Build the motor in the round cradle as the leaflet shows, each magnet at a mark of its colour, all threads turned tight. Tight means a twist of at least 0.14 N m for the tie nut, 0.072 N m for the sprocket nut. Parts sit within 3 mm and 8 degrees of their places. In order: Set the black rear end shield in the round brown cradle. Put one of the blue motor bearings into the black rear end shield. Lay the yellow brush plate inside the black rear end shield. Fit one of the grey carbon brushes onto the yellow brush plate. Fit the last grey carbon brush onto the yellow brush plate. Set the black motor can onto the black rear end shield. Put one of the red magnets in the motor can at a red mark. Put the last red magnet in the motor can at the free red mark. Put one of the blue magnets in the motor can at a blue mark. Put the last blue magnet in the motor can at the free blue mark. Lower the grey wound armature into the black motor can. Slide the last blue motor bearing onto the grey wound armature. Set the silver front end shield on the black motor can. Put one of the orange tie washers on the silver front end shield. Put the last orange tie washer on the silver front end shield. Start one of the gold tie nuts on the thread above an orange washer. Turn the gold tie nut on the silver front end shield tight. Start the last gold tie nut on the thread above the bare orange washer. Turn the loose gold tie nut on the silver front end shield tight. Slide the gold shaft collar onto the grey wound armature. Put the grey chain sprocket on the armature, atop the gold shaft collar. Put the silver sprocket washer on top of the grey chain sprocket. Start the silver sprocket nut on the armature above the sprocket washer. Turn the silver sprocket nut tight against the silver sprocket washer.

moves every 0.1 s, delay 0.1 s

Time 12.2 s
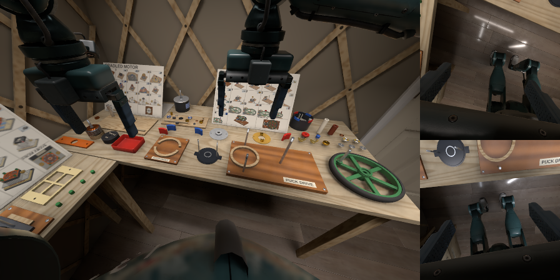C541 R520541324499600501600501490110e586500290 L443544310500600501600500491110e383493264 E506541

hold
R500498500 L500498500
R500491500e500491500 L500491500e500491500
R500483500e500482500 L500482500e500482500
R500475500e500476500 L500475500e500476500
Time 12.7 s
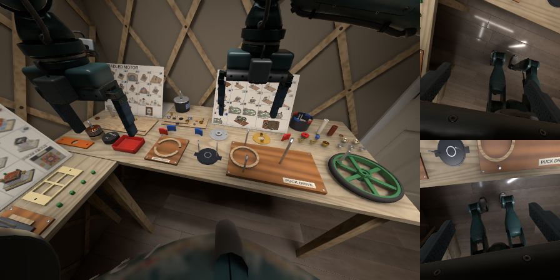C541 R520541324499600501600501491110e586501290 L443544310500600501600500491110e383494264 E506541

R500472500e499476500 L500472500e501476499
R500475500e499477500 L500475500e501477499
R500479500e500478500 L500479500e500479500
R500480500e500479500 L500480500e500479500
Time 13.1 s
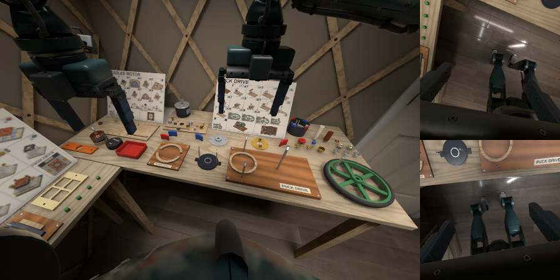C541 R520540324499600501600501491110e585500290 L443543310500600501600500491110e384492264 E506541

R500479500e500479500 L500479500e500479500
R500481500e501480500 L500482500e500480500
R500488500e501484501 L500488500e499484501
hold
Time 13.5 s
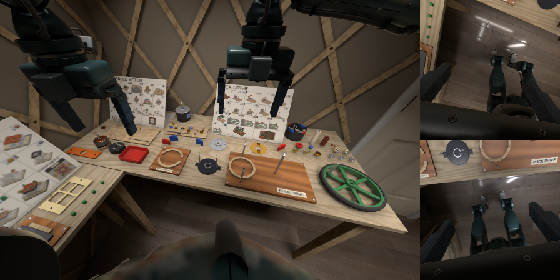C541 R520541324499600501600501491110e586500290 L443544311500600501600500491110e384493264 E506541

hold
hold
hold
hold
hold
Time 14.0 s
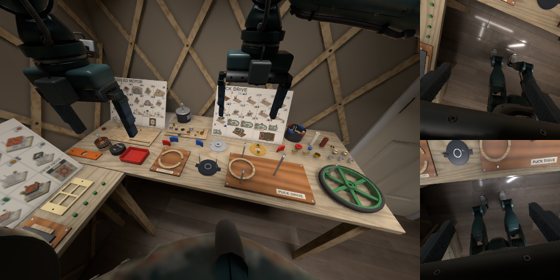C541 R520541324499600501600501490110e586500290 L443544310500600501600500491110e383493264 E506541

L502500500500498499500
L504501499499496496500
L508501497499493493500e497500495
L511501497498489490500e497499492
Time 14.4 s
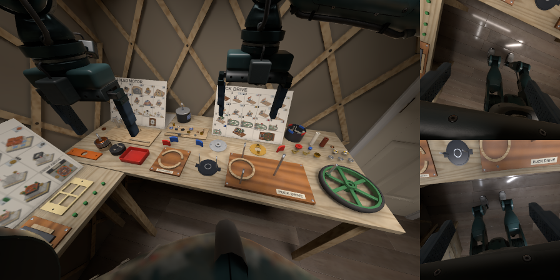C541 R520541324499600501600501491110e586500290 L445545310505600500600495496110e383493263 E506541

L515500496497485487500e496500490
L518499497495481483500e494503489
L521496497494477480500e493504487
L523492499492473477500e492505486
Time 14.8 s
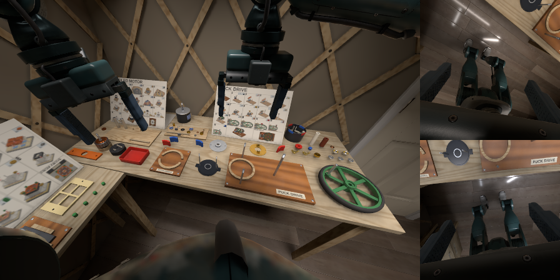C541 R520541324499600501600501490110e586500290 L452544309528596498594473523110e381494259 E506541

L526488502490470474500e491506484
L526482506488466471500e491507483
L524476511484463469500e490510483
L520471517481461466500e490512483
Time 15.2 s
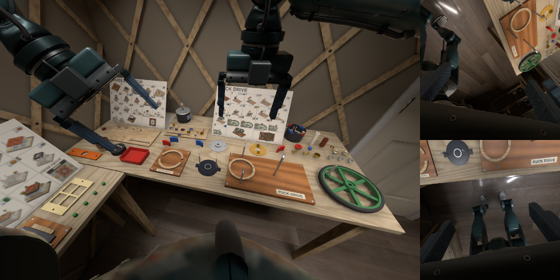C541 R520541324499600501600501490110e586500290 L463536312568573507547450572110e377497252 E506541

L515466523477459462500e490513482
L506462529473458459500e489515482
L495461536469457457500e489517483
L482464541465457454500e490518485
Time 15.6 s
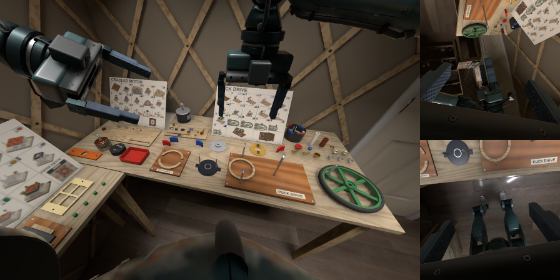C541 R520541324499600501600501490110e586500290 L464520325588533535470481593110e373502245 E506541

L470470545462458451500e490520486
L458480546460459448500e490521487
L449495545458460447500e491523489
L442511541456462446500
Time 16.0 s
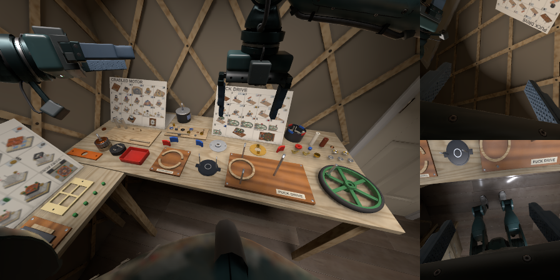C541 R520541324499600501600501490110e586500290 L448513341572505569440555559110e369511239 E506541

L440528535455463444500
L442545526455464445500
L449561514454464447500e493525498
L456569503456465452500e494524499
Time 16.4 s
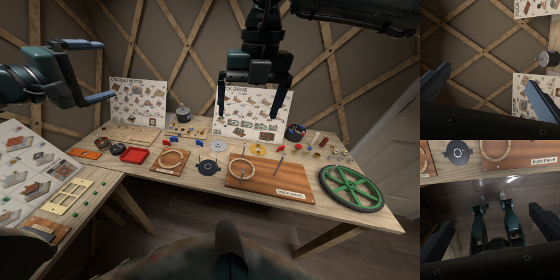C541 R520541324499600501600501491110e586500290 L422534352531520593507597477110e366520237 E506541

L463571493459466459500e496519501
L468567486462467466500e497518503
L474563478465468471500e497517502
L482560471466470476500e497517504
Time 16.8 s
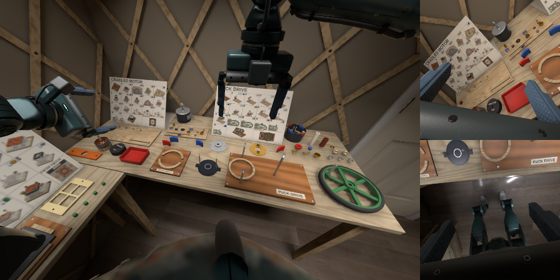C541 R520541324499600501600501490110e586500290 L410561346509558581566558452110e365528238 E506541

L488555465467472480500e498513505
L495549461468475484500e499511508
L498542458470477487500e499512507
L501535457471479490500e499511507
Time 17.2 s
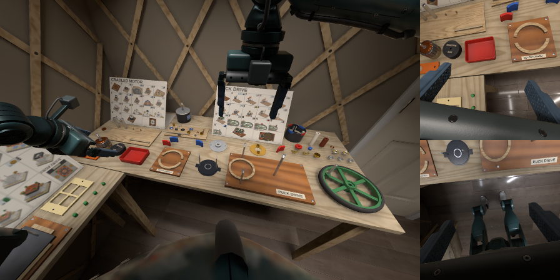C541 R520541324499600501600501490110e586500290 L408579332503584554589523461110e364533240 E506541

L502527458473482493500e499509508
L503522460476484496500e499506507
L503516464479487498500e499505507
L502512468481489499500e499504506
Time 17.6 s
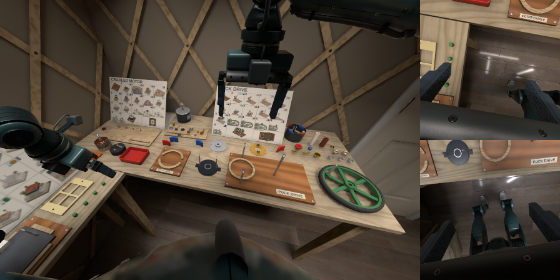C541 R520541324499600501600501491110e586500290 L409590313501598520598503480110e364536242 E506541

L501508472484491499500e500504505
L501505477487493500500e500502504
L501503483490495501500e499502504
L501501488493497501500e499501504
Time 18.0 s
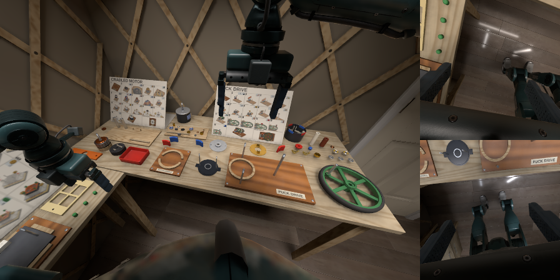C541 R520541324499600501600501490110e586500290 L410592305500600503599500490110e364537244 E506541

R500500500 L500501494496498500500e500501502
Le500501501
L500500500
hold
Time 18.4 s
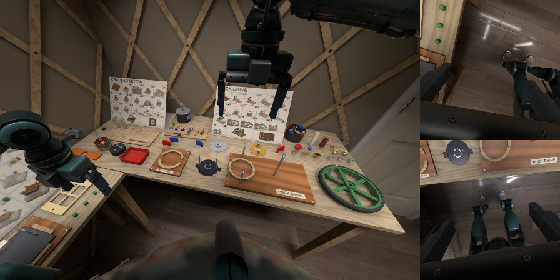C541 R520541324499600501600501490110e586500290 L410592304500600500600500491110e364537244 E506541

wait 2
R499500500500501501500
R497501499499502503500
R494502497498504506500
R491503495496507509500e507503499
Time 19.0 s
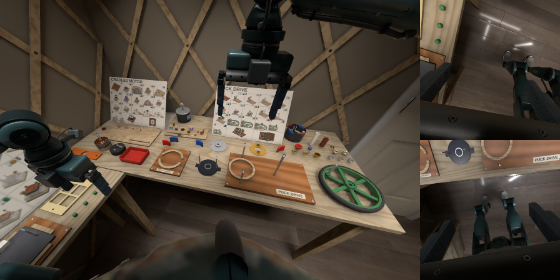C541 R518542323494600499599506486110e587501290 L410592304500600500600500491110e364537244 E506541

R488503493494509512500e510504498
R486502492493512515500e512506497
R483500491491515518500e514509497
R480496491488518520500e516511496
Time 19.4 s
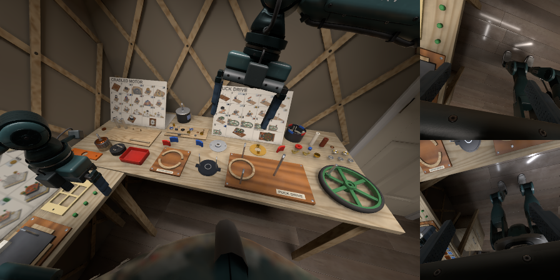C541 R513542320474596492593522470110e591504289 L410592304500600500600500491110e364537244 E506541

R478492491485520522500e518512495
R478488492482523524500e520514494
R478482494479526526500e522514492
R480476497475528527500e523516490
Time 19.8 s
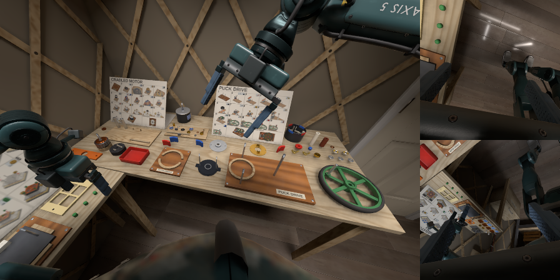C541 R503537317440578484566538436110e599509287 L410592304500600500600500491110e364537244 E506541

R484470502471530528500e523517489
R490465509466532529500e524518487
R497461516462533530500e525519485
R506461524458533531500e524519483
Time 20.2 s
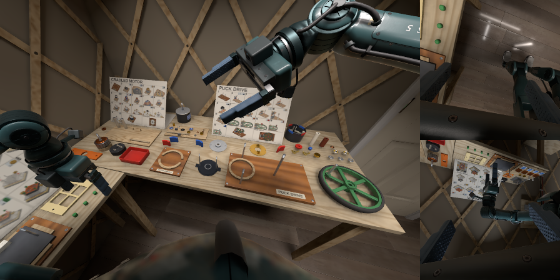C541 R499524320409539491516515402110e609516282 L410592304500600500600500491110e364537244 E506541

R516463532455533532500
R527468540451533533500
R539475545449533534500
R551486549447532536500
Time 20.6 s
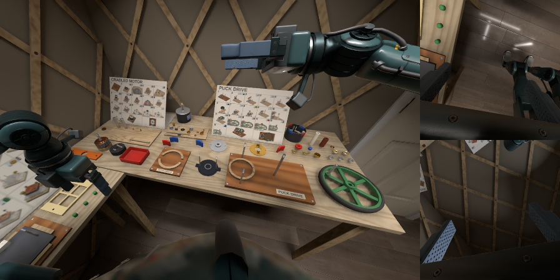C541 R509510335403498525480446418110e618524273 L410592304500600500600500491110e364537244 E506541

R561500549446532537500
R569515546446532538500
R574530539447532539500
R577545530448533540500
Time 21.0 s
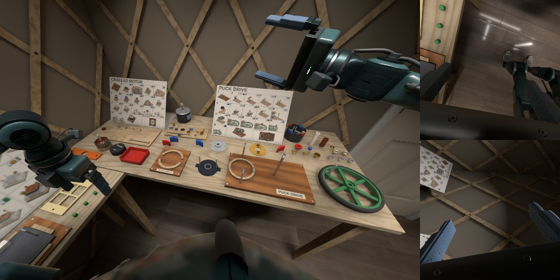C541 R537515354431489571503401488110e626531261 L410592304500600500600500491110e364537244 E506541

R578558518449533539500
R576567504451534538500
R572574489454535536500
R565574476457535530500
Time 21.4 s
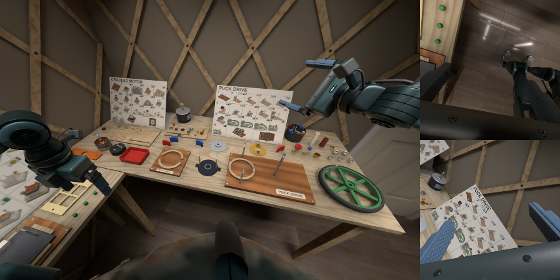C541 R568542357470522593561430537110e631536248 L410592304500600500600500491110e364537244 E506541

R557570465461533523500
R549565456463530517500
R540559448464527513500
R532552442466524511500
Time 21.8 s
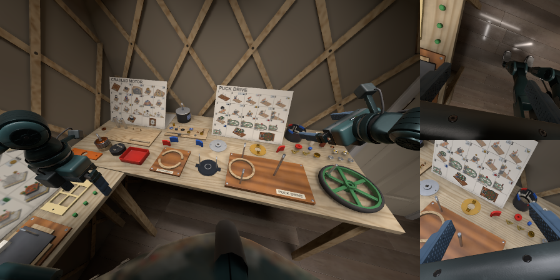C541 R589569340496565576591471529110e633538236 L410592304500600500600500491110e364537244 E506541

R524545438468521509500
R518537437470519508500
R513529439471517507500
R509523443474514506500
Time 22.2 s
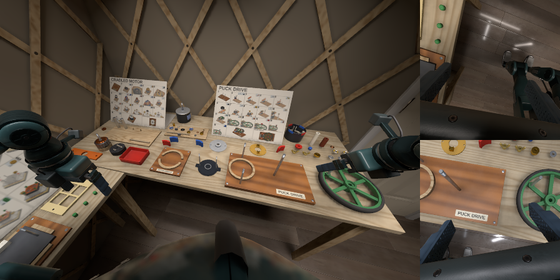C541 R598586314503591541599493509110e633538226 L410592304500600500600500491110e364537244 E506541

R505516448477512504500
R503511453480510503500
R501507460482508503500
R500504467486506502500
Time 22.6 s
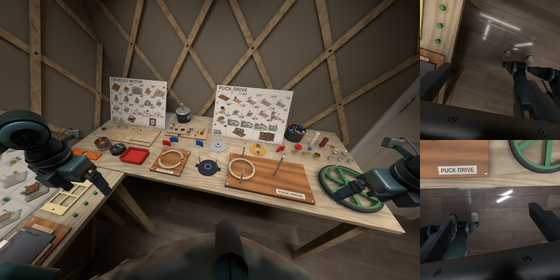C541 R599591294501599512600499495110e633537221 L410592304500600500600500491110e364537244 E506541

R500502475489504501500
R500501483492502501500
R500501491495501501500
R500500496
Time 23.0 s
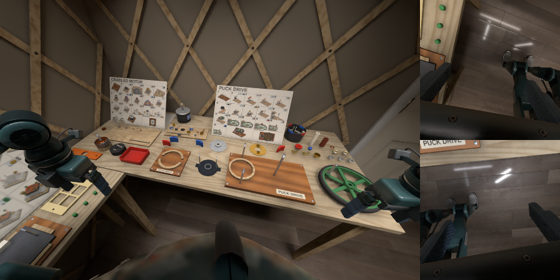C541 R599592286500600500600500491110e633537219 L410592304500600500600500491110e364537244 E506541

hold
hold
hold
B502501500
B506505498
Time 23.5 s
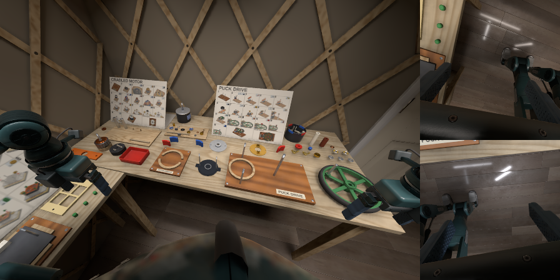C541 R599592286500600500600500491110e633537219 L410592304500600500600500491110e364537244 E506541

B514511496
B521517494
B529522493
B534526491
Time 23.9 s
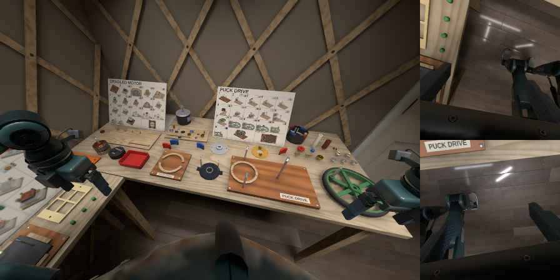C541 R599592286500600500600500491110e633537219 L410592304500600500600500491110e364537244 E506541

B540530489
B543534488
B546536487
B548537487
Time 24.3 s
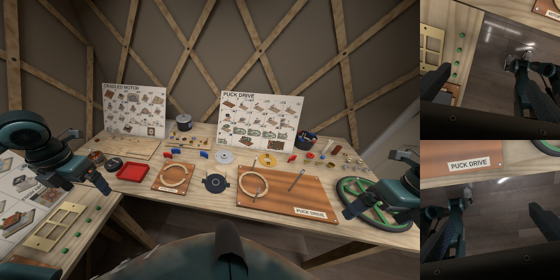C541 R599592286500600500600500491110e633537219 L410592304500600500600500491110e364537244 E506541

B549537487
B548537487
B546535487
B543533488
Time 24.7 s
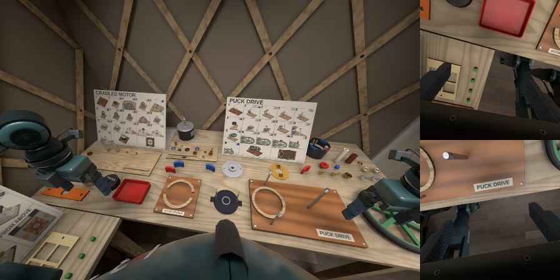C541 R599592286500600500600500491110e635537217 L410592304500600500600500491110e366537241 E506541

B538529490
B533526491
B527521492
B521516494
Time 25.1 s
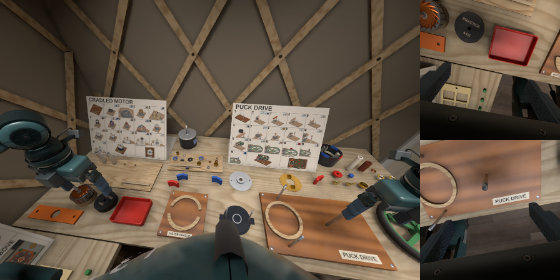C541 R599592286500600500600500491110e634537218 L410592304500600500600500491110e365537242 E506541

B513510497
B506505499
hold
hold
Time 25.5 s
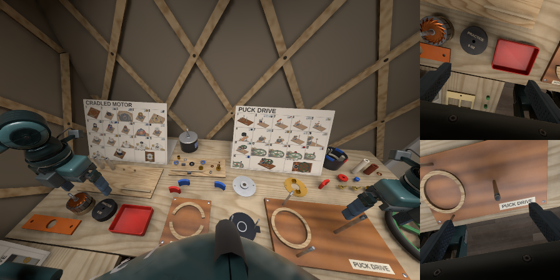C541 R599592286500600500600500491110e633537219 L410592304500600500600500491110e364537244 E506541

hold
hold
hold
hold
R497491500500500500490
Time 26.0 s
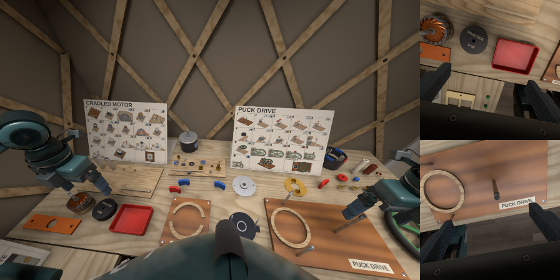C541 R599591286500600500600500491110e633537219 L410592304500600500600500491110e364537244 E506541

R491484501
R479489503
R467500505
R454510506
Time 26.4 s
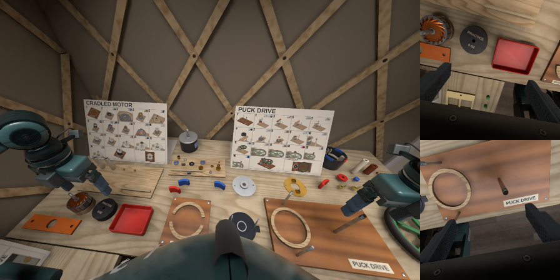C541 R591588287500600500600500491100e633538225 L410592304500600500600500491110e364537244 E506541

R445515508
R440517508
R438517508e487510569
R438517508501501501500e479510570
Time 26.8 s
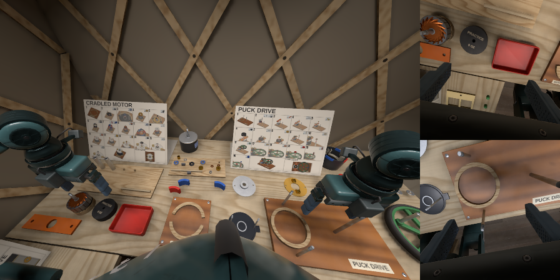C541 R564596290500600500600499491100e631541250 L410592304500600500600500491110e364537244 E506541

R439517508
R439518508
R439518508
R444516507
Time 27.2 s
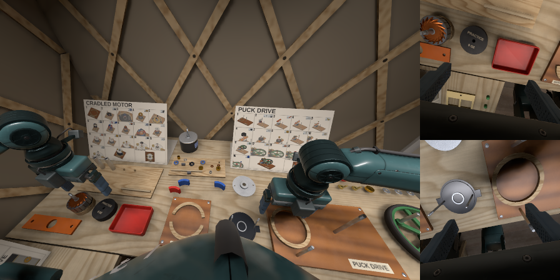C541 R542602293500600500600500490100e615548278 L410592304500600500600500491110e364537244 E506541

R453515505
R469516504e470509524
R483517502e484508511
R494511501
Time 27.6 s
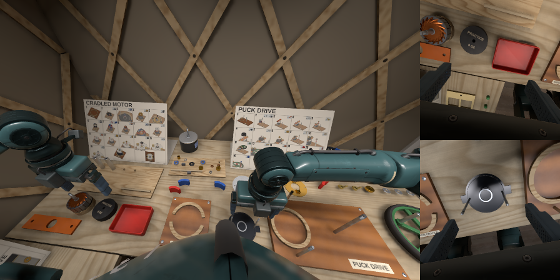C541 R528609295500600500600500490100e602553290 L410592304500600500600500491110e364537244 E506541

hold
hold
hold
R498509501500501500500
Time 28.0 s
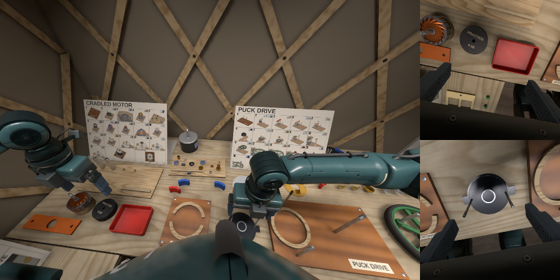C541 R527610295500600500600500490100e602554290 L410592304500600500600500491110e364537244 E506541

R497519501
R498524500
R499524500
R500523500
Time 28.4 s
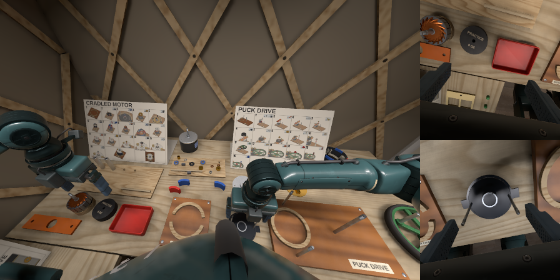C541 R526619295500600500599500489100e601558289 L410592304500600500600500491110e364537244 E506541

R500520500
R500512500
hold
hold
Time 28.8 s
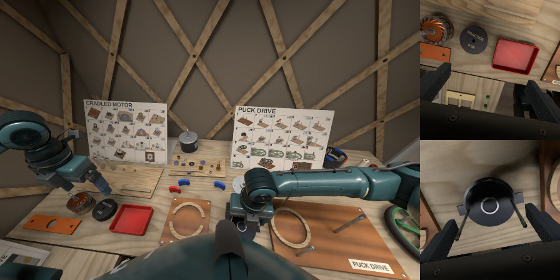C541 R526624295500600500599500489100e601561289 L410592304500600500600500491110e364537244 E506541

R500500500500500500460
R500500500500500500460
R500500500500500500460
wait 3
R500500500500500500460
R500500500500500500460
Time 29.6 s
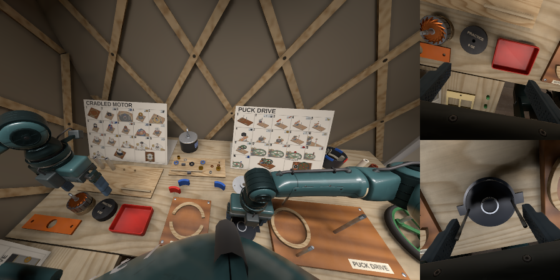C541 R526624295500600500599500489086e601561289 L410592304500600500600500491110e364537244 E506541

R500500500500500500490
R500500500500500500490
R500500500500500500490
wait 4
R500490500
R498478500
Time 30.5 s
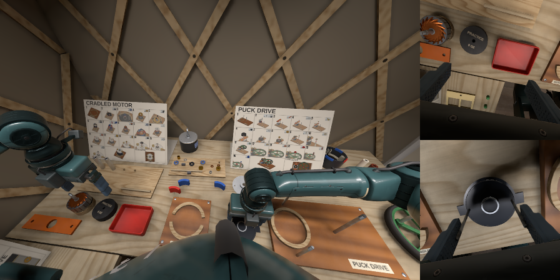C541 R526623295500600500599500489086e601561289 L410592304500600500600500491110e364537244 E506541

R492468501
R483466502e484484516
R469474504e469488523
R456486505e456495526
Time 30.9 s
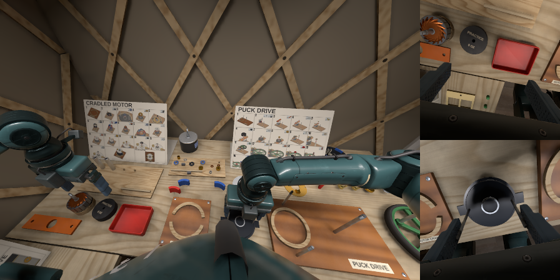C541 R519610296500600500599500489086e594555295 L410592304500600500600500491110e364537244 E506541

R446496505
R443501506
R442503506
R443503506
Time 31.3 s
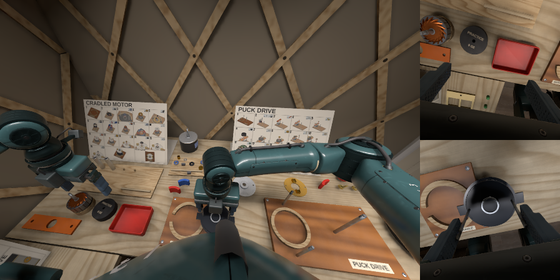C541 R494610298501600500599499489086e571557303 L410592304500600500600500491110e364537244 E506541

R449503505
R459505504
R474509502
R487513501
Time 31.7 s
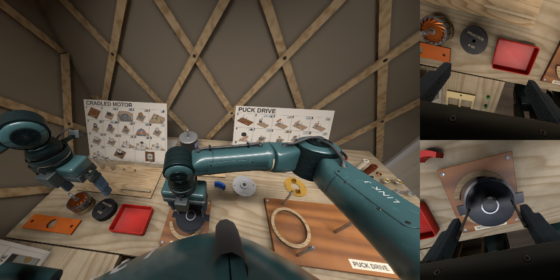C541 R479613299500600500599500489086e554559304 L410592304500600500600500491110e364537244 E506541

R496510501
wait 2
R500499500
hold
R499501500
R498504500
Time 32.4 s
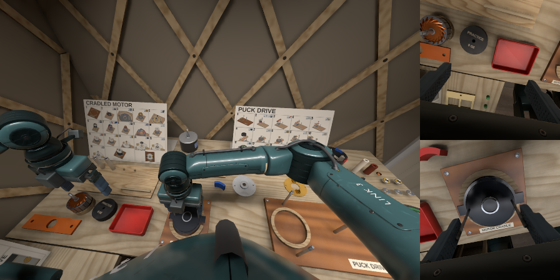C541 R478615300500600500599500489086e553560304 L410592304500600500600500491110e364537244 E506541

R499506499
R500505500
R500505500
R500505500
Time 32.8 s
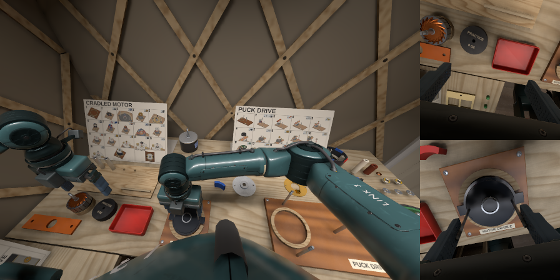C541 R478617300500600500599500489086e553561304 L410592304500600500600500491110e364537244 E506541

R500506500
R500505500e500499500
R500505500
R500504499
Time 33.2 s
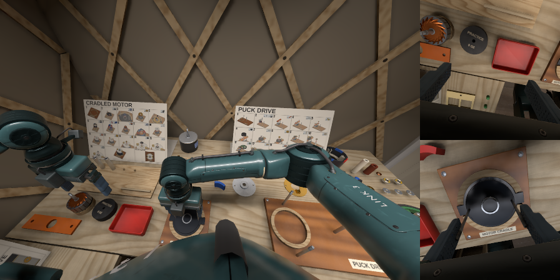C541 R478620300500600500599500489086e553562303 L410592304500600500600500491110e364537244 E506541

R500503499
hold
hold
R500500500
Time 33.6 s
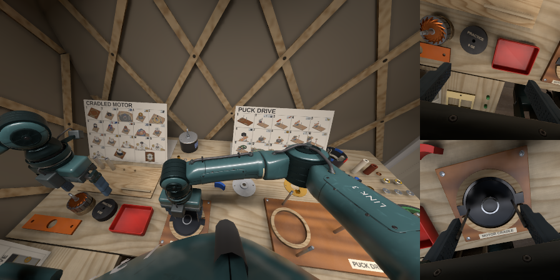C541 R478621299500600500599500489086e553562303 L410592304500600500600500491110e364537244 E506541

R500500500500499500510
R500500500500499500508
R500500500500500500500
hold
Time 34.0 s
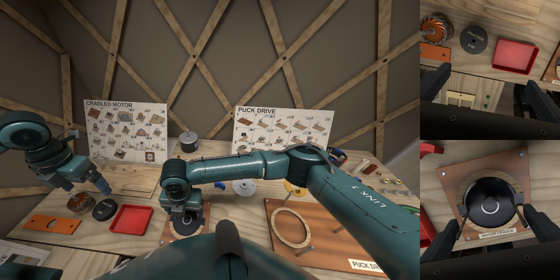C541 R478621300500600500599500490094e553562303 L410592304500600500600500491110e364537244 E506541

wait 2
R500491500
R500481500
R500468501
R500461501
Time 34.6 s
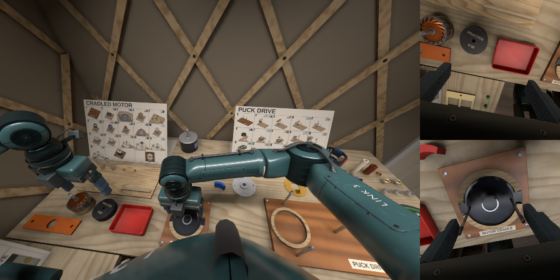C541 R478614300500600500599500490094e553559304 L410592304500600500600500491110e364537244 E506541

R500458500
R500460500
R500468501e499481504
R500478500
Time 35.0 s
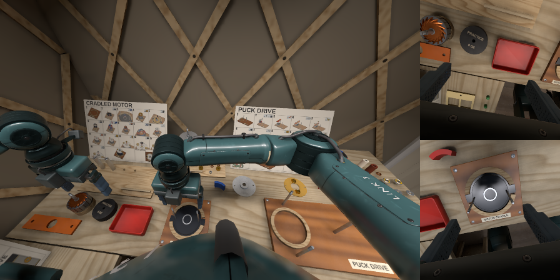C541 R478599300500600500599500490094e552551306 L410592304500600500600500491110e364537244 E506541

R500488500
hold
hold
hold
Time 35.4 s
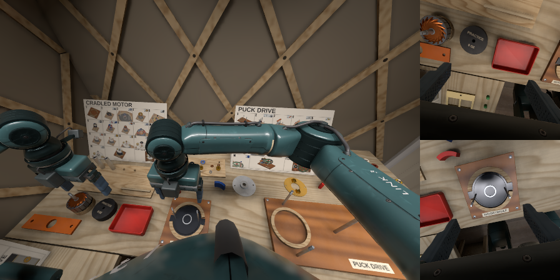C541 R478594300500600500599500490094e552549306 L410592304500600500600500491110e364537244 E506541

hold
B499499501
B493495510
B483487526
B473477543
B467471553
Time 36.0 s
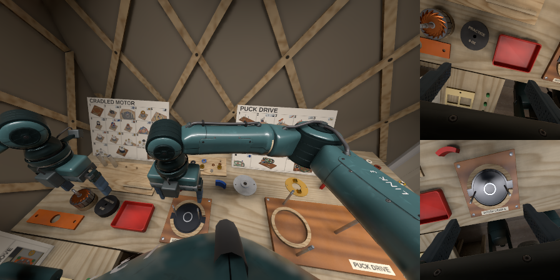C541 R478595299500600500599500490094e552549305 L410592303500600500600500491110e366537239 E506541

B466471554
B470475547
B479483533
B491492516
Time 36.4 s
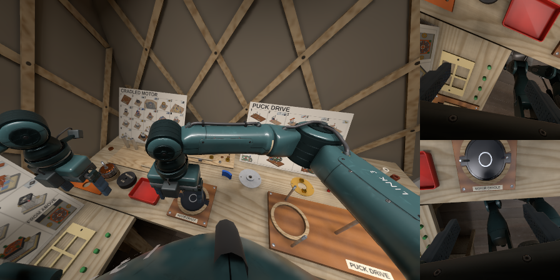C540 R478594300500600500599500490094e552549306 L410591304500600500600500491110e365537242 E506541

B499499509
B502501514
B502501526
B502501538
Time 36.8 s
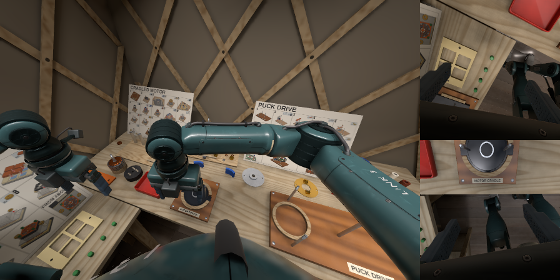C541 R478595299500600500599500490094e551549307 L410592304500600500600500491110e364537242 E506541

B502501548
B502500558
B502500566
B502500572
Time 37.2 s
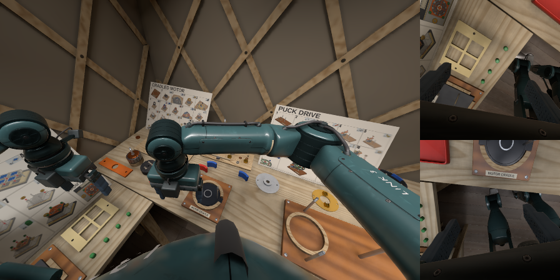C541 R478594300500600500599500490094e550549308 L410592304500600500600500491110e364537241 E506541

B503501577
B503501581
B503501583
B503501582
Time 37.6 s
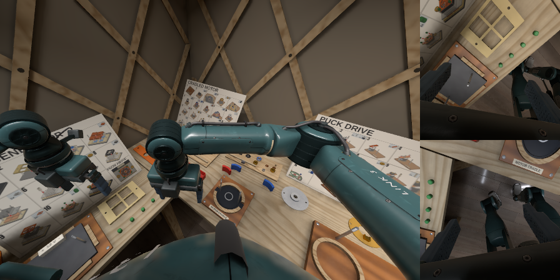C541 R478594300500600500599500490094e552549306 L410592304500600500600500491110e364537244 E506541

B503501581
B503501578
B503501573
B503501567
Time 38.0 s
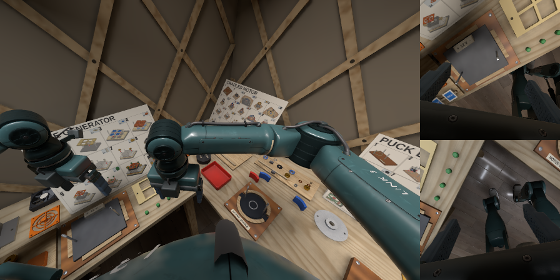C541 R478594300500600500599500490094e550549308 L410592304500600500600500491110e364537241 E506541

B502501559
B502501550
B501500540
B501500530
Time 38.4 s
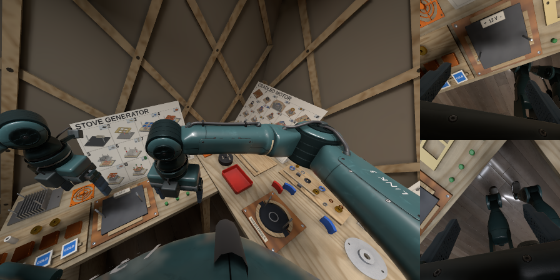C541 R478594300500600500599500490094e552549306 L410592304500600500600500491110e365537244 E506541

B500500519
hold
hold
hold
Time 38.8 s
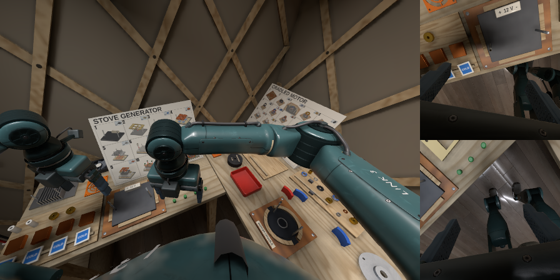C541 R478594300500600500599500490094e552549306 L410592304500600500600500491110e364537244 E506541

hold
hold
E497500
E479502
E449506
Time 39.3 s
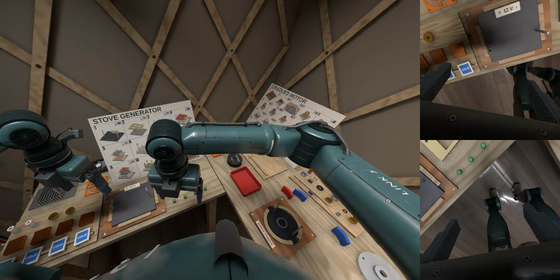C541 R477594299500600500600500490094e552549307 L410592303500600500600500491110e364537243 E505541

E415510
E389513
E380514
E390513
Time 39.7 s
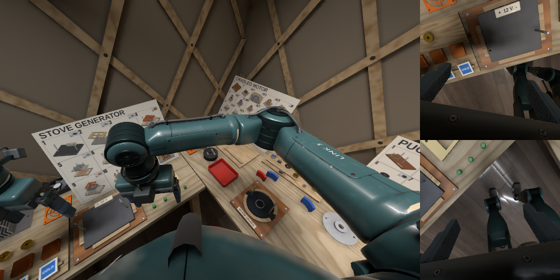C543 R455594289500600500597500524094e523548320 L390591270500600500597500525110e367536198 E486543

E418510
hold
hold
hold
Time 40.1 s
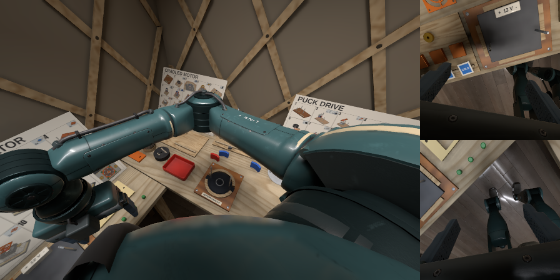C545 R438593272500600500583500555094e492547324 L383590232500600500583500556110e385536157 E466546

hold
hold
hold
hold
R508499509500502500460
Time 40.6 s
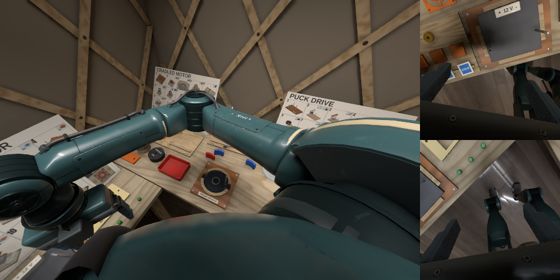C545 R438593271500600500583500556094e490547324 L383590231500600500582500557110e386536156 E466546

R516499519500504500460
R526498531500507500460
R534498539500508500460
R539497546500509500467
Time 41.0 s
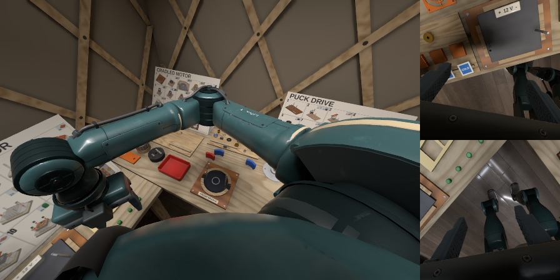C545 R448592283499600500587500549062e502548333 L383590231500600500582500557110e387536156 E466546

R542497549500510499500
R543497550500511499500
R543497549500511499500
R542497549500510500500e564493512
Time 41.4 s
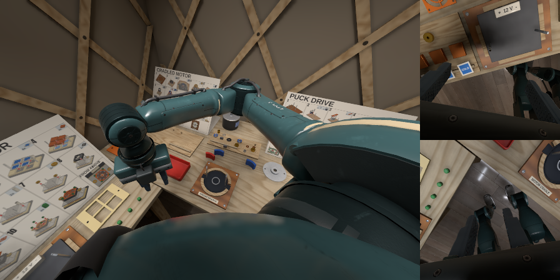C545 R467591305500600500594500534038e528548343 L383590231500600500582500557110e387536156 E466546

R542497549500510500500
R543497550501511499500
R543497549500511499500
R542497549500511499500
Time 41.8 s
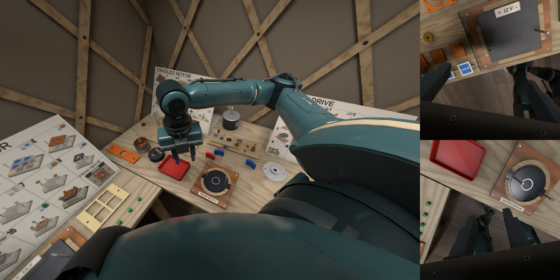C545 R482589323500600500598501521038e554545344 L383590231500600500582500557110e386536156 E466546

R542498550500510499500
R542497550501510499500
R543497549501511500500
R542497549501511500500
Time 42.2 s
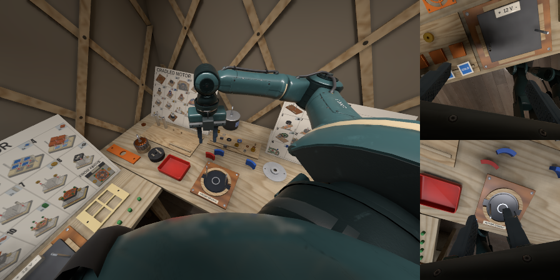C545 R502588347499600500600501504038e574543338 L383590231500600500582500557110e387536156 E466546

R542497550500510500500e530491485
R542497549500510499500
R541497548500510499500
R537498542501509499500
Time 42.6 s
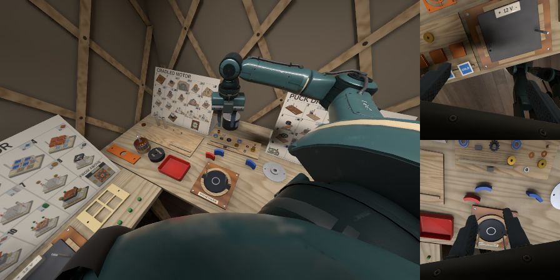C545 R517587364500600499600500491038e585541333 L383590231500600500582500557110e386536156 E466546

R530500534501508500500
R519506522501505500500
R510512513
R504510505500501499500
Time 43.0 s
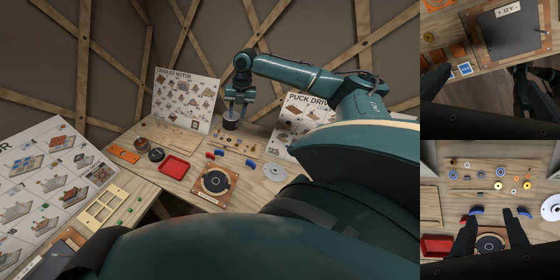C545 R526589375500600500599500484038e587541331 L383590231500600500582500557110e386536156 E466546

hold
hold
hold
hold
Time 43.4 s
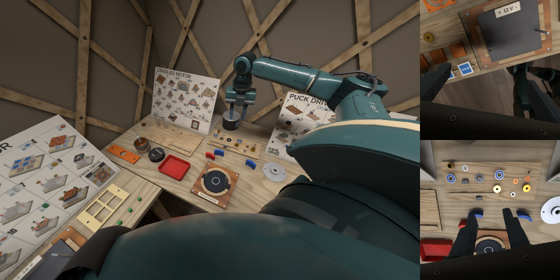C545 R527590375500600500599500483038e587541331 L383590231500600500582500557110e386536156 E466546

R494508505500498500500
R488518510500495500500
R480530516500492500500
R475537521500490500500
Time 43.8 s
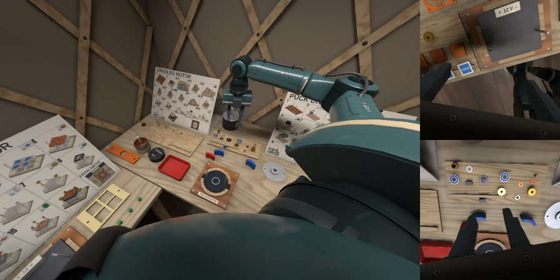C545 R522597379500600500599500489038e582544334 L383590231500600500582500557110e386536156 E466546

R470543524500489501500e464515517
R469546525501488501500e459516517
R470544524501488500500
R474540521501489500500
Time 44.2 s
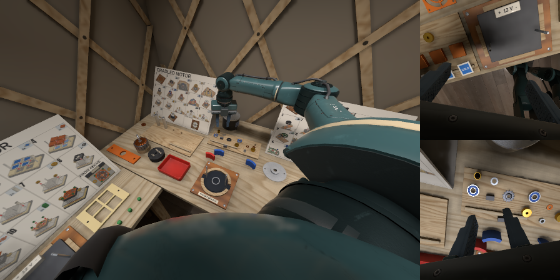C545 R510614389500600500600500505038e566550340 L383590231500600500582500557110e386536156 E466546

R483533514501493500500
R491524508
R497513503500499500500
hold
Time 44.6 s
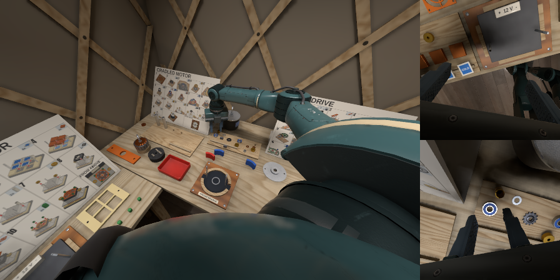C545 R505625393500600500599500512038e557555341 L383590231500600500582500557110e386536156 E466546

R500500500
R500500500
R500501500
R501508500
R501515500
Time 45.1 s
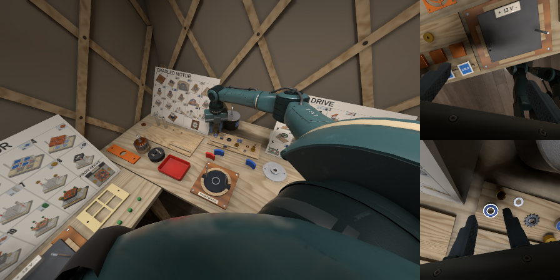C545 R505627393500600500599500512038e557556341 L383590231500600500582500557110e386536156 E466546

R501518499
R500516500
R500510500
hold
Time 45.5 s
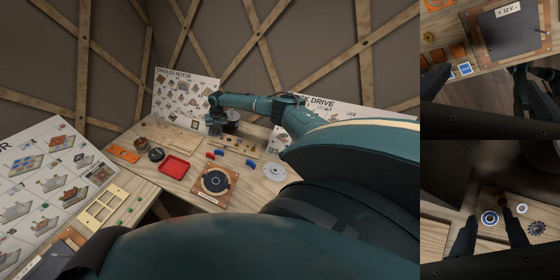C545 R505633393500600500599500512038e555559341 L383590231500600500582500557110e386536156 E466546

hold
R500499500501500501462
hold
R500500500500500500500
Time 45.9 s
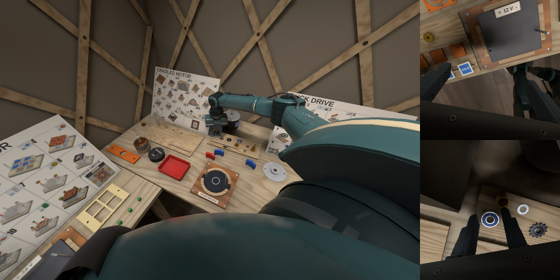C545 R505633393499600501599500512025e556559341 L383590231500600500582500557110e386536156 E466546

hold
hold
hold
R500488499
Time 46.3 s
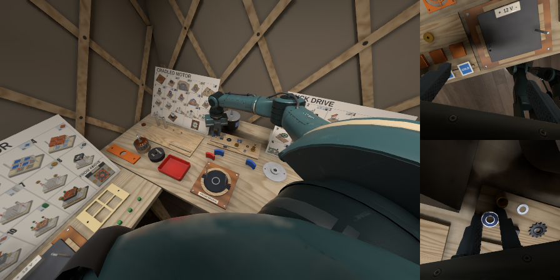C545 R505633393500600500599500512024e556559341 L383590231500600500582500557110e386536156 E466546

R499475497
R499462489500499500500
R500459477500498500500e524480499
R500464461500496500500
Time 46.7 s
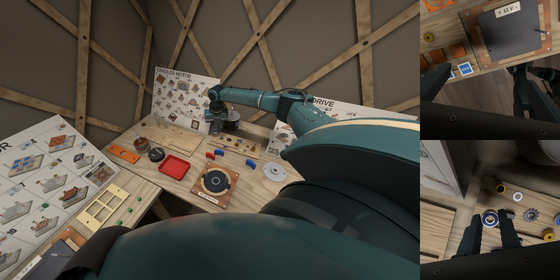C545 R505619388500600501599500514024e563553341 L383590231500600500582500557110e387536156 E466546

R499473446499494500500
R498480438499493500500
R498482436499493500500
R499483436499493500500
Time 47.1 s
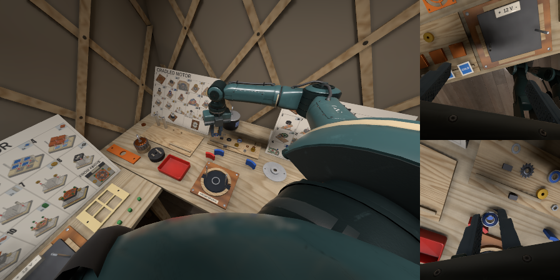C545 R504609364500600501597500523024e575549337 L383590231500600500582500557110e386536156 E466546

R499483436499493500500
R498484436499493500500e510493496
R498485437499493500500
R498488443499494500500
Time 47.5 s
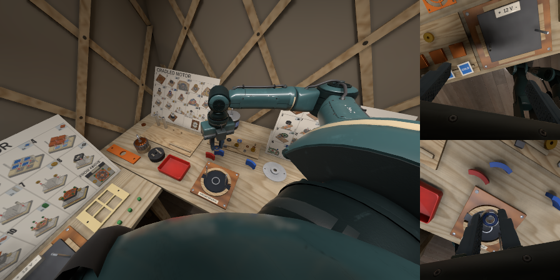C545 R504602335500600501594500534024e579547335 L383590231500600500582500557110e386536156 E466546

R499496452499495500500
R499513466
R499530480499498500500
R499544491
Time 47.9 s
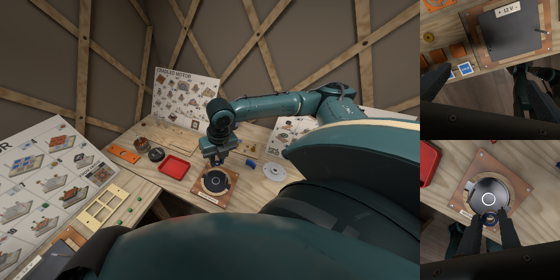C545 R504607323500600500593500537024e578550336 L383590231500600500582500557110e386536156 E466546

R500550497
R501543499
R500530500
R500515500
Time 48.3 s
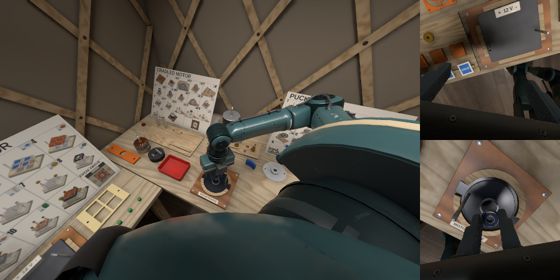C545 R504624323500600500593500537024e577556334 L383590231500600500582500557110e386536156 E466546

R500506500
hold
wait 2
R499501501
R498504501
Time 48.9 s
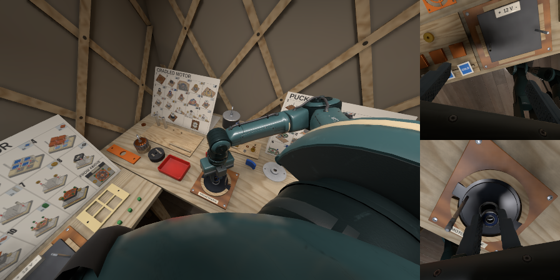C545 R504626323500600500593500537024e577557334 L383590231500600500582500557110e386536156 E466546

R499506501e497499502
R500506500
R500505500
R500505500
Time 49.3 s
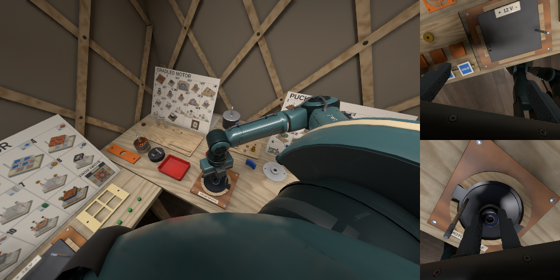C545 R503628323500600500593500537024e576557335 L383590231500600500582500557110e386536156 E466546

R500506500
R500506500
hold
hold
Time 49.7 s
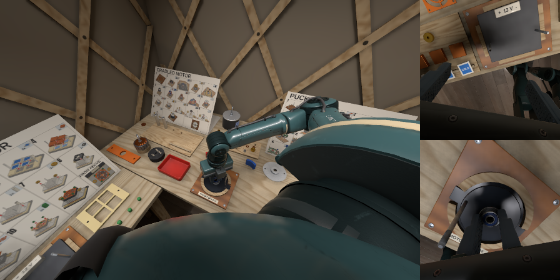C545 R503630323500600500593500537024e576558335 L383590231500600500582500557110e386536156 E466546

R500501500500500500510
hold
hold
hold
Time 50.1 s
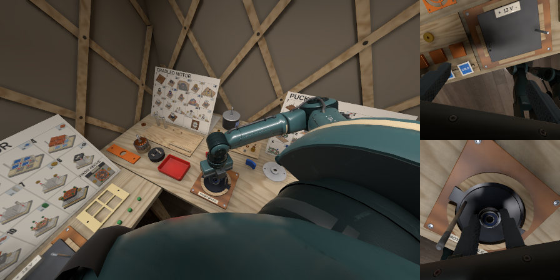C545 R503630323500600500593500537034e576558335 L383590231500600500582500557110e386536156 E466546

hold
hold
R499489500
R499475500
R500459501
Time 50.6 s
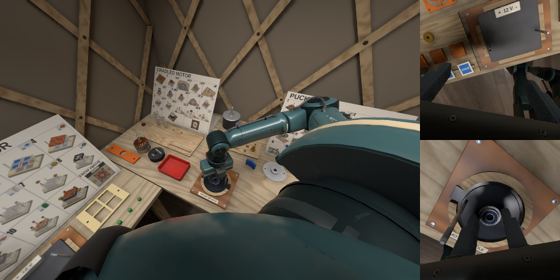C545 R503624323500600500593500537034e576556335 L383590231500600500582500557110e387536156 E466546

R501450501
R503451501
R507459502500499499540
R519475505500497499540
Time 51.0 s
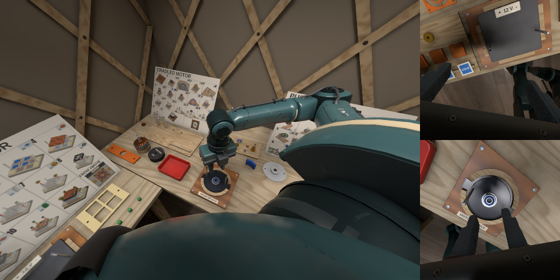C545 R505607323500600501593500538037e579549335 L383590231500600500582500557110e387536156 E466546

R532489507499495500540
R547500510499493500536
R557505512500492500500
R562507513500491500500
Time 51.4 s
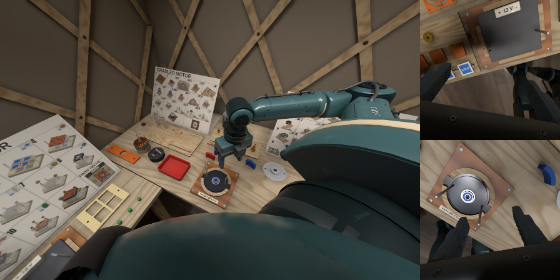C545 R522605327500600500589500546073e597542323 L383590231500600500582500557110e386536156 E466546

R563506513500491500500
R563506514500491499500
R563507513500491499500e526476450
R563507511500490500500e520480451
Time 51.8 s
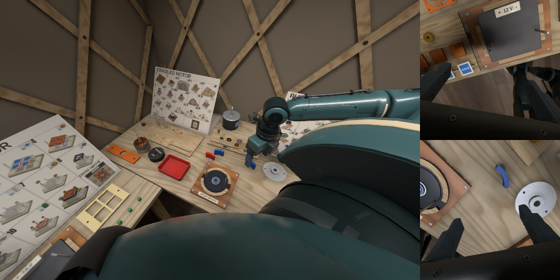C545 R548608333500600500582500557082e612530301 L383590231500600500582500557110e386536156 E466546

R564507507500490500500
R564507502500489499500
R563508497500488499500
R563508491500488500500e504485461
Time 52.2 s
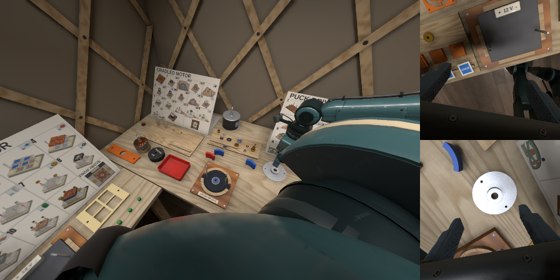C545 R578611334500600500571500570082e617521283 L383590231500600500582500557110e387536156 E466546

R563509486500488500500e503488462
R560509480500487500500e501490464
R558509477500487500500e499491467
R557508475500487500500e498494469
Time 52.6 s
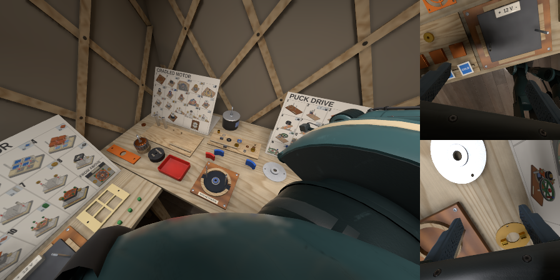C545 R600615327499600500560500580082e618517268 L383590231500600500582500557110e386536156 E466546

R555509474500487499500e498498473
R547515477500489499500e500505482
R536520483500492500500
R521523491500495500500
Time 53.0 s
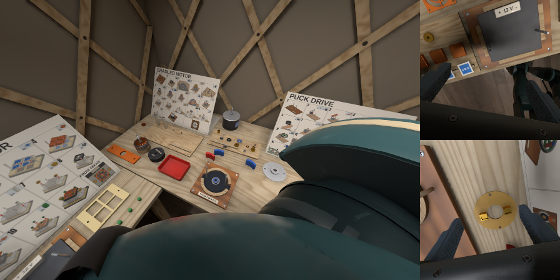C545 R620621318499600500547500588082e618519259 L383590231500600500582500557110e386536156 E466546

R509522496
R502514499
hold
R500500500
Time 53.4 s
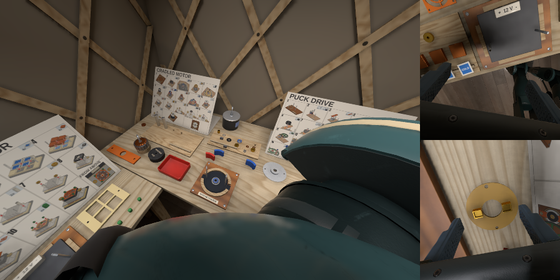C545 R622627317500600500545500589082e619522261 L383590231500600500582500557110e386536156 E466546

hold
R500502500
R502509501
R504517501500499500500
R503520501
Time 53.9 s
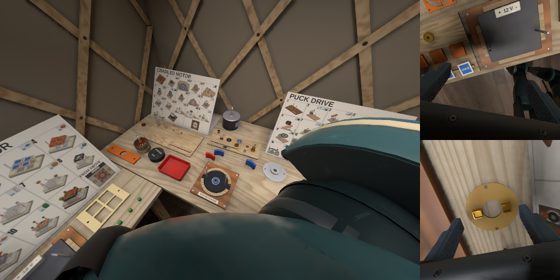C545 R623630317500600500545500589082e619523263 L383590231500600500582500557110e387536156 E466546

R501518500
R499511500
R500504500
hold
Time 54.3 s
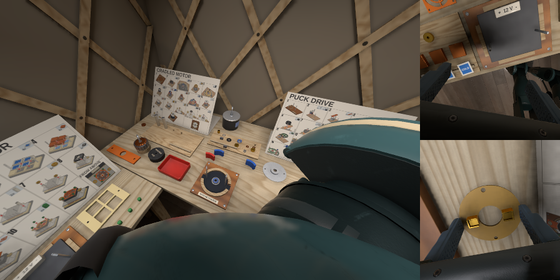C545 R623636317500600500544500590082e619526266 L383590231500600500582500557110e386536156 E466546

R500500500500500500460
R500500500500500500460
R500500500500500500460
R500500500500500500460
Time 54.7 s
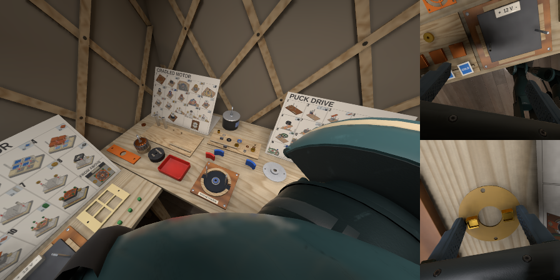C545 R623636317500600500544500590067e619526266 L383590231500600500582500557110e386536156 E466546

R500500500500500500490
R500500500500500500490
R500500500500500500490
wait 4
R499488501
R496476502
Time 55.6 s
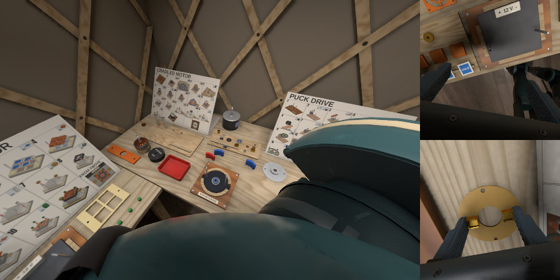C545 R623636317500600500544500590065e619525265 L383590231500600500582500557110e386536156 E466546

R485471507
R471474513e498490499
R457479520
R448482524
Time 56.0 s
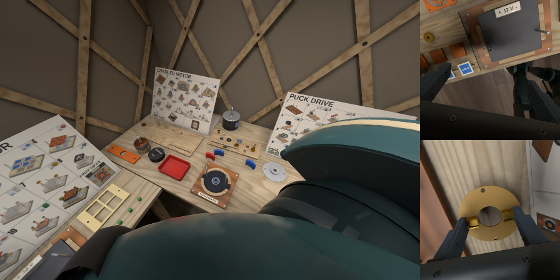C545 R615624321500600500544500590065e618520265 L383590231500600500582500557110e386536156 E466546

R442483526
R440483525e500506527
R439484522e500511528
R438484517
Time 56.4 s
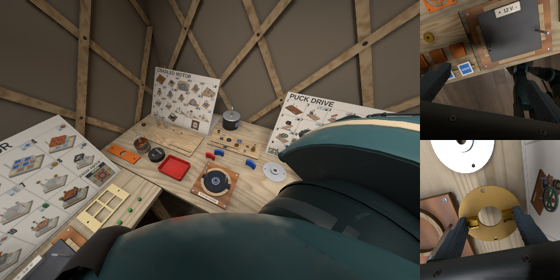C545 R591617331500600500544500590065e618521276 L383590231500600500582500557110e386536156 E466546

R436485511
R435486505
R435486500
R436486495
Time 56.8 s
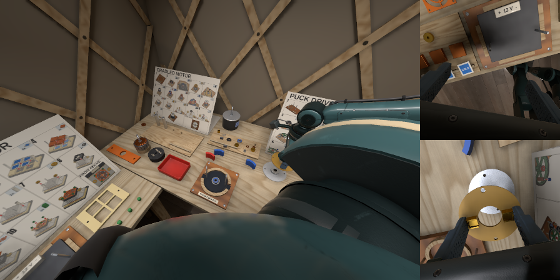C545 R564610335500600500544500590065e616527292 L383590231500600500582500557110e386536156 E466546

R436487491
R436488488
R436488486
R436488486
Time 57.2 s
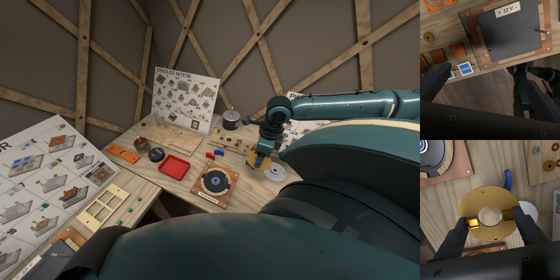C545 R538605331500600500544500590065e606536312 L383590231500600500582500557110e386536156 E466546

R437488486e452524554
R439490486e445518550
R448497488
R460506491
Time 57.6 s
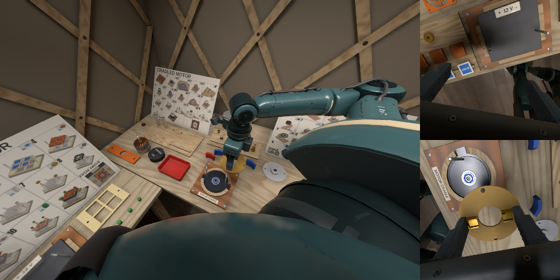C545 R510600324501600500544500590065e585544332 L383590231500600500582500557110e387536156 E466546

R476515494
R489520497
R497515499
hold
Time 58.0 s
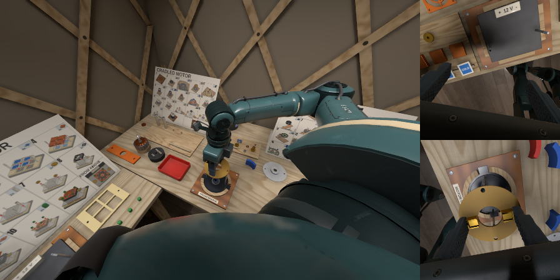C545 R504607323500600500544500590065e577549336 L383590231500600500582500557110e386536156 E466546

hold
hold
R500501500
R500503500
R499505500
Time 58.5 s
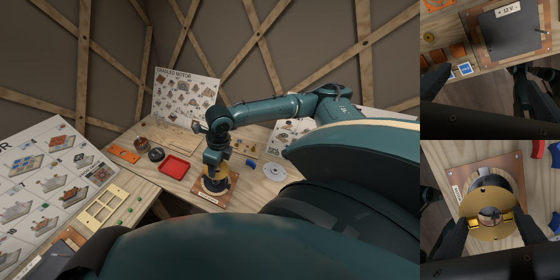C545 R503608323500600500544500590065e577549336 L383590231500600500582500557110e386536156 E466546

R499505500
R500506500
R501506500
R500506500
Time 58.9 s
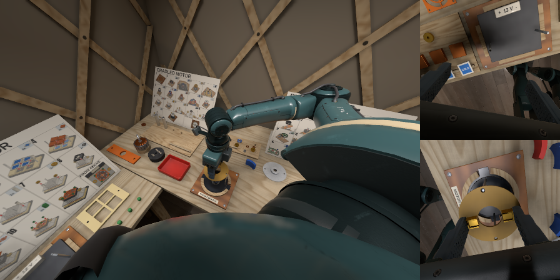C545 R503610323500600500544500590065e577550336 L383590231500600500582500557110e386536156 E466546

R500505500
R500505500
R500506500
R500505500500499500500
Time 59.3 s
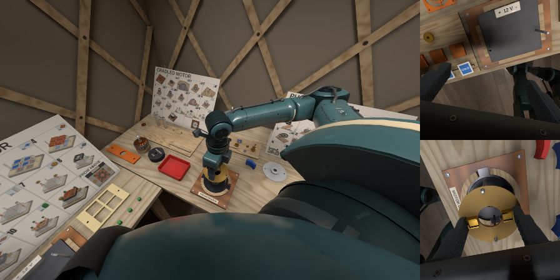C545 R503612323500600500544500590065e577551336 L383590231500600500582500557110e386536156 E466546

R499503500500498500500
R499501500
R500501499500502500500
R501500499
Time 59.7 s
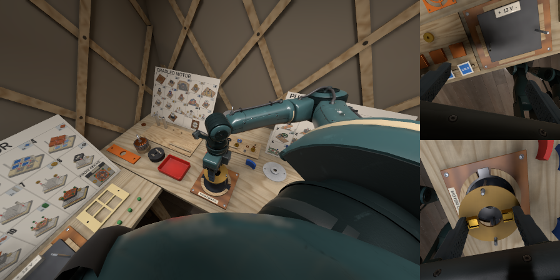C545 R503613323500600500544500590065e577551336 L383590231500600500582500557110e386536156 E466546

R501500500500500500500
hold
R500502501
R499503500
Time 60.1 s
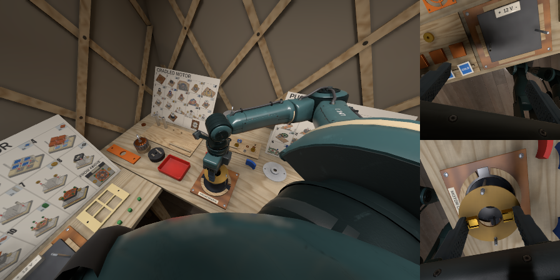C545 R503614323500600500544500590065e577551336 L383590231500600500582500557110e386536156 E466546

hold
hold
hold
R501510500
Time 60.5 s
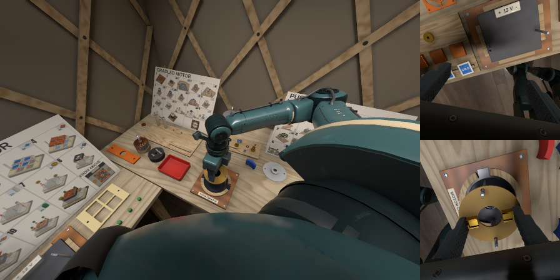C545 R503614323500600500544500590065e577552336 L383590231500600500582500557110e386536156 E466546

R501520500
R500527500
R500528500
R500525500
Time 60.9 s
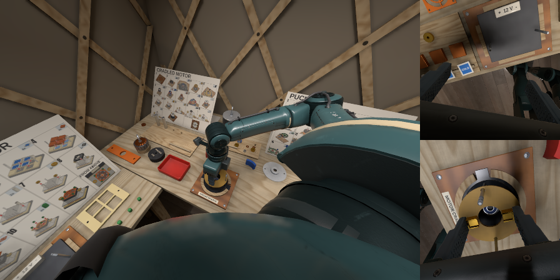C545 R503624323500600500544500590065e576555335 L383590231500600500582500557110e386536156 E466546

R500519500
R500511500
R499504500
R500501499
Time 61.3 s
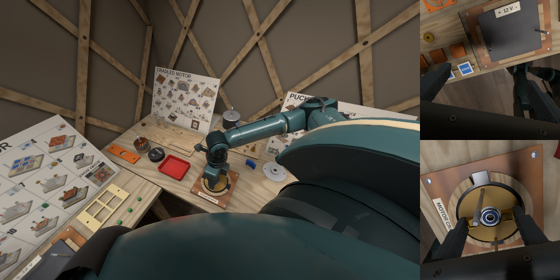C545 R503630323500600500544500590065e575558335 L383590231500600500582500557110e386536156 E466546

hold
hold
R501500500
R501501500
R500502500
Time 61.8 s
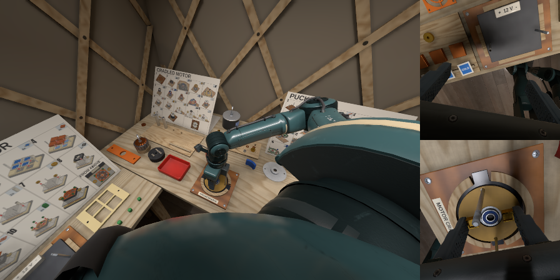C545 R503630323500600500544500590065e575558335 L383590231500600500582500557110e386536156 E466546

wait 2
R500501500
hold
R500501500500500500510
hold
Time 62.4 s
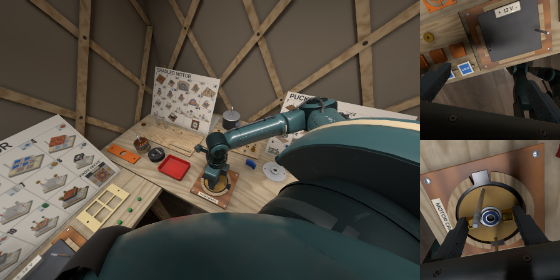C545 R503630323500600500544500590072e575558335 L383590231500600500582500557110e386536156 E466546

hold
hold
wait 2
R500489500
R500475500e503486503
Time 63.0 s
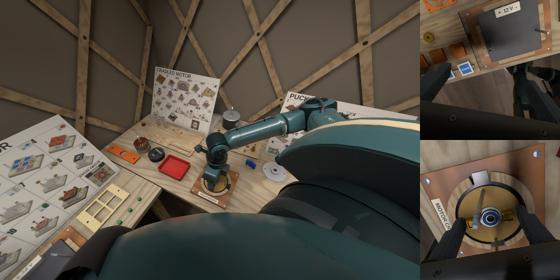C545 R503630322500600500544500590075e575558335 L383590231500600500582500557110e386536156 E466546

R500460501
R499451501
R500447503500500500500
R501450507500500500460
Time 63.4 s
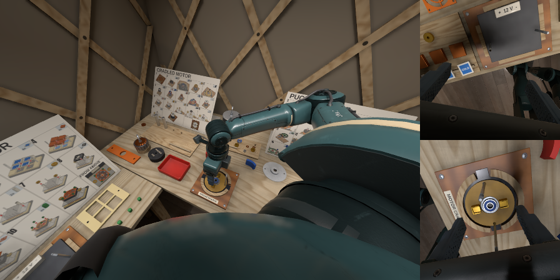C545 R503613323500600500544500590075e577550336 L383590231500600500582500557110e386536156 E466546

R503463518500499500460
R504479530500498500460
R507497543500498500460
R508510552500498500468
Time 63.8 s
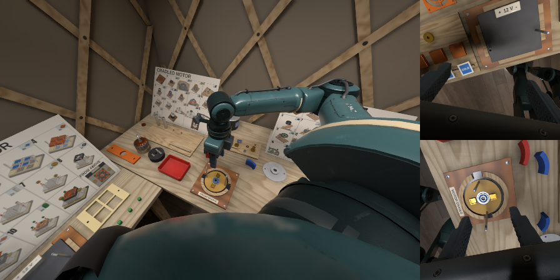C545 R505600332500600500542500591048e580545335 L383590231500600500582500557110e386536156 E466546

R509518557500498499500
R509519559500497499500
R509519559501497500500
R510519559501497500500
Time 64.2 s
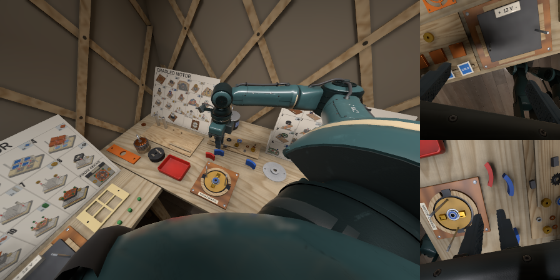C545 R508606355500600499539501592020e580547335 L383590231500600500582500557110e387536156 E466546

R509520559501497500500e484503508
R509520558
R507523550501498500500
R506528537501498500500
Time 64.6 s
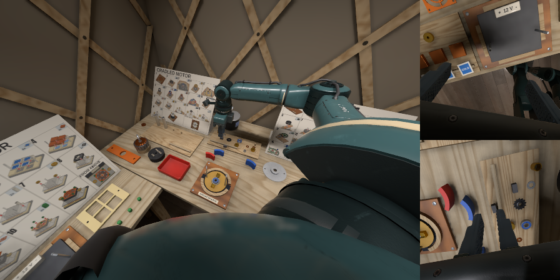C545 R512615381500600499536501593020e573549338 L383590231500600500582500557110e387536156 E466546

R503529522
R501525510
R500515502
hold
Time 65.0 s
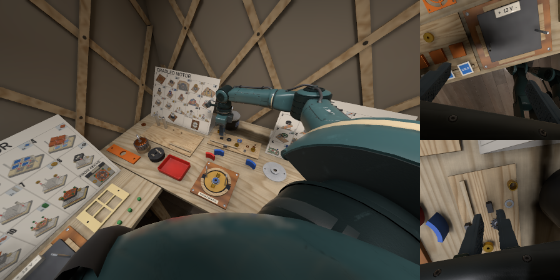C545 R513625387500600500535500594020e568553339 L383590231500600500582500557110e387536156 E466546

hold
hold
R499507500
R499514500
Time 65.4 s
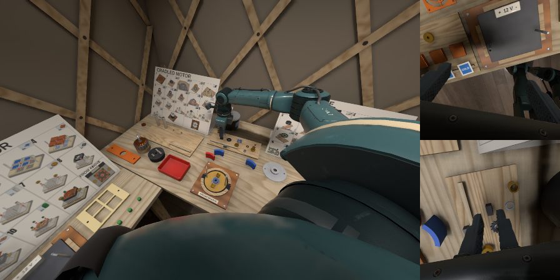C545 R513625387500600500535500594020e568553339 L383590231500600500582500557110e386536156 E466546

R499517499
R499514500
R500509500
hold
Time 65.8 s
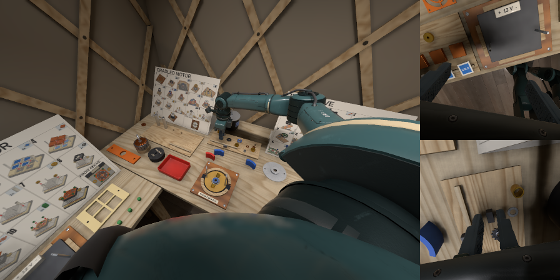C545 R513632387500600500535500594020e567556339 L383590231500600500582500557110e386536156 E466546

hold
R500500500500500500480
hold
hold
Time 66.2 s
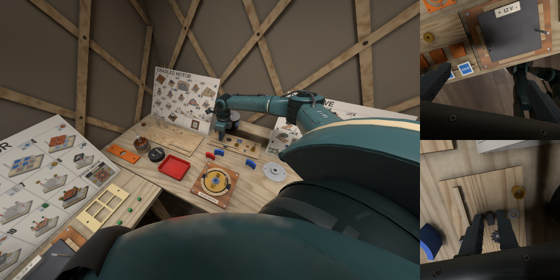C545 R513632387500600500535500594012e567556339 L383590231500600500582500557110e386536156 E466546

hold
hold
hold
R500487499
R499475497500498500500
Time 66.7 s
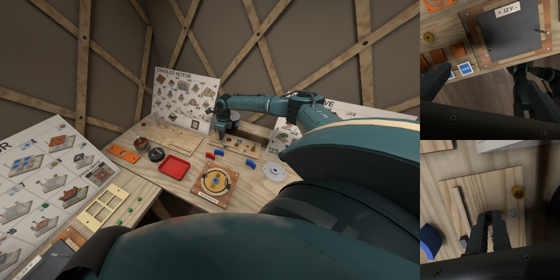C545 R513632387500600500535500594009e567555339 L383590231500600500582500557110e386536156 E466546

R498470490500492500500
R497474479499485500500
R496477466499476500500
R495479456499469500500e521487493
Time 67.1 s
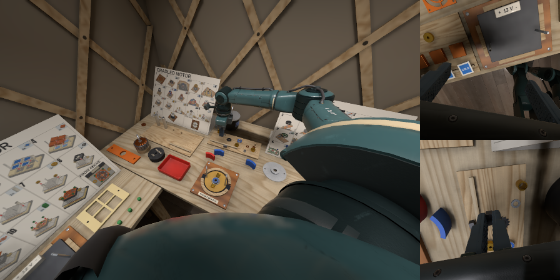C545 R512620381500600500520500598009e573551337 L383590231500600500582500557110e387536156 E466546

R493478449499464500500
R493477446499462500500
R493477444499460500500
R493477444499460500500
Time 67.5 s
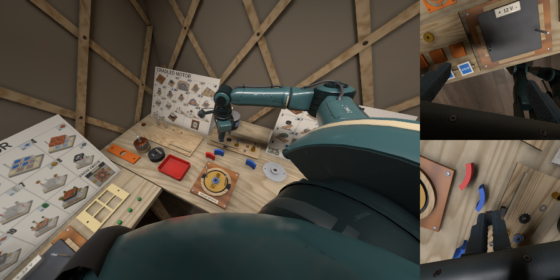C545 R510611360500600501469500595009e581546335 L383590231500600500582500557110e386536156 E466546

R493478445499461500500
R493479447499463500500
R494482454499467500500
R494489462499473500500
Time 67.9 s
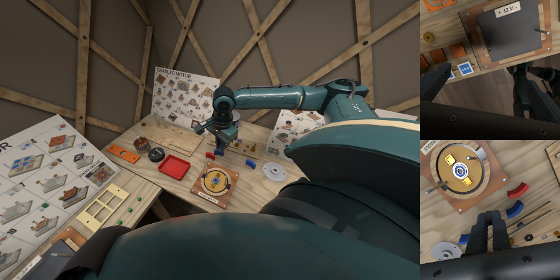C545 R507601335500600501421500561009e582545334 L383590231500600500582500557110e386536156 E466546

R496505473499481500500e495500503
R498523483499488500500
R499540492499494501500
R500549496
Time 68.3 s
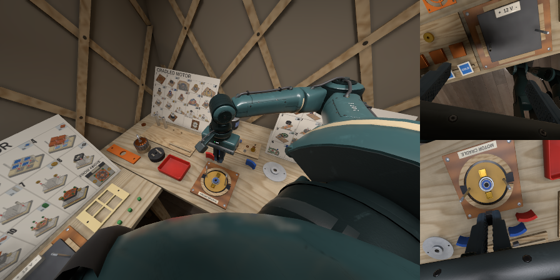C545 R506607328500600500410500544009e580547335 L383590231500600500582500557110e386536156 E466546

R500544499
R500532500501500500500
R500517500
hold
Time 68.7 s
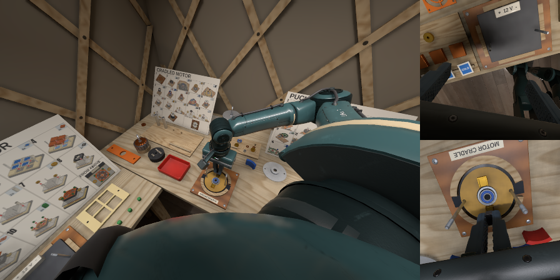C545 R506623327500600500410500544009e579552335 L383590231500600500582500557110e386536156 E466546

hold
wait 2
R500500501
R500502501
R500504500
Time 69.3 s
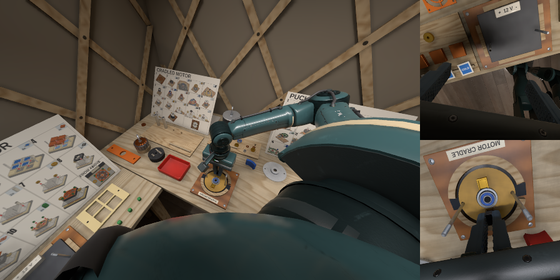C545 R506623327500600500410500544009e579552335 L383590231500600500582500557110e386536156 E466546

R500505499
R500505500
R500505500
R500505500
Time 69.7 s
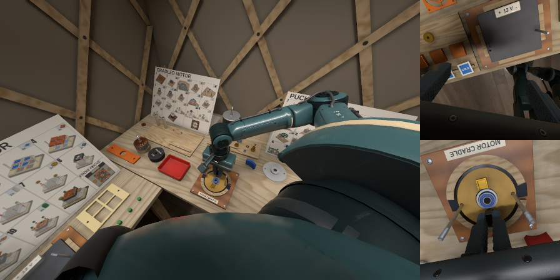C545 R506626327500600500410500544009e578553334 L383590231500600500582500557110e386536156 E466546

R500505500
R500505501
hold
hold
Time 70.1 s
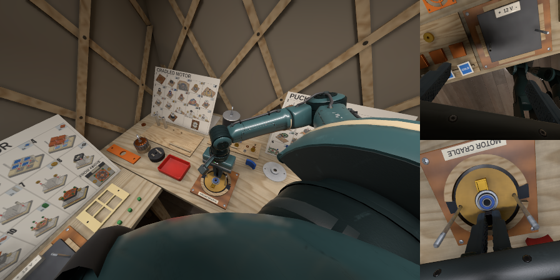C545 R506628327500600500410500544009e578554334 L383590231500600500582500557110e386536156 E466546

hold
R500500500500501500510
R500500500500501500509
hold
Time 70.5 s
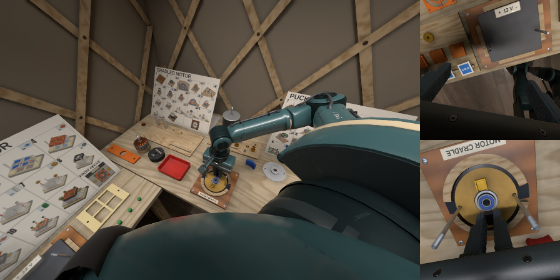C545 R506628327500600500410500545018e578554334 L383590231500600500582500557110e386536156 E466546

hold
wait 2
R500488500
R500474500
R500459501
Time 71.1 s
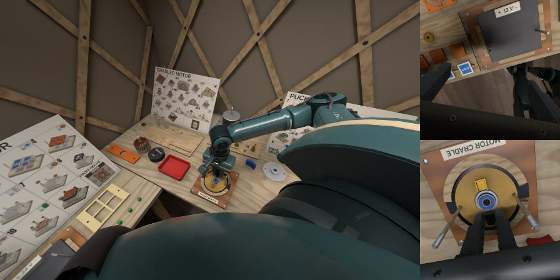C545 R506624327500600500410500545018e579552334 L383590231500600500582500557110e386536156 E466546

R500453501500500500506
R501457505499499500500
R503468511499498500500
R506486524500497499500
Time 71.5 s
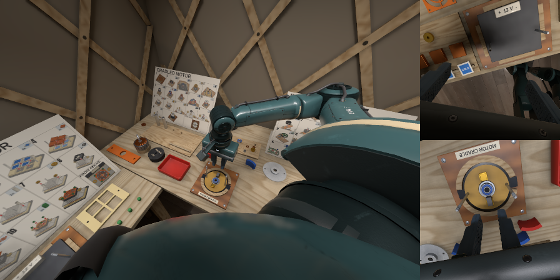C545 R506606329500600500410500543024e581546334 L383590231500600500582500557110e387536156 E466546

R509502537500496499500e507494497
R512513549500494500500e505495497
R514517557500493500500
R515519560500492500500
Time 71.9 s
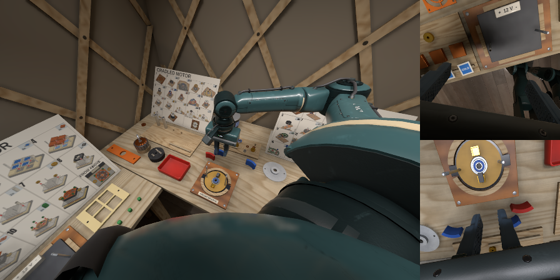C545 R510608345500600500407500537024e584544333 L383590231500600500582500557110e386536156 E466546

R515521559500493500500
R513524551501494500500
R510528540501495500500
R506528524501496500500
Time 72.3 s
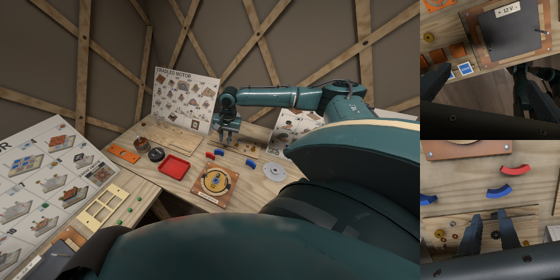C545 R516617368500600499404500529024e580547335 L383590231500600500582500557110e386536156 E466546

R502525511
R500516502
hold
hold
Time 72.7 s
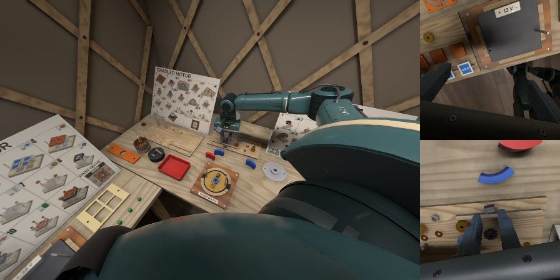C545 R517625372500600500403500526024e579550335 L383590231500600500582500557110e387536156 E466546

R500500500
R500501500
R499507498
R498513495500501500500
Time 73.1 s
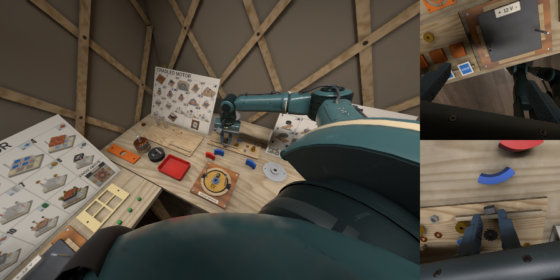C545 R516626372500600500403500526024e578550335 L383590231500600500582500557110e386536156 E466546

R499516496
R500515498
R500510500
hold
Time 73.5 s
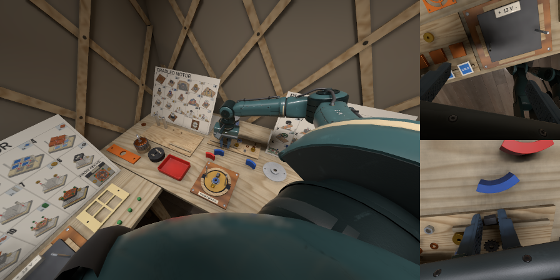C545 R516632371500600500404500527024e577552335 L383590231500600500582500557110e386536156 E466546

hold
R500499500500500500476
hold
hold
R500500500
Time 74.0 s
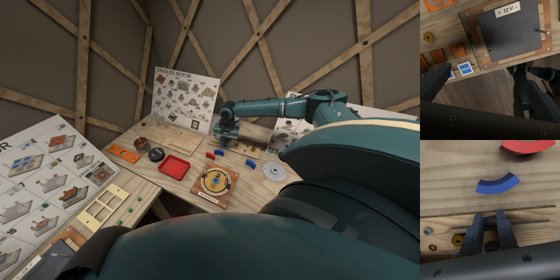C545 R516632371500600500404500527017e577552335 L383590231500600500582500557110e386536156 E466546

hold
hold
R500488500
R499476498500498500500
R497469491500493500500
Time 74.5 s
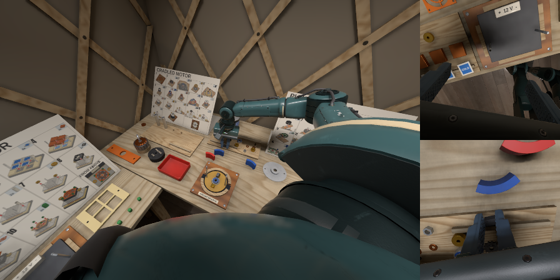C545 R516629371500600500404500527017e579551335 L383590231500600500582500557110e386536156 E466546

R495471480499486500500
R492473469499477500500
R489474460500470500500
R487472454500466500500e506489498
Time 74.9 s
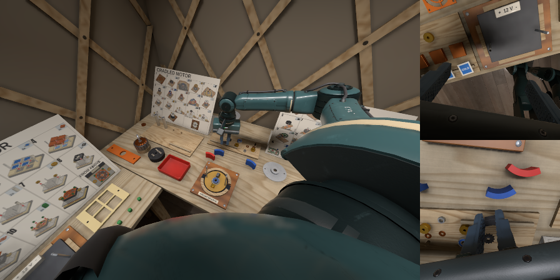C545 R514617361500600500400500502017e582547333 L383590231500600500582500557110e386536156 E466546

R487471450499464500500e502489500
R486470449499462500500
R487471448499462500500
R487471450499463500500
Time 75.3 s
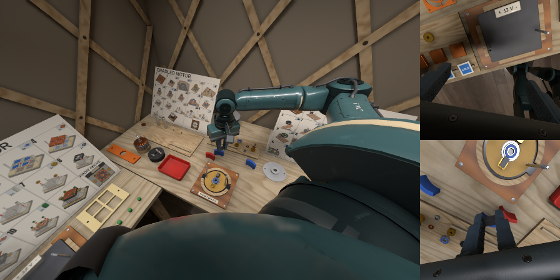C545 R508603338500600501416500446017e582543334 L383590231500600500582500557110e386536156 E466546

R487474453499466500500
R488484460499470500500
R491498468499476500500
R494519478499483500500
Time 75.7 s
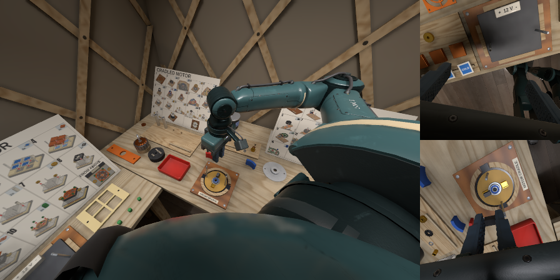C545 R504596323500600501444501417017e577543337 L383590231500600500582500557110e387536156 E466546

R497537486499490500500
R498549492
R500552497500499501500e497517498
R500544499
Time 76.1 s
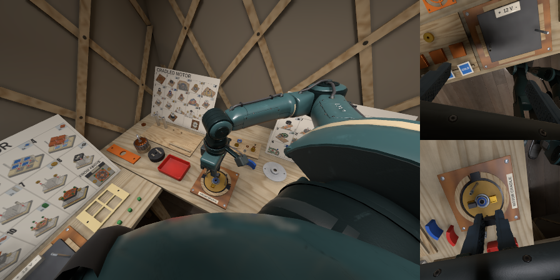C545 R502612317500600500455500411017e574550337 L383590231500600500582500557110e386536156 E466546

R500531500
R500516500500500500500
hold
R500500500
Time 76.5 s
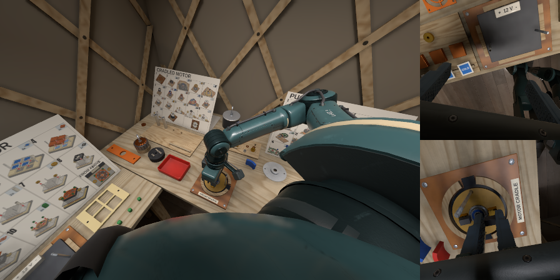C545 R502623317500600500455500411017e573553337 L383590231500600500582500557110e386536156 E466546

hold
hold
R501502500500499500500
R501504500
R501505500500499500500
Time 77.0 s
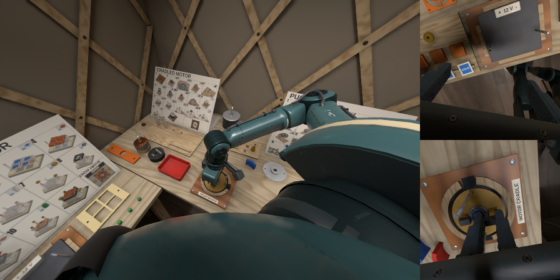C545 R502624317500600500456500410017e573554337 L383590231500600500582500557110e386536156 E466546

R500505500
R500505500
R500505500
R500505500
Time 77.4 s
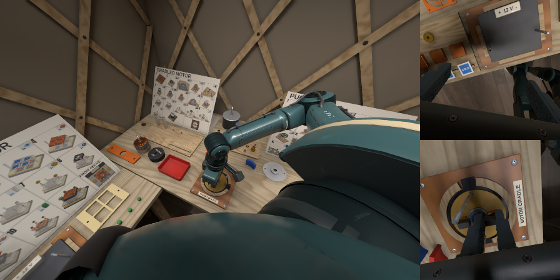C545 R503626317500600500456500410017e573554337 L383590231500600500582500557110e386536156 E466546

R499505500
hold
R500501499
hold
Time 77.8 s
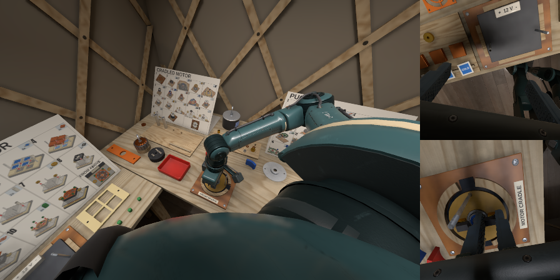C545 R502627317500600500456500410017e573555337 L383590231500600500582500557110e386536156 E466546

R500500500
R500500500500500500510
R500500500500500500509
R500500500
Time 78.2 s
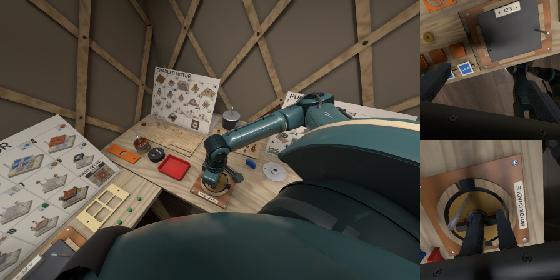C545 R502628317500600500456500410026e573555337 L383590231500600500582500557110e386536156 E466546

hold
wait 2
R500488500
R500474500
R500459501
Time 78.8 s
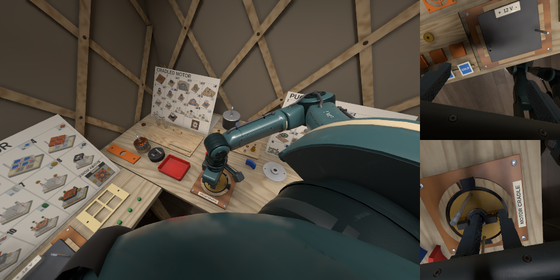C545 R502621317500600500456500410026e573553337 L383590231500600500582500557110e386536156 E466546

R500449501
R499444501
R499447500
R500458500
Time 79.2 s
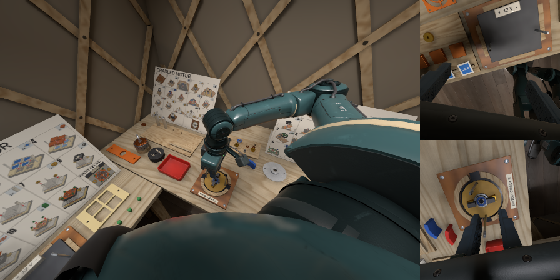C545 R502601317499600500456500410026e575545338 L383590231500600500582500557110e386536156 E466546

R501470500
R500485500
R500495500
hold
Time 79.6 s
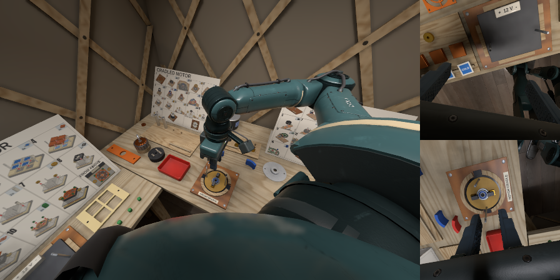C545 R503593317500600500456500410026e575542338 L383590231500600500582500557110e387536156 E466546

hold
B498498495
B492492482
B484485464
B476479448
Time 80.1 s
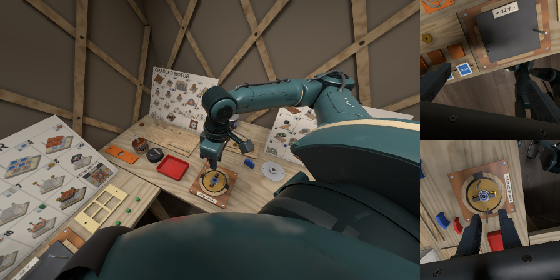C545 R503593317500600500456500410026e579542337 L383590231500600500582500557110e388536157 E466546

R502500500 B471475438
B470474436
B473476442
B479482456
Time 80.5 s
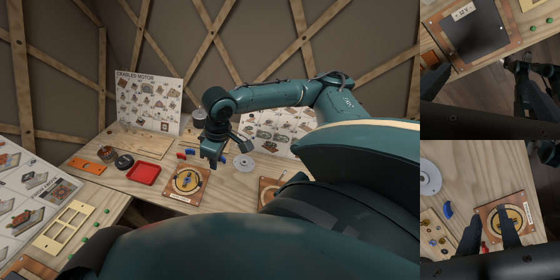C545 R502593317500600500456500410026e578542336 L383590231500600500582500557110e387536158 E466546

B488489474
hold
hold
hold
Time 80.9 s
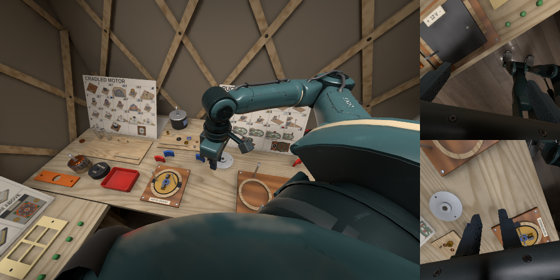C545 R502593317500600500456500410026e575542338 L383590230500600500582500557110e387536156 E466546

hold
hold
hold
hold
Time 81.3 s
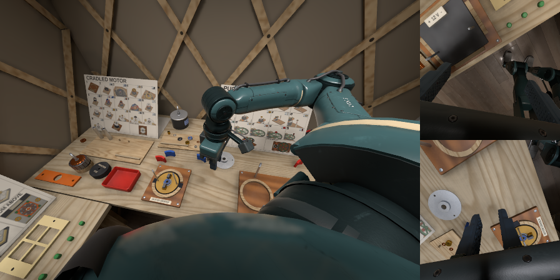C545 R502593317500600500456500410026e574542338 L383590231500600500582500557110e386536156 E466546

R506498503500505500540
R514496507500511500540
R524494511500519500540
R531493514500525500540
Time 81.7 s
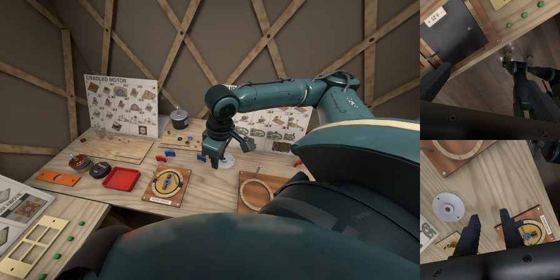C545 R506592319500600500447500415039e581541335 L383590231500600500582500557110e387536156 E466546

R538491518500531500540
R543489520500534499540
R546489521500536499540
R546489522500537499539
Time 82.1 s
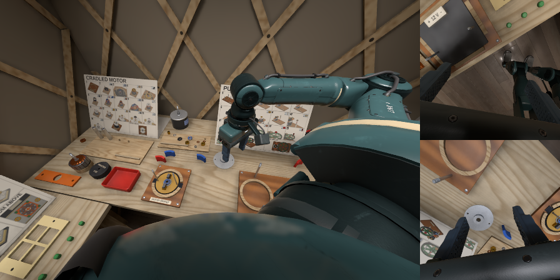C545 R525587328500600500412499453079e599537321 L383590231500600500582500557110e386536156 E466546

R546489522500537499500
R546488522500537499500
R547488523501537499500
R549488523501537499500e518498466
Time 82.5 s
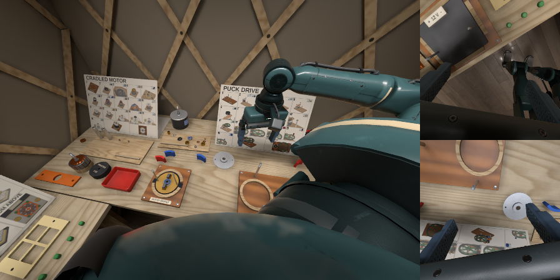C545 R544582337500600500400500505109e611534304 L383590231500600500582500557110e386536156 E466546

R552488525500535499500e514500470
R555487526500532500500e510500474
R556486527500528499500
R557486527501524499500
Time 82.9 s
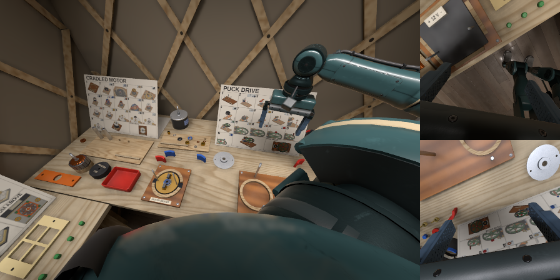C545 R563578346499600499411500545109e616534293 L383590231500600500582500557110e386536156 E466546

R557486528500520499500
R557486528500517499500
R556486528500513499500e499502504
R556487528501510499500
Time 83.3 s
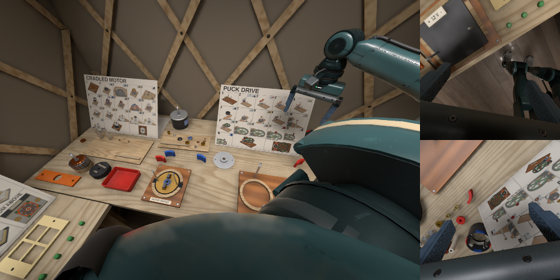C545 R587572358499600499427500569109e616533291 L383590231500600500582500557110e386536156 E466546

R557490528501509499500
R557495528500508499500
R555506528500507499500
R552519527500506499500
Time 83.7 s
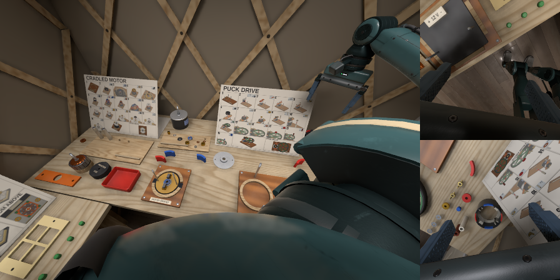C545 R613569370499600499438500579109e614533298 L383590231500600500582500557110e387536156 E466546

R543536522501505499500
R533549517501504499500
R521558511
R512562507
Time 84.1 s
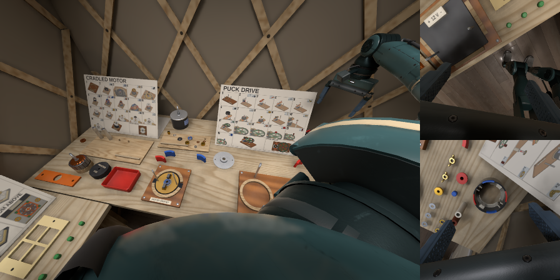C545 R627584377499600500444500583109e611534305 L383590231500600500582500557110e386536156 E466546

R504561504500500499500
R501555501
R500543500
R500530499
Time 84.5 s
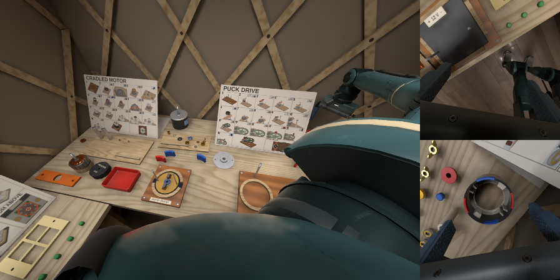C545 R629608378500600499444500583109e608536309 L383590231500600500582500557110e386536156 E466546

R500515500
hold
hold
hold
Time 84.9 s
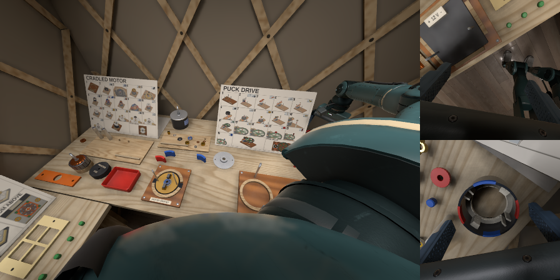C545 R629614378500600500444500583109e608537310 L383590231500600500582500557110e386536156 E466546

hold
hold
R499500500
hold
R499500500
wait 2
R502510499
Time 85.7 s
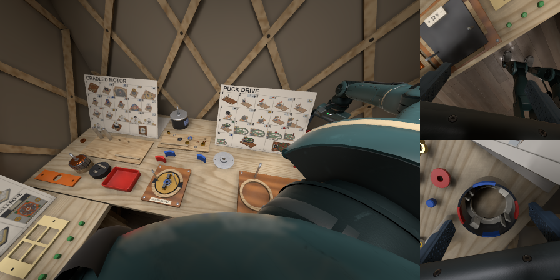C545 R629614378500600500444500583109e608536310 L383590231500600500582500557110e386536156 E466546

R504521499
R503526499
R501523500
R501514499
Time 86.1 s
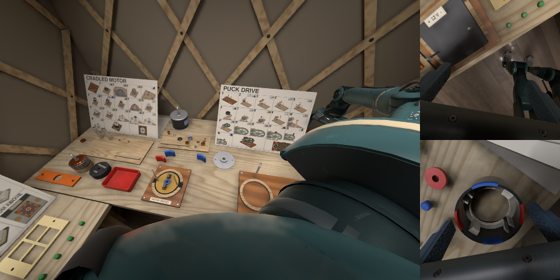C545 R630622378500600499444500583109e605539314 L383590231500600500582500557110e386536156 E466546

hold
hold
R500500500501500500460
R500500500501500500460
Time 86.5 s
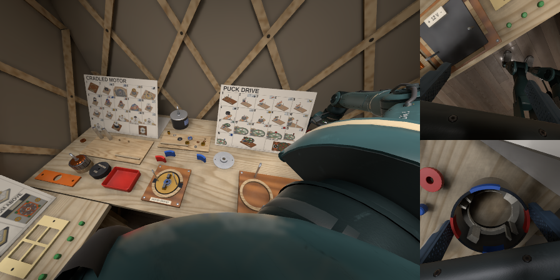C545 R630624378500600500444500583109e605539314 L383590231500600500582500557110e386536156 E466546

R500500500500500500460
R500500500500500500460
R500500500500500500490
R500500500499500500490
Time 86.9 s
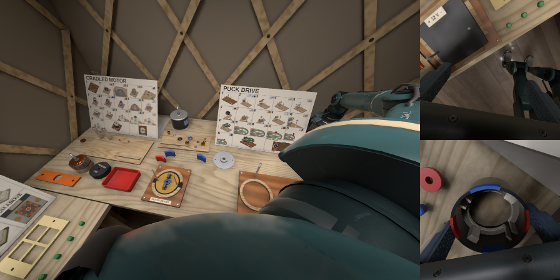C545 R630624378500600500444500583100e605539314 L383590231500600500582500557110e386536156 E466546

R500500500500500500490
hold
hold
hold
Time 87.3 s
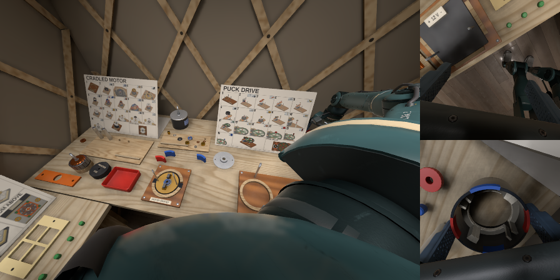C545 R630624378500600501444499583100e605539314 L383590231500600500582500557110e386536156 E466546

hold
R499488501
R499474500
R499456496500502500500
R497444489500504500500e519489470
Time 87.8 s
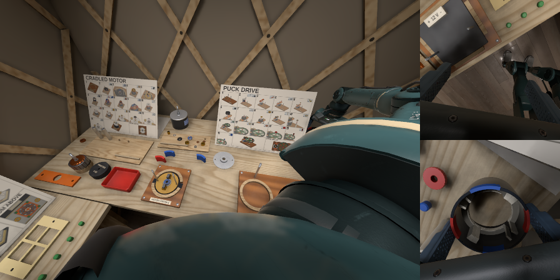C545 R630612376500600500445500584100e608536309 L383590230500600500582500557110e386536155 E466546

R494444475500509500500e522488457
R490452462500513500500e522486448
R483463453500516500500e519485444
R471472453500516500500
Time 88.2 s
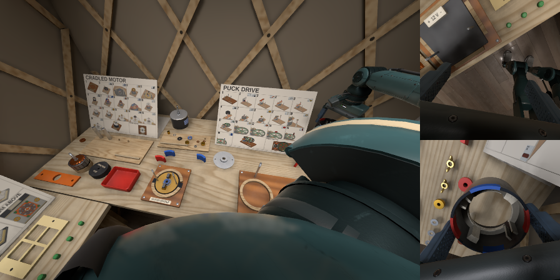C545 R625594361501600500462500593100e617530289 L383589231500600500582500557110e386536156 E466546

R456482462500513501500
R443488474500509501500
R435493485500506501500
R433496490500504501500e499500505
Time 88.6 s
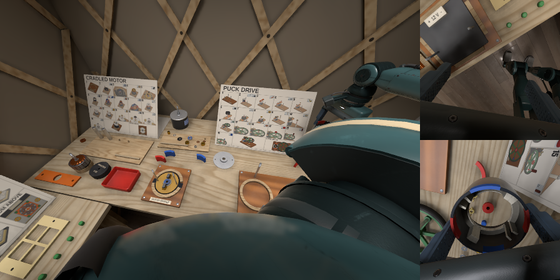C545 R605590351501600501473500596100e619526278 L383590231500600500582500557110e386536156 E466546

R432497493500503501500e498503514
R431496493500502501500e497504520
R431497493499502501500e495505527
R432497493499503501500
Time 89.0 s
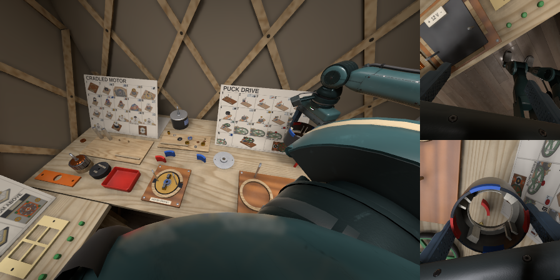C545 R578589348501600500477500597100e618528285 L383590230500600500582500557110e386536156 E466546

R432497493500503501500
R432496493500503501500
R432496492
R433496492500503501500
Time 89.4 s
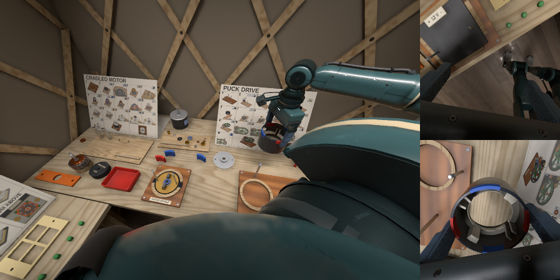C545 R547587345500600500482500598100e612532302 L383590230500600500582500557110e386536156 E466546

R433496493500504501500
R434497492500505500500
R434498491500507500500e454516552
R434498489500509501500e447513547
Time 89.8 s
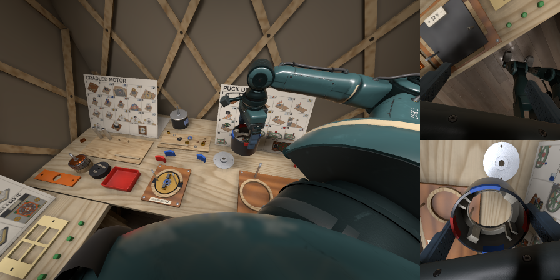C545 R523587341501600500489500599100e596539324 L383590230500600500582500557110e386536155 E466546

R435498488500513501500e442510542
R435500486500516500500
R436501484500520500500
R436502481500523501500
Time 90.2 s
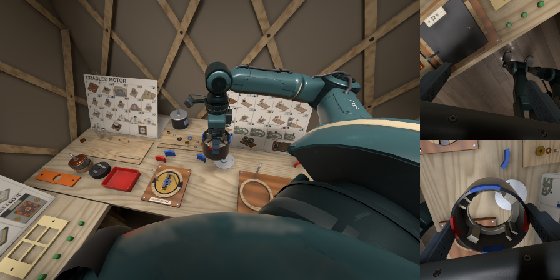C545 R493588335501600500515500599100e570544340 L383590230500600500582500557110e387536155 E466546

R437503479500528501500
R438504478501531500500
R441505478501532500500
R446505479500531501500e443504499
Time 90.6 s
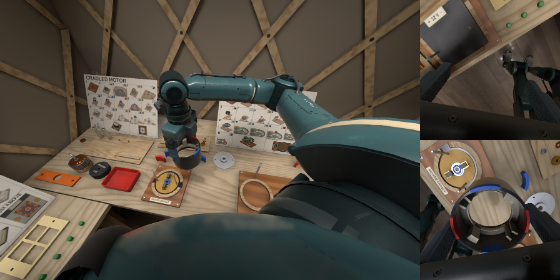C545 R468590326501600500556499583100e543548344 L383590231500600500582500557110e387536156 E466546

R455505482500526501500e454504496
R465505486500520501500e465503495
R479511491500513500500e479504496
R489514496500507500500
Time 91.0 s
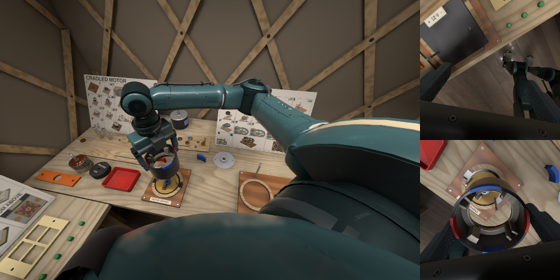C545 R456593321500600500574500567100e527549342 L383590231500600500582500557110e387536156 E466546

R497510499500503500500
hold
hold
R500498500
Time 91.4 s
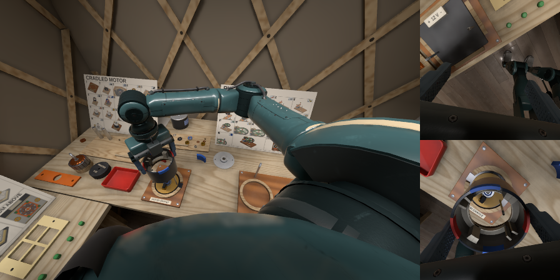C545 R455596321500600500576500565100e526551342 L383590231500600500582500557110e387536156 E466546

hold
R498500500
R496501500
R496503500
R498503500
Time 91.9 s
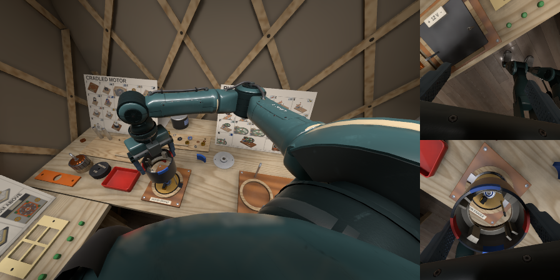C545 R454598321500600500576500565100e525551342 L383590231500600500582500557110e387536156 E466546

R500504500
R500504500
R500504500
R500504500
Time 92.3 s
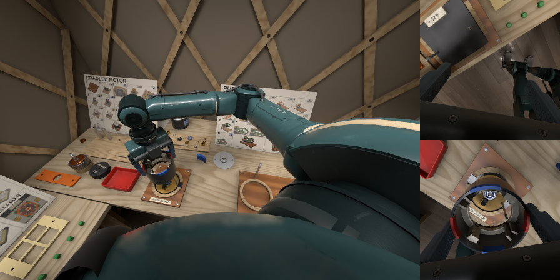C545 R453600321500600500576500565100e525552341 L383590230500600500582500557110e387536156 E466546

R500504500
R500504500
R500504499
R500504499
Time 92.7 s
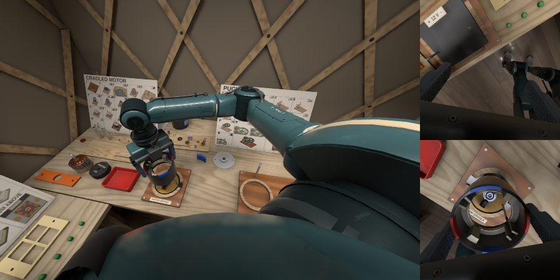C545 R453602321500600500576500565100e525554341 L383590230500600500582500557110e387536156 E466546

R500504499
R501504500
R501504500
R500503500
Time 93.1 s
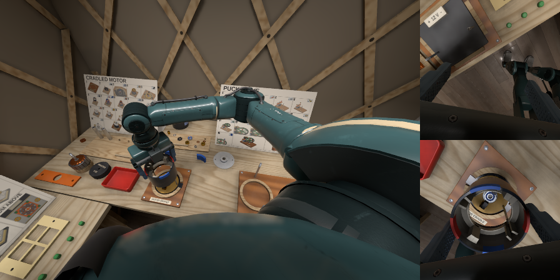C545 R454605321500600500576500565100e526555341 L383590230500600500582500557110e387536156 E466546

R500501500
hold
hold
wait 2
R500509500
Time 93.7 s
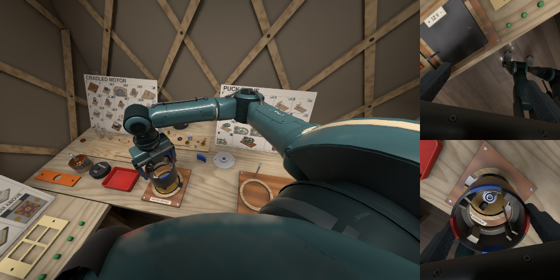C545 R454605321500600500576500565100e526555341 L383590230500600500582500557110e387536156 E466546

R500519500
R500525499
R500521499
R500513499
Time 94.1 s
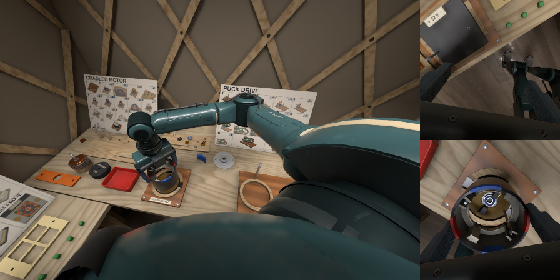C545 R453615321500600500576500565100e526560340 L383590230500600500582500557110e387536156 E466546

hold
hold
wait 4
R501498500
hold
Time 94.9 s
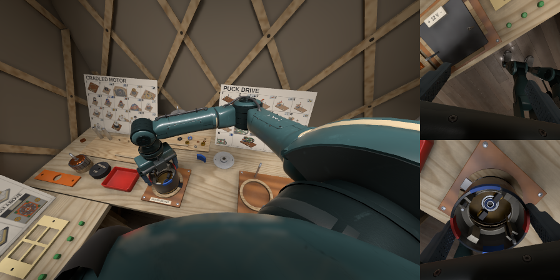C545 R454616321500600500576500565100e526560340 L383590231500600500582500557110e387536156 E466546

hold
R500498499
hold
R500500500
R500503500
R500505500
R500504500
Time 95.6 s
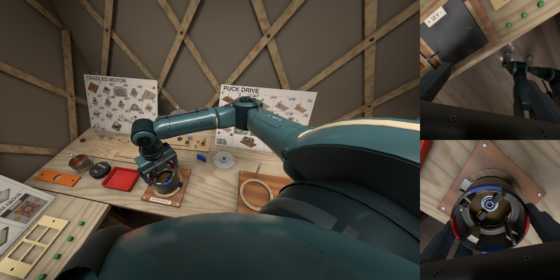C545 R454618321500600500576500565100e526561339 L383590230500600500582500557110e387536156 E466546

R500504500
R500504500
R500502500
R500500500
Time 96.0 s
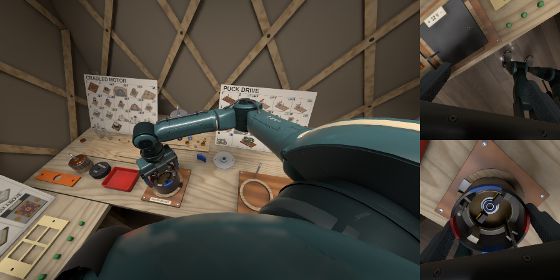C545 R454620321500600500576500565100e526562339 L383590231500600500582500557110e387536156 E466546

hold
hold
R500500500500500500510
R500500500500500500509
hold
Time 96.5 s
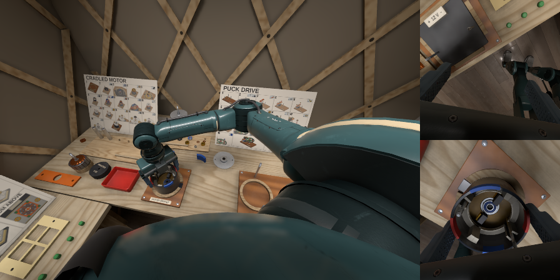C545 R453620321500600500576500565105e526562339 L383590231500600500582500557110e386536156 E466546

hold
hold
hold
R500488500
R500474501
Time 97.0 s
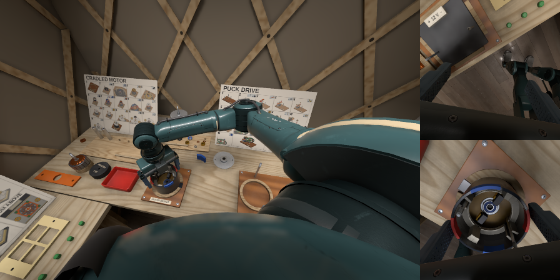C545 R454619321500600500576500565109e526562339 L383590231500600500582500557110e386536156 E466546

R499463502e499480506
R498462504500498500460
R494472513500492500460
R490487523500485500460
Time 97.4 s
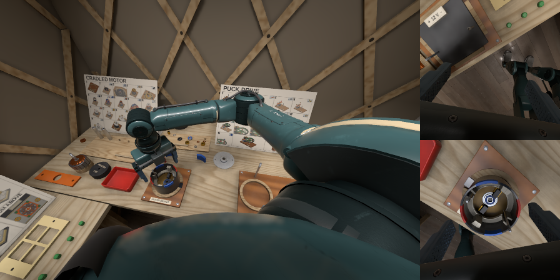C545 R452604323500600500573500569096e525554341 L383590231500600500582500557110e386536156 E466546

R483499535500478500460
R479506543500473500460
R477511548500470500460
R478515547500470500460
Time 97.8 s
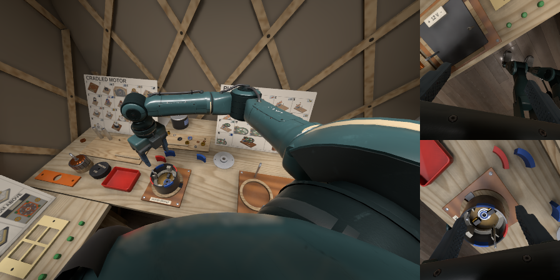C545 R446605337500600500549500587064e520552340 L383590231500600500582500557110e386536156 E466546

R482526537500476500466
R488535525501484500500
R494537513501492500500
R498530505
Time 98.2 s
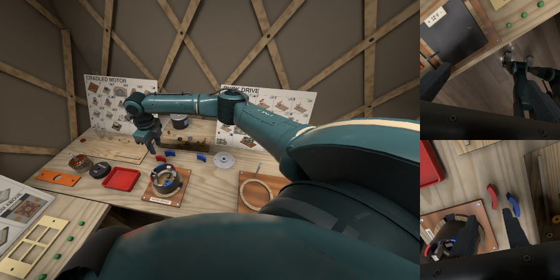C545 R439616351500600500521500598028e512556336 L383590231500600500582500557110e387536156 E466546

R500517501501499501500
R500506500
R500500500500500500500
R500500500
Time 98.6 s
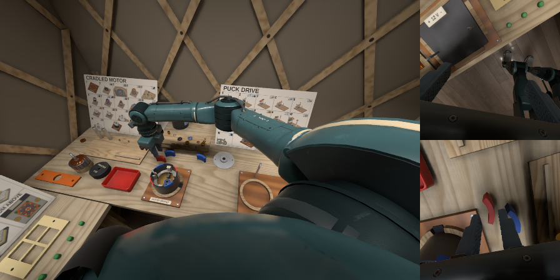C545 R439622351500600500519500598026e512558336 L383590231500600500582500557110e386536156 E466546

hold
R500501500500500500491
R501506501
R501513501500501500500e499502499
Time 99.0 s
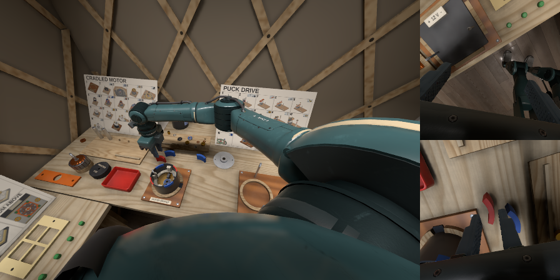C545 R439622351500600500519500598019e512559335 L383590231500600500582500557110e386536156 E466546

R501516501
R500514500
R500508499
R500503499
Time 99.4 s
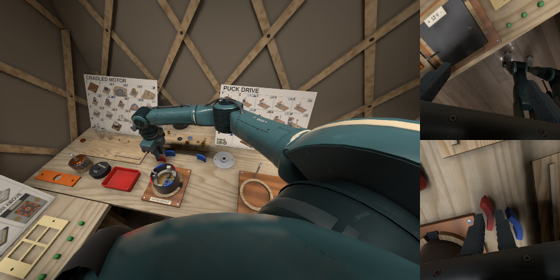C545 R439628352500600500520500598017e511560335 L383590231500600500582500557110e386536156 E466546

hold
R500500500500500500483
hold
hold
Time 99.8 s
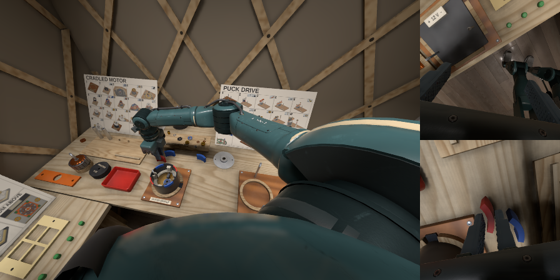C545 R439628352500600500520500598010e511560335 L383590231500600500582500557110e386536156 E466546

hold
hold
hold
R500489500
R500477500
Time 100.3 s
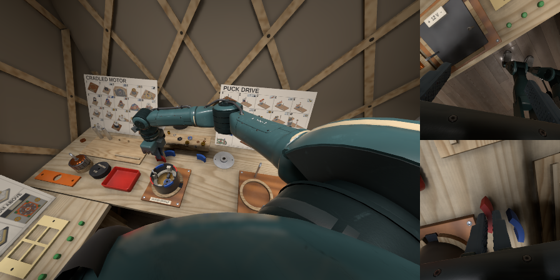C545 R439625352500600500520500598009e511560335 L383590231500600500582500557110e387536156 E466546

R500461500500501500500
R502452498500503500500
R507446493500507500500
R513449486500512500500e516478511
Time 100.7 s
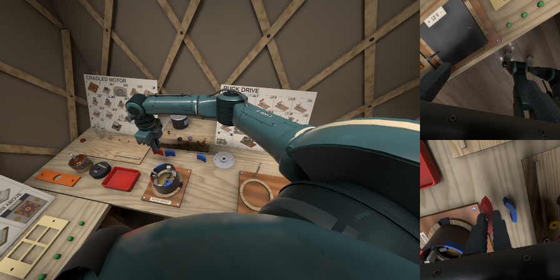C545 R440608350500600500525500597009e515552338 L383590231500600500582500557110e387536156 E466546

R520460478500519500500e522483511
R526472471500525500500e526490510
R531487465499530499500
R532496464499531499500
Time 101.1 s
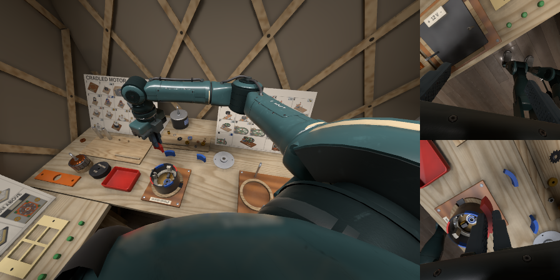C545 R450595339499600501555500584009e525547343 L383589231500600500582500557110e386536156 E466546

R529502467499528499500
R523503473500523500500
R517509480500517500500
R511515488499511500500
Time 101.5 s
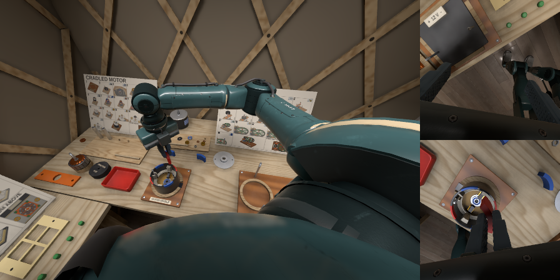C545 R461598327500600501581500559009e534550344 L383589231500600500582500557110e386536156 E466546

R505520494499505500500
R501521498
R500514499
hold
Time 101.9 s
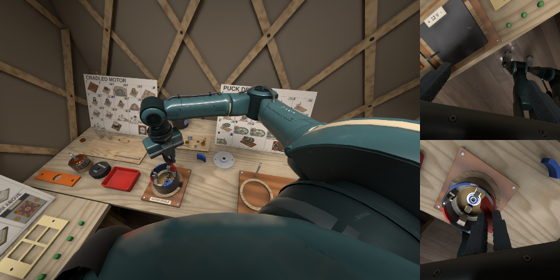C545 R462605326500600500582500557009e535554343 L383589231500600500582500557110e387536156 E466546

R500500500
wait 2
R500502500
R500505500
R500506500
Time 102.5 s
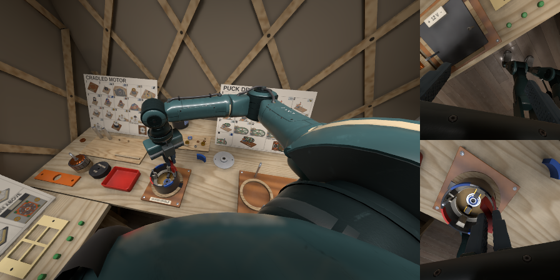C545 R462605326500600500582500557009e535555343 L383589231500600500582500557110e386536156 E466546

R500506500
R501505500
R501505501
R501505501
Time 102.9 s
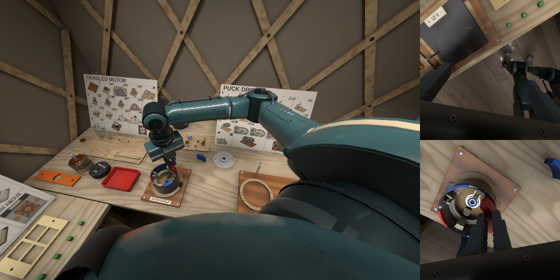C545 R462608327500600500582500557009e536556342 L383589231500600500582500557110e386536156 E466546

R501506501
R501506500
R501506500
R500506500
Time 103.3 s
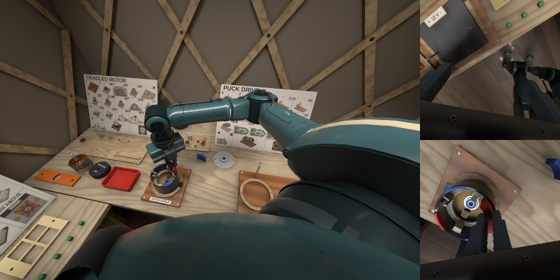C545 R462610327500600500582500557009e536557342 L383589231500600500582500557110e387536156 E466546

R500506500
R500506500
R500506500
R500506500
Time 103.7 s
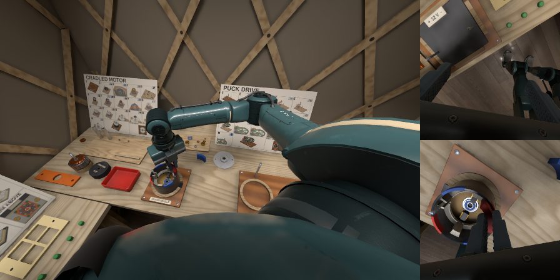C545 R462613327500600500582500557009e536558342 L383589231500600500582500557110e386536156 E466546

R500505500
R500503500
hold
hold
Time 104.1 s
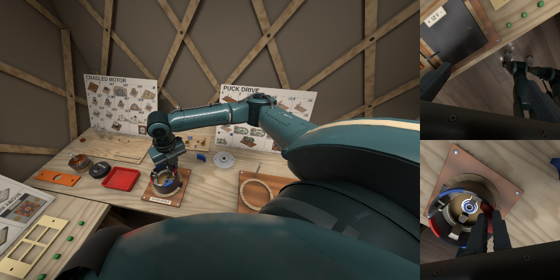C545 R462614327500600500582500557009e536559342 L383589231500600500582500557110e386536156 E466546

R500501500500500500510
R500501500500500500506
hold
hold
hold
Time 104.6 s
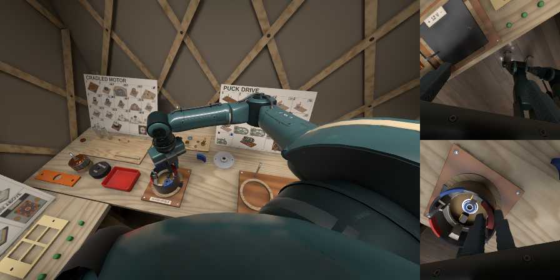C545 R462614327500600500582500557015e536559342 L383589231500600500582500557110e386536156 E466546

hold
R500489500e499491502
R501478501500500499510
R505470502500499500500
R512473503500497500500
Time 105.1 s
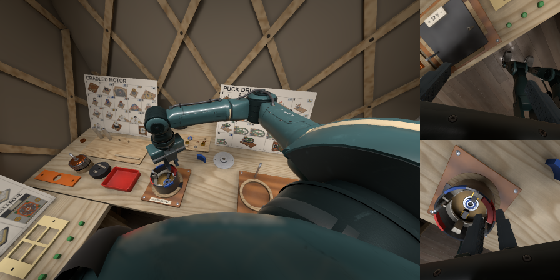C545 R463608327500600500582500558025e536555343 L383590231500600500582500557110e387536156 E466546

R524483507500493500500
R537495511500489500500
R549503514500486500500
R557506516499484500500
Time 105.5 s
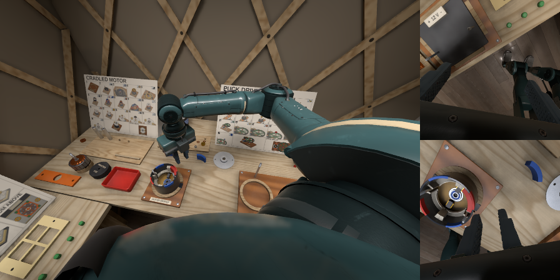C545 R477604331500600500573500569025e551552343 L383590231500600500582500557110e387536156 E466546

R560507516499482499500
R561507517500482500500
R561507516500482500500
R561506516500482500500
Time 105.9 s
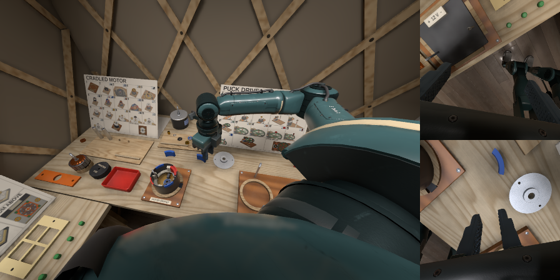C545 R502607338499600500553500585025e578549336 L383590231500600500582500557110e387536156 E466546

R562507514500482499500
R562507513500482499500
R562507511500481499500
R562507510500481500500
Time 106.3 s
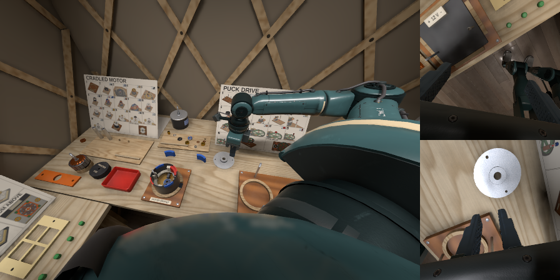C545 R528610344500600500530500596025e598541322 L383590231500600500582500557110e386536156 E466546

R563507508500481500500
R563507507500480500500
R563507505499480499500e524481461
R563507503500480499500e519484462
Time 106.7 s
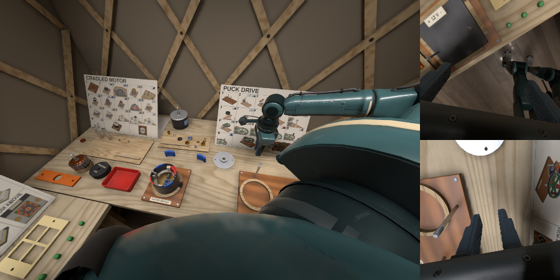C545 R554613347500600500502500600025e611532305 L383590231500600500582500557110e386536156 E466546

R563507502500480500500
R564507500500480500500
R562507500500480500500
R559507500500480500500
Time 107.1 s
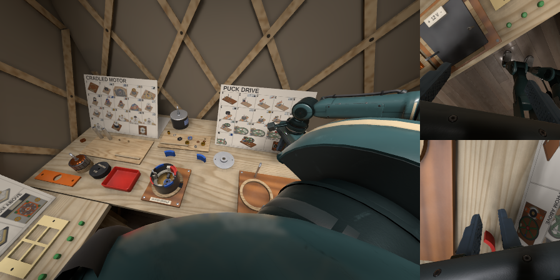C545 R580616347500600500475500597025e616525291 L383590231500600500582500557110e386536156 E466546

R552507501500483500500e504496484
R542507500500486499500
R527510500500491499500
R515514500499495499500
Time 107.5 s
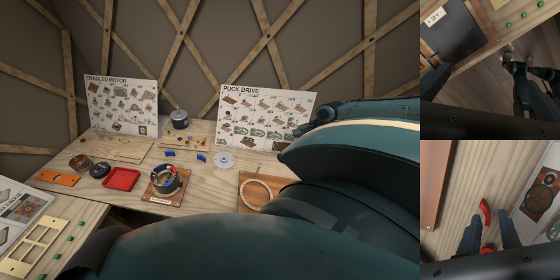C545 R598619347500600500456500590025e617524287 L383590231500600500582500557110e386536156 E466546

R505510500500498500500
R501504500
R500500500500500500500
hold
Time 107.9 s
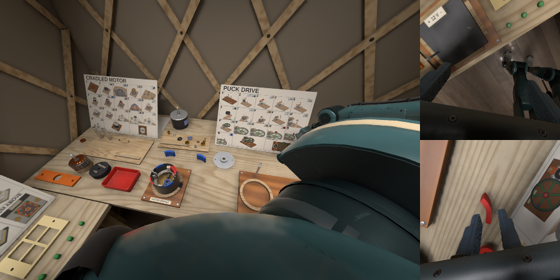C545 R599622348500600500455500589025e617524288 L383590231500600500582500557110e386536156 E466546

hold
hold
hold
R501507499500501500500
R503514498500502500500
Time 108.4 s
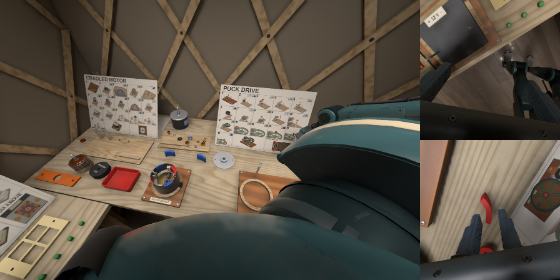C545 R599622348500600500455500589025e616525288 L383590231500600500582500557110e386536156 E466546

R503517498
R501514499
R500509500
hold
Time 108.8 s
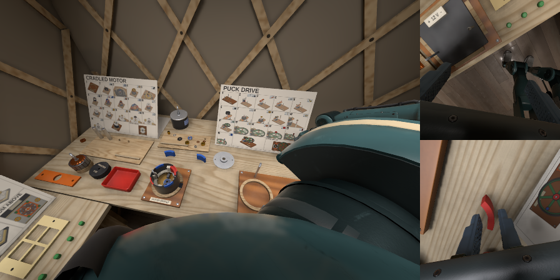C545 R600628347500600500456500590025e616526291 L383590231500600500582500557110e386536156 E466546

hold
R500499500500500500475
hold
R500500500
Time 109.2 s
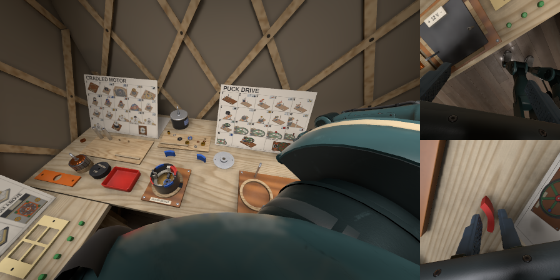C545 R600628347500600500456500590017e616526291 L383590231500600500582500557110e386536156 E466546

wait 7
R500501500
hold
hold
R499489500
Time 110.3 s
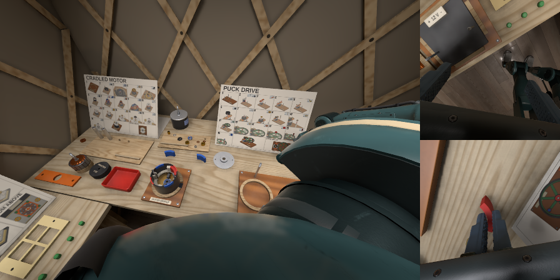C545 R600628347500600500456500590009e616526291 L383590231500600500582500557110e387536156 E466546

R497476500
R489464500500497500500
R477461499500492500500e503494485
R460469498500487500500e501499495
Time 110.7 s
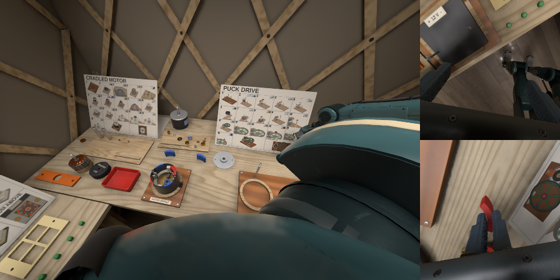C545 R595616347500600500452500588009e617523286 L383590231500600500582500557110e386536156 E466546

R446480497500483500500e499503507
R437488496500480501500e495507520
R434490496500478501500e493511527
R433491495500478501500e490515533
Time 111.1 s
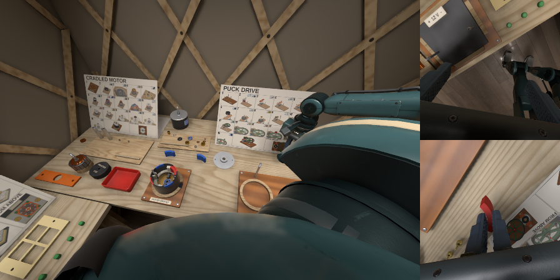C545 R568609345500600500427500568009e616525292 L383590231500600500582500557110e386536156 E466546

R433491494500478500500e488518537
R433491493500479500500e483521541
R433491493500479501500
R434491491499479501500
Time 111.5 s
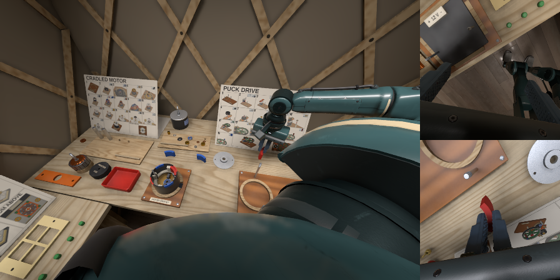C545 R543605342500600500411500546009e608534309 L383590231500600500582500557110e386536156 E466546

R434491490499479501500
R434491488500479500500
R434491486500479500500e449521546
R435491485500479501500
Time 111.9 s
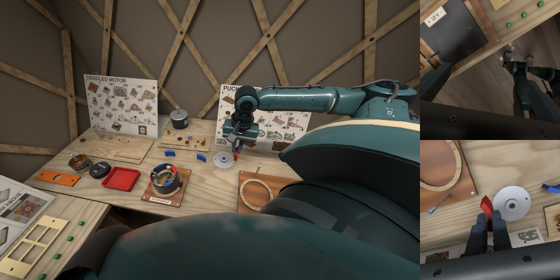C545 R516601337500600500402500517009e590544328 L383590231500600500582500557110e386536156 E466546

R435491484500480501500
R435492482500480501500
R435491482500480500500
R436492480500480500500
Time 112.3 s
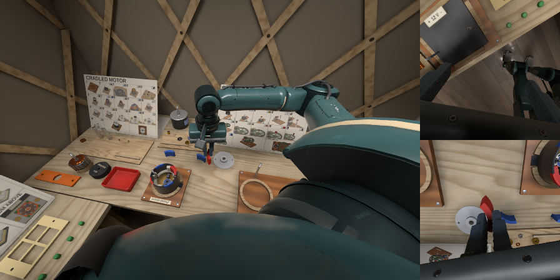C545 R486597329501600500401501485009e563550341 L383590231500600500582500557110e386536156 E466546

R435491479500480501500e429501511
R436491479500480501500e431496505
R437491480500480501500
R441494481500482501500
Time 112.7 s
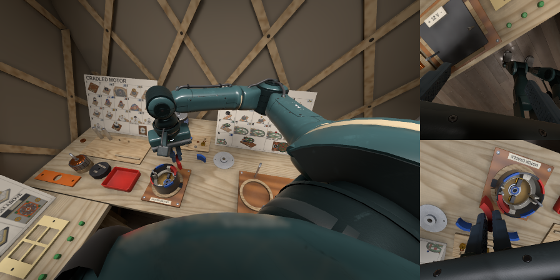C545 R460594320500600500410500457009e534549344 L383590231500600500582500557110e387536156 E466546

R448498483500484501500
R462510488500488500500
R476523493500492500500
R489530497
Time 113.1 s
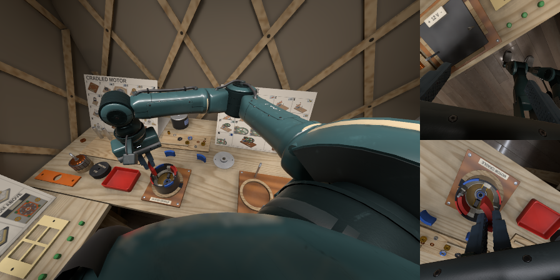C545 R446599316501600500417501444009e517551339 L383590231500600500582500557110e387536156 E466546

R497527499
R500516499
hold
hold
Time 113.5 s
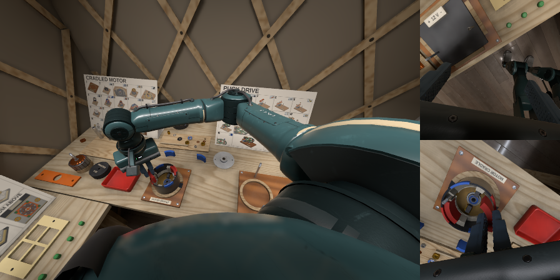C545 R445605315500600500417500444009e516554338 L383590231500600500582500557110e386536156 E466546

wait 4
R500499501
hold
hold
hold
R501501499
R501503498
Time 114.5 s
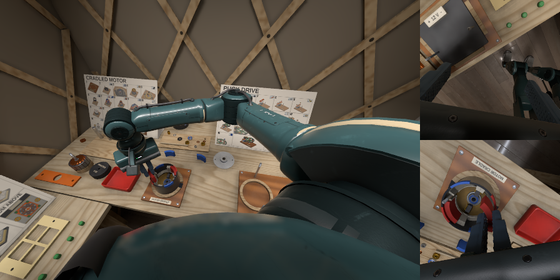C545 R445605316500600500417500444009e517554339 L383590231500600500582500557110e386536156 E466546

R501505498
R500505499
R500505500
R499505500
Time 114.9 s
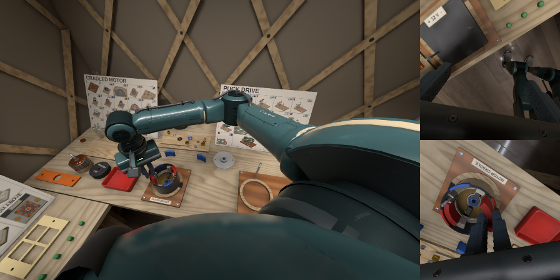C545 R446607315500600500417500444009e517555338 L383590231500600500582500557110e386536156 E466546

R499505499
R499505499
R499505499
R499506499
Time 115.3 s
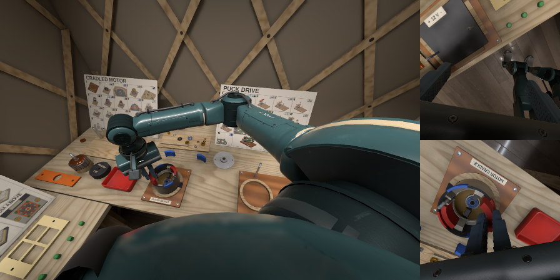C545 R445609315500600500417501444009e516557338 L383590231500600500582500557110e386536156 E466546

R500506499
R500506499
R500505500
R500505500
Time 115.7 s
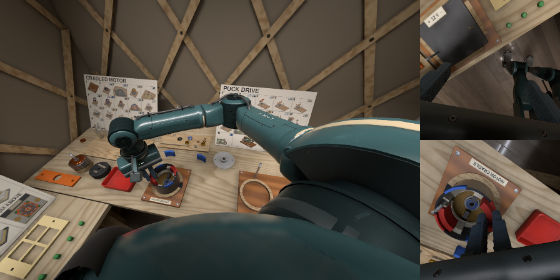C545 R445612315501600501417501444009e516558338 L383590231500600500582500557110e386536156 E466546

R500505500
R500506500
R500506500
R500505500
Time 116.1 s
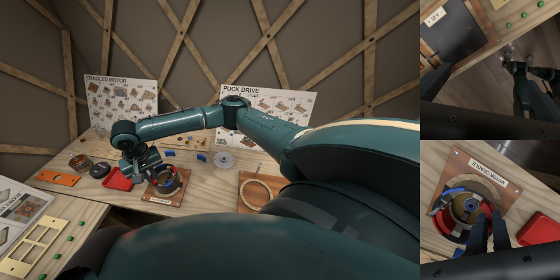C545 R445614315500600500417500444009e517559337 L383590231500600500582500557110e386536156 E466546

R500504500
hold
hold
R500501500500500500510
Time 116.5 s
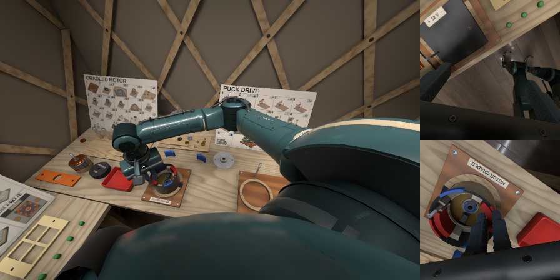C545 R445615315500600500417500444009e517559337 L383590231500600500582500557110e386536156 E466546

R500501500500500500506
hold
hold
hold
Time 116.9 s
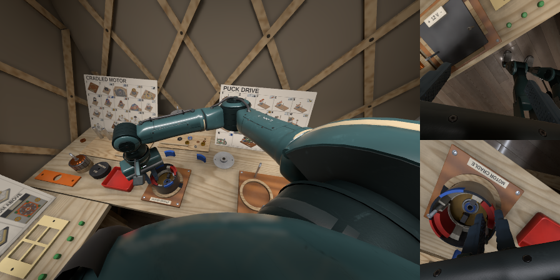C545 R445615315500600500417500444015e517559337 L383590231500600500582500557110e386536156 E466546

hold
R500490500
R500478500499501500510
R500470503500504500500
R500472506500508500500
R501482511500515500500
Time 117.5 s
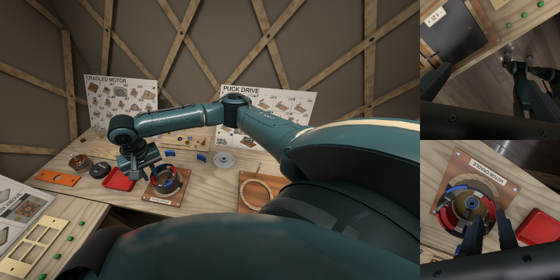C545 R445606315500600500415500447025e517555339 L383590231500600500582500557110e386536156 E466546

R501493517500522500500
R502501522500529500500e505499502
R502503524500534500500e506500502
R502503526500536500500e506500502
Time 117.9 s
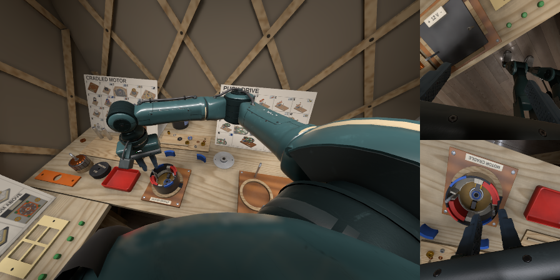C545 R446603323500600500402500479025e519554340 L383590231500600500582500557110e386536156 E466546

R501503526500536500500
R501503526501536500500
R502503526501537500500
R502503526500536500500
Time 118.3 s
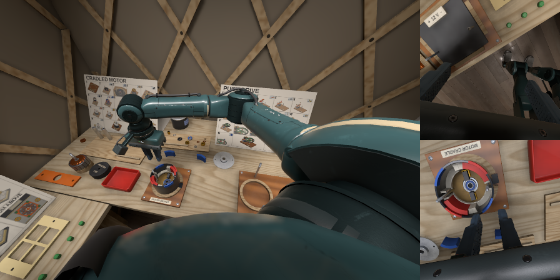C545 R446604333500600500405500531025e521555340 L383590231500600500582500557110e386536156 E466546

R502503526500536500500
R502503526500536499500
R502503526500536499500
R501503526501536500500
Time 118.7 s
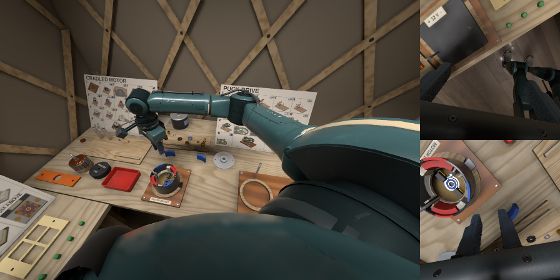C545 R447606344500600500433501574025e522556340 L383590231500600500582500557110e386536156 E466546

R501504525501536500500
R501507525501535500500e497498500
R502512523500532500500e498501499
R501523518500524500500
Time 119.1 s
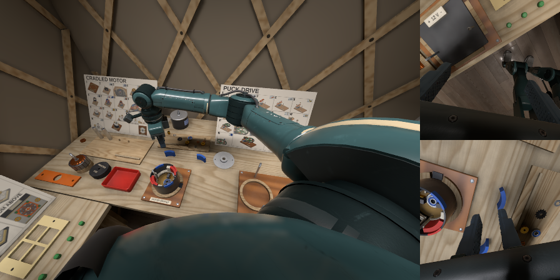C545 R448608355500600500478500597025e521557339 L383590231500600500582500557110e386536156 E466546

R501532511500516500500
R501533505501508500500
R500526502501503500500
R500515500
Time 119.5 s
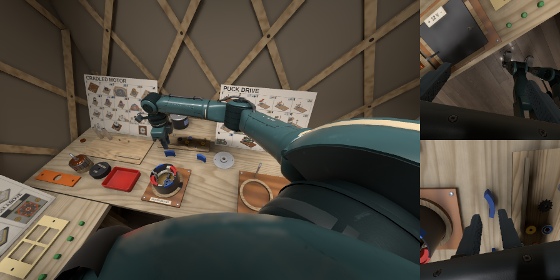C545 R448620359500600500498500600025e520562337 L383590231500600500582500557110e387536156 E466546

hold
hold
hold
R500506501
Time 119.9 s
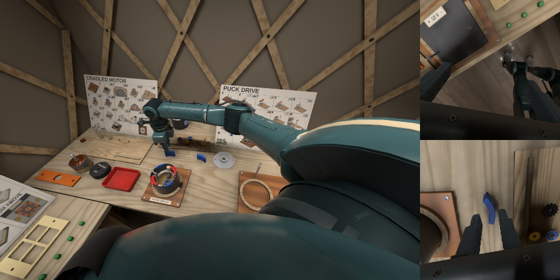C545 R448622359500600500498500600025e519563337 L383590231500600500582500557110e386536156 E466546

R500512503
R501516502
R500513501
R500508500
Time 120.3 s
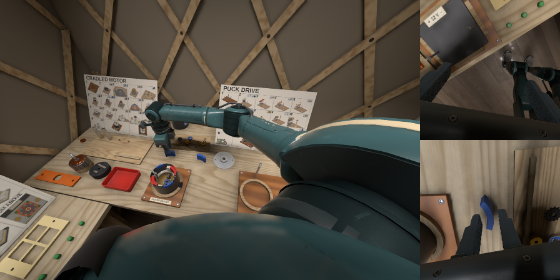C545 R448628360500600500498500600025e519565336 L383590231500600500582500557110e386536156 E466546

hold
hold
R500500500500501500475
hold
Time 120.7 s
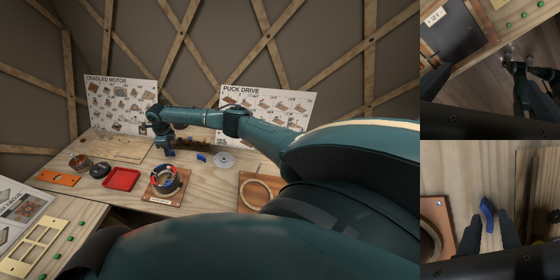C545 R448628360500600500499500600016e518565336 L383590231500600500582500557110e386536156 E466546

hold
hold
hold
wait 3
R500489499
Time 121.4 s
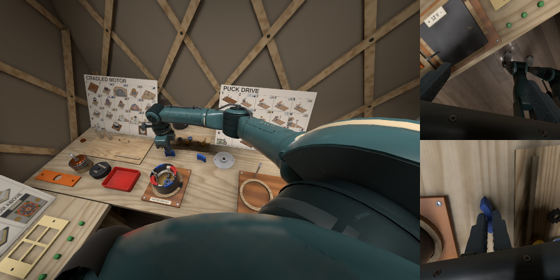C545 R448628360500600500499500600009e518565336 L383590231500600500582500557110e386536156 E466546

R500475499500499501500
R499459496500497501500
R500450490500494500500e506478510
R499448477500488499500
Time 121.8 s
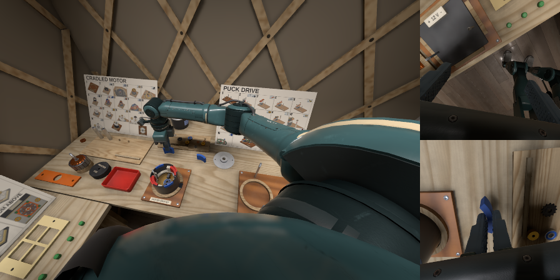C545 R448617359499600500496500600009e521560338 L383590231500600500582500557110e386536156 E466546

R500452465500481499500
R500462455499476500500
R500472452499473500500
R500482456499475500500
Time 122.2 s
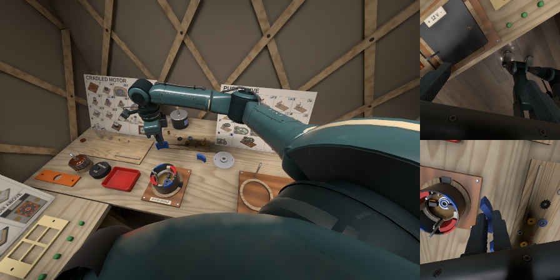C545 R448598344500600500469499595009e523554341 L383590231500600500582500557110e386536156 E466546

R499490463499480500500
R500507474499486500500
R500521483500491500500
R500527492
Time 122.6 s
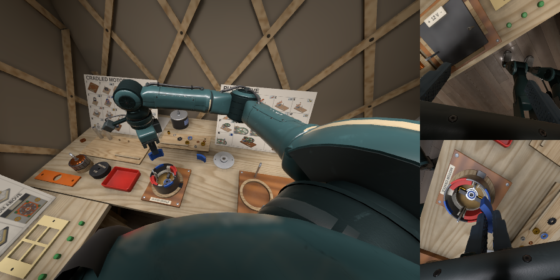C545 R448599330500600500444500583009e522556340 L383590231500600500582500557110e386536156 E466546

R500524497
R500515500500500500500
hold
hold
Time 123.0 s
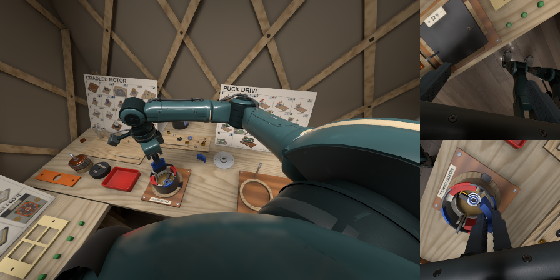C545 R448606329500600500443500582009e522559339 L383590231500600500582500557110e386536156 E466546

hold
R500500500
R499503500
R499505500
R499506500
R500505500
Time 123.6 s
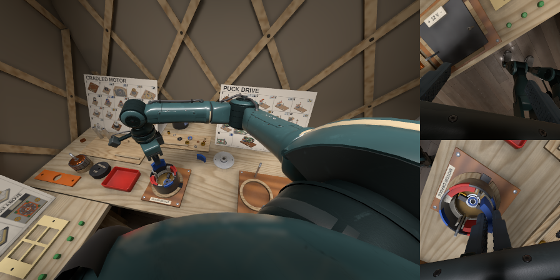C545 R448607329500600500443500582009e522560339 L383590231500600500582500557110e386536156 E466546

R500505501
R499505501
R499506501
R499506501
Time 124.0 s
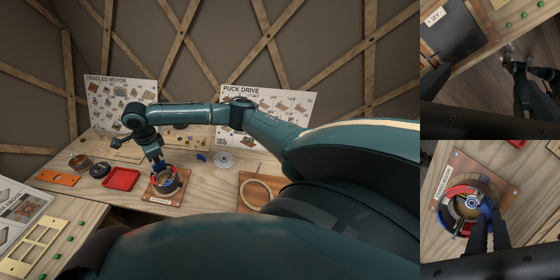C545 R448610329500600500443500582009e522561338 L383590231500600500582500557110e386536156 E466546

R500505501
R500505500
R500505500
R500506500e500499500
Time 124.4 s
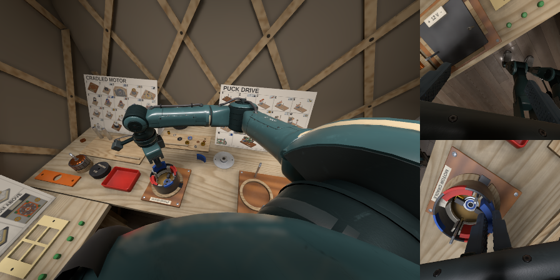C545 R448612329500600500443500582009e522562338 L383590231500600500582500557110e386536156 E466546

R500506500
R500505500
R500505500
R500504500
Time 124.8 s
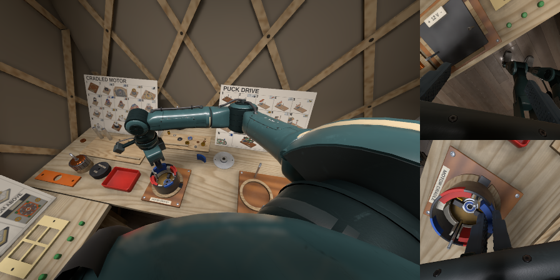C545 R448614329500600500443500582009e522562338 L383590231500600500582500557110e386536156 E466546

hold
hold
R500501500500500500510
R500501500500500500506
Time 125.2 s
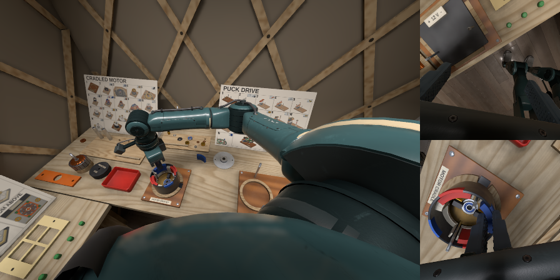C545 R448615329500600500443499582009e522563338 L383590231500600500582500557110e386536156 E466546

hold
hold
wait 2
R500489500
R500475500
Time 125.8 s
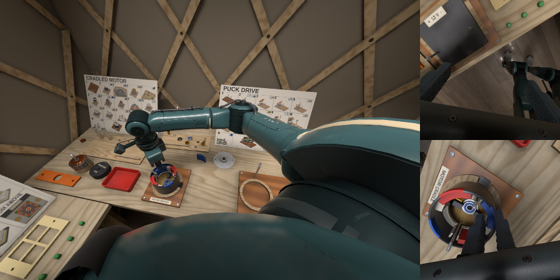C545 R448614329500600500443500582015e522562338 L383590231500600500582500557110e386536156 E466546

R499460500
R500454500
R500459500
R500471500
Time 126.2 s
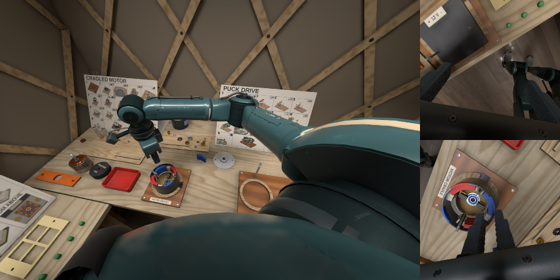C545 R448599329500600501443499582015e521555340 L383590231500600500582500557110e386536156 E466546

R500485500
hold
hold
R500500500
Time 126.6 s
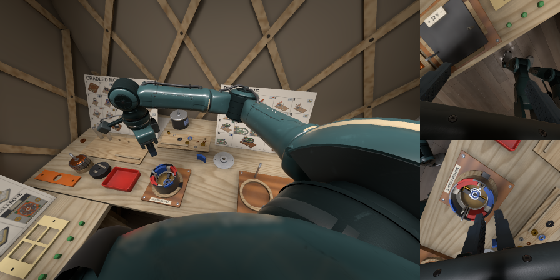C545 R448593329500600500443500582015e521553340 L383590231500600500582500557110e386536156 E466546

hold
B502502494
B505506484
B508510472
R499501501 B511513461
B515516450
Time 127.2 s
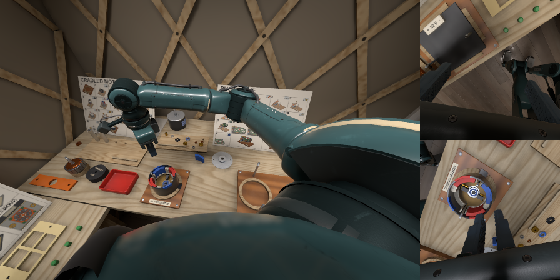C545 R448593329500600500443499582015e521553340 L383590231500600500582500557110e384536158 E466546

B518519440
B520521433
B522523427
B524524422
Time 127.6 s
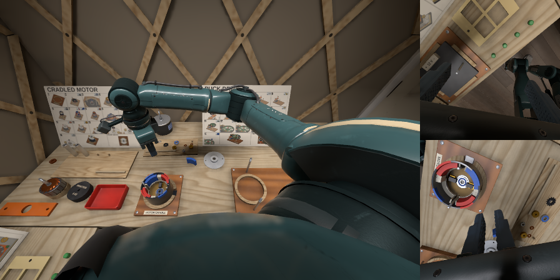C545 R448593329500600500443499582015e522553340 L383590231500600500582500557110e383536159 E466546

B525525418
B525525417
B524525419
B523524422
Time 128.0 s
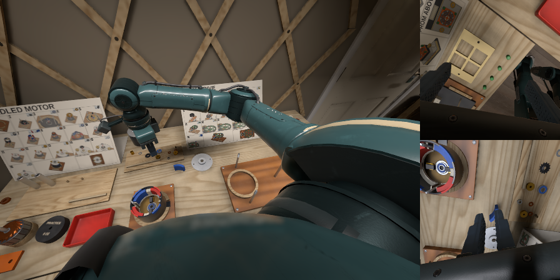C545 R448593329500600500443500582015e521553340 L383590231500600500582500557110e387536156 E466546

B522523426
B521521431
B518519439
B515517448
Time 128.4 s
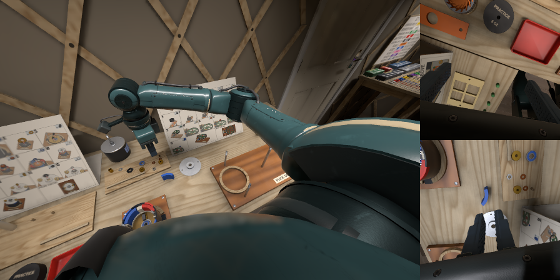C545 R448593329500600500443500582015e521553340 L383590231500600500582500557110e387536156 E466546

B512514458
B509510469
B506506481
hold
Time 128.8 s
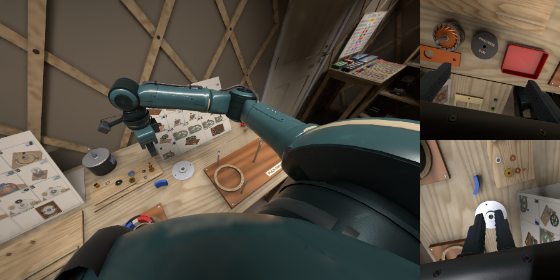C545 R448593329500600500443500582015e521553340 L383590231500600500582500557110e386536156 E466546

hold
hold
hold
hold
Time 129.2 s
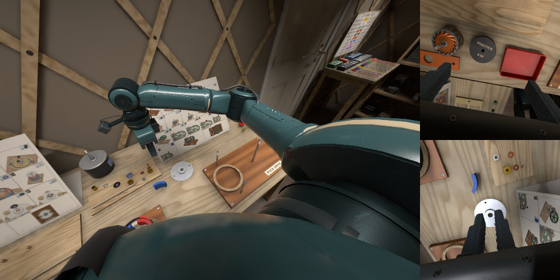C545 R448593329500600500443500582015e521553340 L383590231500600500582500557110e387536156 E466546

E502500
E518500
E547500
E582500
E614500
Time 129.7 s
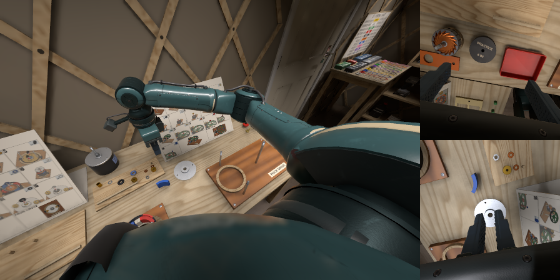C545 R463593336500600500456500590015e536553336 L384590247500600500590500544110e377536173 E474546

E635500
E642500
E635500
E614500
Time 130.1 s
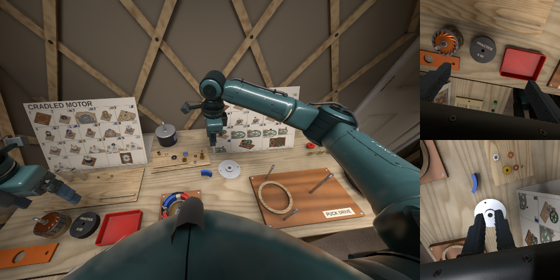C545 R517593340500600500504500600015e582553305 L406590300500600500600500496110e364536238 E503546

E581500
hold
hold
hold
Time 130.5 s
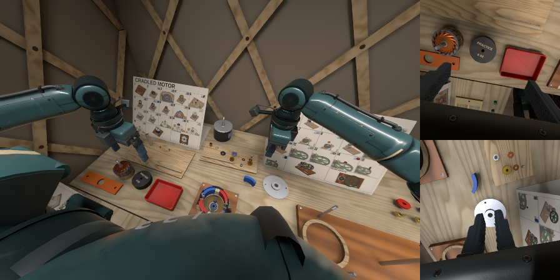C545 R552593328500600500537500593015e602553273 L434590327500600500593500463110e374536282 E522546

hold
hold
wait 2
R499502499500493500510
R498505499500485500500
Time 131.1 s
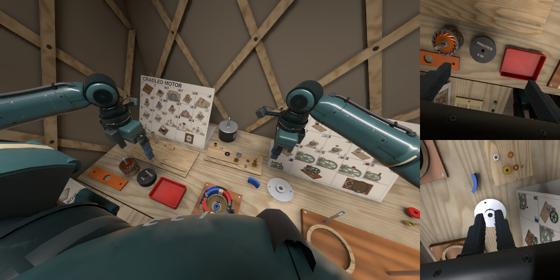C545 R553593327500600500538500593016e602553272 L436590327500600500592500462110e374536284 E523546

R498509498500475500500
R497511497500468500500
R497513497500464500500
R496513497500462500500
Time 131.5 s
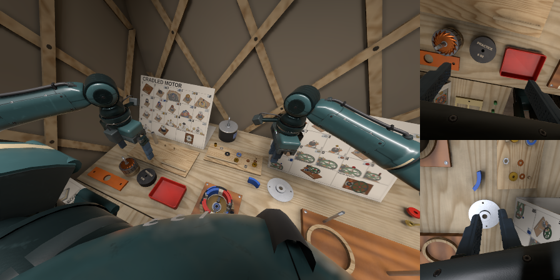C545 R552597326500600500494500600025e602554271 L436590327500600500592500462110e374536284 E523546

R496513497500461500500
R496513497500461500500
R496513497500461500500
R496513496500461500500
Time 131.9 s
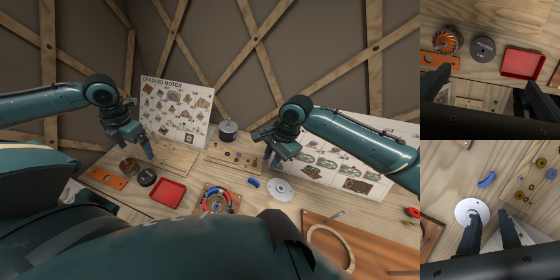C545 R551602325500600501448500585025e603556271 L436590327500600500592500462110e374536284 E523546

R496513496499461500500
R496513497499462500500
R496513497500462500500
R496513497500461501500
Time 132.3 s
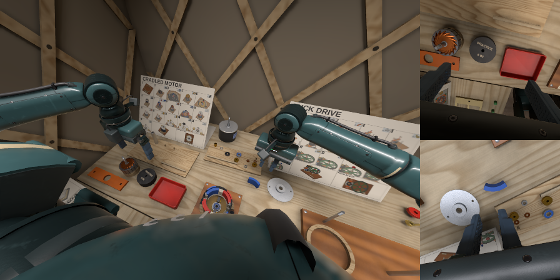C545 R549608323501600500411501545025e602557271 L436590327500600500592500462110e374536284 E523546

R496513497500461501500e500500500
R496513497500461500500e500498501
R496513497500461500500
R496513497500462500500
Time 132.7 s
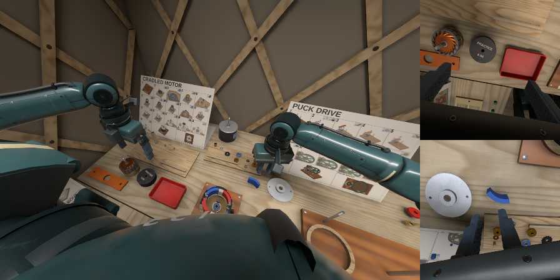C545 R547614322500600500401500484025e602556271 L436590327500600500592500462110e375536284 E523546

R497512497500465500500
R497512497500470500500
R498514498500479500500
R499516499500489500500
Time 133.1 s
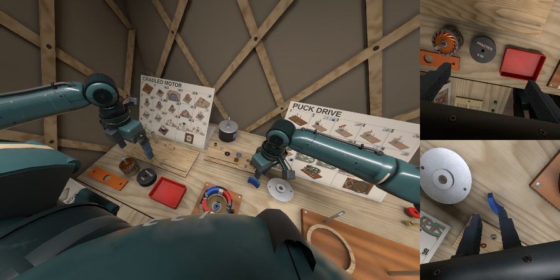C545 R546618321501600500415501447025e601558271 L436590327500600500592500462110e374536284 E523546

R500511500500496500500
R500505500
hold
hold
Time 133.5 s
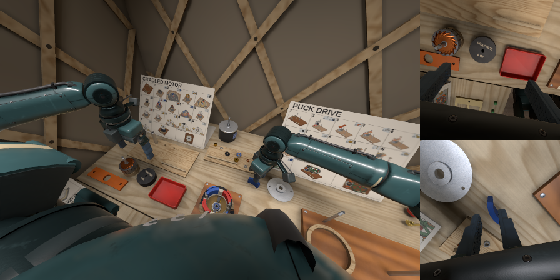C545 R546622321501600500419501442025e601559271 L436590327500600500592500462110e375536284 E523546

R498502501500493500500
R495504502500486501500e497493505
R492505502500484501500e495464515
R496504502500489500500e491442521
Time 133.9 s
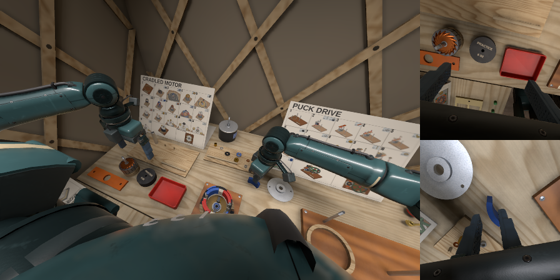C545 R544624321500600500429500430025e600554273 L436590327500600500592500462110e374536284 E523546

R502502502e490443517
R503500501500499500500e492467509
Re498488502
hold
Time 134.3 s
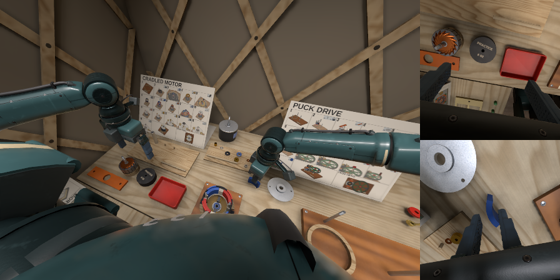C545 R544624322500600501432501427025e597538278 L436590327500600500592500462110e375536284 E523546

R500501499
hold
R501501498499504500500
R503502497499509500500
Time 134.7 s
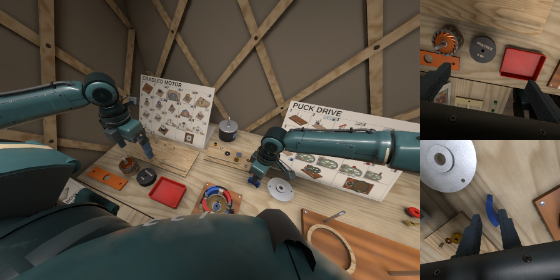C545 R545624321500600500431500428025e597538278 L436589327500600500592500462110e375536284 E523546

R503503496500512500500
R503504496500512500500
R502508497500508500500
R501511499
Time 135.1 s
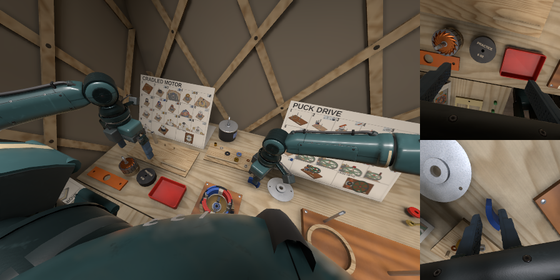C545 R546625320500600500421500439025e598539277 L436589327500600500592500462110e374536284 E523546

R500510500
hold
hold
R500499500500500500475
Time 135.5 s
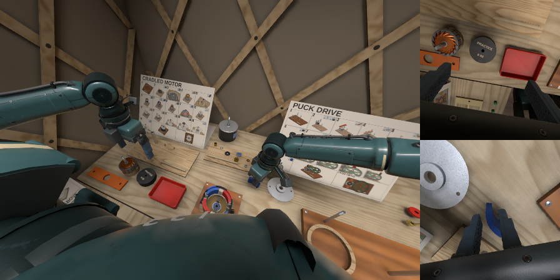C545 R546628320500600500420500440025e598541277 L436589327500600500592500462110e375536284 E523546

hold
hold
hold
hold
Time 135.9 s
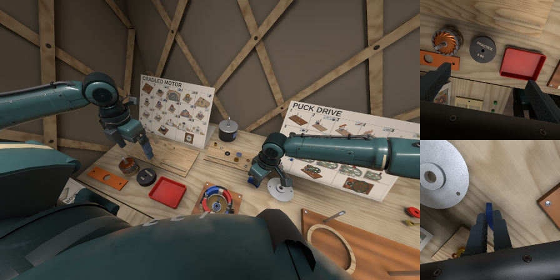C545 R546628320500600500420500440009e598541277 L436589327500600500592500462110e374536284 E523546

hold
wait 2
R500488500
R499474499500501500500e503482499
R497458498500505500500e503473498
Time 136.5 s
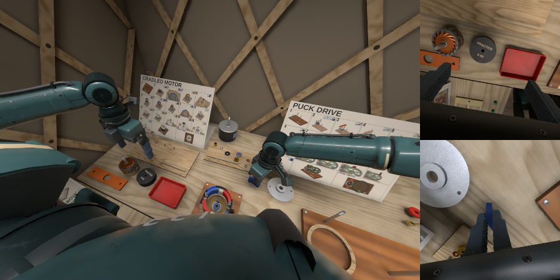C545 R546623320500600500420500440009e599538277 L436589327500600500592500462110e374536284 E523546

R493451495500510500500e504471496
R487453490500519500500e501473497
R482463485499527500500e496477500
R477475482499533500500
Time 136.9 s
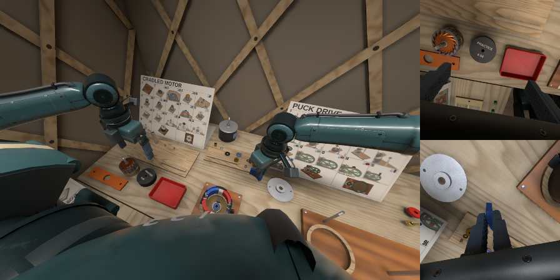C545 R541605316500600500407500462009e599527276 L436590327500600500592500462110e374536284 E523546

R475485480500536500500
R474491479500538499500
R474492479500539499500e486488507
R474492479500539500500e484486507
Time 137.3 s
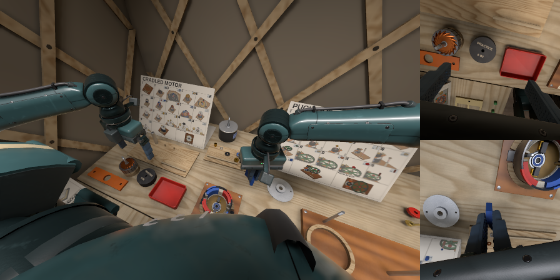C545 R530601307501600500401501514009e595522278 L436590327500600500592500462110e374536284 E523546

R474491479500539500500
R474491479500539500500
R474491479500539500500
R474491479500538500500e481487506
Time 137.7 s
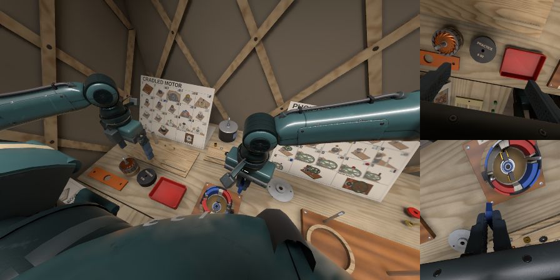C545 R520597299500600500423500564009e588517281 L436590327500600500592500462110e374536284 E523546

R474491479500538500500e479486506
R475491480500538500500e479486505
R476493481500536500500e479489505
R481501484499529500500e480494505
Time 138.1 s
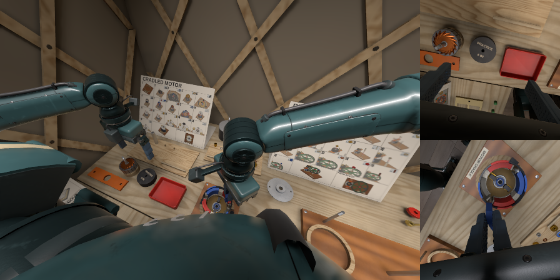C545 R509594290500600500466500594009e579512283 L436590327500600500592500462110e374536284 E523546

R485509488499522500500
R491518493500513500500
R496521496500506500500
R499514498500502501500
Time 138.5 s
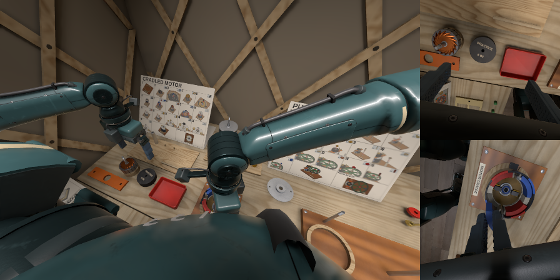C545 R505601286500600499487501599009e573514285 L436590327500600500592500462110e375536284 E523546

R500505500
hold
hold
R500501501
R501503502
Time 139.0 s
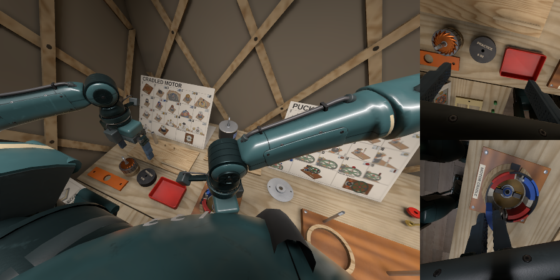C545 R505601287500600500488500599009e573515286 L436590327500600500592500462110e375536284 E523546

R501505502
R501505501
R500505500
R500506500
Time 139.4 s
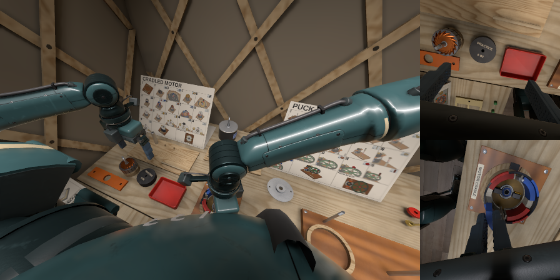C545 R505604287500600500487500599009e573516286 L436590327500600500592500462110e374536284 E523546

R500506500
R500506500
R500505500
R500505500
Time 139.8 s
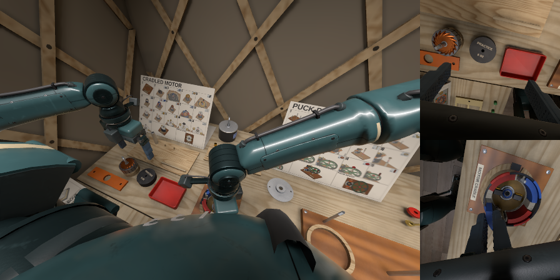C545 R505606287500600500487500599009e572518287 L436590327500600500592500462110e374536284 E523546

R500505500
R500506500
R500506499
R500505498
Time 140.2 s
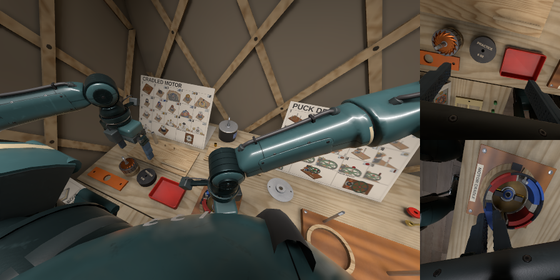C545 R505608287500600500488500599009e572519287 L436590327500600500592500462110e374536284 E523546

R501505498
R501505499
R500506500e496500501
R500506500500500499500
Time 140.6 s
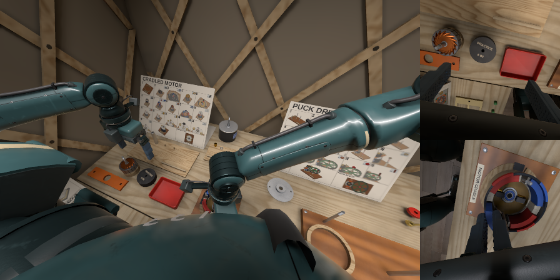C545 R505611287499600500487500599009e571520287 L436590327500600500592500462110e374536284 E523546

R500505500
R500506499
R500506500
R500506500
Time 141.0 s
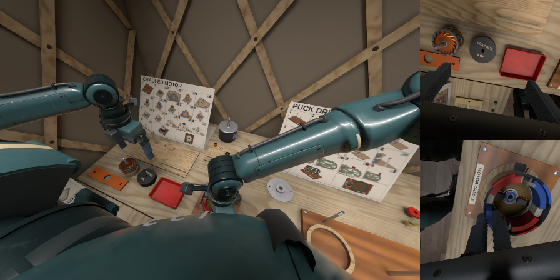C545 R505613287500600500487500599009e570521288 L436590327500600500592500462110e374536284 E523546

R500505500
R500505500
R500504500
hold
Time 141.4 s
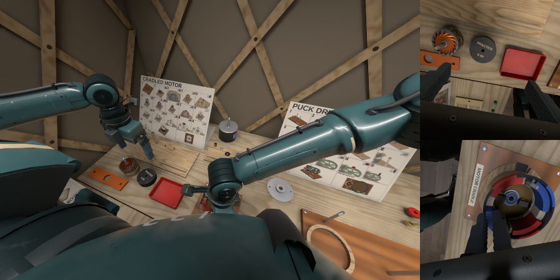C545 R505616287500600500487500599009e569522288 L436590327500600500592500462110e374536284 E523546

R500501500
hold
hold
R500500500
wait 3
R500500500500500500510
R500500500500500500506
hold
hold
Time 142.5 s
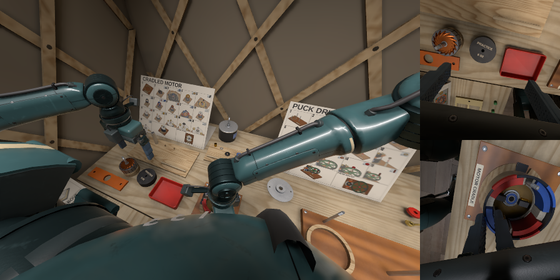C545 R505616287500600500487500599015e569522288 L436590327500600500592500462110e374536284 E523546

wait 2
R500489500 L490505504500500500460
R501478500 L478511508500500500460
R506470500500502500500 L465519513500500500460
R513470498500504500500 L457523517500500500460
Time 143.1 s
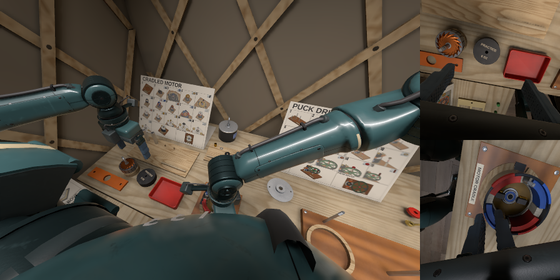C545 R506610287500600500488500599015e572518287 L430593330500600500592500462091e373535279 E523546

R527478496500509500500 L454524519500500500460
R540487493500513500500e538483480 L457524518500500500460
R552492491500516500500 L470523512500500501463
R559492490500518500500 L484520506
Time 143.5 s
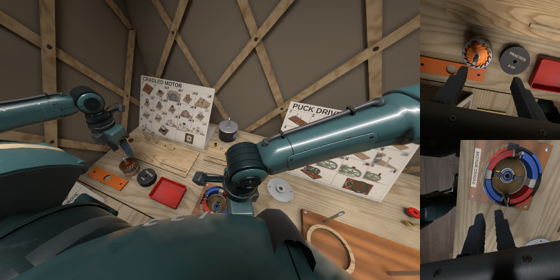C545 R521601284500600500505500600015e588511279 L411604337500600500592500462051e372534275 E523546

R562493489499519500500 L494512502
R562493489499519499500e552493452
R561492488500519499500e548494445
R561492487500520499500e545498438
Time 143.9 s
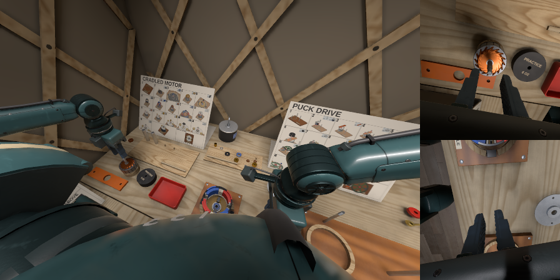C545 R544598280500600500529500596015e610509259 L409607338500600500592500462032e372534276 E523546

R561492485500520499500e544509430
R561492483499521499500e542528424 L501500500
R561491480499522499500e534536418
R560492478499522499500e522538418
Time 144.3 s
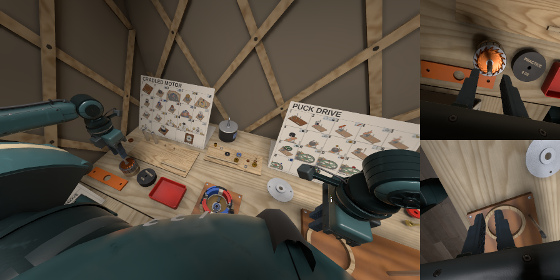C545 R568595274499600500555500583015e627518227 L409607338500600500592500462032e372534276 E523546

R559491476500523499500e510538417
R558491475500523498500e500535423
R557491474499523498500
R553492475499522499500
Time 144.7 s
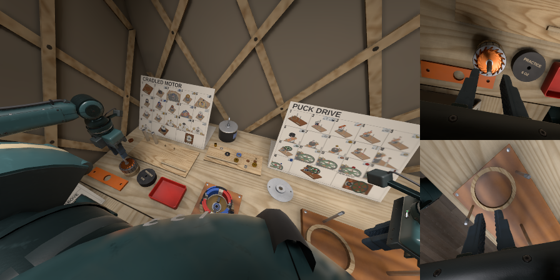C545 R592591264500600501579500561015e629533195 L409608338500600500592500462032e372534276 E523546

R545493479499518499500
R535496483499514499500
R523503490499509499500
R513510494500505499500
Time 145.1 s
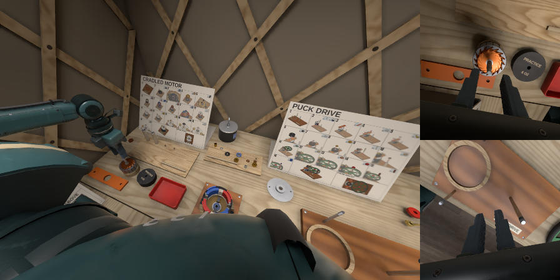C545 R609589256499600500592500540015e624541182 L409608338500600500592500462032e372534276 E523546

R506509498500502499500
R502504499
hold
hold
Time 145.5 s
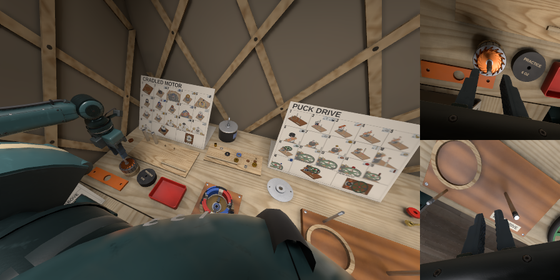C545 R611592255500600500593500538015e623541181 L409608338500600500592500462032e372534276 E523546

L500508501
L500516502
L499521501
L499522500500500499500
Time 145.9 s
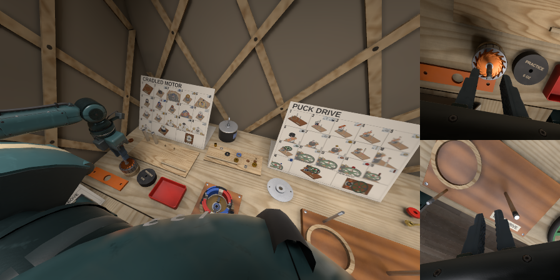C545 R611592255500600500593500538015e623541181 L409613339500600500592500462032e373534278 E523546

L500520499
L500517500
L500510500
L500504500
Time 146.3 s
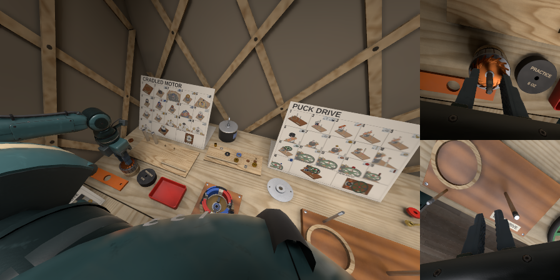C545 R611592255500600500593500538015e623541181 L409620338500600500592500462032e373535280 E523546

hold
L500500500500500500468
hold
hold
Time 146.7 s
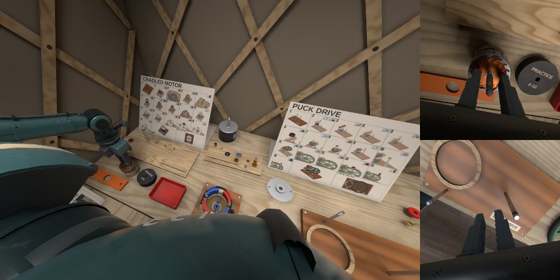C545 R611592255500600500593500538015e623541181 L409620339500600500592500462013e373535280 E523546

hold
hold
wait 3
L500488500
L502474500e496501490
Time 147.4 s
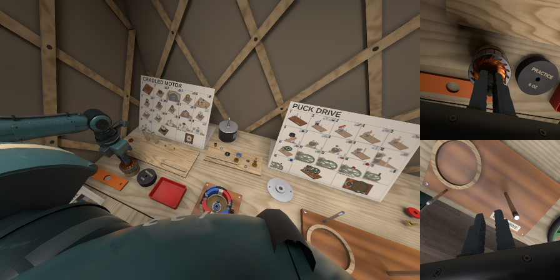C545 R611592255500600500593500538015e623541181 L409619338500600499592499462009e373534279 E523546

L508457499
L517446494
L531448488
L543458482
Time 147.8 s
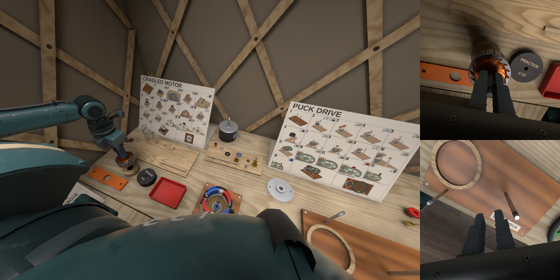C545 R611591255500600500593500538015e624541181 L416600336500600500592500462009e372534276 E523546

L553473478
L558483476
L560488475500500500500
L560489474
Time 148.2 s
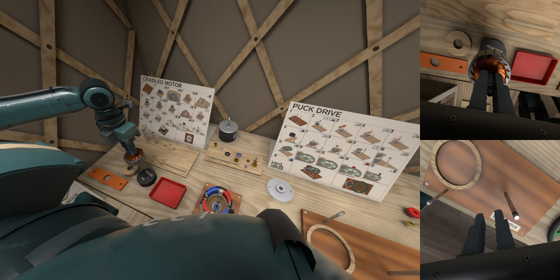C545 R611591255500600500593500538015e624541181 L438592326500600500592500462009e375536286 E523546

L560489474
L560489474e533504555
L559489475501500500500e543500558
L559490475
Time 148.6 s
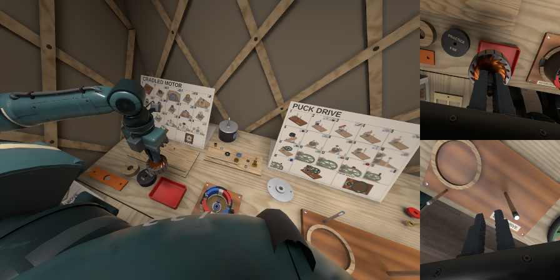C545 R611592255500600500593500538015e624541181 L463589316500600500592500462009e389538308 E523546

L560490474
L560489475
L559489475e574495540
L557491476e575494530
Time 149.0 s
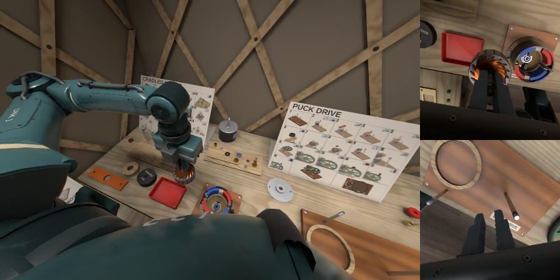C545 R611592255500600500593500538015e623541181 L485586306499600500592501462009e417537329 E523546

L548498479e563497519
L537507484500500499500e546503510
L522515491e527508504
L510518496e512511501
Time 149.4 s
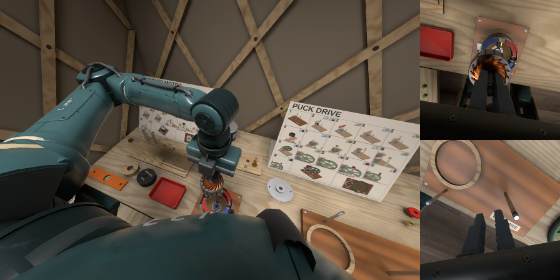C545 R611591255500600500593500538015e623541181 L504588298500600500592500461009e438538335 E523546

Re500501501 L503513499e504507499
Le500503500
hold
hold
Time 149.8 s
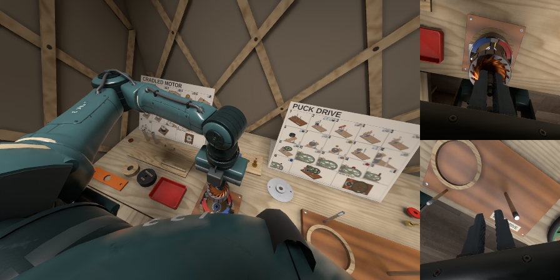C545 R611592255500600500593500538015e623542181 L505592298500600500592500462009e439541334 E523546

L501503498
L502507495
L502501495
L500491498
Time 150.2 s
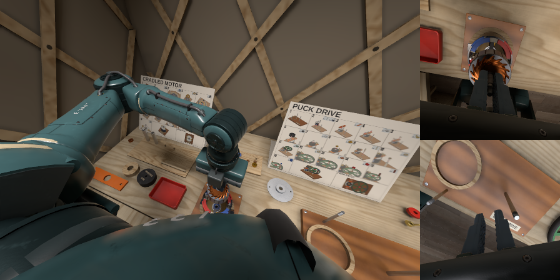C545 R611592255500600500593500538015e623542181 L505594297500600500592500462009e441542335 E523546

L500489500
hold
hold
hold
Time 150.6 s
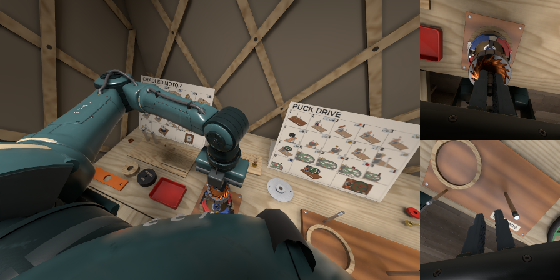C545 R611592255500600500593500538015e623542181 L505592297500600500592500462009e441541335 E523546

L500509499
L500520499
L499526499
L500526500e498512499
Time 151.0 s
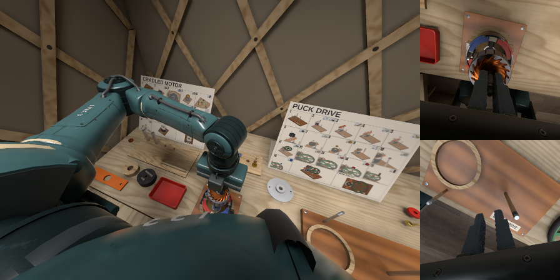C545 R611592255500600500593500538015e623542181 L505601296500600500592500462009e440545334 E523546

L499525499e500512498
L500521499e501511498
L500512499e500507499
Le500500500
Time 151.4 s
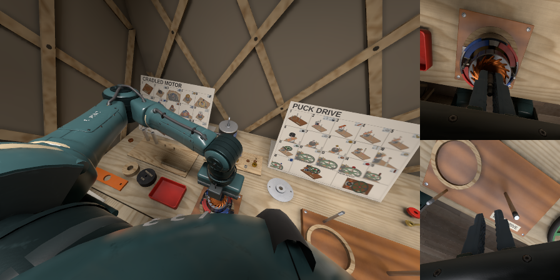C545 R611591255500600500593500538015e623542181 L505609296500600500592500462009e440550334 E523546

hold
hold
hold
L499500501
L499502501
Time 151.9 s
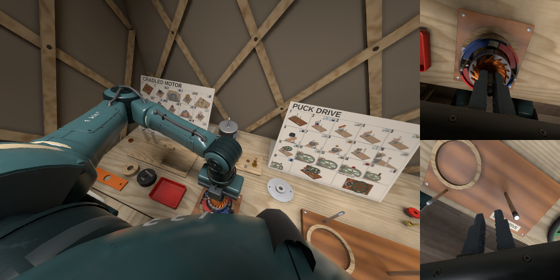C545 R611592255500600500593500538015e623542181 L505609296500600500592500462009e440550334 E523546

L500504500
L500503500
L500503500
L500504500
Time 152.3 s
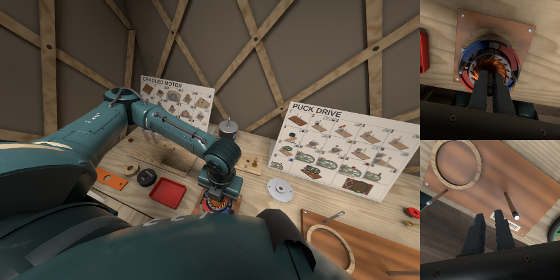C545 R611592255500600500593500538015e623542181 L505611297500600500592500462009e440551333 E523546

L500504500
L500504500
L500503500
L500503499
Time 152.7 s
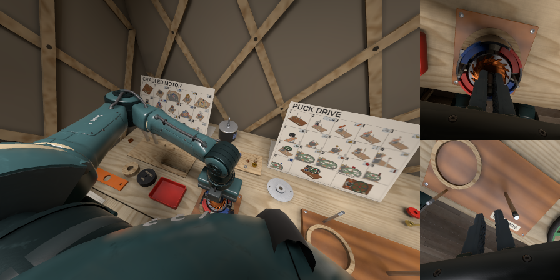C545 R611592255500600500593500538015e623542181 L505614297500600500592500462009e440553333 E523546

L500501499
hold
hold
L500500500500500500510
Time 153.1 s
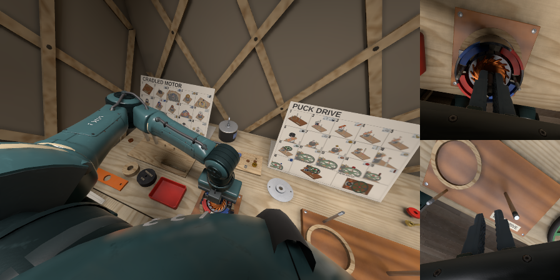C545 R611592255500600500593500538015e623542181 L505615297500600500592500462009e440553333 E523546

L500500500500500500509
hold
hold
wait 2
L500488500
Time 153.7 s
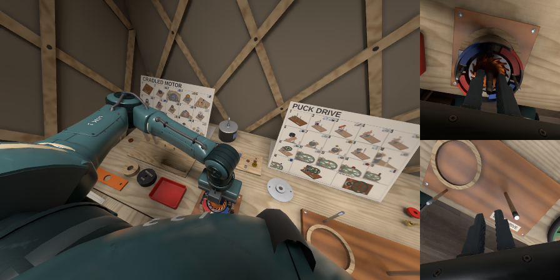C545 R611592255500600500593500538015e623542181 L505615297500600500592500462018e440553333 E523546

L500475501
L501466503
L503465506500500500520
L508476517500501500500
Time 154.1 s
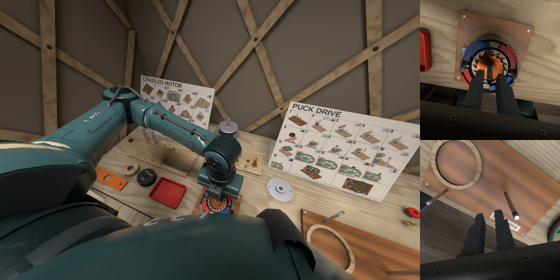C545 R611592255500600500593500538015e623542181 L505605298500600500592500462018e440547334 E523546

L514491530500502501500
L520504544500502501500
L524509553500502500500e506497501
L526512557500503500500
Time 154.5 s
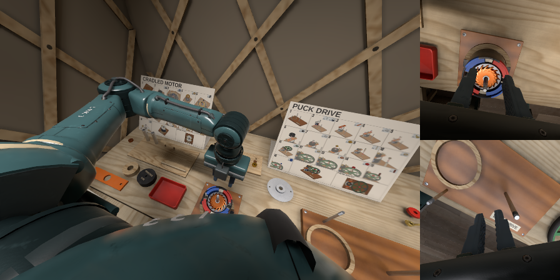C545 R611592255500600500593500538015e623542181 L511601311500600500591500460038e441545334 E523546

L527512559501503500500
L528513559501503500500
L527513559501503500500
L527515558500503500500
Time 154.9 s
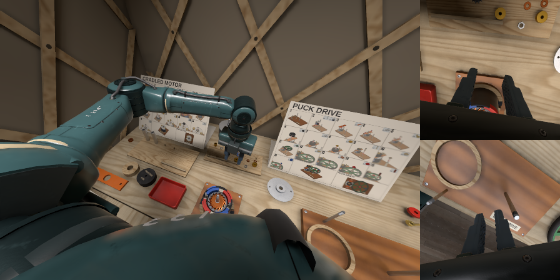C545 R611591255500600500593500538015e623542181 L524606339500600500590500455038e450546335 E523546

L526519555501503499500e533506496
L521530544501503499500e532510494
L514538530
L507537516501501500500
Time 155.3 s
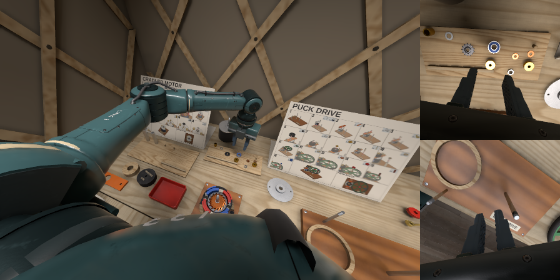C545 R611592255500600500593500538015e623542181 L531616356500600499588500453038e462551332 E523546

L503529507
L501517502
hold
hold
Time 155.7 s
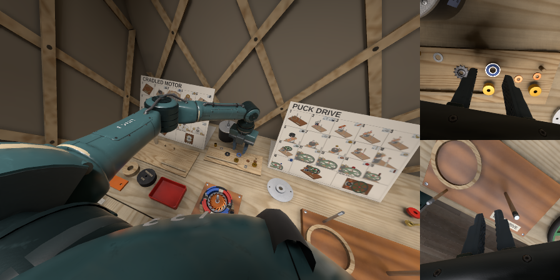C545 R611592255500600500593500538015e623542181 L533626359500600500588500452038e465555331 E523546

L500500499
L500502499
L502508499
L503515498
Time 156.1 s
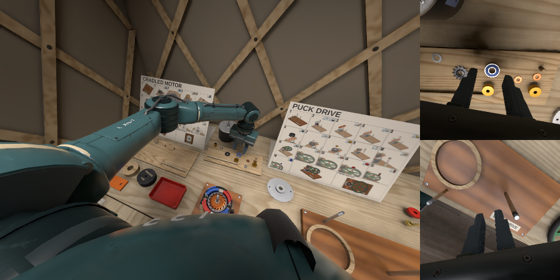C545 R611592255500600500593500538015e623542181 L533627359500600500588500452038e466556331 E523546

L503518498
L501517499
L500511499
hold
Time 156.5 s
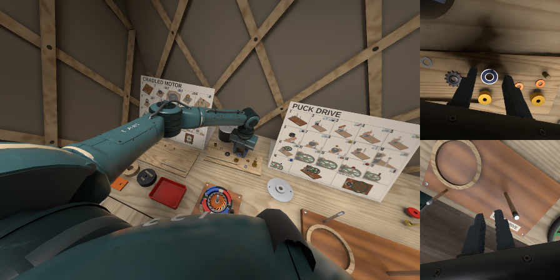C545 R611592255500600500593500538015e623542181 L534633358500600500588500452038e467559329 E523546

hold
L500499500500500500462
hold
L500500501
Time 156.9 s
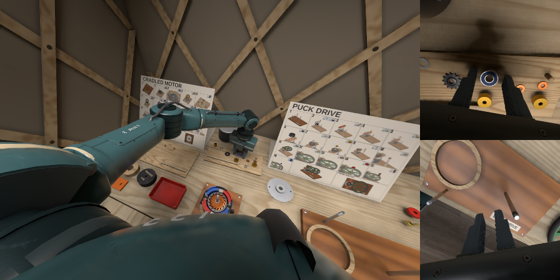C545 R611592255500600500593500538015e623542181 L534634358500600500588500452026e467559329 E523546

hold
hold
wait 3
L500488499
L499474497
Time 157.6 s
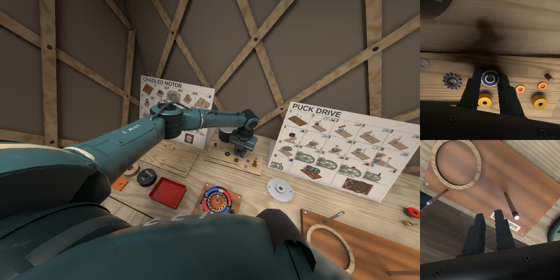C545 R611592255500600500593500538015e623542181 L534632358500600500588500452025e467559329 E523546

L494460489e481479510
L488456476e473476511
L481460461e467479510
L476469449e465485507
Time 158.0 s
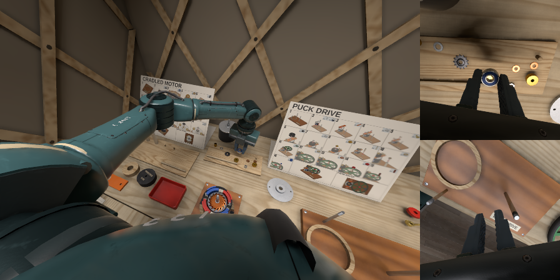C545 R611592255500600500593500538015e623542181 L530615349501600501588500452025e457550333 E523546

L472476443e465490504
L471478441e470491502
L471479441e475491501
L472479441e479492501
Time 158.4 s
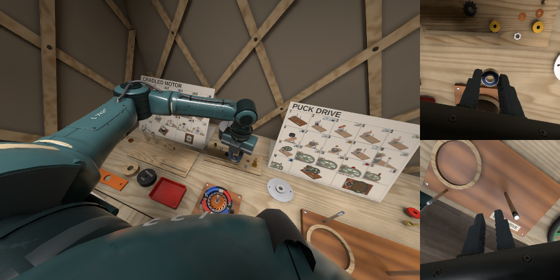C545 R611592255500600500593500538015e623542181 L520607328500600501588500452025e444546335 E523546

L472478442e486493500
L473480444e492493500
L477488452499500500500e495497500
L482499463e498501500
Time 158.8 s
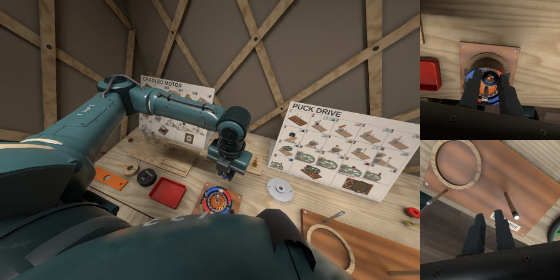C545 R611592255500600500593500538015e623542181 L508598303500600501588500452025e440543335 E523546

L489512477
L495519488
L499515495
hold
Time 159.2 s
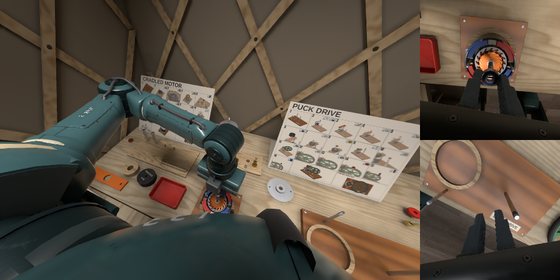C545 R611592255500600500593500538015e623542181 L505604297500600500588500452025e440546334 E523546

hold
hold
L500501500
L500503500
L500505500
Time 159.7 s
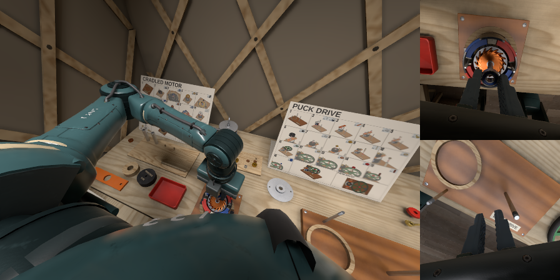C545 R611592255500600500593500538015e623542181 L505604297500600500588500452025e440547334 E523546

L500505500
L500506500
L500506500
L500505500
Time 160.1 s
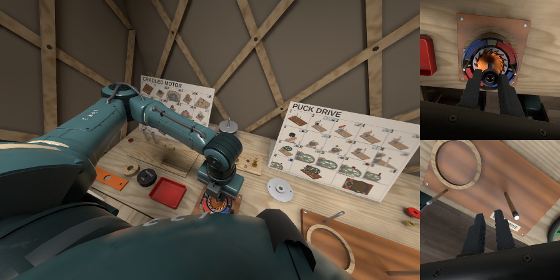C545 R611592255500600500593500538015e623542181 L505607297500600500588500452025e440548334 E523546

L500505500
L500505500
L500506500
L500505500
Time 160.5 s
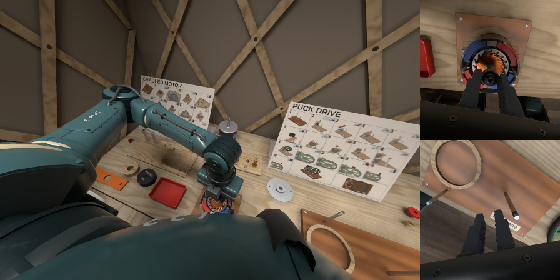C545 R611592255500600500593500538015e623542181 L505609297500600500588500452025e440549334 E523546

L500505499
L500505499
L500506500
L500506500
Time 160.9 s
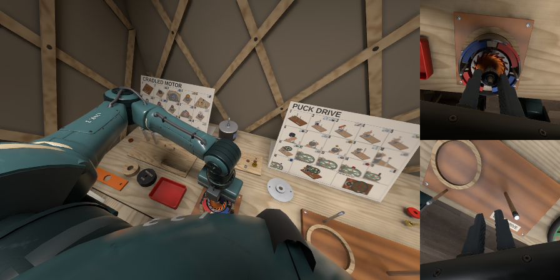C545 R611592255500600500593500538015e623542181 L505611296500600500588500452025e440551333 E523546

L500505500
L500505500
L500505500
L500506500
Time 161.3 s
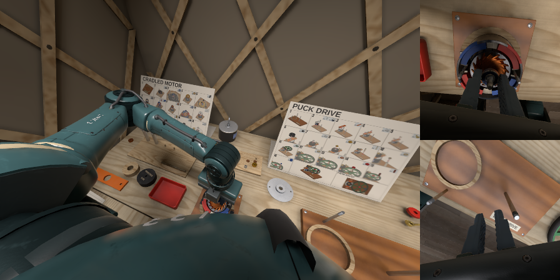C545 R611592255500600500593500538015e623542181 L505614297500600500588500452025e440552333 E523546

L500506500
L500506500
L500505500
L500504500
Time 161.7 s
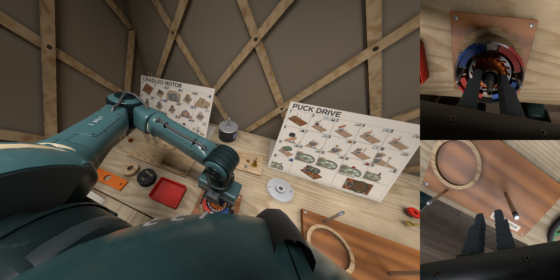C545 R611592255500600500593500538015e623542181 L505616297500600500588500452025e440553333 E523546

hold
hold
L500500500
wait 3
L500500500500500500510
L500500500500500500509
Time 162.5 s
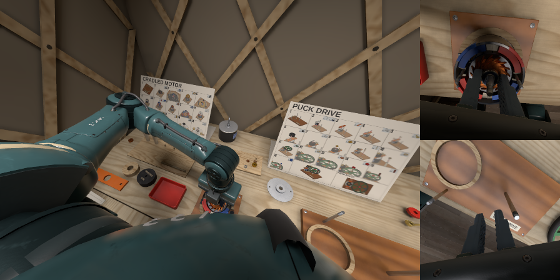C545 R611592255500600500593500538015e623542181 L505616297500600500588500452030e440554333 E523546

hold
hold
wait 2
R491504506500502500534 L500488500
R480508514500505500500 L500475500
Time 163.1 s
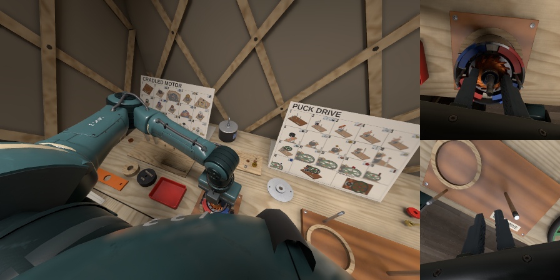C545 R611592255500600500593500537015e624541182 L505616297500600500588500452034e440553333 E523546

R468512522500509500500 L498463502
R459516528500511500500 L494460504500501500500
R453519534500513500500 L482467509499504500500
R451521538500514500500 L468479514499507500500
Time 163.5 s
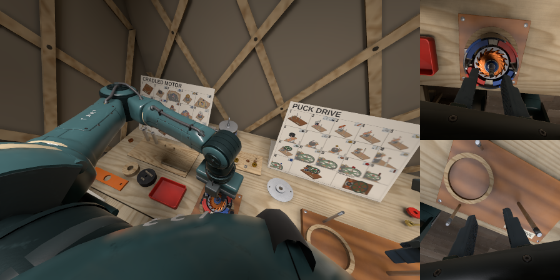C545 R597597265501600500597499525047e630531202 L503601298500600500587500451034e435545334 E523546

R454521543500515501500 L454487521499510500500
R459522548501515501500 L445490525500512501500
R467522554501515500500 L441491527500513501500
R474522558501515500500 L440491527500513500500
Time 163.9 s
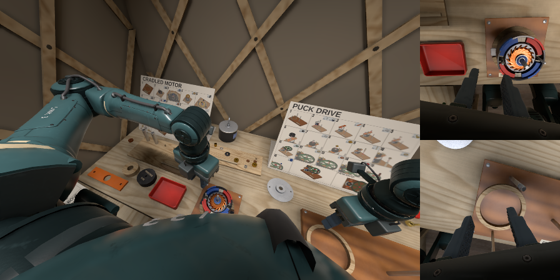C545 R579606282500600499600500504049e627527236 L483595306500600500579500439034e407540324 E523546

R480522561501515500500 L439491527500513500500
R485522560501514500500 L439491527499513501500
R489525553501512500500e474515544 L440491527499514501500
R492528542501509500500 L442492527500513501500
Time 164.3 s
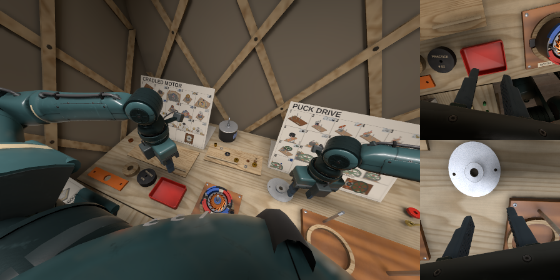C545 R571616307500600499599499484049e617532259 L458591317501600499566499425034e383537300 E523546

R496528526501506500500 L448493523500512500500
R499525512 L458496518500510500500
R501515504 L472503512500507501500
L485510507
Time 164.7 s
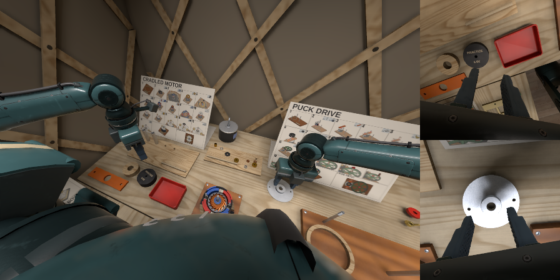C545 R569627316500600499597500477049e612539265 L438589326501600500554499416034e375536285 E523546

L494509503
hold
hold
hold
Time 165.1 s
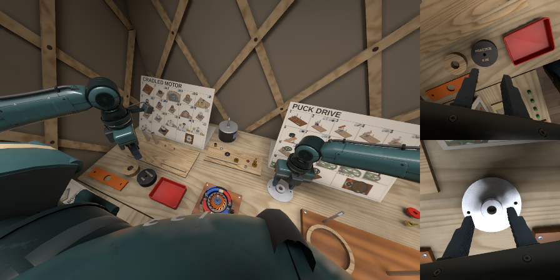C545 R569627316500600500597500477049e612539265 L435592327500600500552500415034e375536284 E523546

R502507500500501500500
R503514500500502500500
R502518500
R501516500
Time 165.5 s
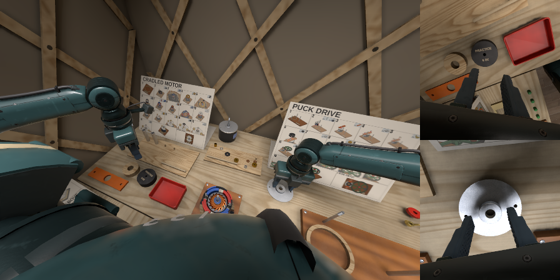C545 R570632316500600500597500475049e611542265 L435592327500600500552500415034e374536284 E523546

R500510499
hold
hold
R500500500500500500460
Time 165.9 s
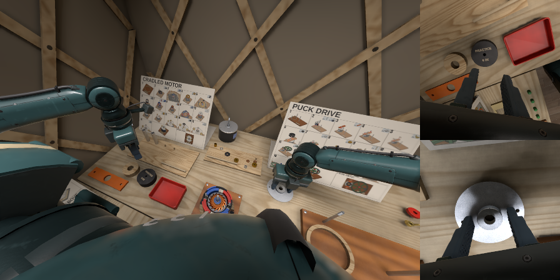C545 R570634316500600500597500475049e611543265 L436592327500600500552500415034e375536284 E523546

R500500501500500500460
R500500501500500500460
R500500500500500500464
hold
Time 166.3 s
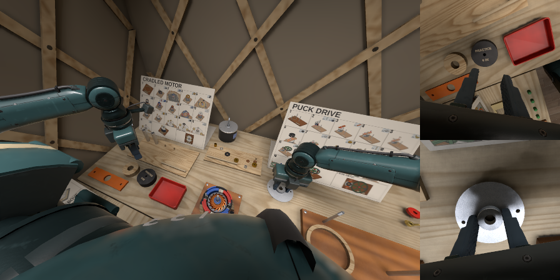C545 R570634316500600500597500475035e611543265 L436592327500600500552500415034e375536284 E523546

hold
R500488500e501490500
R498474500
R493458499
R486450496500501500500
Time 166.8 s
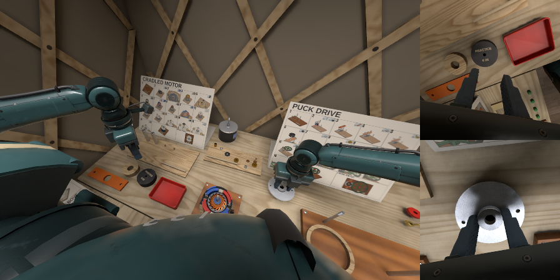C545 R569627316500600500597500475035e612537264 L436592327500600500552500415034e375536284 E523546

R474448493500502500500e498473501
R461453489500503500500e490472508
R450463486500503500500
R444472484500503500500
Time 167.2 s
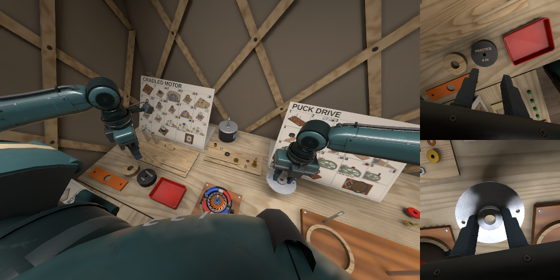C545 R554605311501600500596500472035e609526267 L435591327500600500552500415034e375536284 E523546

R441476484500503501500
R441478483499504501500
R441479483500504500500e465485524
R442479484500503500500e458484524
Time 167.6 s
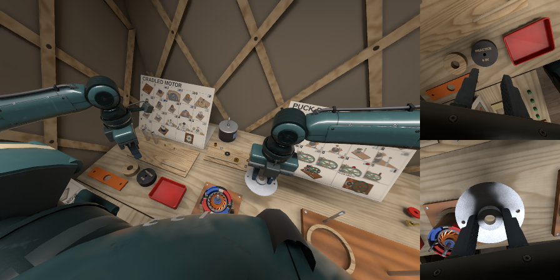C545 R530596304500600500594500467035e596521277 L436591327500600500552500415034e374536284 E523546

R443482484500503500500e459487521
R447489485500503501500e460493518 L500501500
R458505488500503501500
R471520492
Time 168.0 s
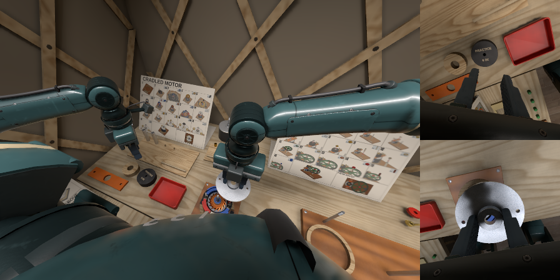C545 R508592298500600500593500463035e579518285 L436592327500600500552500415034e375536284 E523546

R485527495
R494524498
R499515500
hold
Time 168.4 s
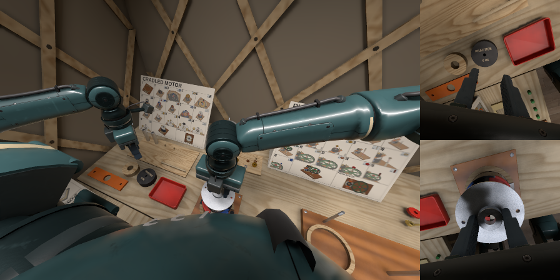C545 R504601297500600500593500462035e575523287 L436592327500600500552500415034e375536284 E523546

hold
hold
R500501500
R500503500
R500505500
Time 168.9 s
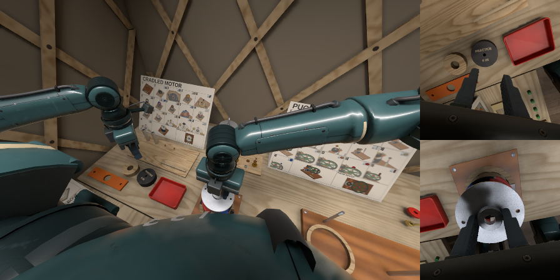C545 R504602297500600500593500463035e575524287 L436592327500600500552500415034e375536284 E523546

R500505500
R500505500
R500505500
R500505500
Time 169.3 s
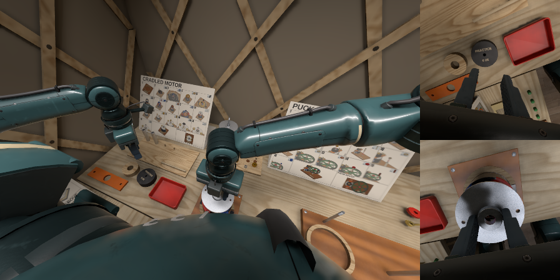C545 R504605297500600500593500462035e574525288 L436592327500600500552500415034e375536284 E523546

R500505500
R500505500
R500506500
R500506500
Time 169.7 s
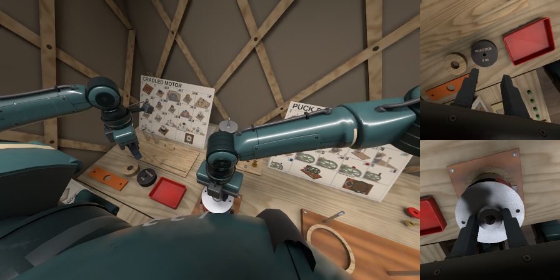C545 R504607297500600500593500462035e574527288 L436592327500600500552500415034e375536284 E523546

R500505500
R500505500
R500505500
R500505500
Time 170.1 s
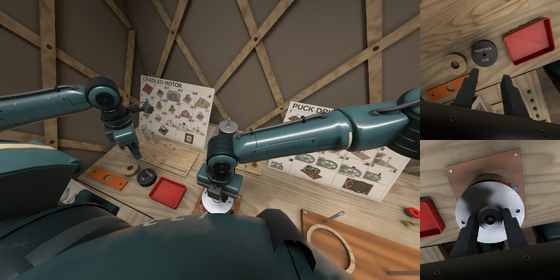C545 R504610297500600500593500463035e574528288 L436592327500600500552500415034e375536284 E523546

R500505500
R500506499
R500506500e497501501
R500505500e497501501
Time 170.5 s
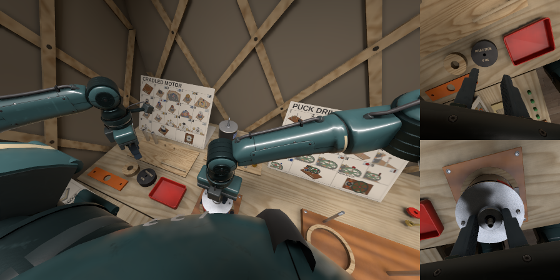C545 R504612297500600500593500463035e573529288 L436592327500600500552500415034e375535284 E523546

R500504500e497501501 Le500502500
R500504499
R500502500
hold
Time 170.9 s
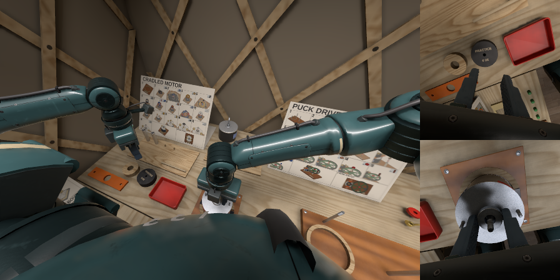C545 R504614297500600500593500462035e573530289 L436592327500600500552500415034e375536284 E523546

hold
R500501500500500500510
R500501500500500500508
hold
hold
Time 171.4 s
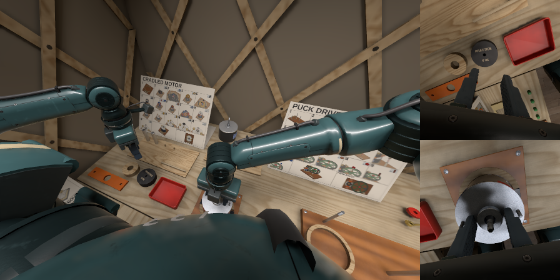C545 R504614297500600500593500462043e572530289 L436592327500600500552500415034e375536284 E523546

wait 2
R500488500
R501474501
R502462503
R505459506500500500479
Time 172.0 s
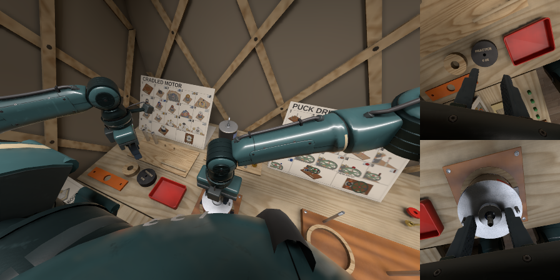C545 R505607297500600500593500462043e574525288 L436592327500600500552500415034e375536284 E523546

R512469514
R521486523e516493493
R529505533499499500500e518504494
R535518540e519513495
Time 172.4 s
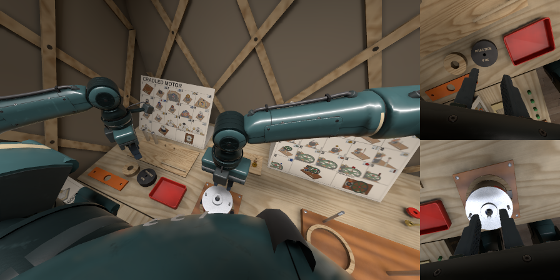C545 R511597304500600500593500463022e581522285 L436592327500600500552500415034e375536284 E523546

R538526544500498500500e517519496
R540528545e513519497
R540527545
R540526545500498500500
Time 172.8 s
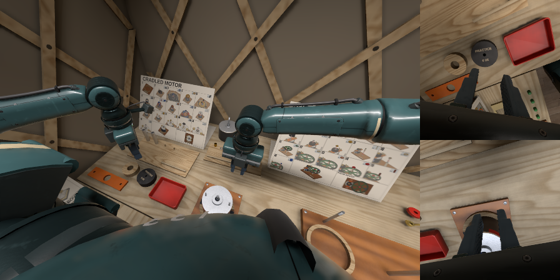C545 R528608325500600499594500465022e586530284 L436592327500600500552500415034e375536284 E523546

R540527545
R539527544501498499500
R535525541
R531523536501499500500e485519506
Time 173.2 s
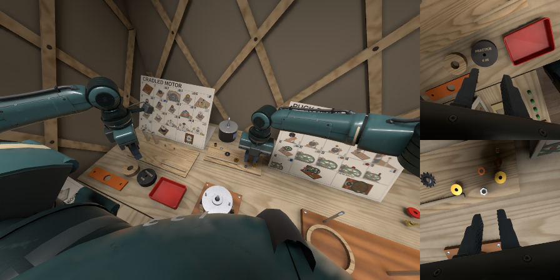C545 R543618341500600499594500467022e585541285 L436592327500600500552500415034e375536284 E523546

R521522525e485518506
R511520514501499500500
R502513505
hold
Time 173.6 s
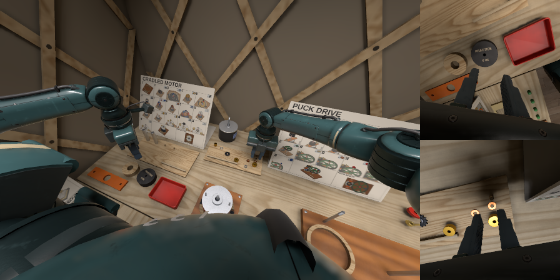C545 R551626350500600500595500468022e580547286 L436592327500600500552500415034e375536284 E523546

hold
hold
R502507499
R504514499
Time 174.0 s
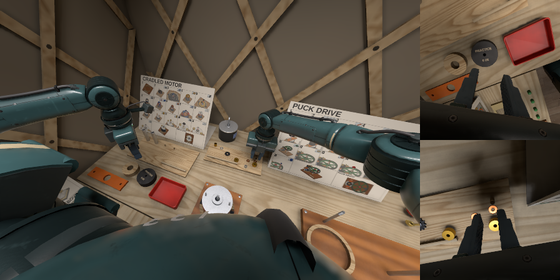C545 R550627350500600500595500468022e580547286 L436591327500600500552500415034e375536284 E523546

R504518499
R501516500
hold
R500503499
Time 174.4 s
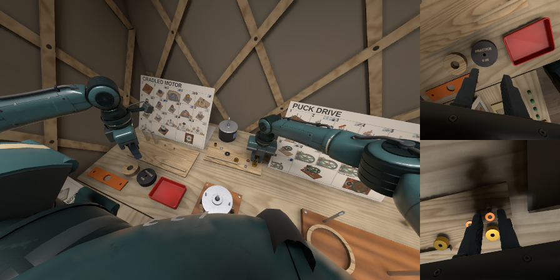C545 R552633350500600500595500468022e579551285 L436591327500600500552500415034e375536284 E523546

hold
R500501500
hold
hold
R500501500500500500478
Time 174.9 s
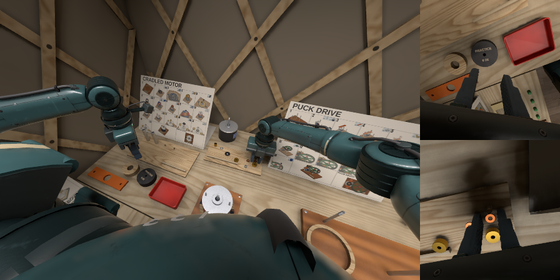C545 R552633350500600500595500468022e579551286 L436592327500600500552500415034e375536284 E523546

hold
hold
hold
hold
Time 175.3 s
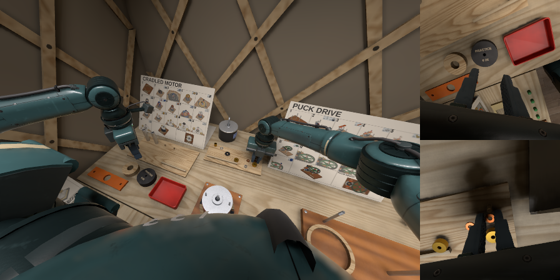C545 R551633350500600500595500468013e579551285 L436592327500600500552500415034e375536284 E523546

hold
R500490499
R498478497500499500500
R493469490500496500500e514475498
R485470479499491500500
R477472466499486500500
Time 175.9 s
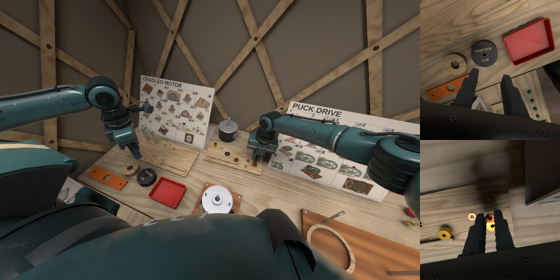C545 R549625347500600501596500472013e585543284 L436592327500600500552500415034e375536284 E523546

R471474457500483500500
R468474452500481500500e514475493
R467474450499480500500e508474495
R466474450499480500500
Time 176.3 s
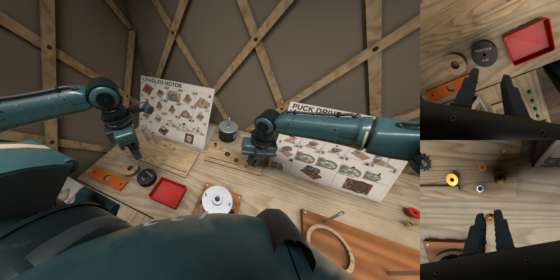C545 R538614329500600501600500496013e591533282 L436592327500600500552500415034e375536284 E523546

R466474450499480500500
R466473451499480501500
R467475452499481501500e491481502
R470479457499483500500
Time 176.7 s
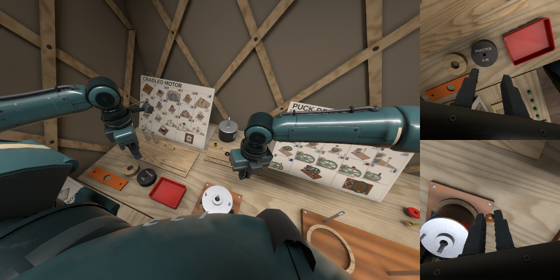C545 R524603308500600500597500525013e590525281 L436592327500600500552500415034e375536284 E523546

R475486464500485500500
R482503474500489500500
R488518483499493501500
R494525491
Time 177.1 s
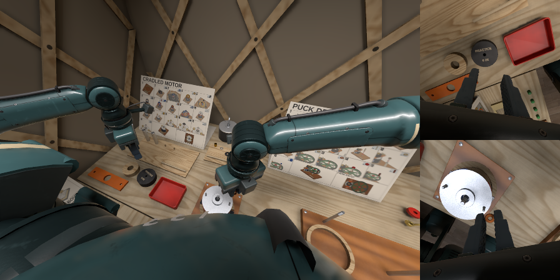C545 R515601295501600501590499543013e585524284 L436592327500600500552500415034e375536284 E523546

R498524497500499500500
R499515500
R500506500
hold
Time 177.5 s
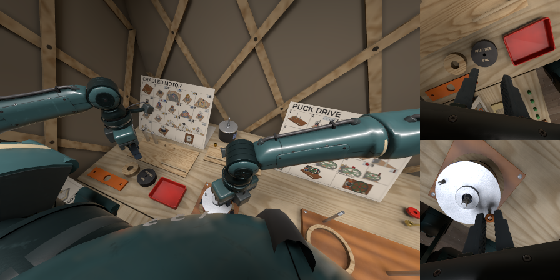C545 R514609293500600500590500544013e583528285 L436592327500600500552500415034e375536284 E523546

hold
hold
R500502500
R500504501
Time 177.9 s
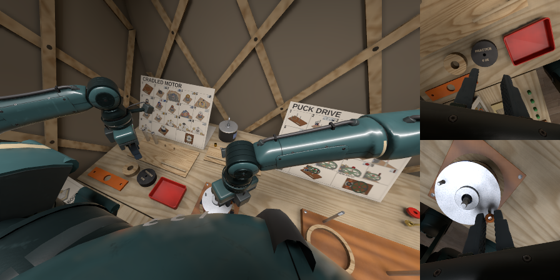C545 R514609293500600500590500544013e584528285 L436592327500600500552500415034e375536284 E523546

R500506501
R500506500
R500505500
R500505500
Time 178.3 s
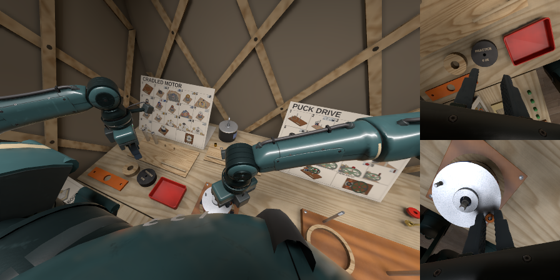C545 R514611293500600500590500544014e583530285 L436592327500600500552500415034e375536284 E523546

R500506500
R500506500
R500506500
R500505500
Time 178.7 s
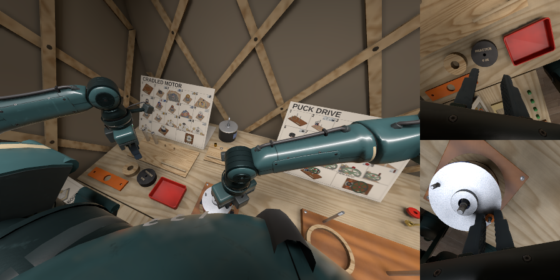C545 R514614293500600500590500544014e583531285 L436592327500600500552500415034e375536284 E523546

R500503500
R500501500
hold
hold
R500500500500500500510
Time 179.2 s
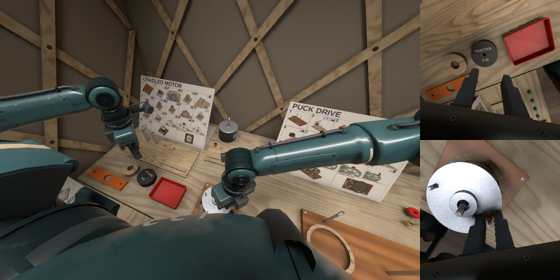C545 R514614293500600500590500544014e583532285 L436592327500600500552500415034e375536284 E523546

R500501500500500500509
hold
R500500500
hold
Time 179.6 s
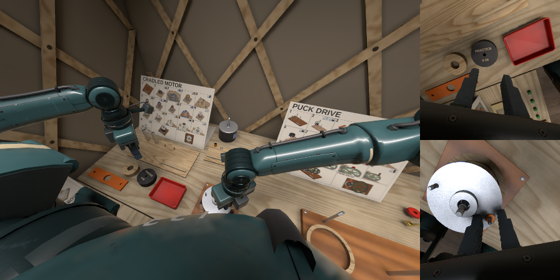C545 R514615293500600500590500544023e583532285 L436592327500600500552500415034e375536284 E523546

hold
R500488500 L510503502500504500490
R501475500e503483497 L523506505500508500500
R504465500e507476494 L538511508500513500500
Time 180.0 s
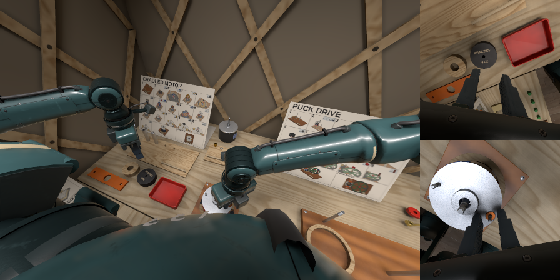C545 R514608293500600500590500544023e584529285 L442594329500600500546500411024e377536289 E523546

R509463497e514475490 L549514510500516500500
R522471491 L558517512500519500500
R537482485 L562518513500520499500
R551490480 L564518513500521499500e552508551
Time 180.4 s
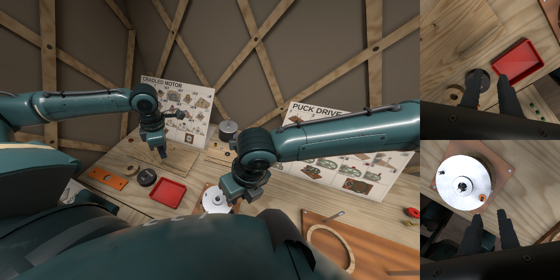C545 R525597289500600501590500544023e593520278 L466601334500600499520499402024e391540311 E523546

R558493477 L565518513501521500500e557508546
R560494476 L565518513501521500500e561509540
R561494476 L564519513500521500500
R561494475 L564518514500521499500
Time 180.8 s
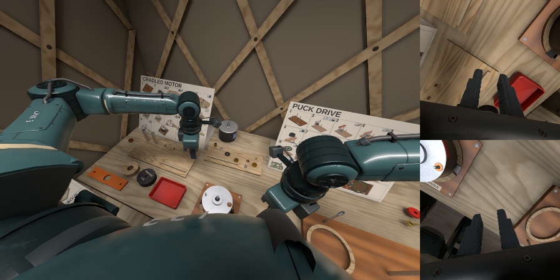C545 R547594280500600501590500544023e615519257 L489607339499600499494499400024e416543328 E523546

R562493475e539503423 L564518513500521499500
R562494475 L564518513501521499500
R562494476 L564519514501521500500
R562494476 L564519514500521500500
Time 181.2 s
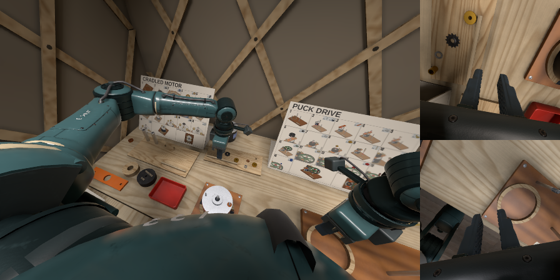C545 R572592270499600501590500544023e629523223 L516615344499600500465499406024e443549334 E523546

R562494476 L563517514500521499500
R562494475499500499500 L556515512501518499500
R561494476 L546514510501515499500
R555495479 L531516507501510499500
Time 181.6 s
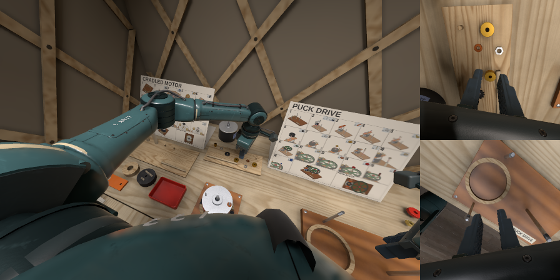C545 R597589260499600501590500544023e627535191 L539622349500600500442499419024e468553331 E523546

R545497482 L517518505500506499500
R530504488 L505512504e509503496
R518510493499500499500
R508510498 L500500501
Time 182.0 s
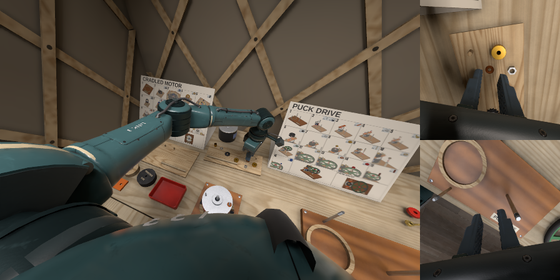C545 R610591255500600500590500544023e624540181 L544627350500600500437500422024e474555328 E523546

hold
hold
hold
L500508500
L500516500
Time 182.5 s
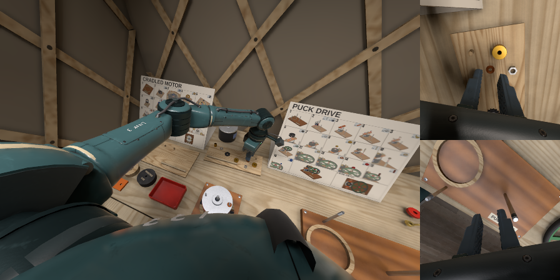C545 R611592255500600500590500544023e624540181 L544627350500600500437500422024e474556328 E523546

L500520499
L499517500
L500511500
hold
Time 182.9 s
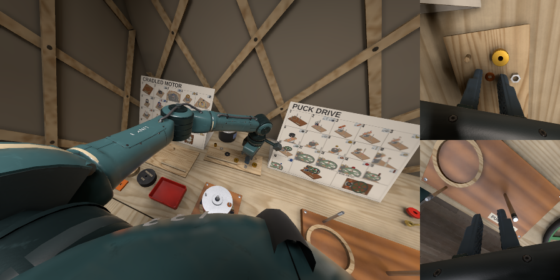C545 R611592255500600500590500544023e624540181 L543634350500600500437500422024e475559326 E523546

L500502500
hold
L500502500500500500476
hold
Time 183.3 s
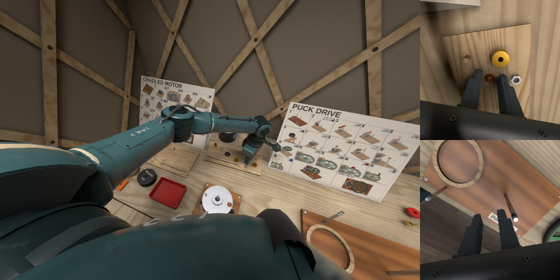C545 R611592255500600500590500544023e624540181 L544634350501600500437500422023e475559326 E523546

hold
hold
R500500500
hold
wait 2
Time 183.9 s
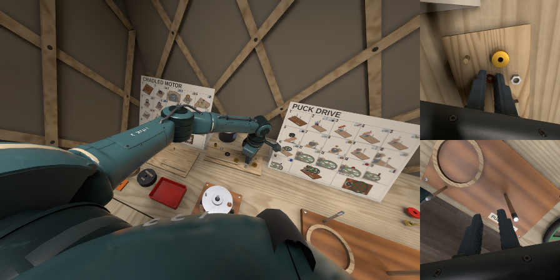C545 R611592255500600500590500544023e624540181 L544634350501600500437500422013e475559326 E523546

L499490500
L497478498
L489467489
L478466477e468479516
L468467468
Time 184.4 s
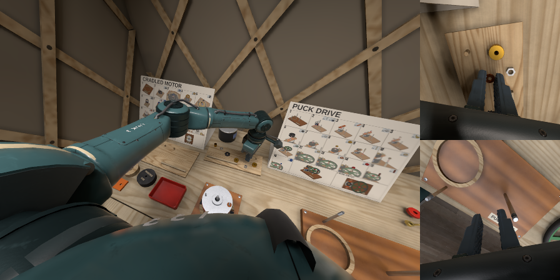C545 R611592255500600500590500544023e623540181 L539623345501600501437501422013e467553331 E523546

L461469462
L458469458
L457469457
L457469457
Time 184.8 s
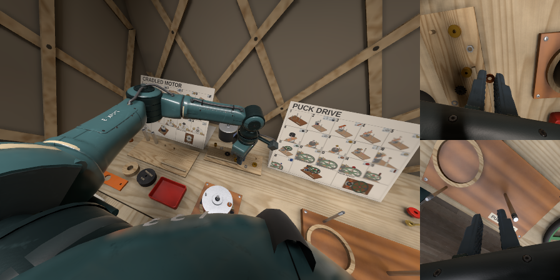C545 R611591255500600500590500544023e624540181 L525611331501600501437501422013e448547334 E523546

L458469458e466484500
L458470458e469483498
Re500502500 L459472458e472485496
L462480461e475492496
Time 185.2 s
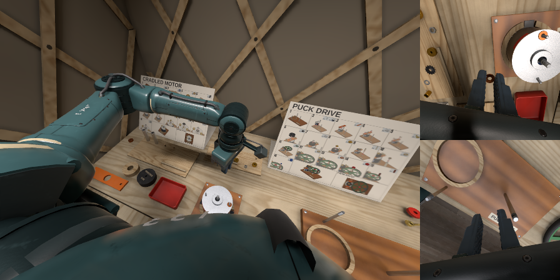C545 R611592255500600500590500544023e624541181 L506598312501600501437501422013e434541334 E523546

L468493467e480498496
L477513476e486506497
L485529485
L493533492
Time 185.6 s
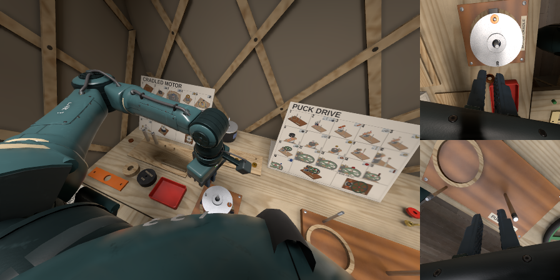C545 R611592255500600500590500544023e624541181 L496601301500600501437500422013e428543333 E523546

L497527497
L500516499
hold
hold
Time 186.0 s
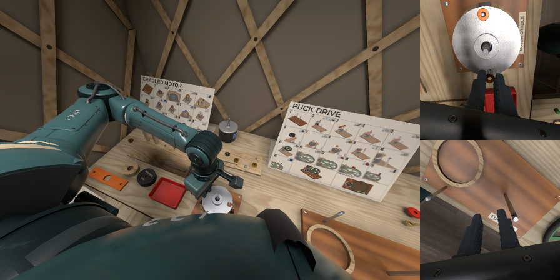C545 R611592255500600500590500544023e623541181 L495609300500600500437500422013e428547332 E523546

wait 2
L500500501
L500502501
L500504501
L500506500
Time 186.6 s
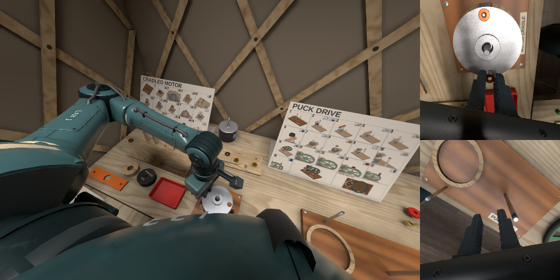C545 R611592255500600500590500544023e623541181 L495610301500600500437500422013e428547332 E523546

L500506500
L500506500
L500505500
L500505500
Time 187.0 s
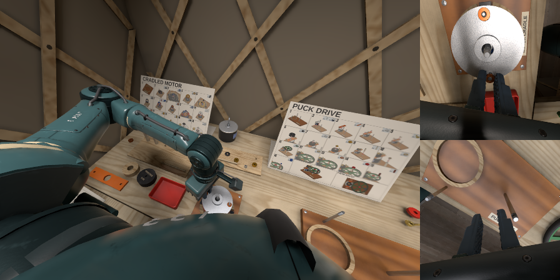C545 R611592255500600500590500544023e623541181 L495612301500600500437500422013e428549332 E523546

L500506500
L500506500
L500505500
L500503500
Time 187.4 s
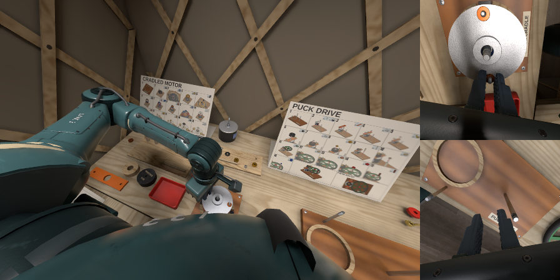C545 R611592255500600500590500544023e623541181 L495614301500600500437500422013e428550331 E523546

hold
hold
L500501500499500500510
hold
hold
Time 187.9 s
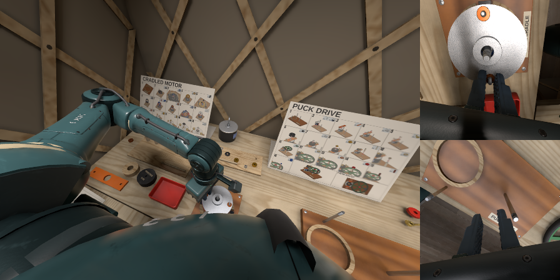C545 R611592255500600500590500544023e624541181 L495615300500600500437500422018e428550331 E523546

hold
hold
hold
L500490501
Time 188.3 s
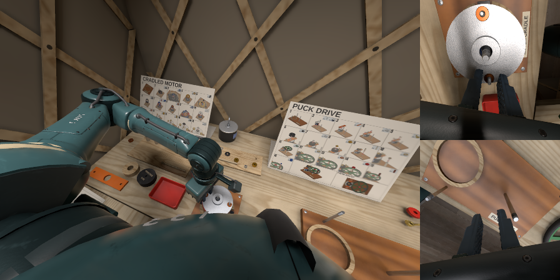C545 R611592255500600500590500544023e624541181 L495615300500600500437500422023e428550331 E523546

L501477501
L501464502501499500500
L502458503500497500509
L506464508500493500500
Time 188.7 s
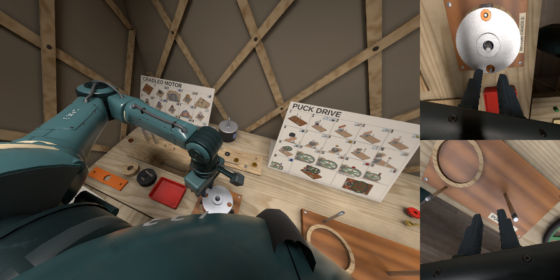C545 R611592255500600500590500544023e624541181 L496601301500600500439500421024e427543332 E523546

L510476514500488501500
L516494523500482501500
L521507530500476500500e512502502
L525517536500471500500e514504503
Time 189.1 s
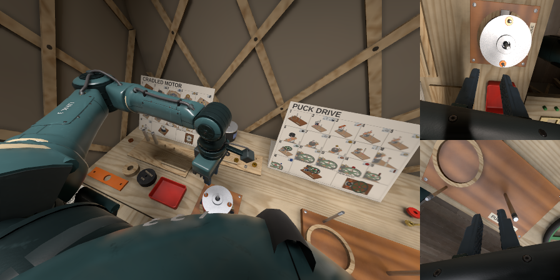C545 R611592255500600500590500544023e623541181 L502597310500600500459499409032e431541333 E523546

L528520540501467500500e518508503
L530521542501465500500e522512502
L531521543501465499500e523511502
L531522544501465499500
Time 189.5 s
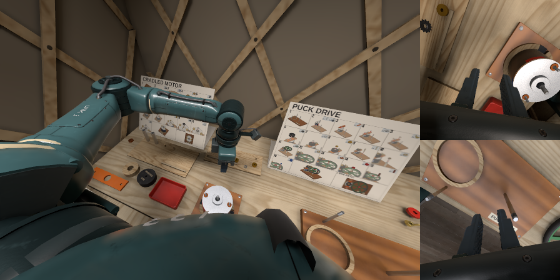C545 R611592255500600500590500544023e624540181 L515606329500600499513499401032e440544334 E523546

L531522543501465500500
L529520541501466500500
L526520537502469500500
L520523529502476499500
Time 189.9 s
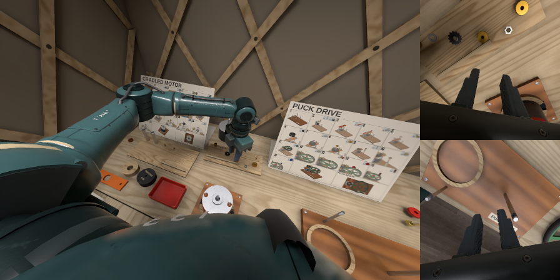C545 R611591255500600500590500544023e623541181 L525613344499600499553500415032e452550334 E523546

L515526520501483499500
L508526512501491500500
L504523505501496500500
L502514501
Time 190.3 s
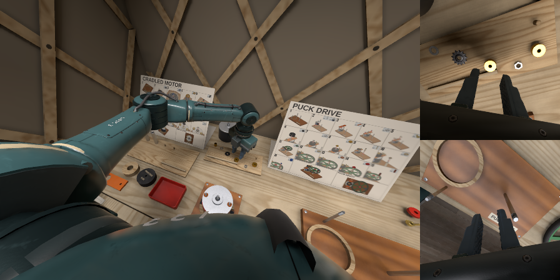C545 R611591255500600500590500544023e623541181 L529624350499600500566500425032e458555332 E523546

hold
hold
hold
L500507500
L501515499e503504498
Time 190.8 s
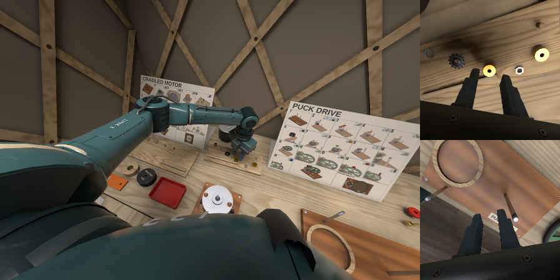C545 R611591255500600500590500544023e624541181 L529626350500600500566500425032e458556332 E523546

L501519499
L500516499
L500510499
hold
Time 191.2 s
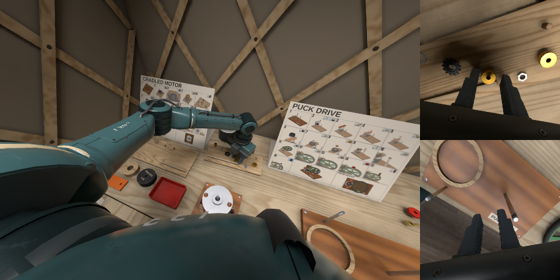C545 R611592255500600500590500544023e623541181 L530632349500600500566500425032e460559331 E523546

hold
L500500500500500500468
hold
hold
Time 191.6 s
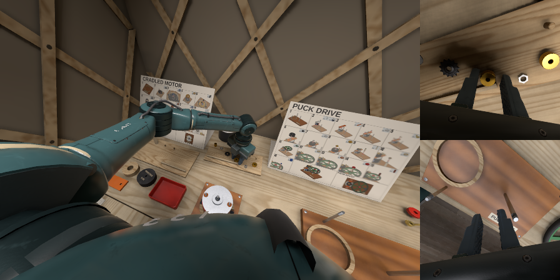C545 R611592255500600500590500544023e623541181 L530633350500600500566500425021e460559331 E523546

hold
hold
hold
L500488500
L499475499500499500500
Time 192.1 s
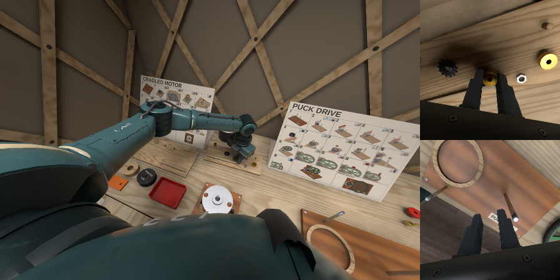C545 R611592255500600500590500544023e623541181 L530632349500600500566500425020e460558331 E523546

L498462494500495499500
L496459485499490500500
L492463472500482500500e484484505
L489471461500474500500e483487504
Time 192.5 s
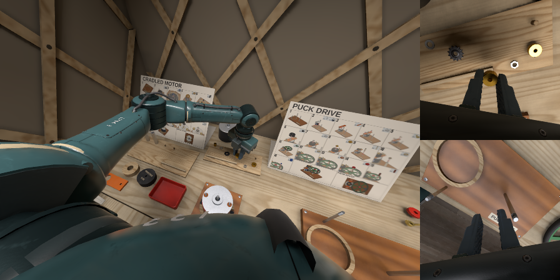C545 R611592255500600500590500544023e623541181 L528616343500600500576500435020e454552333 E523546

L486476451500467500500e483491503
L485477446500464500500
L484477444500462500500
L485477444499462500500
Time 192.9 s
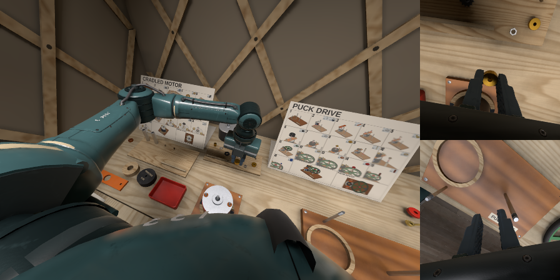C545 R611591255500600500590500544023e623541181 L523607325500600501596500472020e448549334 E523546

L485478446499463500500
L486480448499465500500e506496500
L488484455500470500500
L490491464500476500500
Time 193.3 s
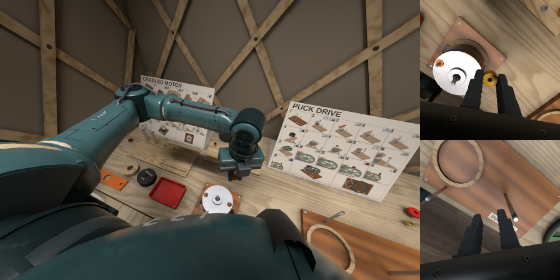C545 R611592255500600500590500544023e624541181 L517598303500600500597500523020e450548334 E523546

L493506475499483500500
L496520483499489500500
L498526491499494500500
L500524497
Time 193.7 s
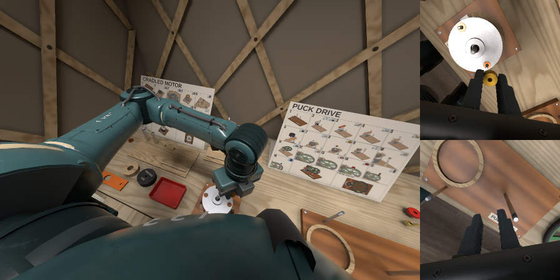C545 R611592255500600500590500544023e623541181 L514603293500600500590500544020e451553333 E523546

L500515500
L500506500
hold
hold
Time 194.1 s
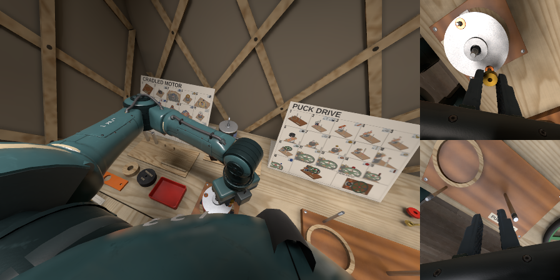C545 R611592255500600500590500544023e623541181 L514607293500600500590500544020e451555333 E523546

L500501500
L499502499
L499504499
L500504499
L500505500
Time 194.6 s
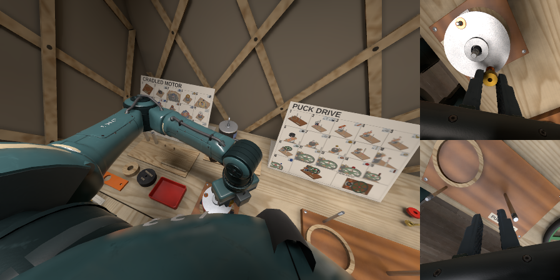C545 R611592255500600500590500544023e623541181 L514609293500600500590500544020e451556333 E523546

L500505500
L500505500
L500505500
L500505500
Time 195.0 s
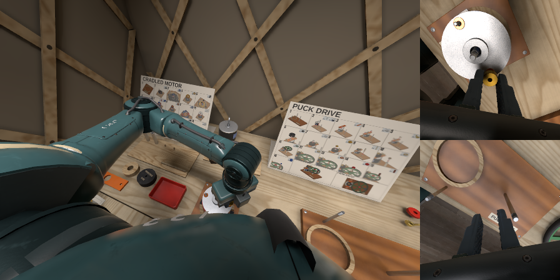C545 R611592255500600500590500544023e623541181 L514611293500600500590500544020e450557332 E523546

L500505500
L500504500
hold
hold
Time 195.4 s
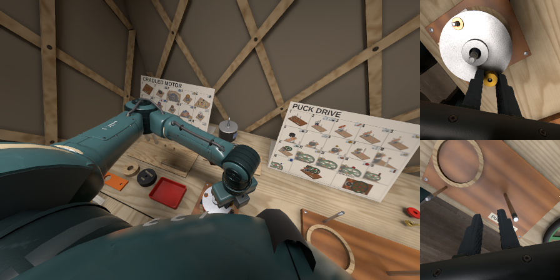C545 R611592255500600500590500544023e624541181 L514612293500600500590500544020e450558332 E523546

L500501500500522500500
L500501500500544500500e503488503
L500501500500555500500
L500501500500556500500
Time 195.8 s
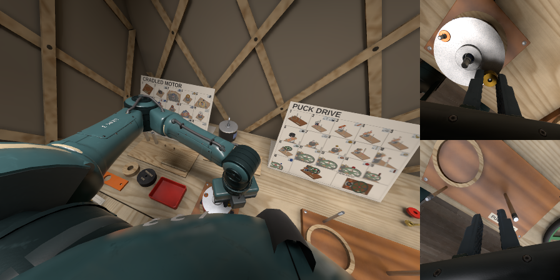C545 R611592255500600500590500544023e623541181 L514612293500600500600500497020e451554333 E523546

L500501500500556500500
L500501500499556501500
L500501500499556501500e504487502
L499501500500556500500
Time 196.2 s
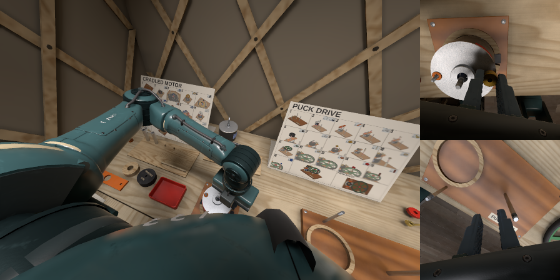C545 R611592255500600500590500544023e624541181 L514612293500600500568500426020e452550334 E523546

L499501500500556500500
L499501500500556501500
L499501501500556501500
L499501501499555501500
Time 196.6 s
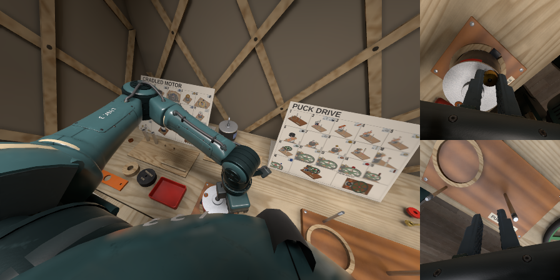C545 R611592255500600500590500544023e623541181 L514612293501600500495500400020e453546335 E523546

L499501501500555501500e503489501
L499501501500556501500
L499501501500556501500
L499501501500556501500
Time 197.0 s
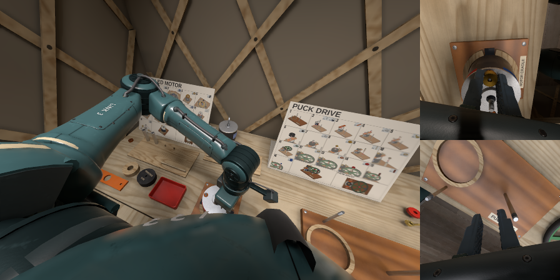C545 R611592255500600500590500544023e623541181 L514612293501600500425500434020e454542335 E523546

L499501501500556501500
L499501501500556501500e504490500
L499501501500555501500
L499501501500555501500
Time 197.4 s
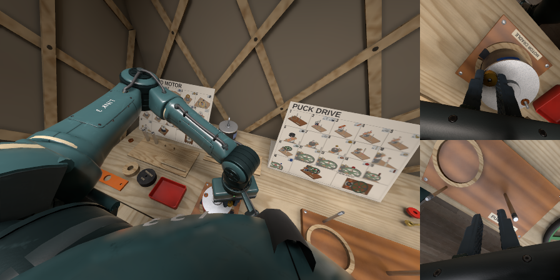C545 R611592255500600500590500544023e623541181 L514612293501600500401501516020e455538335 E523546

L499501501500556501500
L499501501500556501500
L499501501500556501500
L499501501500555501500e505490499
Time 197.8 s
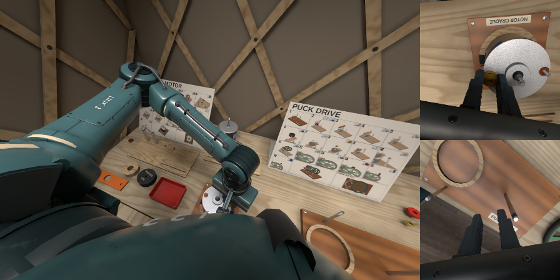C545 R611592255500600500590500544023e623541181 L514612293501600500435501576020e456535335 E523546

L499501501500555501500
L499501501500556501500
L499501501500556501500
L499501501500552501500
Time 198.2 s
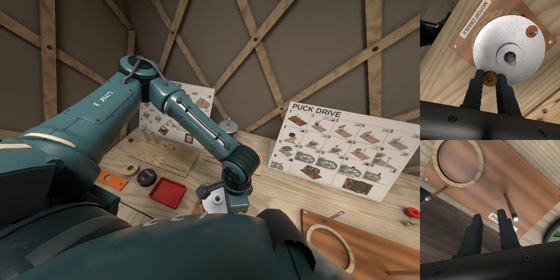C545 R611592255500600500590500544023e623541181 L514612293501600500509500600020e457532335 E523546

L499501501500534501500
hold
hold
hold
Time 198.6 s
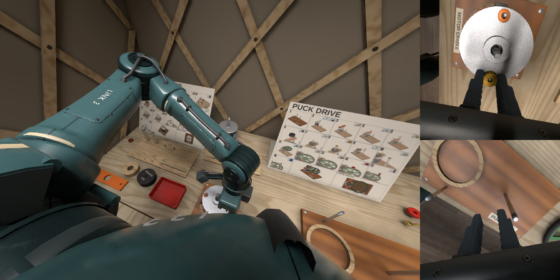C545 R611592255500600500590500544023e623541181 L514612293501600500538500592020e457531334 E523546

L500500500500500500500
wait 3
L500500500500500500510
L500500500500500500508
hold
hold
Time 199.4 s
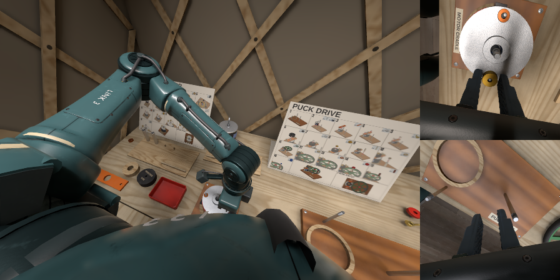C545 R611592255500600500590500544023e623541181 L514612293501600500538500592027e458531334 E523546

L500500500500497500500
L499500501500489501500
L499500502500478501500
L499500501501462500500
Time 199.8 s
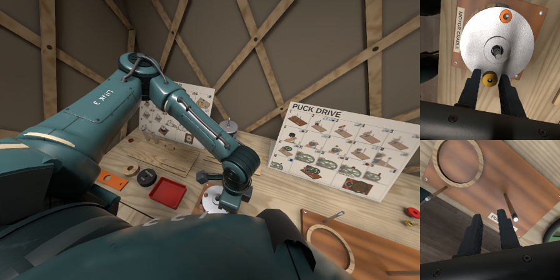C545 R611592255500600500590500544023e623541181 L514612293500600500528500596028e457532334 E523546

L500500500501450499500
L500500500501445499500e498507500
L500500500500444500500
L500500500500444500500
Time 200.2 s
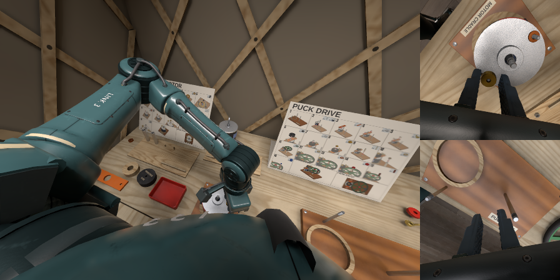C545 R611591255500600500590500544023e624541181 L514612293500600500460500592028e456534335 E523546

L500500500501444500500
L500500500501444500500e499505500
L501500500501443500500
L501500500501443499500
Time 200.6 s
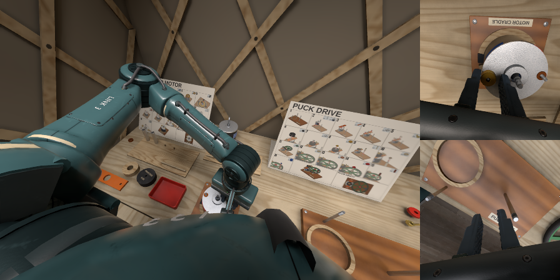C545 R611592255500600500590500544023e623541181 L514612293500600500406500535028e455537335 E523546

L500501499500444499500
L499500500500444500500e497506500
L500500500500444500500
L501500500501444500500
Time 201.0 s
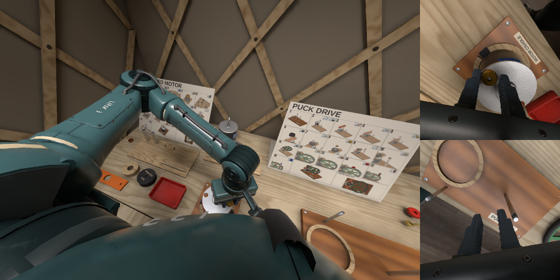C545 R611592255500600500590500544023e624541181 L514612293500600500410500457028e454541335 E523546

L500500500501444500500
L500500500501444500500
L500500500501444500500
L500500500500444499500e499508498
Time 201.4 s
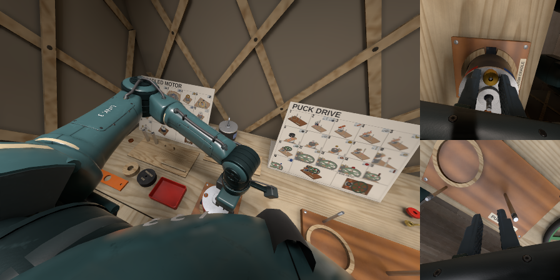C545 R611592255500600500590500544023e624541181 L514612293500600500478500403028e453546334 E523546

L500500500500444499500
L500500499500444499500
L500500499500443500500
L500500500501443500500e500509498
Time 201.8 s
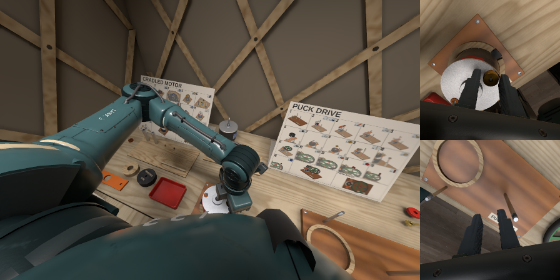C545 R611592255500600500590500544023e623541181 L514612293500600500555500416028e452550334 E523546

L501500501501444500500
L500500500500444500500
L500500500500444499500
L500500500501444499500e498510498
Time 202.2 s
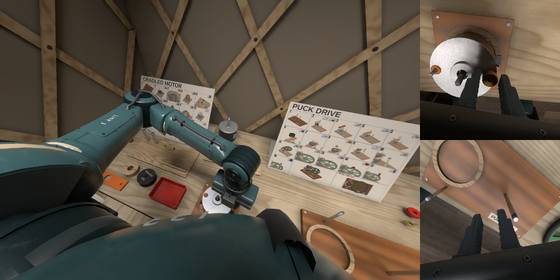C545 R611592255500600500590500544023e623541181 L514612293500600500598500481028e451555333 E523546

L500500500501444500500
L500500499500444500500
L500500499500452500500
L500500500500473500500
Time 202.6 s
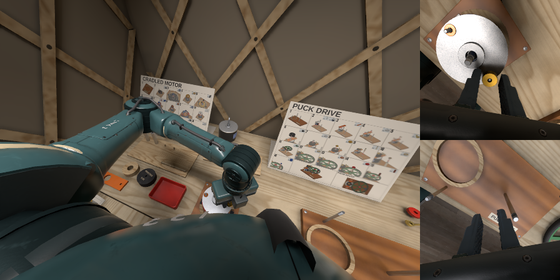C545 R611592255500600500590500544023e623541181 L514612293500600500588500548028e450559332 E523546

L500500500500491500500
hold
L500500500500500500473
hold
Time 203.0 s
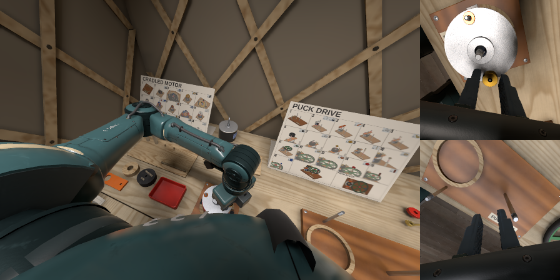C545 R611592255500600500590500544023e623541181 L514612293500600500579500561028e450560332 E523546

hold
hold
L500500500500509500500
L500500500500530500500e501490503
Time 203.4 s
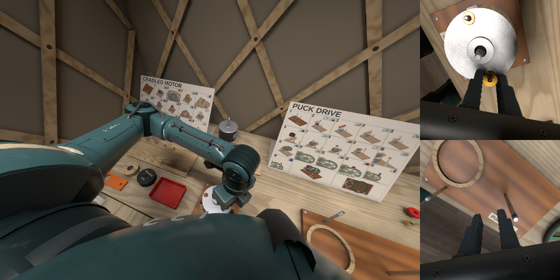C545 R611592255500600500590500544023e623541181 L514612293500600500582500557021e450559332 E523546

L500500500500549500500
L500500500500557500500
L500500500500558500500
L500500500499559500500e502486503
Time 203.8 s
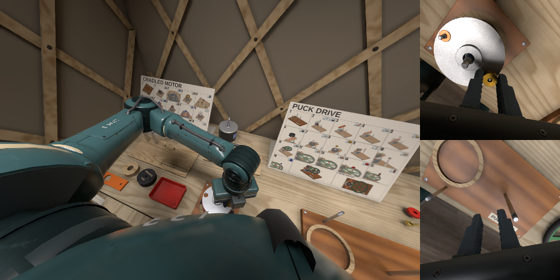C545 R611592255500600500590500544023e623541181 L514612293500600500600500497021e451555333 E523546

L499500500499559501500
L499500500500558501500
L499500500500558501500
L499500501500559501500
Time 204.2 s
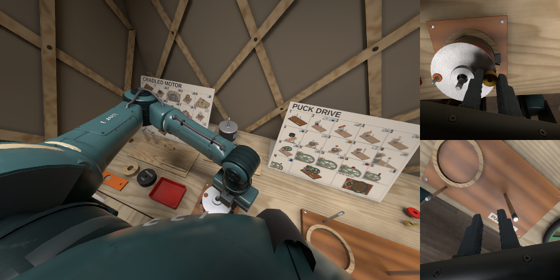C545 R611592255500600500590500544023e623541181 L514612293501600500565500424021e452550334 E523546

L499500501500559501500e503487502
L499500501500558501500
L499500501500558501500
L499500501500559501500
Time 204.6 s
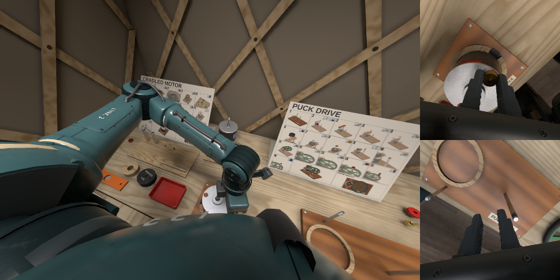C545 R611592255500600500590500544023e623541181 L514612293501600500487500401021e453545335 E523546

L499500501500559501500
L499500501500559501500e503488501
L499500502500558501500
L499500502500558501500
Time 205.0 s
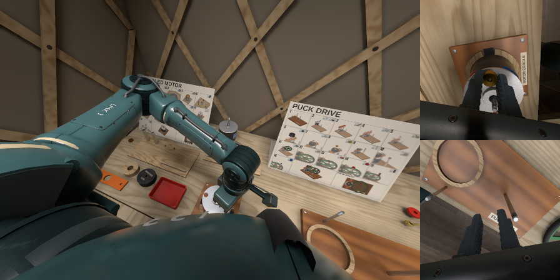C545 R611592255500600500590500544023e623541181 L514612293501600500412501452021e454541335 E523546

R500500500 L499500502500558501500
L499500502500559501500
L499500502500559501500
L499500502500558501500e502488500
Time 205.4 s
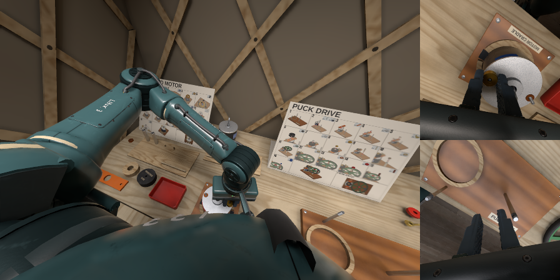C545 R611592255500600500590500544023e623541181 L514612293501600500403501523021e455538335 E523546

L499500502500558501500
L499500502500559501500
L499500502500559501500
L499500502500558501500
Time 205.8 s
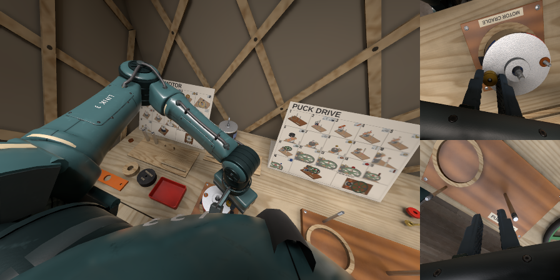C545 R611592255500600500590500544023e623541181 L514612293500600499452501588021e456534335 E523546

L499500502500558500500
L499500502500559500500e503489499
L499500502500550500500
L499500502500528501500
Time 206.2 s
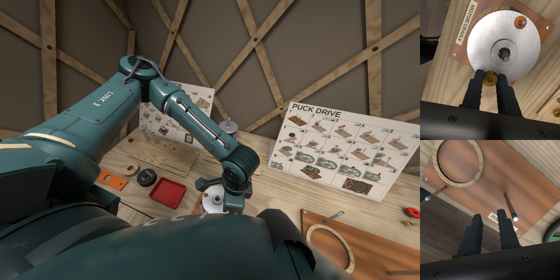C545 R611592255500600500590500544023e623541181 L514612293501600500532500595020e457531334 E523546

hold
hold
L500500500500500500500
hold
hold
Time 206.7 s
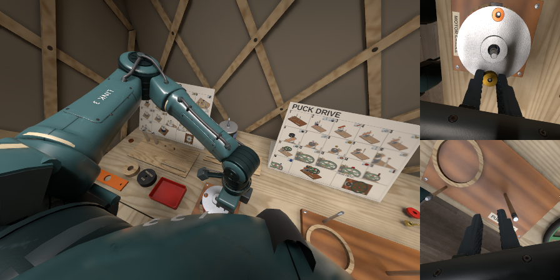C545 R611592255500600500590500544023e623541181 L514612293500600499546500589020e458531334 E523546

hold
L500500500500500500510
L500500500500500500507
hold
hold
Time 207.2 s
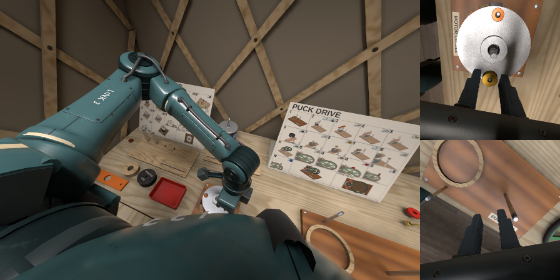C545 R611592255500600500590500544023e623541181 L514612293500600499546500589027e458531334 E523546

hold
L499500501500495500500
L499500501501487500500
L499500501501473500500
L500500500500457500500
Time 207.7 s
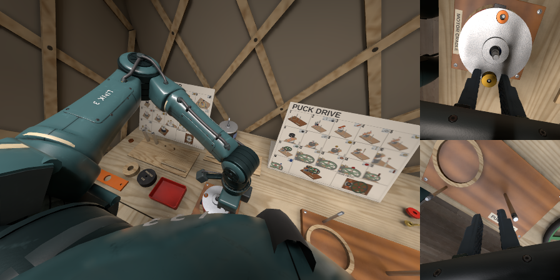C545 R611592255500600500590500544023e623541181 L514612293500600500528500596027e457532334 E523546

L500500500500447500500
L500500500501443500500e500505500
L500500500501443500500
L501500500501443500500
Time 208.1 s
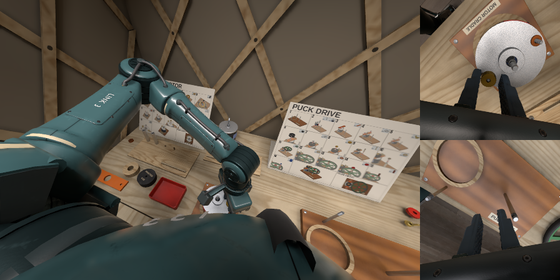C545 R611592255500600500590500544023e623541181 L514613293500600500444500583027e456534335 E523546

L500500500501443499500
L500500500501443499500e498507500
L500500500500443500500
L501500500500443500500
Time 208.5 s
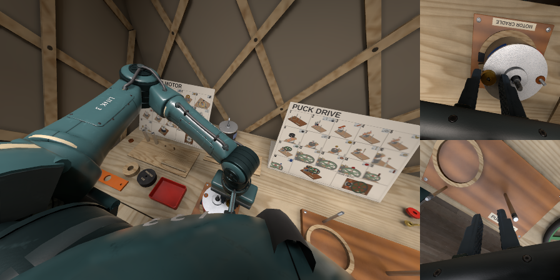C545 R611592255500600500590500544023e623541181 L514612293500600500403500526027e455538335 E523546

L500500500500443500500
L500500500501443500500e498508500
L500500500501443499500
L500500500501443499500
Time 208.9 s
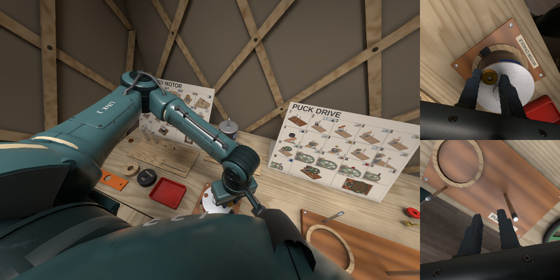C545 R611592255500600500590500544023e623541181 L514612293500600500421500439027e454542335 E523546

L500500500500443500500e497507500
L500500499500443500500
L500500499501443500500
L500500500501443500500
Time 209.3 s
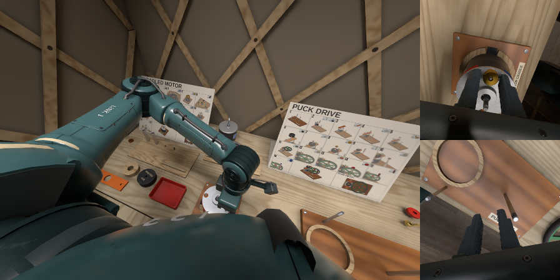C545 R611592255500600500590500544023e623541181 L514612293500600500480500402027e453545334 E523546

L501500500500443499500
L500501500500442499500e496509499
L500500500500443500500
L500500500501443500500
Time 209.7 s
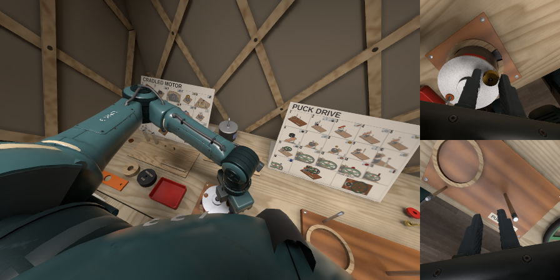C545 R611592255500600500590500544023e623541181 L514612293500600500565500424027e452550334 E523546

L500500500501443500500
L500500500500443500500e497511498
L500500500500443499500
L500500500501443499500
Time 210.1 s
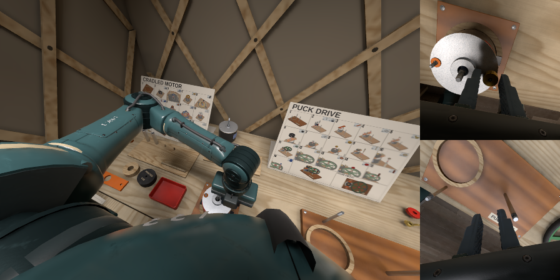C545 R611592255500600500590500544023e623541181 L514613293500600500599500485027e451555333 E523546

L500500499501443500500e499512497
L501500499500443500500
L501500500500457500500
L500500500500479499500
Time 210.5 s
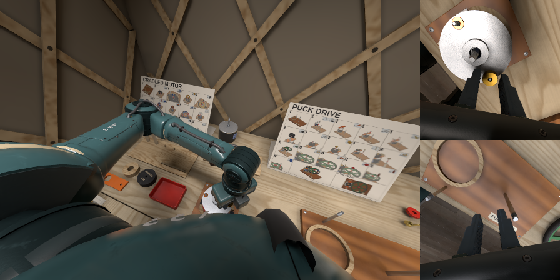C545 R611592255500600500590500544023e623541181 L514613293500600500582500557027e450560331 E523546

hold
L500500500500500500473
hold
hold
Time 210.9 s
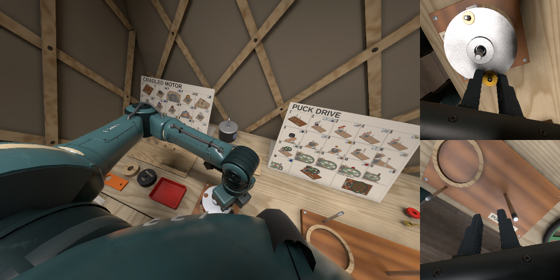C545 R611592255500600500590500544023e623541181 L514613293500600500579500561021e450560331 E523546

hold
hold
L500500500500514500500
L500500500500537500500e502490503
L500500500500553500500
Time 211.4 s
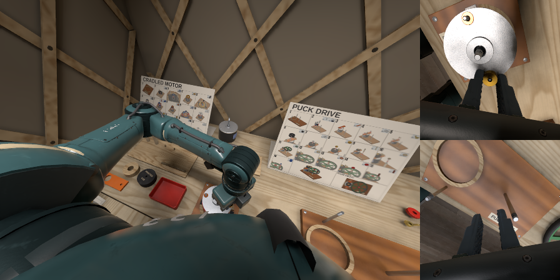C545 R611592255500600500590500544023e623541181 L514613293500600500591500541021e450559332 E523546

L500500500500558501500
L500500500500558501500
L500500500499558501500e503484504
L499500500499559501500
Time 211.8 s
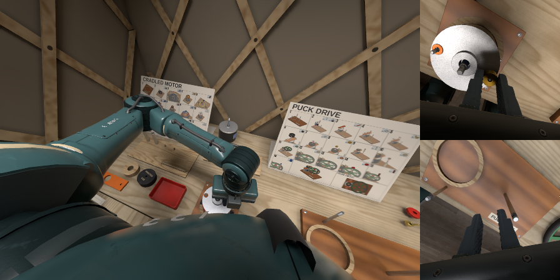C545 R611592255500600500590500544023e624541181 L514612293501600500595500470021e451553333 E523546

L499500500500559501500
L499500501500558501500
L499500501500558501500
L499500501500559501500
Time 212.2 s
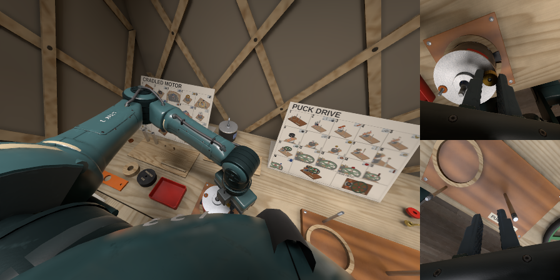C545 R611592255500600500590500544023e623541181 L514612293500600500542500409021e452548334 E523546

L499500501500559501500e503487502
L499500501500558501500
L499500501500558501500
L499500501500559501500
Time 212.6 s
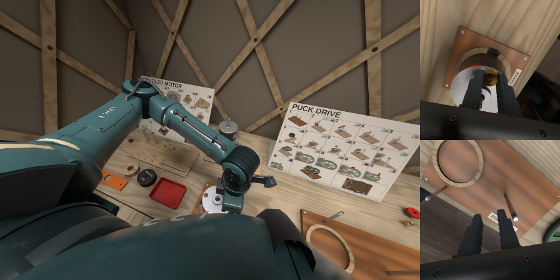C545 R611592255500600500590500544023e623541181 L514612293501600500452500412021e453544335 E523546

L499500501499559501500
L499500501499559501500e502488501
L499500501500558501500
L499500501500558501500
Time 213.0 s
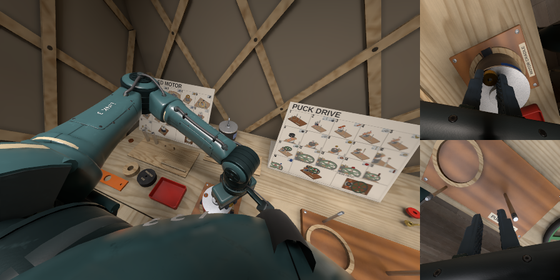C545 R611592255500600500590500544023e623541181 L514612293501600499405500467021e454540335 E523546

L499500502500558501500
L499500502500559501500
L499500502500559501500e503490500
L499500502500559501500
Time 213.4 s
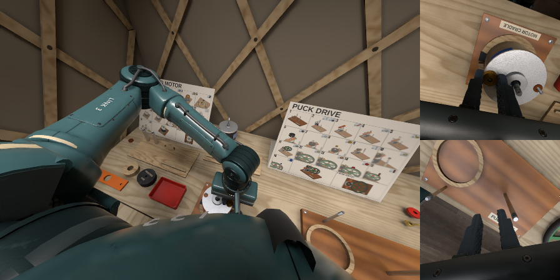C545 R611592255500600500590500544023e623541181 L514612293500600499412501548021e455536335 E523546

L499500502500558500500
L499500502500558500500
L499500502500558500500e503490499
L499500502500559501500
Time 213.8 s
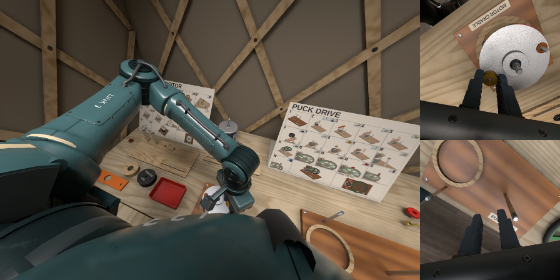C545 R611592255500600500590500544023e623541181 L514613293501600500476501597021e457533335 E523546

L499500502500559501500
L499500502500544501500
L499500502500521500500
hold
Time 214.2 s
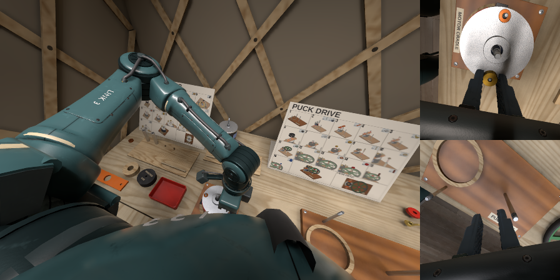C545 R611592255500600500590500544023e623541181 L514612293500600500544500590021e458531334 E523546

hold
L500500500500500500500
hold
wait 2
L500500500500499500510
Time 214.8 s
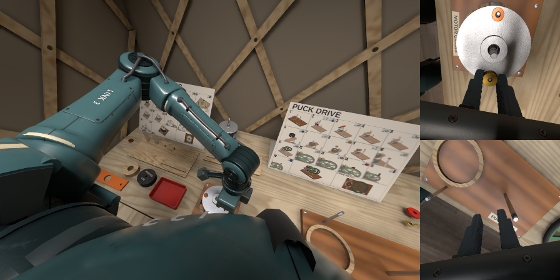C545 R611592255500600500590500544023e623541181 L514612293501600500546500589021e458531334 E523546

L500500500500500500507
L500500500500500500500
hold
L500500500500499500500
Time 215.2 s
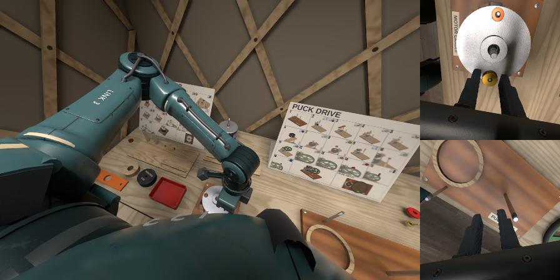C545 R611592255500600500590500544023e623541181 L514612293501600500546500589028e458531334 E523546

L499500501500493501500
L499500501501484501500
L499500501501468500500
L500500500501453499500
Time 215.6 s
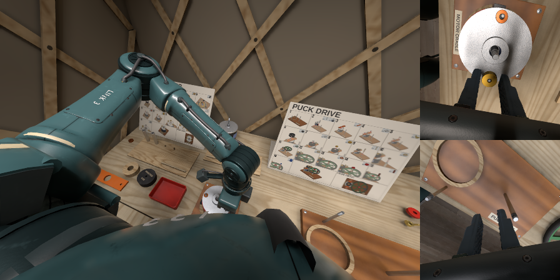C545 R611592255500600500590500544023e623541181 L514612293500600500524500597028e457532334 E523546

L500500500500445499500e496504501
L500500500500443500500
L500500500500443500500
L500500500501443500500
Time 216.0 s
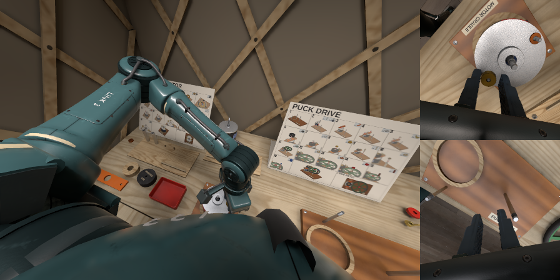C545 R611592255500600500590500544023e623541181 L514612293500600500456500590028e456534335 E523546

L500500500501443500500
L501500500501443500500
L501500500501443500500e499508500
L500500500501443499500
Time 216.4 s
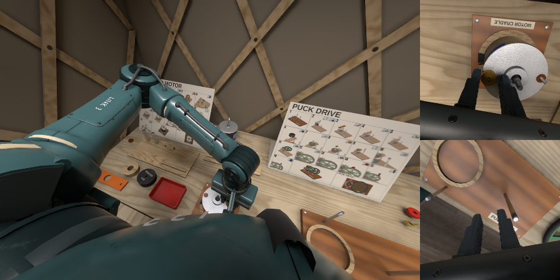C545 R611592255500600500590500544023e623541181 L514612293500600500405500530028e455538335 E523546

L500500500501443499500
L500500500500443500500e498506500
L500500500500443500500
L500500500501443500500
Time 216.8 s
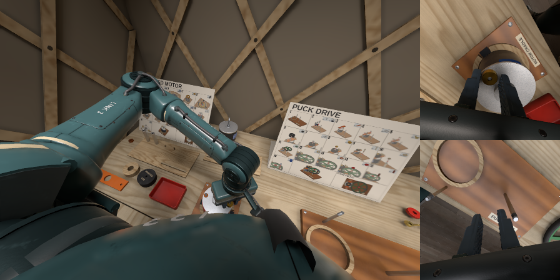C545 R611592255500600500590500544023e623541181 L514612293500600500418500442028e454541335 E523546

L500500499501443499500
L500500499500443499500
L500500500500443500500e498509499
L500500500500443500500
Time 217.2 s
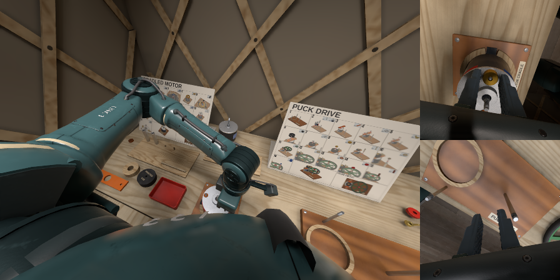C545 R611592255500600500590500544023e623541181 L514613293500600500476500403028e453546334 E523546

L500500500501443500500
L500500500501443499500
L500500500501443499500e497509499
L501500500500443499500
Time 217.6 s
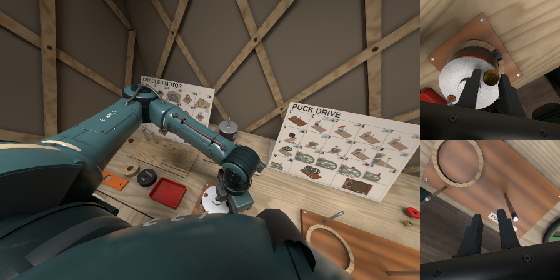C545 R611592255500600500590500544023e623541181 L514612293500600500554500416028e452550334 E523546

L500500500500443500500
L500500500500443500500
L500500500500443500500e498509498
L501500500500443499500
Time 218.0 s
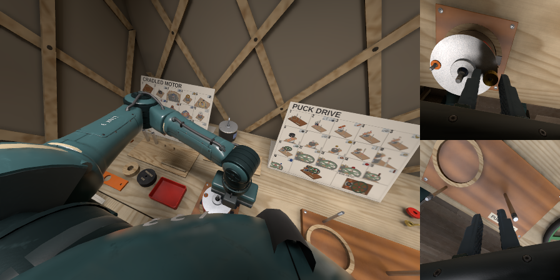C545 R611592255500600500590500544023e623541181 L514612293500600500600500491028e451555333 E523546

L500500500501443500500
L500500499501445500500
L500500499500463500500
hold
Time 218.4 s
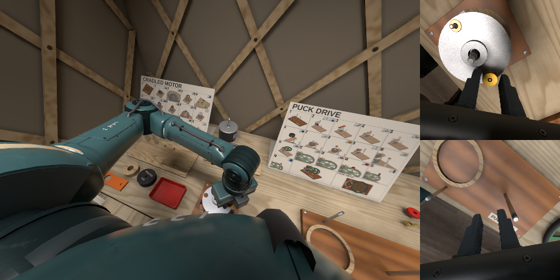C545 R611592255500600500590500544023e623541181 L514612293500600500583500556028e450560331 E523546

L500500501500497500500
L500500500500500500473
hold
hold
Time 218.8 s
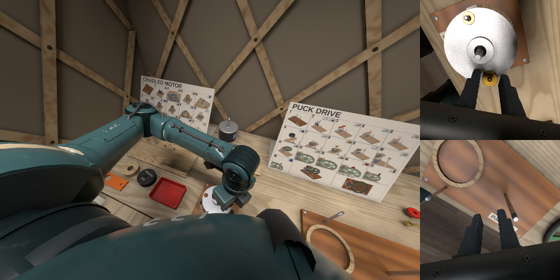C545 R611592255500600500590500544023e623541181 L514612293500600500579500561021e450560331 E523546

hold
L500500500500503500500
L500500500500521500500e502492502
L500500500500542500500
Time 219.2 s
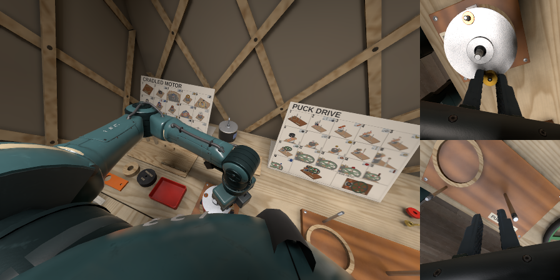C545 R611592255500600500590500544023e623541181 L514612293500600500586500551020e450559332 E523546

L500500500500555500500
L500500500500558500500
L500500500500559501500
L500500500499559501500e503484504
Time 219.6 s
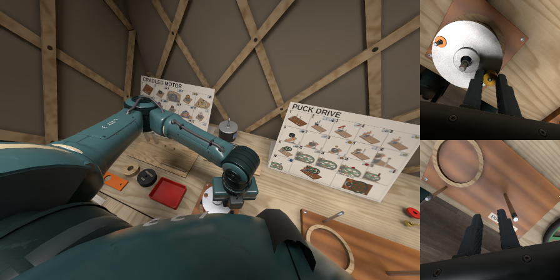C545 R611592255500600500590500544023e623541181 L514612293500600500599500484020e451554333 E523546

L499500500499558501500
L499500500500558501500
L499500501500559501500
L499500501500559501500
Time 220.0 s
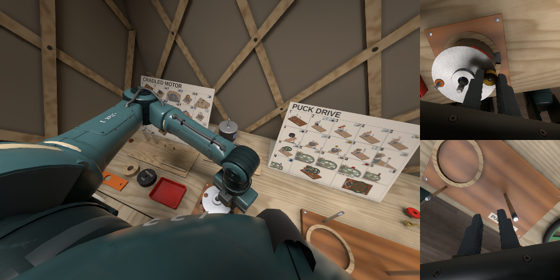C545 R611592255500600500590500544023e623541181 L514612293500600500555500416020e452549334 E523546

L499500501500558501500
L499500501500558501500
L499500501500559501500e504488501
L499500501500559501500
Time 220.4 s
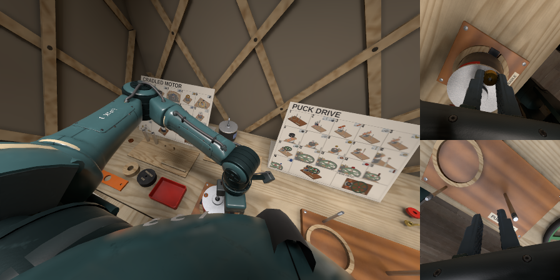C545 R611592255500600500590500544023e623541181 L514612293500600500465500407020e453545335 E523546

L499500501499558501500
L499500501499558501500
L499500501500559501500e503488501
L499500501500559501500
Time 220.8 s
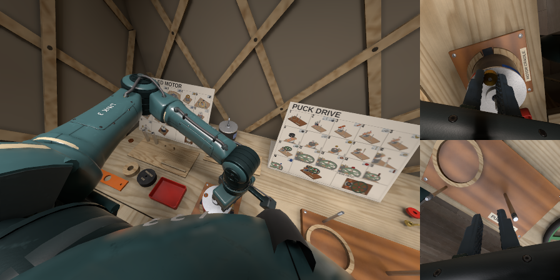C545 R611592255500600500590500544023e623541181 L514612293500600500411500454020e454541335 E523546

L499500501500558501500
L499500501500558501500
L499500501500559501500
L499500501500559501500e503489500
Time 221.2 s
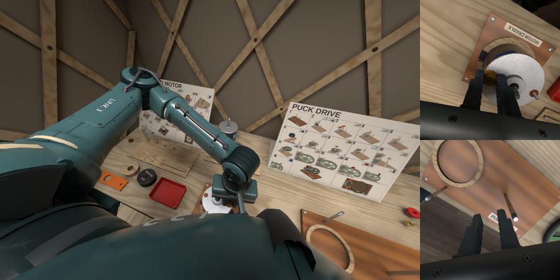C545 R611592255500600500590500544023e623541181 L514612293501600500406500535020e455537335 E523546

L499500501500558501500
L499500501500558501500
L499500501500559501500
L499500501500559501500
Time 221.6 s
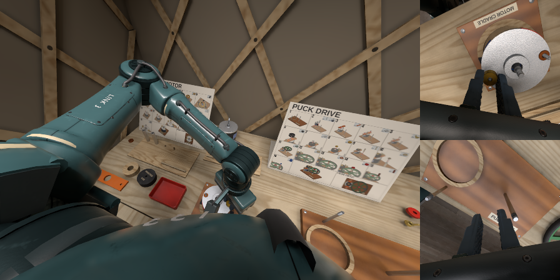C545 R611592255500600500590500544023e623541181 L514612293501600500462500593020e457534335 E523546

L498500502500559501500
L498500502500556501500
L498500502500537501500
L498500501500516501500
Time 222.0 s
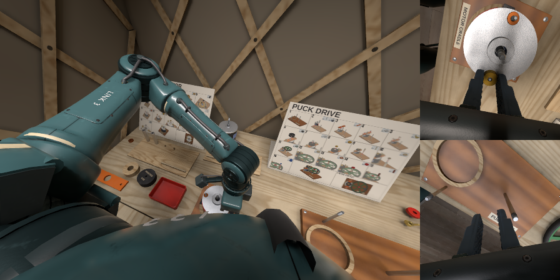C545 R611592255500600500590500544023e623541181 L514612293501600500540500592020e457532335 E523546

hold
hold
L500500500500500500500
hold
hold
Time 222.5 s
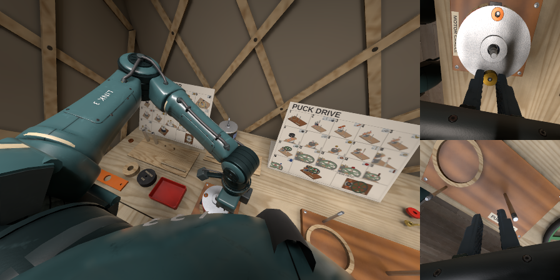C545 R611592255500600500590500544023e623541181 L514612293501600500547500588019e457531334 E523546

hold
L500500500500500500510
L500500500500500500508
hold
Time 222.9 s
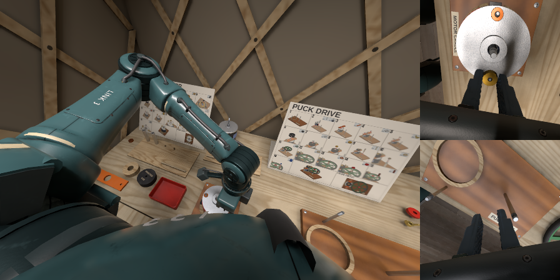C545 R611592255500600500590500544023e623541181 L514612293501600500547500588027e457532334 E523546

L500500500
L500500500500499500500
L499500501500493501500
L499500501500486501500
L499500501500471500500
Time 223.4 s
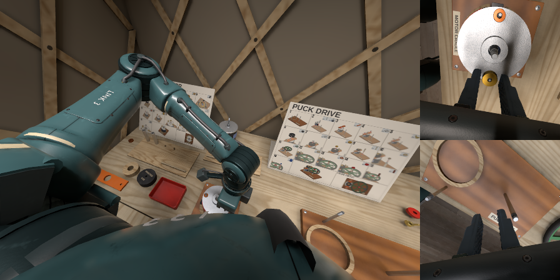C545 R611592255500600500590500544023e623541181 L514612293500600500538500592027e457532334 E523546

L500500500501455500500
L500500500501445500500
L500500500501442500500e498505501
L500500501501441499500
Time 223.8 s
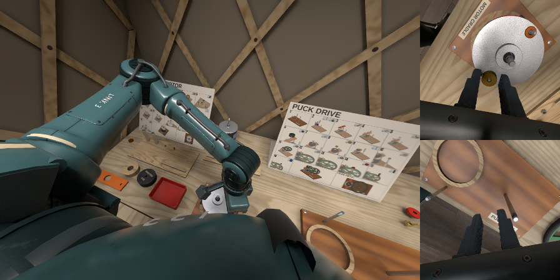C545 R611592255500600500590500544023e623541181 L514613293500600500468500595027e456535335 E523546

L500500500501442499500
L500500499500442499500
L500500500500442500500e498507500
L500500500500442500500
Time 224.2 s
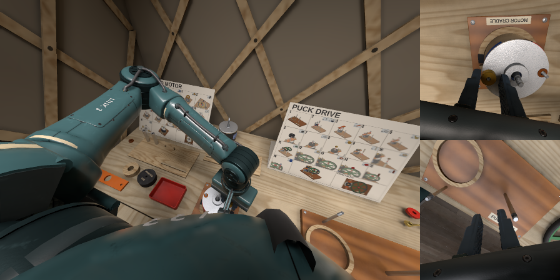C545 R611592255500600500590500544023e623541181 L514613293500600500409500540027e455539335 E523546

L501500500501442500500
L500500500501442500500
L500500500501441500500e498508500
L500500500500441499500
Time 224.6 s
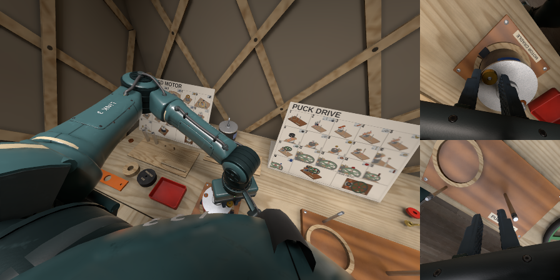C545 R611592255500600500590500544023e623541181 L514612293500600500413500450027e454542335 E523546

L500500499500443499500
L500500500500459500500
L500500500500481500500
L501500500500495500500
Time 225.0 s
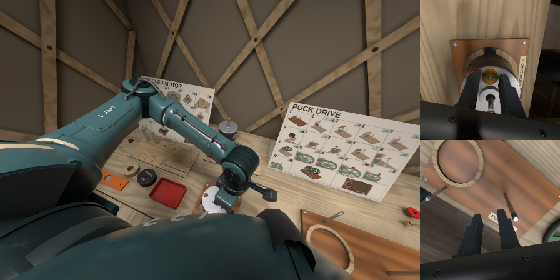C545 R611592255500600500590500544023e623541181 L514612293500600500446500416027e453545334 E523546

L500500500500500500473
L500500500
hold
hold
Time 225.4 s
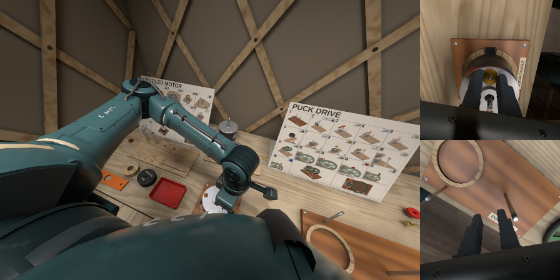C545 R611592255500600500590500544023e623541181 L514612293500600500446500416020e453545334 E523546

hold
L500500500500514500500
L500500500500534500500
L500500500500548500500e503488501
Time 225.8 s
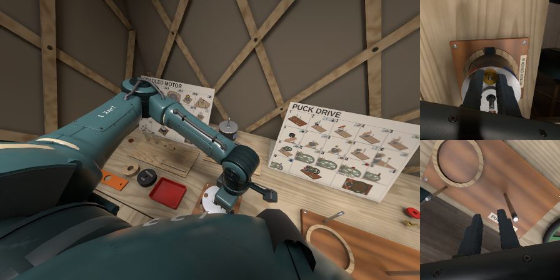C545 R611592255500600500590500544023e623541181 L514612293500600500429500430019e453544335 E523546

L500500500500552500500
L500500500500552501500
L499500500500551501500
L499500500499551501500
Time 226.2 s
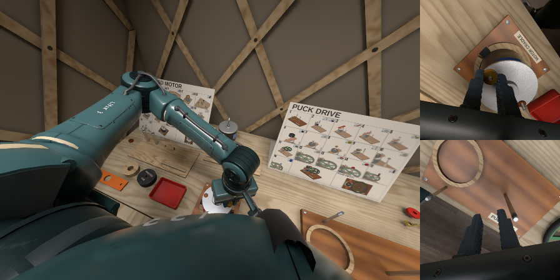C545 R611592255500600500590500544023e623541181 L514613293500600500400500496019e455540335 E523546

L499500500499552501500
L499500500499552501500
L498500500500551501500
L498500500500542501500
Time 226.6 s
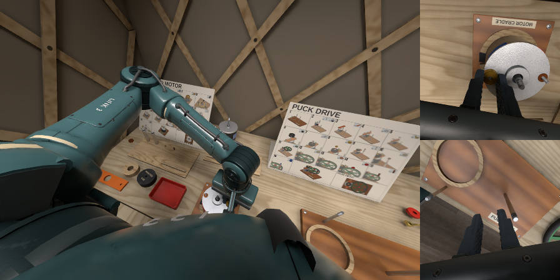C545 R611592255500600500590500544023e623541181 L514613293501600500423500564019e455537335 E523546

L498500500500530501500
L498500500500522501500
L498500500500519501500e502493500
L497500501500519501500
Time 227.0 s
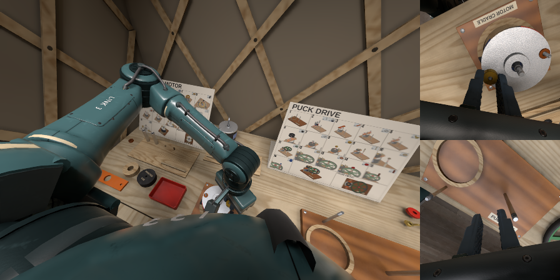C545 R611592255500600500590500544023e623541181 L515613293501600500451500587019e456536335 E523546

L497500501500519501500
L497500501500515501500
L497500501500510501500
L497500501500507501500
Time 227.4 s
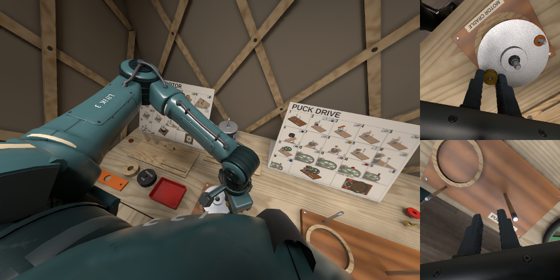C545 R611592255500600500590500544023e623541181 L515613293501600500471500596020e456535335 E523546

L497500501500506501500
L497500501500506501500
L497500501500506501500
L497500501500507501500
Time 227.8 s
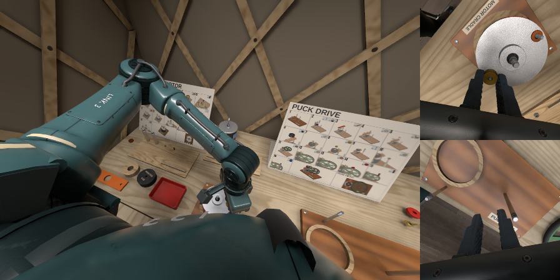C545 R611592255500600500590500544023e623541181 L515613293501600500479501598020e456534335 E523546

L497500501501507501500
L497500501501506501500
L497500501500506501500
L497500501500506501500
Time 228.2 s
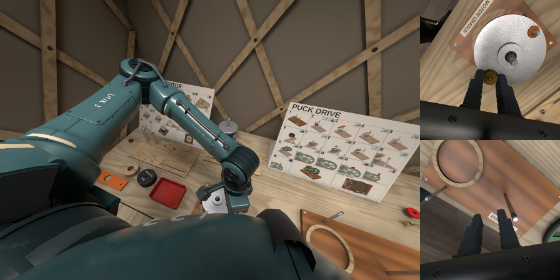C545 R611592255500600500590500544023e623541181 L515613293501600500488500599020e456534335 E523546

L497500501500507501500
L500500500500499500500
hold
hold
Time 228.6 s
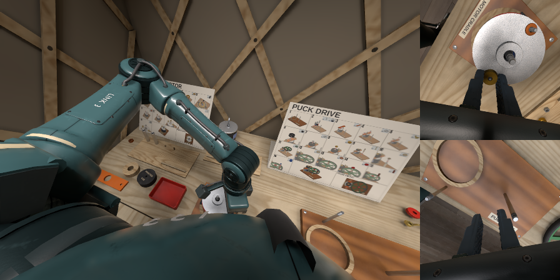C545 R611592255500600500590500544023e623541181 L515613293501600500489501599020e457534335 E523546

hold
hold
L499500500500499500511
hold
hold
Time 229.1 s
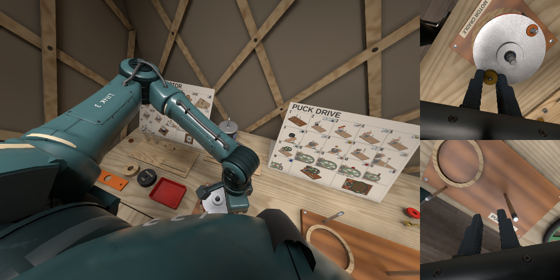C545 R611592255500600500590500544023e623541181 L514613293501600500489501599029e456534335 E523546

hold
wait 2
L501488500
L501476501
L503470503500498500500
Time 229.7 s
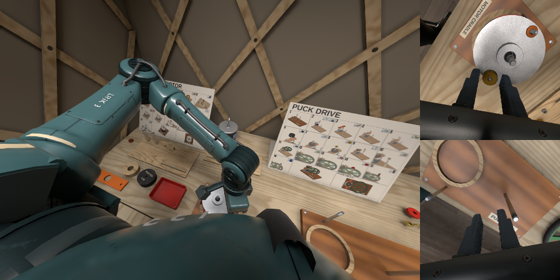C545 R611592255500600500590500544023e623541181 L515609293501600500488501599031e456531335 E523546

L505473507500495500500
L510485515500489500500
L515499524500483501500
L522510533500475501500
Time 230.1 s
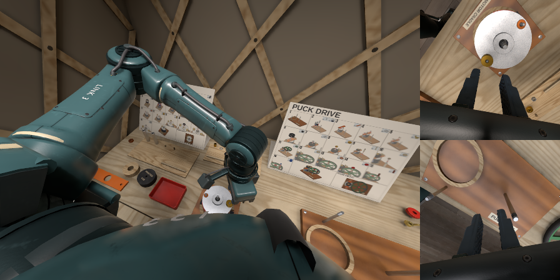C545 R611592255500600500590500544023e623541181 L518601297501600500478501598031e455528334 E523546

L528514540500470500500e512508499
L532517546501466500500e514508499
L533518549501464500500
L534518550501463500500
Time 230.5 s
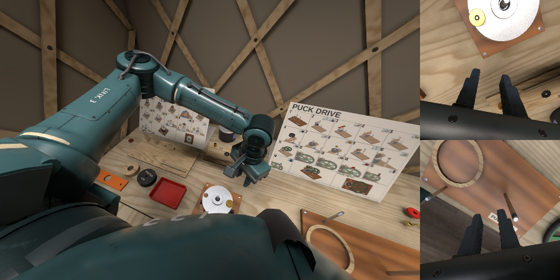C545 R611592255500600500590500544023e623541181 L529606314500600500438501579031e461532334 E523546

L535517550501463500500
L533516547501465500500
L530516542501468500500e530513490
L524520534501474499500
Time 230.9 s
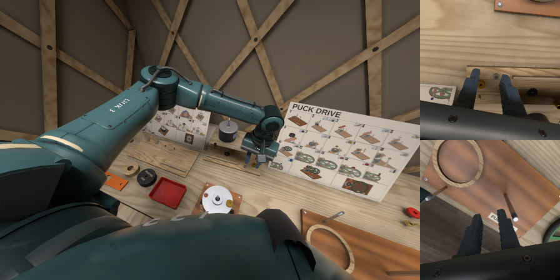C545 R611592255500600500590500544023e623540181 L542613334500600499407500538031e472539331 E523546

L517524525502481499500
L510526514501490500500
L505523507501496500500
L502515502
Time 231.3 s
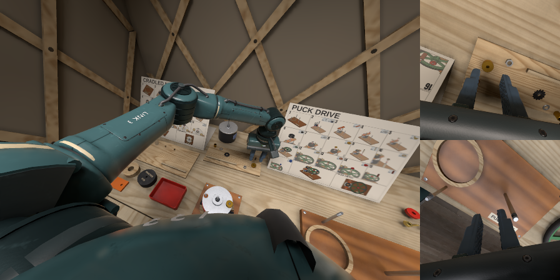C545 R611593255500600500590500544023e623541181 L549624344500600499401500515031e480547327 E523546

hold
hold
hold
Re500506500 L500507499
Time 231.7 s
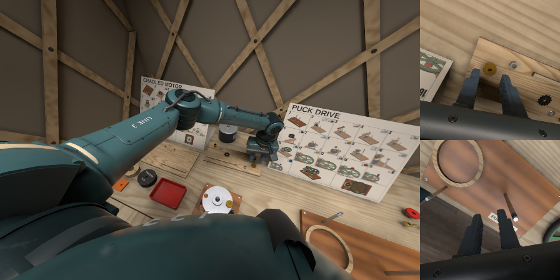C545 R611593255500600500590500544023e623541181 L549627344500600500401500515031e480548327 E523546

L500515498
L500519498
L500515500
L499510499
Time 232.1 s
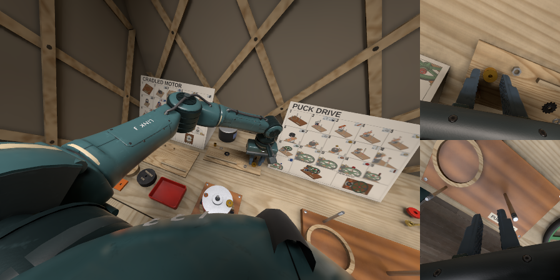C545 R611592255500600500590500544023e623541181 L549632343500600500401500515031e481551326 E523546

L500504500
hold
L500500500500500500470
hold
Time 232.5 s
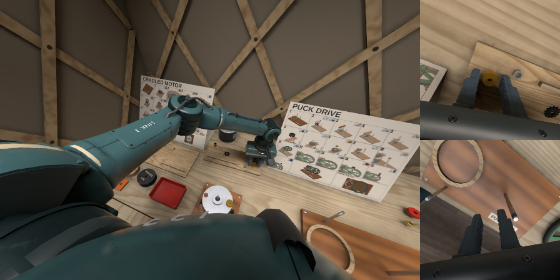C545 R611592255500600500590500544023e623541181 L549633343500600500401500515031e481552326 E523546

hold
hold
hold
hold
L500489500
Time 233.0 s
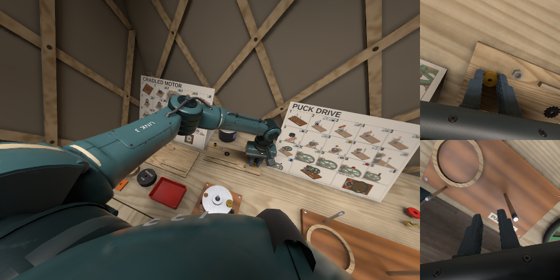C545 R611592255500600500590500544023e623541181 L549633343500600500401500515021e481552326 E523546

L498477498500498500500
L492470494500494499500
L484471488500489500500
L474473480500482500500e470475514
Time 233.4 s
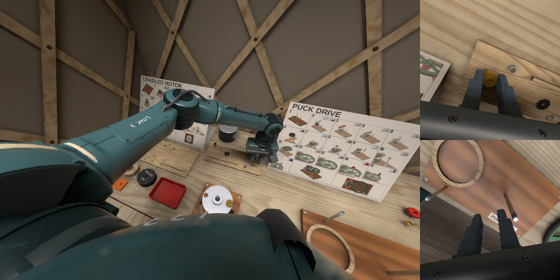C545 R611592255500600500590500544023e623541181 L547624342501600500400501509021e474545330 E523546

L465475473500476500500
L459474468500472500500
L457472465499470500500
L455471464499469500500
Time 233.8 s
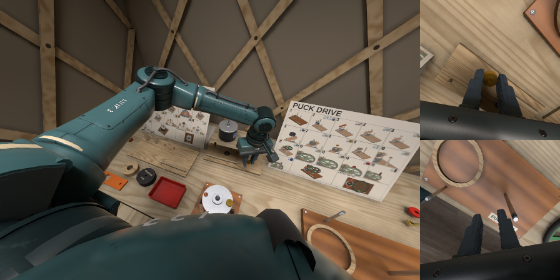C545 R611591255500600500590500544023e624541181 L530610328501600501405501470021e458535334 E523546

L455471465499469501500e462478502
L456471465499469501500e465476499
L456471465500469500500
L458473466500470500500
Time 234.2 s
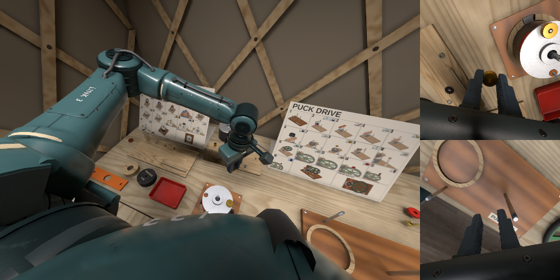C545 R611592255500600500590500544023e623541181 L512599313501600501427501432021e442526334 E523546

L461476469499472500500
L467488474499476501500
L474501478499481501500
L482520485500487501500
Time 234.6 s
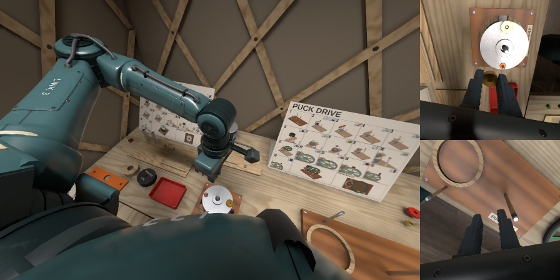C545 R611592255500600500590500544023e624541181 L499593303501600501451501413021e431523332 E523546

L489533491500492500500
L495534496e503517503
L499526498
L501514500
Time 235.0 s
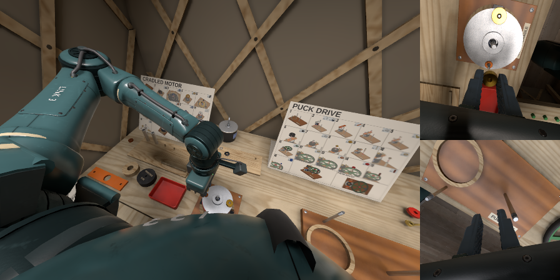C545 R611592255500600500590500544023e624541181 L495606300500600500460501408021e432530333 E523546

L500505500
hold
hold
L500500500
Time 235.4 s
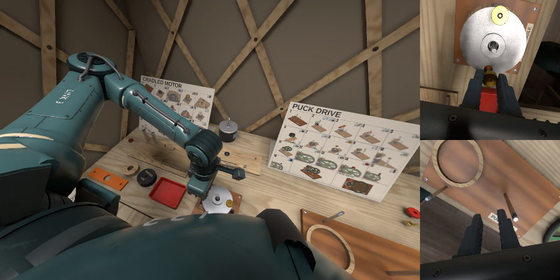C545 R611592255500600500590500544023e623541181 L495607300500600500460501408021e432531333 E523546

L501502501
L501504502
L501505501
L500506500
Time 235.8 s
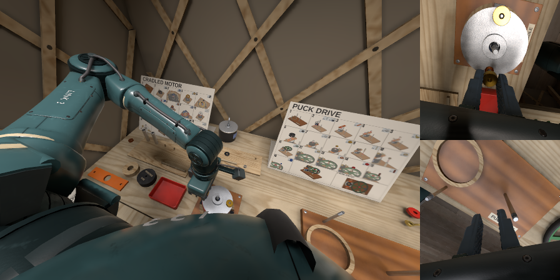C545 R611592255500600500590500544023e623541181 L496609300500600500460501408021e432532333 E523546

L500506500
L500506500
L500506500
L500505500
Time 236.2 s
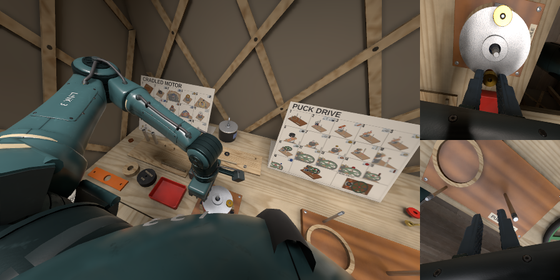C545 R611592255500600500590500544023e623541181 L496612300500600500460500408021e433533334 E523546

L500503500
hold
hold
L500501500499521500500
L500501500499543500500
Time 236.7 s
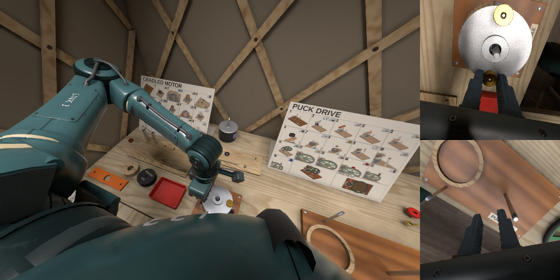C545 R611592255500600500590500544023e624541181 L496612300500600500459500409021e433533334 E523546

L500501500499553500500e504491500
L500501500499554500500
L500501500499554500500
L500501500500555500500
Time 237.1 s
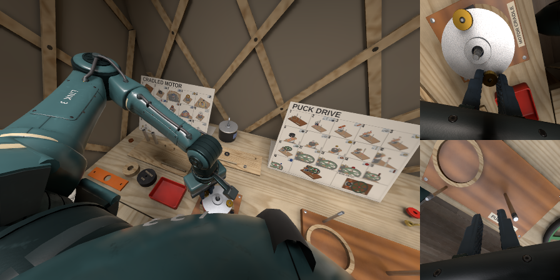C545 R611592255500600500590500544023e624541181 L496612300500600500408500460021e434530334 E523546

L500501500500555501500
L500501501500554501500e506491500
L501501501499554500500
L501501501499554500500
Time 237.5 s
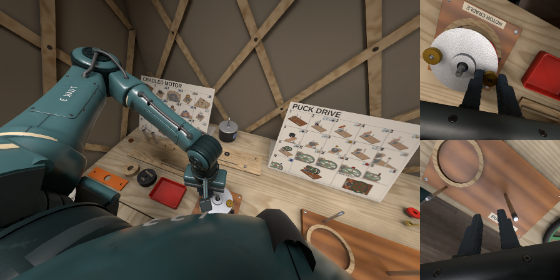C545 R611592255500600500590500544023e624541181 L495612300500600500406500535021e435527334 E523546

L501501501499554500500
L501501500500554500500e506491500
L501501500500555500500
L501501500499555500500
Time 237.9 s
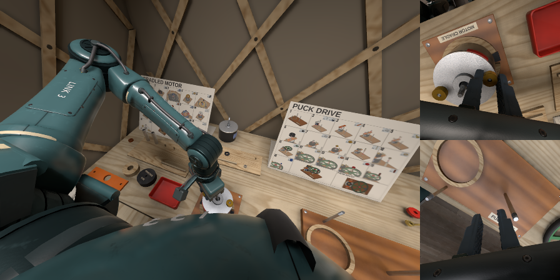C545 R611592255500600500590500544023e624541181 L495612300500600500457500590021e437524333 E523546

L501501500499554500500
L501501500499551500500
L501501500499533500500
L501501500499514500500
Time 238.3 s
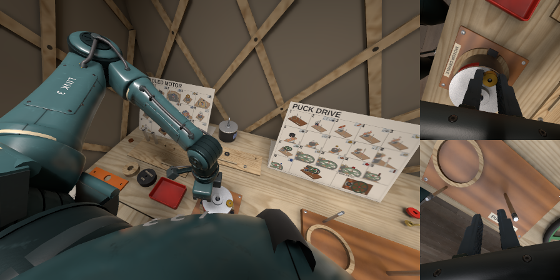C545 R611592255500600500590500544023e624541181 L495612301500600501528499596021e438522333 E523546

hold
hold
L500500500500500500500
hold
hold
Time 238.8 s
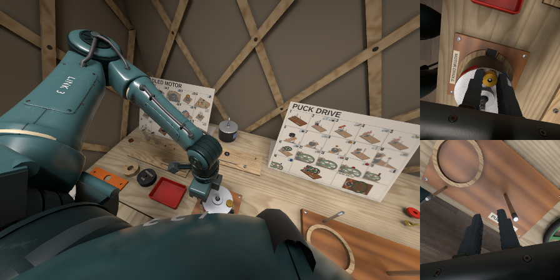C545 R611592255500600500590500544023e623541181 L495612300500600501533500594021e438522333 E523546

hold
L500500500500500500510
L500500500500500500507
hold
hold
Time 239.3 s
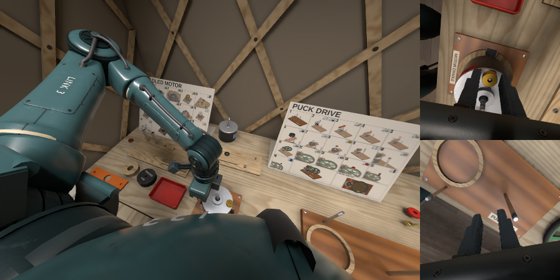C545 R611592255500600500590500544023e623541181 L495612301500600501533499594028e438522333 E523546

L500500500500499500500
L500500500499493500500
L500500500499485500500
L500500500500470500500
L501500500501455500500
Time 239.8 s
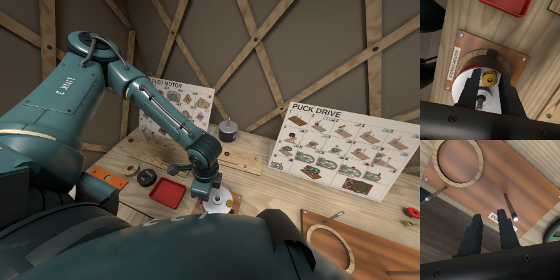C545 R611592255500600500590500544023e623541181 L495612300500600500511500599028e437523333 E523546

L501500500501446500500
L500500500501444500500e496506501
L499500500501443500500
L500500500501443500500
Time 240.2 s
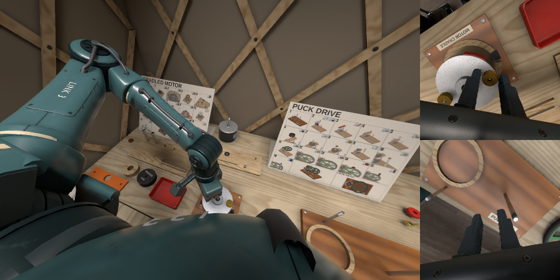C545 R611592255500600500590500544023e623541181 L495612301500600500430500571028e436526334 E523546

L501500499501443500500e497508501
L500500500501443500500
L500500500501443500500e498506500
L500500500501444500500
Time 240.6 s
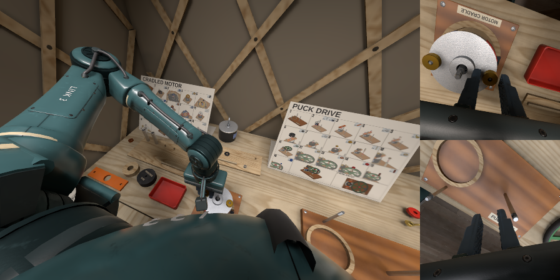C545 R611592255500600500590500544023e623541181 L495612300500600500400500508028e434529334 E523546

L500500500501444500500
L500500500501443499500
L500500500500443499500e496507499
L500500500500443500500
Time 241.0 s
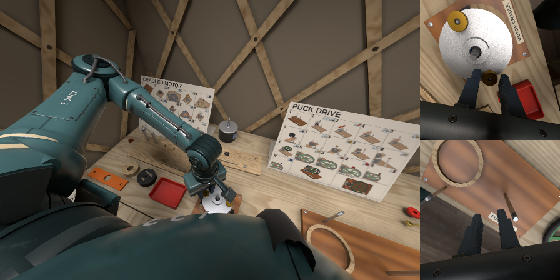C545 R611592255500600500590500544023e623541181 L495612300500600500425500434028e433533334 E523546

L500500500500443500500
L500500500501444500500
L500500500501444500500e499508499
L501500499501443500500
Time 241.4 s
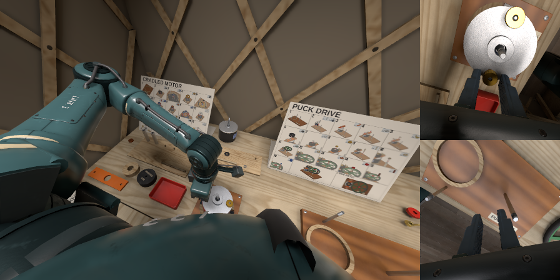C545 R611592255500600500590500544023e624541181 L495612301500600500506500400028e431536333 E523546

L500500499500443500500e497505500
L500500500500443500500
L500500500500443500500
L500500500501443500500
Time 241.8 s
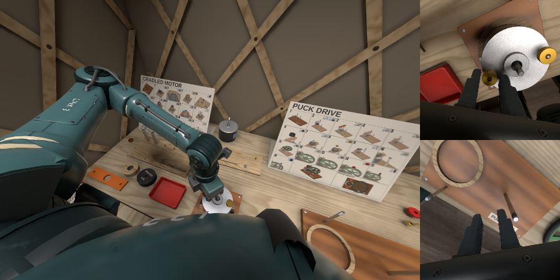C545 R611591255500600500590500544023e623541181 L495611300500600500570500428028e430539333 E523546

L500500500501444500500e498507499
L500501500501444500500
L501500500501443499500
L500500500500443499500e496509498
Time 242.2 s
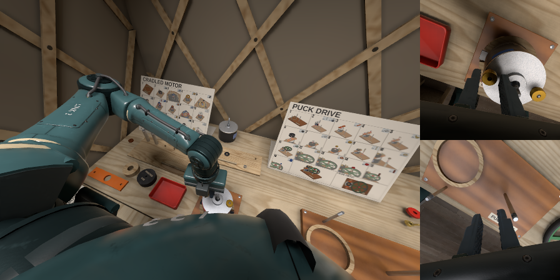C545 R611592255500600500590500544023e623541181 L495612301500600500600500501028e429543333 E523546

L500500500500443500500
L500500500500445500500
L501500500501462500500
L500500499500483500500
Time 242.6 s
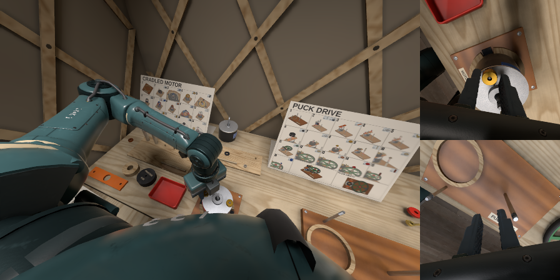C545 R611591255500600500590500544023e623541181 L495611301500600500575500566028e428546332 E523546

hold
L500500500500500500472
hold
hold
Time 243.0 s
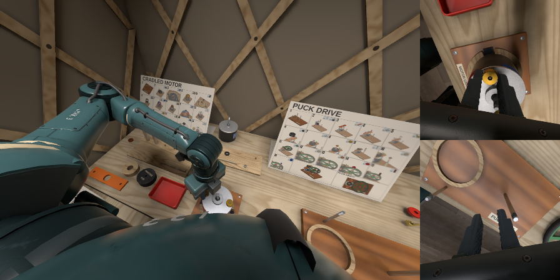C545 R611591255500600500590500544023e624541181 L495611300500600500573500569020e428546332 E523546

hold
L500500500500502500500
L500500500500519500500e501494501
L500500500500541500500
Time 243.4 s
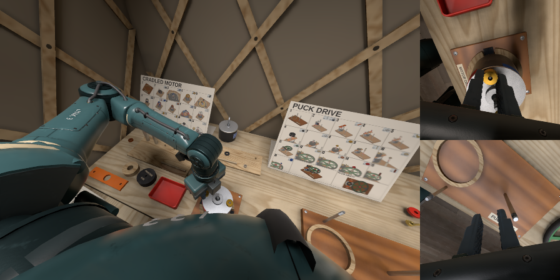C545 R611591255500600500590500544023e623541181 L495611300500600500579500561019e429546332 E523546

L500500500500554500500
L500500501499558500500e503490501
L500500501499558500500
L501500501499558500500
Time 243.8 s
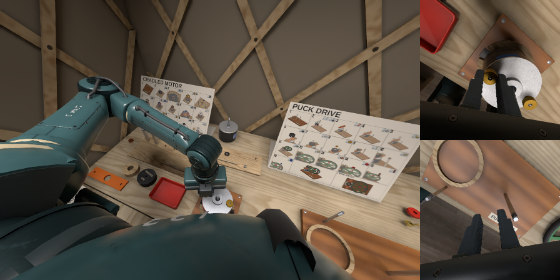C545 R611592255500600500590500544023e624541181 L495612300500600500599500487019e429542333 E523546

L501500501500559500500
L501500501500559500500e504488502
L501500501500559500500
L501500501499558500500
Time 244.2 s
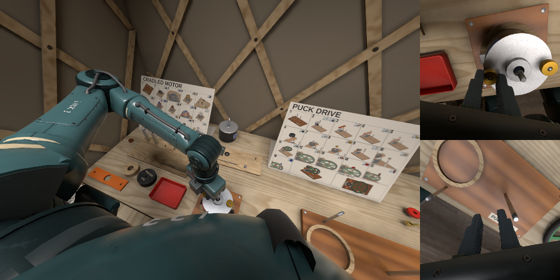C545 R611592255500600500590500544023e624541181 L495612300500600500556500417019e431538333 E523546

L502500500499558500500
L502500500499559500500
L502500500499559500500e504491501
L502500500499559500500
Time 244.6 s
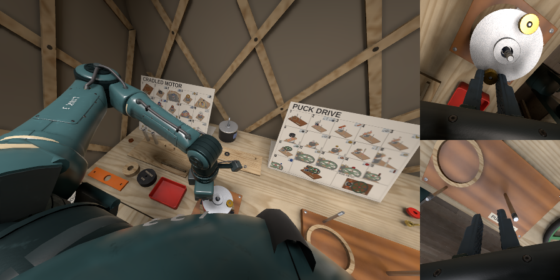C545 R611592255500600500590500544023e624541181 L495612301499600500467500406019e432535334 E523546

L502500499499558500500e505489501
L501500499499558499500
L501500499498559500500
L501500499498559500500
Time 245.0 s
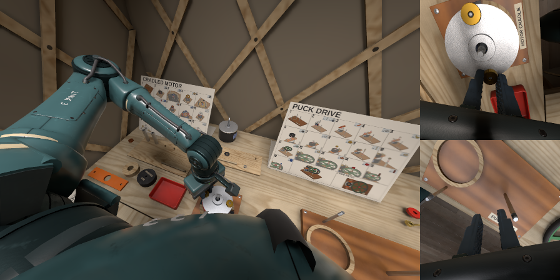C545 R611592255500600500590500544023e623541181 L495612301500600500408500461020e433532334 E523546

L501500498499559500500e505491500
L500500498499559500500
L500500498499559500500
L500500498499558501500
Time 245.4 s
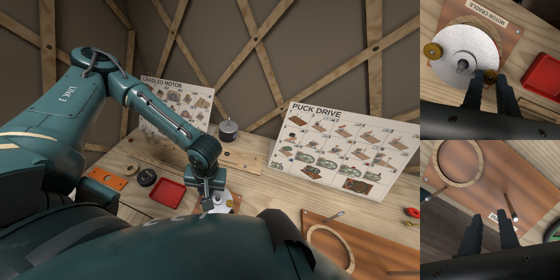C545 R611592255500600500590500544023e623541181 L495612301501600501405500533019e435528334 E523546

L499500499499558501500
L499500499499559501500e506491499
L499500499499559501500
L498500499499558501500
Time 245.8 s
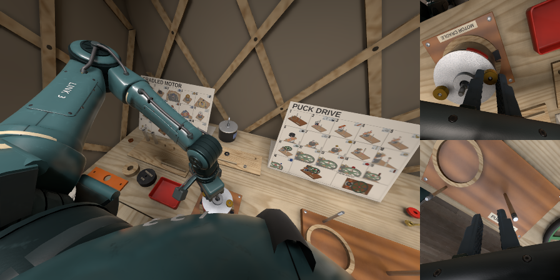C545 R611592255500600500590500544023e623541181 L496612301501600500470500596019e436525333 E523546

L498500500499558501500
L498500500499557501500e504490499
L498500500499540501500
L498500500499518501500
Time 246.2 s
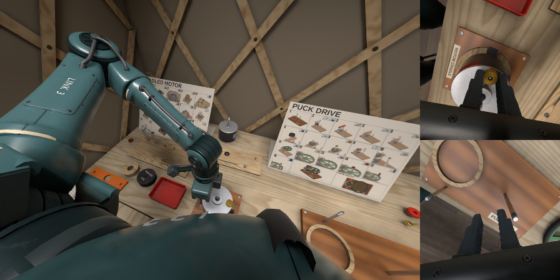C545 R611592255500600500590500544023e623541181 L496612300501600500533499594019e438522333 E523546

hold
hold
L500500500500500500500
hold
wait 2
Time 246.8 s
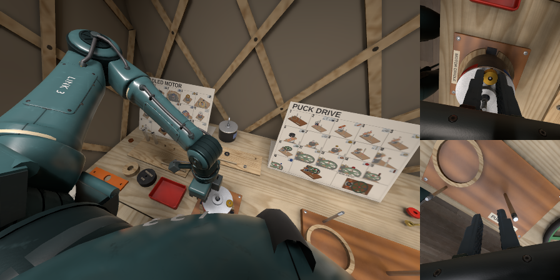C545 R611592255500600500590500544023e623541181 L496612300501600500537500593019e438522333 E523546

L500500500500500500510
L500500500500500500508
hold
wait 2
L499500500500494500500
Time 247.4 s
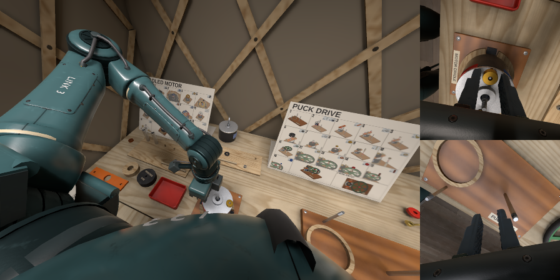C545 R611592255500600500590500544023e623541181 L496612300501600500537500593027e438522333 E523546

L498500501500486501500
L499500501500472501500
L500500500500457500500
L500500500501447500500e496507501
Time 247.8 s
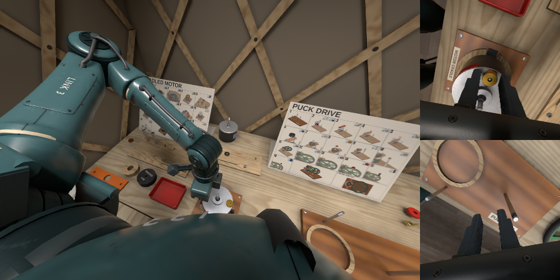C545 R611592255500600500590500544023e623541181 L496612300500600500509500600027e437523333 E523546

L500500500501444500500
L500500500501443500500e496506501
L500500500501443500500
L500500500501443500500
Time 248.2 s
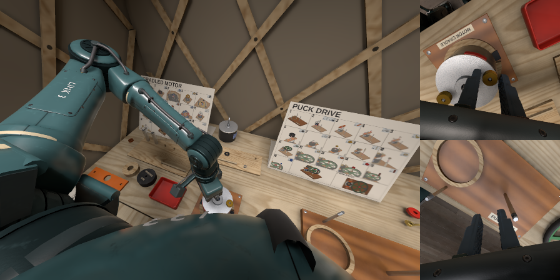C545 R611592255500600500590500544023e623541181 L495612301500600500428500569027e436526334 E523546

L500501500501443500500e496507501
L500500500501443500500
L501500500501443499500
L500500500501443499500e496506500
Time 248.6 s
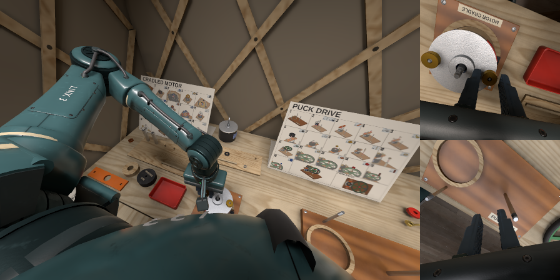C545 R611592255500600500590500544023e623541181 L495612300500600500400500505027e434530334 E523546

L500500500500443500500
L500500499500443500500
L500500499500443500500
L500500500501443500500e498507500
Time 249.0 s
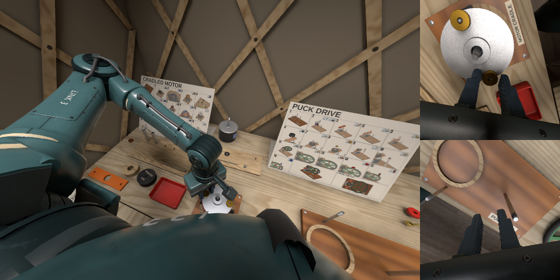C545 R611592255500600500590500544023e623541181 L495612300500600500435500424027e432533334 E523546

L500500500501443500500
L501500500501443500500
L500500500500442500500
L500500500500442500500e498508499
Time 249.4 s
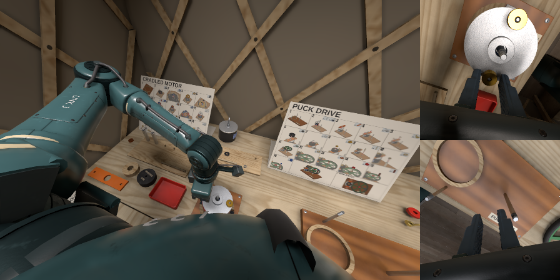C545 R611592255500600500590500544023e623541181 L496612300500600500500500400027e431537333 E523546

L500500500500443500500
L500500500501443500500
L500500500501443500500e498508499
L500500500501443499500
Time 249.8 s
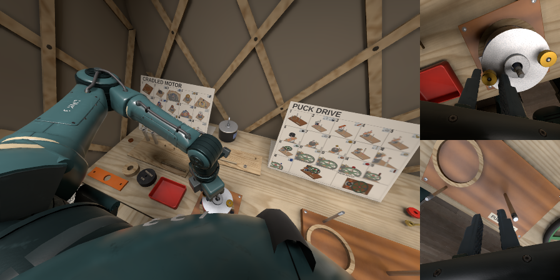C545 R611592255500600500590500544023e623541181 L495612301500600500573500432027e430540333 E523546

L500500500501443500500e498508499
L500501500500443500500
L501500500500443500500e498508499
L500500500501443500500
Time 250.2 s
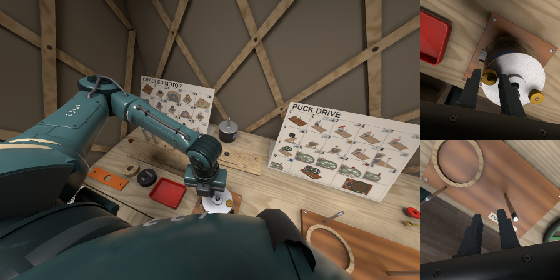C545 R611592255500600500590500544023e623541181 L495612301500600500599500517027e429544333 E523546

L500500499501443500500e499507499
L500500499501457499500
L500500500500479499500
hold
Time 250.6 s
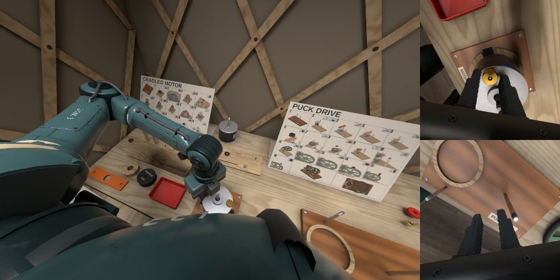C545 R611592255500600500590500544023e623541181 L495612300500600500573500568027e428546332 E523546

L500500500500500500473
hold
hold
L500500500
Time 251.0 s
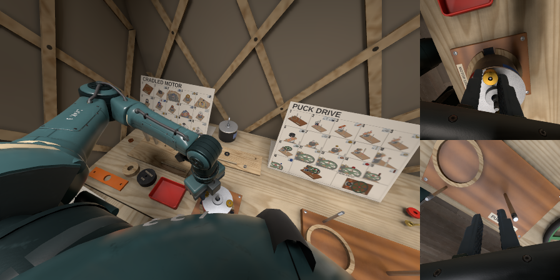C545 R611592255500600500590500544023e623541181 L495612300500600500572500569021e428546332 E523546

hold
L500500500500514500500
L500500500500537500500
L500500500499553500500e504490501
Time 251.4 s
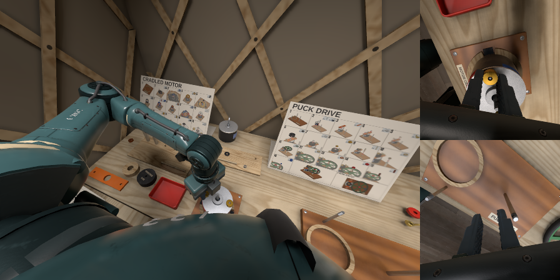C545 R611592255500600500590500544023e623541181 L495612300500600500581500558021e428546332 E523546

L500500500499558501500
L500500500499558501500
L501500501500558500500
L501500501500558500500e503489502
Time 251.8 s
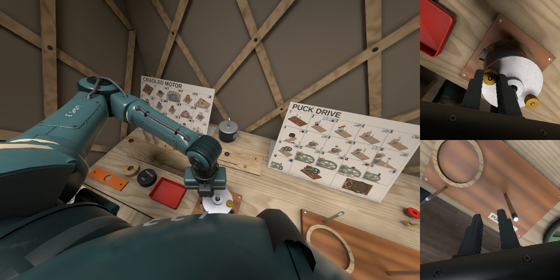C545 R611592255500600500590500544023e624541181 L495612300500600500598500481021e429542333 E523546

L501500501500559500500
L501500500499559500500
L501500500499559500500
L501500500499558500500e505491501
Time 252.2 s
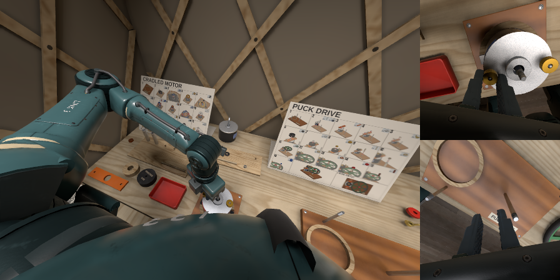C545 R611592255500600500590500544023e624541181 L495612300500600500552500414021e431538333 E523546

L501500500499558500500
L502500500499559500500
L501500500499559500500e503490501
L501500499499559500500
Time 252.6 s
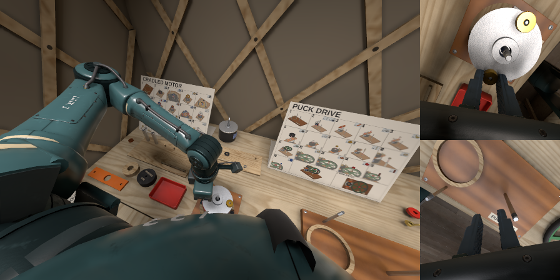C545 R611592255500600500590500544023e624541181 L495612301500600500471500404021e432534334 E523546

L501500499499558500500
L501500499499558500500
L501500499498559500500e503491500
L501500499498559500500
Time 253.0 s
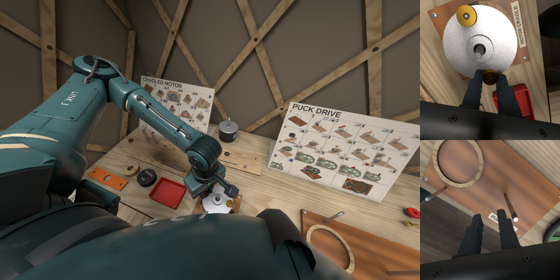C545 R611592255500600500590500544023e624541181 L495612301500600501410501457021e433531334 E523546

L500500499499559501500
L500500499499559501500
L500500499499558501500e506490500
L499500499499558501500
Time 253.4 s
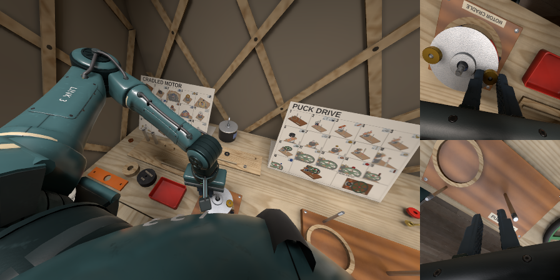C545 R611592255500600500590500544023e623541181 L496612301500600500408500538021e435527334 E523546

L499500499499559500500
L499500499499559500500
L499499499499559500500e504490499
L499499500499558501500
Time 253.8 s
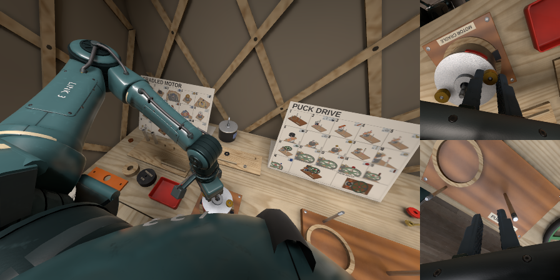C545 R611592255500600500590500544023e623541181 L496612301501600500466500594021e437524333 E523546

L498499500499558501500
L498499500500544500500
L498499500500522500500
hold
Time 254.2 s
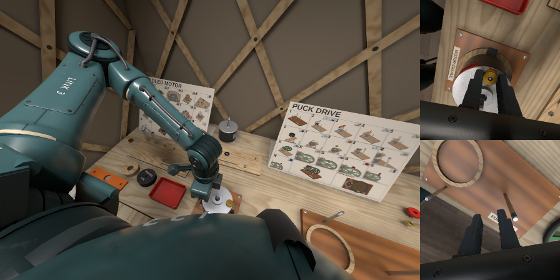C545 R611592255500600500590500544023e623541181 L496612300501600500534500594021e438522333 E523546

hold
L500500500500500500500
hold
hold
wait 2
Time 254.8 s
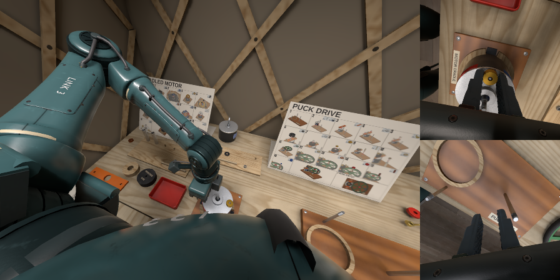C545 R611592255500600500590500544023e623541181 L496612300501600500536500593021e438522333 E523546

L500500500500500500510
L500500500500500500507
hold
hold
L499500500500496500500
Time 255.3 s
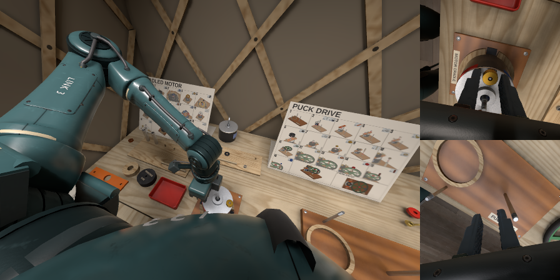C545 R611592255500600500590500544023e623541181 L496612300501600500537500593028e438522333 E523546

L499500500500488501500
L499499501500476501500
L500499501500460500500
L500500500501448500500
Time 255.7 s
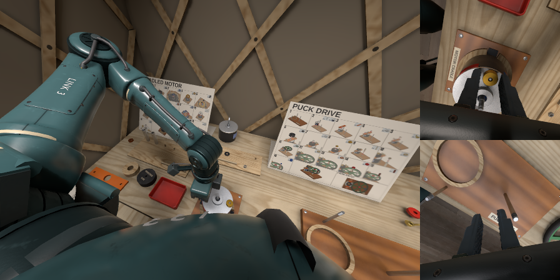C545 R611592255500600500590500544023e623541181 L495612300500600500513500599028e437524333 E523546

L500500500501444500500e497505501
L500500500501443500500
L500500500501443500500
L500501500501443500500
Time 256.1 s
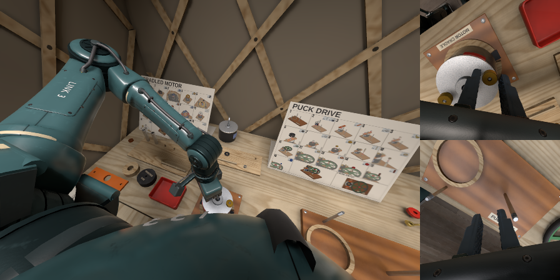C545 R611592255500600500590500544023e623541181 L495612301500600500438500578028e435527334 E523546

L500500500501443500500e498508500
L500500500501443500500
L500500499500443499500e495505500
L500500500500443499500
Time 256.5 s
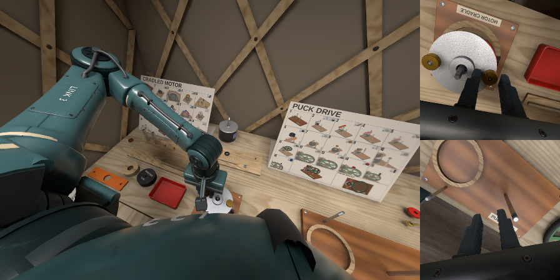C545 R611592255500600500590500544023e623541181 L495612300500600500400500509028e434530334 E523546

L500500500501443500500
L500500500501443501500
L501500500501443500500e499507500
L501500500500443499500
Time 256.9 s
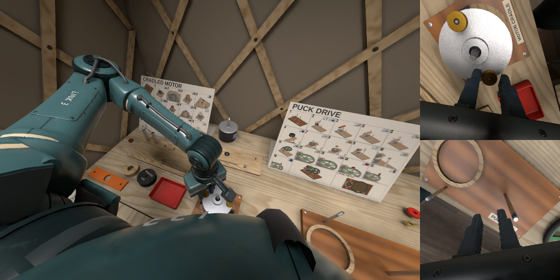C545 R611592255500600500590500544023e623541181 L495612300500600500432500426028e433533334 E523546

L500500500500443500500
L500500500500443500500
L500500500501443500500e499507499
L500500500501443500500
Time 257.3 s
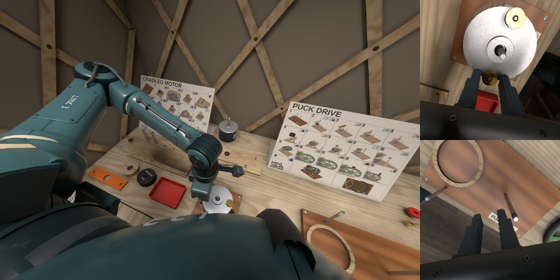C545 R611592255500600500590500544023e623541181 L495612301500600500507500400028e431537333 E523546

L500500499501443500500
L500501499500443500500e498509499
L500500500500443500500
L500500500501443500500
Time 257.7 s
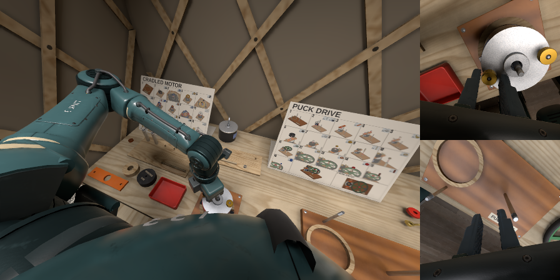C545 R611592255500600500590500544023e623541181 L495612300500600500570500429028e430540333 E523546

L500500500501443500500e498508499
L500500500501443499500
L500500501501443499500
L500500500500443500500e498506499
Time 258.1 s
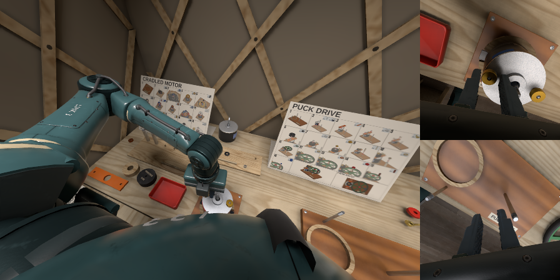C545 R611592255500600500590500544023e623541181 L495612301500600500599500512028e429544332 E523546

L501500499500443500500
L501500500500453500500
L500500500500474500500
hold
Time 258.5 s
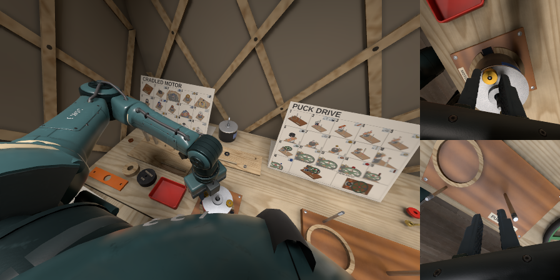C545 R611592255500600500590500544023e623541181 L495612301500600500574500567028e428547332 E523546

hold
L500500499500500500472
hold
hold
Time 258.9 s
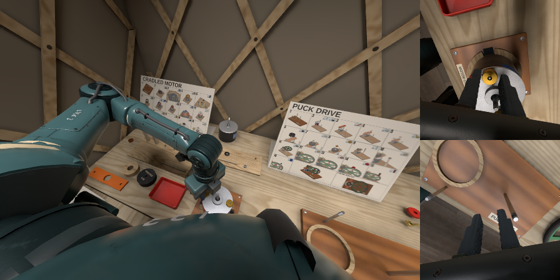C545 R611592255500600500590500544023e623541181 L495612300500600500572500569021e428547332 E523546

hold
L500500500500511500500
L500500500500533500500
L500500500500551500500e502491502
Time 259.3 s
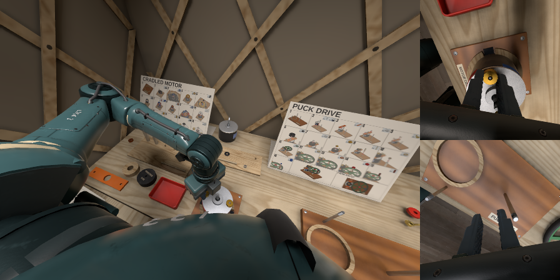C545 R611592255500600500590500544023e623541181 L495612300500600500579500561020e429546332 E523546

L500500500499557500500
L500500501499558500500
L500500501499558500500e503490501
L501500501500559500500
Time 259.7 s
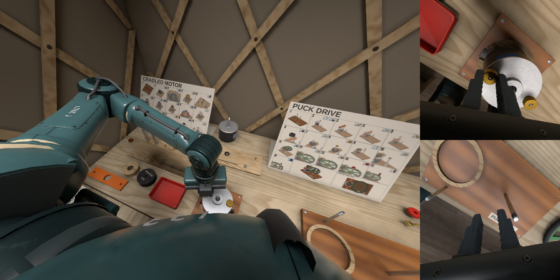C545 R611592255500600500590500544023e624541181 L495612300500600499597500475020e429542333 E523546

L501500501500559500500
L501500500500559500500e504489502
L501500500499558500500
L501500500499558500500
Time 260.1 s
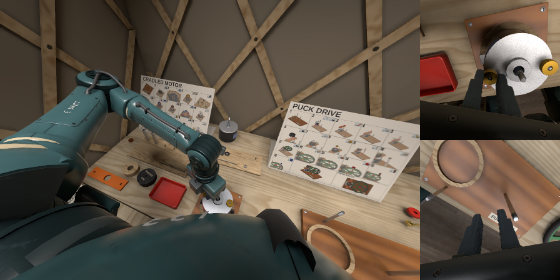C545 R611592255500600500590500544023e624541181 L495612300500600500546500411020e431538333 E523546

L501500500499559500500
L501500500499559499500e503490500
L501500500499559500500
L501500499499559500500
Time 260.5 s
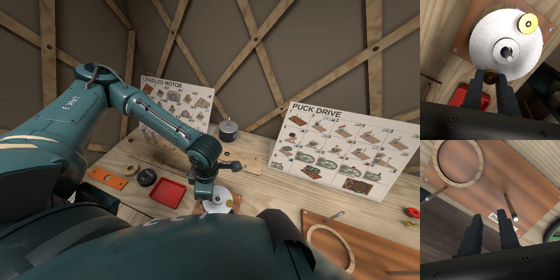C545 R611592255500600500590500544023e624541181 L495612301500600500465500406020e432534334 E523546

L501500499499558500500
L501500499499558500500
L501500499499559500500
L501500499499559500500e504490500
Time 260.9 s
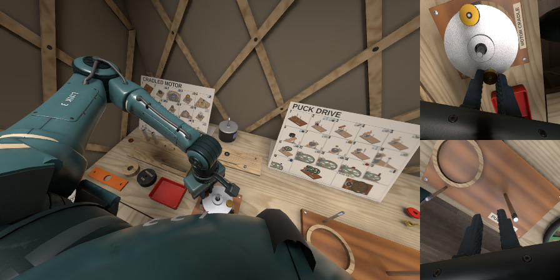C545 R611592255500600500590500544023e624541181 L495612301500600501412501453020e433532334 E523546

L500500499499559501500
L500500499499559501500
L500500499499558501500
L499500499499558501500e505490500
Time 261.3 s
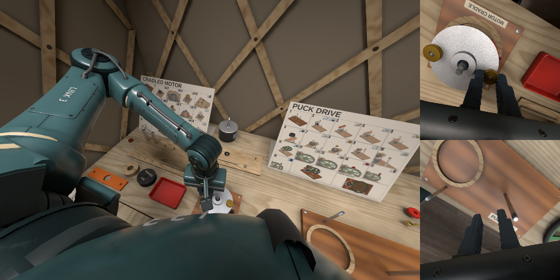C545 R611592255500600500590500544023e623541181 L496612301500600500406500534020e435528334 E523546

L499500499499559501500
L499500499499559501500
L499500499499558500500
L499500500499558500500
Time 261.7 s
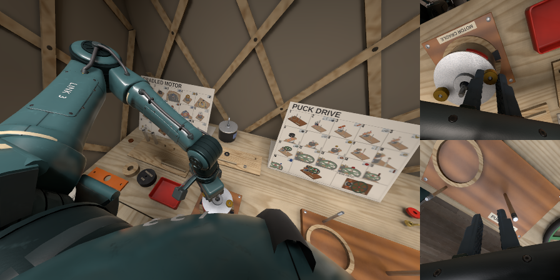C545 R611592255500600500590500544023e623541181 L496612301500600500462500593020e437525333 E523546

L498500500499559501500
L498500500499548501500e503491499
L498500500499526501500
hold
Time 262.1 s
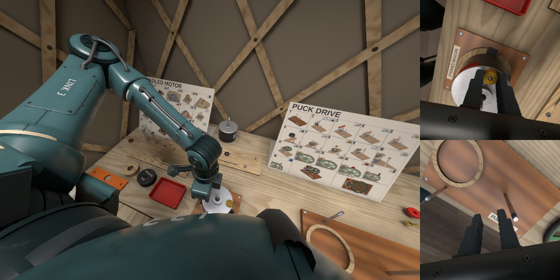C545 R611592255500600500590500544023e623541181 L496612300501600500533500594020e438522333 E523546

L498500501500501501500
hold
L500500500500500500500
hold
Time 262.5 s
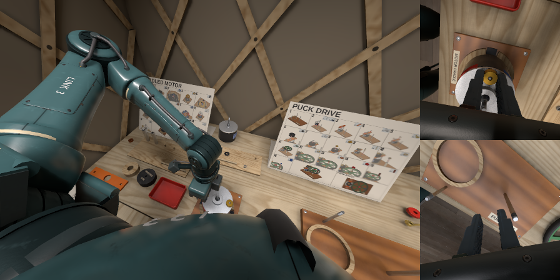C545 R611592255500600500590500544023e623541181 L496612300501600500537500593020e438522333 E523546

hold
hold
L500500500500499500510
L500500500500499500508
hold
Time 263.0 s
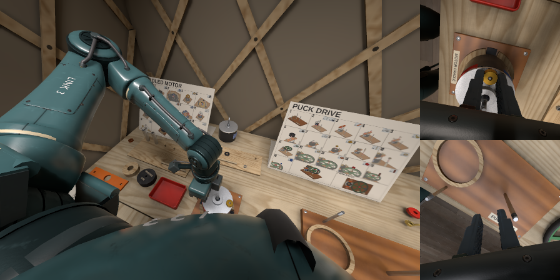C545 R611592255500600500590500544023e623541181 L496612300501600500536500593024e438522333 E523546

hold
L499500500500498500500
L499500500500491501500
L499500501500480501500
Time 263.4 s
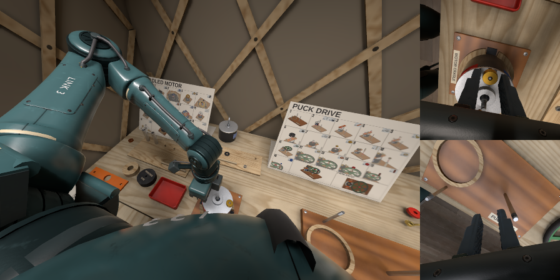C545 R611592255500600500590500544023e623541181 L495612300500600500531500595028e438522333 E523546

L500500501500463500500
L500500500501449500500
L500500500501443500500e497506501
L500500500501442500500
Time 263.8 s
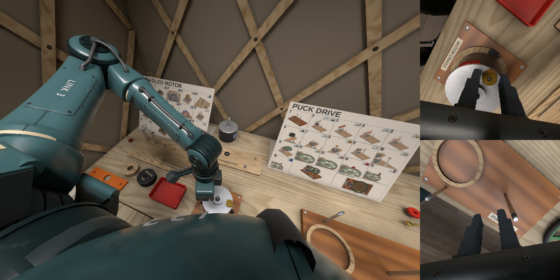C545 R611592255500600500590500544023e624541181 L496612300500600500478500598028e437525334 E523546

L500500500501442500500
L500500500501441500500e495507501
L500500500501442499500
L500500500501442500500
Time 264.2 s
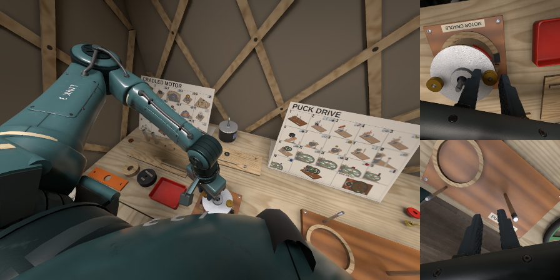C545 R611592255500600500590500544023e623541181 L495612301500600500408500540028e435528334 E523546

L500500499500442500500e497508500
L500500500500441500500
L500500500501442500500
L500500500501442500500e498506500
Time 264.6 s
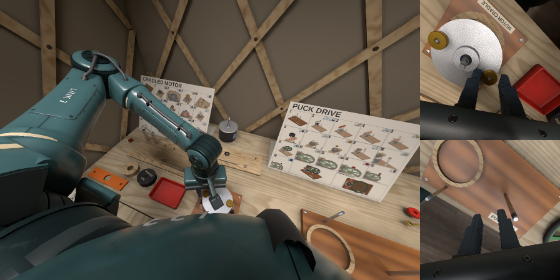C545 R611592255500600500590500544023e623541181 L495612301500600500409500459028e433532334 E523546

L500500500501442500500
L501500500501442500500
L500500499500442500500
L500500500500442499500e495508499
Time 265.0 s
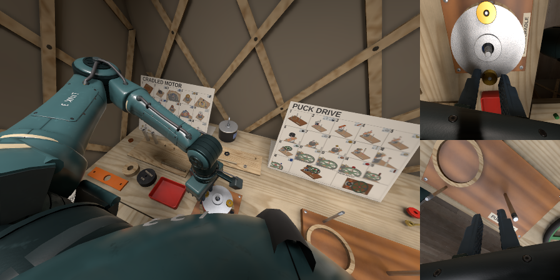C545 R611592255500600500590500544023e623541181 L495612300500600500458500409028e432535334 E523546

L500500500501442500500
L501500500501442500500
L500500500501442500500e499509499
L500500500500441500500
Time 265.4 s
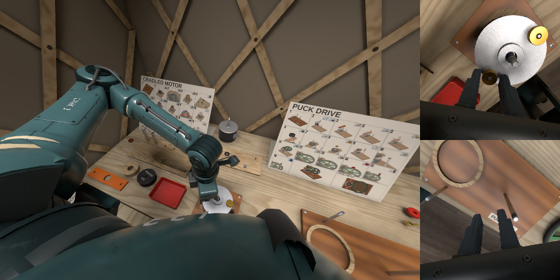C545 R611592255500600500590500544023e623541181 L496612300500600500539500408028e431539333 E523546

L500500500500441500500
L500500500501442500500e498508499
L500500500501442500500
L501500499501442499500e498507499
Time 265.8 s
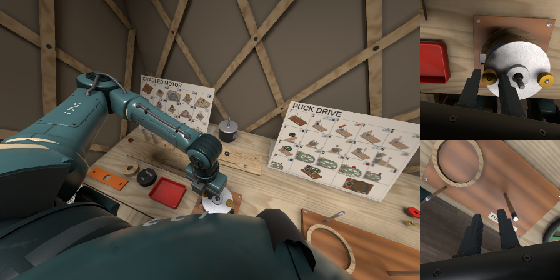C545 R611591255500600500590500544023e623541181 L495612301500600500594501467028e430542333 E523546

L500501500501442499500
L500500500500449500500
L500500500500469500500
L500500500
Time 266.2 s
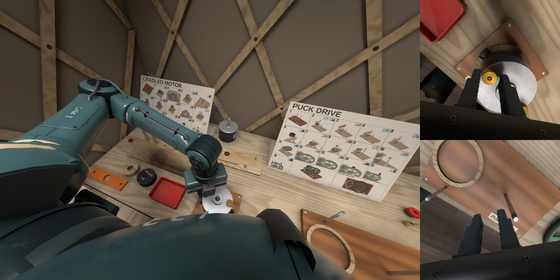C545 R611592255500600500590500544023e623541181 L495612301500600500591500541028e429545332 E523546

hold
L500500500500500500473
L500500500
hold
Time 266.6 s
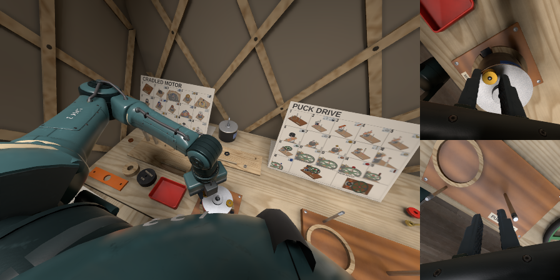C545 R611591255500600500590500544023e624541181 L495612300500600500590500544020e429545332 E523546

hold
L500500500500507500500
L500500500500527500500e502493501
L500500500499545500500
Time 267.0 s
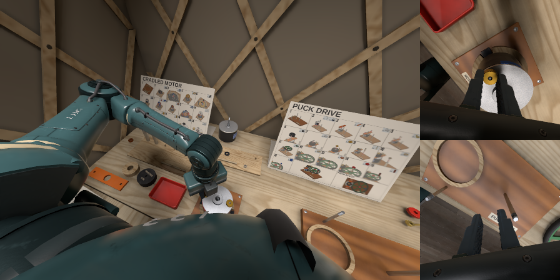C545 R611592255500600500590500544023e623541181 L495612300500600500595500530020e429545332 E523546

L500500500499554500500
L501500500499555500500
L501500500500555500500e504489502
L501500500499555500500
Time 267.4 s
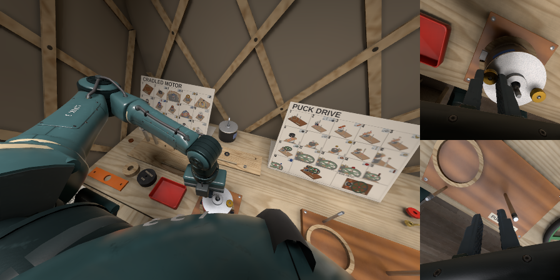C545 R611592255500600500590500544023e624541181 L495612300500600500593500464020e430541333 E523546

L501500500499555500500
L501500500499555500500
L501500500500556500500
L501500500500556500500e504491502
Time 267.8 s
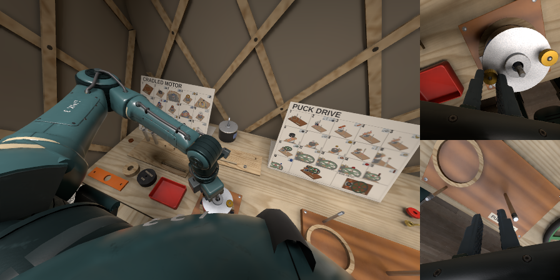C545 R611592255500600500590500544023e624541181 L495612300500600500540500408020e431538333 E523546

L501500500499555500500
L501500500499555500500
L501500500499555500500e503489501
L501500499499556500500
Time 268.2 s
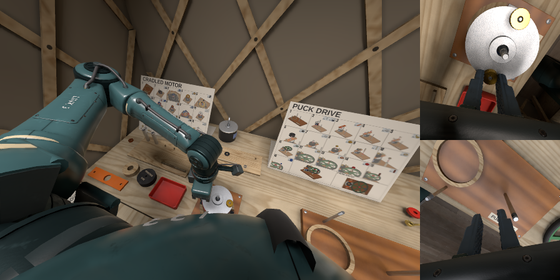C545 R611592255500600500590500544023e624541181 L495612301500600500454500411020e432534334 E523546

L501500499499556500500
L501500499499555500500
L501500499499555500500
L500500499499555500500e503490500
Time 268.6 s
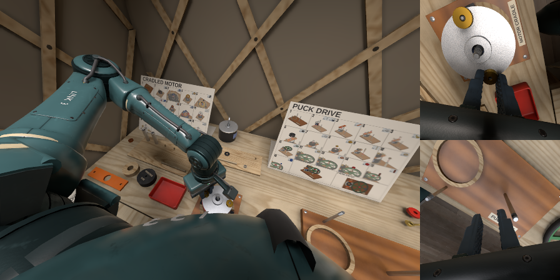C545 R611592255500600500590500544023e624541181 L495612301500600501408501460019e433531334 E523546

L500500499499556501500
L500500499499556501500
L500500499499555501500
L500499499499551501500
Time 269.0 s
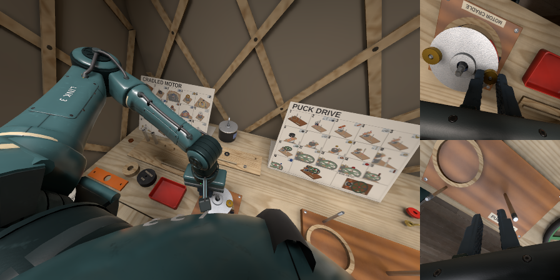C545 R611592255500600500590500544023e623541181 L496612301500600501411500546019e435528334 E523546

L499499499499538500500
L499499499499526500500
L499499499499520500500
L499499500500517501500
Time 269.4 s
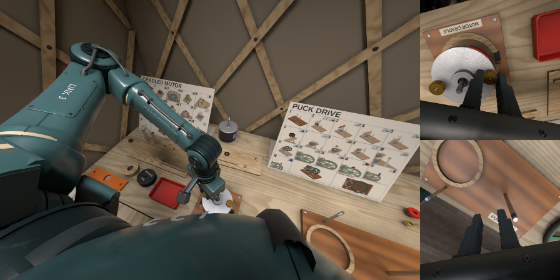C545 R611592255500600500590500544023e623541181 L496612300501600500439500580020e435526334 E523546

L499499500500513501500
L499499500500509500500
L499499500500507500500
L499499500500506500500
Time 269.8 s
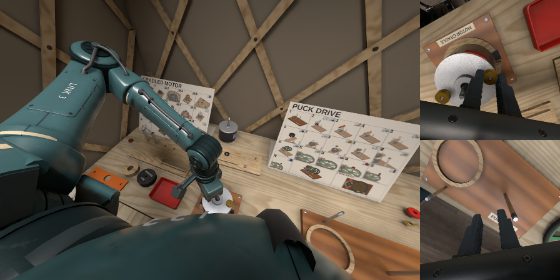C545 R611592255500600500590500544023e623541181 L496612300501600500452500587020e436526334 E523546

L499499500500506501500
L499499500500507501500
L499499500500507500500
L499499500500507500500
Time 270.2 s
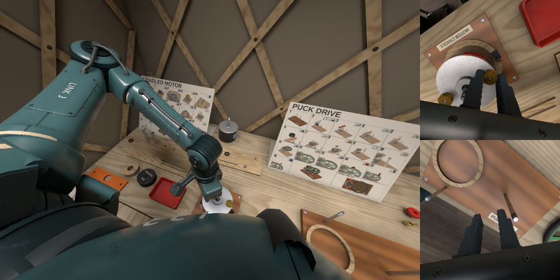C545 R611592255500600500590500544023e623541181 L496612300500600500459500591020e436526333 E523546

L499499500500506500500e502496499
L500500500500498500500
hold
hold
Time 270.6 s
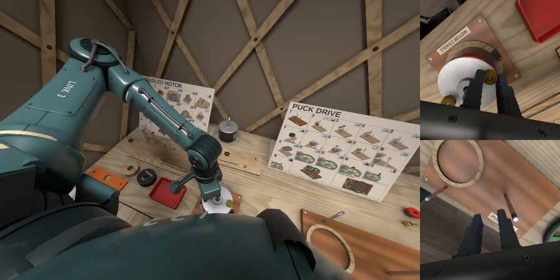C545 R611592255500600500590500544023e623541181 L496612300500600500461500592020e436525333 E523546

hold
hold
L500500500500499500511
hold
hold
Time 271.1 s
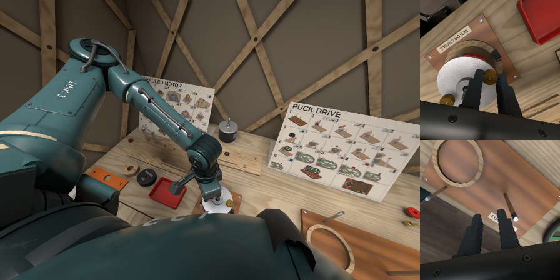C545 R611592255500600500590500544023e623541181 L496612300501600500460500592030e436525333 E523546

hold
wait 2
L500488500
L500475501
L500464503500498500500
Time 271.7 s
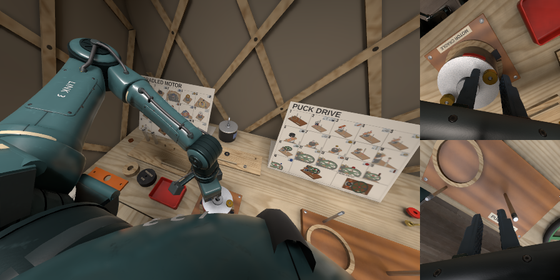C545 R611592255500600500590500544023e623541181 L496609300501600500460500592030e435522333 E523546

L501461506500494500496
L502470514500488500500
L503485522500481500500
L504501531500474501500
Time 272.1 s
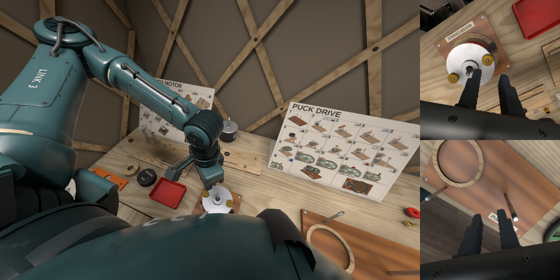C545 R611592255500600500590500544023e623541181 L496595306501600500446501584026e429516330 E523546

L504511537500468501500
L504517540500465500500
L505517542501463500500e502508502
L506517542501463500500e505507503
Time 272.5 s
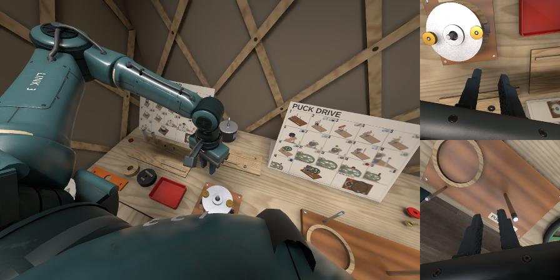C545 R611592255500600500590500544023e624541181 L498601322500600499413501549026e428520331 E523546

L506517542501463500500e507507503
L505517542501463500500
L505517542501463500500
L506516542501463500500
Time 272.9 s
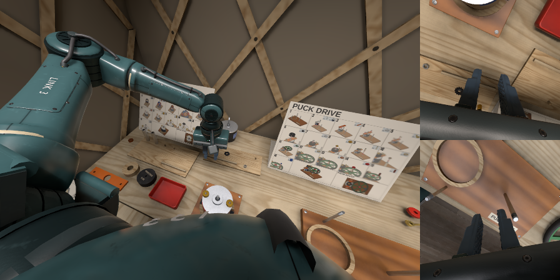C545 R611591255500600500590500544023e623541181 L500606337500600500400500504026e431524332 E523546

L506517543501463500500
L506516543501464500500e516510504
L505516542501464500500
L505516541501464500500
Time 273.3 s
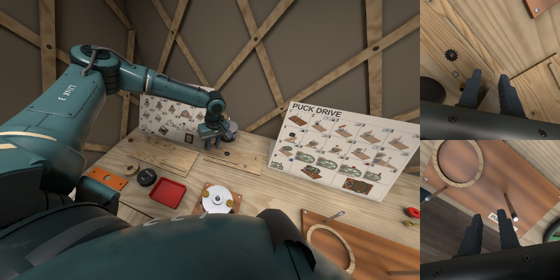C545 R611592255500600500590500544023e623541181 L502614357500600499415500447026e438529334 E523546

L505516539501465500500
L505513534501470500500
L504512528501476500500e519511501
L502514518501485500500
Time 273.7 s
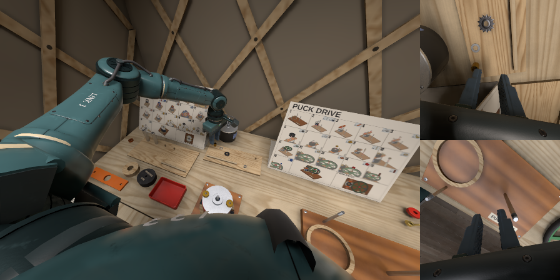C545 R611592255500600500590500544023e623541181 L504620372500600499446500416026e446536335 E523546

L501516510501492500500
L500512503
hold
hold
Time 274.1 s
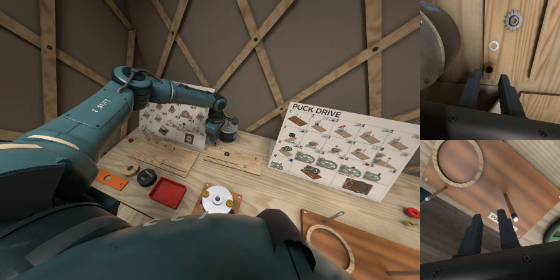C545 R611592255500600500590500544023e623541181 L504625374500600500453500412026e449539335 E523546

hold
L502506501
L503513501
L503516500
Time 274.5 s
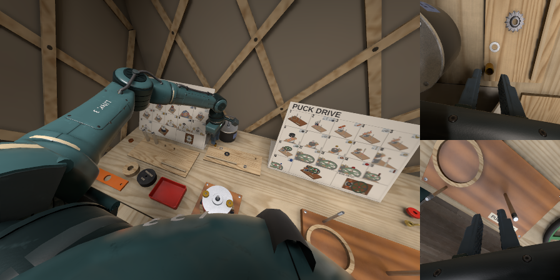C545 R611592255500600500590500544023e623541181 L505628375500600500453500412026e450541335 E523546

L501514500
L501509500
hold
L500500500
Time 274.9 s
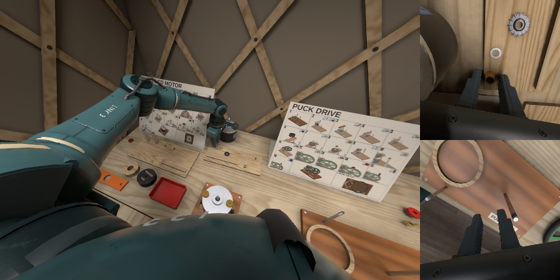C545 R611592255500600500590500544023e623541181 L506632374500600500452500412026e451543335 E523546

L499499500500500500474
hold
L500500500
hold
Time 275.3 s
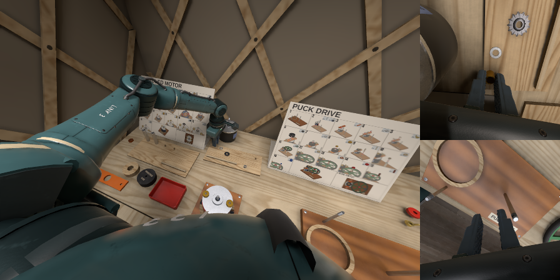C545 R611592255500600500590500544023e623541181 L505631374500600500452500412013e451543335 E523546

hold
hold
L500488500
L500475498e495482502
L500462489
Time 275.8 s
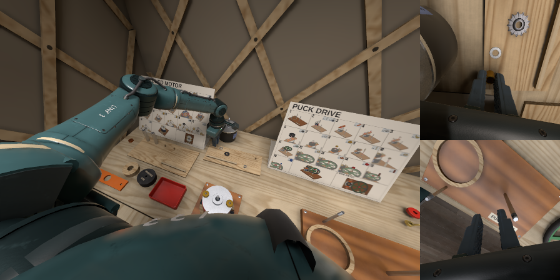C545 R611592255500600500590500544023e623541181 L505626374500600500452500412013e450540335 E523546

L499458476
L499462460
L499471448e478470496
L499478440
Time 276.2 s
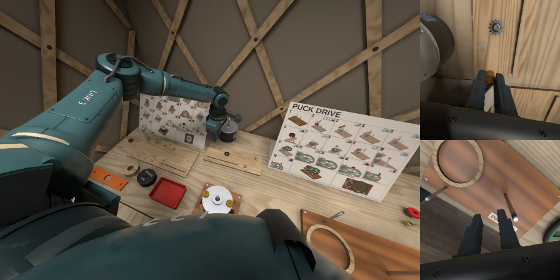C545 R611592255500600500590500544023e624541181 L505611359501600501452501412013e441527334 E523546

L499481438
L499482436
L500482437e496481496
L500481437e502478495
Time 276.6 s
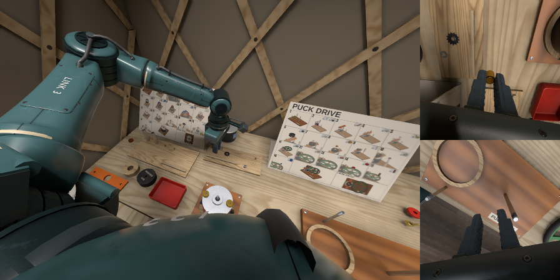C545 R611592255500600500590500544023e624541181 L505603333500600500452501412013e436519332 E523546

L500481437500499500500
L500482438
L500484442
L500492451
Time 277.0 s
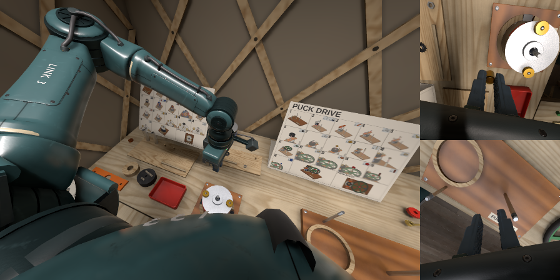C545 R611592255500600500590500544023e623541181 L505596311500600501453501412013e440512331 E523546

L500502462e520495500
L500513477e517502502
L500519488e514508503
L500515496
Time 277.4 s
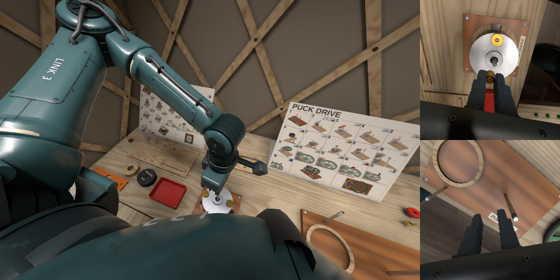C545 R611592255500600500590500544023e623541181 L505599297500600501453500412013e447512331 E523546

hold
hold
hold
L501501500
L501503499
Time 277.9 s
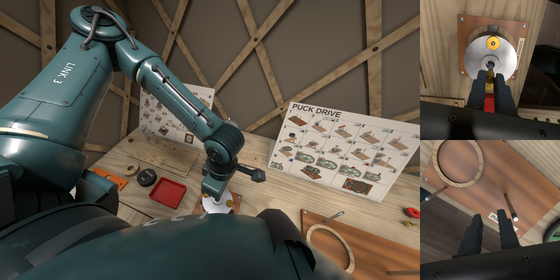C545 R611592255500600500590500544023e623541181 L505601297500600500453500412013e448513332 E523546

L501505499
L500505499
L500506500
L500506500
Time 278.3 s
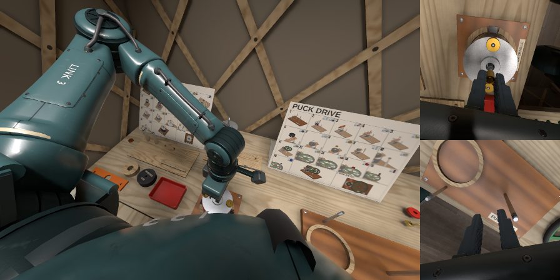C545 R611592255500600500590500544023e623541181 L505604296500600500453500412013e449515332 E523546

L500506500
L500505500
L500505500
L500506500
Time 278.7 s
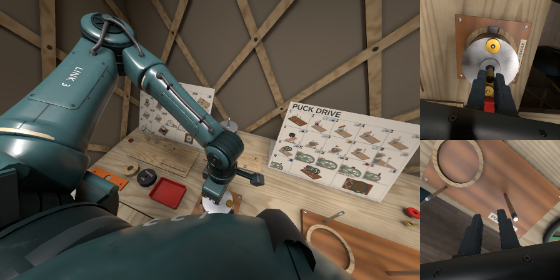C545 R611592255500600500590500544023e623541181 L505606296500600500453500412013e450516332 E523546

L500506500
L500506500
L500505500
L500505500
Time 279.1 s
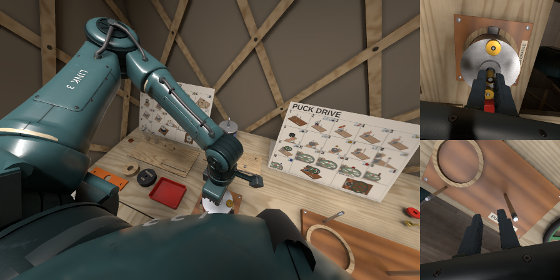C545 R611592255500600500590500544023e623541181 L505608296500600500453500412013e451518333 E523546

L500506500
L500506500
L500506500
L500505500
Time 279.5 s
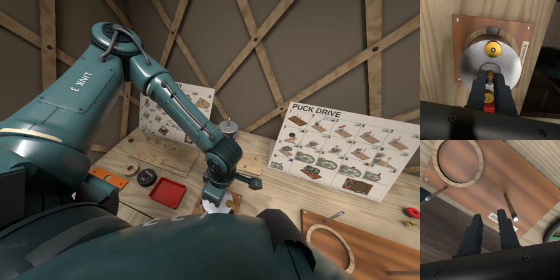C545 R611592255500600500590500544023e623541181 L505610296500600500453500412013e452519333 E523546

L500504500
hold
L500501500
hold
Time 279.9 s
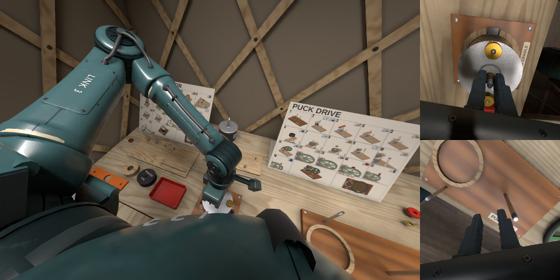C545 R611592255500600500590500544023e623541181 L505612296500600500453500412013e452520333 E523546

hold
L500500500500500500510
L500500500500500500509
hold
hold
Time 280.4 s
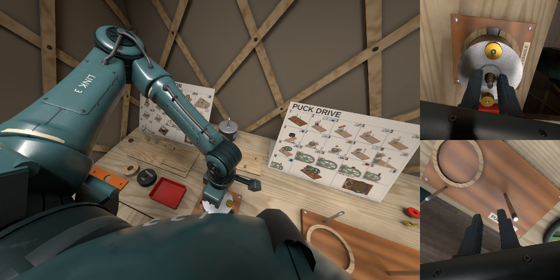C545 R611592255500600500590500544023e623541181 L505612296500600500453500412022e452520333 E523546

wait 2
L500489500
L500476501
L501466504e488476494
L502464509500500500516
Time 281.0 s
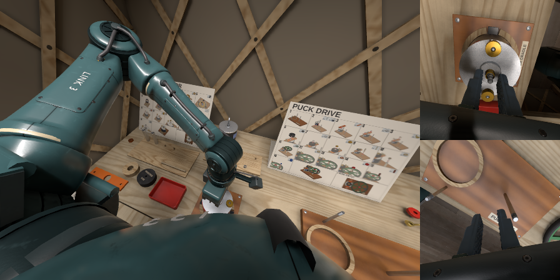C545 R611592255500600500590500544023e623541181 L505606297500600500453500412022e449515332 E523546

L505473521
L508488533
L511506544
L512517551e498516505
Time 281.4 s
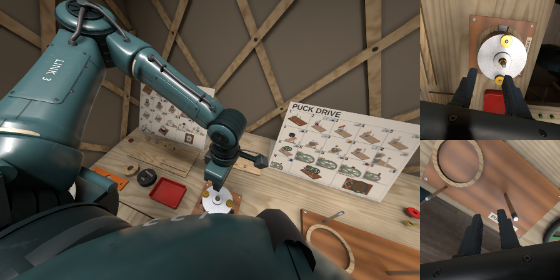C545 R611592255500600500590500544023e624541181 L508596307500600500453500412038e443513331 E523546

L512523556500501501500e503517505
L513523557e507518505
L513524557e510521505
L514523557e513523505
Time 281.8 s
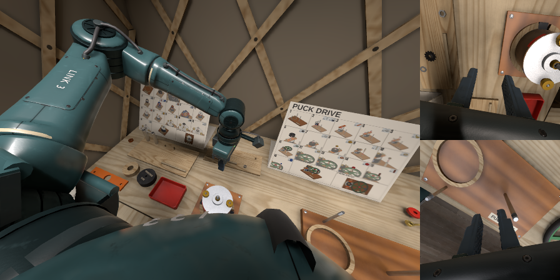C545 R611592255500600500590500544023e623541181 L513605330499600499452499412038e446521334 E523546

L514524557e518524504
L514524556e520524502
L512528547e523527501
L510530537e522528500
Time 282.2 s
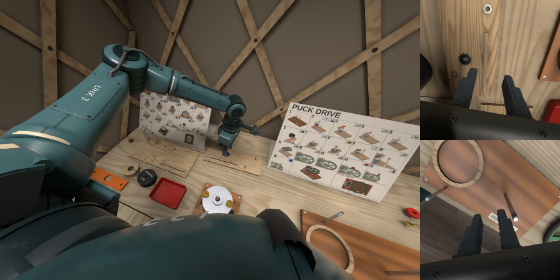C545 R611592255500600500590500544023e623541181 L518615353500600499452499412038e454532335 E523546

L506529521e517522499
L503524509
L501515502
hold
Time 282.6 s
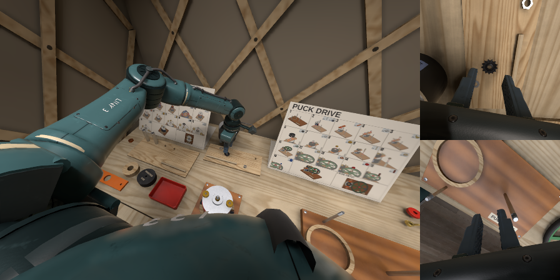C545 R611592255500600500590500544023e623541181 L520627361500600500452500412038e459539334 E523546

hold
hold
L501508499
L501516499
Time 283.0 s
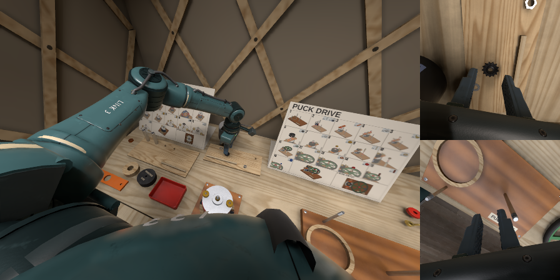C545 R611592255500600500590500544023e623541181 L520628361500600500452500412038e459539334 E523546

L500520499
L500517500500501500500
L500510500
hold
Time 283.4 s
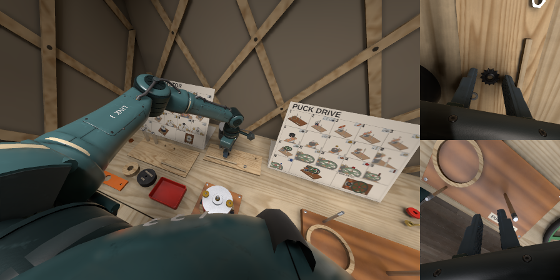C545 R611592255500600500590500544023e623541181 L520634361500600500452500412038e460544334 E523546

hold
hold
L500502499500500500462
hold
hold
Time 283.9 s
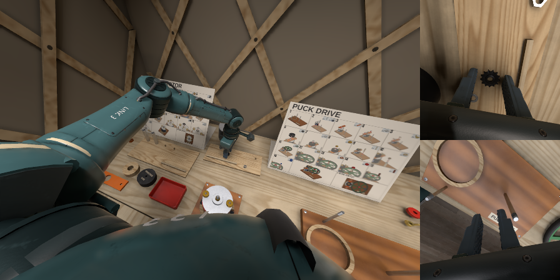C545 R611592255500600500590500544023e623541181 L520634361500600501452501412028e460544334 E523546

hold
hold
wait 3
L500491499
L499480497
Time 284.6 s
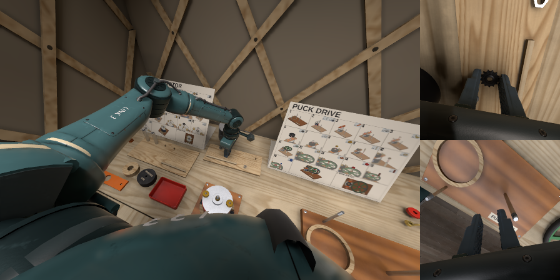C545 R611592255500600500590500544023e623541181 L520632360500600500452500412027e460543334 E523546

L497469488e487475503
L493467475e482469502
L490467462e478467501
L488469452499499500500e479472500
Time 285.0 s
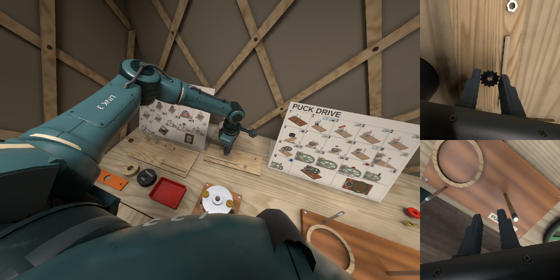C545 R611592255500600500590500544023e623541181 L518620351500600501452501413027e453531335 E523546

L487469448e480472498
L487471446e482475497
L487471446e487474495
L488470447
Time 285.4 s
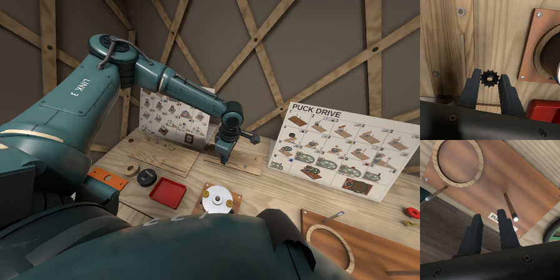C545 R611592255500600500590500544023e623541181 L513608329501600501452501412027e445521333 E523546

L487470447
L488470447
L489476450
L489485455e505485495
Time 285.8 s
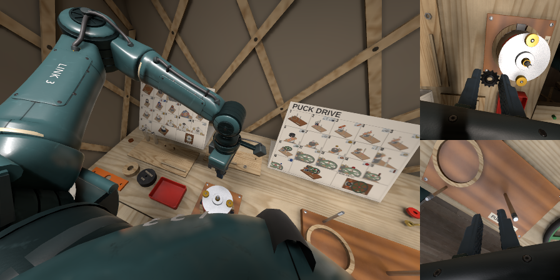C545 R611592255500600500590500544023e624541181 L508596308500600501452501412027e443512331 E523546

L492502465e512494498
L495517475e515504502
L497525487
L498523494
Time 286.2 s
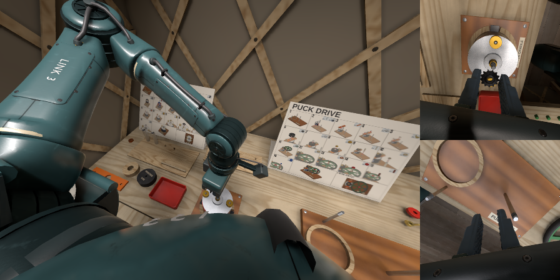C545 R611592255500600500590500544023e623541181 L505601297500600500452500412027e448512331 E523546

L500514499
hold
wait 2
L500501500
L500503500
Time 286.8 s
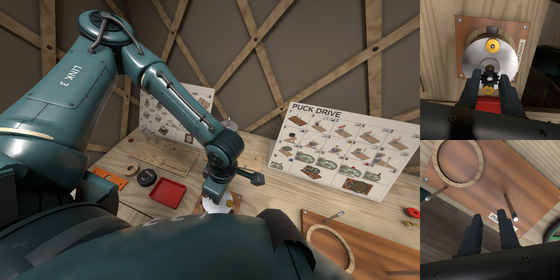C545 R611592255500600500590500544023e623541181 L505605296500600500452500412027e450515332 E523546

L500505500
L500505500
L500505500
L500505500
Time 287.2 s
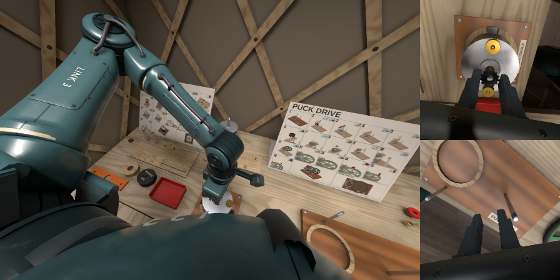C545 R611592255500600500590500544023e623541181 L506606296500600500452500412027e450516332 E523546

L500506500
L500506500
L500505500
L500505500
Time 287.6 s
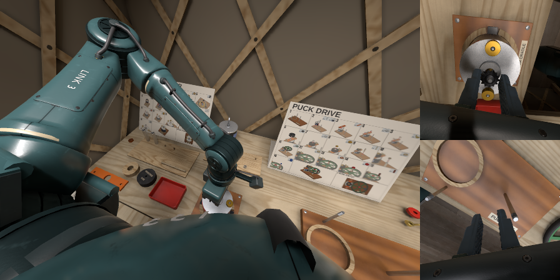C545 R611592255500600500590500544023e623541181 L505609296500600500452500412027e451518333 E523546

L500505500
L500506500
hold
L500505500
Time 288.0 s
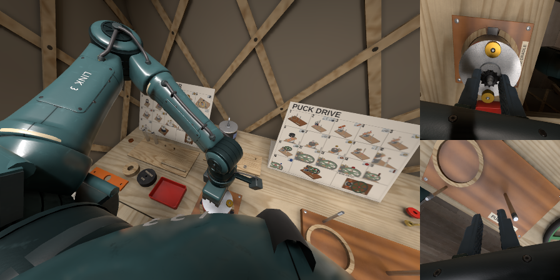C545 R611592255500600500590500544023e623541181 L506610296500600500452500412027e452519333 E523546

hold
hold
L500500500
hold
hold
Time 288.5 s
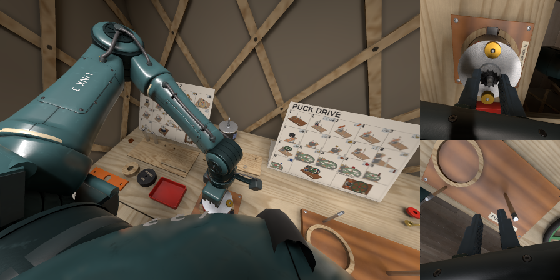C545 R611592255500600500590500544023e623541181 L506610296500600500452500412027e452519333 E523546

hold
L500500500500500500510
hold
hold
hold
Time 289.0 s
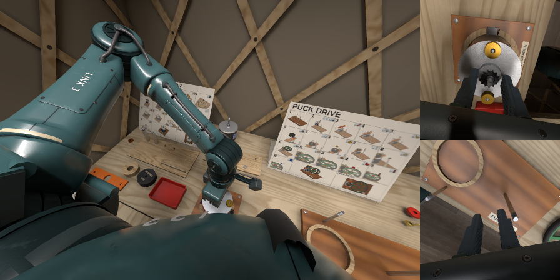C545 R611592255500600500590500544023e623541181 L506610296500600500452500412037e452519333 E523546

hold
hold
L500490500
L500480501
L500469504500502500500
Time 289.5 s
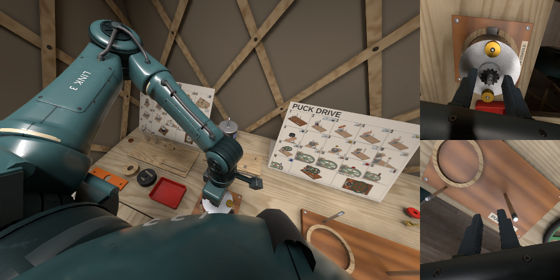C545 R611592255500600500590500544023e623541181 L506606296500600500452500412037e450516332 E523546

L500465508500504500488
L502474517500508500500
L504489527500513500500
L505505539500518500500
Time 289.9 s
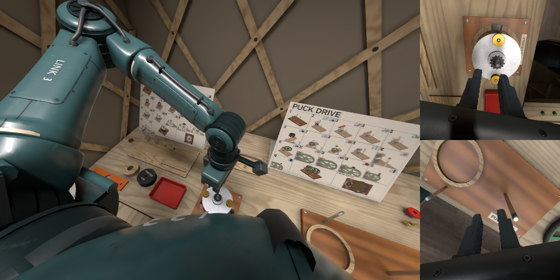C545 R611592255500600500590500544023e623541181 L507596305500600500440500420025e443512331 E523546

L505516547499522500500e492514503
L505522553500525500500
L506524555500527500500
L506524556500528500500
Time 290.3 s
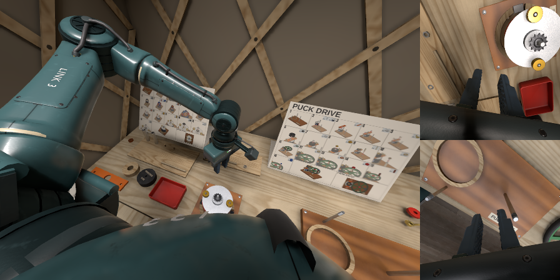C545 R611592255500600500590500544023e623541181 L508604324500600500418500442025e440519333 E523546

L506525557500528500500
L507524557500528500500e511520504
L507524557500528500500e516521504
L507523555501528500500e518522503
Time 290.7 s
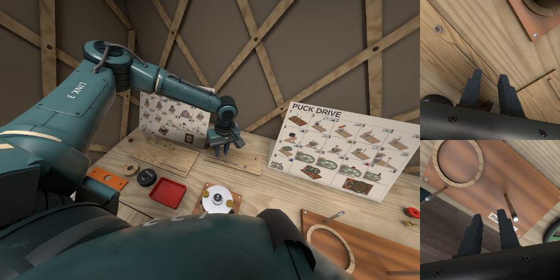C545 R611592255500600500590500544023e623541181 L511616351500600499402500483025e444529335 E523546

L507522552501526500500e520525502
L506520545501522500500e520523501
L505517536500518499500e517519499
L504517523500512499500
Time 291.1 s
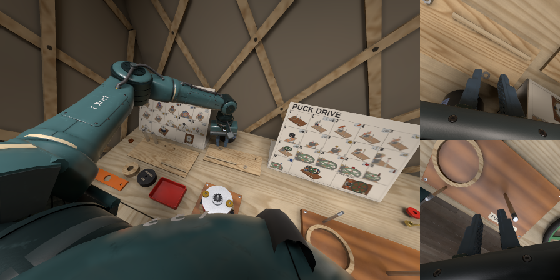C545 R611592255500600500590500544023e623541181 L512622367500600499400500509025e452538335 E523546

L503516512501507500500
L502511504
L501504501
hold
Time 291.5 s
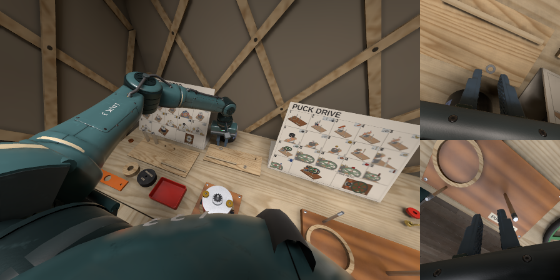C545 R611592255500600500590500544023e623541181 L513627370500600500401500515025e455542335 E523546

hold
L500508499
L499517499
L499521499
L500518500
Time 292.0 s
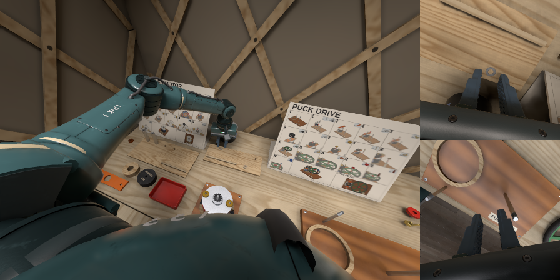C545 R611592255500600500590500544023e623541181 L513632370500600500401500515025e456545334 E523546

L500511499
hold
L500504500
hold
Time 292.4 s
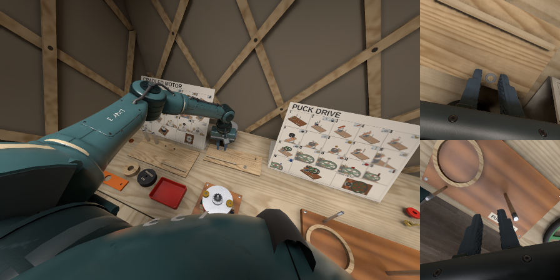C545 R611592255500600500590500544023e624541181 L513635370500600500401500515025e456547334 E523546

hold
L500503500
L500502500500500500475
hold
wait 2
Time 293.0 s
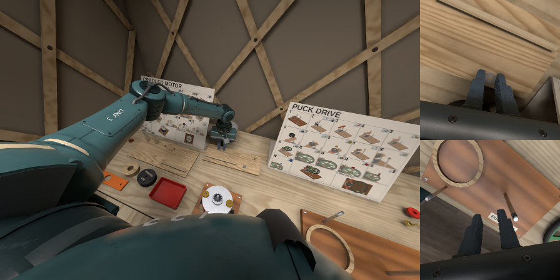C545 R611592255500600500590500544023e623541181 L513634370501600500401501515015e456547334 E523546

hold
hold
L499491499
L499478498
L499463491e486472503
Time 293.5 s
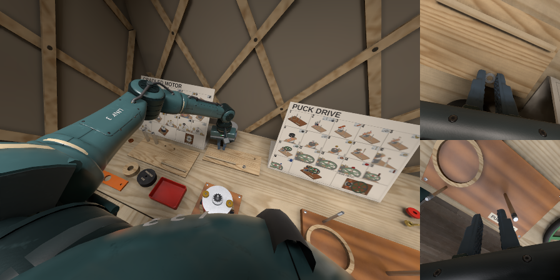C545 R611592255500600500590500544023e623541181 L513631369500600500401500515015e454544334 E523546

Re500501500 L497458479e482467503
L495462464e477468501
L493470450e477471499
L492477443
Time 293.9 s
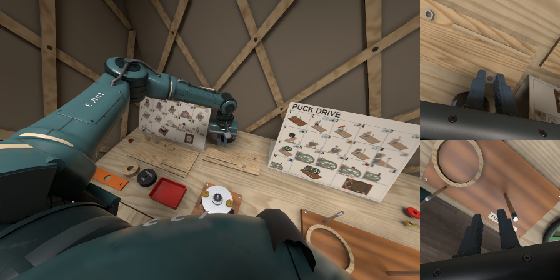C545 R611592255500600500590500544023e623541181 L511614353501600501401500516015e446531335 E523546

L493479440
L493481439
L493481439e493481496
L493481440499499500500e498480496
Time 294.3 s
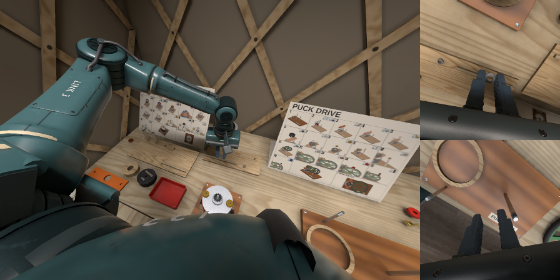C545 R611592255500600500590500544023e624541181 L509606331500600501401500516015e440522333 E523546

L494481440
L494481441
L494484444
L495492454
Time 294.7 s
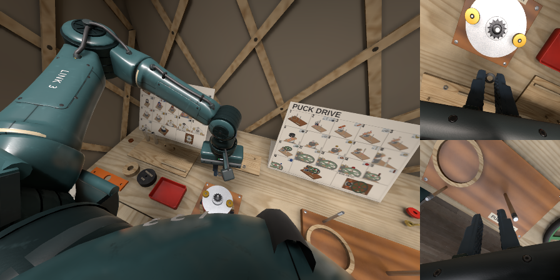C545 R611592255500600500590500544023e623541181 L506598304500600500401500515015e441516332 E523546

L496503465e516497500
L498514479
L499518489
L500513496
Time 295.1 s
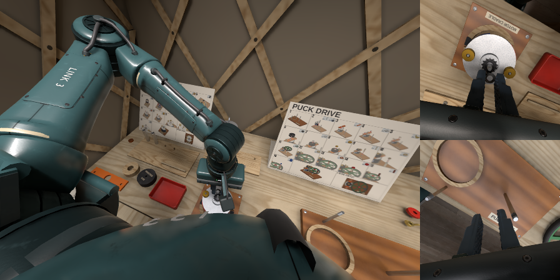C545 R611592255500600500590500544023e623541181 L505603296500600500401500515015e447518333 E523546

hold
L500501501
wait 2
L500500500
L500501500
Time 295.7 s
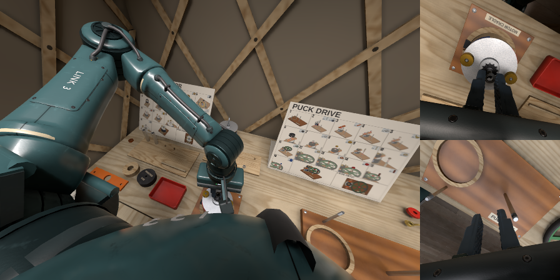C545 R611592255500600500590500544023e623541181 L505604296500600500401500515015e448518333 E523546

L500504500
L500506500
L501506500
L500505500
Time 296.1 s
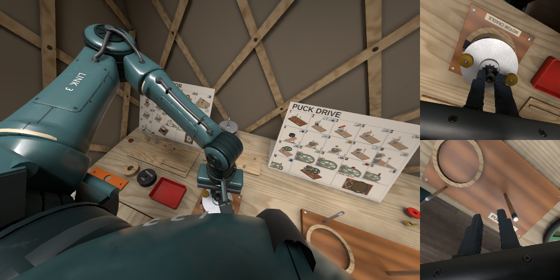C545 R611592255500600500590500544023e623541181 L505606296500600500401500515015e448520333 E523546

L500506500
L500506500
L500506500
L500505500
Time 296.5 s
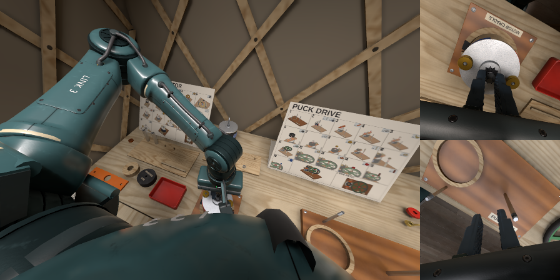C545 R611592255500600500590500544023e623541181 L505609296500600500401500515015e449521334 E523546

hold
hold
hold
L500500500500500500510
hold
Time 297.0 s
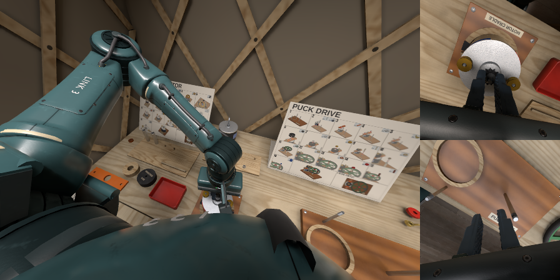C545 R611592255500600500590500544023e623541181 L505609296500600500401500515018e449522334 E523546

hold
hold
hold
hold
L500488500
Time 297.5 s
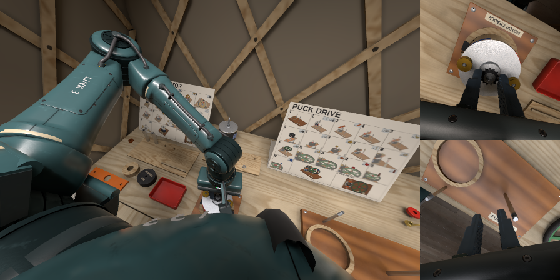C545 R611592255500600500590500544023e623541181 L505609296500600500401500515025e449522334 E523546

L501475501500500500496
L504468505500498500500
L508470511500495500500e494480494
L516484521500489500500
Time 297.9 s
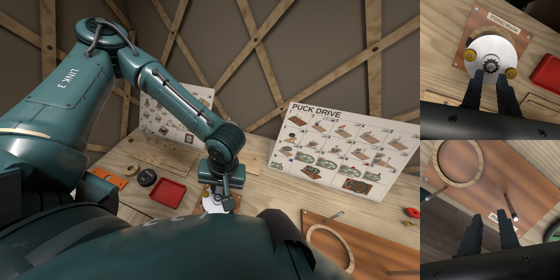C545 R611592255500600500590500544023e624541181 L507598298500600500401500512021e446515332 E523546

L523501530500485500500
L529516538500481500500
L533524544501478500500
L536528547501477500500e527521503
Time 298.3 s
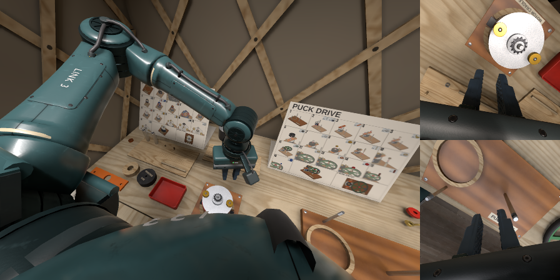C545 R611592255500600500590500544023e624541181 L518602313500600500401500486021e451519333 E523546

L537529548501477500500e530522501
L537529548501477500500e531523499
L535529546501477499500e533526497
L530530539501480499500
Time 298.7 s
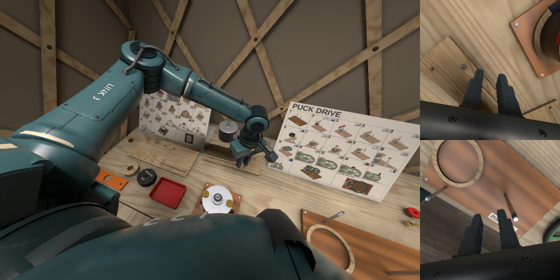C545 R611592255500600500590500544023e623541181 L534615335500600499413500451021e464528333 E523546

L523532530501485499500
L513530517501492500500
L506526507501497500500
L502516502
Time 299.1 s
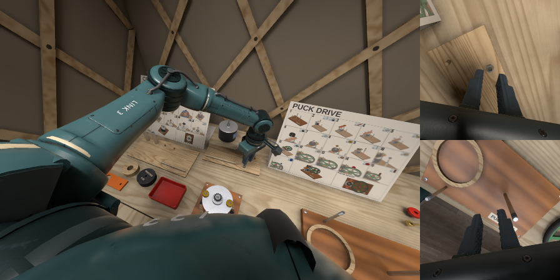C545 R611591255500600500590500544023e623541181 L539625341500600499419499442021e472539331 E523546

hold
hold
hold
L497506500500499500500
L496513500
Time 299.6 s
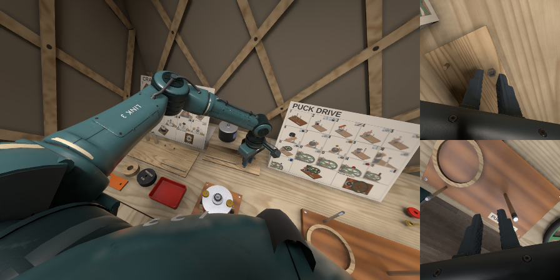C545 R611591255500600500590500544023e623541181 L539627342500600500419500442021e472540331 E523546

L496516500
L499514500
L500508500
hold
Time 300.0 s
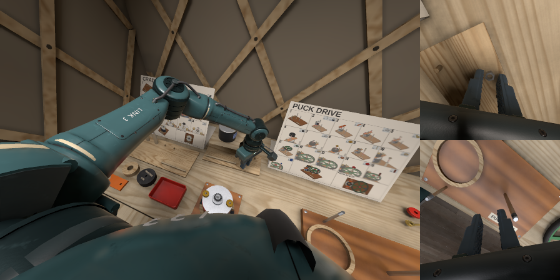C545 R611591255500600500590500544023e623541181 L538633342500600500419500441021e473544331 E523546

hold
L500500500500500500479
hold
hold
hold
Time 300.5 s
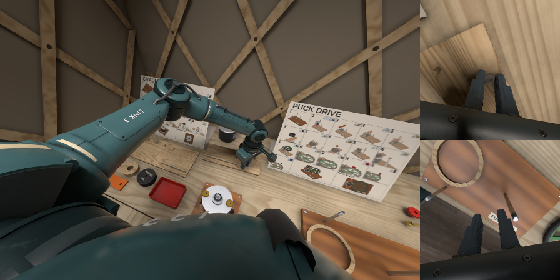C545 R611591255500600500590500544023e623541181 L538633342500600500419500441013e473544331 E523546

hold
hold
L500488500e499489501
L499474500500499500500e495481503
Re500500500 L496458496500496500500e489470505
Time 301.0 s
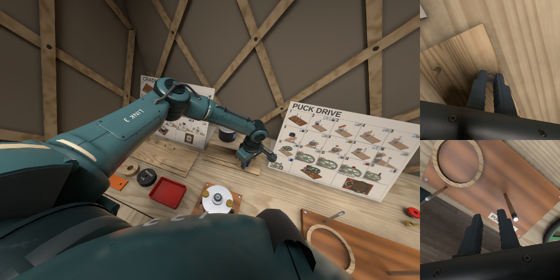C545 R611592255500600500590500544023e623541181 L538630342500600500419500441012e472540331 E523546

L492451489500492500500e482466505
L484450479500486500500e478461504
L476458468500479500500
L468469458500472500500
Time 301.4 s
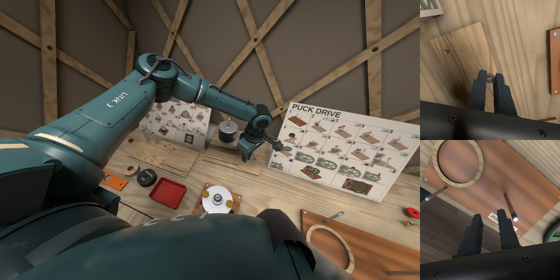C545 R611592255500600500590500544023e623541181 L532609333501600501432501427012e463525333 E523546

L464477452500467500500
L462482449499465500500e474473497
L462483449499465500500e479472494
L465484452499468501500e483477494
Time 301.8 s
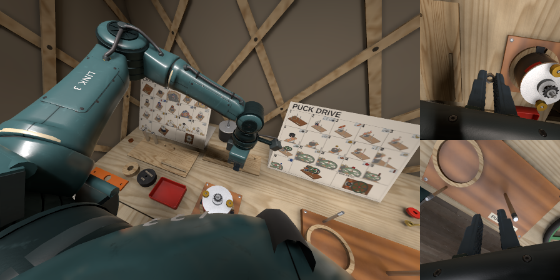C545 R611592255500600500590500544023e623541181 L519601316501600501467501406012e452513332 E523546

L469487457500471501500e487483495
L476496466500477500500e493490497
L482506475499483500500e499497499
L490516486499490500500
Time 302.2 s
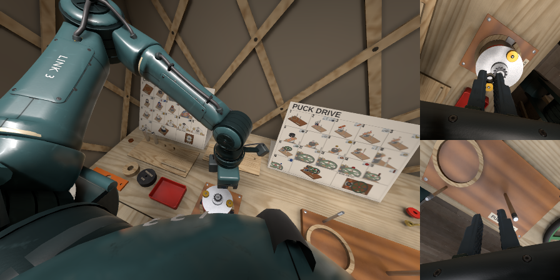C545 R611592255500600500590500544023e623541181 L507599298500600500506500400012e449509330 E523546

L495520493
L498514497500499500500
hold
hold
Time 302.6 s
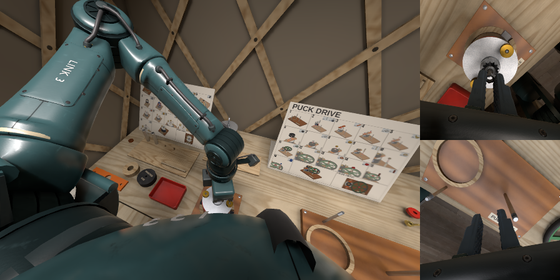C545 R611592255500600500590500544023e623541181 L505604296500600500510500401012e450512331 E523546

hold
L501501500
L501503500
L501505500
L501505501
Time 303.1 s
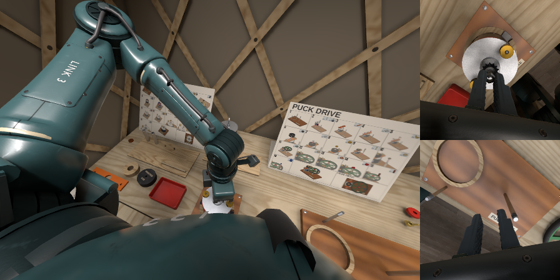C545 R611592255500600500590500544023e623541181 L506605296500600500510500401012e451512331 E523546

L500506500
L500506500
L500500500
hold
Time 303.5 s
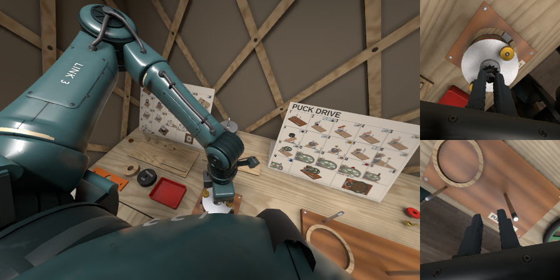C545 R611592255500600500590500544023e623541181 L506606297500600500510500401012e452513332 E523546

hold
hold
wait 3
L499499499
L499498499
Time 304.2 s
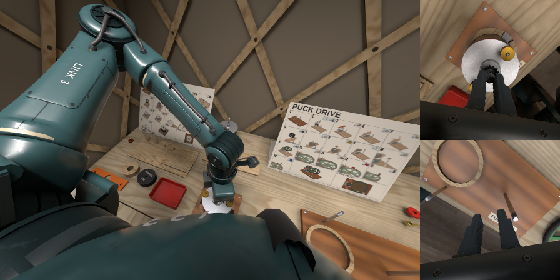C545 R611592255500600500590500544023e623541181 L506606296500600500510500401012e451513331 E523546

hold
L500500500
L500503500
L500505500
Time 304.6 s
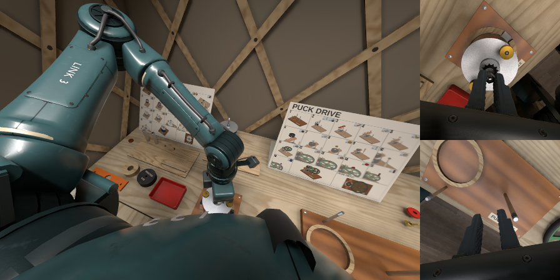C545 R611592255500600500590500544023e623541181 L506605296500600500510500401012e451513331 E523546

L500506500
L500505500
L500503500
hold
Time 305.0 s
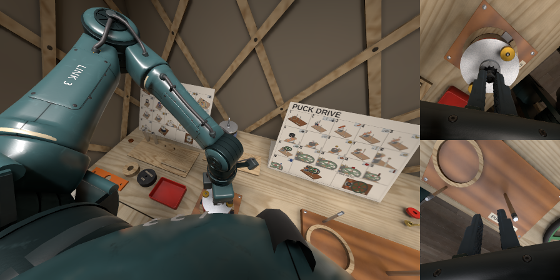C545 R611592255500600500590500544023e623541181 L506607296500600500510500401012e452514332 E523546

hold
L500502500499522500500
L500502500499545501500
L500502500499557501500e504498499
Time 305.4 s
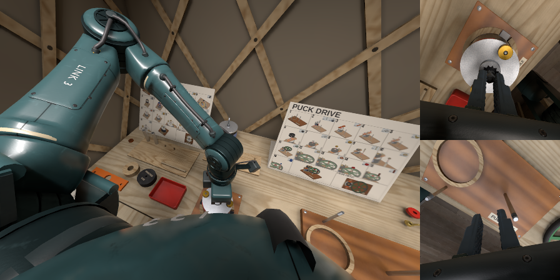C545 R611592255500600500590500544023e623541181 L506607296500600500481500402012e452514332 E523546

L500502500499558500500
L499502500499558500500
L499502500499558500500e502499499
L500502500500558500500
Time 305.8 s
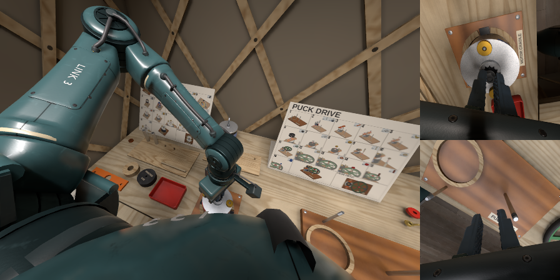C545 R611592255500600500590500544023e624541181 L506607296500600500410500456012e452513331 E523546

L500502501500558500500
L500501501499558501500
L500501501499558501500e502498499
L500501501500558500500
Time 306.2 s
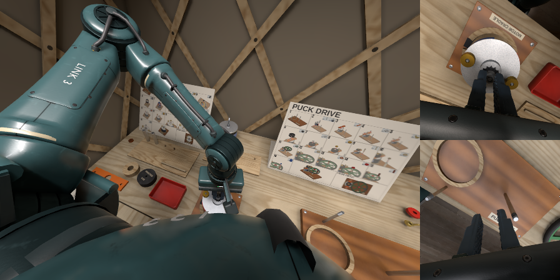C545 R611592255500600500590500544023e623541181 L506607296500600500406500535012e453512331 E523546

L500501500500558500500
L500501500499558500500e501498500
L500501501499559500500
L500501501499558500500
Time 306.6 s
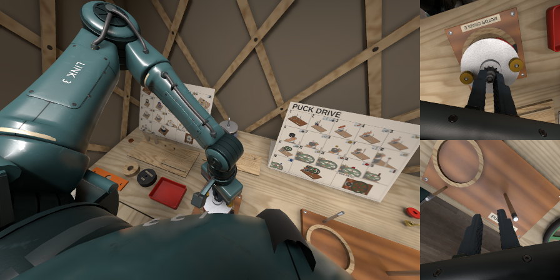C545 R611592255500600500590500544023e623541181 L506608296500600500453500588012e453512331 E523546

L500501500500557500500e502499499
L500501500500558500500
L500501500500554501500
L500501500500535501500
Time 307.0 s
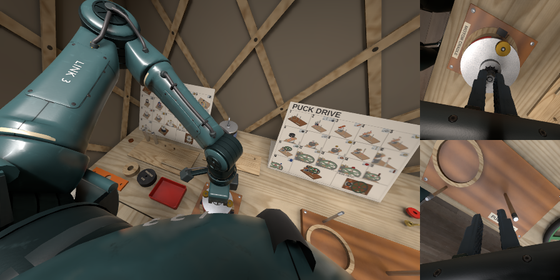C545 R611592255500600500590500544023e623541181 L506607296500600500531500595012e453512331 E523546

L500501500500514500500
hold
hold
L500501500500500500510
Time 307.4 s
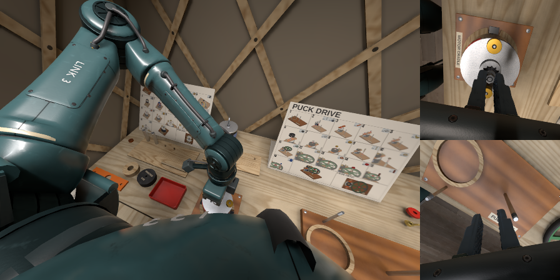C545 R611592255500600500590500544023e623541181 L505607296500600500542500591012e453512331 E523546

L500501500500500500507
hold
hold
L500500500500498500500
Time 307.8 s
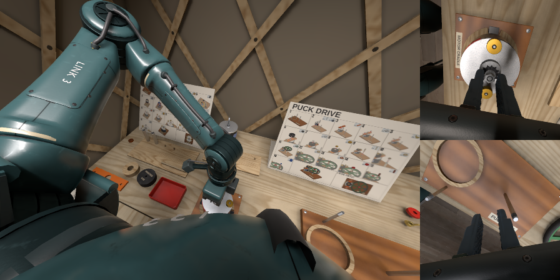C545 R611592255500600500590500544023e623541181 L505608296500600500542500591019e453512331 E523546

L500499500500492500500
L499498500500483500500e500497499
L499499500500467500500
L500500500501454500500
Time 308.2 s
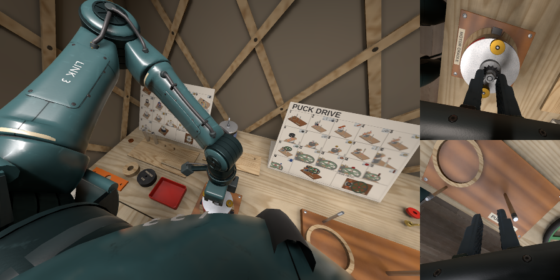C545 R611592255500600500590500544023e623541181 L505607296500600500519500598019e453511331 E523546

L500500500501447500500e501501500
L500500500501445500500
L500500500501445500500e500499500
L500500500501445499500
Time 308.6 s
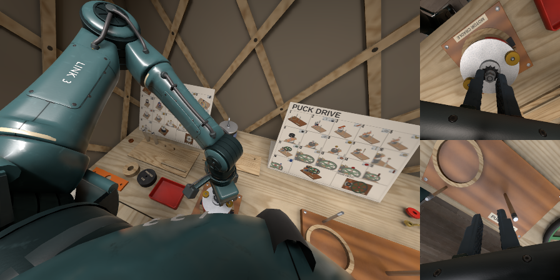C545 R611592255500600500590500544023e623541181 L505608296500600500445500584019e453512331 E523546

L500500500501445499500e499500500
L500500499500445500500
L500500500500445500500
L500500500501445500500e500500500
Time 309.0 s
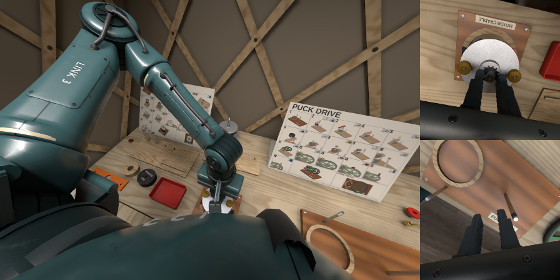C545 R611592255500600500590500544023e623541181 L505607296500600500402500520019e452513331 E523546

L500500500501445500500
L500500500501445500500
L500500500501445500500e499501501
L500500500501445500500
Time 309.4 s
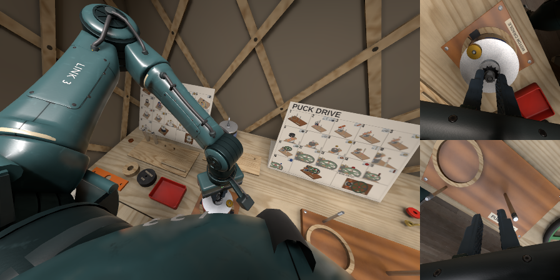C545 R611592255500600500590500544023e623541181 L505607296500600500422500437019e452513331 E523546

L500500500501445499500e500499500
L500500500501445499500
L500500500500445500500
L500501500500445500500e499503501
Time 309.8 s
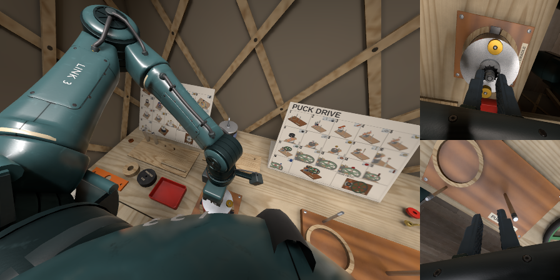C545 R611592255500600500590500544023e623541181 L505607296500600500479500402019e452514332 E523546

L500500500501445500500
L500500500501445500500e500499500
L500500500501445499500
L500500500501445499500
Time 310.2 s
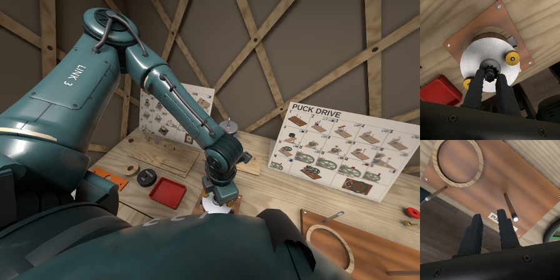C545 R611592255500600500590500544023e623541181 L505607296500600500555500416019e452514332 E523546

L500500499500445500500e500501500
L500500500500445500500
L500500500501445500500
L500500500501449499500
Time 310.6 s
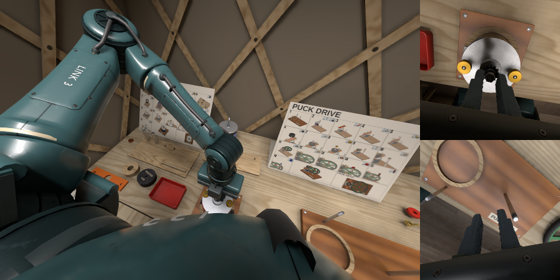C545 R611592255500600500590500544023e623541181 L505607296500600500598500479019e451515332 E523546

L500500500501467500500e501500500
L500500500500487500500
hold
L500500500500500500481
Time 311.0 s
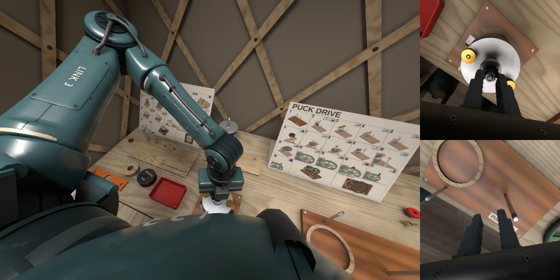C545 R611592255500600500590500544023e623541181 L505607296500600500600500509018e451515332 E523546

hold
hold
hold
L500500500500504500500
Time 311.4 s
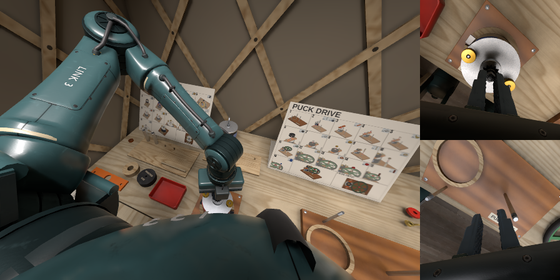C545 R611592255500600500590500544023e623541181 L505607296500600500600500509012e451515332 E523546

L500500500499522500500
L500500500499543500500
L500500500499554500500e501497499
L500500500499556500500
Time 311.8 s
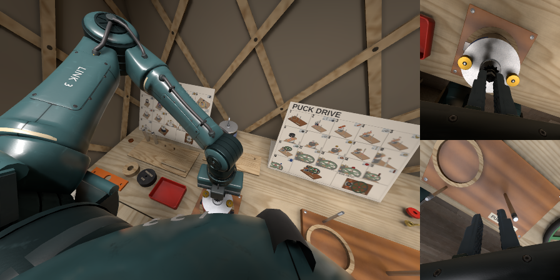C545 R611592255500600500590500544023e623541181 L505607296500600500592500460012e451515332 E523546

L500500500499557500500
L500500500499557500500e501497499
L500500500500557500500
L500500500500556501500
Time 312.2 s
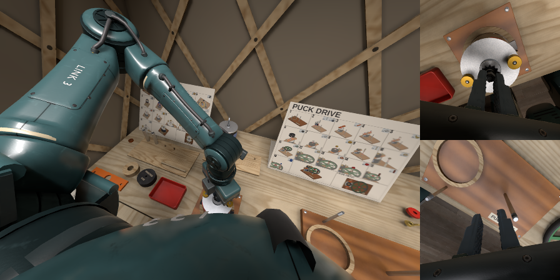C545 R611592255500600500590500544023e623541181 L505607296500600500534500406012e452514332 E523546

L500500500499556501500
L500500500499556501500e502497499
L500500500499557500500
L500500499499557500500
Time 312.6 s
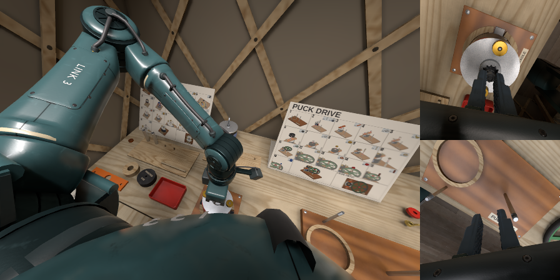C545 R611592255500600500590500544023e623541181 L505607296500600500456500410012e452513331 E523546

L500500499499557500500e501498499
L500500500499556500500
L500500500499556501500
L500500500499556501500
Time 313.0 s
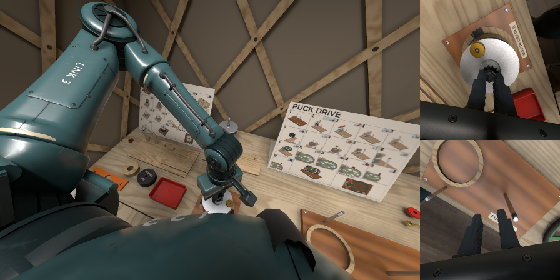C545 R611592255500600500590500544023e623541181 L505607296500600500402500479012e452513331 E523546

L499500499499557500500e502497499
L499500500499557500500
L500500500499557500500
L500499500500556501500
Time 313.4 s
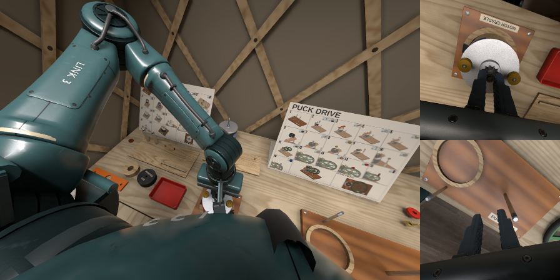C545 R611592255500600500590500544023e623541181 L505608296500600500412500548012e453512331 E523546

L500499500500556500500e502497498
L500499500499557500500
L500499500499557501500
L500499500499557501500
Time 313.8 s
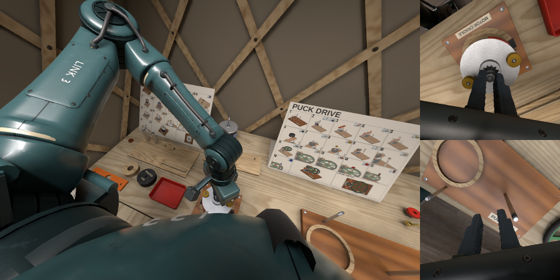C545 R611592255500600500590500544023e623541181 L505607296500600500483500599012e453512331 E523546

L500499500499556500500e501497499
L500499500499553500500
L500499499500534500500
L500499499500514500500
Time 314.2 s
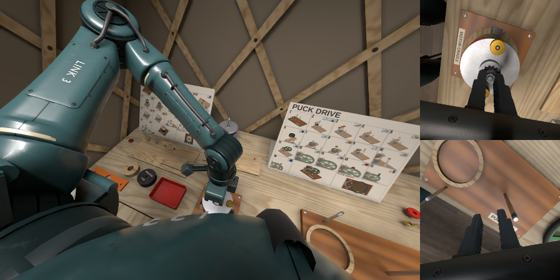C545 R611592255500600500590500544023e623541181 L505608296500600500541500591012e453511331 E523546

hold
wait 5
L500498500
hold
hold
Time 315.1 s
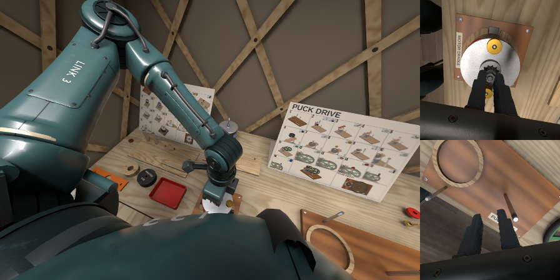C545 R611592255500600500590500544023e623541181 L505608296500600500543500590012e453511331 E523546

L500498499500500500510
L500498499500500500507
hold
hold
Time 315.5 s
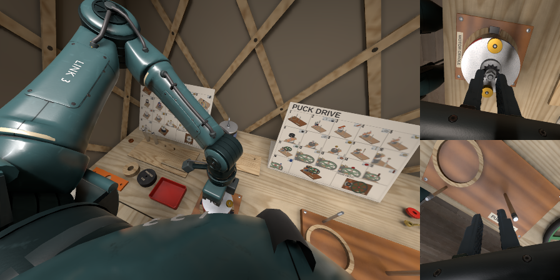C545 R611592255500600500590500544023e623541181 L505607296500600500543500590019e453511331 E523546

L499501501500496500500
L500501500500488500500
L500501500500475500500
L500501500501460500500e501500500
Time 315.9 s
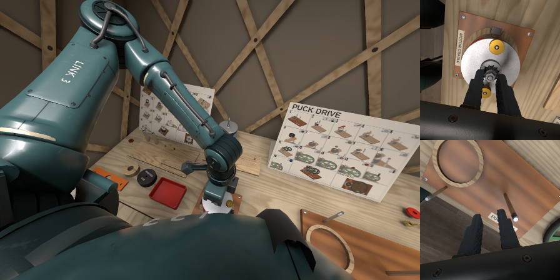C545 R611592255500600500590500544023e623541181 L505607296500600500526500597019e453512331 E523546

L500500500501449500500
L500500500501446500500e502499499
L500500500500445500500
L500500500500445500500
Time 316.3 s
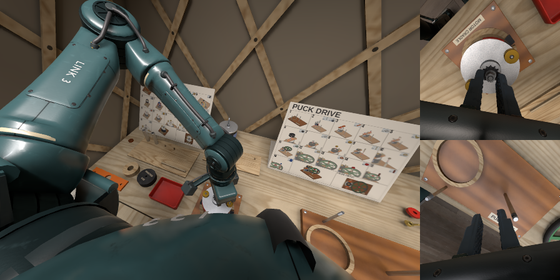C545 R611592255500600500590500544023e623541181 L505607296500600500445500584019e453512331 E523546

L500500500501445500500e499501501
L500500500501445500500
L500500500501445500500e500499500
L500500500501445499500
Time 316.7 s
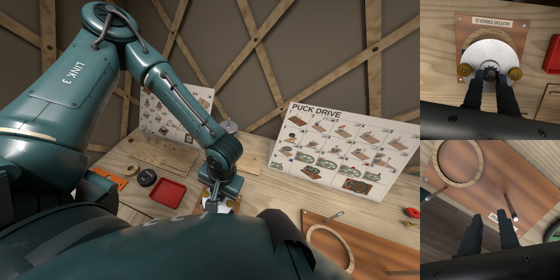C545 R611592255500600500590500544023e623541181 L505607296500600500402500520019e453512331 E523546

L500500500501445500500
L500500499501445500500e500500501
L500500500501445500500
L500500500501445500500e500500500
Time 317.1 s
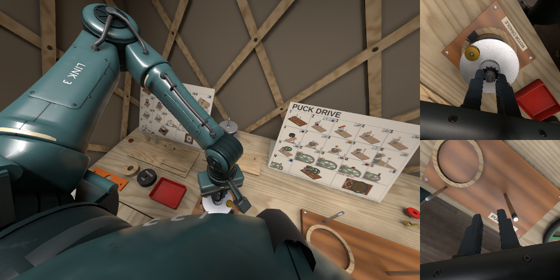C545 R611592255500600500590500544023e623541181 L505607296500600500411500454019e453513331 E523546

L500500500500445500500
L500500500501445499500e499500500
L500500500501445499500
L500500500501445500500
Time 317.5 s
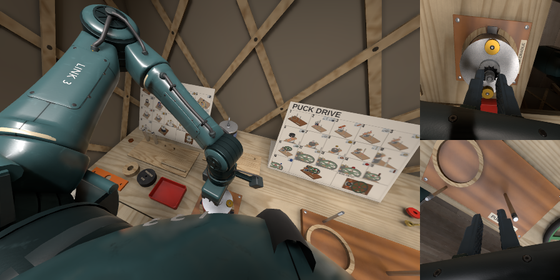C545 R611592255500600500590500544023e623541181 L505607296500600500479500402019e452513331 E523546

L500500500500445500500e500501500
L500500500500445500500
L500500500501445500500
L500500500501445500500e499502501
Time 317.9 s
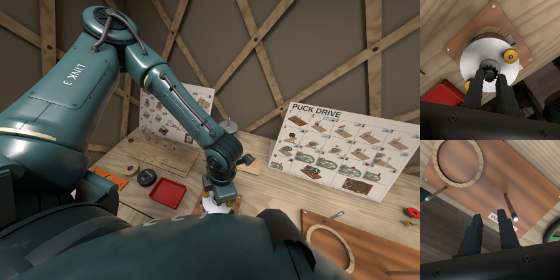C545 R611592255500600500590500544023e623541181 L505607296500600500546500411019e452514332 E523546

L500500500501445499500
L500500500501445499500e499500500
L500500500500445500500
L500500500500445500500
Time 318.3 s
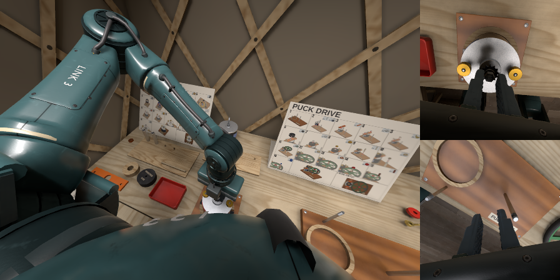C545 R611592255500600500590500544023e623541181 L505607296500600500595500470019e451515332 E523546

L500500500501457500500e500501501
L500500500501478500500
hold
hold
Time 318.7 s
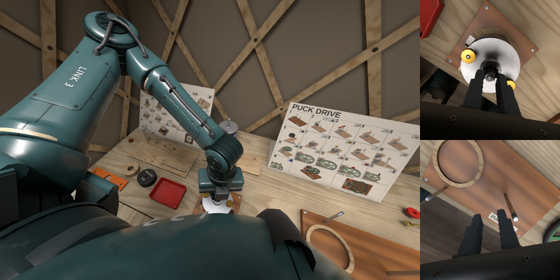C545 R611592255500600500590500544023e623541181 L505607296500600500600500509019e451515332 E523546

L500500500500500500481
hold
hold
hold
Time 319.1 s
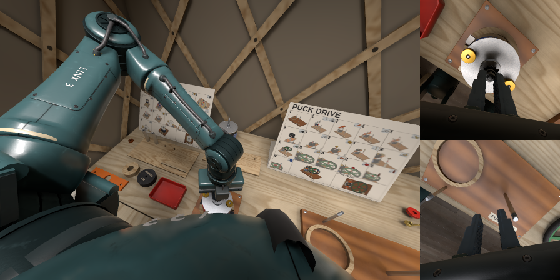C545 R611592255500600500590500544023e623541181 L505607296500600500600500509012e451515332 E523546

L500500500499512500500
L500500500499534500500
L500500500499550500500e501497499
L500500499499556500500
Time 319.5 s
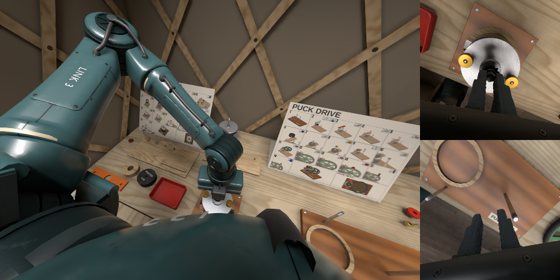C545 R611592255500600500590500544023e623541181 L505607296500600500595500469012e451515332 E523546

L500500499499556500500
L500500500499556500500e501497499
L500500500499557500500
L500500500500557500500
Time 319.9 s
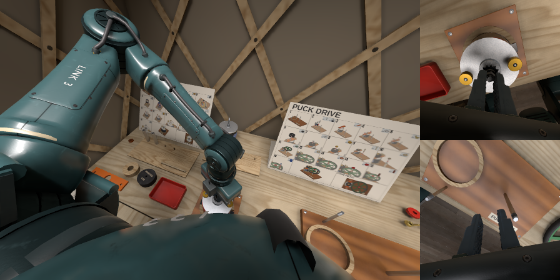C545 R611592255500600500590500544023e623541181 L505608296500600500534500406012e452514332 E523546

L500500500500557500500
L500500500499556500500e502497498
L500500500499556501500
L500500500499557501500
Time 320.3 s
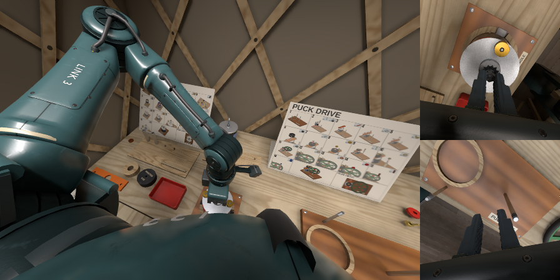C545 R611592255500600500590500544023e623541181 L505607296500600500465500406012e452513331 E523546

L500500500499557500500
L500500500499556500500e501498499
L500500499499556500500
L500499499499557500500
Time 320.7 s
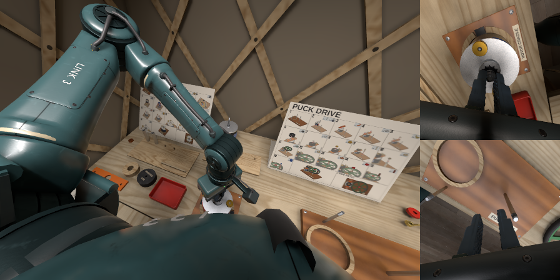C545 R611592255500600500590500544023e623541181 L505607296500600500408500460012e453512331 E523546

L500499500499557500500
L500499500499557500500e501497499
L500499500500556500500
L500499500500556500500
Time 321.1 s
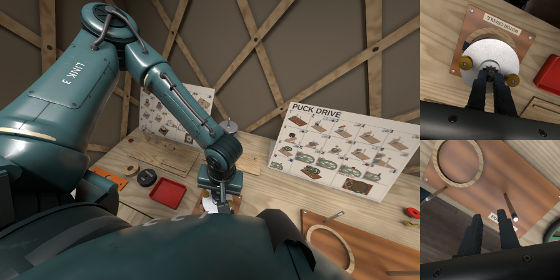C545 R611592255500600500590500544023e623541181 L505608296500600500412500548012e453512331 E523546

L500499500499557501500
L500499500499557501500e502497499
L500499500499556500500
L500499499499556500500
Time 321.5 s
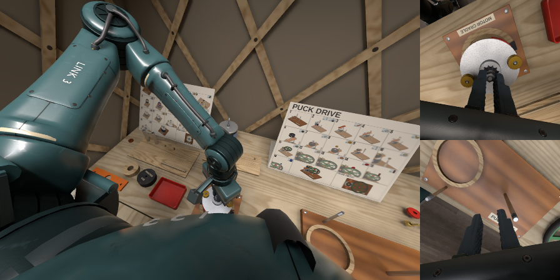C545 R611592255500600500590500544023e623541181 L505608296500600500464500593012e453512331 E523546

L500499499499557500500e501497499
L500499499499557500500
L500499500499545500500
L500499500500523500500
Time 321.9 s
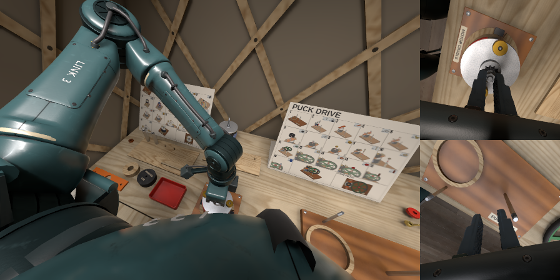C545 R611592255500600500590500544023e623541181 L505608296500600500538500593012e453511331 E523546

hold
hold
hold
L500499500500500500510
L500499500500500500507
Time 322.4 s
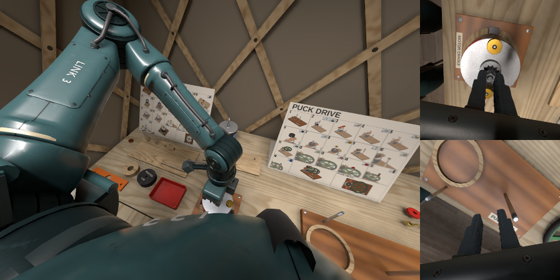C545 R611592255500600500590500544023e623541181 L505608296500600500543500590012e453512331 E523546

hold
hold
L500500500500496500500
L500501500500488500500
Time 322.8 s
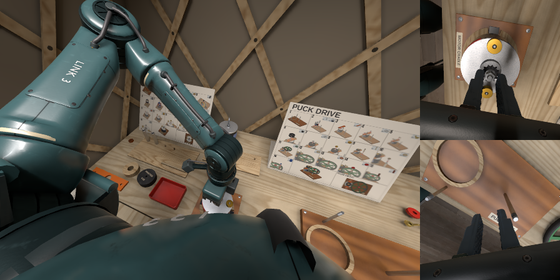C545 R611592255500600500590500544023e623541181 L505607296500600500541500591019e453511331 E523546

L500501500500475500500
L500501500500460500500e500500500
L500500500501450500500
L500500500501446500500
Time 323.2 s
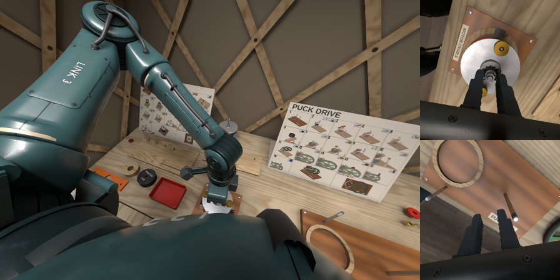C545 R611592255500600500590500544023e623541181 L505608296500600500501500600019e453512331 E523546

L500500499501445500500e501500500
L500500500501445500500
L500500500501445500500
L500500500500445499500e498501500
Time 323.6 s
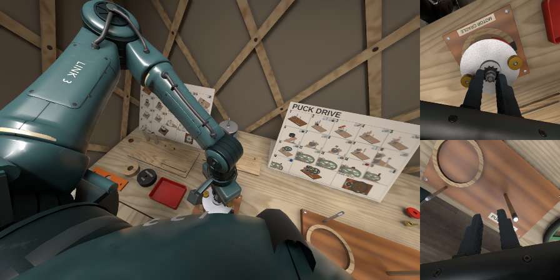C545 R611592255500600500590500544023e623541181 L505608296500600500424500565019e453512331 E523546

L500500500501445499500
L500500500501445500500
L500500500501445500500e499502501
L500500500500445500500
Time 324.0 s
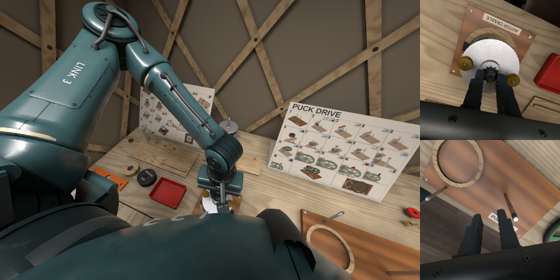C545 R611592255500600500590500544023e623541181 L505608296500600500400500502019e453513331 E523546

L499500500500445500500e499500500
L500500500501445500500
L500500500501445500500
L500500500501445500500e499502501
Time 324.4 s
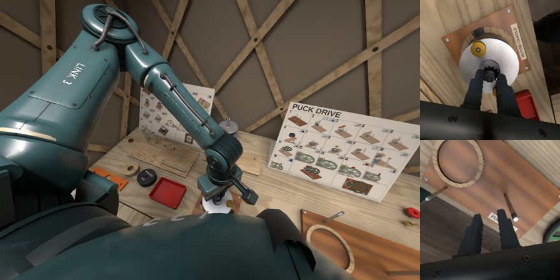C545 R611592255500600500590500544023e623541181 L505608296500600500428500431019e452514332 E523546

L500500500501445500500
L500500500501445499500e499499500
L500500500501445499500
L500500500501445500500
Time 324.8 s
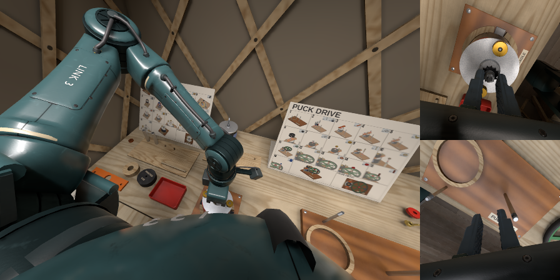C545 R611592255500600500590500544023e623541181 L505608296500600500508500400019e452514332 E523546

L500500500500445500500e499503501
L500500500500445499500
L500500500501445499500
L500500499501445500500e501501500
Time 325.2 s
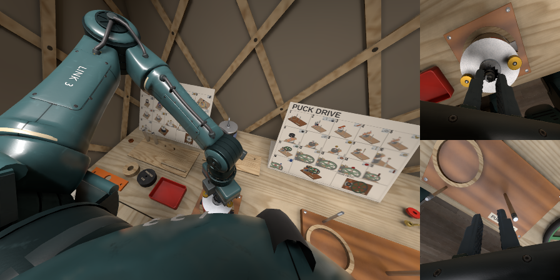C545 R611592255500600500590500544023e623541181 L505608296500600500569500428019e451516332 E523546

L500500500500445500500
L500500500500445500500
L500500500500457500500e500501500
L500500500500478500500
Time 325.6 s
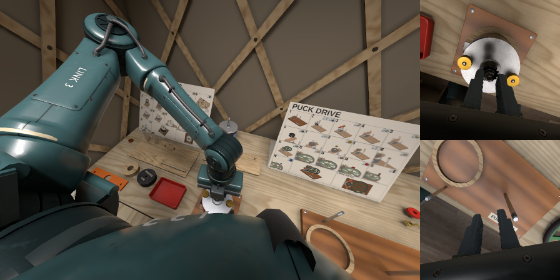C545 R611592255500600500590500544023e623541181 L505608296500600500600500497019e451516332 E523546

hold
L500500500500499500500
L500500500500500500481
hold
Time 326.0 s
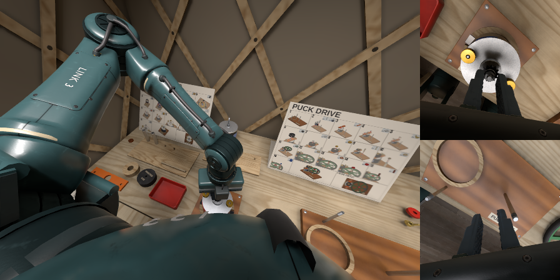C545 R611592255500600500590500544023e623541181 L505607296500600500600500509019e451516332 E523546

hold
hold
L500500500500512500500
L500500500500534500500
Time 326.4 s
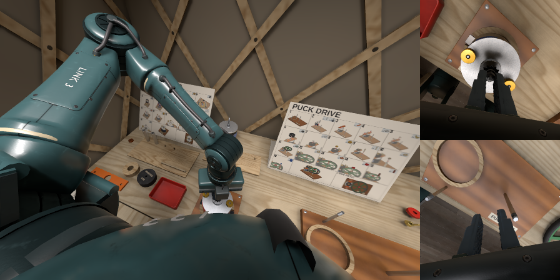C545 R611592255500600500590500544023e623541181 L505607296500600500600500507012e451516332 E523546

L500500500500550500500
L500500500499555500500e501497499
L500500500499556500500
L500500500499557500500
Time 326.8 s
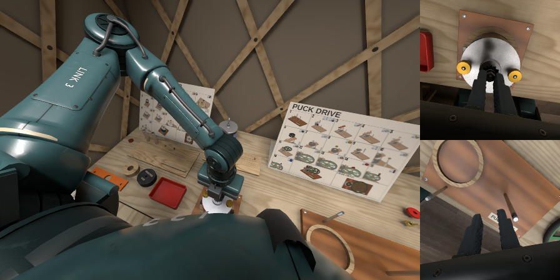C545 R611592255500600500590500544023e623541181 L505607296500600500582500442012e451515332 E523546

L500500500500557500500e502497499
L500500500500556500500
L500500500499556501500
L500500500499557501500e502497499
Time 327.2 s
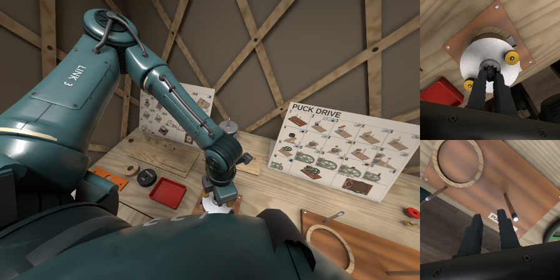C545 R611592255500600500590500544023e623541181 L505608296500600500505500400012e452514332 E523546

L500500500499557500500
L500500499499557500500
L500500499499556500500e502498499
L500500500499556500500
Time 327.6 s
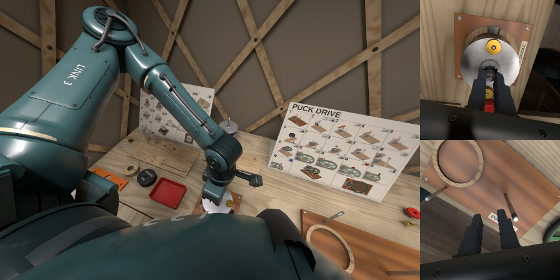C545 R611592255500600500590500544023e623541181 L505608296500600500431500428012e452513331 E523546

L500500500499557500500
L500500500499557500500
L500500500500557500500e503497498
L500500500500556500500
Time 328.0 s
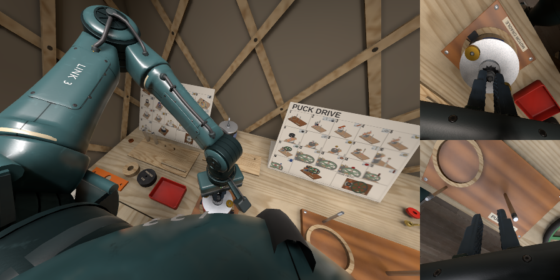C545 R611592255500600500590500544023e623541181 L505608296500600500401500490012e452513331 E523546

L500500500499556501500
L500500500499556501500
L500500500499557500500e501497499
L500500499499557500500
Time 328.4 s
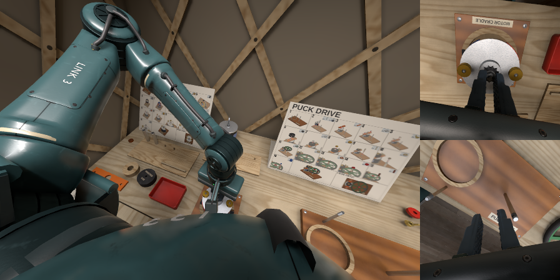C545 R611592255500600500590500544023e623541181 L505608296500600500431500572012e453512331 E523546

L500500499499557500500
L500499500499557500500
L500499500499556500500e501498499
L500499500499556500500
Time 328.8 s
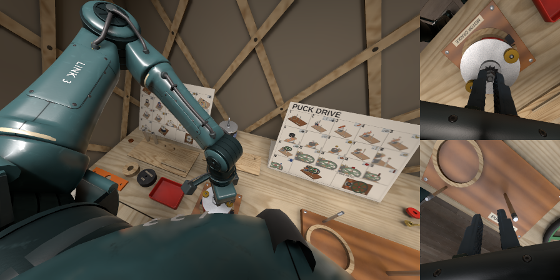C545 R611592255500600500590500544023e623541181 L505608296500600500494500600012e453512331 E523546

L500499500500545500500
L500499500500523500500
hold
hold
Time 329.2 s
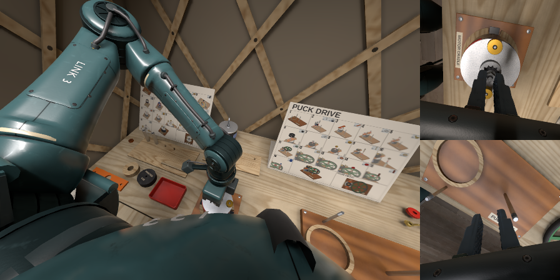C545 R611592255500600500590500544023e623541181 L505608296500600500543500590012e453512331 E523546

L500499500500500500510
L500499500500500500507
hold
hold
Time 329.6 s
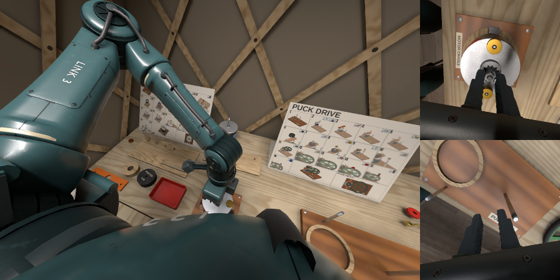C545 R611592255500600500590500544023e623541181 L505608296500600500543500590019e453512331 E523546

L500501500500499500500
L500501500500492500500
L500501500500483500500
L500500500500467500500e501499499
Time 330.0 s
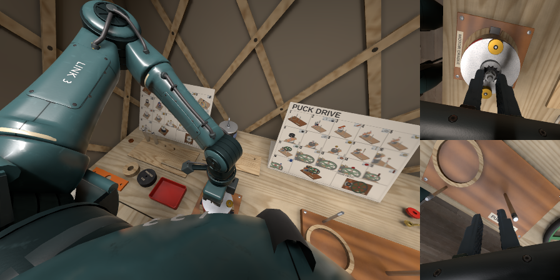C545 R611592255500600500590500544023e623541181 L505608296500600500532500595019e453512331 E523546

L500500500500454500500
L500500500501447500500
L500500499501445500500e500501501
L500500500501445500500
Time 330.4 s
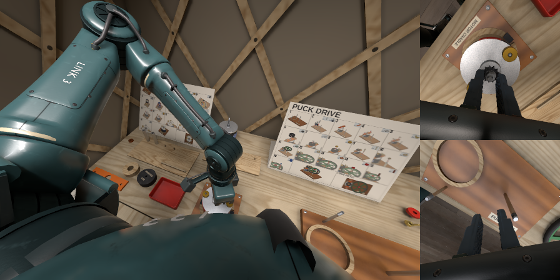C545 R611592255500600500590500544023e623541181 L505608296500600500463500593019e453512331 E523546

L500500500501445500500e500500500
L500500500501445500500
L500500500501445499500e499500500
L500500500500445499500
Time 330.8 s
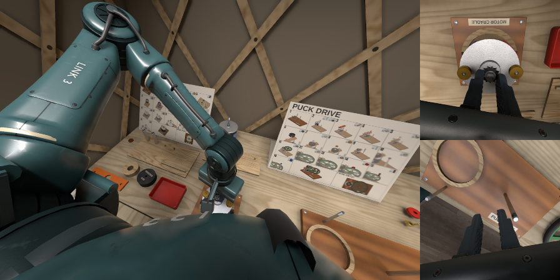C545 R611592255500600500590500544023e623541181 L505608296500600500408500540019e453512331 E523546

L500500500500445500500
L500500500501445500500e501501500
L500500500501445500500
L500500500501445500500
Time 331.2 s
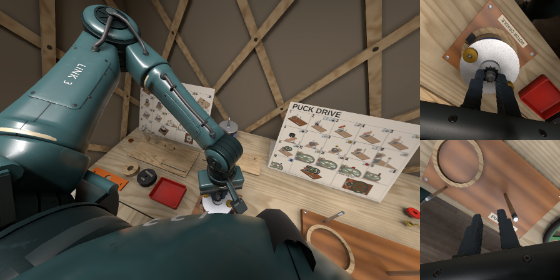C545 R611592255500600500590500544023e623541181 L505607296500600500411500454019e452513331 E523546

L500500500500445500500e499502501
L500501500501445500500
L500500500501445500500e501500500
L500500499501445499500
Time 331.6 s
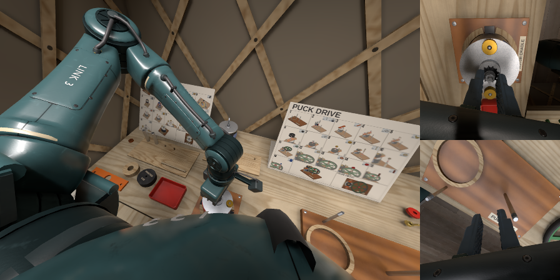C545 R611592255500600500590500544023e623541181 L505608296500600500460500408019e452514332 E523546

L500500500501445499500
L500500500500445500500e498503501
L500500500500445500500
L500500500501445500500e500500500
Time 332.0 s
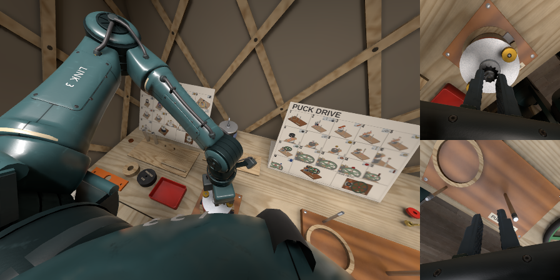C545 R611592255500600500590500544023e623541181 L505608296500600500537500407019e452515332 E523546

L500500500501445500500
L500500500501445500500
L500500500501445499500e498502501
L500500500501445499500
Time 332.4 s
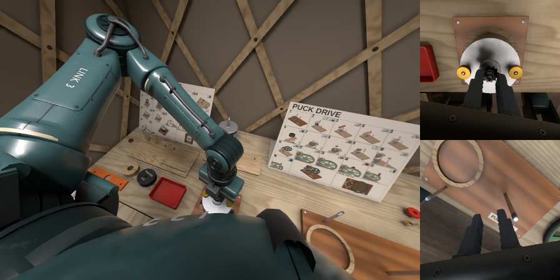C545 R611592255500600500590500544023e623541181 L505608296500600500592500460019e451516332 E523546

L500500500500449499500e499501500
L500500500500467500500
L500500500500487500500
hold
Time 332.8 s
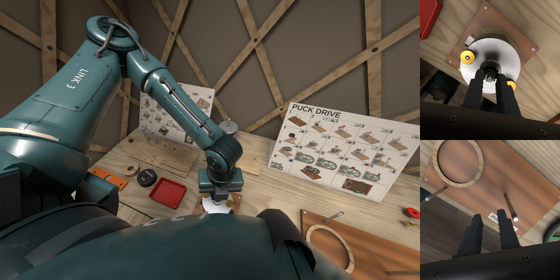C545 R611592255500600500590500544023e623541181 L505608296500600500600500508019e451517333 E523546

L500500500500500500481
L500500500
hold
hold
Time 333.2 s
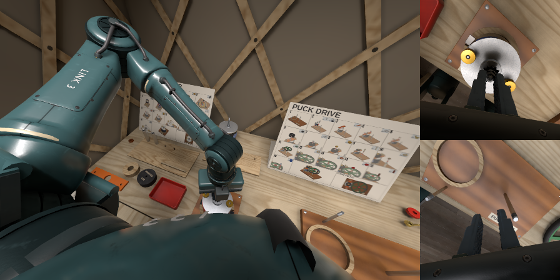C545 R611592255500600500590500544023e623541181 L505608296500600500600500508012e451517333 E523546

L500500500500504500500
L500500500500523500500
L500500500499544500500
L500500500499555500500e500497499
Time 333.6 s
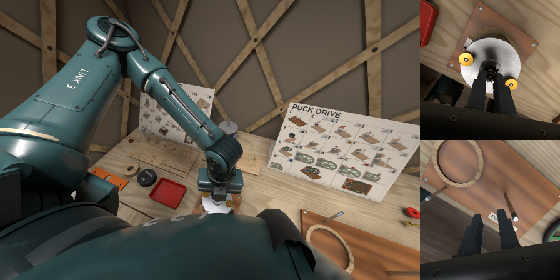C545 R611592255500600500590500544023e623541181 L505608296500600500597500477012e451517333 E523546

L500500500499557500500
L500500500499558500500
L500500500499558501500e503496499
L500500500499557501500
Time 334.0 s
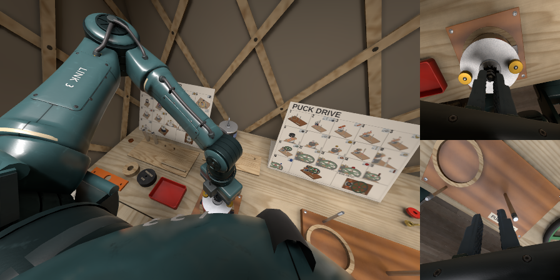C545 R611592255500600500590500544023e623541181 L505608296500600500541500409012e451515332 E523546

L500500499499557500500
L500500499499558500500e501497499
L500500500499558500500
L500500500499558500500
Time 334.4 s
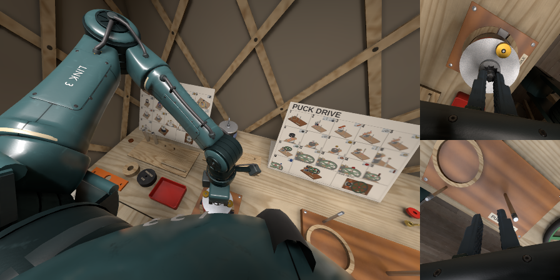C545 R611592255500600500590500544023e623541181 L505608296500600500461500408012e452514332 E523546

L500500500499557500500
L500500499499558500500e502496499
L500499499500558500500
L500499500500558501500
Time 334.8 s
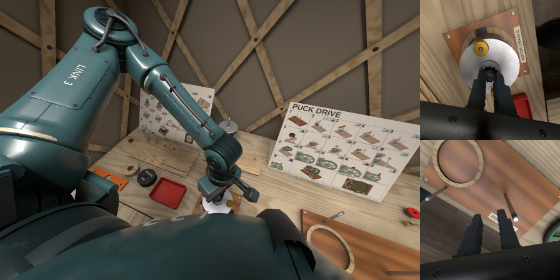C545 R611592255500600500590500544023e623541181 L505608296500600500406501466012e452513331 E523546

L500499500499557501500
L500499500499557501500e502498499
L500499500499558500500
L500499500499558500500e500496499
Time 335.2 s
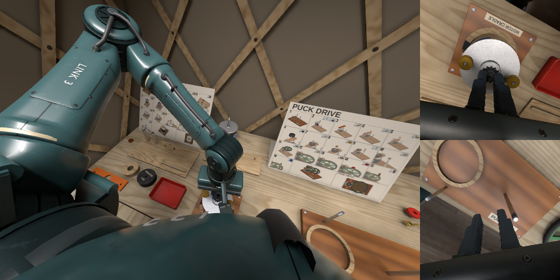C545 R611592255500600500590500544023e623541181 L505608296500600500407500536012e453513331 E523546

L499499500499557500500
L500499500499557500500
L500500500500555500500e502497499
L500501500500543501500
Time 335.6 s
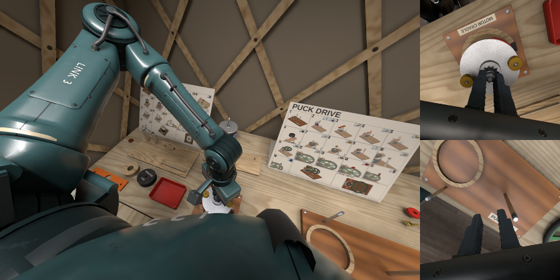C545 R611592255500600500590500544023e623541181 L505608296500600500461500592012e453512331 E523546

L500503499500531500500
L500503500499530500500
L499503500499536500500
L499503500499540501500
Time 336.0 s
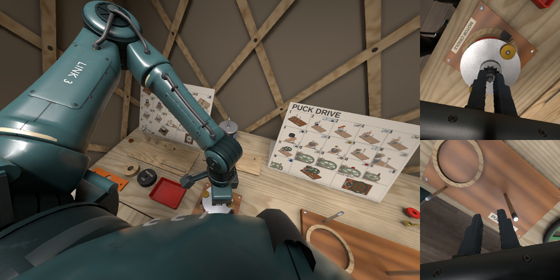C545 R611592255500600500590500544023e623541181 L505608296501600500516500599012e453512331 E523546

L499503500500538501500
L499503500500525501500
hold
hold
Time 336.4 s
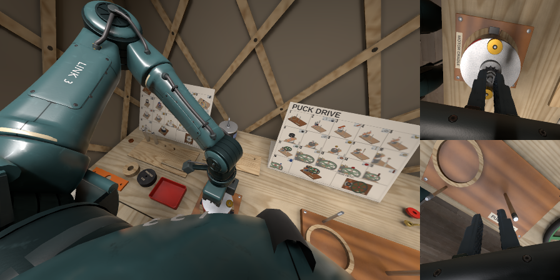C545 R611592255500600500590500544023e623541181 L505608296500600500544500590012e454512331 E523546

hold
R493501503500505503519 L500502500
R485502507501511506500 L500500500500499500510e501497499
R479503509501515508500 L499500500499499500507
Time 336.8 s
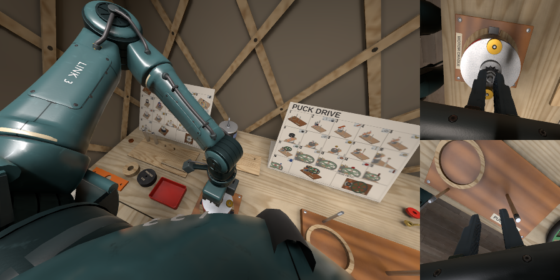C545 R608593256496600501593503538038e624541182 L505608296500600500544500590016e454512331 E523546

R476503510501516509500 L499500500500498500500
R475503510501517509500 L500500500500492500500
R475503511500517510500 L500500500500483500500
R475503510499517510500 L500500500500468500500
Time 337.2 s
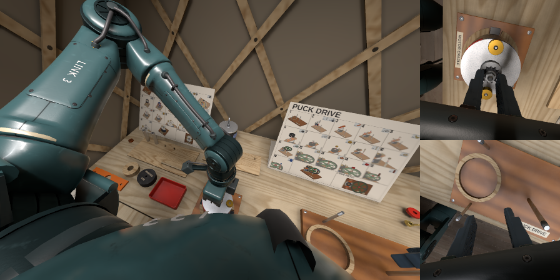C545 R598594260484599504598516515042e625539185 L505608296500600500533500594019e454511331 E523546

R475503511499517510500 L500500500501455500500e501500500
R476502511499517510500 L500500500501449500500
R476502510498517511500 L500500500501448500500
R475503510497517511500 L500500500501448499500e499501500
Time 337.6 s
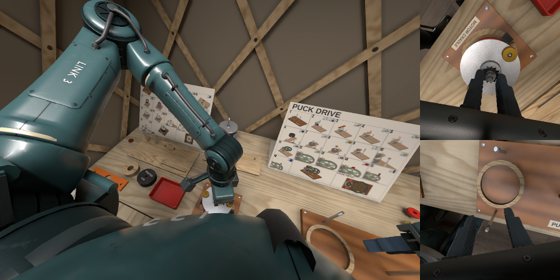C545 R588595264471595507595530490042e627537189 L505608296500600500466500594019e453512331 E523546

R475503510497517511500 L500500500501447499500
R476503510496516511500 L500500500500447500500e500500500
R476502510496516511500 L500500500500447500500
R476502511495516511500 L501500500501448500500
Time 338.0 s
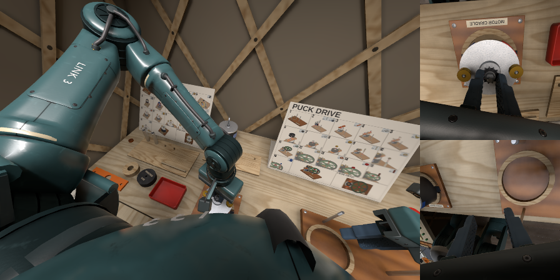C545 R578596269458590510584543467042e628535194 L505608296500600500411500546019e453513331 E523546

R475502510495515511500 L500500500501448500500e500501500
R475502510494515511500 L500500500501448500500
R475502510494515511500 L500500500501447500500
R476502511493515512500 L500500500501447499500e498502501
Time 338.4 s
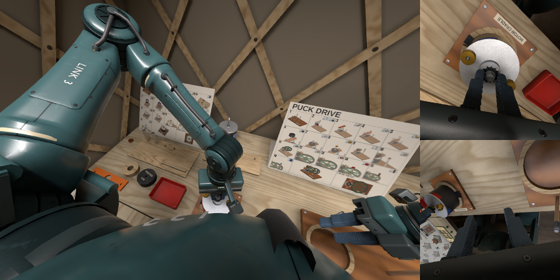C545 R566597274445583514564552444042e630534201 L505608296500600500407500464019e453513331 E523546

R476502510492514512500 L500500500501447499500
R476502510492514512500 L500500500500448500500e500501500
R476501510492513512500 L500500500500451500481
R476501511492513512500 L500500500500468500500
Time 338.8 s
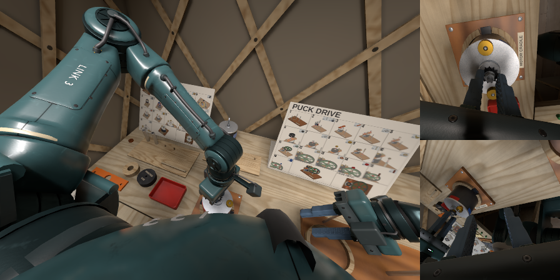C545 R557598277436575515545553428042e631534208 L505608296500600500447500415015e452514332 E523546

R477501511491513512500 L500501500500488500500
R476502510490512512500 L500503500500506500500
R476502510490512512500 L500504500500517500500
R476502510490511512500 L499505500500531500500
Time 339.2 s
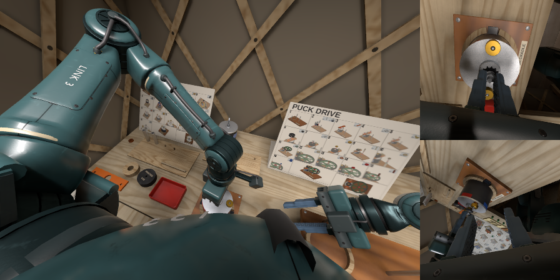C545 R547598282427565518522548415042e631535217 L506608296500600500447500415012e452514332 E523546

R477501511490511513500e499506521 L499505500499542501500e503499500
R477501511489511513500 L499505500499548501500e504498499
R477501510488510513500 L499505500499549501500e504499499
R477501510488509513500 L499505500499549500500e502500500
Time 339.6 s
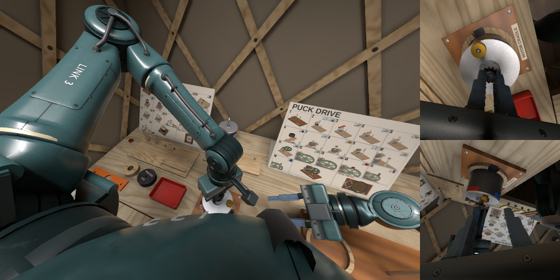C545 R538599286418554520501535406042e630538226 L505608296500600500408500461012e453513331 E523546

R477501511488509513500 L499505500499546500500
R476501511488509513500e495524514 L499505500499530500500
R477502510487508513500e494529511 L500505500500513501500
R477501510487507513500e493531509
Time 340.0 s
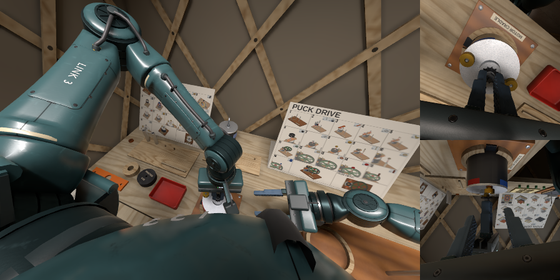C545 R528599290412542521484516403042e628548232 L505608296500600500400500503012e453512331 E523546

R479502510488506512500e493528508
R484508507491505509500e492528504
R491513504495503505500e493525499
R497510502
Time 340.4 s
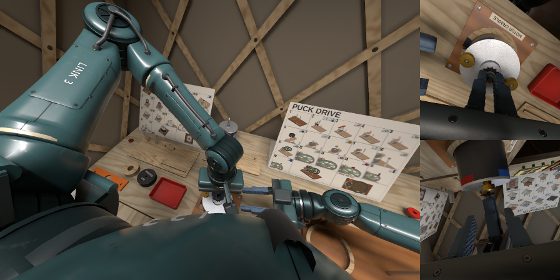C545 R521602293408533523476500403042e625559234 L506608296500600500400500504012e454512331 E523546

R499504501
R500501501500500500500 L499504500
R500500500
R499500500
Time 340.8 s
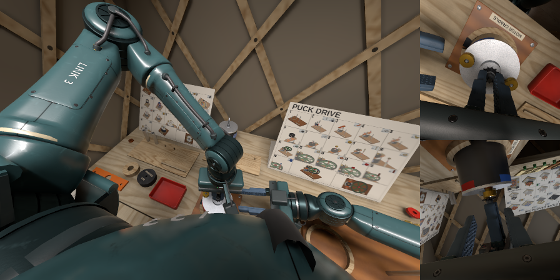C545 R521603293408533523476500403042e624560234 L505608296500600500400500504012e453512331 E523546

R491503503
R482507505
R478508506 L500504500499501500500
R479508506
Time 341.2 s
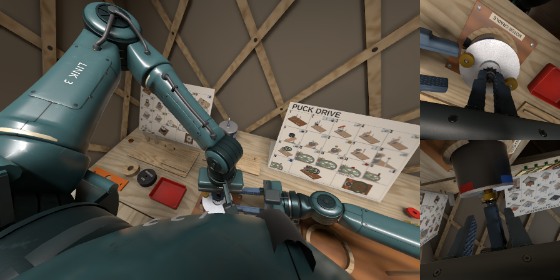C545 R515606295408533522476500403042e622563240 L505608296500600500400500504012e453512331 E523546

R480508506
R480508505
R481507505
R483506504
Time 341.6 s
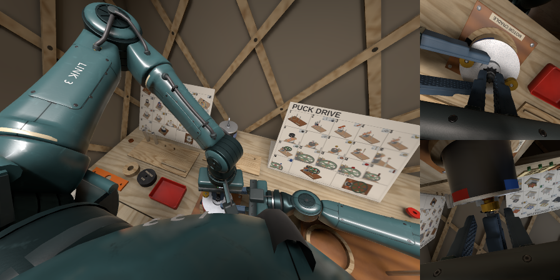C545 R506609297408533522476500403042e617566247 L505608296500600500400500504012e453513331 E523546

R490504503
hold
hold
R500500500500500500460
R500500500500500500460
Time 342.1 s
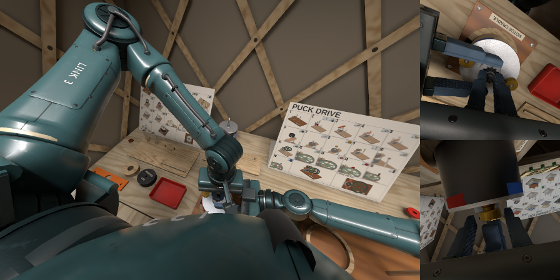C545 R504610298408533523476500403042e615566250 L505608296500600500400500504012e453513331 E523546

R500500500500500500460
hold
R500500500500500500463
hold
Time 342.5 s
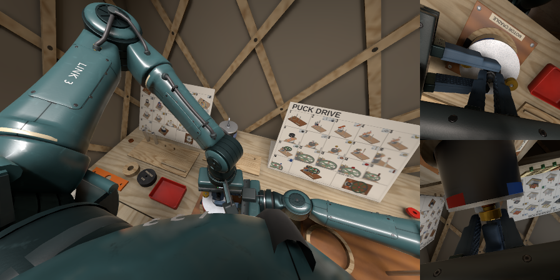C545 R504610298408533523476500403027e615566250 L505608296500600500400500504012e453513331 E523546

hold
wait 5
L499504500500503500500
L499504500500505500500
L500504500500507500500
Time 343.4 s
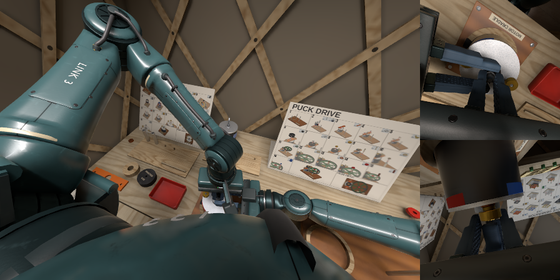C545 R504610298408533523476500403027e615566250 L505608296500600500400500507012e453513331 E523546

L500504500500507500500
L500504500500506500500
hold
L500504500500503500500
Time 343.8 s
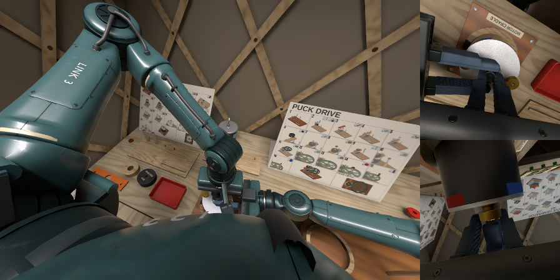C545 R504610298408533523476500403027e615566250 L505608296500600500401500513012e453513331 E523546

L500504500500503500500
L500504500500504500500
hold
L499504500499504500500
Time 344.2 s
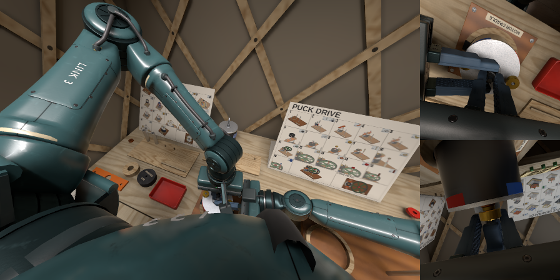C545 R504610298408533523476500403027e615566250 L505608296500600500401500515012e453513331 E523546

hold
L499504500500503501500
R500500500 L500504500500503501500
L500504500500504500500
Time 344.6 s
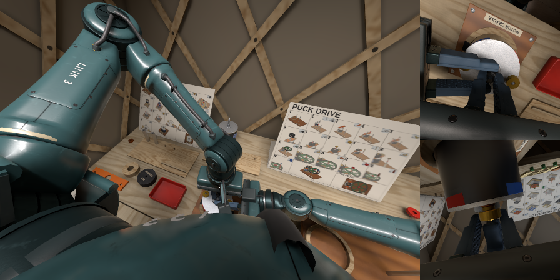C545 R504610298408533523475500403027e615566250 L505608296500600500402500518012e453513331 E523546

L500504500500504500500
L499504500500504500500
hold
R500500500500500500500 L500500500500500500500
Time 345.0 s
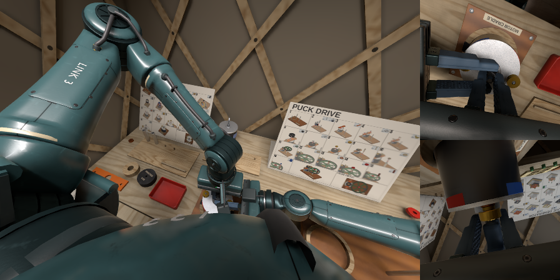C545 R504610298408533523475500403027e615566250 L505608296500600500402500520012e453513331 E523546

hold
hold
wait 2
R500500500500500500513 L500500500500500500510
L500500500500500500507
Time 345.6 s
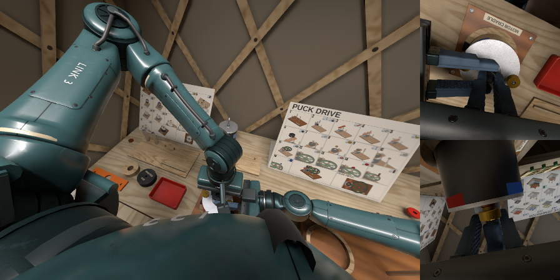C545 R504610297409533524475500403027e615566250 L505608296500600500402500519012e453513331 E523546

hold
hold
hold
hold
hold
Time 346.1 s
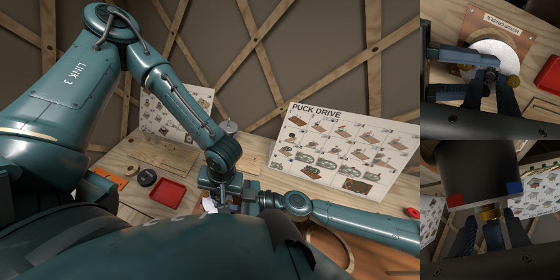C545 R504610297409533524475500403040e615566250 L505608296500600500402500519019e453513331 E523546

hold
L500501501
hold
L500501500
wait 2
R510497498500500500504 L500488500500500500526
R520493495 L500475500
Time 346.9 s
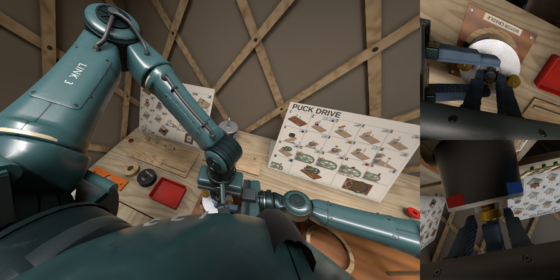C545 R505609297409533524475500403044e616566248 L505607296500600500402500520019e453512331 E523546

R531489492 L501463500
R536487491 L500459500
R538487490 L500463500
R536487490 L500472500e490484492
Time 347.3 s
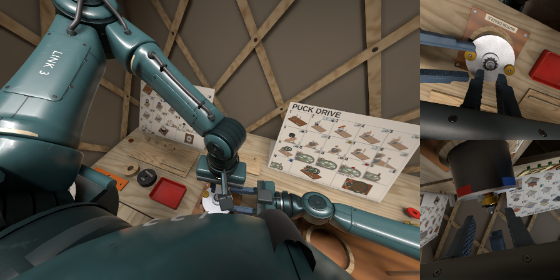C545 R519604294409533524475500403044e624562235 L505591296501600500402501520023e446504328 E523546

R531489492 L500485500
R523492495 L500494500
R512496497
hold
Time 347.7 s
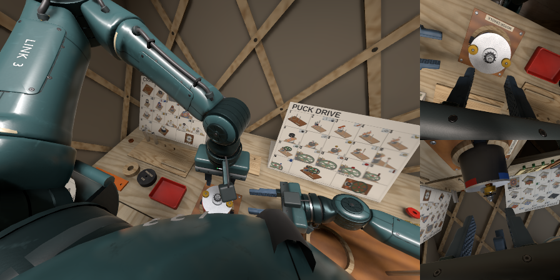C545 R529601291409533524475501403044e627558226 L505587296501600500402500520045e444501327 E523546

hold
hold
hold
hold
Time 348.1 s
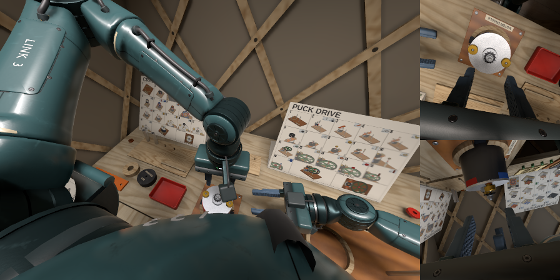C545 R529601291409533524475500403044e627558225 L505587296500600500402500520045e444501327 E523546

hold
hold
hold
hold
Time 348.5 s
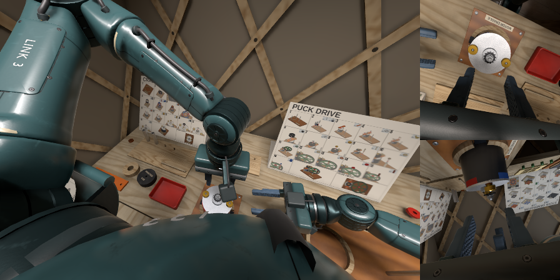C545 R529601291409533524475500403044e627558225 L505587296500600500402500520045e444501327 E523546

done
